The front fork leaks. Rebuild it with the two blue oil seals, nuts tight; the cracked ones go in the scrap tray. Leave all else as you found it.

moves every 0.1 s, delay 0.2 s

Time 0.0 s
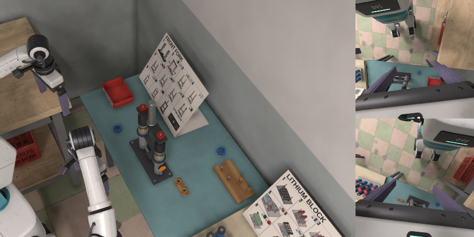C554 R447803402500600500430500571128e466770338 L408785470500600500429500571128e345754450

hold
R500498500 L500498500
R500492500e500492500 L500492500e500492500
R500484500e500483500 L500484500e499483500
R499478500e500478500 L500478500e501479500
R500474500e498478501 L500474500e505478492
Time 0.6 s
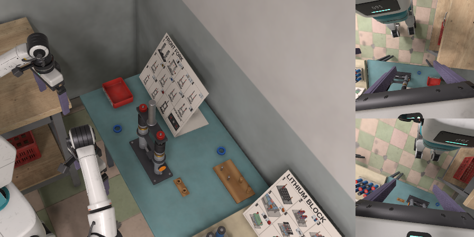C554 R447800402500600500430500571128e466769339 L408782470500600500429500571128e345753450

R500476500e499479501 L500476500e504479493
R500479500e500480500 L500478499e501479496
R500481500e501480500 L500481500e499480501
R500481500e500480500 L500481500e499480503
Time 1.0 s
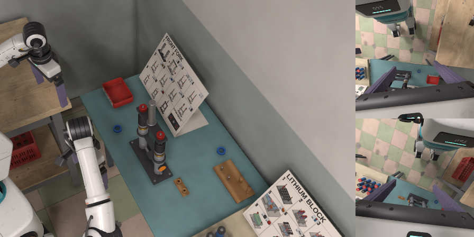C554 R446789402500600500429500571128e465759339 L408772470500600500429500571128e346743448

R500480500e500480500 L500480501e500480501
R500479500e500479500 L500479500e500479499
R500482500e501480499 L500483500e497481506
R500489500e502485498 L500490500e494484507
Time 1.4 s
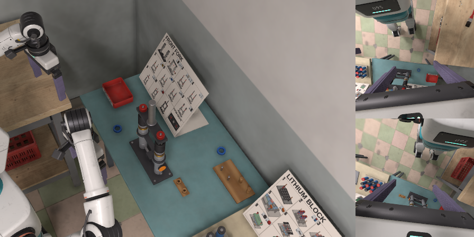C554 R446780402500600500429500571128e465750339 L408763470500600500429500571128e346734448

hold
hold
hold
L500499500
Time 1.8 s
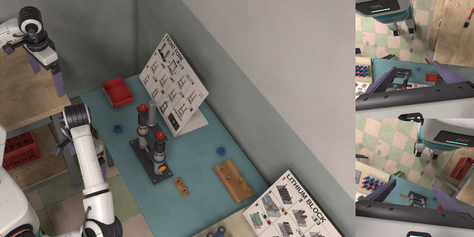C554 R446776402500600500430500571128e466744338 L407759470500600500429500571128e345727450

hold
R500500500 B502500500
B508500497
B519500494
B530500491
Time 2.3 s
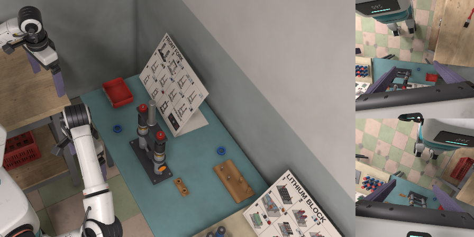C554 R447776402500600500429500571128e466744339 L408759470500600500429500571128e345728450

B541500488
B549499485
B556499483
B560499482
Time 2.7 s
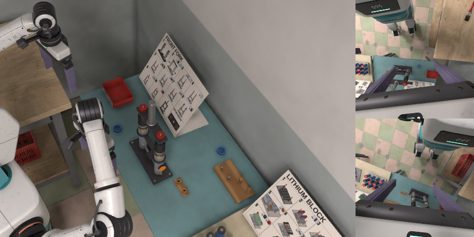C554 R456776408500600500431500573128e474744344 L419759478501600500431500573128e356728459

B563499481
B564499480
B564499480
B561499481
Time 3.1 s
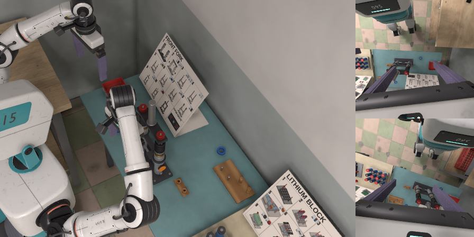C554 R477776421500600500436500576128e491744356 L444759492500600500435500576128e380728477

B556499483
B549499485
B540499488
B531499491
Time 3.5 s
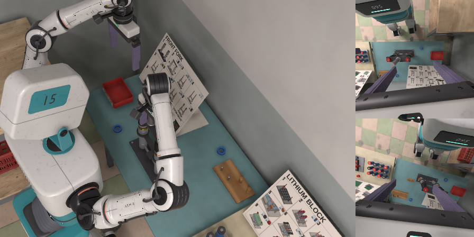C554 R500776433500600500440500580128e510744367 L471759506500600500440500580128e406728494

B521500493
B510500496
hold
hold
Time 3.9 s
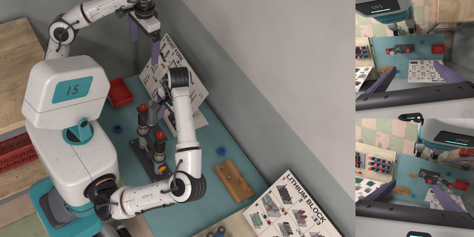C554 R513776438500600500443500582128e520744372 L486759512500600500443500582128e420728503

hold
hold
hold
hold
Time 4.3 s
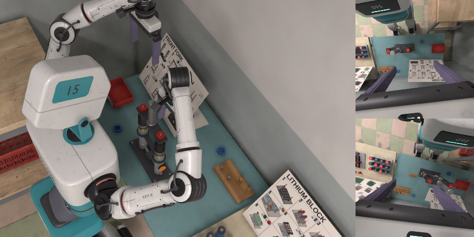C554 R512776438500600500443500582128e521744372 L486759512500600500443500582128e421728503

hold
hold
hold
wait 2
L500502500500501500460
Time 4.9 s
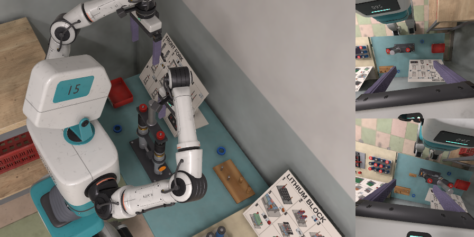C554 R513776438500600500443500582128e521744372 L486759512500600500443500582128e421728503

L499510497500504500460
L498520494500509500460e487501514
L497530491500513500460e485506526
L497538489500516500460e487511534
L497540488500518500473e492515535
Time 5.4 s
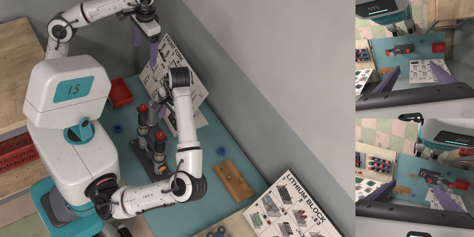C554 R513776438500600500443500582128e521744372 L486764511500600500449500586092e418728506

L498540488500518500500
L498540488499518500500e498514524
L497540487499518500500e501516524
L498540488500517500500e502515520
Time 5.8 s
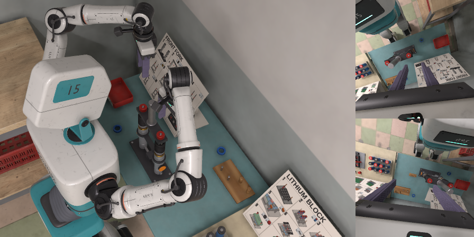C554 R513776438500600500443500582128e521744372 L484781506500600501472499596046e413733520

L499540489500517500500e504512514
L500540489499518500500e505511512
L500539490499517500500e507511510
L502531493500512500500e508509507
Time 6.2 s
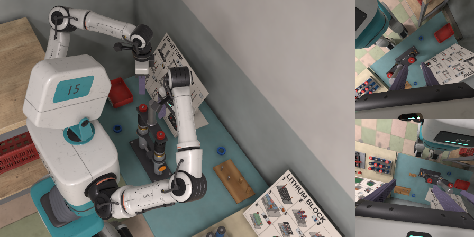C554 R513776438500600500443500582128e521744372 L484799501500600501499499600046e414739528

L504521496500507500500e508506504
L503512497e505504502
L501506499500501500500e502502501
L501502500
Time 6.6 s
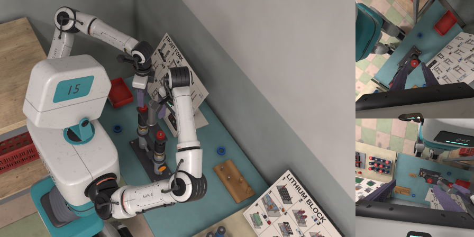C554 R513776438500600500443500582128e521744372 L484813497500600500519500598046e418743531

hold
hold
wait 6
L499507500
L499514500
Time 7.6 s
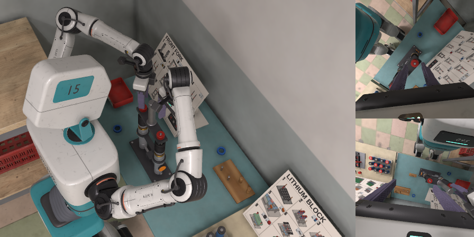C554 R513776438500600500443500582128e521744372 L485814497500600500520500598046e418744531

L500519500
L500520500e503504503
L499516500e501503502
L500510500e501502501
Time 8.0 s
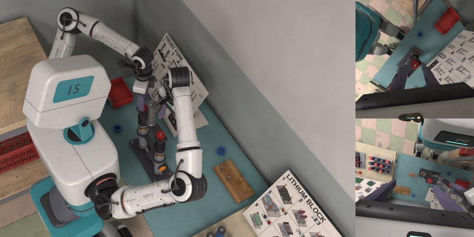C554 R513776438500600500443500582128e521744372 L485820497500600500520500598046e419745533

L500506500
hold
hold
L500499501500500500474
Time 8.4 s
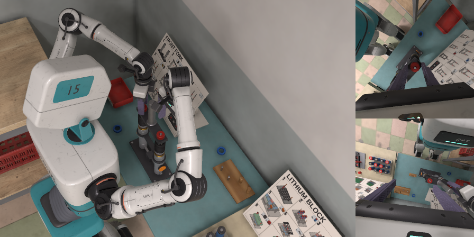C554 R513776438500600500443500582128e521744372 L485825497500600500520500598046e420746533

hold
L500500500
hold
hold
hold
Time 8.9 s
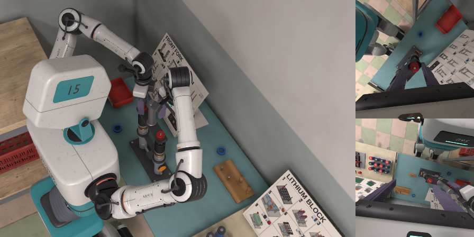C554 R513776438500600500443500582128e521744372 L485825497500600500520500598040e420746533

R500500500500501500460 L500500500500496500500
R500502500500508500460e495496496 L500500500500478500500
R500505500500515500460e490492492 L501500500500459500500e497487489
R500506499500518500460e492493492 L500500500500450500500
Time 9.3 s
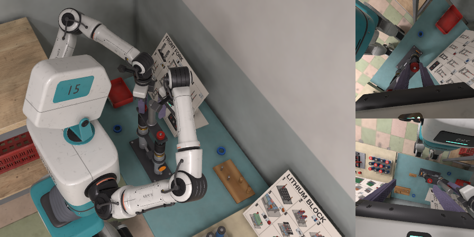C554 R513776438500600500443500582128e521744372 L484825497500600500517500598031e420746533

R500505499500518500460e495496494 L500500500500449500500
R500506500500519500460 L500500500500449499500e497490489
R500506500500519500460 L500500500500449500500e498495494
R499505500500519500477 L500500500500448500500e499498498
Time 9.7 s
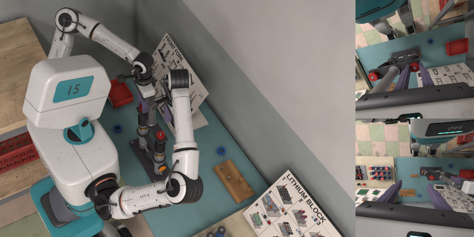C554 R513779438500600500466500594088e517741369 L485825497499600500450500587031e418740528

R499505499500519500500 L500500500501448500500e500501501
R500506500500518500500 L500500500500449500500e500502502
R500506500500518500500 L500500501500449500500e499500500
R500506500500519500500e501501497 L500500501500449500500e500499499
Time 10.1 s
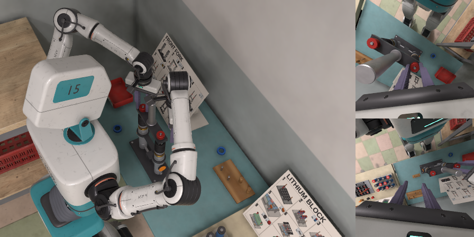C554 R512781438500600500495500600048e516740368 L485825497500600500403500525031e418739526

R500505499501519500500 L500500500501449500500e500500501
R500505499500519500500 L500500500501448500500e500498498
R499505499500519500500 L500500500500448500500e499497497
R499506500500519500500 L500500501500449500500e500499499
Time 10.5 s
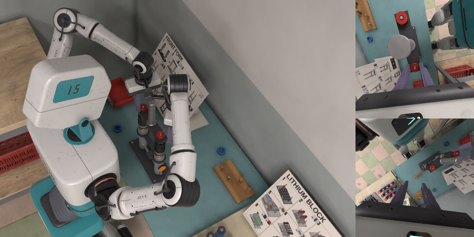C554 R512784438500600500524500597046e515740366 L485825497500600500413500450031e418739526

R500506500500518500500 L500500500501449500500e500501500
R500506500500518500500 L500500500501448500500e500500499
R500505499500519500500 L499500500500448500500e500499499
R500505499500519500500 L499500500500449500500e500500500
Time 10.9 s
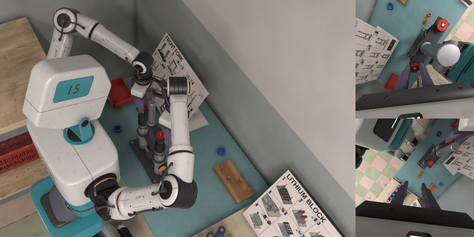C554 R512786437500600500551500586046e513739365 L485825497500600500475500403031e418739526

R500506500500519500500 L500500500500449500500e501501500
R499506500500518500500e500501498 L500500500500449500500e501500499
R499505500500518500500e506504498 L500500500500448500500e501499499
R500505499500519500500e507505499 L500500500500448501500e501500500
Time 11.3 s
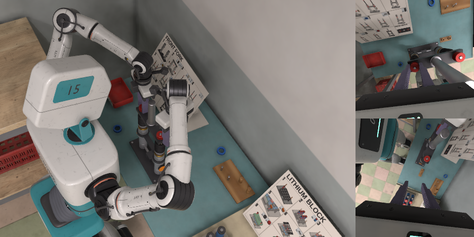C554 R512789437500600500574500568046e511738364 L485825497500600500551500414031e417739526

R500506499500519500500 L500500500500449501500e502501501
R500506500500519500500e500501498 L500500500500449500500e501500499
R500505500500519500500e504504499 L499500500500448500500e500499498
R500506499500518500500e504504498 L500500500500448500500e501499498
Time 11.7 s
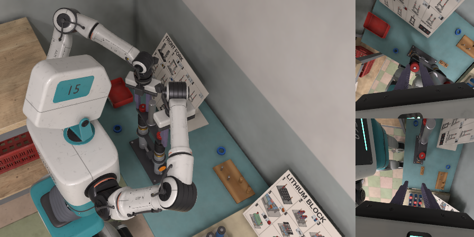C554 R512791437500600500590500544046e513739363 L485825497500600500597500475031e418739526

R500506499500518500500e500501498 L500500500500452501515e501497496
R499505500500519500500e503503499 L500500500500471501507
R499505500500519500500e504504499 L500500499500490500500
R500506499500519500500
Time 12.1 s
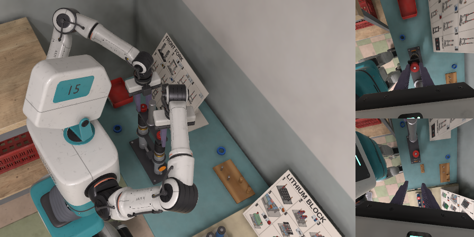C554 R512794437500600500599500516046e514740363 L485825497500600500587500550031e417738525

R500506499500519500500e501501498
R500505500500519500500e504504499
R500506500500519500500e502502499
R500506500500518500500
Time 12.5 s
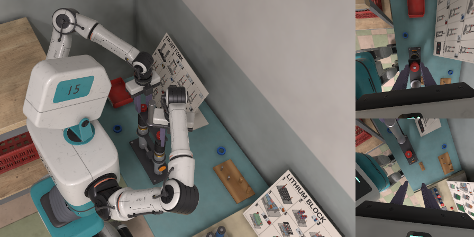C554 R512796436500600500599500486046e515741362 L485825497500600500582500557038e417737524

R499505500500518500500e501501498 L499500500500504500500
R499505499500519500500e504504499 L499500500500522500500
R500506499500519500500 L500500501500542500500
R500506500500519500500 L501500501500550500500
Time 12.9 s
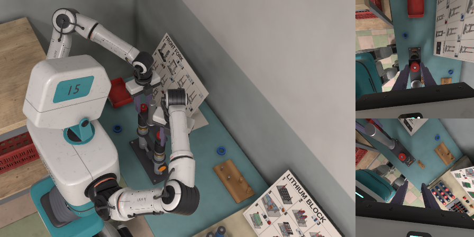C554 R511799436500600500591500459046e515742362 L485825497500600500583500555038e417737524

R500506500500519500500e504504500 L500500500500551500500
R500505499500518500500e505505500 L500500499500551500500
R500506499500518500500e501501499 L500501500500552500500
R500506500500519499500e503503500 L500500500500552500500
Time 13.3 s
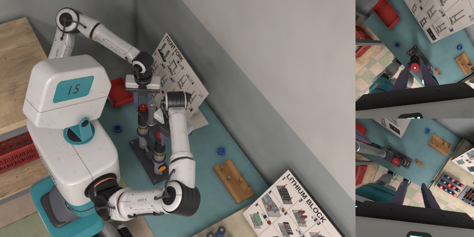C554 R511801436500600500575500434046e516743362 L485824497500600500599500488038e419744531

R500506500500519500500e505504500 L500500500500551500500
R500505499500519500500 L500500500500551500500
R500505499500519500500 L500500500500552500500
R499506500500518500500e503504500 L500500500500552500500
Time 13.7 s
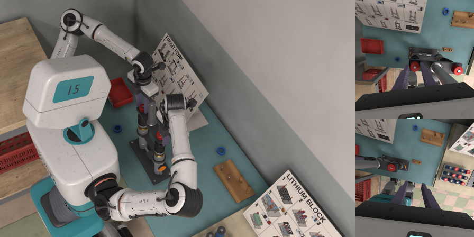C554 R511804436500600500553500415046e518744361 L485824497500600500561500421038e421750537

R499506500500518500500e505505500 L500501500500551500500e505512506
R500506499500519500500 L500501500500551501500
R500505499500519500500 L500500500500552501500
R500505500500519500500e503503500 L500500500500552500500e504512505
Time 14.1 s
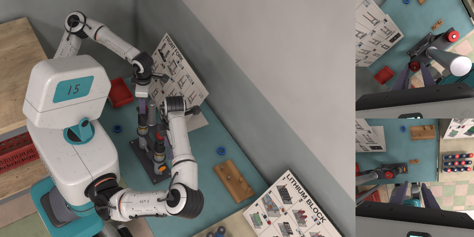C554 R511807436500600500527500404046e518745361 L485825497500600500487500401038e423757540

R500506500500519500500e505505500 L500500500500551500500
R500506499500518500500 L500500500500551500500
R500504499500517500500 L500500500500552500500
R499502500500522500500e500500500 L500500500500552500500
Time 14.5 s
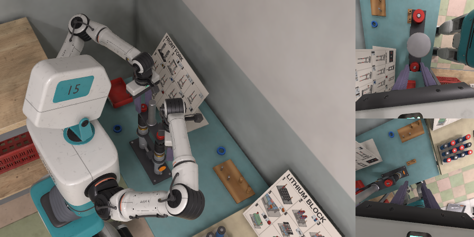C554 R511809436500600500497500400046e519745361 L485825497500600500420500440038e425762543

R499501500500527500500 L500500500500551501500
R500501500500530500500e499499500 L500500500500551501500e504509502
R500500500500528500500e503504501 L500500499500552500500
R500500500500517500500 L500500500500552500500
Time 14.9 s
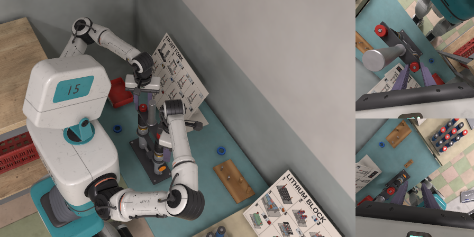C554 R511810435500600500464500407046e518745360 L485824497500600500401500515038e428768545

R501500500500506500500 L500501500500552500500
L500500500500552500500e505509501
L500500500500548500483
L500500500500531500500
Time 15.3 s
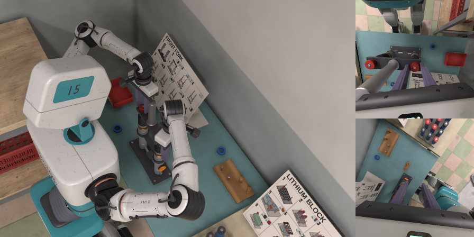C554 R511810435500600500440500420046e519746361 L485825497500600500441500581038e429773546

R500500500 L500500500500513500500
L500500500501504500500
hold
hold
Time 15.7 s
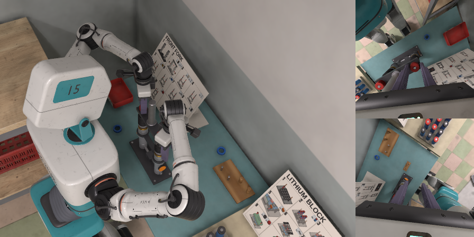C554 R511810435500600500440500420046e519746361 L485825497500600500486500599038e431775546

hold
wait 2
L500500500500478500500
L500500500500456500500e496489498
L500500500500448500500
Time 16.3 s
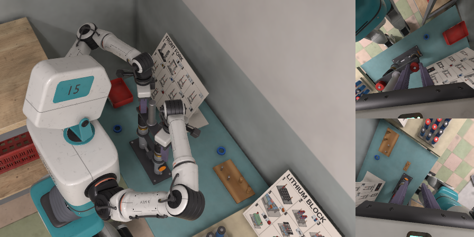C554 R511810435500600500440500420046e519746361 L485825497500600500487500599030e431775546

L500500500500448500500
L500500500500448500500
L500500500500448500500e495487497
L500500500500448500500
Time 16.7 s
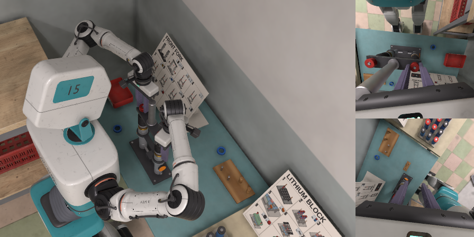C554 R511810435500600500440500420046e519746361 L485824497500600500424500565030e429771545

L500500500500448500500
L500500500500448500500e495488496
L500500500500448500500
L500500500500448500500
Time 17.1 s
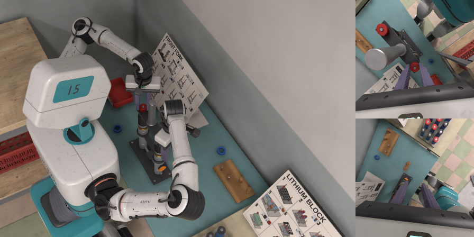C554 R511810435500600500440500420046e519745361 L485824497500600500400500491030e427766544

L499500500500448500500e495487495
L499500500500448500500
L500500500500448500500
L500500500500448500500e496486493
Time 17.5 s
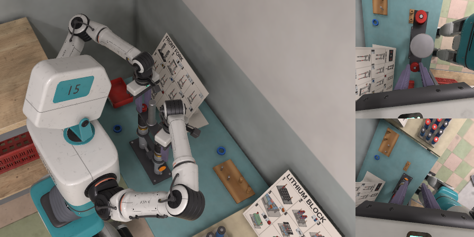C554 R511810435500600500440500420046e519745361 L485824497500600500437500423030e425761542

L500500500500448500500
L500500500500448500500
L500500500500448500500e495486490
L500500500500448500500
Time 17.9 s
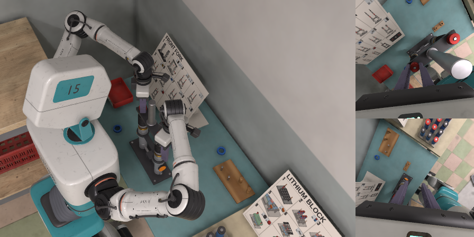C554 R511810435500600500440500420046e519745361 L485824497500600500511500401030e423755539

L500500500500448500500
L500500500500448500500
L500500500500448500500e496483486
L500500500500448500500
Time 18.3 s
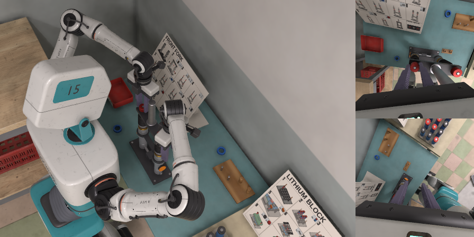C554 R511810435500600500440500420046e519746361 L485824497500600500579500439030e420749535

L500500500501448500500
L500500500501448500500
L500500500500452500514
L500500500500470500508
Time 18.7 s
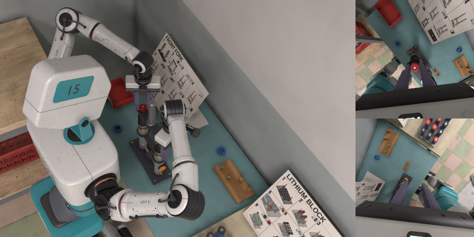C554 R511810435500600500440500420046e519745361 L485824497500600500599500514030e419742529

hold
hold
L500500500500500500500
hold
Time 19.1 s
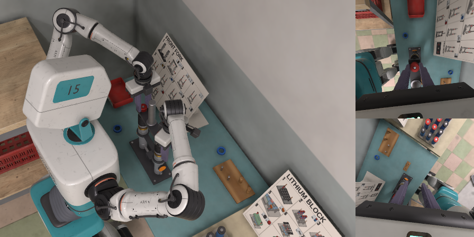C554 R511810435500600500440500420046e519745361 L485824497500600500582500557030e418738525

L500500500500504500500
L500500500500522500500
L500500500500542500500e503511512
L500500501500550500500
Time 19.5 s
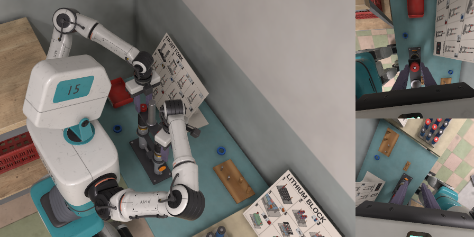C554 R511810435500600500440500420046e519745361 L485824497500600500583500555038e418738525

L500500500500551500500
L500500500500552500500
L500501500500552500500
L500501500500551500500e505513510
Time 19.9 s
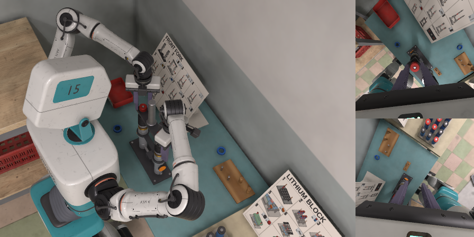C554 R511810435500600500440500420046e519745361 L485824497500600500599500488038e419744532

L500500500500551500500
L500500500500552500500
L500500501500552500500
L500500500500551500500e504512507
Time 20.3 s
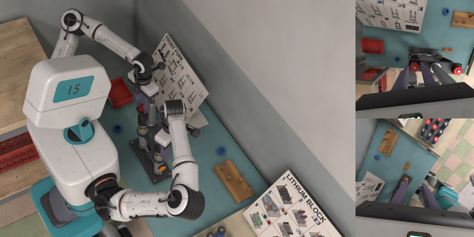C554 R511810435500600500440500420046e519745361 L485824497500600500561500421038e421751537

L500500500500551500500
L500500500500552500500
L500501500500552500500
L500500500500551500500e505510504
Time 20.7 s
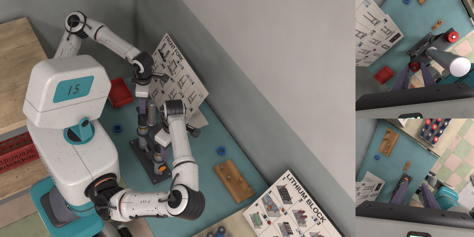C554 R511810435500600500440500420046e519745361 L485824497500600500487500401038e423757540

L500500500500551501500
L500500500500552501500
L500501500500552500500
L500500500500551500500e503509503
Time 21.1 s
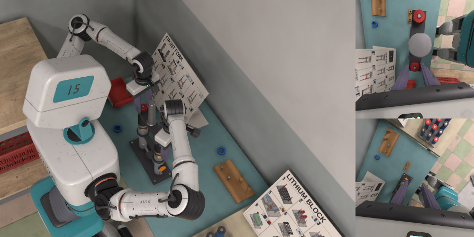C554 R511810435500600500440500420046e519745361 L485824497500600500420500440038e426762543

L500500500500551500500
L500500500500552500500
L500500500500552500500
L500500500500552500500e505509501
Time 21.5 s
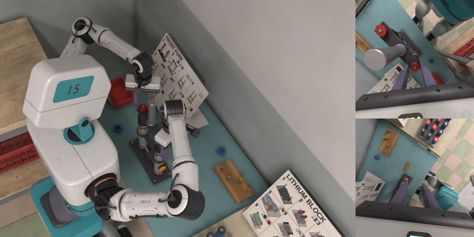C554 R511810435500600500440500420046e519745361 L485824497500600500401500515038e428768545

L500500499500552501500
L500500499500551501500
L500500500500548500482e503507501
L500500501500532500500
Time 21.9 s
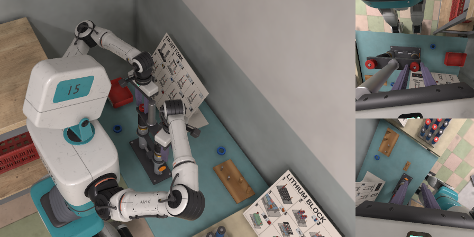C554 R511810435500600500440500420046e519745361 L485824497500600500441500581038e430773546

L500500501500513500500e498496500
L500501500500503500500
hold
hold
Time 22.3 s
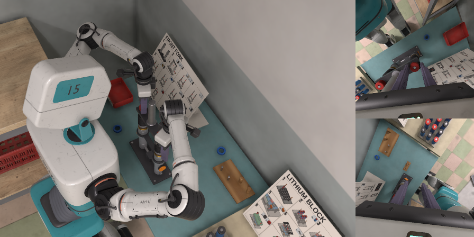C554 R511810435500600500440500420046e519745361 L485824497500600500486500599038e430774546

hold
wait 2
L500500500500478500500
L500500500500456500500
L500500500500449500500
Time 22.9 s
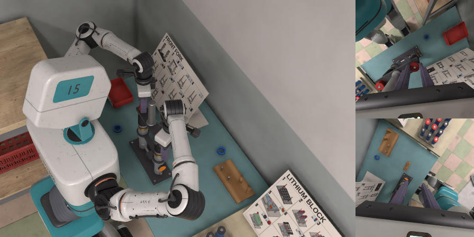C554 R511810435500600500440500420046e519745361 L485824497500600500482500598030e430774546

L500500500500448500500e494487497
L500500500500448500500
L500500500500448500500
L500500500500448500500
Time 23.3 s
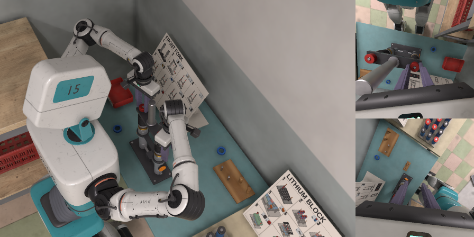C554 R511810435500600500440500420046e519745361 L485824497500600500418500557030e428769545

L500500500501448500500e495487496
L500500500501448500500
L500500500500448500500
L500500500500448500500e494486495
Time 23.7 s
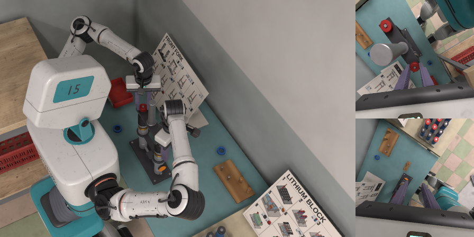C554 R511810435500600500440500420046e519746361 L485824497500600500402500481030e426765544

L500500500500448500500
L500500500501448500500
L500500500500448500500
L500500500500448499500e494485492
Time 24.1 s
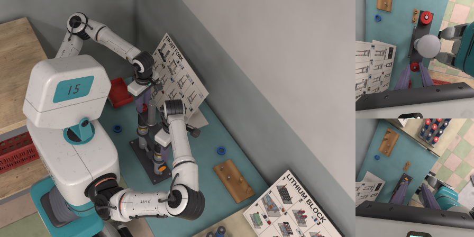C554 R511810435500600500440500420046e519745361 L485824497500600500445500417030e424759541

L500500500500448500500
L500500500501448500500
L500500500501448500500
L500500500500448500500e494484489
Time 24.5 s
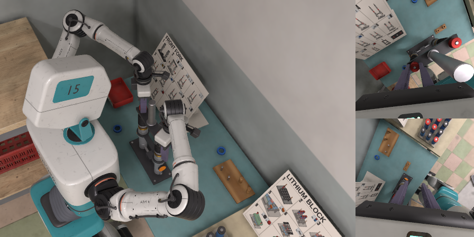C554 R511810435500600500440500420046e519745361 L485824497500600500521500402030e422753538

L500500500500448500500
L500500500501448500500
L500500500501448500500
L500500501500448500500e495484484
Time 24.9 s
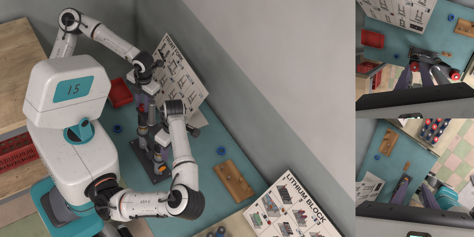C554 R511810435500600500440500420046e519745361 L485824497500600500585500447030e420747534

L500500501500448500500
L500500500501448500500
L500500500501452500514
L500500500500470500508
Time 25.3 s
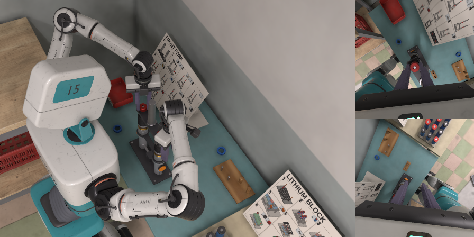C554 R511810435500600500440500420046e519745361 L485824497500600500597500524030e418740527

hold
hold
L500500500
hold
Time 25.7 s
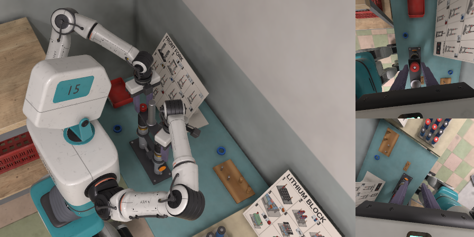C554 R511810435500600500440500420046e519745361 L485824497500600500582500557044e417736522

L500500500500504500500
L500500500500522500500
L500500500500541500500
L500500500500550501500
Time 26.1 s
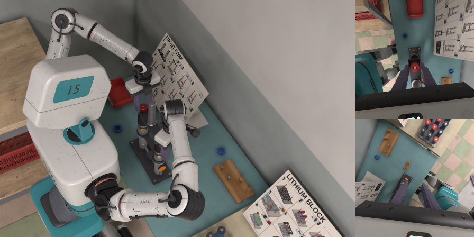C554 R511810435500600500440500420046e519745361 L485824497500600500586500551038e417736523

L500500500500552501500e504514515
R500500500 L500500500500551500500
L500500500500551500500
L500501501500552500500
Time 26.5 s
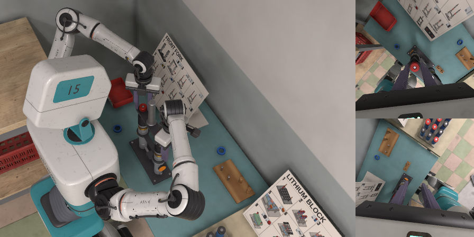C554 R511810435500600500440500420046e519745361 L485824497500600500598500478038e419742530

L500501500500552500500e504514512
L499500500500551500500
L500500500500551500500
L500500500500552500500e505513508
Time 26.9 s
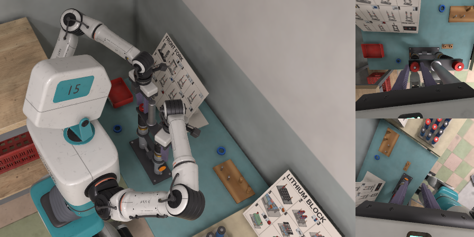C554 R511810435500600500440500420046e519745361 L485824497500600500553500415038e421749535

L500500500500552501500
L500500499500551501500
L500501500499551500500e504513507
L500501500499552500500
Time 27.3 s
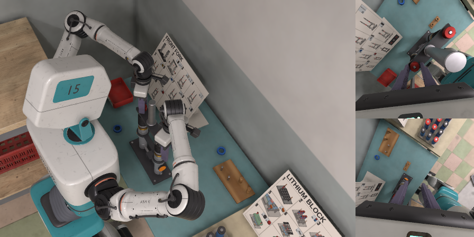C554 R511810435500600500440500420046e519745361 L485824497500600501477501403038e423755539

L500500500500552500500
L500500500500551500500
L500500500500551500500e504511504
L500500500500552500500
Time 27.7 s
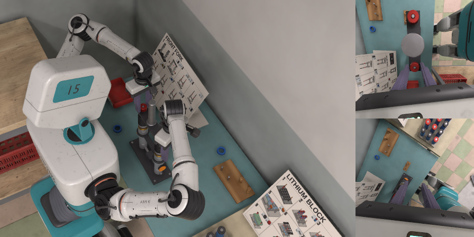C554 R511810435500600500440500420046e519745361 L485824497500600500414500448038e425761542

L500500500500552501500
L500500500500551501500e505509502
L500500500500551500500
L500500500500552500500
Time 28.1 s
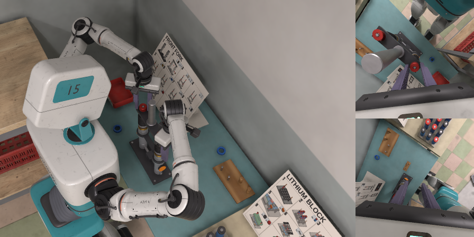C554 R511810435500600500440500420046e519745361 L485824497500600500403500525038e427767544

L500501500500552500500
L500501500500552500500e503508502
L500500500500548500482
L500499500501531500500
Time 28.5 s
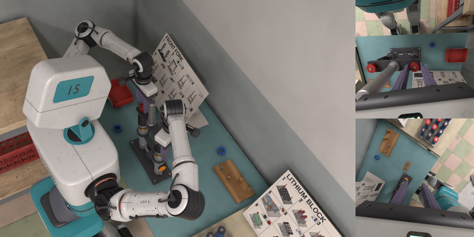C554 R511810435500600500440500420046e519745361 L485824497500600500450500586038e429772546

L500500500501513500500
L500500500500504500500
hold
hold
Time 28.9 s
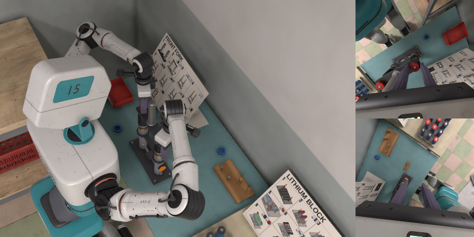C554 R511810435500600500440500420046e519745361 L485824497500600500487500599034e430774546

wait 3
L500500500500478500500
L500500500500456500500
L500500500500448500500e495489498
L500500500500448500500
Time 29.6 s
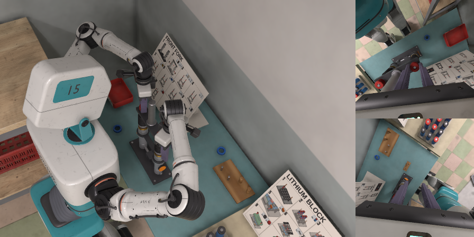C554 R511810435500600500440500420046e519745361 L485824497500600500474500597030e430773546

L500500500500448500500
L500500500500448500500e495488497
L500500500500448500500
L500500500500448500500
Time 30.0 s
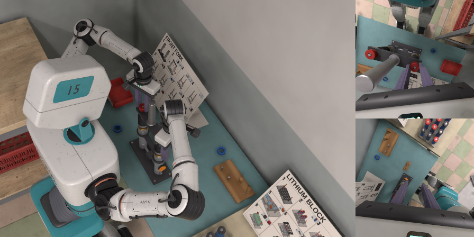C554 R511810435500600500440500420046e519745361 L485824497500600500413500549030e428769545

L500500500500448500500e494487496
L500500500500448500500
L500500500500448500500
L500500500500448500500
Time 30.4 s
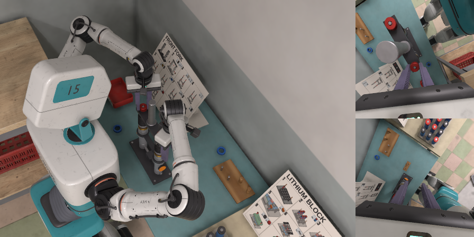C554 R511810435500600500440500420046e519745361 L485824497500600500404500472030e426763543

L500500500501448500500e494485493
L500500500501448500500
L500500500500448500500
L500500500500448500500
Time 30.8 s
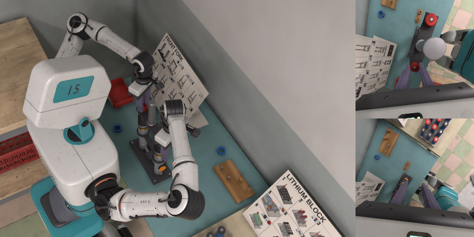C554 R511810435500600500440500420046e519746361 L485824497500600500453500412030e424758541

L500500500501448500500e495484491
L500500500501448500500
L499500500500448500500
L499500500500448500500e494484488
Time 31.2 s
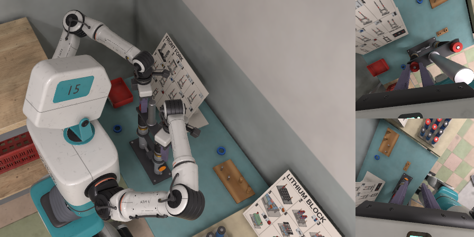C554 R511810435500600500440500420046e519745361 L485824497500600500531500405030e422752537

L500500500500448500500
L500500500501448501500
L500500500500448501500
L500500500500448500500e496484483
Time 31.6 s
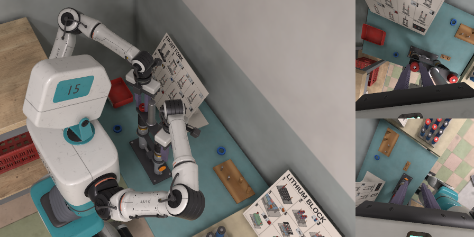C554 R511810435500600500440500420046e519745361 L485824497500600500590499456030e419745533

L499500500500448500500
L499500500501452501515
L500500500500470501508
hold
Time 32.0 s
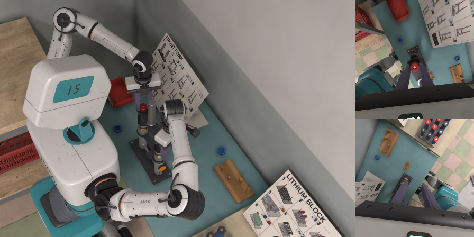C554 R511810435500600500440500420046e519745361 L485824497501600500594500533030e417738526

L500500501500499500500
L500500501500504500500
L500500500500522500500
L500500500500542500500
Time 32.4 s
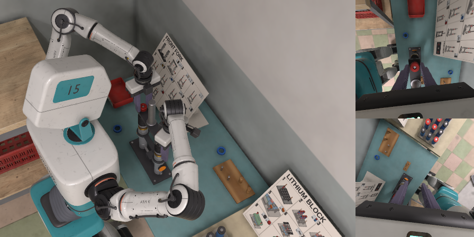C554 R511810435500600500440500420046e519745361 L485824497500600500582500557038e417736523

L500500500500550500500
L500501500500551500500e504514514
L500500500500552500500
L500500500500552500500
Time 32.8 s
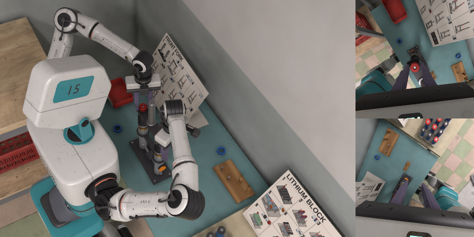C554 R511810435500600500440500420046e519745361 L485824497500600500600500508038e418741529

L500500500500552500500
L500500500500551500500
L500500500500551500500e504512509
L500501500500552500500
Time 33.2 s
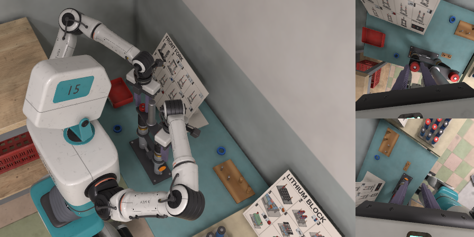C554 R511810435500600500440500420046e519746361 L485824497500600500575500434038e420748535

L500501500500552500500
L500500500500551500500
L500500500500551500500e505511506
L500500500500552500500
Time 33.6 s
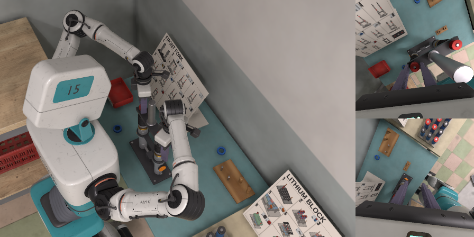C554 R511810435500600500440500420046e519745361 L485824497500600500506500400038e422754539

L500500500500552501500
L500500500500551501500
L500500499500551500500e504511504
L500500500500552500500
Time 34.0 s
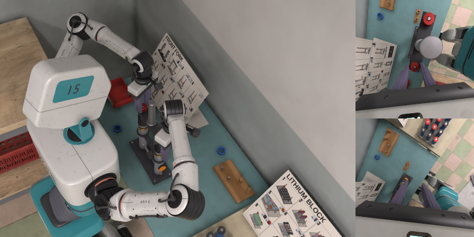C554 R511810435500600500440500420046e519745361 L485824497500600500433500426038e425760542

L500500500500552500500
L500500500500551500500e504510503
L500501500500551501500
L500500500500552501500
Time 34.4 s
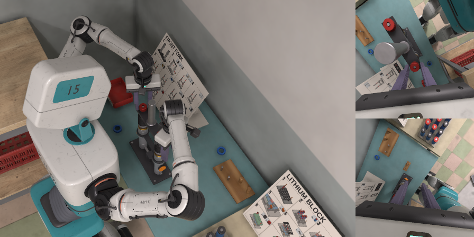C554 R511810435500600500440500420046e519745361 L485824497500600500400500495038e427766544

L500500500500552500500e504510503
L500500500500552500500
L500500500500552500500
L500501500500548500482e504508501
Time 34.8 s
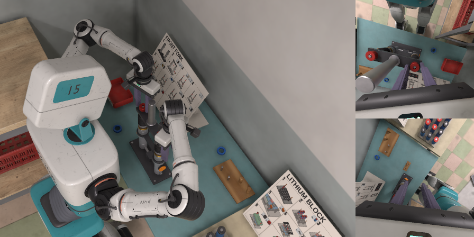C554 R511810435500600500440500420046e519745361 L485824497500600500426500568038e429770545

L500500500500531500500
L500500500500513500500
L500500500
L500500500500501500500
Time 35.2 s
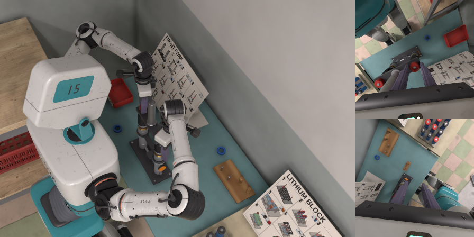C554 R511810435500600500440500420046e519745361 L485824497500600500484500599038e430774546

hold
hold
hold
hold
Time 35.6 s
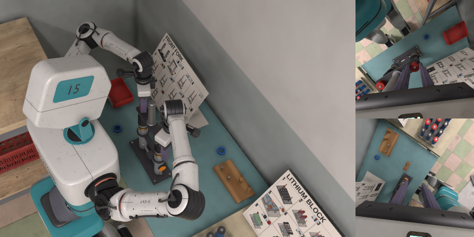C554 R511810435500600500440500420046e519745361 L485824497500600500487500599030e430774546

L500500500500478500500
L500500500500455500500
L500500500500448500500e496488497
L500500500500448500500
L500500500500448500500
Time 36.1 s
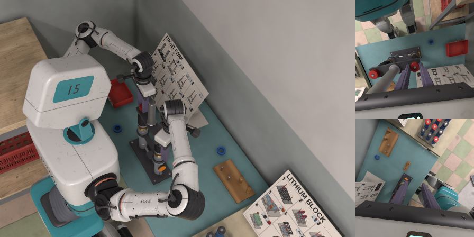C554 R511810435500600500440500420046e519745361 L485824497500600500447500585030e430773546

L500500500500448500500e495488497
L500500500500448500500
L500500500500448500500
L500500500500448500500e495488496
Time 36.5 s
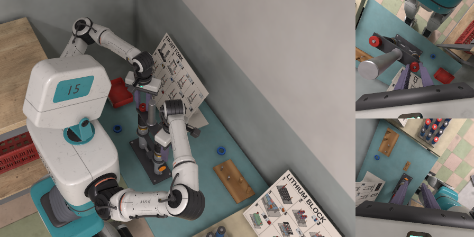C554 R511810435500600500440500420046e519745361 L485824497500600500402500521030e428767544

L500500500500448500500
L500500500500448500500
L500500500500448500500e495487494
L500500500500448500500
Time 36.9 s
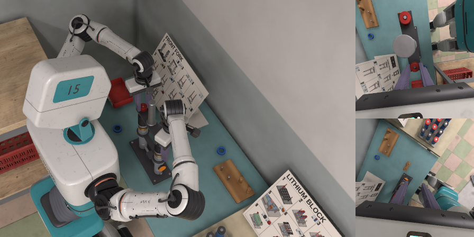C554 R511810435500600500440500420046e519745361 L485824497500600500417500445030e426762543

L500500500500448500500
L500500500500448500500e495485492
L500500500500448500500
L500500500500448500500
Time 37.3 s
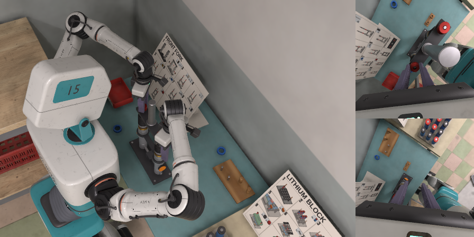C554 R511810435500600500440500420046e519745361 L485824497500600500482500402030e423757540

L500500500500448500500
L500500500501448500500e495484489
L500500500501448500500
L499500500500448500500
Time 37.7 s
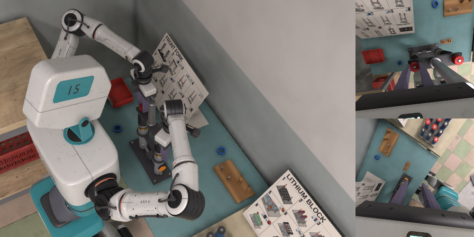C554 R511810435500600500440500420046e519745361 L485823497500600500558500418030e421751537

L500500500500448500500
L500500500500448500500e496483484
L500500500501448500500
L500500500501448500500
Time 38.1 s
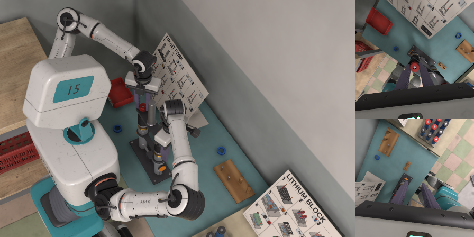C554 R511810435500600500440500420046e519745361 L485823497500600500599500484030e419744532

L500500500500452500500
L500498501500471500500
L500497500500490500500
L500497500
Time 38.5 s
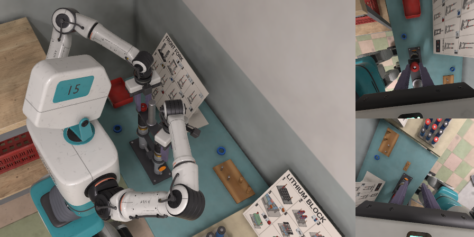C554 R511810435500600500440500420046e519745361 L485823497500600500584500554030e417737524

hold
hold
hold
R498497508 L500491500
R496494517 L499481501500501500500
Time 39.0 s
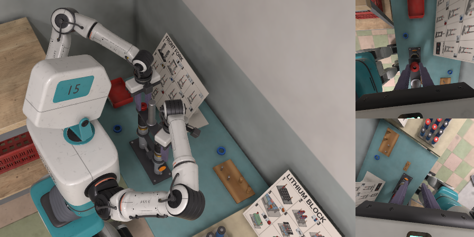C554 R511810435500600500440500420046e519745361 L485822497500600500582500557030e417736523

R494492527 L495476506500503500500
R492493535 L490478511500506500500
R491496541 L483487519500509500500e481511520
R491501542 L477498526500511501500e477518528
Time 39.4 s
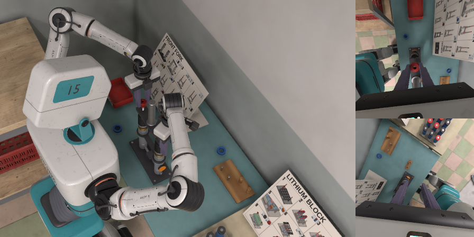C554 R510808442500600500440500420046e518742368 L484816498500600500583500555030e414736523

R491508537 L474513529500513501500e476526533
R492513529 L473525529500514501500e476529532
R494514517 L476534527500514500500
R495513507 L478539524501514500500
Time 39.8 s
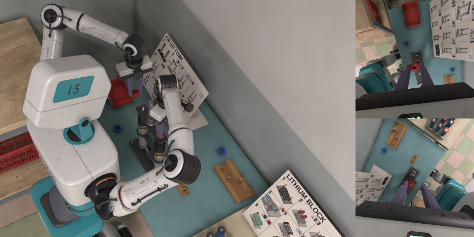C554 R506808460500600499440500420046e516739386 L475815508500600500591500541030e404743535

R497510502 L481542521501515501500
R499505501 L483543519500515501500e486534521
R500502500 L484545518500514500500e485537520
L484545517500514500500e485538517
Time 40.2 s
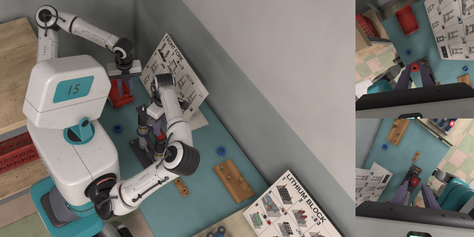C554 R503814465500600500440500420046e516740391 L465831519500600500598500519030e395756545

L486546515500514500500e487536514
L487547515501514500500e488535511
L488547514501515500500e487533509
L488547513500515500500e488532506
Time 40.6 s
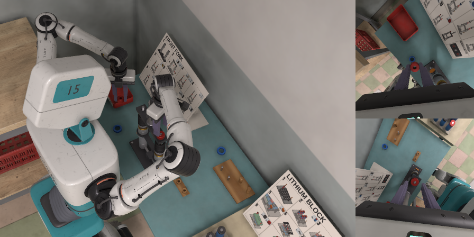C554 R503814465500600500440500420046e516740391 L458852527500600499600500497030e389772553

L489547512500514499500
L490548511500514499500
L491547510500514500500e497524502
L492545509501513500500e498524502
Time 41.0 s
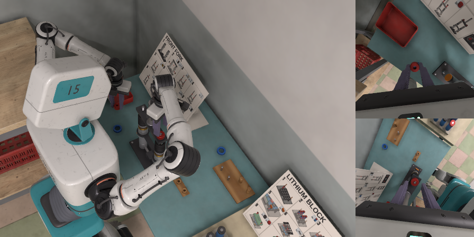C554 R503815465500600500440500420046e516740391 L453873533500600500597500475030e384786556

L494538507501510499500e499519501
L497528504500506499500e501513501
L499519501500503500500
L500512500
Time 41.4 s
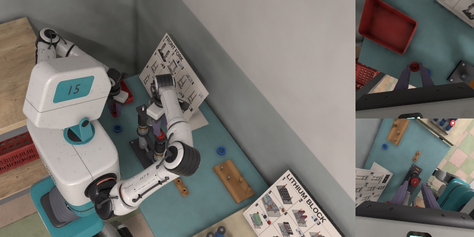C554 R503814465500600500440500420046e516740391 L449893537500600500590501457030e384796557

L500506500
hold
hold
hold
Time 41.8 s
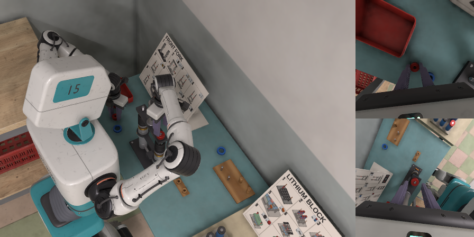C554 R504814465500600500440500420046e516740391 L449899537500600500589500454030e385798557

R500507500 L499500500500500500516
R499514501
R499518501
R500519500
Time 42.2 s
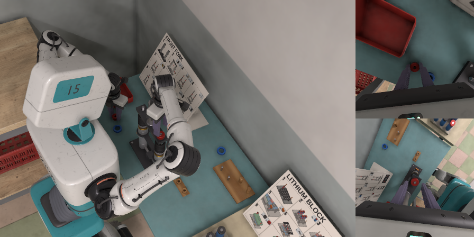C554 R503816465500600500440500420046e517740391 L449899537500600500589500454030e385798557

R500516499
R500511500
R500505500
hold
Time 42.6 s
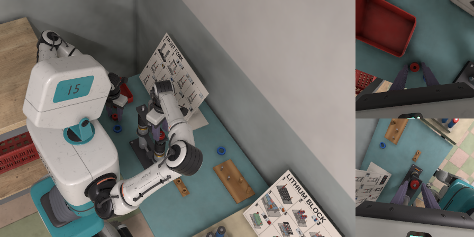C554 R503823465500600500440500420046e518742393 L449899537500600500589500454046e385798557

R500500500
R500500500500500500474
hold
hold
hold
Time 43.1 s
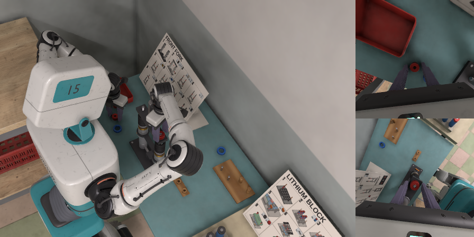C554 R503825465500600500440500420046e519742393 L449899537500600500589500454046e385798557

hold
hold
R500500500500488500500 L500497500
R500500500500467500500 L501491500
R500500500500453500500 L501484500
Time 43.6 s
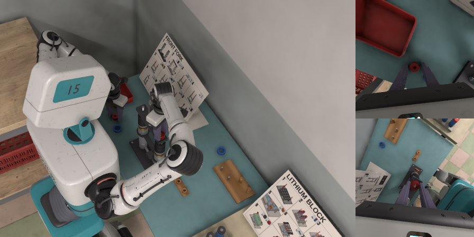C554 R503825465500600500440500420031e519742393 L449899537500600500589500454046e385798557

R500500500500449501500 L500479500
R500500500500449501500 L500479500
R500500500500448500500 L500484500
R500500500500448500500e509513502 L500491500
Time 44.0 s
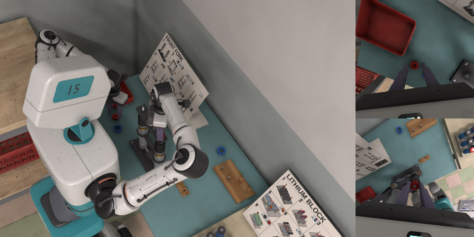C554 R503825465500600500498500400030e524748393 L449892537500600500589500454046e382796557

R500500500500449500500 L500496500
R500500500500449500500 L500499500
R500500500500448500500
R500500500500448500500
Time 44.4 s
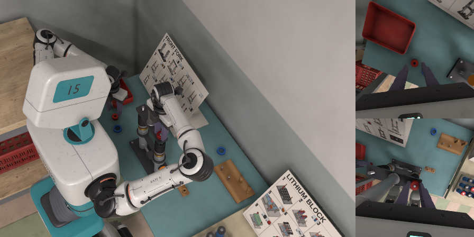C554 R503825465500600500569500428030e529755394 L449888537500600500589500454046e381795556

R500500500500449500500e506512503
R500500500500449500500
R500500500500448500500
R500500500500448500500
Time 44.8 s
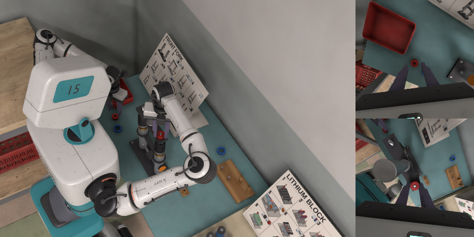C554 R503825465500600500600500499030e532761395 L449888537500600500589500454046e381795556

R500500501500449500500e504510504
R500500501500448500500
R500500500500448500500
R500500500500449500500
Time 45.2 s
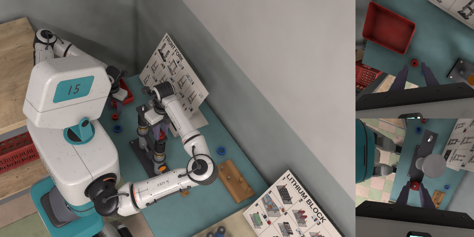C554 R503825465500600500571500570030e535767397 L449888537500600500589500454046e381795556

R500500500500449500500
R500500500500448500500e502509504
R500500500500448500500e499498500
R500500500500448500500
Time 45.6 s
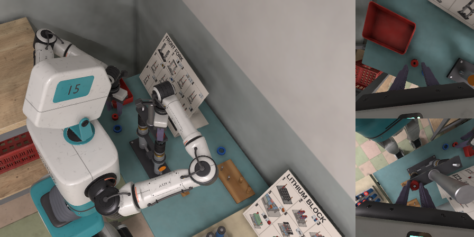C554 R503825465500600500500500600030e537773399 L449888537500600500589500454046e381795556

R500500500500448500500e501503501
R500500500500448500500e499496499
R500500500500449500500
R500500500500460500514
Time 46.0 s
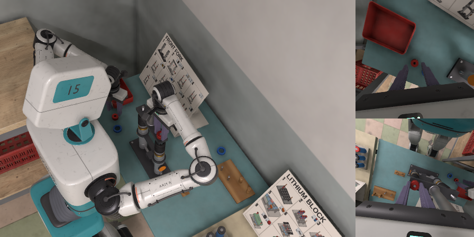C554 R503825465500600500429500570030e537774400 L449888537500600500589500454046e381795556

R500500500500481500508
hold
hold
hold
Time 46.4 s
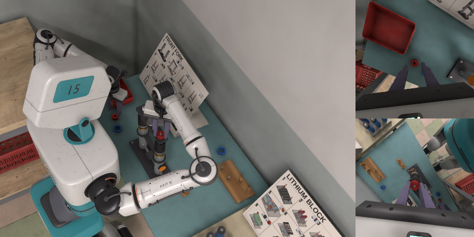C554 R503825465500600500402500521030e537775400 L449888537500600500589500454046e381795556

hold
R500500500500512500500e499494497
R500500500500533500500
R500500500500548500500
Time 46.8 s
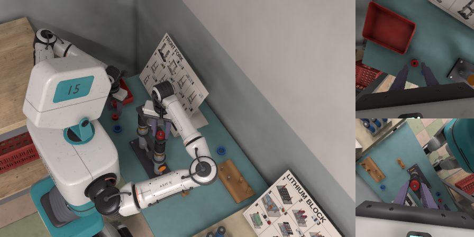C554 R503825465500600500403500524038e537775400 L449888537500600500589500454046e381795556

R500500500500552500500
R500500500501553500500e495486495
R500500500500553500500
R500499500500552500500
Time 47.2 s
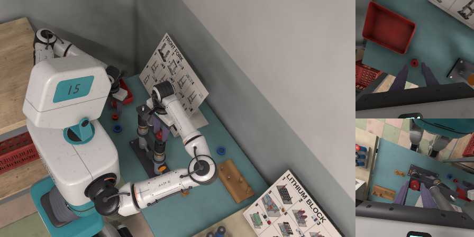C554 R503825465500600500442500581038e536770399 L449888537500600500589500454046e381795556

R500500500500552500500
R500500500500553500500e494485495
R500500500501553500500
R500499500501552500500
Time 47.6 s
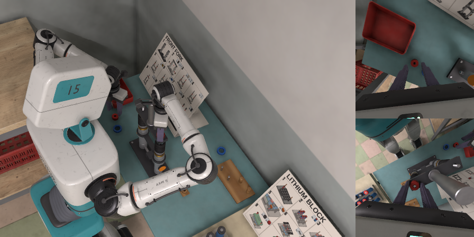C554 R503825465500600499519501598038e534765397 L449888537500600500589500454046e381795556

R500500500500552500500
R500500501500553500500e491484497
R499500500500553500500
R500499500500552500500
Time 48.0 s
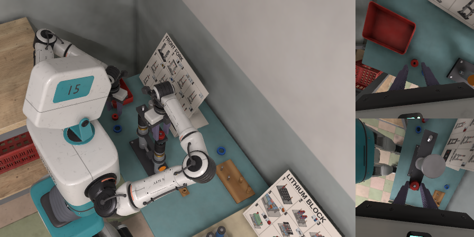C554 R503825465500600500584500554038e531759395 L449888537500600500589500454046e381795556

R500500500500552500500e490485496
R500500500500553500500
R500500500500553500500
R500500500501552500500
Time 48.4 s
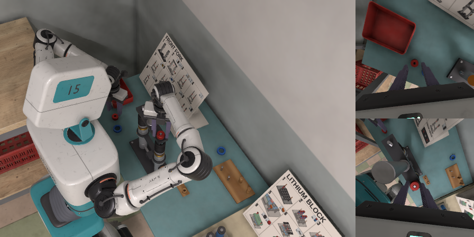C554 R503825465500600500597500477038e527752394 L449888537500600500589500454046e381795556

R500500500500552500500e485482498
R500500500500552500500
R500499500500553499500
R500500499500553500500
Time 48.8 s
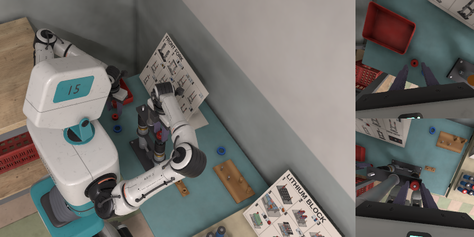C554 R503825465500600500551500414038e521745393 L449888537500600500589500454046e381795556

R500500500500552500500
R500500500500552500500e478484502
R500499501500552500500e483488502
R500499500500541500482e493495501
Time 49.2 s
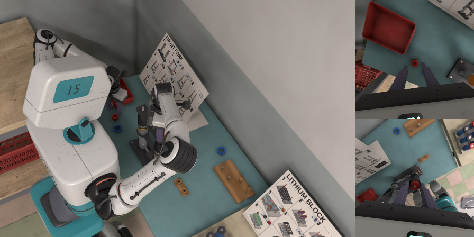C554 R503825465500600500473500404038e514738393 L449888537500600500589500454046e381795556

R501500500500522500500
R500501500500508500500
hold
hold
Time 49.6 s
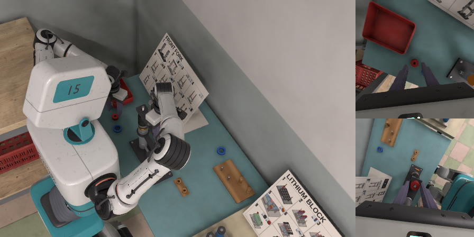C554 R503825465500600500430500429038e509735393 L449888537500600500589500454046e381795556

hold
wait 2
R500500500500477500500
R500500500500455500500
R500500500500448500500
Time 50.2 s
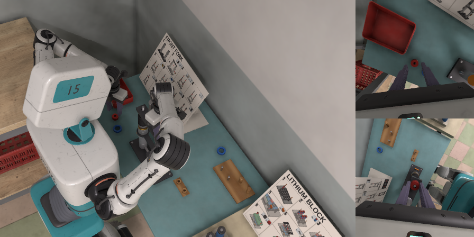C554 R503825465500600500429500429030e509735393 L449888537500600500589500454046e381795556

R500500500500447500500
R500500500500447500500
R500500500500447501500
R500500500500447501500e514515501
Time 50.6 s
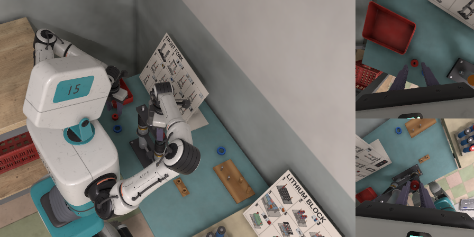C554 R503825465501600500496500400030e518741393 L449888537500600500589500454046e381795556

R500500500500448500500
R500500500500448500500
R500500500500447500500
R500500500500447500500
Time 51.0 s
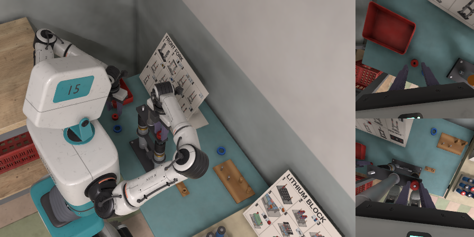C554 R503824465500600500570500428030e524748393 L449888537500600500589500454046e381795556

R500500500500447500500e509513502
R500500500500447500500
R500500500500447500500
R500500500500447500500
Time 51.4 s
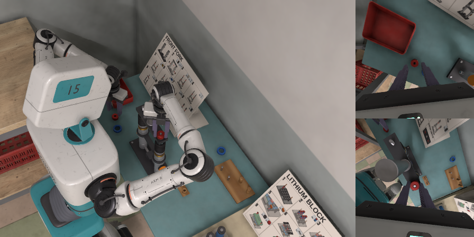C554 R503824465500600500600500501030e529755394 L449888537500600500589500454046e381795556

R500500500500447500500e506513504
R500500500500447500500
R500500500500447500500
R500500500500447500500e504511504
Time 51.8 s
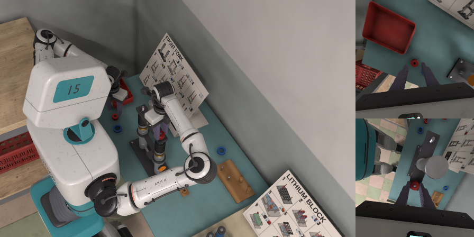C554 R503824465500600500568500574030e533762396 L449888537500600500589500454046e381795556

R500500501500447500500
R500500500500447500500
R500500500500447500500
R500500500500447500500e503510504
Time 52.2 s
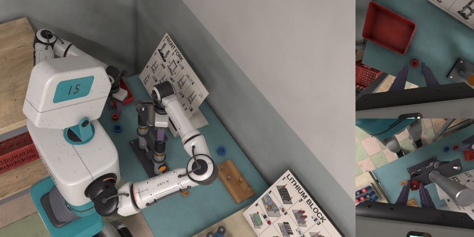C554 R503824465500600500493500600030e535768397 L449888537500600500589500454046e381796556

R500500500500447500500
R500500500500447500500e501504502
R500500500500451500514e499497500
R500500500500469500508
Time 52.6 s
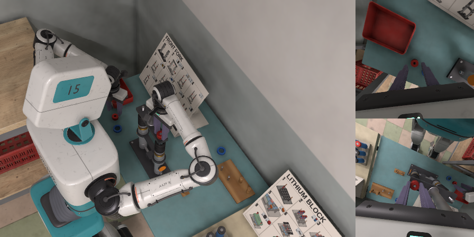C554 R503824465500600500423500564030e537773399 L449888537500600500589500454046e381795556

hold
hold
R500500500500504499500
R499500500500522499500
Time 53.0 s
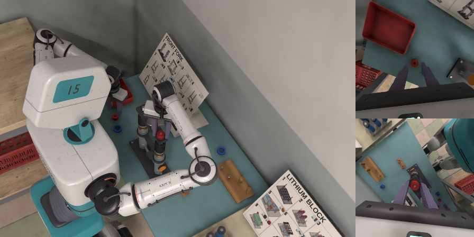C554 R503824465500600500402500521044e537773399 L449888537500600500589500454046e381795556

R499500500500542500500
R500500500500551500500e496487495
R501499500500553500500
R500499500500553500500
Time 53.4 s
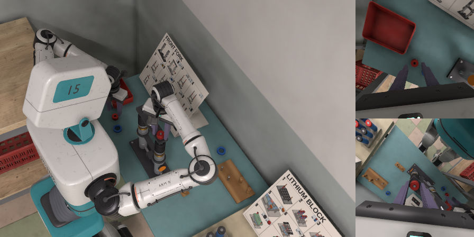C554 R503824465500600500415500552038e536771399 L449888537500600500589500454046e381795556

R500500500501553501500e495487495
R500500500501553500500
R500500500500552500500
R500500500500552500500e494487496
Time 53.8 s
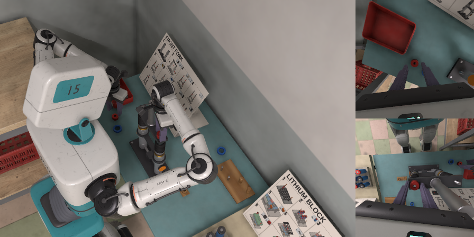C554 R503824465500600500479500598038e534765397 L449888537500600500589500454046e381795556

R500500500500553500500
R499500500500553500500
R500500500501552500500e491485496
R500500500501552500500
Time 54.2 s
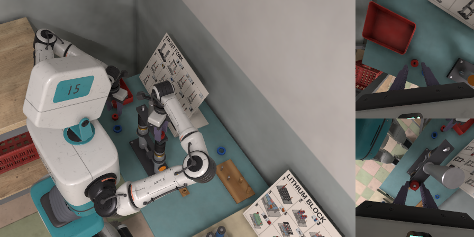C554 R503824465500600500556500583038e531759395 L449888537500600500589500454046e381795556

R500499500500552500500
R500500500500553500500e489484497
R500500500500553500500
R500500500500552500500
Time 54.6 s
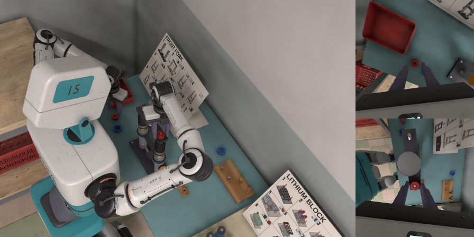C554 R503824465500600500598500517038e527753394 L449888537500600500589500454046e381795556

R500500500500552500500e486484498
R500500500500553500500
R500499500500553500500
R500500500500552500500
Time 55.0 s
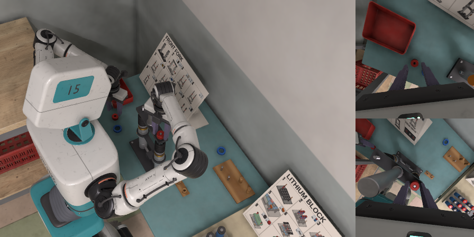C554 R503824465500600500580500441038e522746393 L449888537500600500589500454046e381795556

R500500500500552499500e480482500
R500500500500552499500
R500499500500552500500e484488501
R500500500500552500500e491494500
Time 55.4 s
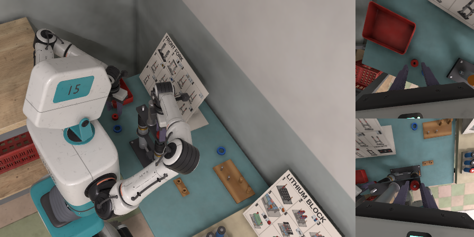C554 R503824465500600500513500401038e514739393 L449888537500600500589500454046e381795556

R500500500500549500482e497498500
R500500500500532500500
R500500500500514500500
R500500500500504500500
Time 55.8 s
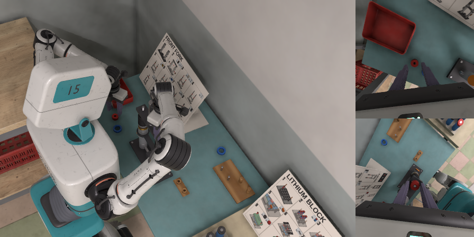C554 R503824465500600500439500421038e510735393 L449888537500600500589500454046e381796556

hold
R500500500
hold
hold
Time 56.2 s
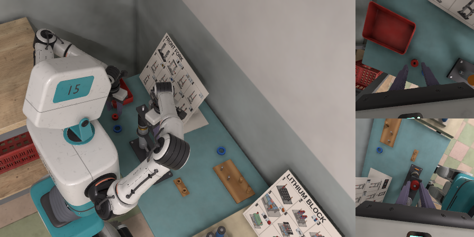C554 R503824465500600500429500429030e509735393 L449888537500600500589500454046e381795556

hold
R500500500500478500500
R500500500500455500500
R500500500500447500500
R500500500500447500500
R500500500500447500500
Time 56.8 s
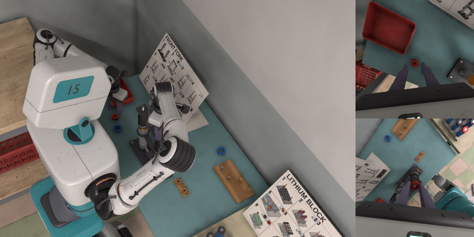C554 R503824465500600500466500406030e513738393 L449888537500600500589500454046e381795556

R500500500500447500500
R500500500500448501500
R500500500500448501500e513514501
R500500500500447500500
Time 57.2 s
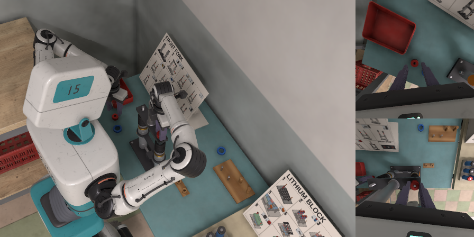C554 R503824465500600500545500411030e521745393 L449888537500600500589500454046e381795556

R500500500500447500500
R500500500500447500500
R500500500500447500500e509514503
R500500500500447500500
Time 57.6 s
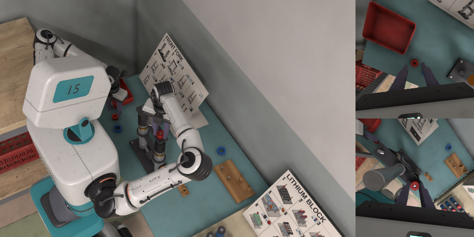C554 R503824465500600500596500471030e527752394 L449888537500600500589500454046e381795556

R500500500500447500500
R500500500500447500500
R500500500500447500500e505512504
R500500500500447500500
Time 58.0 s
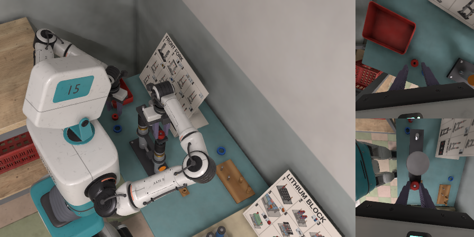C554 R503824465500600500587500550030e531759395 L449888537500600500589500454046e381795556

R500500500500447500500
R500500500500447500500
R500500501500447500500e504510505
R500500501500447500500
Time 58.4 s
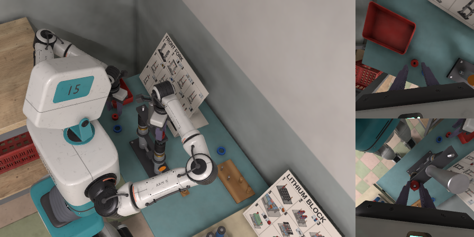C554 R503824465500600500523500597030e534765396 L449888537500600500589500454046e381796556

R500500500500447500500
R500500500500447500500
R500500500500447500500e502509504
R500500500500447500500e499498500
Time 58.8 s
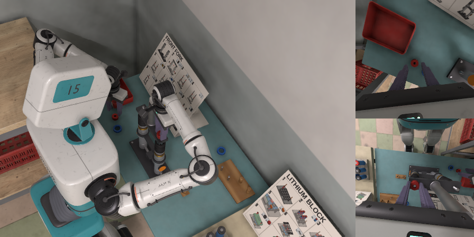C554 R503824465500600500446500584030e536770399 L449888537500600500589500454046e381795556

R500500500500451500514
R500500500500470500508
R500500500500489500500
hold
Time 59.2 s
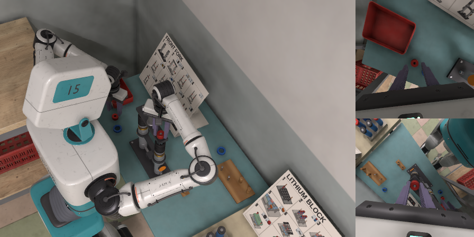C554 R503824465500600500403500525030e537773399 L449888537500600500589500454046e381795556

hold
hold
R500500500500504500500e499495498
R500500500500523500500
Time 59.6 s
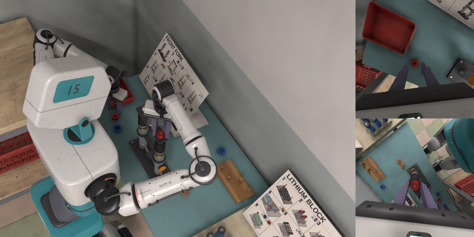C554 R503824465500600500402500521038e537773400 L449888537500600500589500454046e381795556

R500500500500542500500
R500500500500551500500
R500500500500553500500e495486495
R500500500500553500500
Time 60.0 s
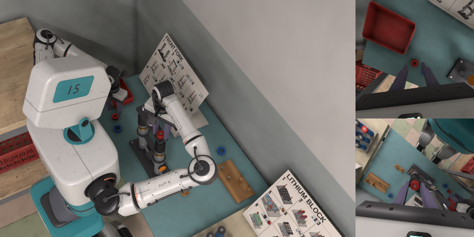C554 R503824465500600500420500560038e536771399 L449888537500600500589500454046e381795556

R500499500500552500500
R500500500500552500500
R500500500500553500500e494485495
R499500500500553500500
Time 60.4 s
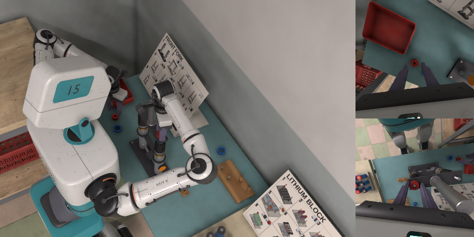C554 R503824465500600500488500599038e534765397 L449888537500600500589500454046e381795556

R499500500500552500500
R500500500500552500500e492486495
R500500500501553500500
R500499500501553499500
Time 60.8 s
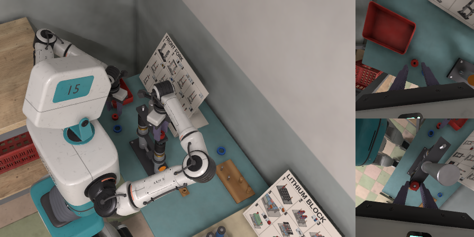C554 R503824465500600500564501577038e531759395 L449888537500600500589500454046e381795556

R500499500500552500500
R500500500500552500500e489484498
R501500500500553500500
R500500500500553500500
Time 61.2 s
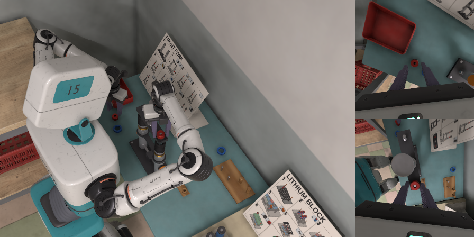C554 R503824465500600500600500507038e527753394 L449888537500600500589500454046e381796556

R500500500500552500500e486483498
R500500500500552500500
R500500500500552500500
R500500500500552500500
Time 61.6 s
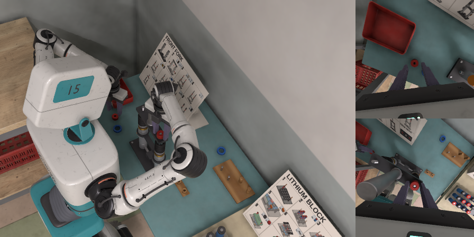C554 R503824465500600500574500433038e522746393 L449888537500600500589500454046e381795556

R500500500500553500500e479483500
R500500500500553500500
R500499500500552499500e485488501
R500499500500552499500e492493501
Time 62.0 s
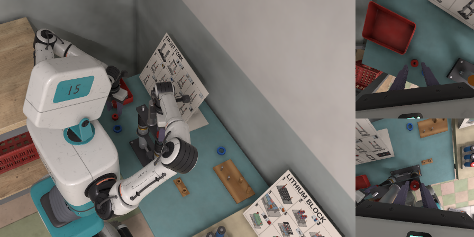C554 R503824465500600500502500400038e514739393 L449888537500600500589500454046e381795556

R500500500500549500482e496497500
R500500500500532500500
R500500500500514500500
hold
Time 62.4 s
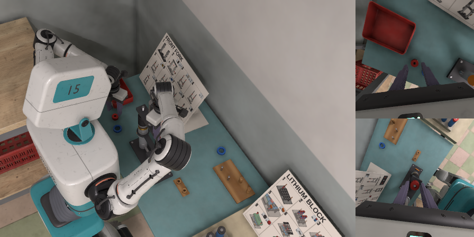C554 R503824465500600500434500425038e510735393 L449888537500600500589500454046e381795556

hold
hold
hold
R500500500500477500500
R500500500500455500500
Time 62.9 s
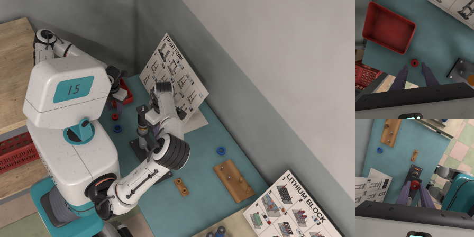C554 R503824465500600500429500429030e509734393 L449888537500600500589500454046e381795556

R500500500500448501500
R500500500500447501500
R500500500500447500500
R500500500500447500500
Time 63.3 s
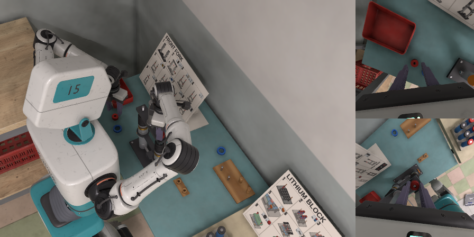C554 R503824465500600500486500401030e515739392 L449888537500600500589500454046e381795556

R500500500500447500500
R500500500500447500500e512514502
R500500500500447500500
R500500500500447500500
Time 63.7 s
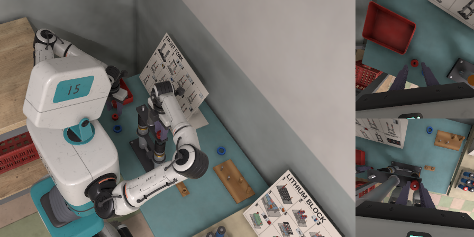C554 R503824465500600500562500422030e523747393 L449888537500600500589500454046e381795556

R500500500500448500500
R500500500500448500500e509514503
R500500500500447500500
R500500500500447500500
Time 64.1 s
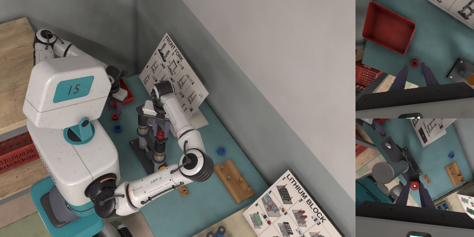C554 R503824465500600500600500491030e528754394 L449888537500600500589500454046e381795556

R500500500500447500500e507513504
R500500500500447500500
R500500500500447500500
R500500500500447500500e505512504
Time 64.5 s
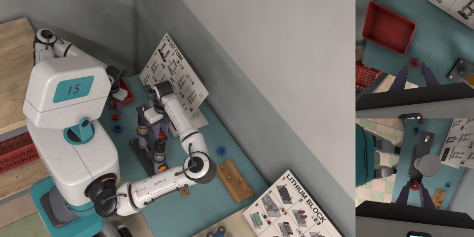C554 R503824465500600500575500566030e532760395 L449888537500600500589500454046e381795556

R500500500500447499500
R500500500500447499500
R500500500500447500500
R500500501500447500500e504511503
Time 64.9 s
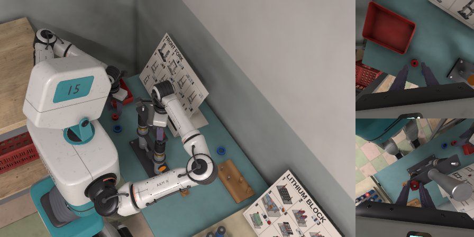C554 R503824465500600500503500600030e535766397 L449888537500600500589500454046e381795556

R500500500500447500500
R500500500500447500500
R500500500500447500500e500501500
R500500500500451500515e499496499
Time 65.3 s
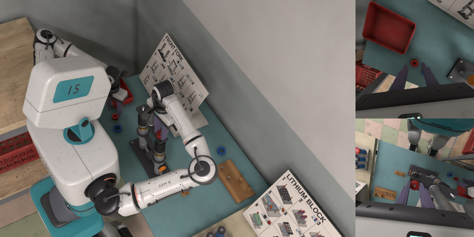C554 R503824465500600500430500571030e536772399 L449888537500600500589500454046e381795556

R500500500500469500508
hold
hold
hold
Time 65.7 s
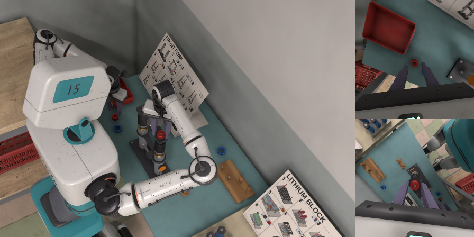C554 R503824465500600500402500521045e537773399 L449888537500600500589500454046e381795556

hold
R500500500500504500500
R500500500500522500500
R500500500500542500500
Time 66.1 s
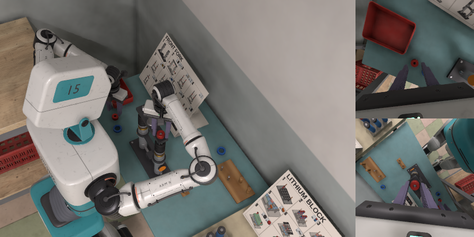C554 R503823465500600500403500522038e537773399 L449888537500600500589500454046e381795556

R500500500500551500500e496487495
R500500500500552500500
R500500500500553500500
R500500500500553500500e495486495
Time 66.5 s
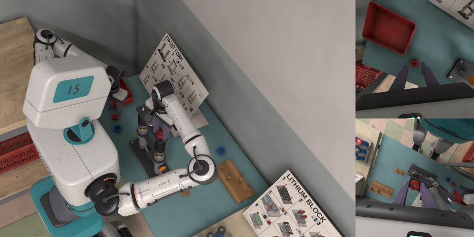C554 R503824465500600500434500575038e536769398 L449888537500600500589500454046e381795556

R500500500500553500500
R500500500500552500500
R500500500501552500500e493486495
R500500500501553500500
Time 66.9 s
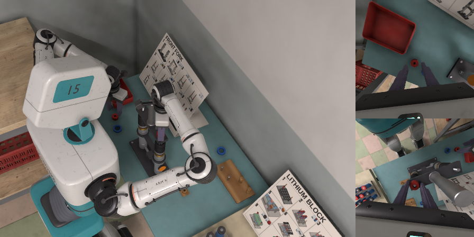C554 R503824465500600500509500600038e533763397 L449888537500600500589500454046e381795556

R499499500500553500500
R500500500500552500500e492485497
R500500500500552500500
R500500500500552500500
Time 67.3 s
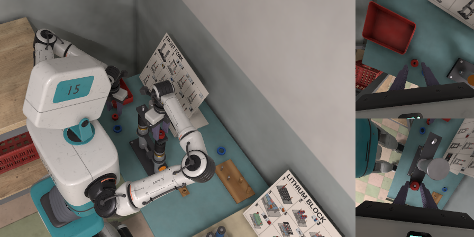C554 R503824465500600500578500562038e530758395 L449888537500600500589500454046e381795556

R500500500501553500500e489485496
R500500500501553500500
R500499500500552500500
R500499500500552500500e486484499
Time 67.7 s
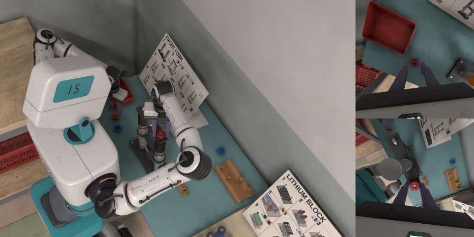C554 R503824465500600500599500486038e526751393 L449888537500600500589500454046e381795556

R500500500500552500500
R500500500500553500500
R500500500500553500500e482483500
R500500500500552500500
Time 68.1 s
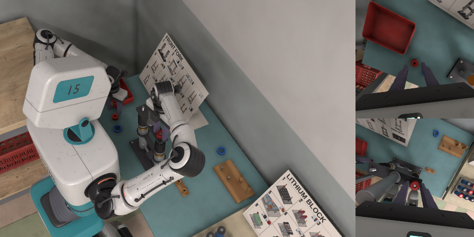C554 R503824465500600500559500419038e520744392 L449888537500600500589500454046e381795556

R500500500500552500500
R500500500500552500500
R500500500500552500500e487490501
R500500500500549500482e497498500
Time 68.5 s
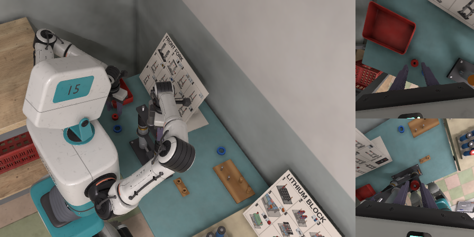C554 R503824465500600500482500402038e513737393 L449888537500600500589500454046e381795556

R500500500500532500500
R500500500500514500500
hold
Re503502500
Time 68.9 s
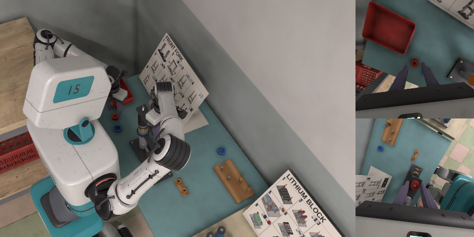C554 R503824465500600500431500428031e509735393 L449888537500600500589500454046e381796556

hold
hold
hold
hold
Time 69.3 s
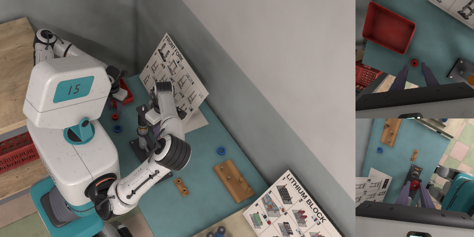C554 R503824465500600500430500429030e509735393 L449888537500600500589500454046e381795556

R500500500500478500500
R500500500500455500500
R500500500500447500500
R500500500500447500500
R500500500500448500500
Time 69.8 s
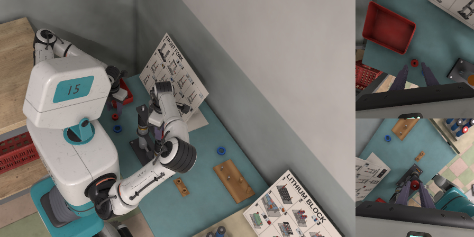C554 R503824465500600500467500406030e514738392 L449888537500600500589500454046e381795556

R500500500500448500500e515515501
R500500500500447500500
R500500500500447500500
R500500500500447500500e512515502
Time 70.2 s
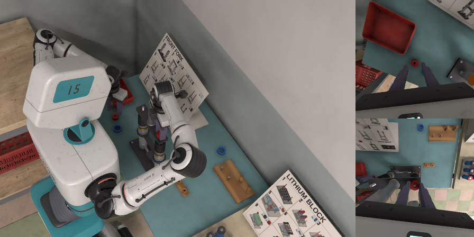C554 R503823465500600500545500411030e521745393 L449888537500600500589500454046e381795556

R500500500500447500500
R500500500500447500500
R500500500500447500500e509514503
R500500500500447500500
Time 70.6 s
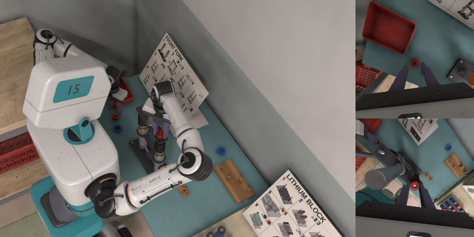C554 R503823465500600500596500471030e527752393 L449888537500600500589500454046e381795556

R500500500500447500500
R500500500500447500500
R500500500500447500500e505511504
R500500500500447500500
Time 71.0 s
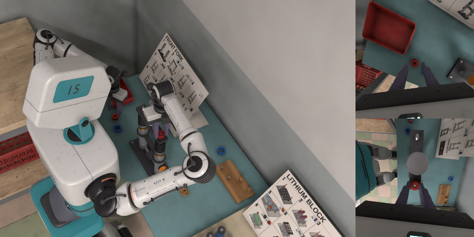C554 R503823465500600500587500550030e531759395 L449888537500600500589500454046e381795556

R500500500500447500500
R500500500500447500500
R500500501500447500500e504511504
R500500501500447499500
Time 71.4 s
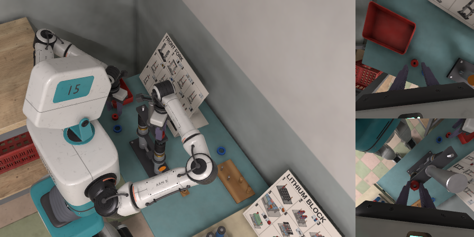C554 R503823465500600500523500597030e534765397 L449888537500600500589500454046e381795556

R500500500501447500500
R500500500501447500500
R500500500500447500500e502506502
R500500501500447500500e499496499
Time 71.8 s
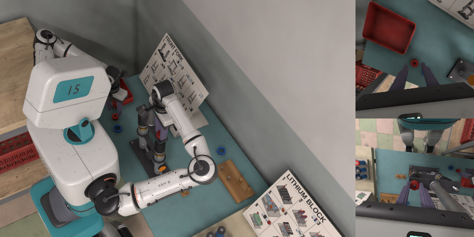C554 R503823465500600500446500584030e536771399 L449888537500600500589500454046e381796556

R500500500500451500500
R500498500500470500500
R500497500500489500500
hold
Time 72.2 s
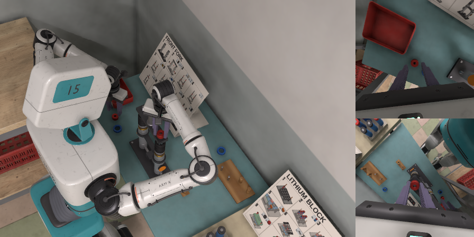C554 R503823465500600500403500525030e536772399 L449888537500600500589500454046e381795556

hold
hold
R500489500 L501489499500501500500
R501479500500501500500e494482497 L503476497500503500500
R508475498500503500500e492476492 L506464493500505500500
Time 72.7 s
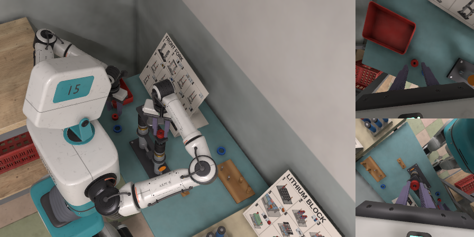C554 R503822465500600500402500521030e536773400 L449888537500600500589500454046e381795556

R517478497500505500500e496484489 L509455489500506500500e505483499
R528489495500507500500 L511450487500506500500
R536504494500508500500 L512449487500506501500
R538521494500509500500 L512450486499506501500
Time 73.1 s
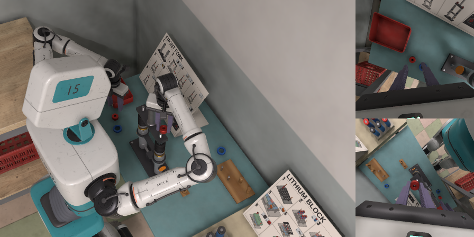C554 R507813464500600500403500525030e534765397 L451873534500600500586500448046e381791556

R537534495500510499500 L513451485499507501500
R534542495500511499500 L514451484500507500500e519475497
R529546495500511500500 L515451483500506500500e520472495
R525548496501510500500 L515451482500506501500
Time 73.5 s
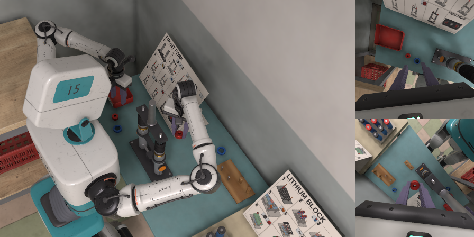C554 R523821462500600500408500538030e538771390 L457850528500600500580500440046e387782556

R524548497501510499500 L515452482499507501500
R522549497500510499500e504518492 L516453481499507500500
R520550497500510500500e504521494 L517454480500506500500
R518550497500511500500e504527495 L518455479500506500500
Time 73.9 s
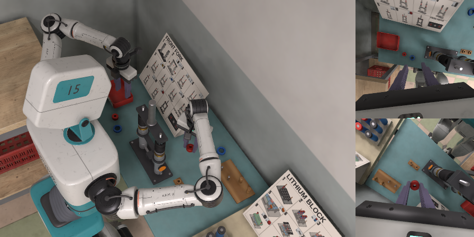C554 R535842460500600500415500553030e541782385 L463828520500600500574500432046e397771553

R517551497501511499500 L520456477500507500500
R517552497501510499500 L520457476500507500500
R515552497500510500500 L521458475500506500500
R514551498500511500500 L523461473499506500500e525471471
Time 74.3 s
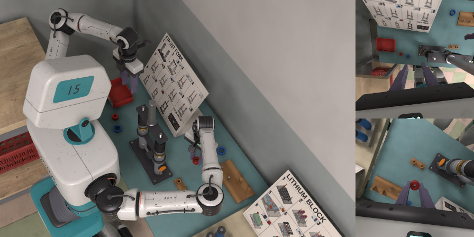C554 R543864458500600500425500566030e543793383 L471808511500600500566500425046e408759547

R512550499501510499500 L525463471499506500500e523469465
R509542499501508499500 L527468467500506500500e527474464
R505533499500505499500 L529475465500507499500e527477461
R502522500 L528488466500506499500e524485465
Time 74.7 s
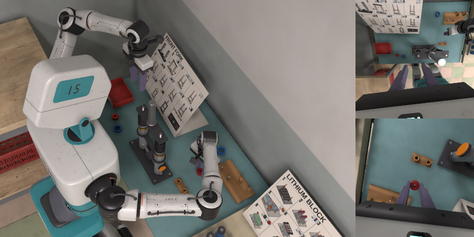C554 R549887457499600500436500577030e543804384 L481790499499600500559500419046e420747534

R500514500500501500500 L524499470500505499500
R501506500 L514509480
L505514490500502499500
L500511497
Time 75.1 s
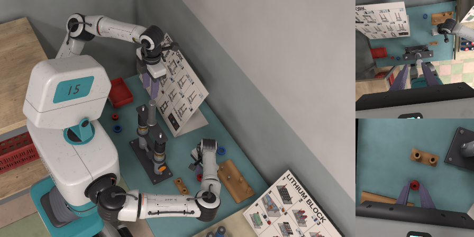C554 R551898457500600500440500580030e542809386 L493783483499600500551500414046e431740519

L500505500
hold
hold
L500500500
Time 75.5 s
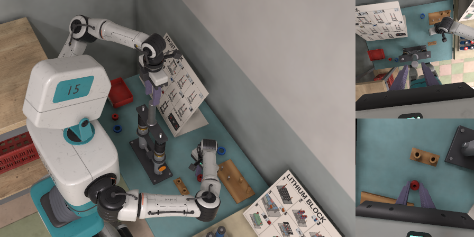C554 R551899457500600500440500580030e542809386 L494788481500600500549500413046e433741519

hold
R499501500500500500516 L500502500
L501510500500499500500
L501520500500498500500
L500532500
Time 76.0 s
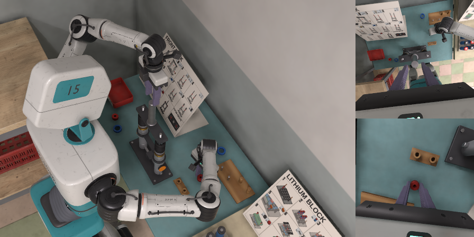C554 R551899457500600500440500580030e542809386 L494789481500600500550500413046e433741519

R500500500 L500541500
L500539500
L500532500
L500523500
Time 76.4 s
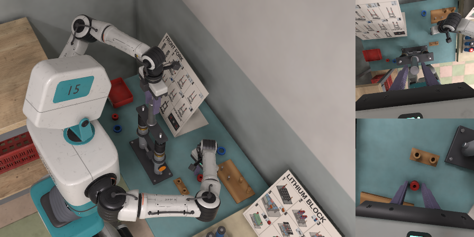C554 R551899457500600500440500580046e542809386 L494804481500600500551500414046e433745523

R500499500 L500515500500500500471e501502502
R500493500 L500507500
R500487500
R500481500
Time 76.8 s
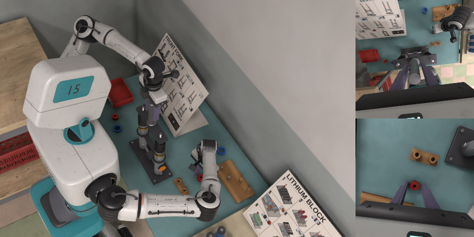C554 R551898457500600500440500580046e542809386 L494813481500600500551500414046e434748526

R500478500
R500481500
R500487500 L500500500
R500494500
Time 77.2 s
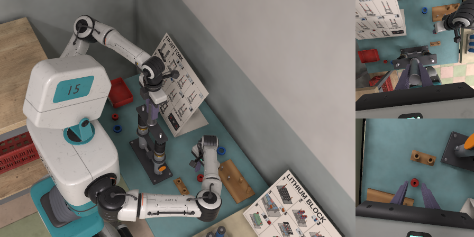C554 R551890457500600500440500580046e543805384 L494813481500600500551500414028e434748526

L500499500
L500494500
L500486500
L500477499
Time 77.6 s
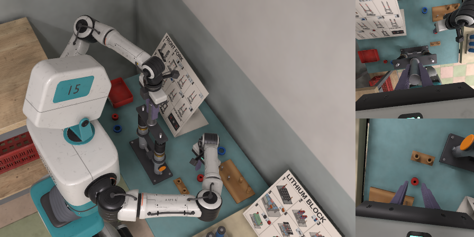C554 R551888457500600500440500580046e543804384 L494813481500600500551500414028e434748526

L500471499
L500475500
L500482500
L500490500
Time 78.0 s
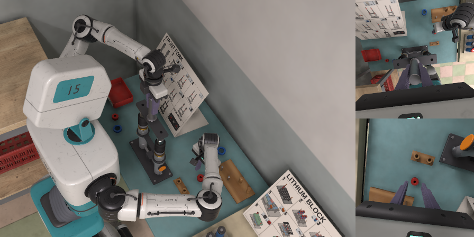C554 R551888457500600500440500580046e543804384 L494804481500600500551500414028e434746524

hold
hold
L502495510
L505495521
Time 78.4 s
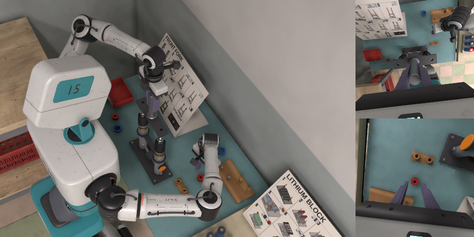C554 R551888457500600500440500580046e543804384 L494801481500600500551500414028e433745523

L508504531
L510516536
L510528535
L508537531e498518518
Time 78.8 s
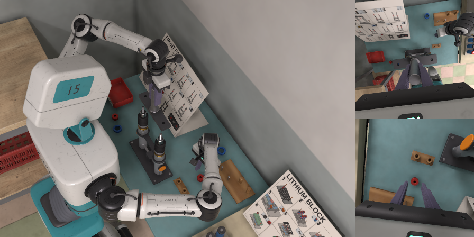C554 R551888457500600500440500580046e543804384 L497802491500600500551500414028e433747526

L506543526500501500500e499518516
L505545523e501520515
L505546520e503521513
L504546518e504521511
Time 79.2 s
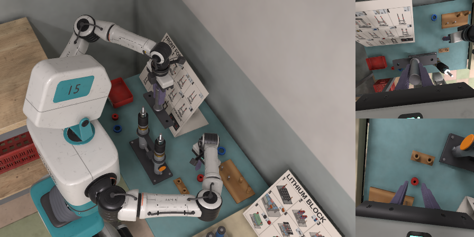C554 R551888457500600500440500580046e543804384 L501821505500600500550500413028e432755534

L504547516e504521510
L504547515e505521509
L503546513e506521507
L502543510e506520505
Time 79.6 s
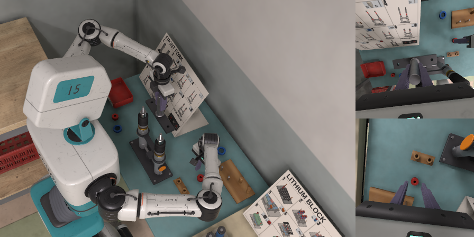C554 R551888457500600500440500580046e543804384 L503843512500600500550500413028e433765540

L501533506e506516503
L500520503500501500500e504510502
L500508500e502503500
L500500499500500500500
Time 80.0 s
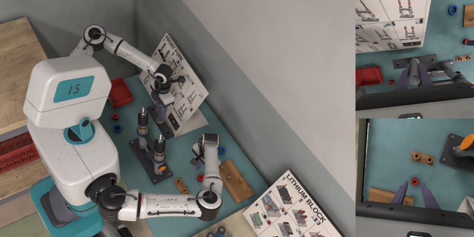C554 R551888457500600500440500580046e543804384 L504861517500600500550500413028e436774543

L500497500
hold
hold
hold
L499497499
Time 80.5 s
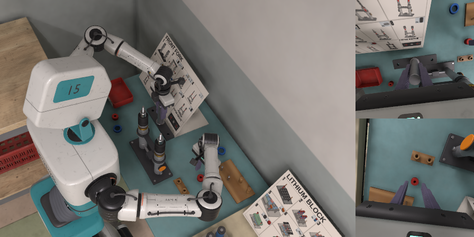C554 R551888457500600500440500580046e543804384 L504863517500600500550500413028e436775543

hold
hold
hold
L500506500
L500516500
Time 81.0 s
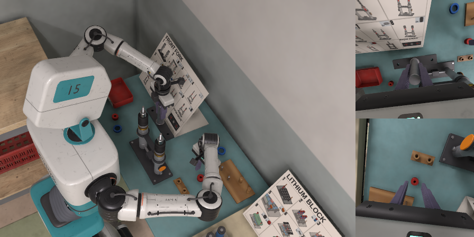C554 R551888457500600500440500580046e543804384 L504862517500600500550500413028e436775543

L499528499
L500532499
L499529500
L500521500
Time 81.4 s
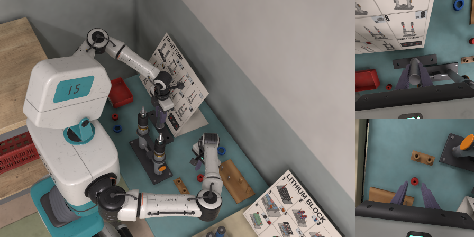C554 R551888457500600500440500580046e543804384 L504872516500600500550500413028e438779543

L500513500
L500508499
hold
hold
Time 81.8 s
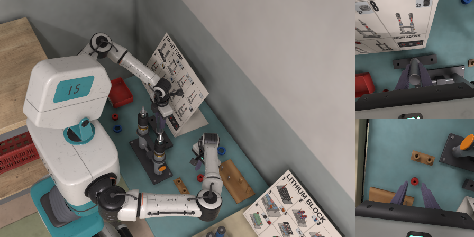C554 R551888457500600500440500580046e543804384 L504882517500600500550500413028e440785543

L500498500
hold
R499498499500501500512 L499500500500500500518
R494492494499506501500
R490485489499512502500
R487481486498516503500
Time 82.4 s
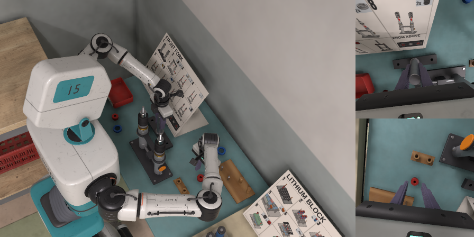C554 R551887457500600500441500580046e543804384 L504883517500600500550500413028e440785543

R484478486498518504500
R483477488498518504500
R483476489498518505500
R483476490499518505500
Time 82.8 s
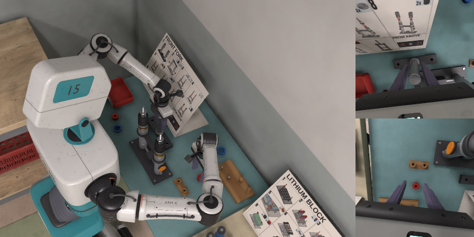C554 R545879451496600498460500592058e543800379 L504883517500600500550500413046e440785543

R483476492499518505500 L500499500
R482476493499518505500 L500490500
R482475495500518504500e498487488 L500478500
R482475497500518504500 L500464500
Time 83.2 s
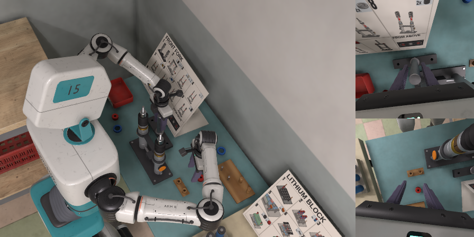C554 R538869447489599499487500599058e543797373 L504883517500600500550500413046e440785543

R482475498500518505500 L500456500500500500512
R482474500500518505500 L500460500500502500500e493478498
R482474501501519505500 L500469500501505500500
R482475503501518505500 L498475502501510498500
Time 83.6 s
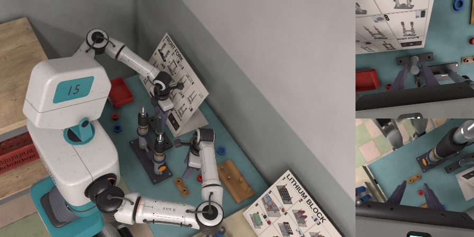C554 R530858446483598503515500599058e542792368 L504868517500600500550500413046e437779544

R482476504501518504500 L496479504501515497500
R482475507502518504500 L494481506501517496500
R482476508502518504500 L492482506501518496500
R483476510502518504500 L490483506501518496500
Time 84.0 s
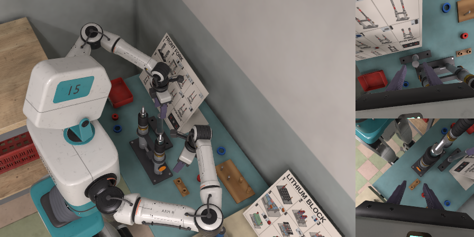C554 R522846447478597510543500590058e541788365 L503856517504600501536500407058e432773544

R483477512503518504500 L489484505501517496500
R483478514503518504500 L488484505501517496500
R483479515503518504500 L487485504500518496500
R483483518503518503500 L486485503499518496500
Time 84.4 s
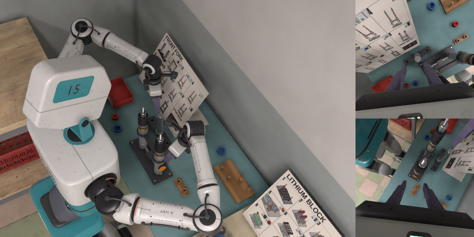C554 R514836451477595520566500575058e540784364 L499848520511599501510500400058e423771548

R485488520503516502500e499487508 L486485502499517496500
R489497518503511501500 L487485500499517496500
R492505513501505501500 L486485498499517497500
R496507507 L486485495499517497500
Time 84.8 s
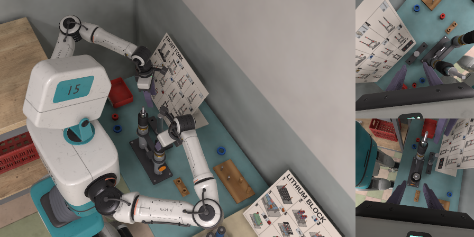C554 R507828459480593530584500555058e539779367 L493841521517598497482500402058e411772552

R499505502 L487486493498517496500
R500502500501500500500 L488486490498517496500e483502502
L489487487498518497500e488499500
L491488484497518497500
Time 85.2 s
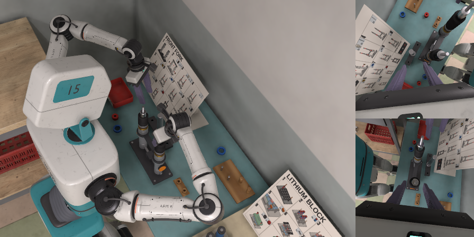C554 R504830462481593532586500551058e540779370 L487835520522597490457500410058e402774554

L492489482497517497500
L494491480497517497500
L496493478497517498500
L499496477496518498500
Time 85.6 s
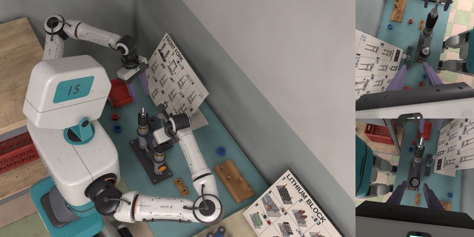C554 R504830462481593532586500551058e540779370 L482829513523595480434500425058e397774554

L502500478496517498500
L504505482497511499500
L505508486499505499500
L504507492500502499500
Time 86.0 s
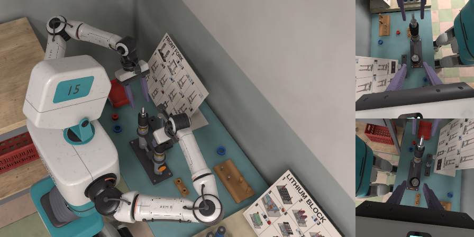C554 R505830462481593532586500551058e540779370 L481828503520593470417500445058e401775554

L501504498
L500502500
hold
hold
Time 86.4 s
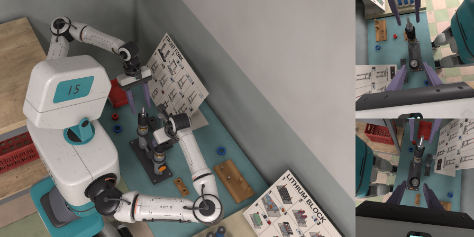C554 R505830462481593532586500551058e540779370 L483830499519593468414500449058e403776554

hold
R499507502 L502506498
R498514504 L504513496
R497517506 L505517495e506502500
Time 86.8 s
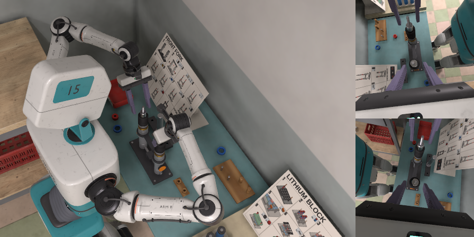C554 R505831463481593533586500551058e540779370 L483831499519593468414500449058e403776554

R496517506 L504518494e506502500
R496515505 L503515495e506503500
R497511504 L502510497e504503500
L501505498e502501500
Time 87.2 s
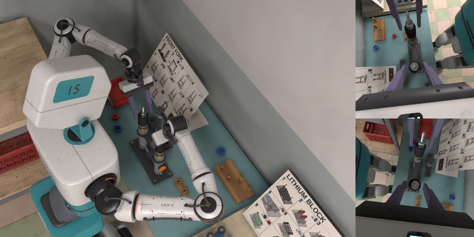C554 R503838465481593532586500551058e541781372 L485838497519593468414500449058e406777554

R500501500 L500502499
hold
R500500500500500500474 L500500500500500500474
hold
hold
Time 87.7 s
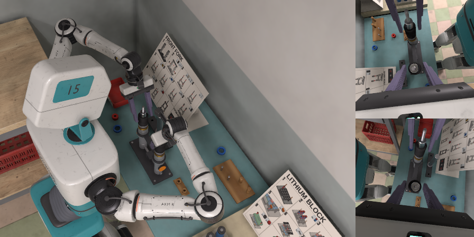C554 R503840466481593532586500551058e541782373 L485840496519593468414500449058e407778555

hold
hold
hold
R500499500 L500498500
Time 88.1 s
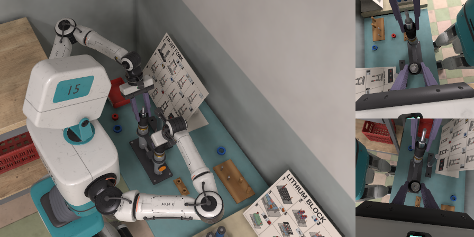C554 R503840466481593532586500551042e541782373 L485840496519593468414500449042e407778555

R500490500 L500490500
R500478500 L500479501
R500465500 L500465500
R500454500 L500453500
R500449500e493476504 L500450500e501479492
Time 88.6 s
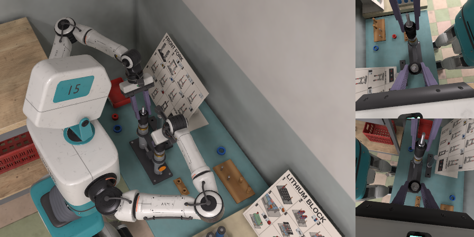C554 R503835466481593532586500551042e541780373 L485836496519593468414500449042e407777554

R500452500 L500452500e502480492
R500462500 L500462500e503485493
R500475500 L500475500e502490495
R500488501 L500488499
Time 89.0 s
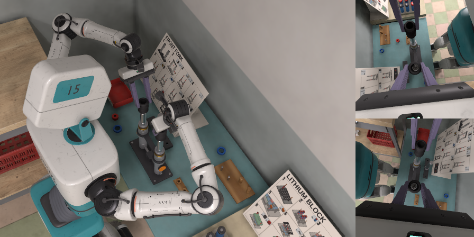C554 R503814466481593532586500551042e538771375 L485814496519593468414500449042e407768551

hold
R500500500
L501500501
hold
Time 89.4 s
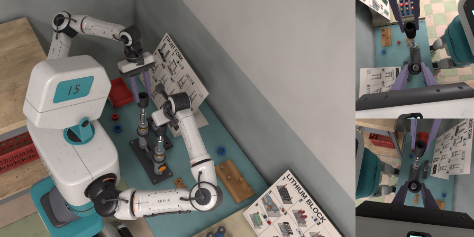C554 R503807466481593532586500551042e537768376 L485807496519593468414500449042e408766550

R502500500 L499500502
R510498503 L496498510
R520497506 L492497520
R528506509 L488505529
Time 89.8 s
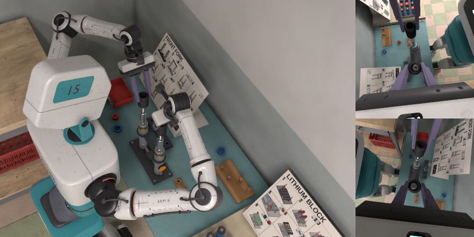C554 R503807466481593532586500551042e537768376 L485807496519593468414500449042e408766550

R532519509 L486517534
R531533508 L487532532
R527543507 L490543526500501501500e479522508
R522549506 L492549518e483520506
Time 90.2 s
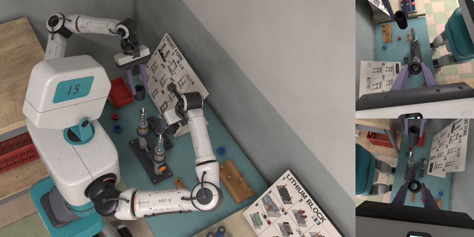C554 R514811469480593532586500551042e538772377 L481810508520593468414500449042e400771553

R518550505500501499500 L494551513e487519504
R515551504 L496552510
R513552504e503520498 L497552508
R511552503 L498553506
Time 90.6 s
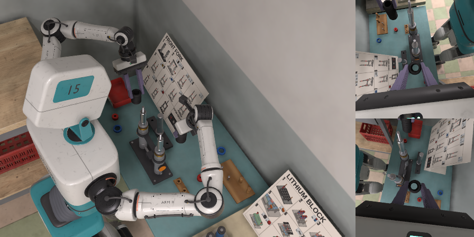C554 R524831472481593532586500551042e541782376 L477831517518593467413499450042e392781556

R510552502500501500500 L498553504
R509553502 L498553503e498515502
R508553502 L499553502e501513502
R506552502 L499553502e506513501
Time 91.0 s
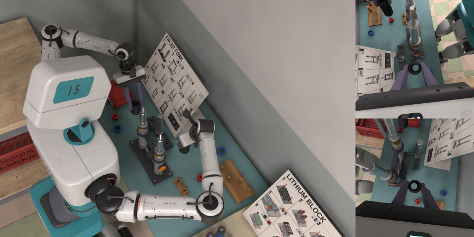C554 R529855473481593532586500550042e543792376 L476855520518593467413499450042e390790557

R505551502 L499551501e507515501
R503543501 L500541501
R501531500 L500531501
R500522499 L500522500
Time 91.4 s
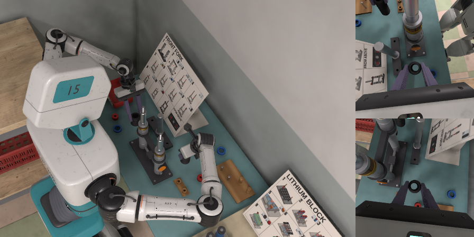C554 R532879474481593532587501550042e543802378 L475878520518593467413499450042e392796558

R500514500 L500514500500501500500
R500506500 L500507500
hold
R500501500
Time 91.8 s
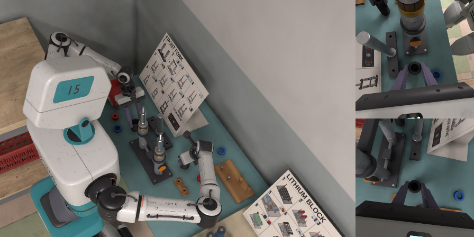C554 R533889474481593532587500550042e542807380 L475889521518593467413499450042e394800558

hold
R500501500500500500516 L500501500500500500516
hold
hold
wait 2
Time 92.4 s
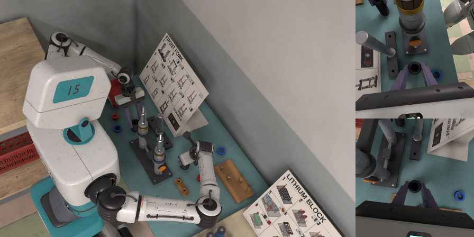C554 R533889474481593532587500550042e542807379 L475889520518593467413500451045e394800558

L500499500
R501498500 L500498501
R502490497 L498490503
R504480493 L496481506
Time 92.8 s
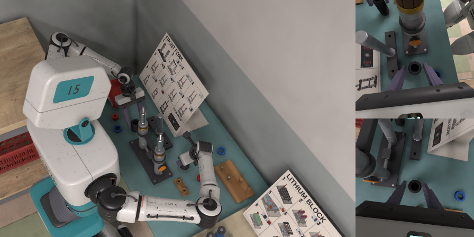C554 R533890474481593532587500550058e542808379 L475890521518593467413500451058e395801558

R503474487 L495469508
R501473481 L495460507500499500500
R496468474 L497454502
R491462469 L498453496e495484498
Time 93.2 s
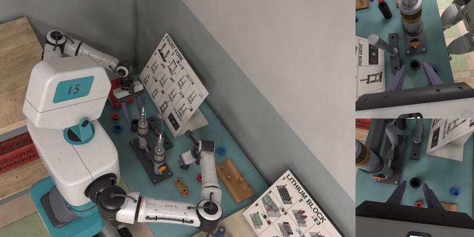C554 R534881470482593532587500550058e543804375 L474879523519593467413500450058e391798558

R485459470e493480468 L501453491e499482499
R480458474 L503453487
R475457482 L505455483
R471458489499499501500 L507458479
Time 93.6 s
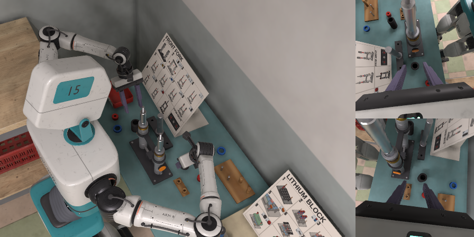C554 R529863457482593533587499550058e540797361 L474858521519593468414500450058e387791557

R467460499 L510463475
R464464508 L512471472500499500500
R467473515 L514486471
R472485519e504484526 L514500472e523490498
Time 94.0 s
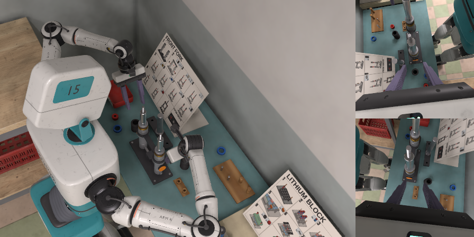C554 R516845454482593532586499550058e539790357 L477840511519593468414500450058e392785557

R481497517500499501500 L512508479
R489505513 L509510486
R495507508 L505508493
R499505503 L501505498
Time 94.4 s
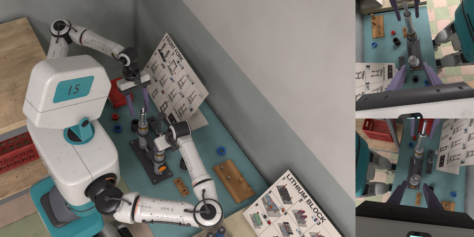C554 R505840461481593532586500551058e540783367 L482840501519593468414500449058e402780556

hold
hold
hold
R499507502 L502507498
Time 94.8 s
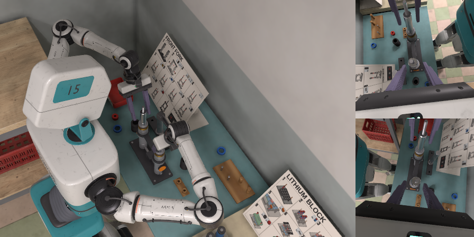C554 R505842462481593532586500551058e541784370 L483842499519593468414500449058e404781556

R498514504 L504513495
R497518505 L504517494
R496518506 L503518494
R496514505 L503515495
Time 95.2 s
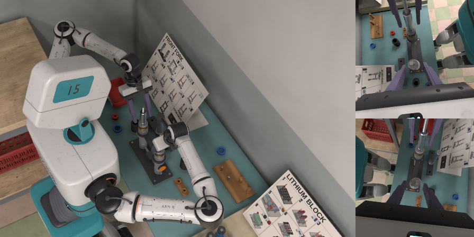C554 R504846464481593532586500551058e541785371 L484846498519593468414500449058e405782556

R498510503 L502510496
R500505502 L501506498
R500502501
hold
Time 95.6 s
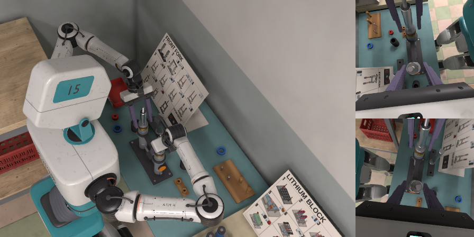C554 R503852465481593532586500551058e542788373 L485852496519593468414500449058e408784556

R500500500500500500472 L500499500500500500472
hold
hold
hold
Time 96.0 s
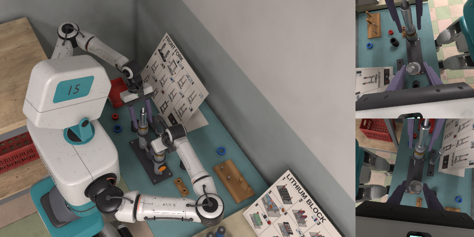C554 R503852466481593532586500551058e542788374 L485852496519593468414500449058e408784556

hold
hold
R500499500 L500499500
R500492500 L500493500
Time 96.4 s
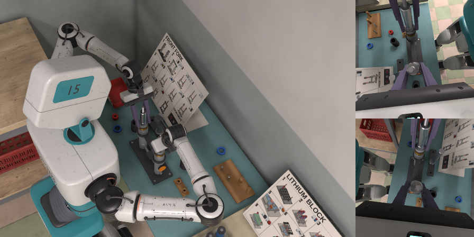C554 R503852466481593532586500551040e542788374 L485852496519593468414500449040e408784556

R500483500 L500484500
R500473500 L500473500e498487498
R500465500 L500464500e497483497
R500459500 L500459500e499483496
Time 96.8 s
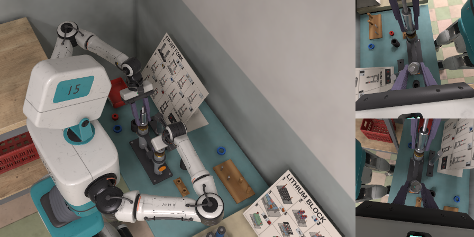C554 R503847466481593532586500551040e542787373 L485847496519593468414500449040e408783556

R499457500500500500500 L500457500e500483495
R499458500 L500458499
R500462500 L500462499
R500472500 L500472500
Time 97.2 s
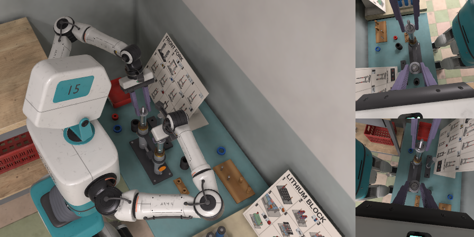C554 R503829466481593532586500551040e540779374 L485828496519593468414500449040e407775554

R500482500e497490501 L501482500
R500491500e498493500 L501491500
hold
hold
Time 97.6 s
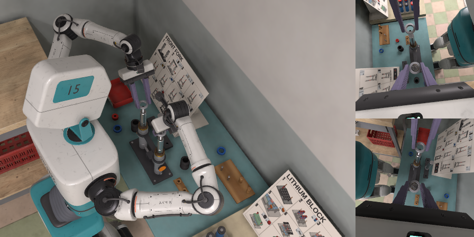C554 R503817466481593532586500551040e539774375 L485817496519593468414500449040e408771552

hold
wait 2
R501498490500497500500 L496498509
R502499479500494500500 L492498520
R502510471500491500500 L489506529
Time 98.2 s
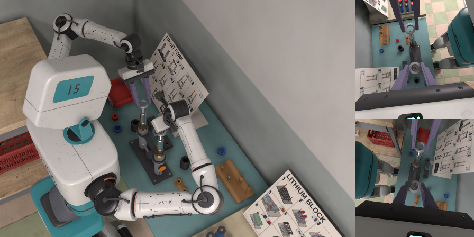C554 R503817465481593532586500551040e539773375 L485817496519593468414500449040e408770552

R501524467500488500500 L487517535
R501537469499487500500 L487528535
R502544473499486500500 L488536532e478517504
R501548477499486500500 L489540529
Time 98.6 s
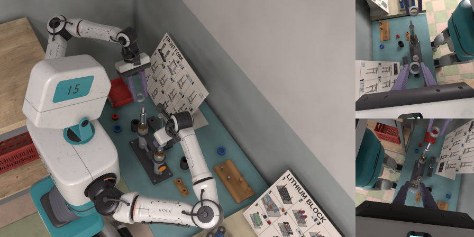C554 R503822454477593530578499562040e539779364 L481820508519593468414500449040e399776555

R501549480500486500500e496520482 L491542525
R501550482500485500500 L492544523500501500500
R501550484500486500500 L492544521
R500551485499486500500 L493545520
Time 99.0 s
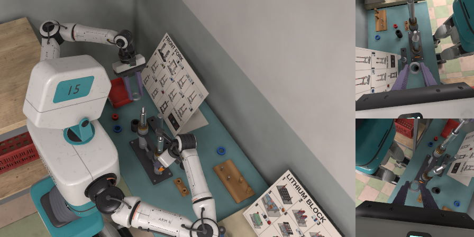C554 R504843443471593524563500577040e538790354 L476838521519593468414500449040e390785556

R500551486500486499500 L493546518e491511500
R501551488500486499500 L493547517
R501551489500486500500 L494547516
R501552490500486500500e501517506 L495548514
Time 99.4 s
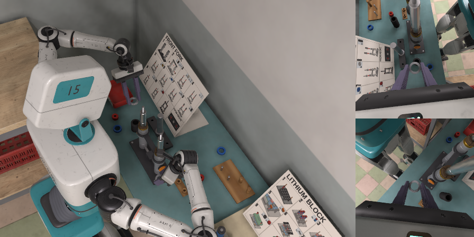C554 R504866436466593517544500590040e537800351 L473858530518593467413499450040e385792557

R500550491500487499500e502514510 L495548513
R500541494500490499500 L496547511
R500531497500493499500 L497545509
R501521499500496499500 L498537505
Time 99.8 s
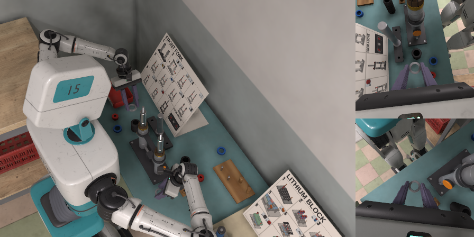C554 R504889432463592509524500597040e537807354 L470879536518593467413499450040e385797557

R500513500 L499527502
R500506500 L499518501
L499512500
L500506500
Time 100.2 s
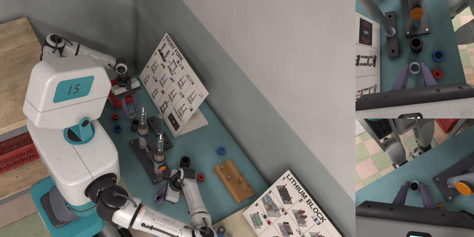C554 R504899431463593506517500598040e538812356 L469896539519593467413500450040e388803557

hold
L500500500500501500500
hold
hold
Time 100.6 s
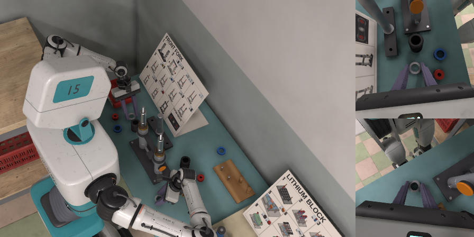C554 R504899431463593506517500598040e538812357 L469899539519593468413500450040e389804557

R500500500500500500518 L500500500500500500518
hold
hold
hold
hold
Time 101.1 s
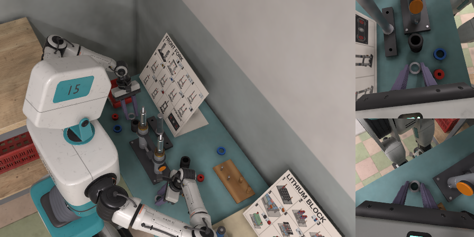C554 R504899431463593506518500598040e538812357 L469899539518593467413500451048e389804557

hold
R501499500 L500499501
R504491500500501500500 L498490504
R507483500500503500500 L498478507
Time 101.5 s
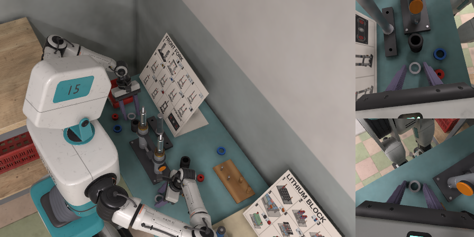C554 R504899431463593506518500598058e538812356 L469899539518593467413500451058e389804557

R510482504500509501500 L504466508
R511484509501515501500 L514459507
R513486512501518501500 L525458503
R514486513500519501500e498498496 L534461496e527485502
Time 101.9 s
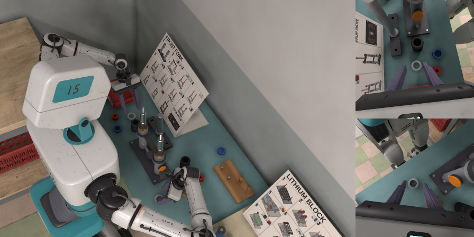C554 R508893432464593510527500596058e537809354 L470888542519593467413500451058e387801557

R514488514500519501500e500493498 L539465489500499500500
R514489514501518501500e500492498 L540468483
R515489515501518501500e499497496 L538470476
R515490515501519500500e499499499 L536472471
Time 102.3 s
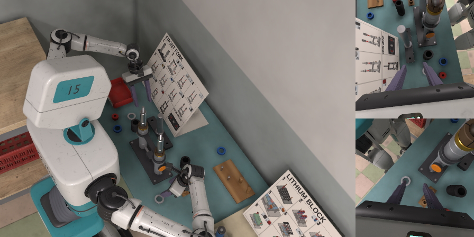C554 R514887438467592521553500585058e537807352 L485871539519593467414500450058e397796558

R515491515501519500500e500497500 L533474466
R515491516501518501500 L528475462
R516491516501518501500 L522476458
R516492516501518500500 L517478454
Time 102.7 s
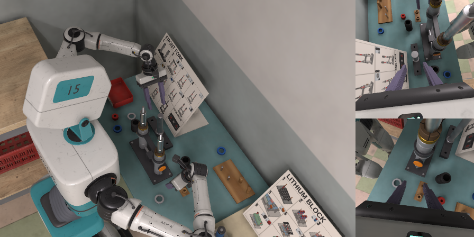C554 R520882445473591530575500566058e536805351 L501859525519593468413500450058e412790556

R517493516501519500500 L511480451
R517493516501519500500 L506482450e518483490
R517494516501518500500 L500483449
R517494516501518500500 L495485448500499500500
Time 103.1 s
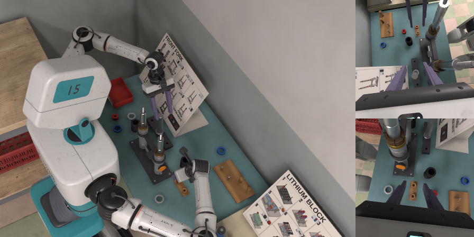C554 R528879452482591538591500542058e537805352 L507849504519593468414500450058e423785552

R517495516501519500500 L490487449
R517495516501519500500 L488490450
R517496516501518500500 L488494457
R518497516501518500500 L491499466
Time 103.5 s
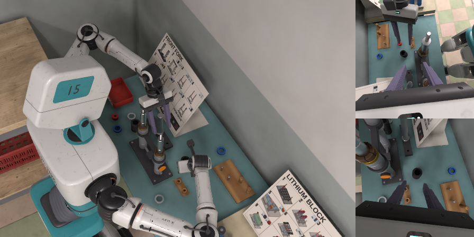C554 R535877459493590542599500514058e538804356 L504843482519593469414500449058e430777547

R517497515501519499500e504497514 L497504477
R517498515501519499500 L503507485
R517498515501519500500 L503507493
R518499515501519500500 L502505499
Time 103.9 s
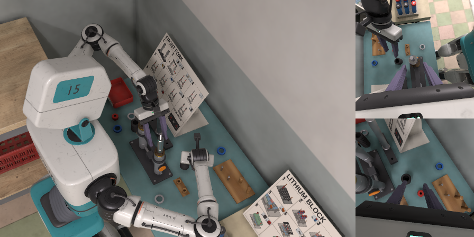C554 R543875466506590543599500486058e540804362 L501843468519593468414500449058e435773543

R518499515501518499500 L500502501
R517500515501518499500
R517501515501519499500 L500500500
R518502514501519499500
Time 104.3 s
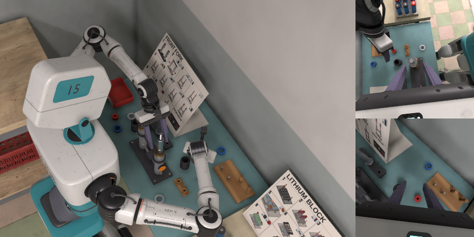C554 R551875473518589541591500459058e542805369 L502845467519593468414500449058e437774542

R518502514501518499500
R517502514501518499500e500501526
R517503514501519499500e499501528
R517503513501519499500e498503528
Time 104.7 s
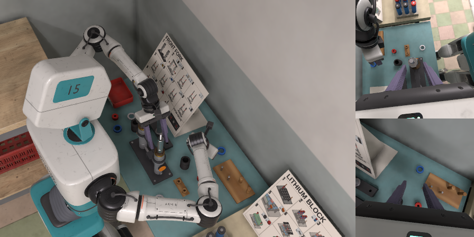C554 R559876479530589535576500435058e543806380 L502845467519593468414500449058e437774542

R516505512500518499500e497503527
R517505513500518499500
R516506513501519499500
R515507512501519499500
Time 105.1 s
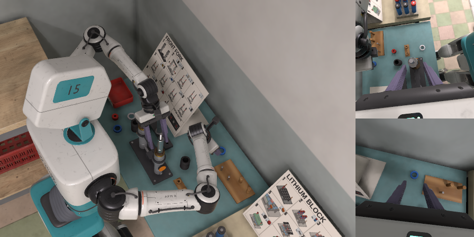C554 R566877485540588525554500416058e542807392 L502845467519593468414500449058e437774542

R515508511500518498500
R515509511500518498500
R514511511500518499500
R513512510500518499500
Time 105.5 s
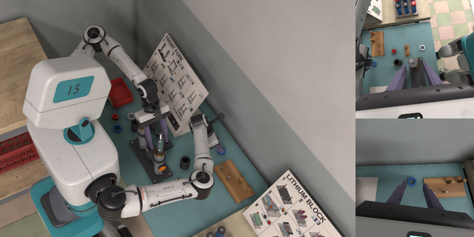C554 R573881490547587513528500404058e538810406 L502845467519593468414500449058e437774542

R509513506501514498500
R506513503501509499500
R504510501500505499500
R501505501
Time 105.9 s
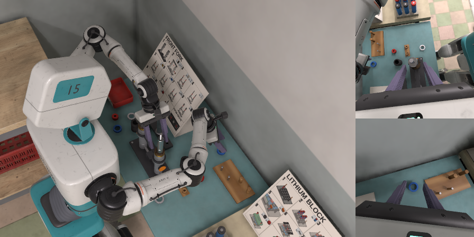C554 R578887494550587502504500400058e531813419 L502845467519593468414500449058e437774542

R500502500
hold
hold
hold
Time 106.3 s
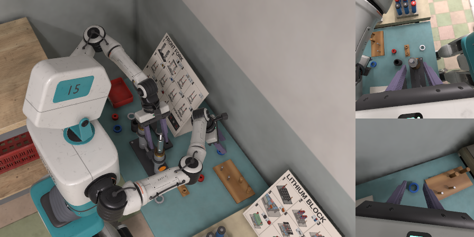C554 R579888494550586500501500400058e529815422 L502845467519593468414500449058e437774542

R499507500 L501506498
R499514500 L503513495
R500518500 L504518494
R501518500 L504518493
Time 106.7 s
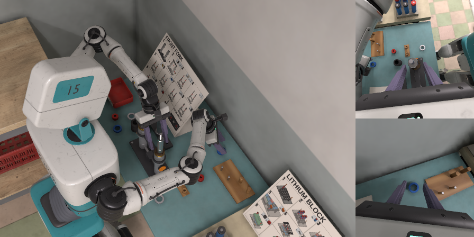C554 R578891494550586500501500400058e529815422 L502847466519593468414500449058e437775542

R500515500 L503515495
R499510500 L502510496e504502498
R500505500 L501505498e502499498
hold
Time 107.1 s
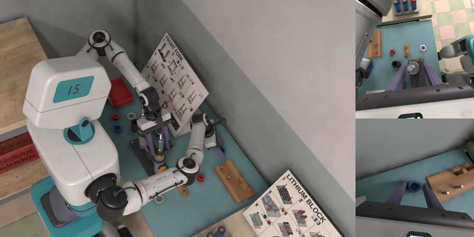C554 R579898494550586500501500400058e527819423 L504854464519593468414500449058e441778540

L500500500
R500500500500500500473 L500500500500500500472
R500500500
hold
hold
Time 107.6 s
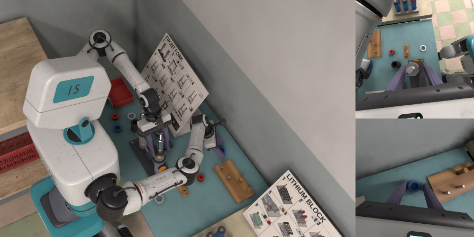C554 R579899494550586500501500400058e527820423 L504855464519593468414500449058e442778540

hold
L500500500
R500499500 L500499500
R500492500 L500492500
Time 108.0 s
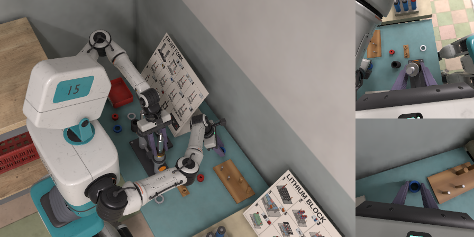C554 R578899494550586500501500400040e527820424 L504855464519593468414500449040e442778540

R500485500 L500482500
R500483500 L500470500
R500485500 L500461500
R500491500 L500456501
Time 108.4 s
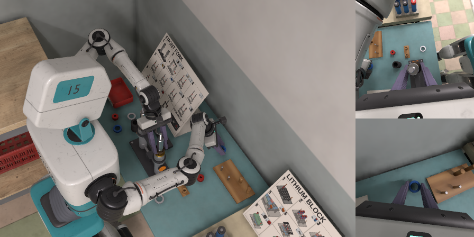C554 R578894494550586500501500400040e528818423 L504849464519593468414500449040e441776540

L501454500
L500456499e495480494
L500460499e495481494
L500469500
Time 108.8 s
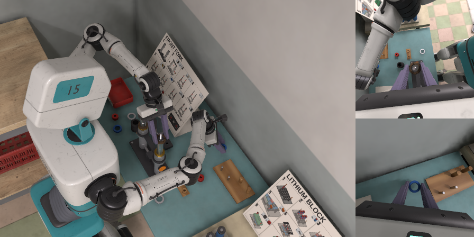C554 R578891494550586500501500400040e529816422 L504829464519593468414500449040e438769539

L500479500
L500490500
hold
hold
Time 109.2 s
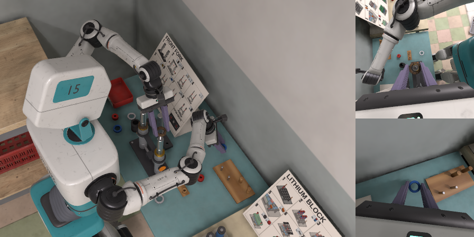C554 R578891494550586500501500400040e529816422 L504817464519593468414500449040e437763536

hold
hold
hold
L501501501
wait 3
R497490499500495500500 L495496508
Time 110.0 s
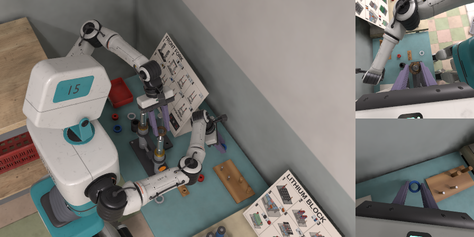C554 R578891494550586500501500400040e529816422 L504817464519593468414500449040e437763536

R493479498500489500500 L490491518
R489471497500485501500 L485488529
R487469496500483501500 L481489538
R486467495500482501500 L478493544
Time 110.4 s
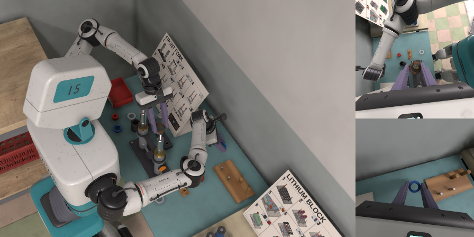C554 R577887493551586505509500400040e532814417 L502816468519593468414500449040e434763539

R485467496500482500500 L476498545e463510519
R485467496500482500500 L476504545e463512517
R484468495499482501500 L477509545e465515515
R483468495499482501500 L478515544e466518513
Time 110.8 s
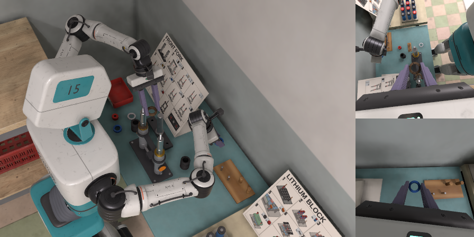C554 R571872492547586518536500407040e539806404 L493812486520593467414500449040e419767548

R483468495500482500500 L478519543e467519511
R482468494500482501500 L479522541e468520509
R482468494500482501500 L480525539e470519506
R481469493499482500500 L481527539
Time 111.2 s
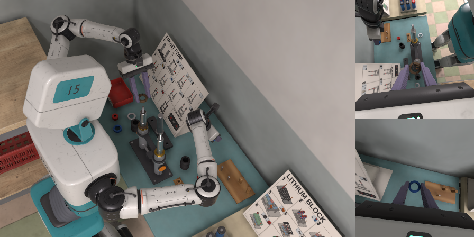C554 R563858489541586530560500420040e542800394 L483818506519593468414500449040e402775554

R480470493499482500500 L481529538
R479470492500482501500 L481531537
R479471492500482501500 L482532535
R479471492500482500500 L483533534
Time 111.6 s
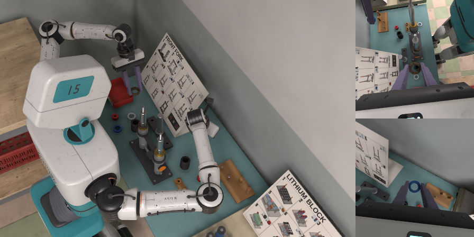C554 R555844486531586540580499440040e543794385 L474830523519593468414500449040e389784556

R478472491500482500500 L483535534
R476473490499482501500 L483535533
R475474489499482501500e498489489 L484536532
R474474489500482500500 L484537532
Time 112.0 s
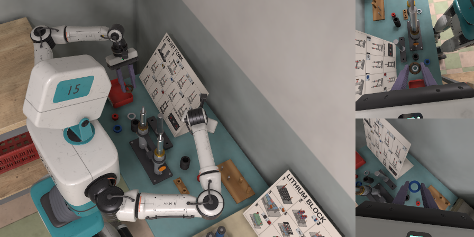C554 R545831482519586547593500464040e543790378 L466845538519593468414500449040e379791556

R474476489500482500500 L484537531
R472478488499481501500 L485538530e495506498
R471479487499482501500 L485539529e498505499
R469482485500482500500 L487538527e501506501
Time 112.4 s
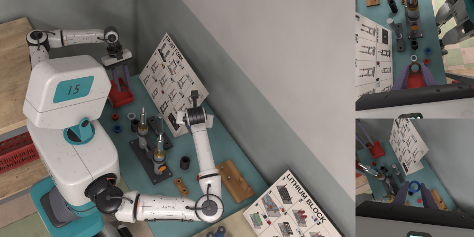C554 R534820477505586550600499491040e542786373 L459861552519593467414500449040e374796555

R468486485500482500500 L489536523e503506501
R467490484500482501500 L493529515
R466495484499482501500 L497520508
R466504484499482501500 L499511503
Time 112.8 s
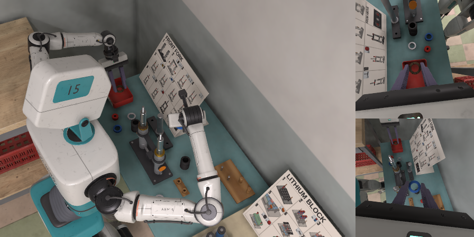C554 R520811471491586549598499519040e541784371 L453878564519593467414500449040e375799555

R469511486500483500500 L500505501
R480514492500487500500 L500502500
R490515497500492501500
R496511500
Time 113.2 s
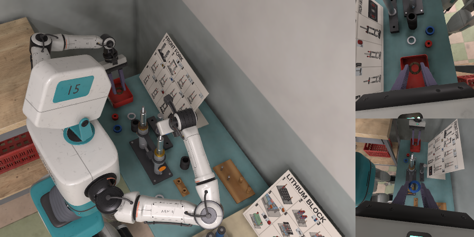C554 R505812464478587545590499545040e541786369 L453885566519593468414500449040e376800555

R499506501
hold
hold
hold
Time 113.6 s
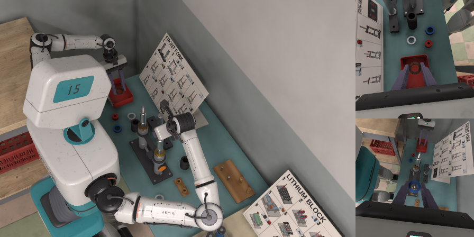C554 R503817464474586543586500551040e542789369 L453885566519593468414500449040e376800555

R500508504 L501510500
R500517507 L501521500
R500523506 L501526500
R500524502 L500525500
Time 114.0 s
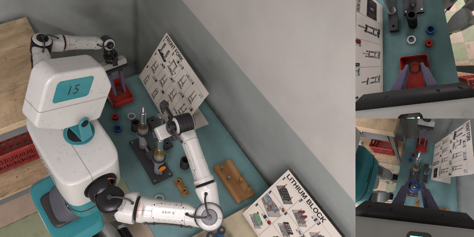C554 R503820465474586543586500551040e542790370 L453888566519593468414500449040e376801555

R500519499 L500519499
R500513500 L500512500
R500508500 L500506501
R501504500
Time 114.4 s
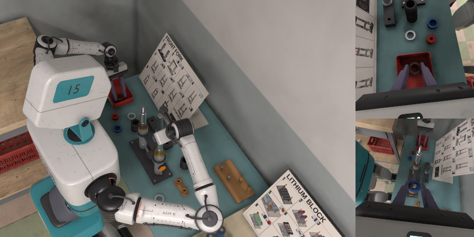C554 R503829466474586544586500551040e542795369 L453897566519593468414500449040e379804556

hold
hold
hold
R500510500e499500498 L500500500500500500514
R500523500 L500500500500500500509e500498500
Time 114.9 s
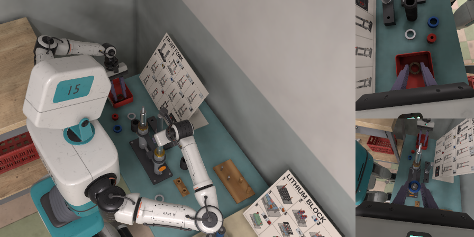C554 R503830466474586544586500551040e542796369 L453898566519593468414500449040e380804556

R500533500
R500540500
R500538500
R500529500
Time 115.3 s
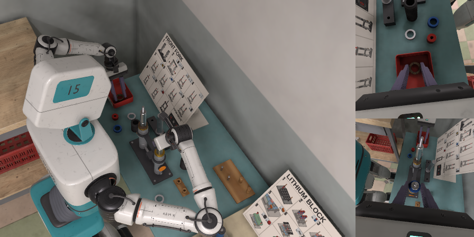C554 R503839466474586543586500551040e542798367 L453898566519593468414500449046e380804556

R500520499
R500512500 L500498500
R500506500 L500490500
L500480500500500500509
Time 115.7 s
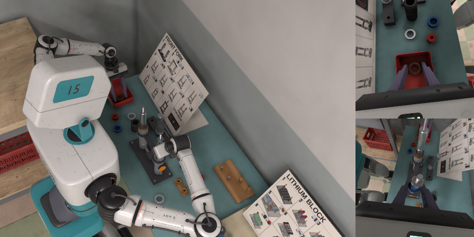C554 R503853466474586544586500551040e541805365 L453898566519593468414500449049e380804556

L500473500
L500470498
L504469492
L507470484
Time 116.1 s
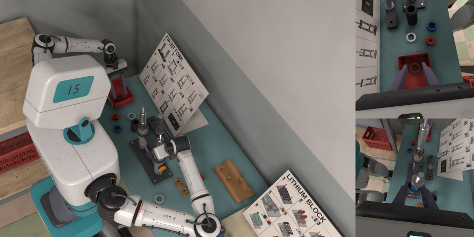C554 R503854466475586544586500551040e541805365 L453890566519593468414500449058e377802555

L511469475
L513467469
L515466465
L516467464
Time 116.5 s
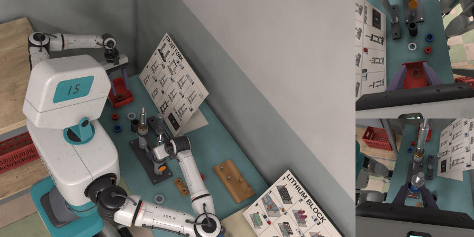C554 R503854466475586544586500551040e541805365 L456877559519593469414501449058e374799555

L516468463e507490501
L516469463
L516470462
L517472461
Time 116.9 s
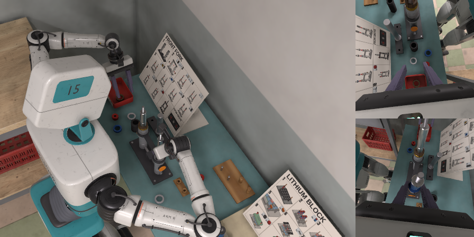C554 R503854466474586544586500551040e541805365 L462862543519593469414500449058e375795555

L518473461
L518475460
L519477459
L520481458e530484501
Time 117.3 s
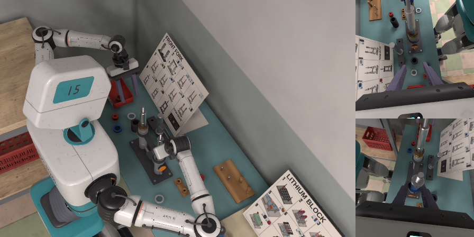C554 R503854466474586544586500551040e541805365 L470849526519593469414500449058e383791556

L520491459e531486500
L519500462e530491499
L515507472
L510509483
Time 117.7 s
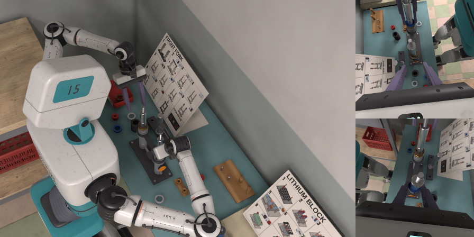C554 R503854466475586544586500551040e541805365 L478841508519593469414500449058e396785557

L504508493
L501505498
L500502500
hold
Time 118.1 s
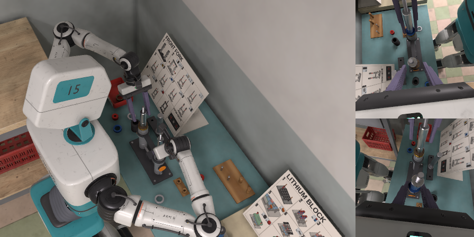C554 R503854466474586544586500551040e541805365 L483845499519593468414500449058e404784556

hold
R500501500499500500518 L502506498
L504513496
L505517494
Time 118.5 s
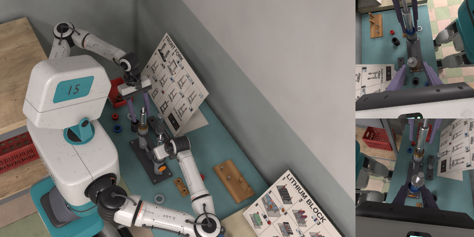C554 R503854466475586544586500551040e541805365 L483845499519593468414500449058e404784556

L504518494
L503515495
L502510497
L501505498
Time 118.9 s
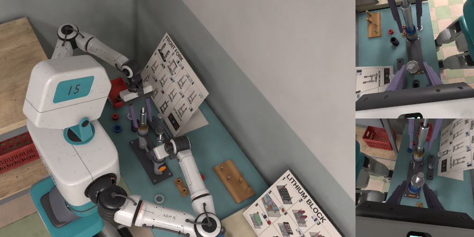C554 R503854466474587543586500551058e541805365 L485853497519593468414500449058e407787556

hold
L500500500
L500500501500500500472
hold
L500500500
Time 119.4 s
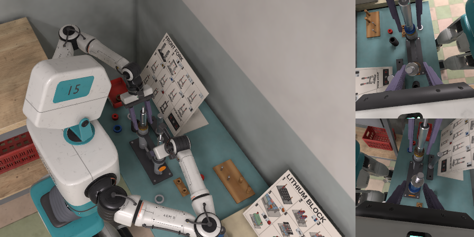C554 R503854466474587543586500551058e541805365 L485855496519593468414500449058e408788556

hold
hold
hold
R501499499 L500498500
R505496492 L500491500
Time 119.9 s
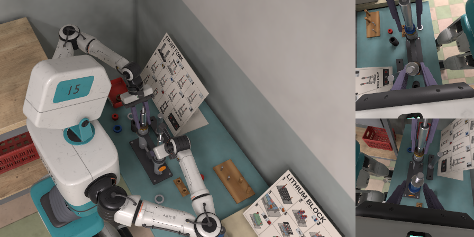C554 R503854466474587543586500551058e541805365 L485855496519593468414500449040e408788556

R509493484 L500482500
R510494479500498499500 L500471500e498486498
R509497476499497499500 L500462500e499482497
R505507471498495499500 L501456500e500483497
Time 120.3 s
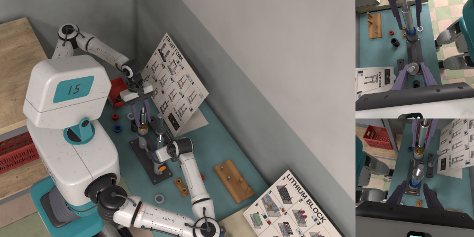C554 R505852461475587543586500551058e540804361 L485849496519593468414500449040e408786556

R501520465497492499500 L500454500e501483496
R497530464496490498500 L500456499e501481495
R495535465496489497500 L500459499
R494539469497489497500 L500469500
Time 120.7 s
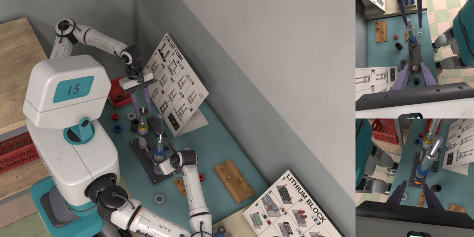C554 R507858447472588538581500559058e536804349 L485829496519593468414500449040e408779555

R495542473497490497500 L500480500
R496543480496490497500 L501490500
R498541486497491497500
R499532493498494498500
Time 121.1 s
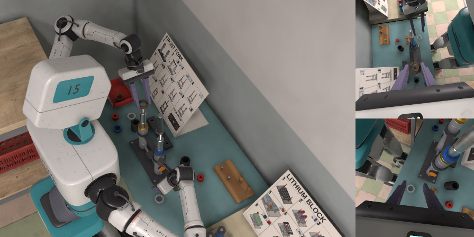C554 R504875434471591529570500571058e531808340 L485817496519593468414500449040e408773553

R500522498499497499500
R501513500499498499500
R501506500
hold
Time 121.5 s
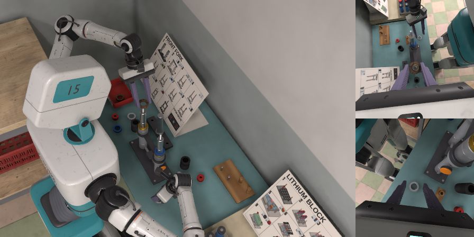C554 R504888432471593524564500577058e531812342 L485817496519593468414500449040e409773553

hold
hold
L495498510
L489497522
L483500534
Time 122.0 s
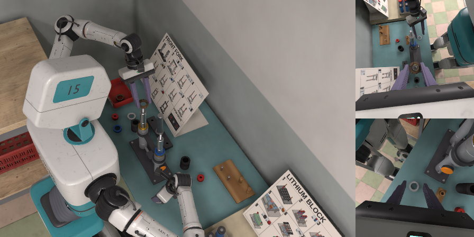C554 R504889432471593523563500577058e531813342 L485817496519593468414500449040e409773553

L479506543
L478513546e465516505
L477518546e467514502
L478523545
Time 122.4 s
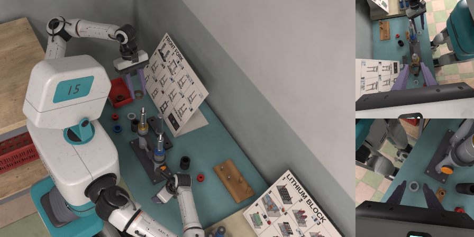C554 R504889432471593524563500577058e531813342 L479818510519593468414500449040e398778555

L479526544
L480528542
L480530540
L480533539
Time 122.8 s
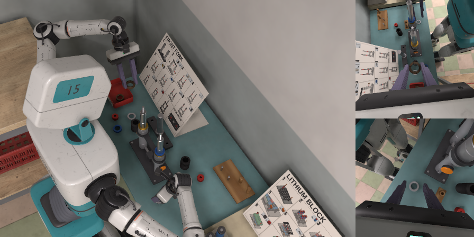C554 R504889432471593524563500577058e531813342 L469827530519593467414500449040e384785556

L481535538
L482536537
L483537536
L483538535
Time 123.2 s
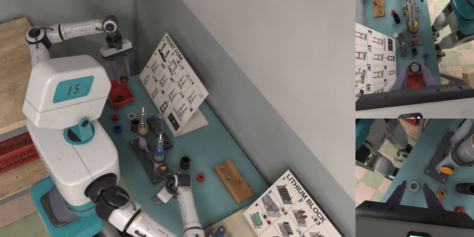C554 R504889432471593524563500577058e531813342 L460842548519593467414500449040e375792555

L484540534
L485541532
L486542530e503505502
L487543528e507505503
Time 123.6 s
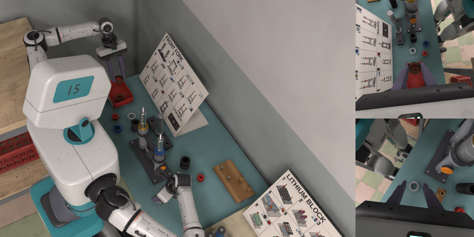C554 R504889432471593524563500577058e531813342 L453859563519593467414500449040e372796554

L488541525e508506503
L492533516
L497523508
L499513503
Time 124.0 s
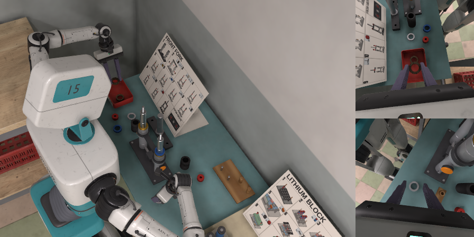C554 R504889432471593523563500577058e531813342 L447878576519593467414500449040e375799555

L500506501500500500500
hold
hold
hold
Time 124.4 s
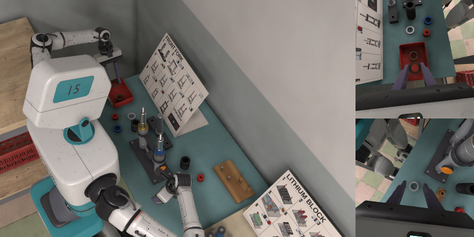C554 R504889432471593523563500577058e531813342 L446885578519593468414500449040e376801555

hold
hold
L500499500
hold
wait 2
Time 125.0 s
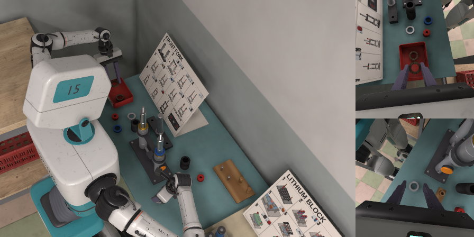C554 R504889432471593523563500577058e531813342 L446885578519593468414500449040e376801555

L501510501
L502520501
L501526500
L501526500
L500520500
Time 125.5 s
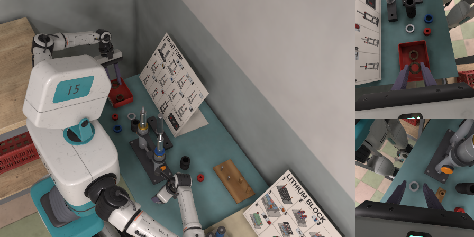C554 R504889432471593523563500577058e531813342 L446889578519593467414500449040e378802556

L500513500
L500506500
hold
hold
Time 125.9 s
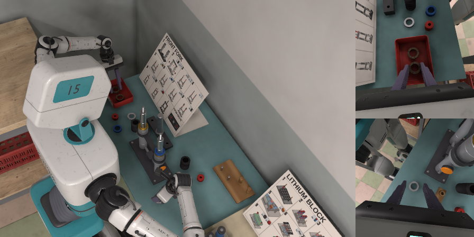C554 R504889432471593523563500577058e531813342 L446898578519593468414500449040e381805556

hold
L500500500500500500514
L500500500500500500509
hold
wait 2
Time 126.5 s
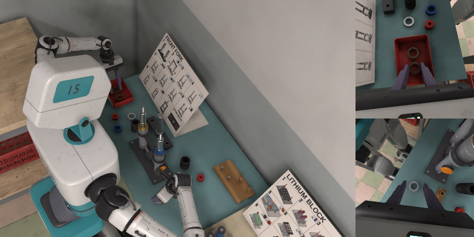C554 R504889432471593523563500577058e531813342 L446898578519593468414500449040e381805556

hold
L500494500
L500484500
L500474500500500500509
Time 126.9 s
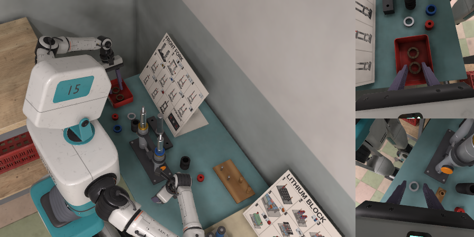C554 R504889432471593523563500577058e531813342 L446898578519593468414500449049e381805556

L500469499
L501468493
L502469483
L504471471
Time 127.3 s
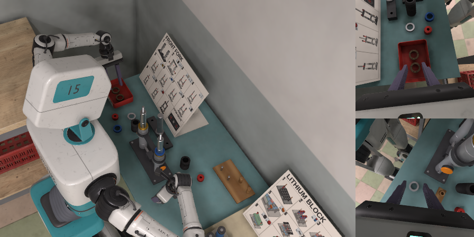C554 R504889432471593523563500577058e531813342 L446888578519593468414500449057e377802555

L505473461
L505478454
L506485450
L507493448
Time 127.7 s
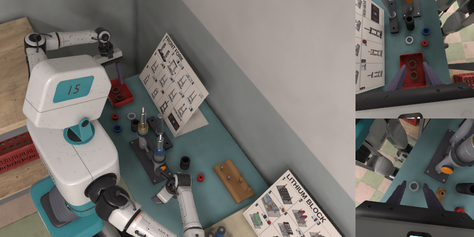C554 R504889432471593523563500577058e531813342 L448875566519593468414500449058e370799553

L507501447
L506509448
L506516450e503500502
L506523454e508501505
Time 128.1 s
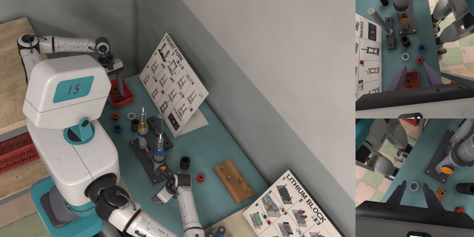C554 R504889432471593523563500577058e531813342 L451871543519593469414500449058e365799551

L505528461e512503505
L504528472
L502523485
L500516494
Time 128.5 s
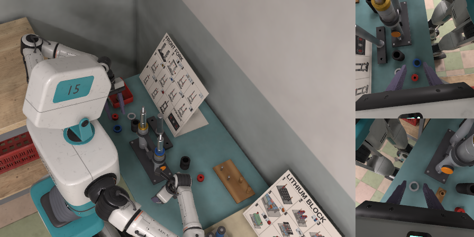C554 R504889432471593523563500577058e531813342 L453881523519593468414500449058e368800552

L500509499
L500504500
L500501500
hold
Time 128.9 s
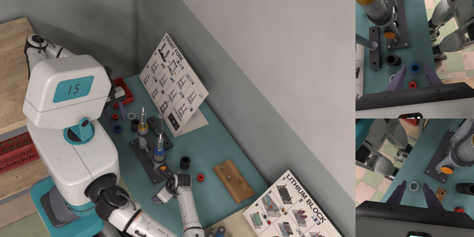C554 R504889432471593523563500577058e531813342 L454889519519593468414500449058e371801554

hold
L500507501
L499514501
L499518500
L500518500
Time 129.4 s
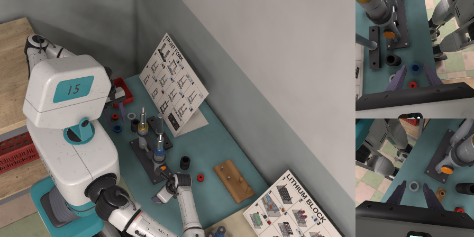C554 R504889432471593523563500577058e531813342 L454890519519593468414500449058e371802554

L500515501
L500511500
hold
hold
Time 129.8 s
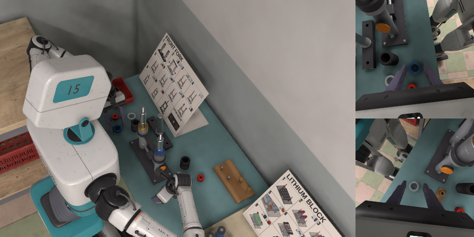C554 R504889432471593523563500577058e531813342 L453898519519593467414500449058e374804554

hold
L500500500500500500473
hold
hold
hold
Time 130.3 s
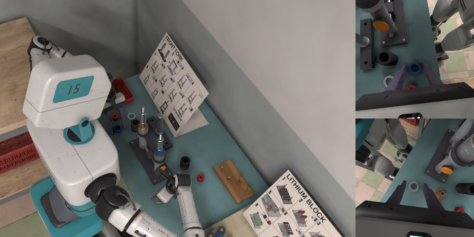C554 R504889432471593523563500577058e531813342 L453899519519593468414500449058e374804554

hold
hold
L500496500
L500488500
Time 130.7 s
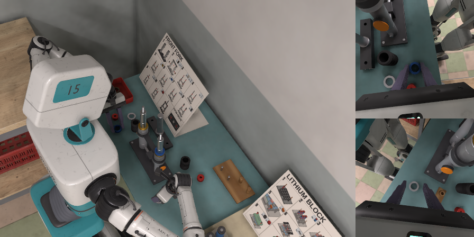C554 R504889432471593523563500577058e531813342 L453899519519593468414500449040e374804554

L500483501
L500483500
L500488500
hold
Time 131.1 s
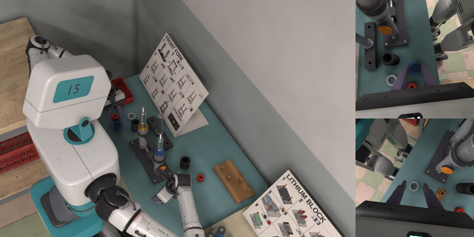C554 R504889432471593523563500577058e531813342 L453893520519593468414500449040e372803554

hold
hold
hold
L500488499
L501475499
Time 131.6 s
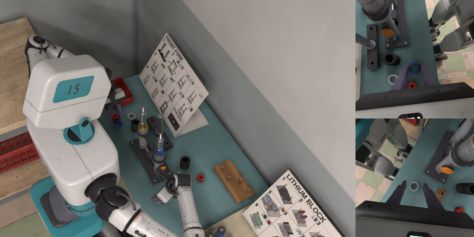C554 R504889432471593523563500577058e531813342 L453891520519593468414500449040e372802554

L502462499
L503453498
L504449496
Re500500500 L506447495e503487501
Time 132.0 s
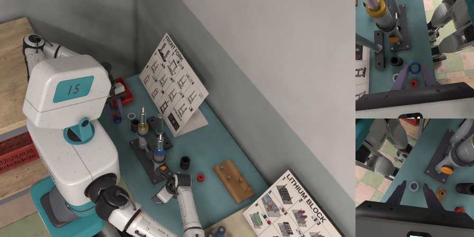C554 R504889432471593523563500577058e531813342 L454878519519593468414500449040e369800553

L508447494
L510447492
L511448491
L513449490
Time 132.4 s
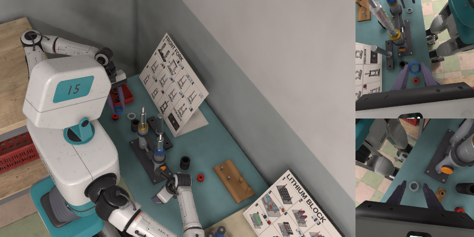C554 R504889432471593523563500577058e531813342 L457855517519593468414500449040e370795553

L516450488
L519451486e528477504
L522453483e533472501
L524456481
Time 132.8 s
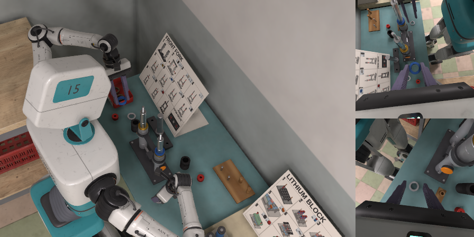C554 R504889432471593523563500577058e531813342 L463832512519593468414500449040e379789555

L529462478
L532470475
L531486476
L528501480
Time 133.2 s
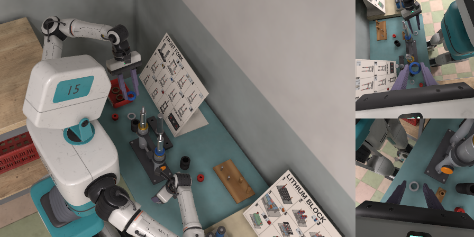C554 R504889432471593523563500577058e531813342 L474814503518593468414499449040e395777555

L518512487
L509515494
L503511499
L500506500
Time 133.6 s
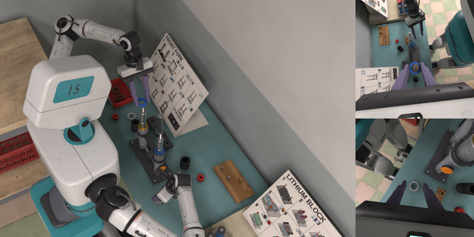C554 R504889432471593523563500577058e531813342 L484815495518593468414499449040e409772552

hold
L500501501
hold
hold
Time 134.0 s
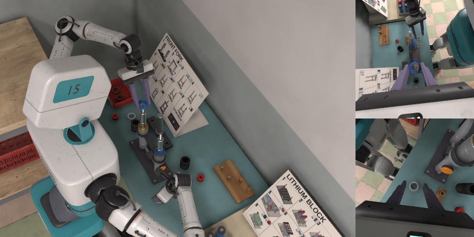C554 R504889432471593523563500577058e531813342 L485817495519593467414500449040e409774553

L501509501
L502518502e498504502
L502523502
L501523501
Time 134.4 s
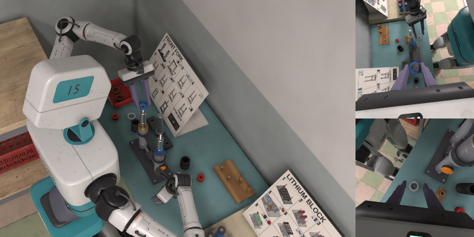C554 R504889432471593523563500577058e531813342 L485820496519593468414500449040e409775553

L500519500
L499513500
L500507500
L500504500
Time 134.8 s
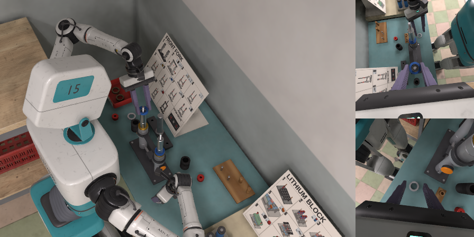C554 R504889432471593523563500577058e531813342 L485829496519593467414500449040e408778554

hold
hold
hold
L500510500
L500522500
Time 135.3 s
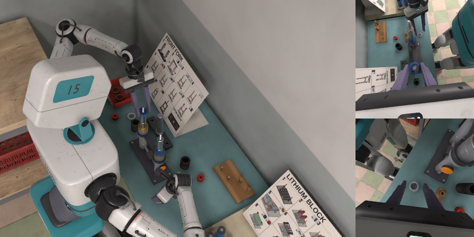C554 R504889432471593523563500577058e531813342 L485831496519593467414500449040e408779555

L500534500
L500541500
L500537500e500513502
L500528500e498508502
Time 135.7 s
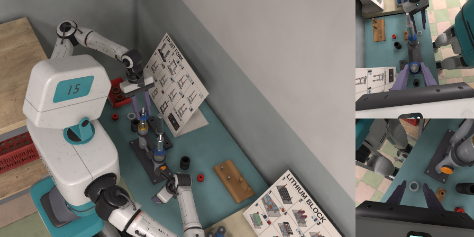C554 R504889432471593523563500577058e531813342 L485840496519593467414499449040e408783556

L500519500
L500513500
L500506500
L500502500
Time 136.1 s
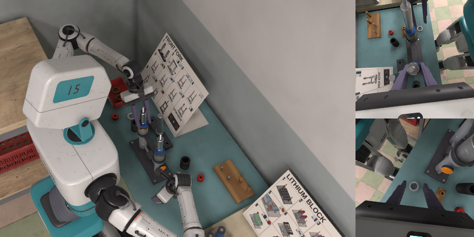C554 R504889432471593523563500577058e531813342 L485853496519593467414500449040e408788556

hold
hold
L500501500500500500518
hold
hold
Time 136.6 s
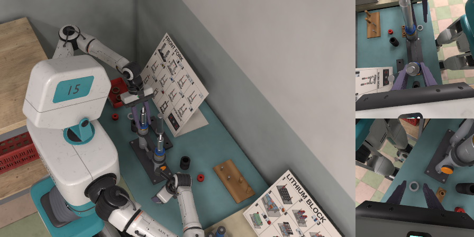C554 R504889432471593523563500577058e531813342 L486854496519593468414500449040e408788556

hold
hold
hold
L497498505
L492494514
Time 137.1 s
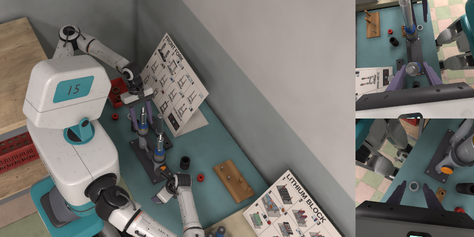C554 R504889432471593523563500577058e531813342 L485855496519593468414500449058e408788556

L488492521
L486495526
L485504532
L484515538
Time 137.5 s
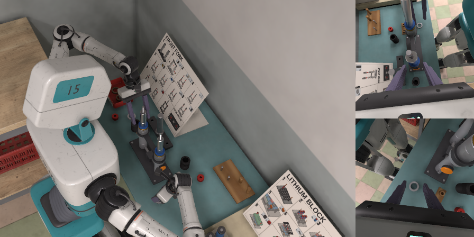C554 R504889432471593524563500577058e531813342 L482852503519593468414500449058e402789557

L484524542
L485530542e476510499
L486534540
L488537537
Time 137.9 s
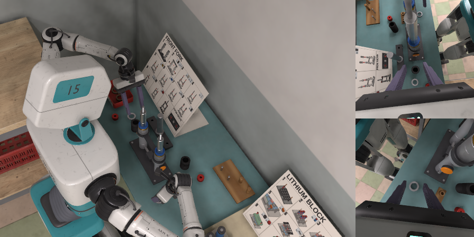C554 R504889432471593524563500577058e531813342 L475860520519592467414500449058e390793557

L490540532
L492543525
L495539517
L498529508
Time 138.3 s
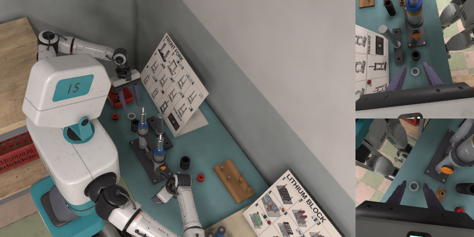C554 R504889432471593523563500577058e531812342 L470877535519592467414499449058e384798557

L499519503
L500510501
hold
hold
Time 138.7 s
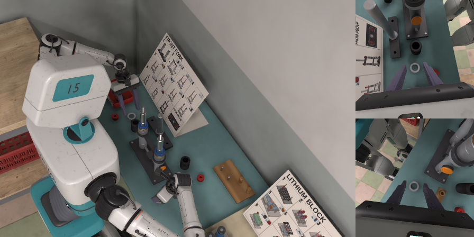C554 R504889432471593523563500577058e531812342 L469889539519593467414500449058e385802557

hold
R500507500 L501507500
R500514500 L502514500
R500518500 L501518500
R500518500 L501518501
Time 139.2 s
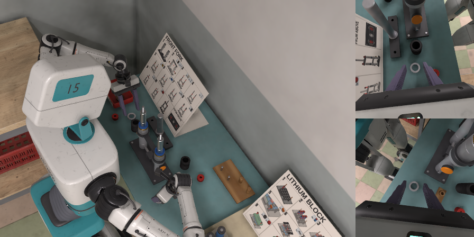C554 R504890432471593523563500577058e531812343 L469890539519593468414500449058e385803557

R500515499 L500516500
R501511500 L500511500
R500506500
L500501500
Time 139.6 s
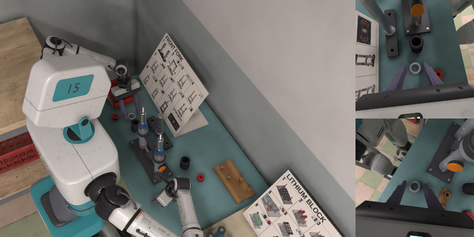C554 R504898432471593523563500577058e531815344 L470897539519593467414500449058e388806557

hold
R500499500500500500472 L500500500500500500472
hold
hold
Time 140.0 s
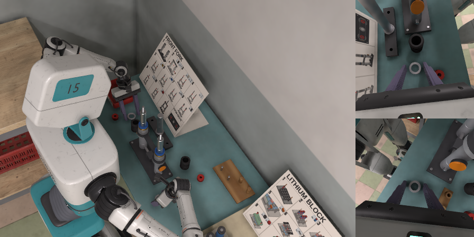C554 R504899432471593523563500577058e531816344 L469899539519593468414500449058e388806557

hold
hold
hold
R500499500 L500499500
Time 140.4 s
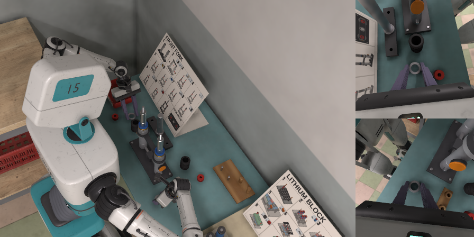C554 R504899432471593523563500577040e531816344 L469899539519593468414500449040e388806557

R500492500 L500492500
R500485500 L500485500
R500483500 L500483500
R500486500 L500485500
R500492500 L500491500
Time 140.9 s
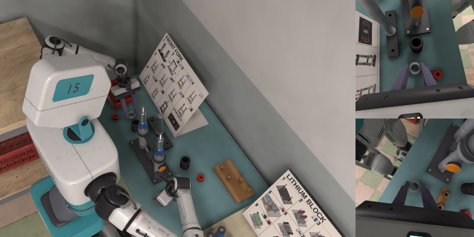C554 R504895432471593523563500577040e531815343 L469895539519593468414500449040e387805557

R500497500
hold
hold
hold
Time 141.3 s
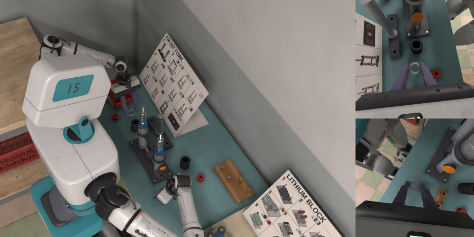C554 R504891432471593523563500577040e531813343 L469891539519593468414500449040e386804557

hold
R500489500500501500500 L501490498
R500477501500503500500 L502479496
R500464502500504500500 L503466493
R500454503500505501500 L504458489
R500449505500505500500 L504454487e499485501
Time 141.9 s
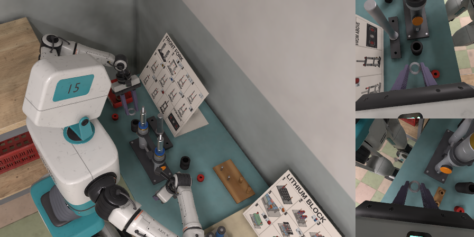C554 R504886432472593524565500576040e531811342 L470887538519593468414500449040e385803557

R499448507500505500500 L504452487e500484501
R499448508500505501500 L505452486
R499448510500505501500 L506453485
R499449512500505501500 L506453484
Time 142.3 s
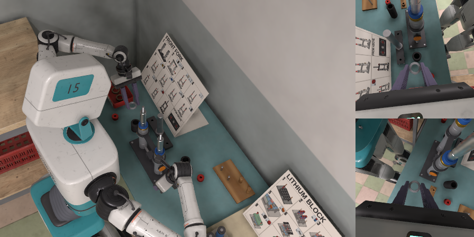C554 R504865434474593527571500571040e532805342 L472867533519593468414500449040e384796557

R499449514500505500500e512481521 L506453483
R498449516500506500500e511478525 L506454482e511483500
R498450519500506500500e511478528 L507454481e515479499
R498452523500505501500e510476533 L508455479
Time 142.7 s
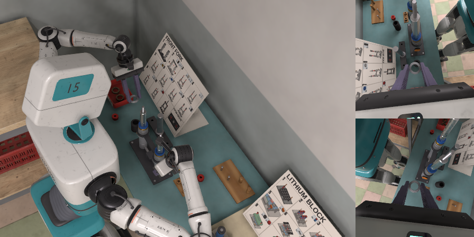C554 R504842439476593529576500565040e536797348 L474846526519593468414500449040e387791557

R498455526500505501500e508475536 L508456478
R497461531500505500500 L509458476500500500500
R497468535501505499500 L510461472
R497484534501505500500 L512467469
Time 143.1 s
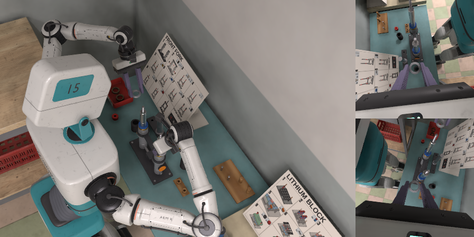C554 R503820448478593530581501558040e540787363 L477826517519593468414500449040e394782556

R498500529501504500500 L512476467
R499512519501503500500 L511492469
R500516510 L510506474
R501512504 L506514484
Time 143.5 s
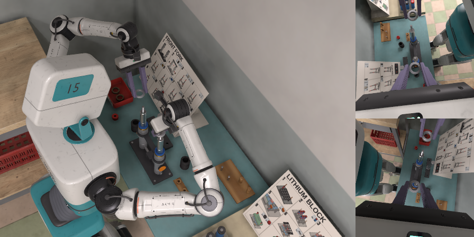C554 R502812463480593531585500552040e541780378 L482811503518593468414500449040e405773554

R501506501 L503517493
L501512499
L500506501
hold
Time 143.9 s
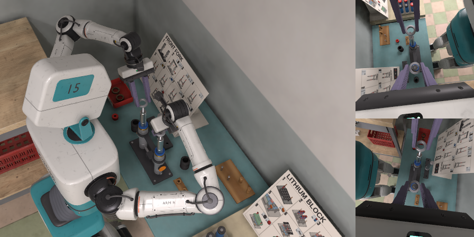C554 R502817465481593532586500551040e542783379 L485816495519593468414500449040e410774553

L500501500
hold
hold
R502509500 L501509501
R503518501 L502518501
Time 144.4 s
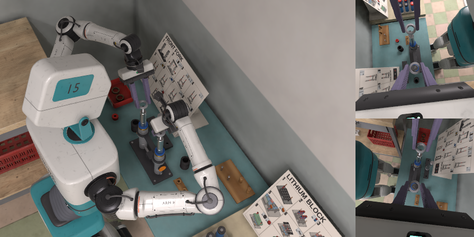C554 R502818465481593532586500551040e542783379 L485818496519593468414500449040e409775554

R502523501 L501523501e497506502
R501524501 L500523500
R500519500 L500518500
R500512500 L500513500
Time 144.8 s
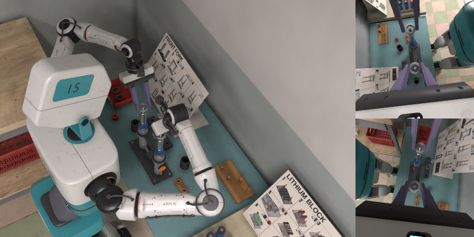C554 R503824466481593532586500551040e542786378 L485824496519593468414500449040e409777554

R500507499 L500507501
R500504499 L500504500
R500502500
hold
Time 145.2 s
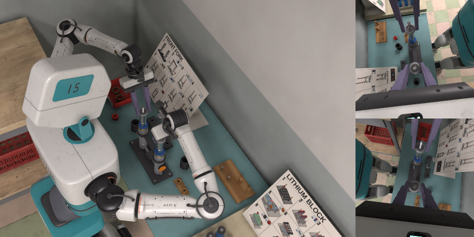C554 R503830466481593532586500551040e543789377 L485830496519593468414500449040e409779555

hold
hold
R500509500 L500509500
R500520500 L500520500
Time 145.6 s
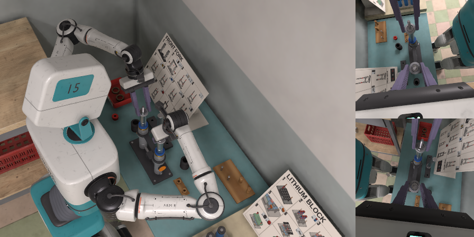C554 R503831466481593532586500551040e543790377 L485831496519593468414500449040e409780555

R500530500 L500530500
R500536500 L500536500
R500532500e500512496 L499533500
R500525500 L499525501e499508501
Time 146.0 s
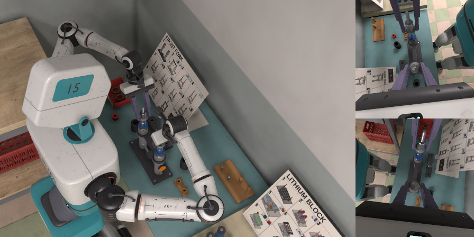C554 R503841466481593532586500551040e543794376 L485841496519593468414500449040e409783556

R500517500 L500516500
R500511499 L500511500
R500505500 L500506500
hold
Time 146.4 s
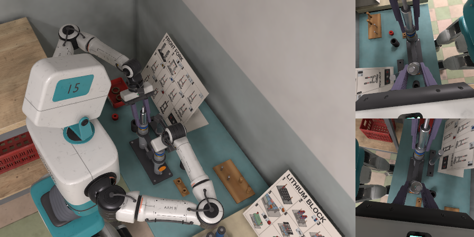C554 R503851466481593532586500551040e543798375 L485851496519593468414500449040e408787556

hold
R500501500500500500518 L500501500500500500518
hold
hold
hold
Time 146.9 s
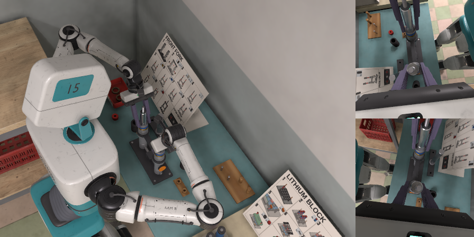C554 R503852466481593532586500551040e543799374 L485852496519593468414500449043e408788556

hold
hold
R503498495 L498498504
R508494487 L493494511
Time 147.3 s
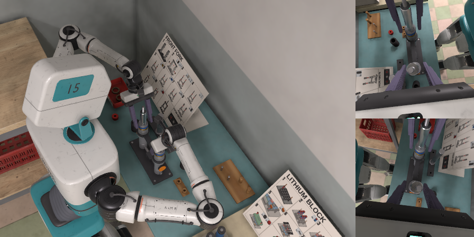C554 R503852466481593532586500551058e543799374 L485852496519593468414500449058e408788556

R513491481 L489492518
R517492478 L487493523
R526499480 L487501528
R537507484 L486514531
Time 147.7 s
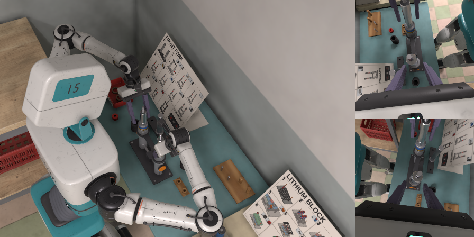C554 R507849459481593532586500551058e542798368 L482850502519593468414500449058e403788557

R541514494 L488527530
R539520508 L491536527
R532526523 L494541521e489511500
R523529534 L496542514e496510501
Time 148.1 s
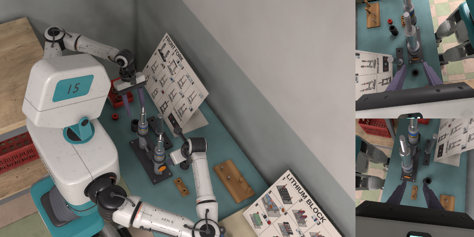C554 R523853455480593532586500551058e539800358 L477857515519593468414500449058e392792558

R515532537 L498536508e501510499
R508536534 L499526504
R504533526 L500515501
R501527514 L500508500
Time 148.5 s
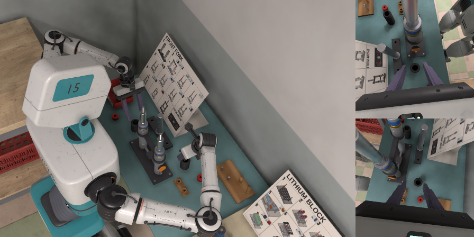C554 R532867469480593532586501552058e542806370 L475874520519593468414500449058e390797558

R500518505
R500509502 L500501500
R500504500
R500501500
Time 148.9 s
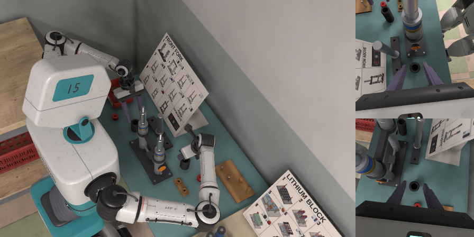C554 R532877474480593532586500551058e542811377 L475877520519593468414500449058e390799558

hold
hold
hold
R500508500 L501507500
R500516500 L502516500
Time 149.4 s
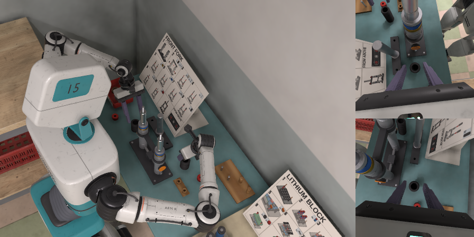C554 R533877474481593532586500551058e541812377 L475877520519593468414500449058e390799558

R500522500 L501522500
R500522500 L500522500
R500518500 L500518500
R500513500e500501502 L500513500
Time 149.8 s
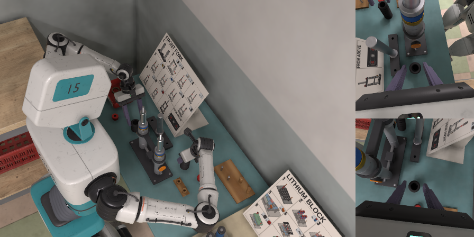C554 R533885474481593532586500551058e541814377 L475885520519593468414500449058e392801558

R500507500e500500501 L500507500
hold
hold
R500500500500500500474 L500500500500500500474
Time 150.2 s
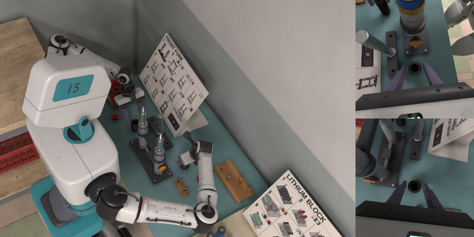C554 R533889474481593532586500551058e540816378 L475889520519593468414500449058e393803557

hold
hold
hold
hold
hold
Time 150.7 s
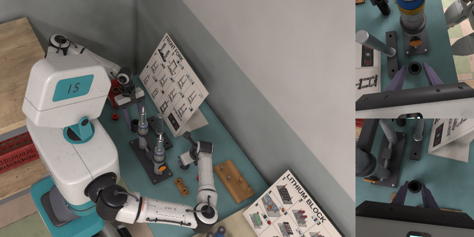C554 R533889474481593532586500551042e540816378 L475889520519593468414500449052e393803557

R500498500 L500498500
R500491500 L500492500
R500485500 L500485500
R500483500 L500483500
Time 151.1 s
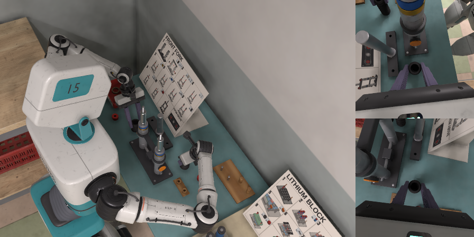C554 R533889474481593532586500551042e540816378 L475889520519593468414500449042e393803557

R500485500 L500485500
R500491500 L500491500
L500497500
hold
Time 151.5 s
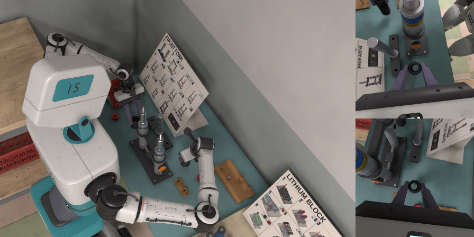C554 R533882474481593532586500551042e541813377 L476882521519593468414500449042e391801558

hold
R500489500 L500490500
R500476500 L500477499
R499463499 L500464499e497485501
R497454499 L501455498
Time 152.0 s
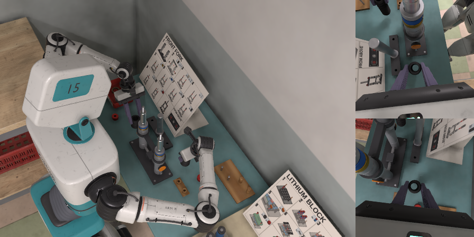C554 R533880474481593532586500551042e541812377 L475880521519593468414500449042e391800558

R495449499 L501450496
R494448499 L502449495
R493448498 L502448494
R491448497e501474503 L503448493e503492501
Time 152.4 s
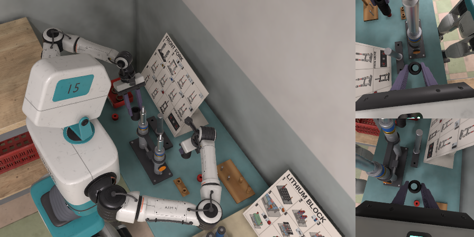C554 R531861474481593532586500551042e542804377 L476861519519593468414500449042e390794558

R489448497 L504449492e510479498
R487449497 L504450490
R485450496 L505449488
R483450495 L505451486
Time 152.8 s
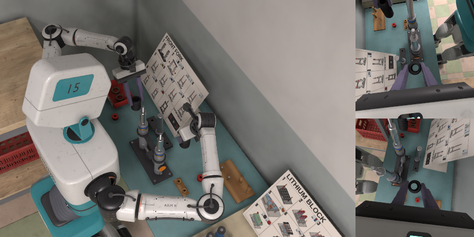C554 R528838472481593532586500551042e543794378 L477838517519593468414500449042e392787557

R479452494 L506452483
R476455493e495472505 L508453480
R472460492e495475503 L510459476
R468468491 L510468473
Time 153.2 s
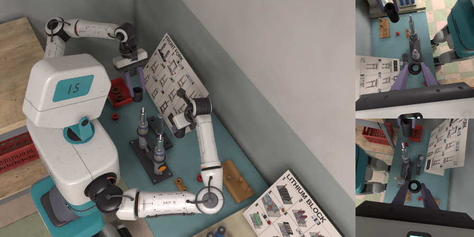C554 R520816470481593532586500551042e542784380 L479816510519593468414500449042e399777555

R469485491 L510484475
R473501492 L509500479e511492495
R483511496 L506511486
R493515499 L503515494
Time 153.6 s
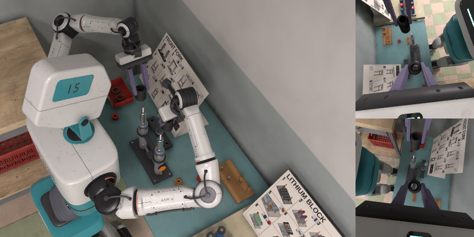C554 R507802466481593532586500551042e540775382 L483802499519593468414500449042e409768552

R499512500 L501513499
R500506500 L500507500
R500502500 L500502500
R500501500
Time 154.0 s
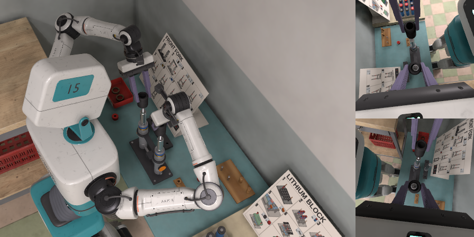C554 R502807465481593532586500551042e540777381 L485807496519593468414500449042e410769551

hold
hold
R501509501 L501509501
R502518502 L502519502
R502523502 L501523501
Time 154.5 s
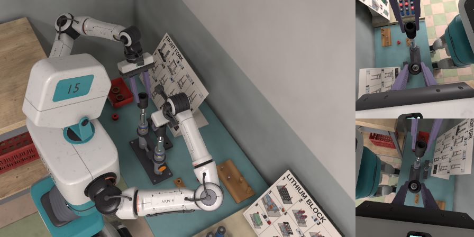C554 R502808465481593532586500551042e541777380 L485808496519593468414500449042e410769552

R500523500 L500523500
R500518499 L500518500
R500512500 L500513500
R500508500 L500508501
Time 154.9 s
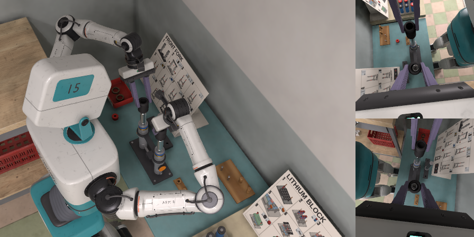C554 R502817466481593532586500551042e542782379 L485817496519593468414500449042e409773553

R500504500 L500504500
hold
L500500500
hold
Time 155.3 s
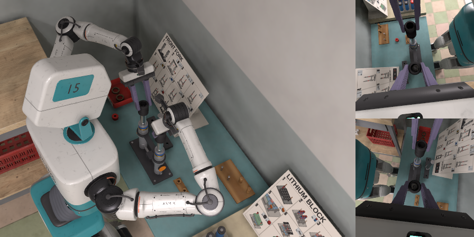C554 R502821466481593532586500551042e542784379 L486821496519593468414500449042e409775554

hold
R500508500 L500508500
R500518500 L500518500
R500528500 L500528500e497508503
R500533500 L500533500
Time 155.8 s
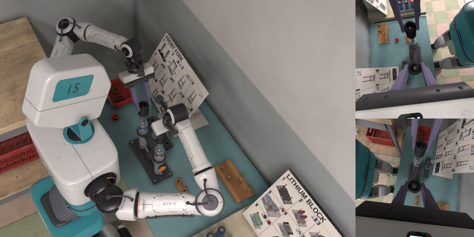C554 R502824466481593532586500551042e542785378 L485824496519593468414500449042e409776554

R500529500 L500529500
R500522500 L500522500
R500515500 L500515500
R500511499 L499510500
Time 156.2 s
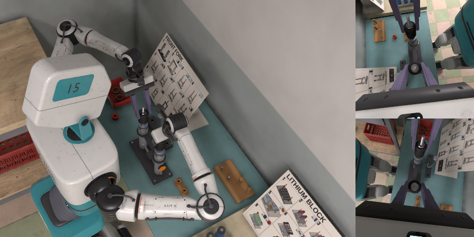C554 R503836466481593532586500551042e543791377 L486837496519593468414500449042e408781555

R500506500 L500505501
L500501500
R500500500 L500501500
hold
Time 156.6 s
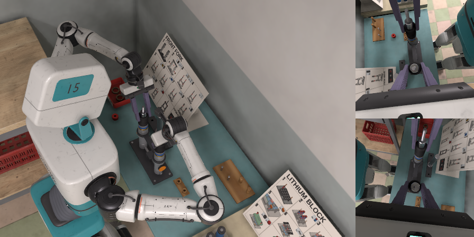C554 R502840466481593532586500551042e543794376 L485840496519593468414500449042e408783556

R500500500500500500516 L500501500500500500516
hold
hold
hold
hold
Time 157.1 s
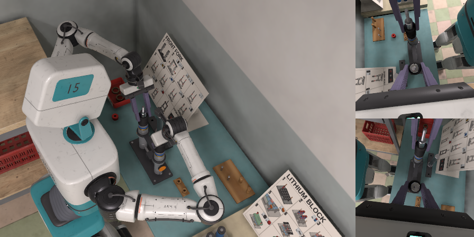C554 R502840466481593532586500551042e543794376 L485840496519593468414500449042e408783556

hold
R501499499 L499499501
R505496492e499494488 L495496509
R510493483500500500488e497495481 L491492517500499500488
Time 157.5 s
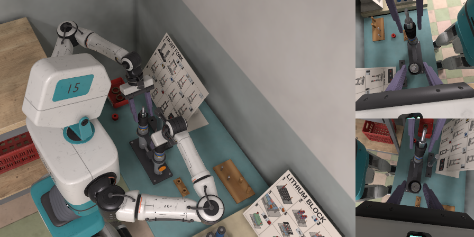C554 R502840466481593532586500551058e543794376 L485840496519593468414500449058e408783556

R513492479499495499500e497498480 L490491520501495501500
R514493478498490499500 L492493520502491502500
R517499481497486498500 L496497521503486502500
R519507484497483498500 L499500521503483503500e492493499
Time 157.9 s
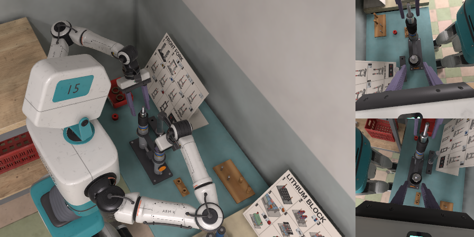C554 R507837458480593530583500556046e542792369 L482837503520593470417500445058e402783556

R520512489497483497500 L503500522503482503500
R520516492497483497500 L505500521504482503500
R519518495497482497500 L507502520504482504500
R518518497497482496500 L509503518503482504500
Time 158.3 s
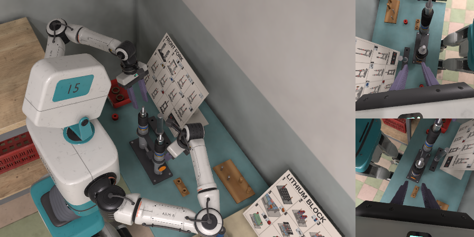C554 R515841452477595521567499574046e541794365 L482837513523595479433500425046e398781556

R518519498497482495500 L512504517502482504500
R518520500498483496500 L514504514502482504500
R518520500498483496500 L515505510502482504500
R517520501499482495500 L516506507502482504500
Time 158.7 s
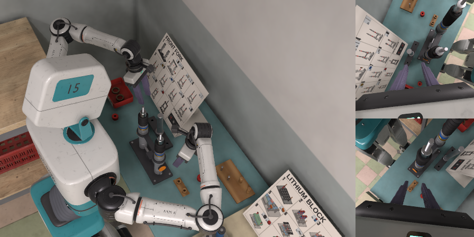C554 R523849451478597511544500590046e542797369 L486838520521597489457499410046e402779556

R517520502499482495500 L517507504502482504500
R517521502499483496500 L517508501502482504500
R517521502500483496500 L516508498501482504500e524492492
R516520502500482495500 L515509496500482504500
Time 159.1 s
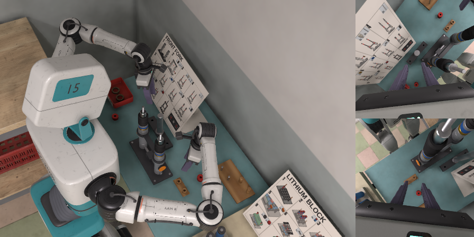C554 R531858451482598503518500598046e543800374 L494841523516599497483500401046e412777554

R516520503500482495500 L514509494500482504500
R516521504501483495500 L513511493500482504500
R516521504501483496500 L511513493500482504500
R515521504501483496500 L509514492499482504500
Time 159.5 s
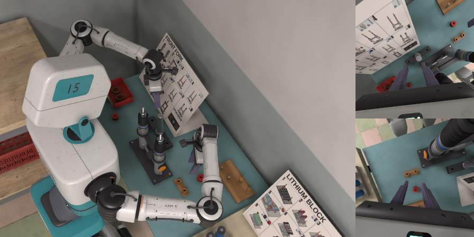C554 R538867453487599499491500600046e543803378 L500845521509600501512500401046e423774550

R515521505501482495500 L507515492499483503500
R515521504501482495500 L504516493499483503500
R514521505502483496500 L500517495499486503500
R513522505502483496500 L498515497499490502500
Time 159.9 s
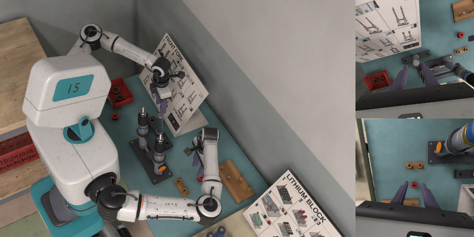C554 R545877454494600497464500593046e542806381 L504852518503600501538500408046e432776546

R510520505502486497500 L498511499499495501500
R507517505502491498500 L499506499
R504511503501496499500
R501506501 L500500500
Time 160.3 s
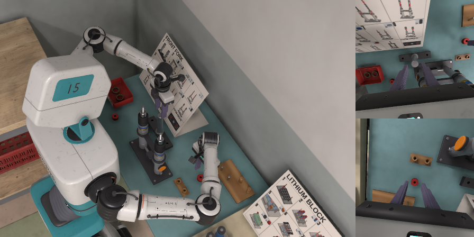C554 R550886457499600499444500583046e542809383 L503858516499600500550500413046e435778545

hold
hold
hold
R501507499 L501509500
R501514499 L501521500
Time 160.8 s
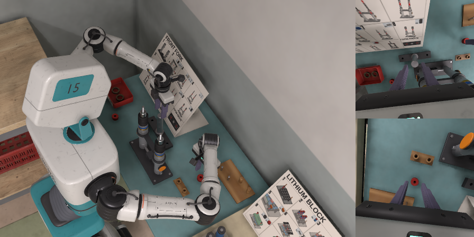C554 R551888457500600500442500581046e542811383 L503858516500600500550500413046e435779545

R500519500 L501534500
R499519500 L500540500
R499516500 L499539500e504515500
R500511500500500499475 L500532500
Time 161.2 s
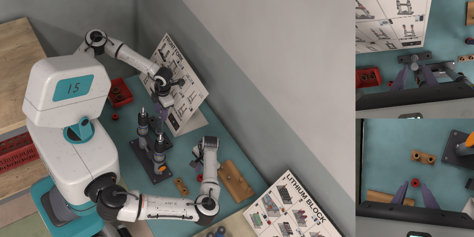C554 R551893457500600500442500582046e541813384 L504866516500600500549500413046e437783545

R500506500 L500523500
L500515500
L500507500
hold
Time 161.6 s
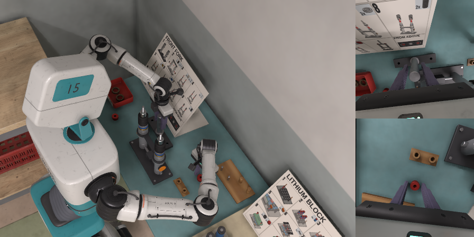C554 R551899457500600500442500581046e541816384 L504881516499600500549500413046e439789545

hold
L500500500500500500472
hold
hold
hold
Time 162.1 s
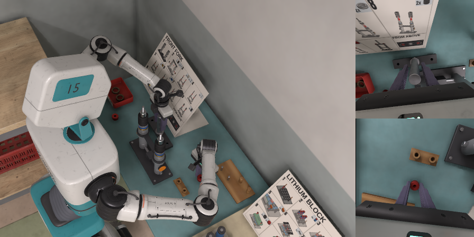C554 R551899457500600500442501581030e541816384 L504883516500600500549500413046e439790545

hold
hold
R500499500 L500498500
R500492500 L500492500
R500484500 L500484500
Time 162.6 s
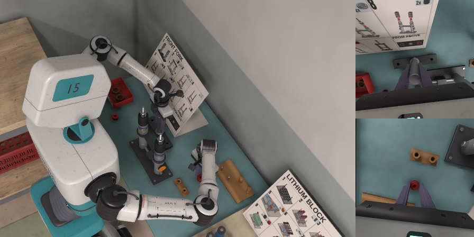C554 R551899457500600500442501581030e541815384 L504883516500600500549500413028e439790545

R500482500 L501479500
R499485500 L501479499
R500491500 L500486500
hold
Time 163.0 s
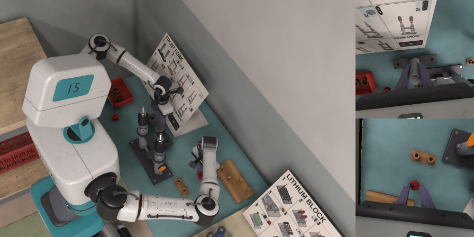C554 R551893457500600500442501582030e541813383 L503877516499600500549500413028e438788545

hold
hold
R499500500 L500486499
L500473499
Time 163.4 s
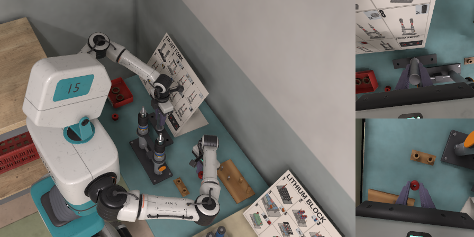C554 R551891457500600500442501582030e541812383 L504875517499600500549500413028e438787545

L500458498
L498450496
L498445494
L497444492e494473495
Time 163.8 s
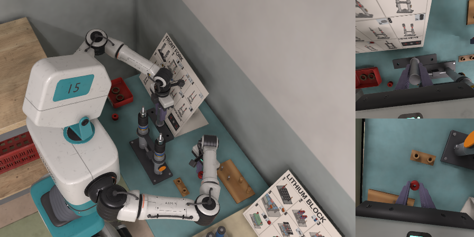C554 R551891457500600500442501581030e541812383 L503862516499600500550500413028e436782545

L497444490500499499500e495472493
L496445488e497474491
L495446485e497475490
L494447483e498476489
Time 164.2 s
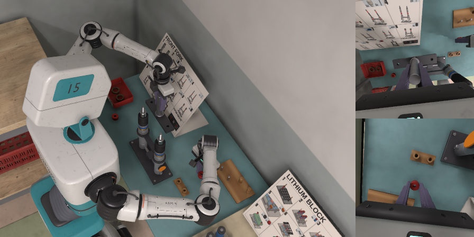C554 R551891457500600500442501581030e541812383 L502838512500600500550500413028e434771543

L493447481e499476487
L492449478e499476485
L491452474e500476484
L489455470e500477482
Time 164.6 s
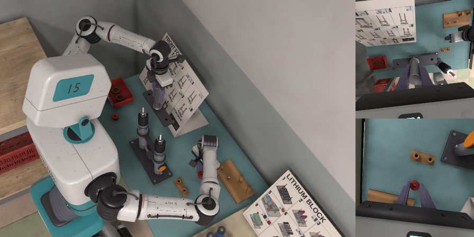C554 R551891457500600500442501581030e541812383 L499816504500600500550500414028e433760538

Re501497499 L486460465500499500500e500478481
L484468461e501480481
L485484461e501485485
L486499465
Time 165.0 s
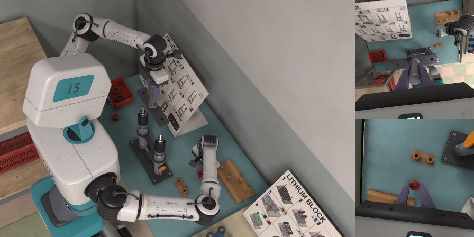C554 R551891457500600500442501581030e542812383 L494798490500600500551500414028e433750531

L489509477
L493513489
L497510497
L499504500
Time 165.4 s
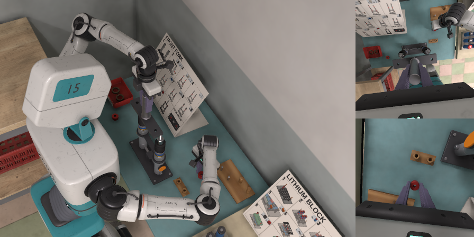C554 R551891457500600500442500581030e542811383 L488799477500600500551500414028e433746526

L500500500
hold
hold
L506498504
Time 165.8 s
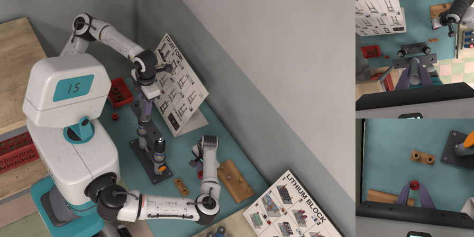C554 R551891457500600500442501581030e542811383 L488801477500600500551500414028e433747527

L513498507
L515500508500501500500
L513501507
L507502505
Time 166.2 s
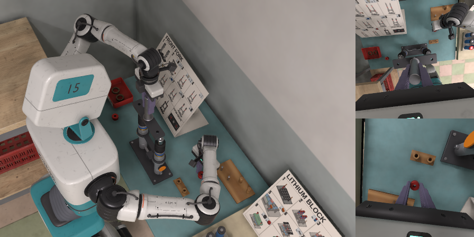C554 R551891457500600500442501581030e542811383 L491801479500600500551500414028e435748527

L502503502
L500504500
L500503499
L499501500
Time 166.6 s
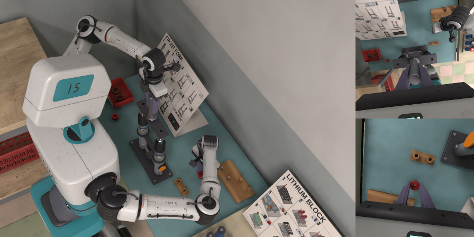C554 R551891457500600500442501581030e542811383 L494804481500600500550500413028e436749527

hold
hold
hold
L500503499
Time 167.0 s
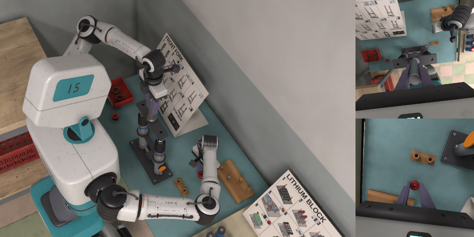C554 R551891457500600500442501581030e542811383 L494805481500600500550500413028e436750528

L500510499
L500512500
L499510500
L499508500
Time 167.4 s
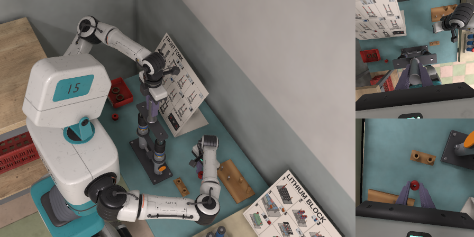C554 R551891457500600500442500581030e542811383 L494809481500600500550500413028e437751528

L500506500
hold
hold
hold
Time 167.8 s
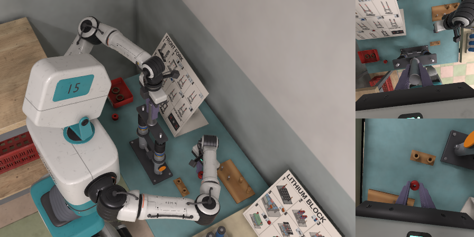C554 R551891457500600500442501581030e542811383 L494813481500600500550500413028e437753530

hold
R498490500500497500500 L500500499500500500518
R495478501500494500500
R491465502500491500500
R488457502500489501500
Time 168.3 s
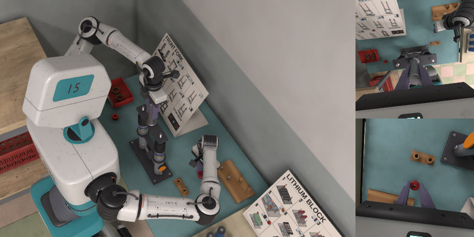C554 R551890457500600500441500580030e542811383 L494813481500600500550500413028e437753529

R487453502500488501500
R485452503500488501500
R484451504499488500500
R484451504499488500500 L499499500
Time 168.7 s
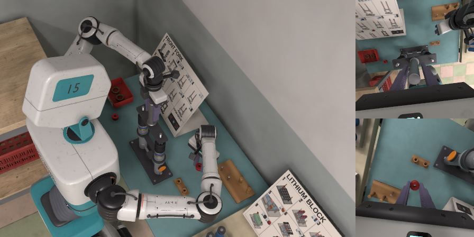C554 R546872458500600501429500570030e543803382 L494813481500600500550500413046e437753529

R483452503499487501500 L499489500
R482453504500487501500 L500477500
R480453505500488500500e497473511 L501464500
R479453504500488500500e495466510 L500456500
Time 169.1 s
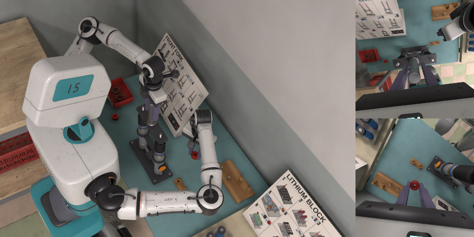C554 R539850459500600500417500555030e543794385 L494811481500600500550500413046e437752529

R478454505500487500500e493465511 L499460501
R477455505500487501500e491464510 L497470503501498500500
R474457506500488501500e489466512 L489481514501493500500
R470460507500488500500e486465512 L480489525500489500500
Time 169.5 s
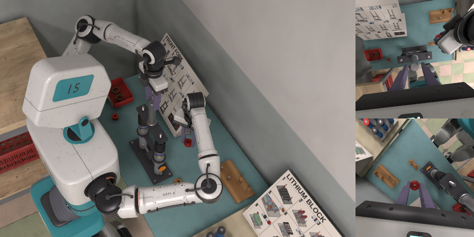C554 R530829461501600500407500538030e541780389 L494794481500600500550500413046e436746524

R466466509500488500500e486470515 L474502534500486500500
R464474510500489500500e488479518 L471515538500484500500
R466490509500490500500e491490518 L472526536500483500500
R471504508500492501500e495498515 L473533533500483501500
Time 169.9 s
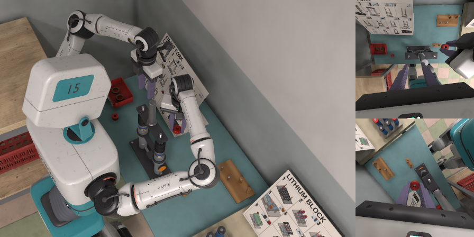C554 R516812465500600500402500519030e535766395 L486789491500600500563500422046e427745530

R482512507500494501500 L476537530500483501500
R491516505500496500500 L478539528500483500500
R497512503500498500500 L479541527500483500500e470520517
R499506502 L480543525500484501500e472520514
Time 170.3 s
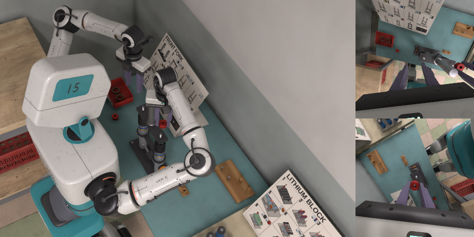C554 R504811468500600500400500507030e533763401 L474803506500600500581500441046e411753543

L481544523500484501500
L482545522501483500500
L483546521501483500500
L484547520500483500500
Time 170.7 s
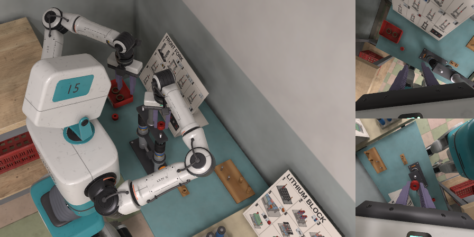C554 R503815469500600500400500505030e533765403 L465822517500600499593500464046e398763550

L485547519500483500500
L485548518501484500500e482522505
L486548517501484500500e484519503
L487548517500483500500e486519502
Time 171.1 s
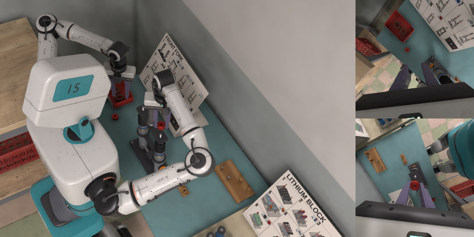C554 R503815469500600500400500505030e533765402 L458843526500600500599500490046e389774554

L488550516500483500500
R500500500 L488550514501483500500
L489548512501484500500e492523502
L492544509500486499500
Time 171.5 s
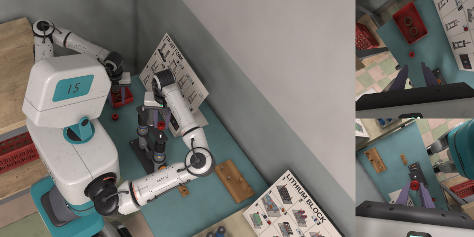C554 R503815469500600500400500505030e533765402 L452865533500600500599501516046e382783555

L495535505500490499500
L498523501501494500500
L500512499e503509501
L500505499
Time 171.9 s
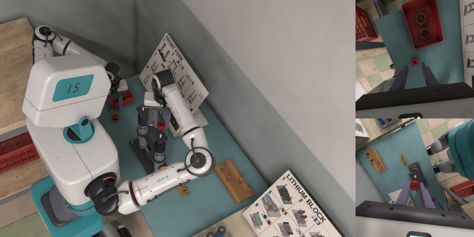C554 R503815469500600500400500505030e533765402 L449885537500600500593500536046e381791556

L500502499
hold
L500500500
hold
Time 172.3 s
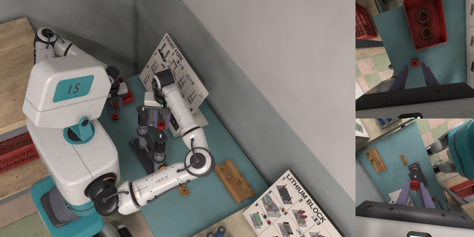C554 R503815469500600500400500505030e533765403 L449888537500600500593500538046e382794556

R500500499 L500501500
R500502493 L500507501
R500504488 L500514501
R500508489 L500518500
R500511492 L500519500
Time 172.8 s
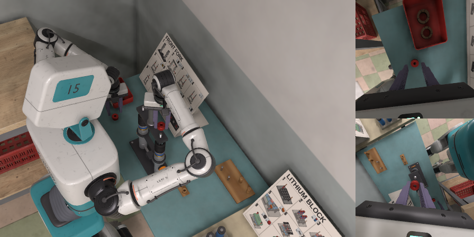C554 R503815468500600500400500505030e533766401 L449889537499600500593500538046e382794556

R500510496 L500516500
R499507499 L500511500500500499475
R499505500 L500505500
R500505500
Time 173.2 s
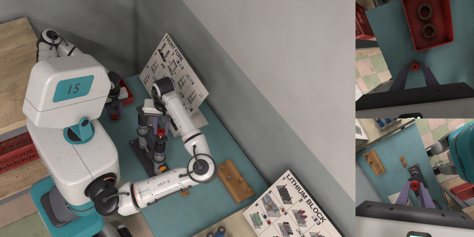C554 R503819464500600500400500505030e535768398 L449897537499600500593501538046e385796557

hold
R500501500e500497499
L500500500
hold
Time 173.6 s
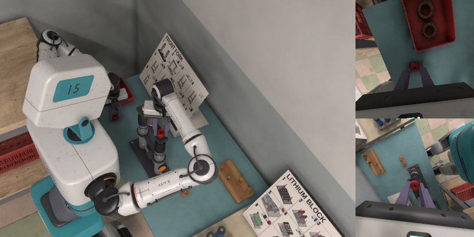C554 R503821464500600500400500505030e536769398 L449899537500600500593500538030e385797557

hold
L500499500
L500492500
L501485500
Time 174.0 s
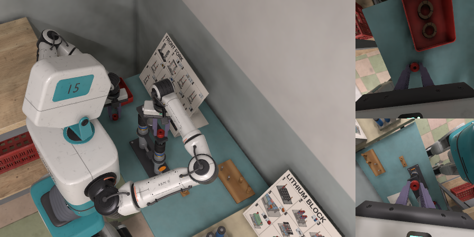C554 R503821464500600500400500505030e536768398 L448899537500600500593500538030e385797557

L500483500
L500485500
L500491500
hold
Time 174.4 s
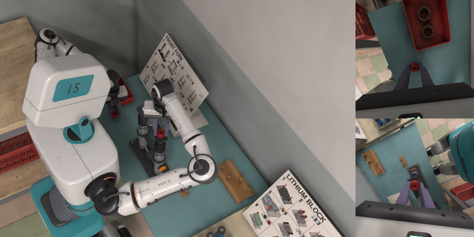C554 R503821464500600500400500505030e536768398 L449893537500600501593499538030e383795557

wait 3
R500503500
R500505500
R500506500
R500505500500504500500
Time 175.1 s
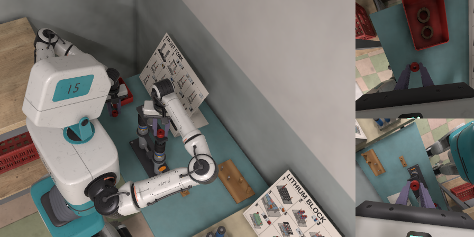C554 R503822464500600500400500505030e536768398 L449891537500600500593500538030e382795556

R500503500500523500500
R500501500500542500500
R500502500500551501500e496488495
R500502500500553501500
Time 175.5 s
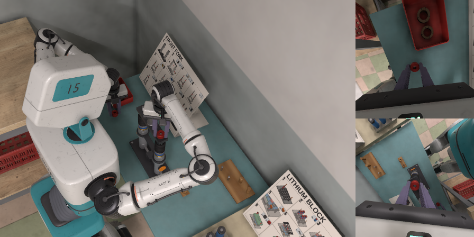C554 R503823464501600500402500520030e536768398 L449891537500600500593500538030e382795556

R500502500500554500500
R500502500500554500500e494486495
R500502500500553500500
R500502500500553500500
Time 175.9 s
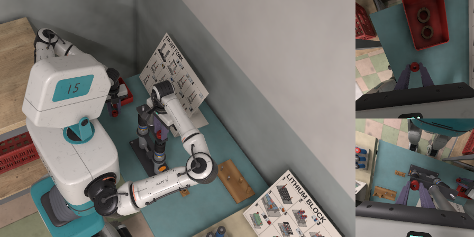C554 R503823464500600500445500584030e534763396 L449891537500600500593500538030e382795556

R500502500500553500500e493486495
R500502499500553500500
R500502499500554500500
R500502500500554500500e491485497
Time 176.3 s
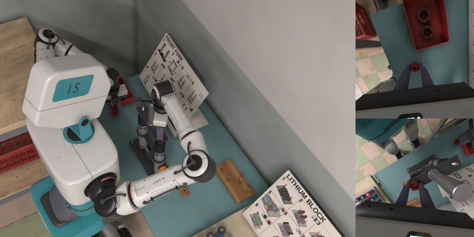C554 R503824465500600500523500597030e531757395 L449891537500600500593500538030e382795556

R500502500500553500500
R500502500500553500500
R500502499500553500500e487484498
R500502499500553500500
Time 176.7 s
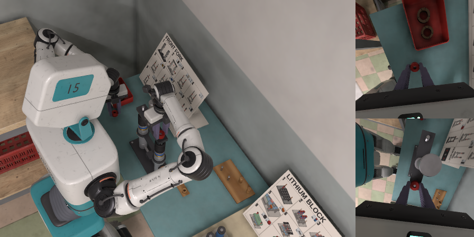C554 R503824465500600500587500550030e527750393 L449891537500600500593500538030e382795556

R500502499500553500500
R500502500499553500500e483483500
R500502500499554500500
R500502499500554500500
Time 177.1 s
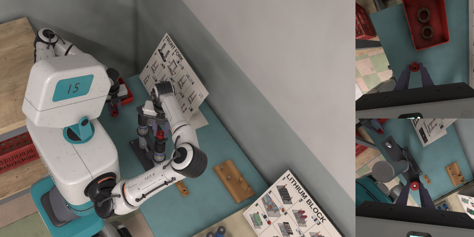C554 R503824464500600501596500472030e521744392 L449891537500600500593500538030e382795556

R500502499500553500500
R500502499499553500500
R500501500499553500500e486489504
R500501500499553500500e495495502
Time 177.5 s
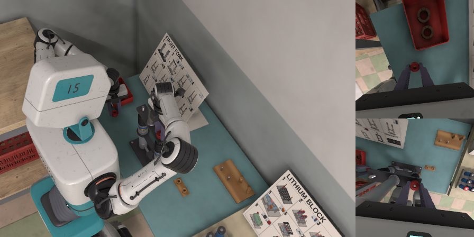C554 R503824464500600501545501411030e514737392 L449891537500600500593500538030e382795556

R500502499500553500500e500500501
R500502499500549500514e500500500
R500502500499531500508
hold
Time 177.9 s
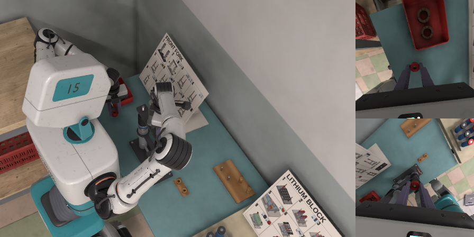C554 R503824464500600501466500406030e510734393 L449891537500600500593500538030e382795556

R500501499500501500500
R500501499
hold
R500500501500496500500
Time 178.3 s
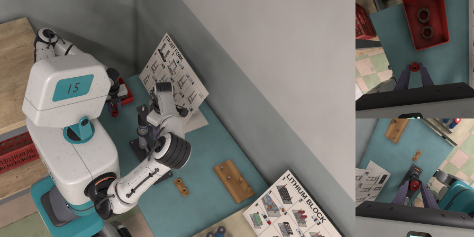C554 R503824464500600500442500419038e509734393 L449891537500600500593500538030e382795556

R500500501500477500500
R500500500500457500500
R500500499500448500500
R500500500500446500500
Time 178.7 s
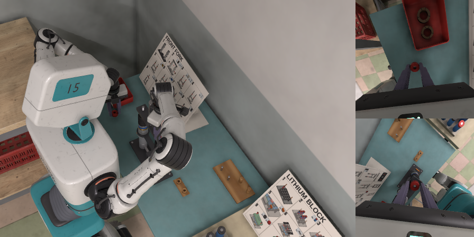C554 R503824465500600500455500411038e511735393 L449891537500600500593500538030e382795556

R500500500500446500500
R500500500500446500500
R500501500500446500500
R500501500500446500500e512515502
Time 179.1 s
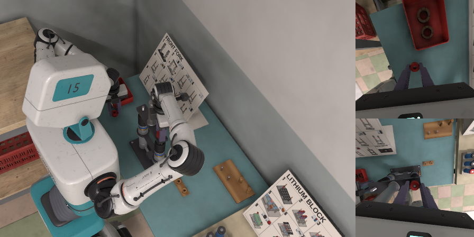C554 R503824464500600500534500406038e520743392 L449891537500600500593500538030e382795556

R500500500500446500500
R500499500500447500500
R500500500500447500500
R500501500500446500500e509514503
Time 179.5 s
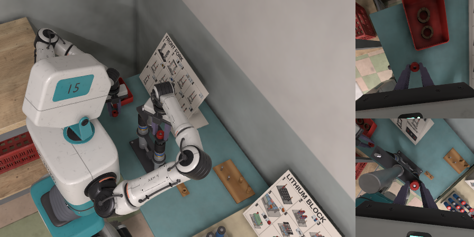C554 R503824464500600500592500462038e526750393 L449891537500600500593500538030e382795556

R500501500500446500500
R500500500500446500500
R500500500500446500500
R500500500500446500500e505512504
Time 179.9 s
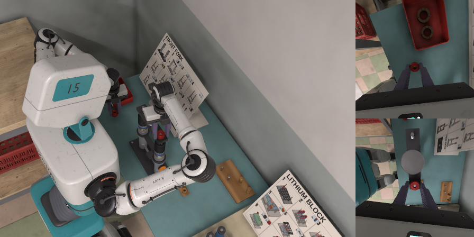C554 R503824464500600500591500542038e531757394 L449891537500600500593500538030e382795556

R500500500500447500500
R500500500500447500500
R500500500500446500500
R500500500500446499500e503510506
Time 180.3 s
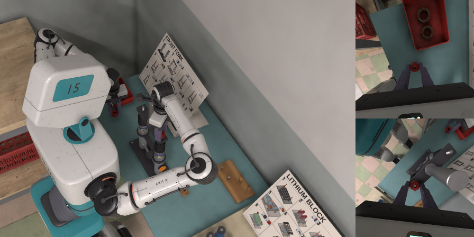C554 R503824464500600500531500595038e534763396 L449891537500600500593500538030e382795556

R500500500500446499500
R500500500499446500500
R500501500499446500500e503511505
R500501500500446500500
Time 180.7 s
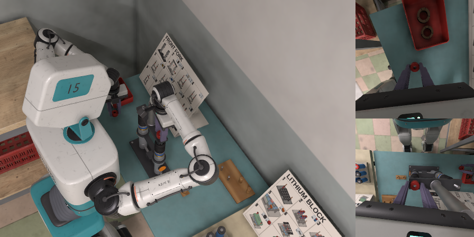C554 R503824464500600501451500587038e536769398 L449891537500600500593500538030e382795556

R499500500500446500500
R500500500500450500482
R500500500500467500500e501504501
R500500500500486500500
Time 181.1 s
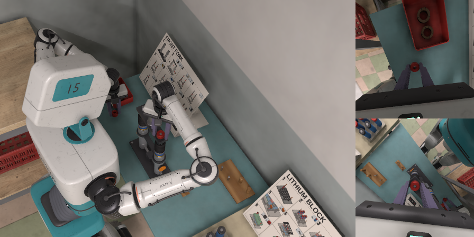C554 R503824464500600500403500523038e538774400 L449891537500600500593500538030e382795556

hold
R500500500
R500500500500500499500
hold
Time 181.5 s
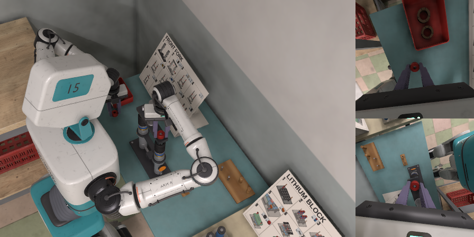C554 R503824464500600500400500492030e538776400 L449891537500600500593500538030e382795556

R500500500500500500500
hold
hold
R500500500500523500500
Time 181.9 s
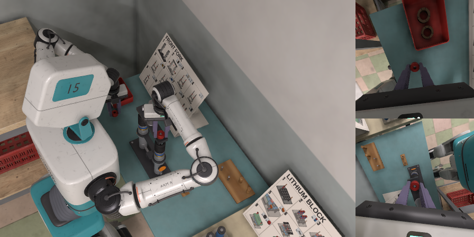C554 R503824464500600500400500492030e538776400 L449891537500600500593500538030e382795556

R500500500500546500500
R500500500500554500500
R500500500500554500500e496486495
R500500500500554500500
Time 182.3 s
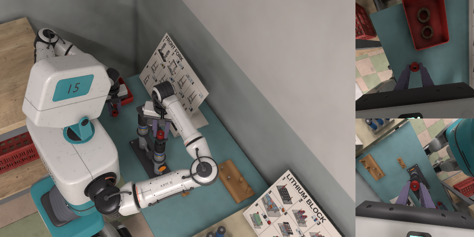C554 R503824464500600500403500526030e537774400 L449891537500600500593500538030e382795556

R500500500500555500500
R501500500500555500500
R501500500500554500500e495486496
R500500500500554500500
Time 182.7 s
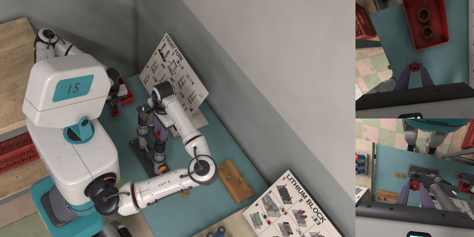C554 R503824464500600500454500589030e536769398 L449891537500600500593500538030e382795556

R500500499500554500500
R500500499500554500500
R500500500500555500500e493484497
R500500500499555500500
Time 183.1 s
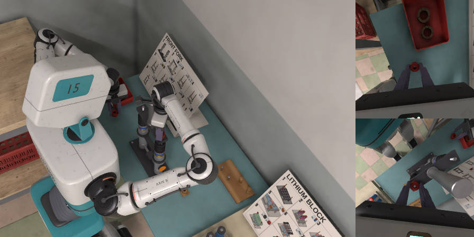C554 R503824465500600500535500594030e534763396 L449891537500600500593500538030e382795556

R500500500500554500500
R500500499500554500500e491485496
R500500499500554500500
R500500500500554500500 L500499500
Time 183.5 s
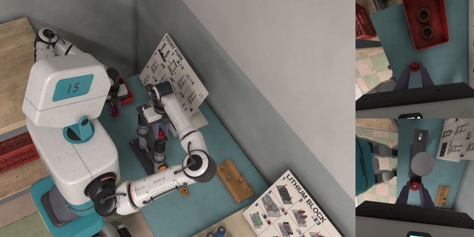C554 R503824465500600500593500537030e531757395 L449891537500600500593500538030e382795557

R500500500500554500500e488483498
R500500500500554500500
R500500500500554500500
R500500500500555500500
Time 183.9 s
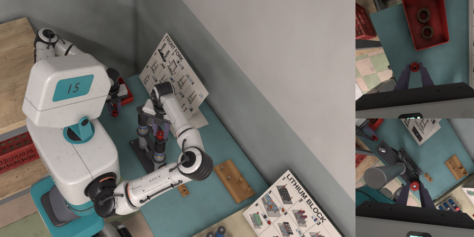C554 R503824464500600500590500456030e526750393 L449891537500600500593500538030e382795556

R500500500500555500500e484482499
R500500500500554500500
R500500500500554500500
R500500500500554500500
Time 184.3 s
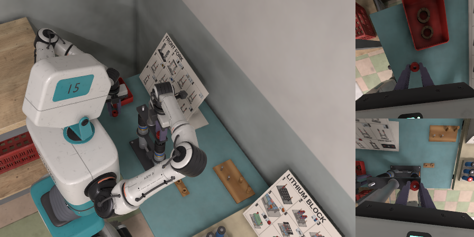C554 R503824464500600500528500404030e520743393 L449891537500600500593500538030e382795556

R500500500500550500514e479484501
R500500500500531500508
R500500500500511500500
hold
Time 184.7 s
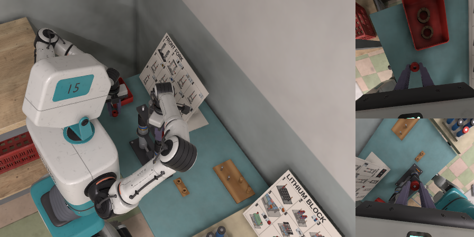C554 R503824464500600500450500413030e512736393 L449891537500600500593500538030e382795556

R500500500500496500500
R500500500500476500500
R500500500500456500500
R501500500500448500500
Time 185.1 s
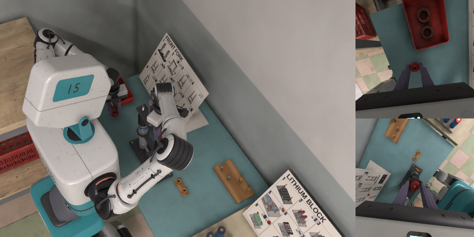C554 R503824464500600500443500418038e511735393 L449891537500600500593500538030e382795556

R500500500500446500500
R500500500500446500500
R500500500500446500500e514514500
R500500500500446500500
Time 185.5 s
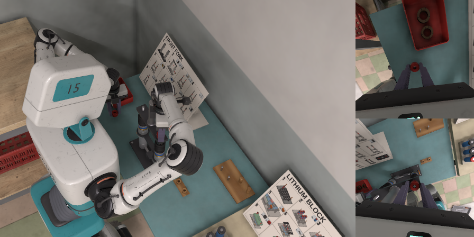C554 R503824464500600500514500401038e519742393 L449891537500600500593500538030e382795556

R500500500500446500500
R500501500500447500500
R500501500501447500500e510514501
R500500500500446500500
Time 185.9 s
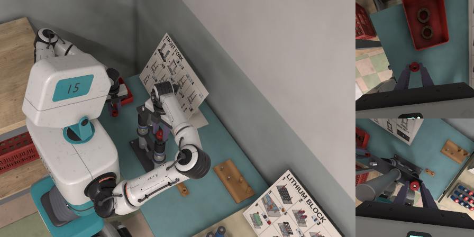C554 R503824464500600500583500444038e526749393 L449891537500600500593500538030e382795556

R500500500500446500500
R500500500500446500500
R500500500500446500500e507513503
R500500500500446500500
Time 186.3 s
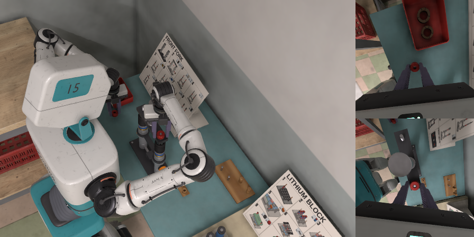C554 R503824464500600500598500522038e530756394 L449891537500600500593500538030e382795556

R500500500500446500500
R500501500499446500500e505512504
R500500500499447500500
R499500500500447500500
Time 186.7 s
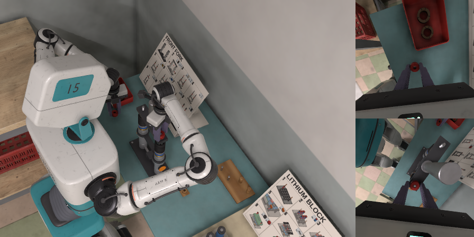C554 R503824464500600501549499587038e534763396 L449891537500600500593500538030e382795556

R500500500500446500500
R500500500500446500500e504511504
R500500500500446500500
R500501500500446500500
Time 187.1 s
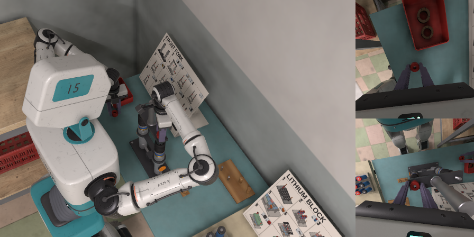C554 R503824464500600500470500595038e536768397 L449891537500600500593500538030e382795556

R500501500500446499500
R500500500500446499500e501507504
R500500500500450500482
R500500500500467500500
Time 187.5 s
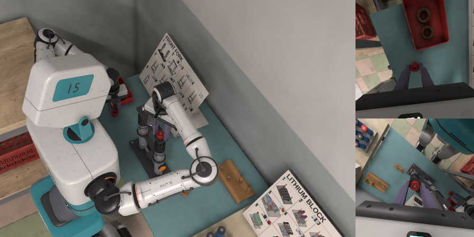C554 R503825464500600500409500542038e538774399 L449891537500600500593500538030e382795556

R500500500500486500500
hold
hold
hold
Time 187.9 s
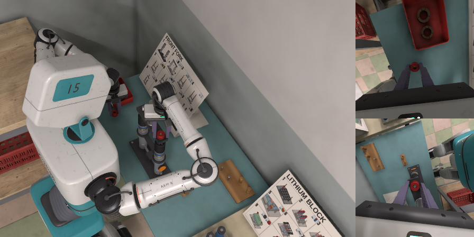C554 R503824464500600500400500492037e538776400 L449891537500600500593500538030e382795556

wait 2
R500500500500523500500
R500500500500546500500
R500500500500553500500e497487496
R500500500500554500500
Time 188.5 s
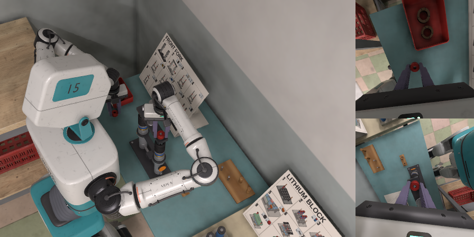C554 R503824464500600500400500506031e538776400 L449891537500600500593500538030e382795556

R500500500500555500500
R500500500500554500500
R500500500500554500500e496487495
R500500500500554500500
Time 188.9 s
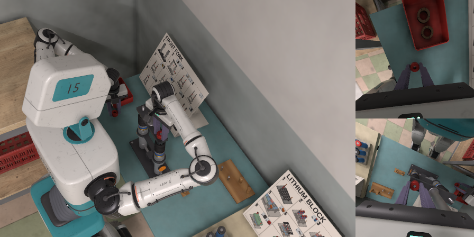C554 R503824464500600500437500578031e537770398 L449891537500600500593500538030e382795556

R500500500500555500500
R501500500500555500500e495486495
R501500499500554500500
R500500499500554500500
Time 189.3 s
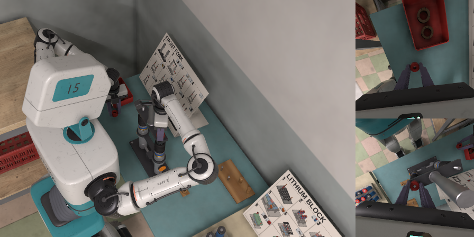C554 R503825465500600500515500599031e535765397 L449891537500600500593500538030e382795556

R500500500500554500500e493485495
R500500500500554500500
R500500500500554500500
R500500500500554500500
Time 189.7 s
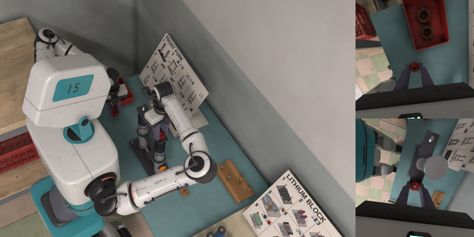C554 R503825464500600500583500556031e532759395 L449891537500600500593500538030e382795556

R500500500500555499500e489483497
R500500499500555499500
R500500499500554500500
R500500500500554500500e487483498
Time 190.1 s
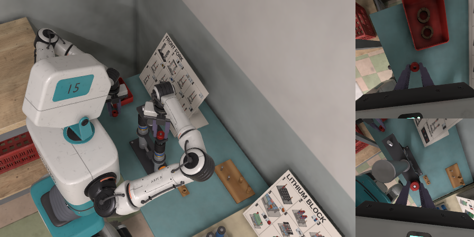C554 R503825465500600500597500476031e528752394 L449891537500600500593500538030e382795556

R500500500500554500500
R500500500500554500500
R500500500500554500500
R500500500499554500500e481481501
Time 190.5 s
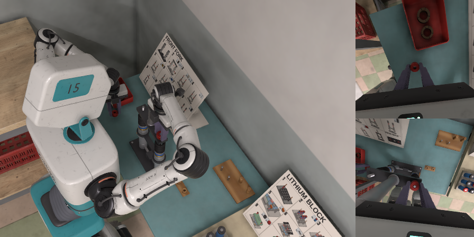C554 R503825464500600500547500412031e523745393 L449891537500600500593500538030e382795556

R500500500499554500500
R500500500500551499515
R500500500500531499507
R500500500500510500500
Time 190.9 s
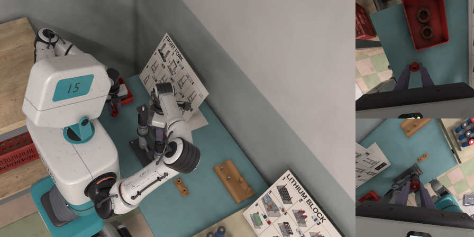C554 R503825464500600500467500406031e515738393 L449891537500600500593500538030e382795556

hold
hold
hold
R500500500500496500500
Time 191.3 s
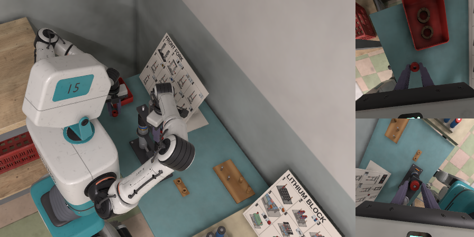C554 R503825464500600500442500419038e512735393 L449891537500600500593500538030e382795556

R500500500500477500500
R500500500500457500500
R500500500500448500500
R500500500500446500500
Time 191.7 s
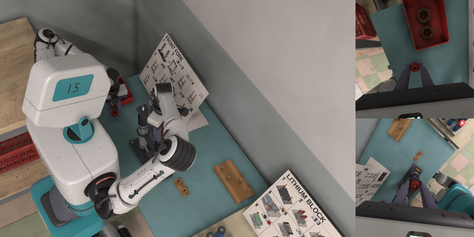C554 R503825464500600500455500411038e514737393 L449891537500600500593500538030e382795556

R500500500500446500500e514515500
R500500500500446500500
R500500500500447500500
R501501500500447500500
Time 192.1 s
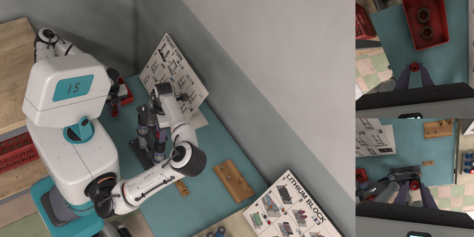C554 R503825464500600500534500406038e522744393 L449891537500600500593500538030e382795556

R500501500500446500500e511514502
R500500500500446500500
R500500500500446500500
R500500500500446500500
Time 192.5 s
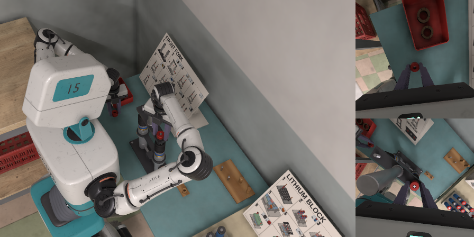C554 R503825464500600500592500461038e527751394 L449891537500600500593500538030e382795556

R500500500500446500500e507513503
R500500500500446500500
R499500500500447500500
R500501500500447500500
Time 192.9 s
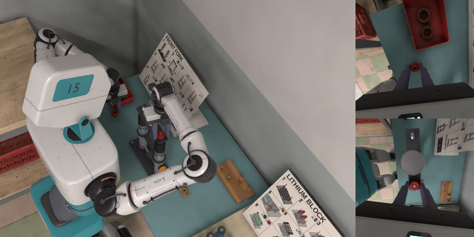C554 R503825464500600500591500542038e531758395 L449891537500600500593500538030e382795556

R500501500500446500500e505512504
R500500500500446500500
R500499500500446500500
R500500500499446500500
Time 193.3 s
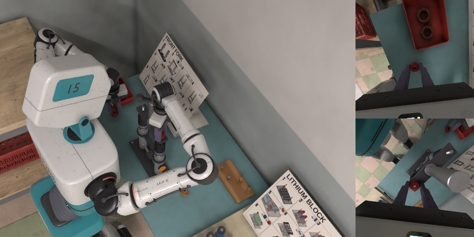C554 R503825465500600500531500595038e534764396 L449891537500600500593500538030e382795556

R500501500499446499500e503510505
R500500500500446500500
R500500500500446500500
R500501499500446500500e502510504
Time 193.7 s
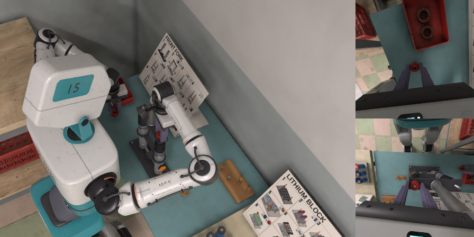C554 R503825464500600500451500587038e536770398 L449891537500600500593500538030e382795556

R499500500500446500500
R500499500500450500483
R500500500500467499500
R500501500500486499500
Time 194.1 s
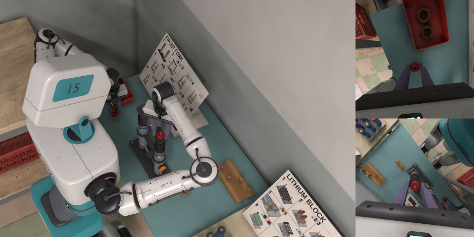C554 R503825464500600500403500523038e538775400 L449891537500600500593500538030e382795556

hold
hold
hold
hold
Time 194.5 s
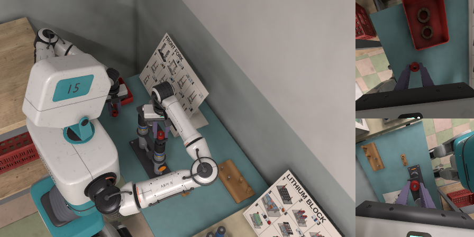C554 R503825464500600500400500492030e538777401 L449891537500600500593500538030e382795556

hold
R500500500500523500500e498489496
R500500500500546500500e495477491
R500500500500554500500
R500500500500554500500e496485494
R501500500500554500500
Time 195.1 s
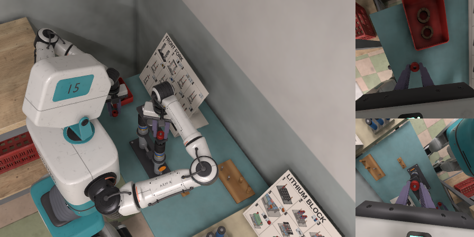C554 R503825464500600500403500526030e537772399 L449891537500600500593500538030e382795556

R500500500500554500500
R500500500501554500500e495486495
R500500500501555500500
R500500500500555500500
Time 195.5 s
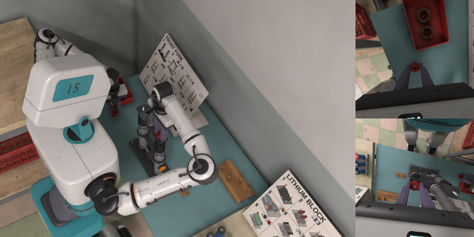C554 R503825464500600500454500589030e535766397 L449891537500600500593500538030e382795556

R501500500500554500500
R501500500500554500500
R500500500500554500500
R500500500500554499500
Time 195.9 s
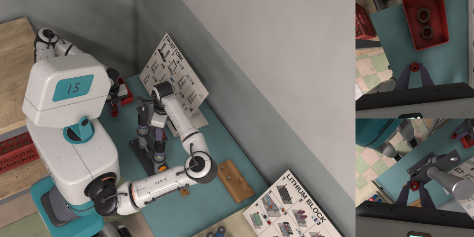C554 R503825464500600500535500594030e533761396 L449891537500600500593500538030e382795556

R500500500500554499500
R500500499500555500500e490484496
R500500500500555500500
R500500500500554499500
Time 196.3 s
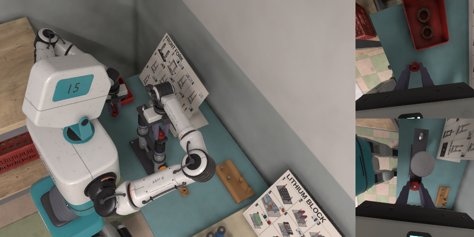C554 R503825465500600500593500537030e530756394 L449891537500600500593500538030e382795556

R500500500500554499500e488483498
R501500499500554500500
R501500499500554500500
R500500500499554499500e483482500
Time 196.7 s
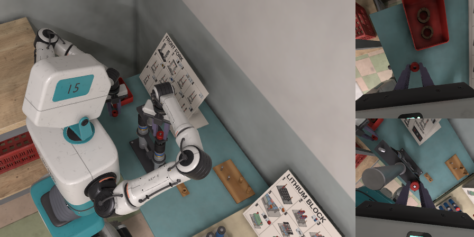C554 R503825465500600500590500456030e525748393 L449891537500600500593500538030e382795556

R500500500499554499500
R500500500500554500500
R500500499500554500500e480482501
R500500500499555500500
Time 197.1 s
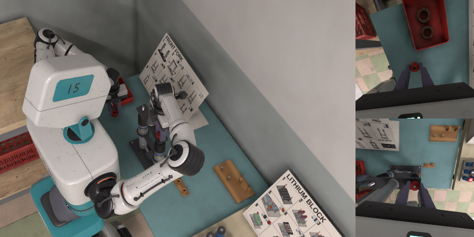C554 R503825465500600500528500404030e519741393 L449891537500600500593500538030e382795556

R500500500499551500515
R500500500500531500508e492494502
R500500499500510499500
hold
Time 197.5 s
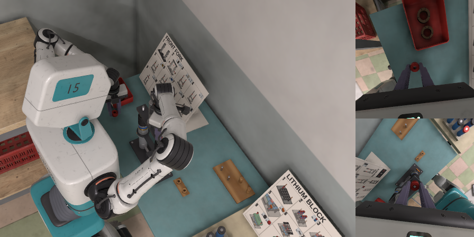C554 R503825465500600500450500414030e510734393 L449891537500600500593500538030e382795556

hold
hold
R500500500500496501500
R500500500500477501500
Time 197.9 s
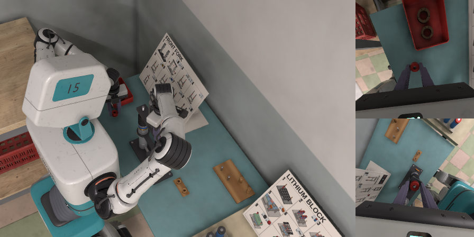C554 R503825464501600500442501419038e510734393 L449891537500600500593500538030e382795556

R500500501500457500500
R500500500500448499500
R500500500500446500500
R500500500500446500500
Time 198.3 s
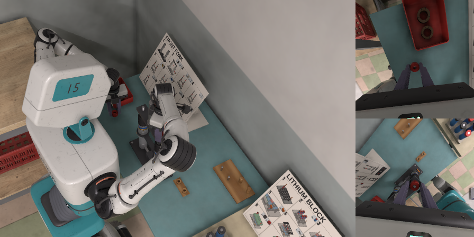C554 R503825464500600500473500404038e514737393 L449891537500600500593500538030e382795556

R501500500500447500500
R500501500500447500500e512515501
R500500500500446500500
R500500500500446500500
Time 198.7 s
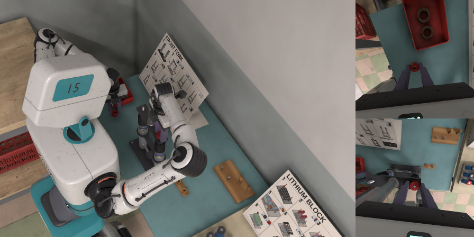C554 R503825464500600500552500415038e523745393 L449891537500600500593500538030e382795556

R500500500500446500500
R500500500500446500500e510514503
R500500500500447500500
R500501500500447500500
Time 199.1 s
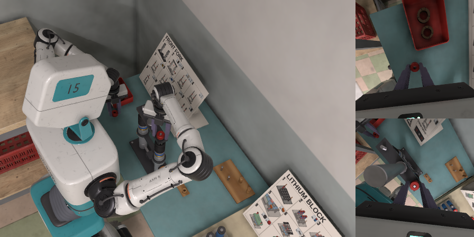C554 R503825464500600500598500481038e528752393 L449891537500600500593500538030e382795556

R500501500500446500500e507513503
R500500500500446500500
R499499500500446500500
R500500500499446500500
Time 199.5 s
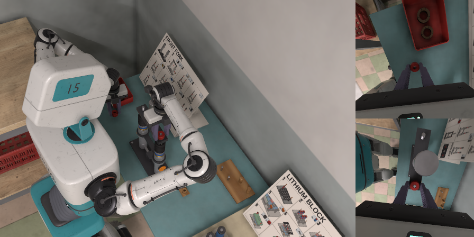C554 R503825464500600500581500559038e532758395 L449891537500600500593500538030e382795556

R500501500500446500500e505512504
R499501500500446500500
R500500500500447500500
R500500500500447500500
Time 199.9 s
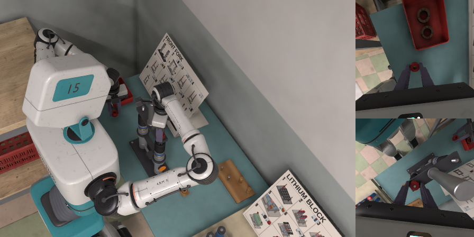C554 R503825464500600500511500599038e535765396 L449891537500600500593500538030e382795556

R500500500500446500500e503510504
R500500500499446499500
R500500500500446499500
R500501500500446500500
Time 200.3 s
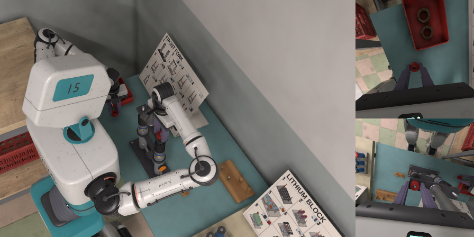C554 R503825464500600500434499576038e537770398 L449891537500600500593500538030e382795556

R500500500500450500482e502509503
R500500500500467500500
R500500500500486500500
hold
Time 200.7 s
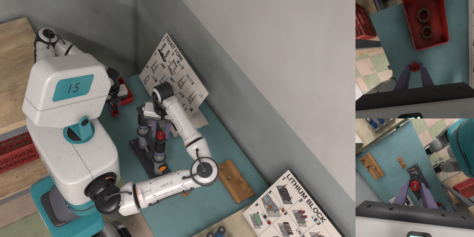C554 R503825464500600500400500505038e538775400 L449891537500600500593500538030e382795556

hold
hold
hold
R500500500500523500500
R500500500500545500500
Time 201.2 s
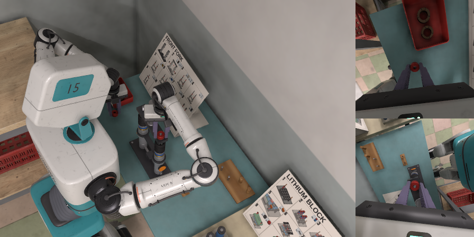C554 R503825464500600500400500493030e538776400 L449891537500600500593500538030e382795556

R500500500500553500500e497488496
R500500500500554500500
R500500500500554500500
R500500500500554500500e496486496
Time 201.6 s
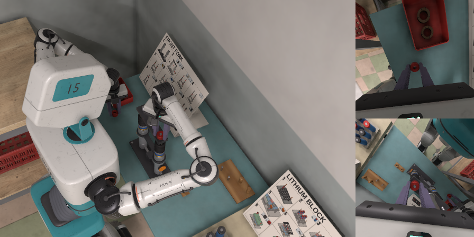C554 R503825464500600500416500555030e537773399 L449891537500600500593500538030e382795556

R500500500500554500500
R500500500500553500500
R501500500500553500500e495487496
R501500500500554500500
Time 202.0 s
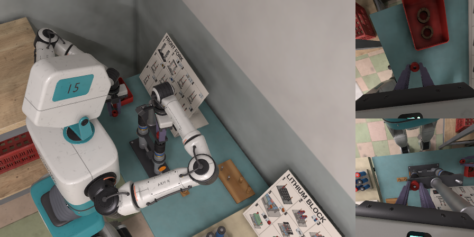C554 R503825464500600500483500599030e536767397 L449891537500600500593500538030e382795556

R500500500500554500500
R500500500500554500500e493485496
R500500499500554500500
R500500499500554500500
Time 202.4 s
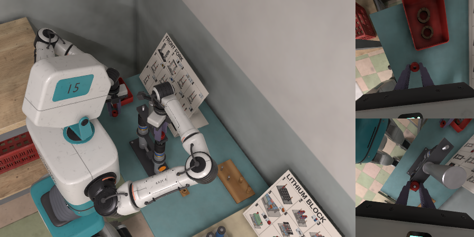C554 R503825465500600500561500579030e533762396 L449891537500600500593500538030e382795556

R500500500500553500500
R500500500500553500500e490483497
R500500500500554500500
R500500500500554500500
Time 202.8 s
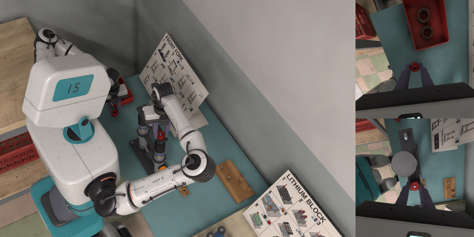C554 R503825465500600500600500510030e530756394 L449891537500600500593500538030e382795556

R500500500500554500500
R500500500500554500500e486483498
R500500499500553500500
R500500499500550500500
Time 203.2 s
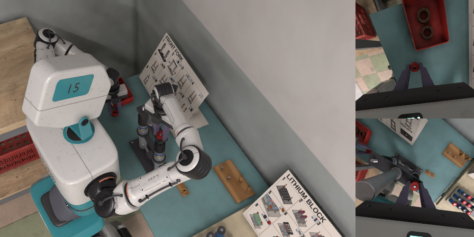C554 R503825465500600500574500433030e526749393 L449891537500600500593500538030e382795556

R501500500500532500500
hold
hold
hold
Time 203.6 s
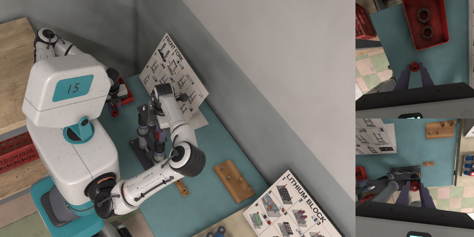C554 R503825464500600500527500404031e521743392 L449891537500600500593500538030e382795556

R500500501500515500500
R500500501500527500500
R499500501500519500500
R499500501500507500500
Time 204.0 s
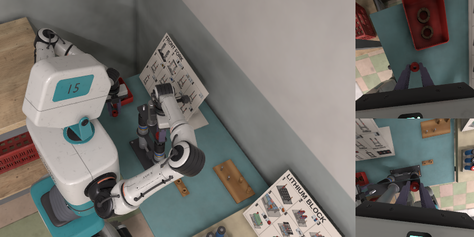C554 R503825464500600500513500401031e520742392 L449891537500600500593500538030e382795556

hold
hold
R499500501500500500516 L502490498
L504478495
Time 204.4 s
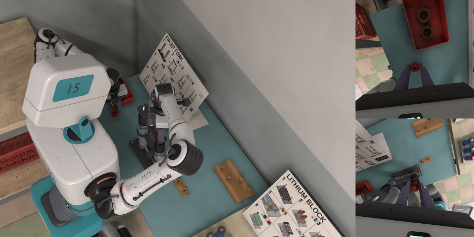C554 R503825464500600500501500400030e519741392 L449891537500600500593500538030e382795556

L507465492
L509456490
L511452488e508481500
L511451487499500501500
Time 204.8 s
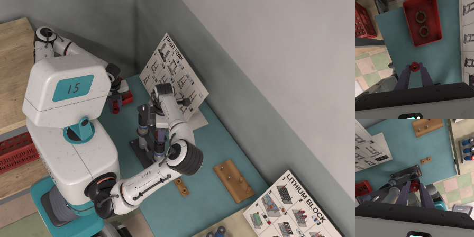C554 R503825464500600500501500400037e518741393 L451879534501600501593499538030e382793556

R500500499 L513451486
R500498499 L513452485
R500489500 L514452484
R501479499e493493495 L515453484
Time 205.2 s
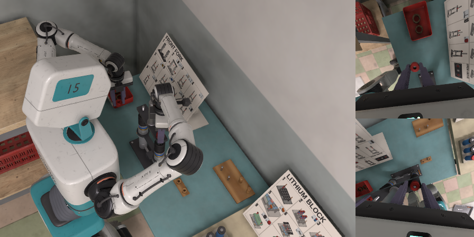C554 R503825464500600500501500400046e518741393 L456857529500600500593500538030e386784556

R505471492 L516453483
R510467483 L516454481e522472492
R516468473 L518455479
R522472465500500500540 L519456478
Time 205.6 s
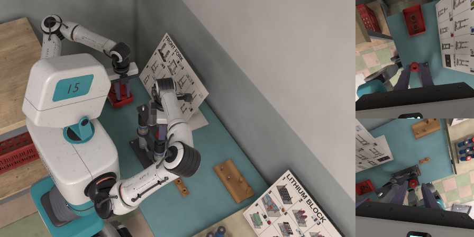C554 R505815462500600500501500400046e516739389 L463836521500600500593500538030e394775555

R524479461499500500540 L521458477
R524486462499500500540 L523462474
R519493469499500500540 L526468471
R513498479499500499540 L528475468
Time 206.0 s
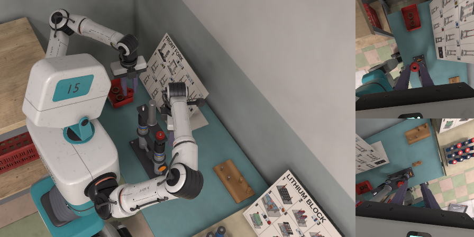C554 R514804447500600501501501400046e518740373 L472817511500600500593500538030e406763549

R507500490499500499522 L527490469
R502500497 L523504472
L516513481
L508516489
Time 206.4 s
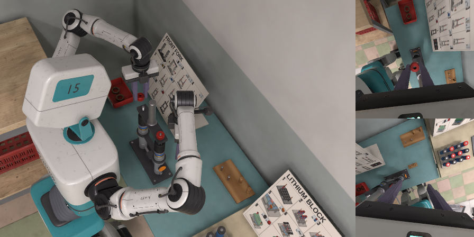C554 R519803439500600500501500400086e519743364 L483809497499600500593501538030e421754540

L503512495
L501506499
L500502500500499500500
hold
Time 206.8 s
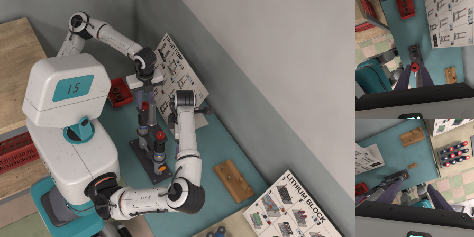C554 R519803439500600500501500400090e519743364 L486814493500600500593500538030e427755538

hold
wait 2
L498501507
L496504512e490501506
L496508511
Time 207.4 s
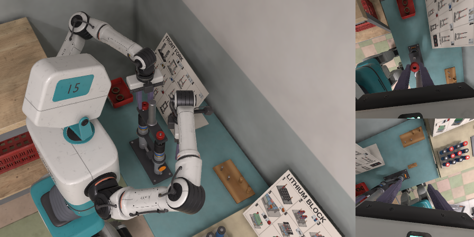C554 R519803439500600500501500400090e519743364 L486815493500600500592500538030e427755538

L497510507
L499510503
L500508501
L500506500
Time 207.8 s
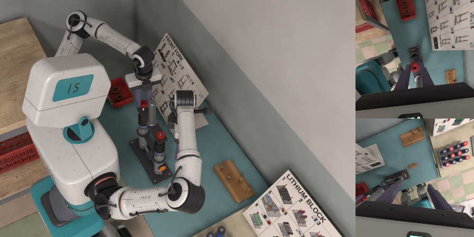C554 R519803439500600500501500400090e519743364 L485818497500600500592500538030e424756540

L500505500
L500503500
hold
hold
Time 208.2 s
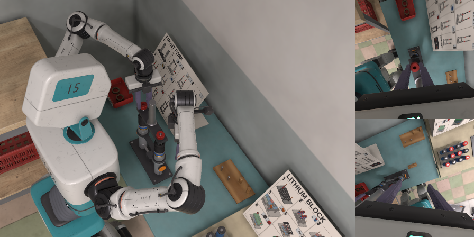C554 R519803439500600500501500400090e519743364 L485821497500600500592500538030e424757541

L500502500
L500505500
L500506500
L500505500500504500500
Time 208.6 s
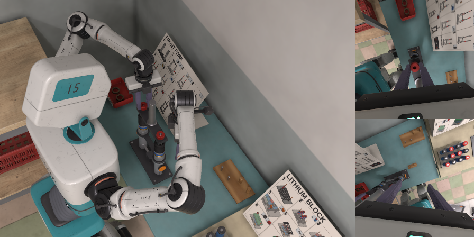C554 R519803439500600500501500400090e519743364 L485822497500600500592500538030e424758541

L500503500500523500500
L500502500500543500500
L500502500500552500500
L500502500500554500500
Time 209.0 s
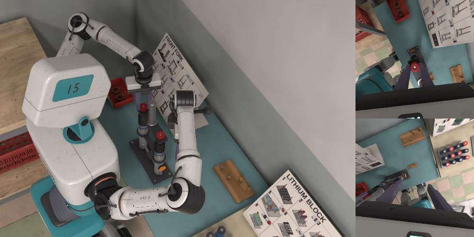C554 R519803439500600500501500400090e519743364 L485823497500600500599500515030e425759542

L500502500500555500500
L500502500500555500500
L500502501500555500500e503510503
L499502501500554500500
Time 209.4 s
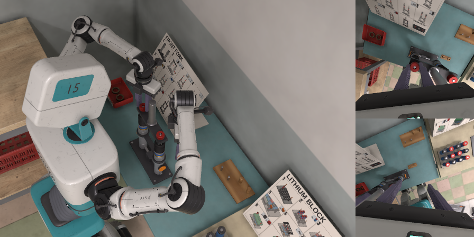C554 R519803439500600500501500400090e519743364 L485823497500600500579500438030e427765544

L499502500500554500500
L500502500500555501500
L500502500500555501500
L500502500500554500500
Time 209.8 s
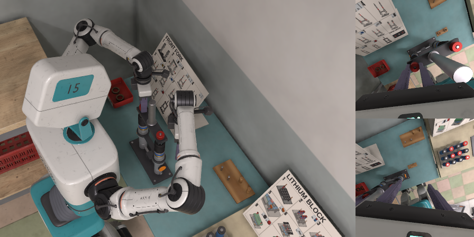C554 R519803439500600500501500400090e519743364 L485823497500600500508500400030e429770546

L499502501500554500500e499499500
L500502501500555500500
L500502501500555500500e501502500
L500502501501554500500e500497499
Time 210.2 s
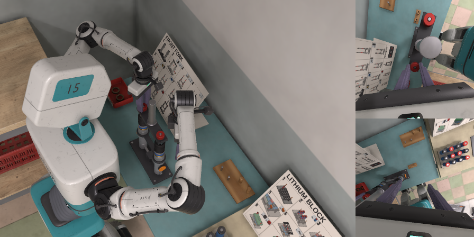C554 R519803439500600500501500400090e519743364 L485823497500600500433500426030e430773546

L500502500501554500500
L500502500500555500500e500500500
L500502501500555500500e499497499
L500502501500554500500
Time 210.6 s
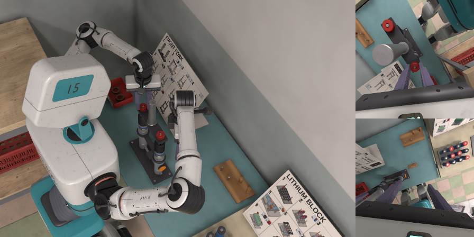C554 R519803439500600500501500400090e519743364 L485823497500600500400500500030e430773546

L500502500500554500500e499499500
L500502500500554500500
L500502501500554500500e503505500
L500502501501555500500e500498499
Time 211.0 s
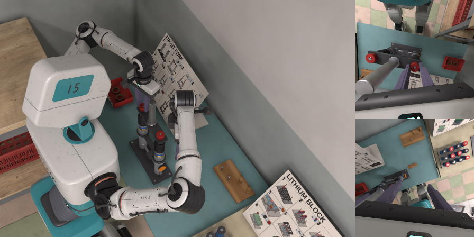C554 R519803439500600500501500400090e519743364 L485824497500600500432500573030e430773546

L500502500501555500500
L500502500500550500514e503505500
L500502501500531501508
hold
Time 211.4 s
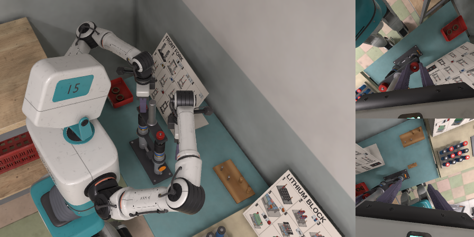C554 R519803439500600500501500400090e519743364 L485824497500600500507500600030e430774546

L500501500501502500500
hold
hold
L500500500500496500500
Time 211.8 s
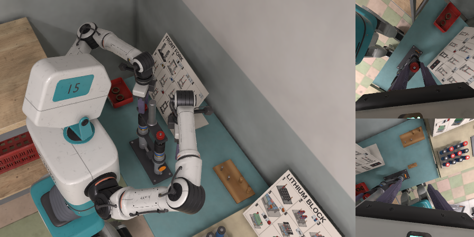C554 R519803439500600500501500400090e519743364 L485824497500600500525500597038e431775546

L500500500500477500500
L500500500500457500500
L500500500500448500500e494489499
L500500500500446499500
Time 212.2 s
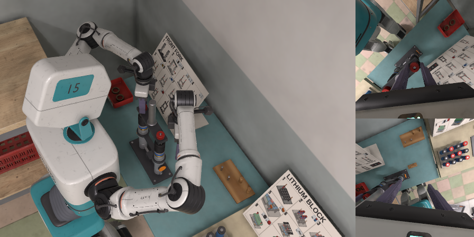C554 R519803439500600500501500400090e519743364 L485824497500600500501500600038e431774546

L500500500500446500500
L500500500500446500500e495488498
L500500500500446500500
L500500500500446499500
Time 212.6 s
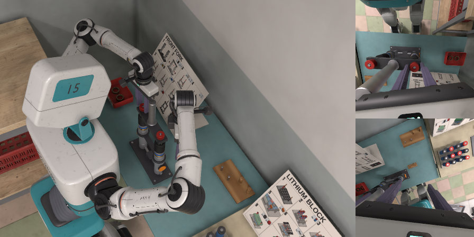C554 R519803439500600500501500400090e519743364 L485824497499600500427499568038e429769545

L500500500500446499500e494488497
L500500500500446500500
L500499499500447500500
L500500500500447500500e494487495
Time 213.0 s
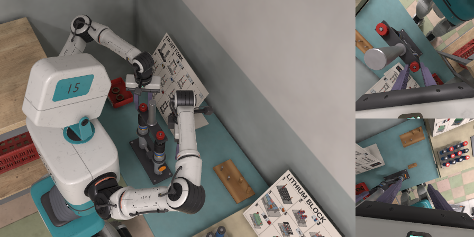C554 R519803439500600500501500400090e519743364 L485824497500600501400500492038e427764544

L500500500500446499500
L500500500500446499500
L500500500500446500500e495486494
L500500500500446500500
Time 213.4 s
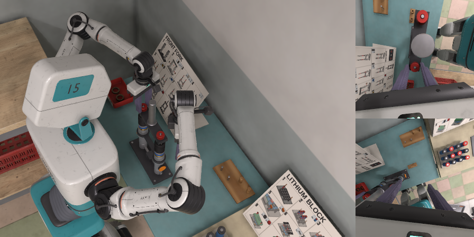C554 R519803439500600500501500400090e519743364 L485824497500600500438500422038e425758542

L500500500500446499500
L500500500500446500500e494486491
L500499500500446500500
L500499500500447500500
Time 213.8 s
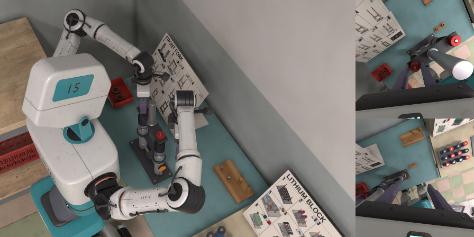C554 R519803439500600500501500400090e519743364 L485824497500600500516500401038e422753539

L500500500500447500500
L500500500501446500500e496482486
L500500500501446500500
L500500500500446500500
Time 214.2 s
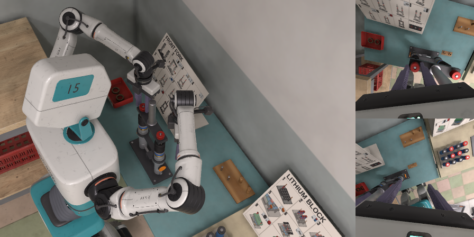C554 R519803439500600500501500400090e519743364 L485824497500600500583500444038e420747534

L500500500500446500500
L500500500500450500482e496484481
R500500500 L500500500500467500500
L500500500500486500500
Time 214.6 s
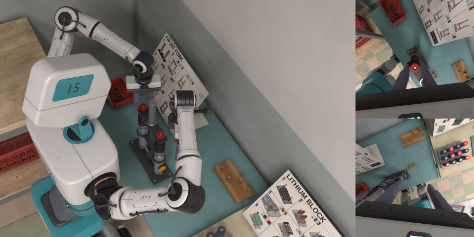C554 R519803439500600500501500400090e519743364 L485824497500600500597500523038e419739528

hold
hold
L500500500
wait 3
L500500500500523500500
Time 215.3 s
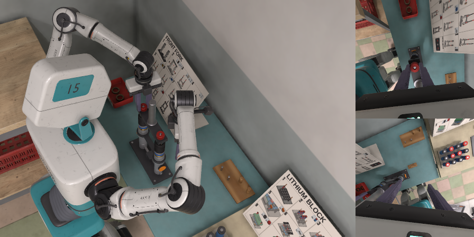C554 R519803439500600500501500400090e519743364 L485824497500600500590500543030e418736524

L500500500500546500500
L500500501500554500500
L500500500500554500500
L500500500500554500500
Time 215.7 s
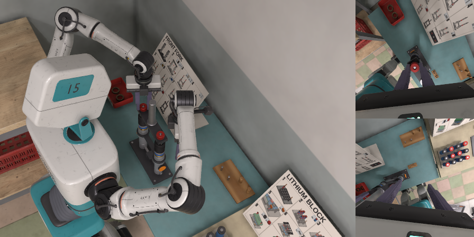C554 R519803439500600500501500400090e519743364 L485824497500600500600500500030e419739528

L500500500500554500500e503514513
L500500500500554500500
L500500500500554500500
L500500500499554500500e504514510
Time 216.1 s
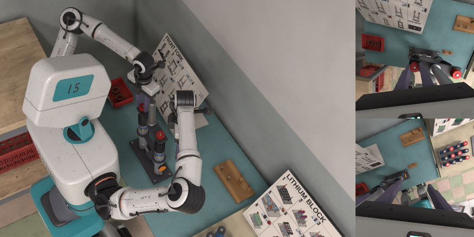C554 R519803439500600500501500400090e519743364 L485824497500600500567500426030e421747534

L500500500499554501500
L500500500500554500500
L499500500500555500500
L499500500500555500500e504512506
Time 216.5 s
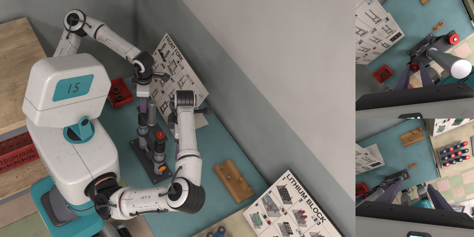C554 R519803439500600500501500400090e519743364 L485824497500600500491500400030e423753539

L500500500500554501500
L500500501500554501500
L500500501500554500500e504512505
L500500500500554500500
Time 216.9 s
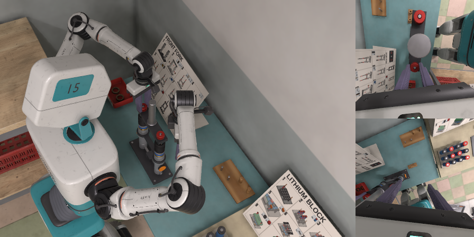C554 R519803439500600500501500400090e519743364 L485824497500600500420500440030e425759542

L500500500500554500500
L500500500500554500500e505512503
L500500500500555500500
L500500500500555500500e505510502
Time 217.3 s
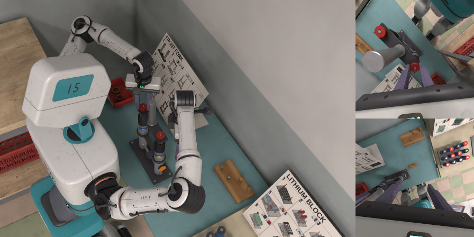C554 R519803439500600500501500400090e519743364 L485824497500600500402500518030e427765544

L500500500500554500500
L500500500501554500500
L500500500501555500500e505509501
L500500500500554500500
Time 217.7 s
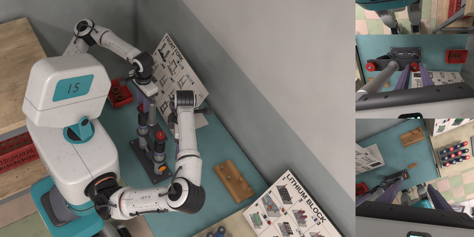C554 R519803439500600500501500400090e519743364 L485824497500600500448500585030e429770546

L500500500500550500515
L500500500500531500508
L500500500501511500500
hold
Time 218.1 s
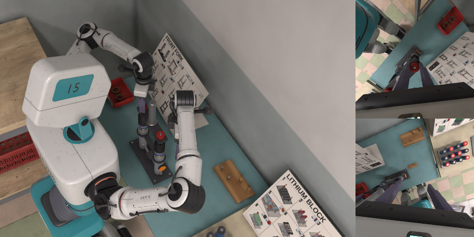C554 R519803439500600500501500400090e519743364 L485824497500600500521500598030e431775546

hold
hold
L500500500499496500500
L500500500499477500500e497493499
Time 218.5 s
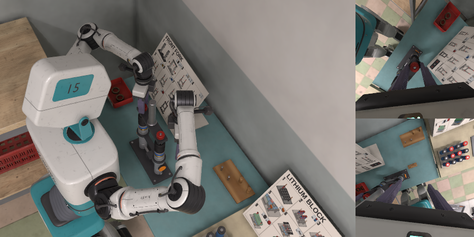C554 R519803439500600500501500400090e519743364 L485824497500600501525499597038e431775546

L500500500500457500500
L500500500500448500500
L500500500500446500500
L500500500500446500500e495487497
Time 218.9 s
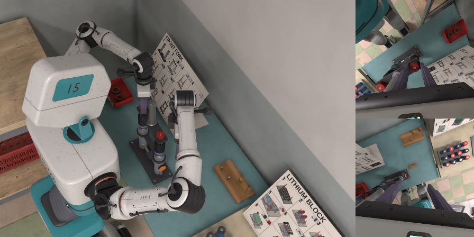C554 R519803439500600500501500400090e519743364 L485824497500600500481500598038e430773546

L500500500500446500500
L500499500500446500500
L500499500500446500500
L500500500500446500500e494487497
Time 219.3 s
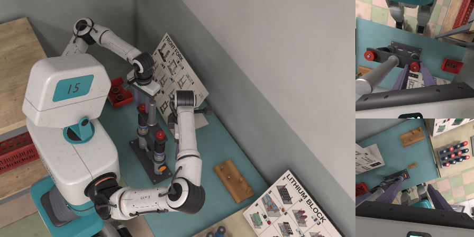C554 R519803439500600500501500400090e519743364 L485824497500600500415500552038e428768545

L500500500500446499500
L500500500500446499500
L499500500500446500500e494487495
L500500500500446500500
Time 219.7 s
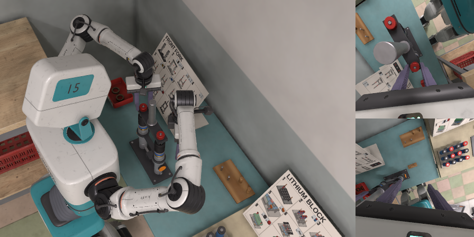C554 R519803439500600500501500400090e519743364 L485824497500600501404500472038e426763544

L500500500500446500500
L500500500500447500500e495487494
L500500500500447499500
L500499500500446499500
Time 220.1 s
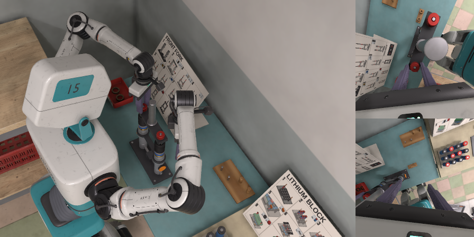C554 R519803439500600500501500400090e519743364 L485824497499600500455500410038e424758541

L500500500500446500500e495485491
L501500500500446500500
L500500500500446500500
L499500500500446500500
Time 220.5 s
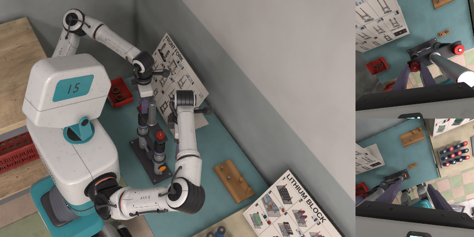C554 R519803439500600500501500400090e519743364 L485825497500600500536500407038e422752538

L500500500500446500500e496483487
L500500500501447500500
L500499500501447500500
L500500500500446500500
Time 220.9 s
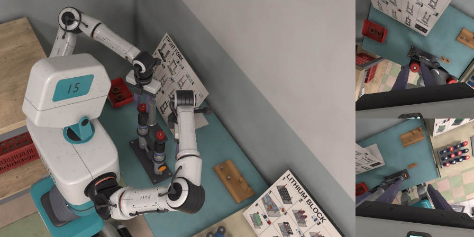C554 R519803439500600500501500400090e519743364 L485824497500600500593500463038e420745533

L500500500500449500482e496484483
L500500500500467500500
L500499499500487500500
L500500500500497500500
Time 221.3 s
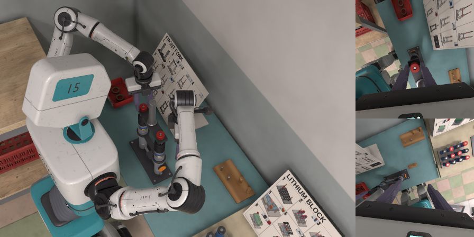C554 R519803439500600500501500400090e519743364 L485824497500600500593500538034e418738526

hold
L500500500500500500500
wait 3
L500500500500523500500
L500500500500546500500
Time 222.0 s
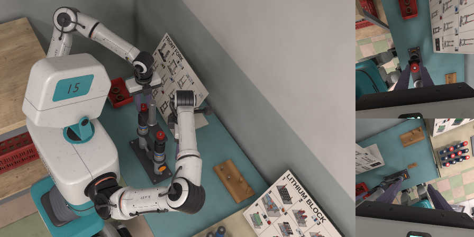C554 R519803439500600500501500400090e519743364 L485824497500600500590500543031e418737525

L500500500500554500500
L500500500499554500500
L500500500499554500500e503515513
L500500500500554500500
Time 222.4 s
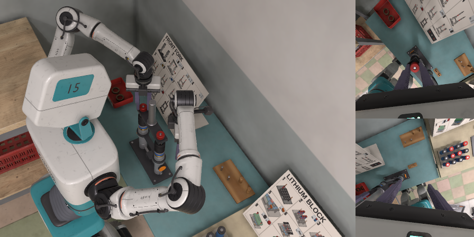C554 R519803439500600500501500400090e519743364 L485824497500600501599500489031e419742530

L500500500500554500500
L500500500500554500500
L500500500500554501500
L499500500500555501500e505513508
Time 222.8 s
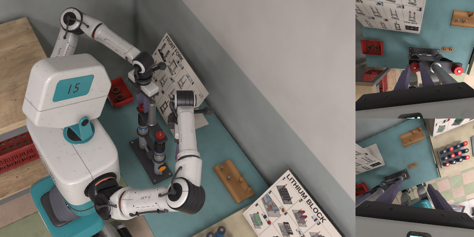C554 R519803439500600500501500400090e519743364 L485824497500600500559500419031e421749536

L499500500500555500500
L499500500500554500500
L500500500500554500500e505512506
L500500501500554501500
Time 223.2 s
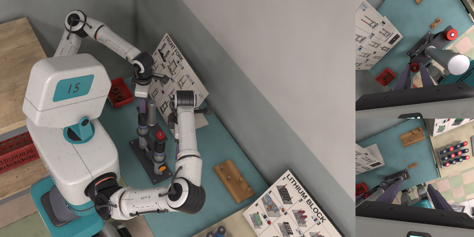C554 R519803439500600500501500400090e519743364 L485825497500600500480500402030e423755540

L500500501500554500500
L500500501500554500500
L500500500500554500500e504510503
L500500500500554500500
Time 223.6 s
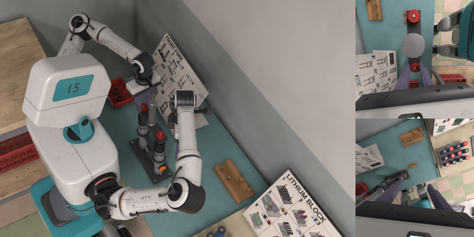C554 R519803439500600500501500400090e519743364 L485825497500600500414500449030e425762543

L500500500500555500500
L500500500500555500500
L500500500500554500500e504509502
L500500500500554500500
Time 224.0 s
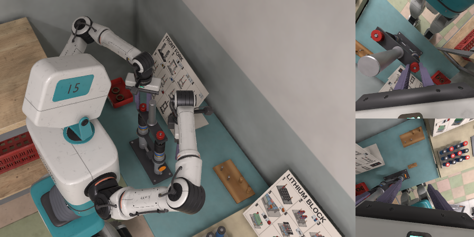C554 R519803439500600500501500400090e519743364 L485825497500600500404500529030e427767545

L500500500501555500500
L500500500501555500500e505509501
L500500500500554500500
L500500500500550500514
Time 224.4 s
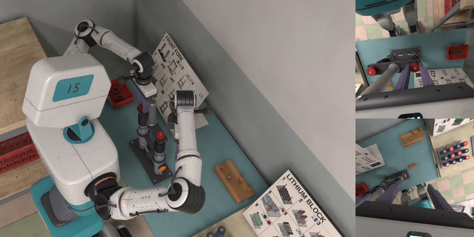C554 R519803439500600500501500400090e519743364 L485825497500600500457500590030e430772546

L500500500500531500508
L500500500500511500500
hold
hold
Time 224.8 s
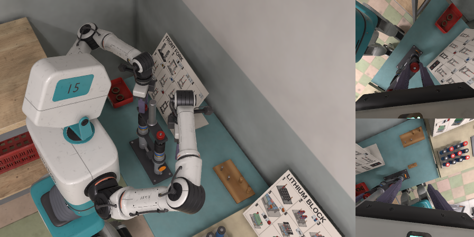C554 R519803439500600500501500400090e519743364 L485825497500600500523500597034e431776547

hold
L500500500500496500500
L500500500500477500500e498492498
L500500500500456500500
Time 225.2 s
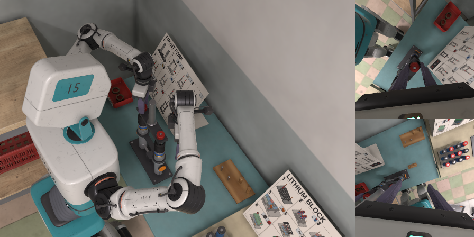C554 R519803439500600500501500400090e519743364 L485825497500600500524500597038e431776547

L500499500500448500500
L500500500500447500500
L500500500500446500500e495488498
L500500499500446500500
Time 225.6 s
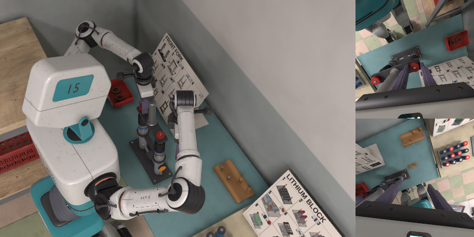C554 R519803439500600500501500400090e519743364 L485825497500600500461500592038e430773546

L500500500500446500500
L500500500500446500500e495488497
L500500500500446500500
L500499500500446499500
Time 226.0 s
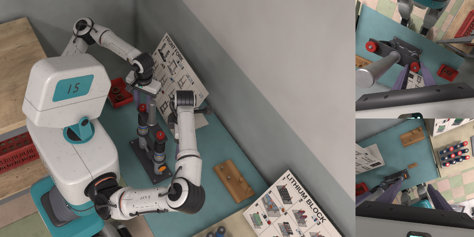C554 R519803439500600500501500400090e519743364 L485825497500600500406499534038e428768545

L500500500500446499500e494487496
L500500500500446500500
L500500499500446500500
L500500500500446500500e494487495
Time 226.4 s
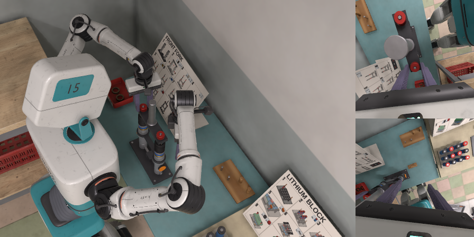C554 R519803439500600500501500400090e519743364 L485825497500600500412500453038e426762543

L500500500500446499500
L500499500500446499500
L500500500500447500500e495486493
L500500500500447500500
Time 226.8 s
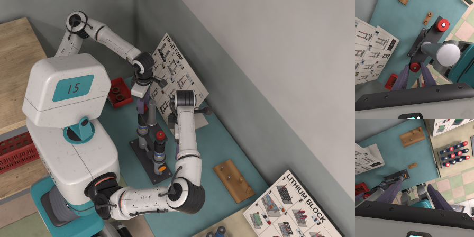C554 R519803439500600500501500400090e519743364 L485825497500600500475500403038e424757541

L500500500500446500500
L500500500500446500500e495485490
L500499500500446500500
L500499500500446500500
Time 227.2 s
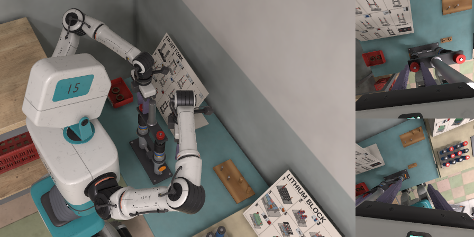C554 R519803439500600500501500400090e519743364 L485825497500600500554500416038e422751538

L500500500501446500500
L500500500501446500500e495482484
L500500500500447500500
L500500500500450500482
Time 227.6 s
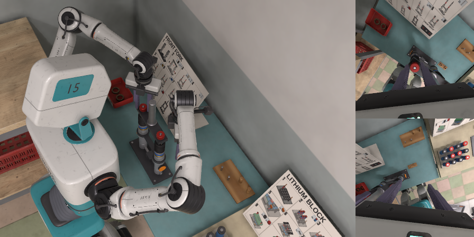C554 R519803439500600500501500400090e519743364 L485825497500600500599500483038e420744532

L500500500500467500500
L500500500500486500500
L500500500
hold
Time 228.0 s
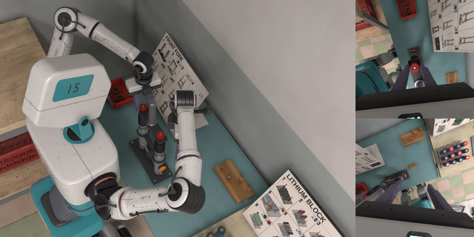C554 R519803439500600500501500400090e519743364 L485825497500600500591500542035e418738526

hold
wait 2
L500500500500523500500
L500500500500546500500
L500500500500554500500e503514515
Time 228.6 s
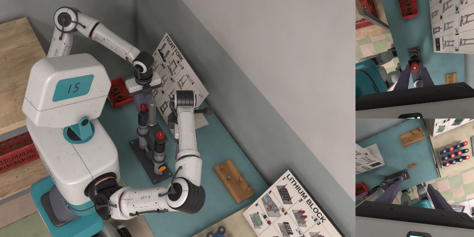C554 R519803439500600500501500400090e519743364 L485825497500600500592500539031e418738526

L500500500500554500500
L500500500500554500500
L500500500500554500500
L500500500499554500500e503515511
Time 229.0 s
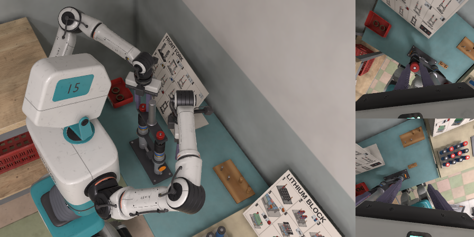C554 R519803439500600500501500400090e519743364 L485825497500600500591500459031e420744532

L500500500500554500500
L500500500500554500500
L500500500500555500500
L500500500500555501500e505513507
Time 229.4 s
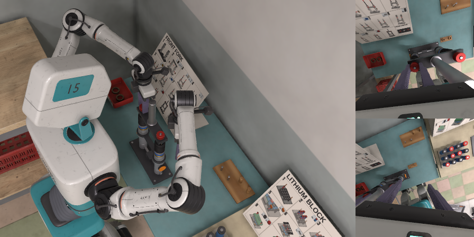C554 R519803439500600500501500400090e519743364 L485825497500600501532500405031e422751538

L500500500500554501500
L500500500500554500500
L500500500500554500500e504512506
L500500500500554500500
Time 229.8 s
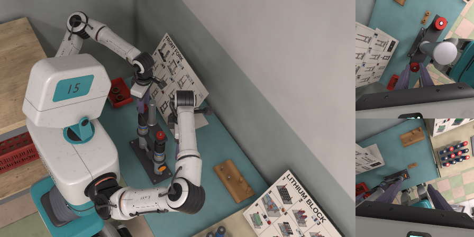C554 R519803439500600500501500400090e519743364 L485825497500600500451500413031e424758541

L500500500500554501500
L500500500500554501500e505511503
L500500500500555500500
L499500500500555500500
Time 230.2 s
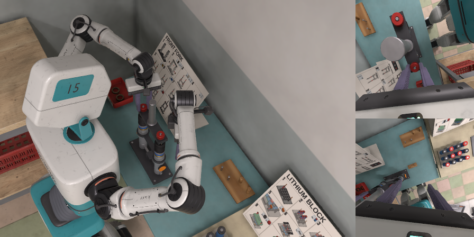C554 R519803439500600500501500400090e519743364 L485825497500600500403500477031e426764544

L500500500500554500500e504510503
L500500500500554500500
L500500500500554500500
L500500500501554500500e505509501
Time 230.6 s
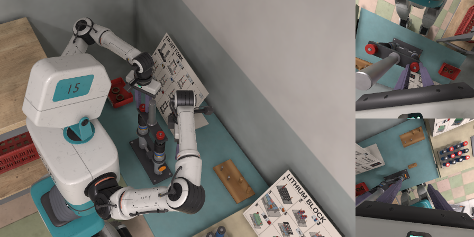C554 R519803439500600500501500400090e519743364 L485825497500600500418500557031e428769545

L500500500501555500500
L500500500500555500500
L500500500500550500514e504509501
L500500500500531500507
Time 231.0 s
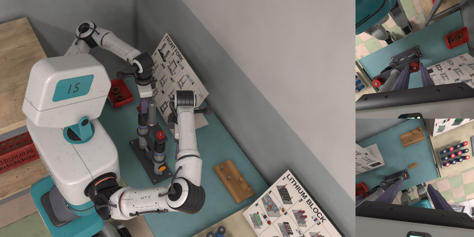C554 R519803439500600500501500400090e519743364 L485825497500600500487500599031e430773546

L500500500501511500500
hold
hold
hold
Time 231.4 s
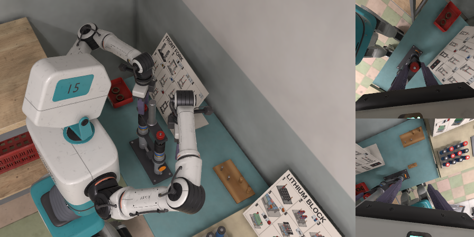C554 R519803439500600500501500400090e519743364 L485825497500600500525500597038e431776547

L500500500500496500500
L500500500500477500500
L500500500500457500500e496491499
L500500500500449500500
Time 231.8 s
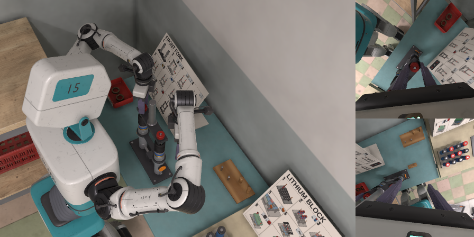C554 R519803439500600500501500400090e519743364 L485825497500600500518500598038e431776546

L500499500500447500500
L500500500500447500500e494489499
L500500500499447499500
L500500500500447499500
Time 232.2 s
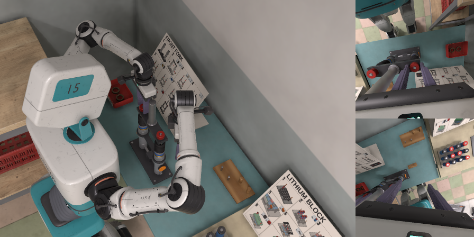C554 R519803439500600500501500400090e519743364 L485825497500600501444499583038e430772546

L500500500500447500500e496488497
L500500500500447500500
L500499500500447500500
L500500499500447500500e495488496
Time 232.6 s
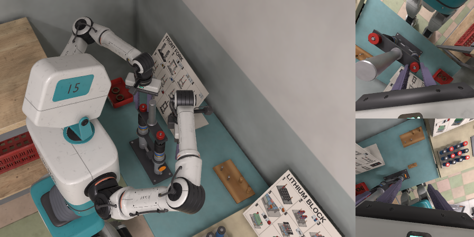C554 R519803439500600500501500400090e519743364 L485825497500600500401500516038e428767545

L500500500500447499500
L500500500500447499500
L500500500500447500500e495487495
L500500500500447500500
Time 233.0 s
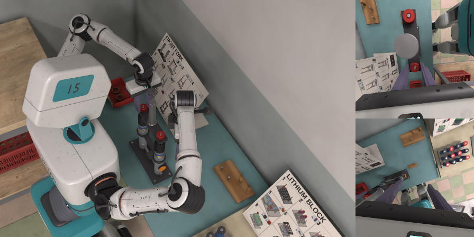C554 R519803439500600500501500400090e519743364 L485825497500600500421500439038e426762543

L500499500500447500500
L500500500500447500500e494485493
L500500500500447499500
L500500500500447499500
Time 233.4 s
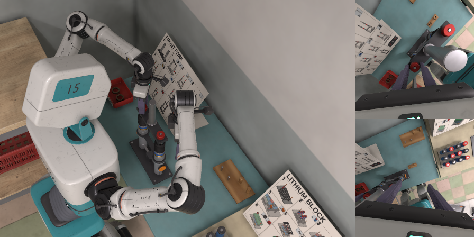C554 R519803439500600500501500400090e519743364 L485825497499600500490500401038e424756541

L500500500500447500500
L500500500500447500500e496485489
L500500500500447500500
L500499500500447500500
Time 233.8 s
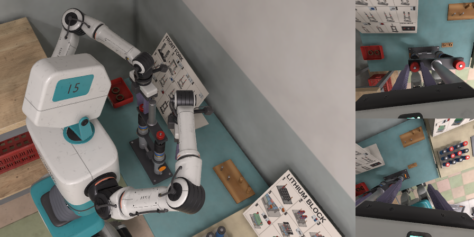C554 R519803439500600500501500400090e519743364 L485825497500600500565500424038e422750537

L500500500500447500500
L500500500500447500500e496483484
L499500500500451500483
L500499500500468500500
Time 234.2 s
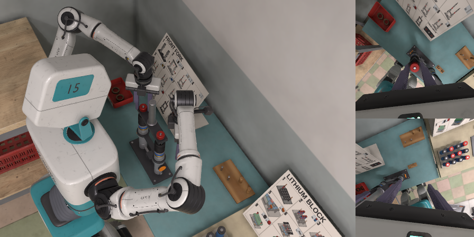C554 R519803439500600500501500400090e519743364 L485825497500600500600500496038e420744532

L500500500500487500500
L500500500500496500500
hold
hold
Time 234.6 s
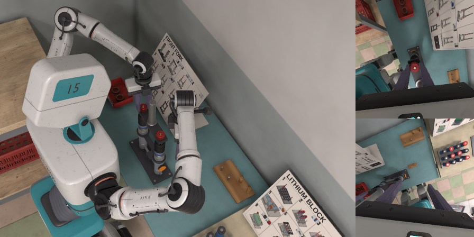C554 R519803439500600500501500400090e519743364 L485825497500600500594500535031e418739527

hold
hold
L500500500500523500500
L500500500500545500500
L500500501500552501500
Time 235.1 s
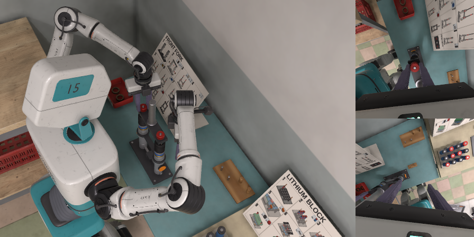C554 R519803439500600500501500400090e519743364 L485825497500600500595500532031e418739527

L500500501500553500500e505514513
L500500500500553500500
L500500500500553500500
L500500500500553500500
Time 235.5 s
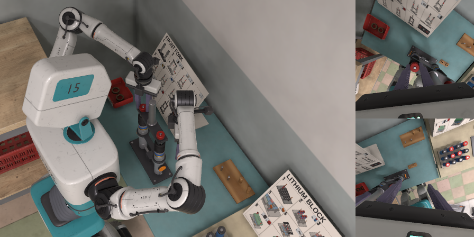C554 R519803439500600500501500400090e519743364 L485825497500600500589500454031e420745534

L500500500500552500500e504513508
L500500500500552500500
L500500500500553500500
L500500500500553500500
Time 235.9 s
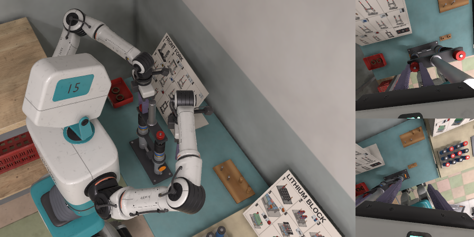C554 R519803439500600500501500400090e519743364 L485825497500600500528500404031e422752538

L500500500500553500500e504511505
L500500500500553500500
L500500500500553500500
L500500500500553500500
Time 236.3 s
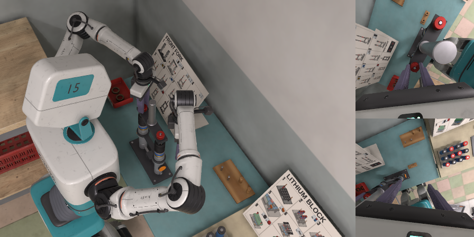C554 R519803439500600500501500400090e519743364 L485825497500600500450500414031e424758542

L500500500500553500500e505510503
L500500500500552500500
L500500500500552500500
L500500500500553500500
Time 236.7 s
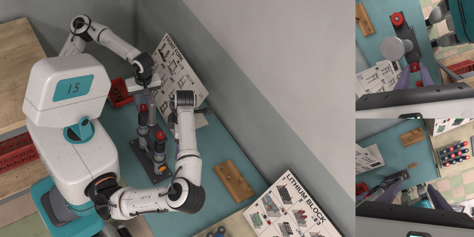C554 R519803439500600500501500400090e519743364 L485825497500600500403500477031e426764544

L500500500500553500500e504509502
L500500500500553500500
L500500500500549500500
L500500500500531500500
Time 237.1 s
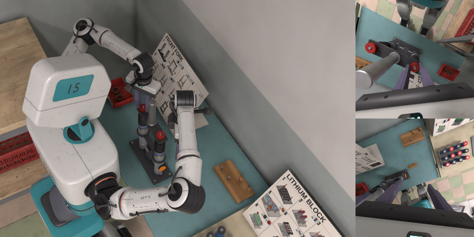C554 R519803439500600500501500400090e519743364 L485825497500600500416500554031e428769545

hold
hold
L499500500500501500500
hold
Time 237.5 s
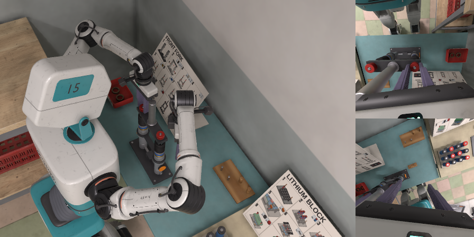C554 R519803439500600500501500400090e519743364 L485825497500600500441500581031e429772546

L500500500500503500500
L500500500500514500500
L500500500500524500500e502502500
L500500500500518500500
hold
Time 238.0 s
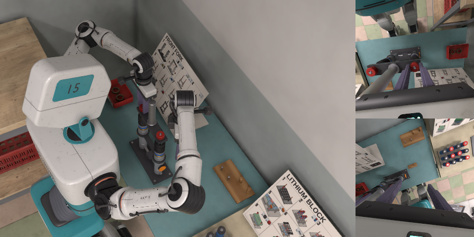C554 R519803439500600500501500400090e519743364 L485825497500600500453500588030e430772546

hold
L500500500500502500516
hold
hold
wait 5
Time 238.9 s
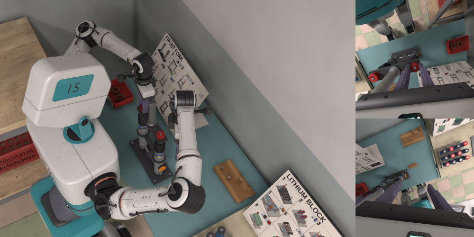C554 R519803439500600500501500400090e519743364 L485825497500600500462500593030e430773546

L500499500
L500490500
L499479501
L494471508e489479496
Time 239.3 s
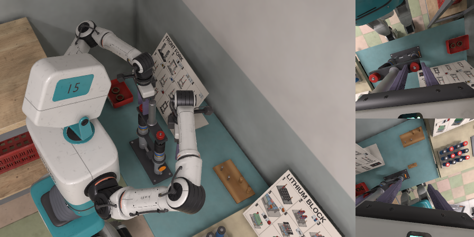C554 R519803439500600500501500400090e519743364 L485825497500600500463500593046e430773546

L490467517e479475498
L483468527e470478502
L478472535500500500540e463482504
L476479539500500500540e459486504
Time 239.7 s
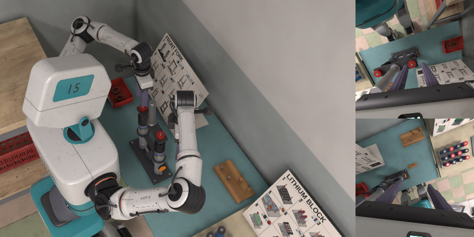C554 R519803439500600500501500400090e519743364 L483813501500600500463500593046e425765545

L476485538501500501540e464494505
L481492530501500501540e473498504
L487497521500500501523e481497501
L494499511
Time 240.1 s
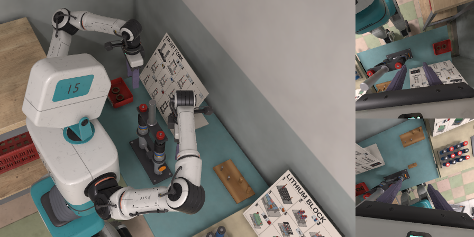C554 R519803439500600500501500400090e519743364 L473803517500600500463500593067e408760548

L498500503
hold
hold
hold
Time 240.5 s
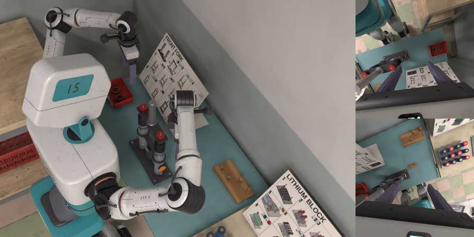C554 R519803439500600500501500400090e519743364 L469803523500600499463500593090e403759548

hold
hold
hold
hold
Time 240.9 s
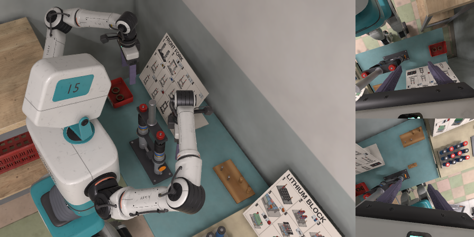C554 R519803439500600500501500400090e519743364 L469803523499600500463500593090e403759548

hold
hold
hold
hold
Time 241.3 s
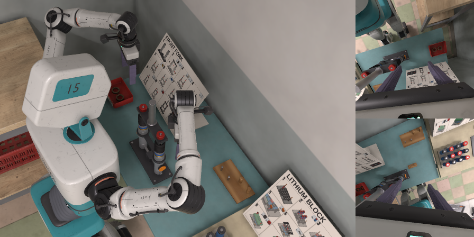C554 R519803439500600500501500400090e519743364 L469803523499600500463500593090e403759548

hold
hold
hold
hold
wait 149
done
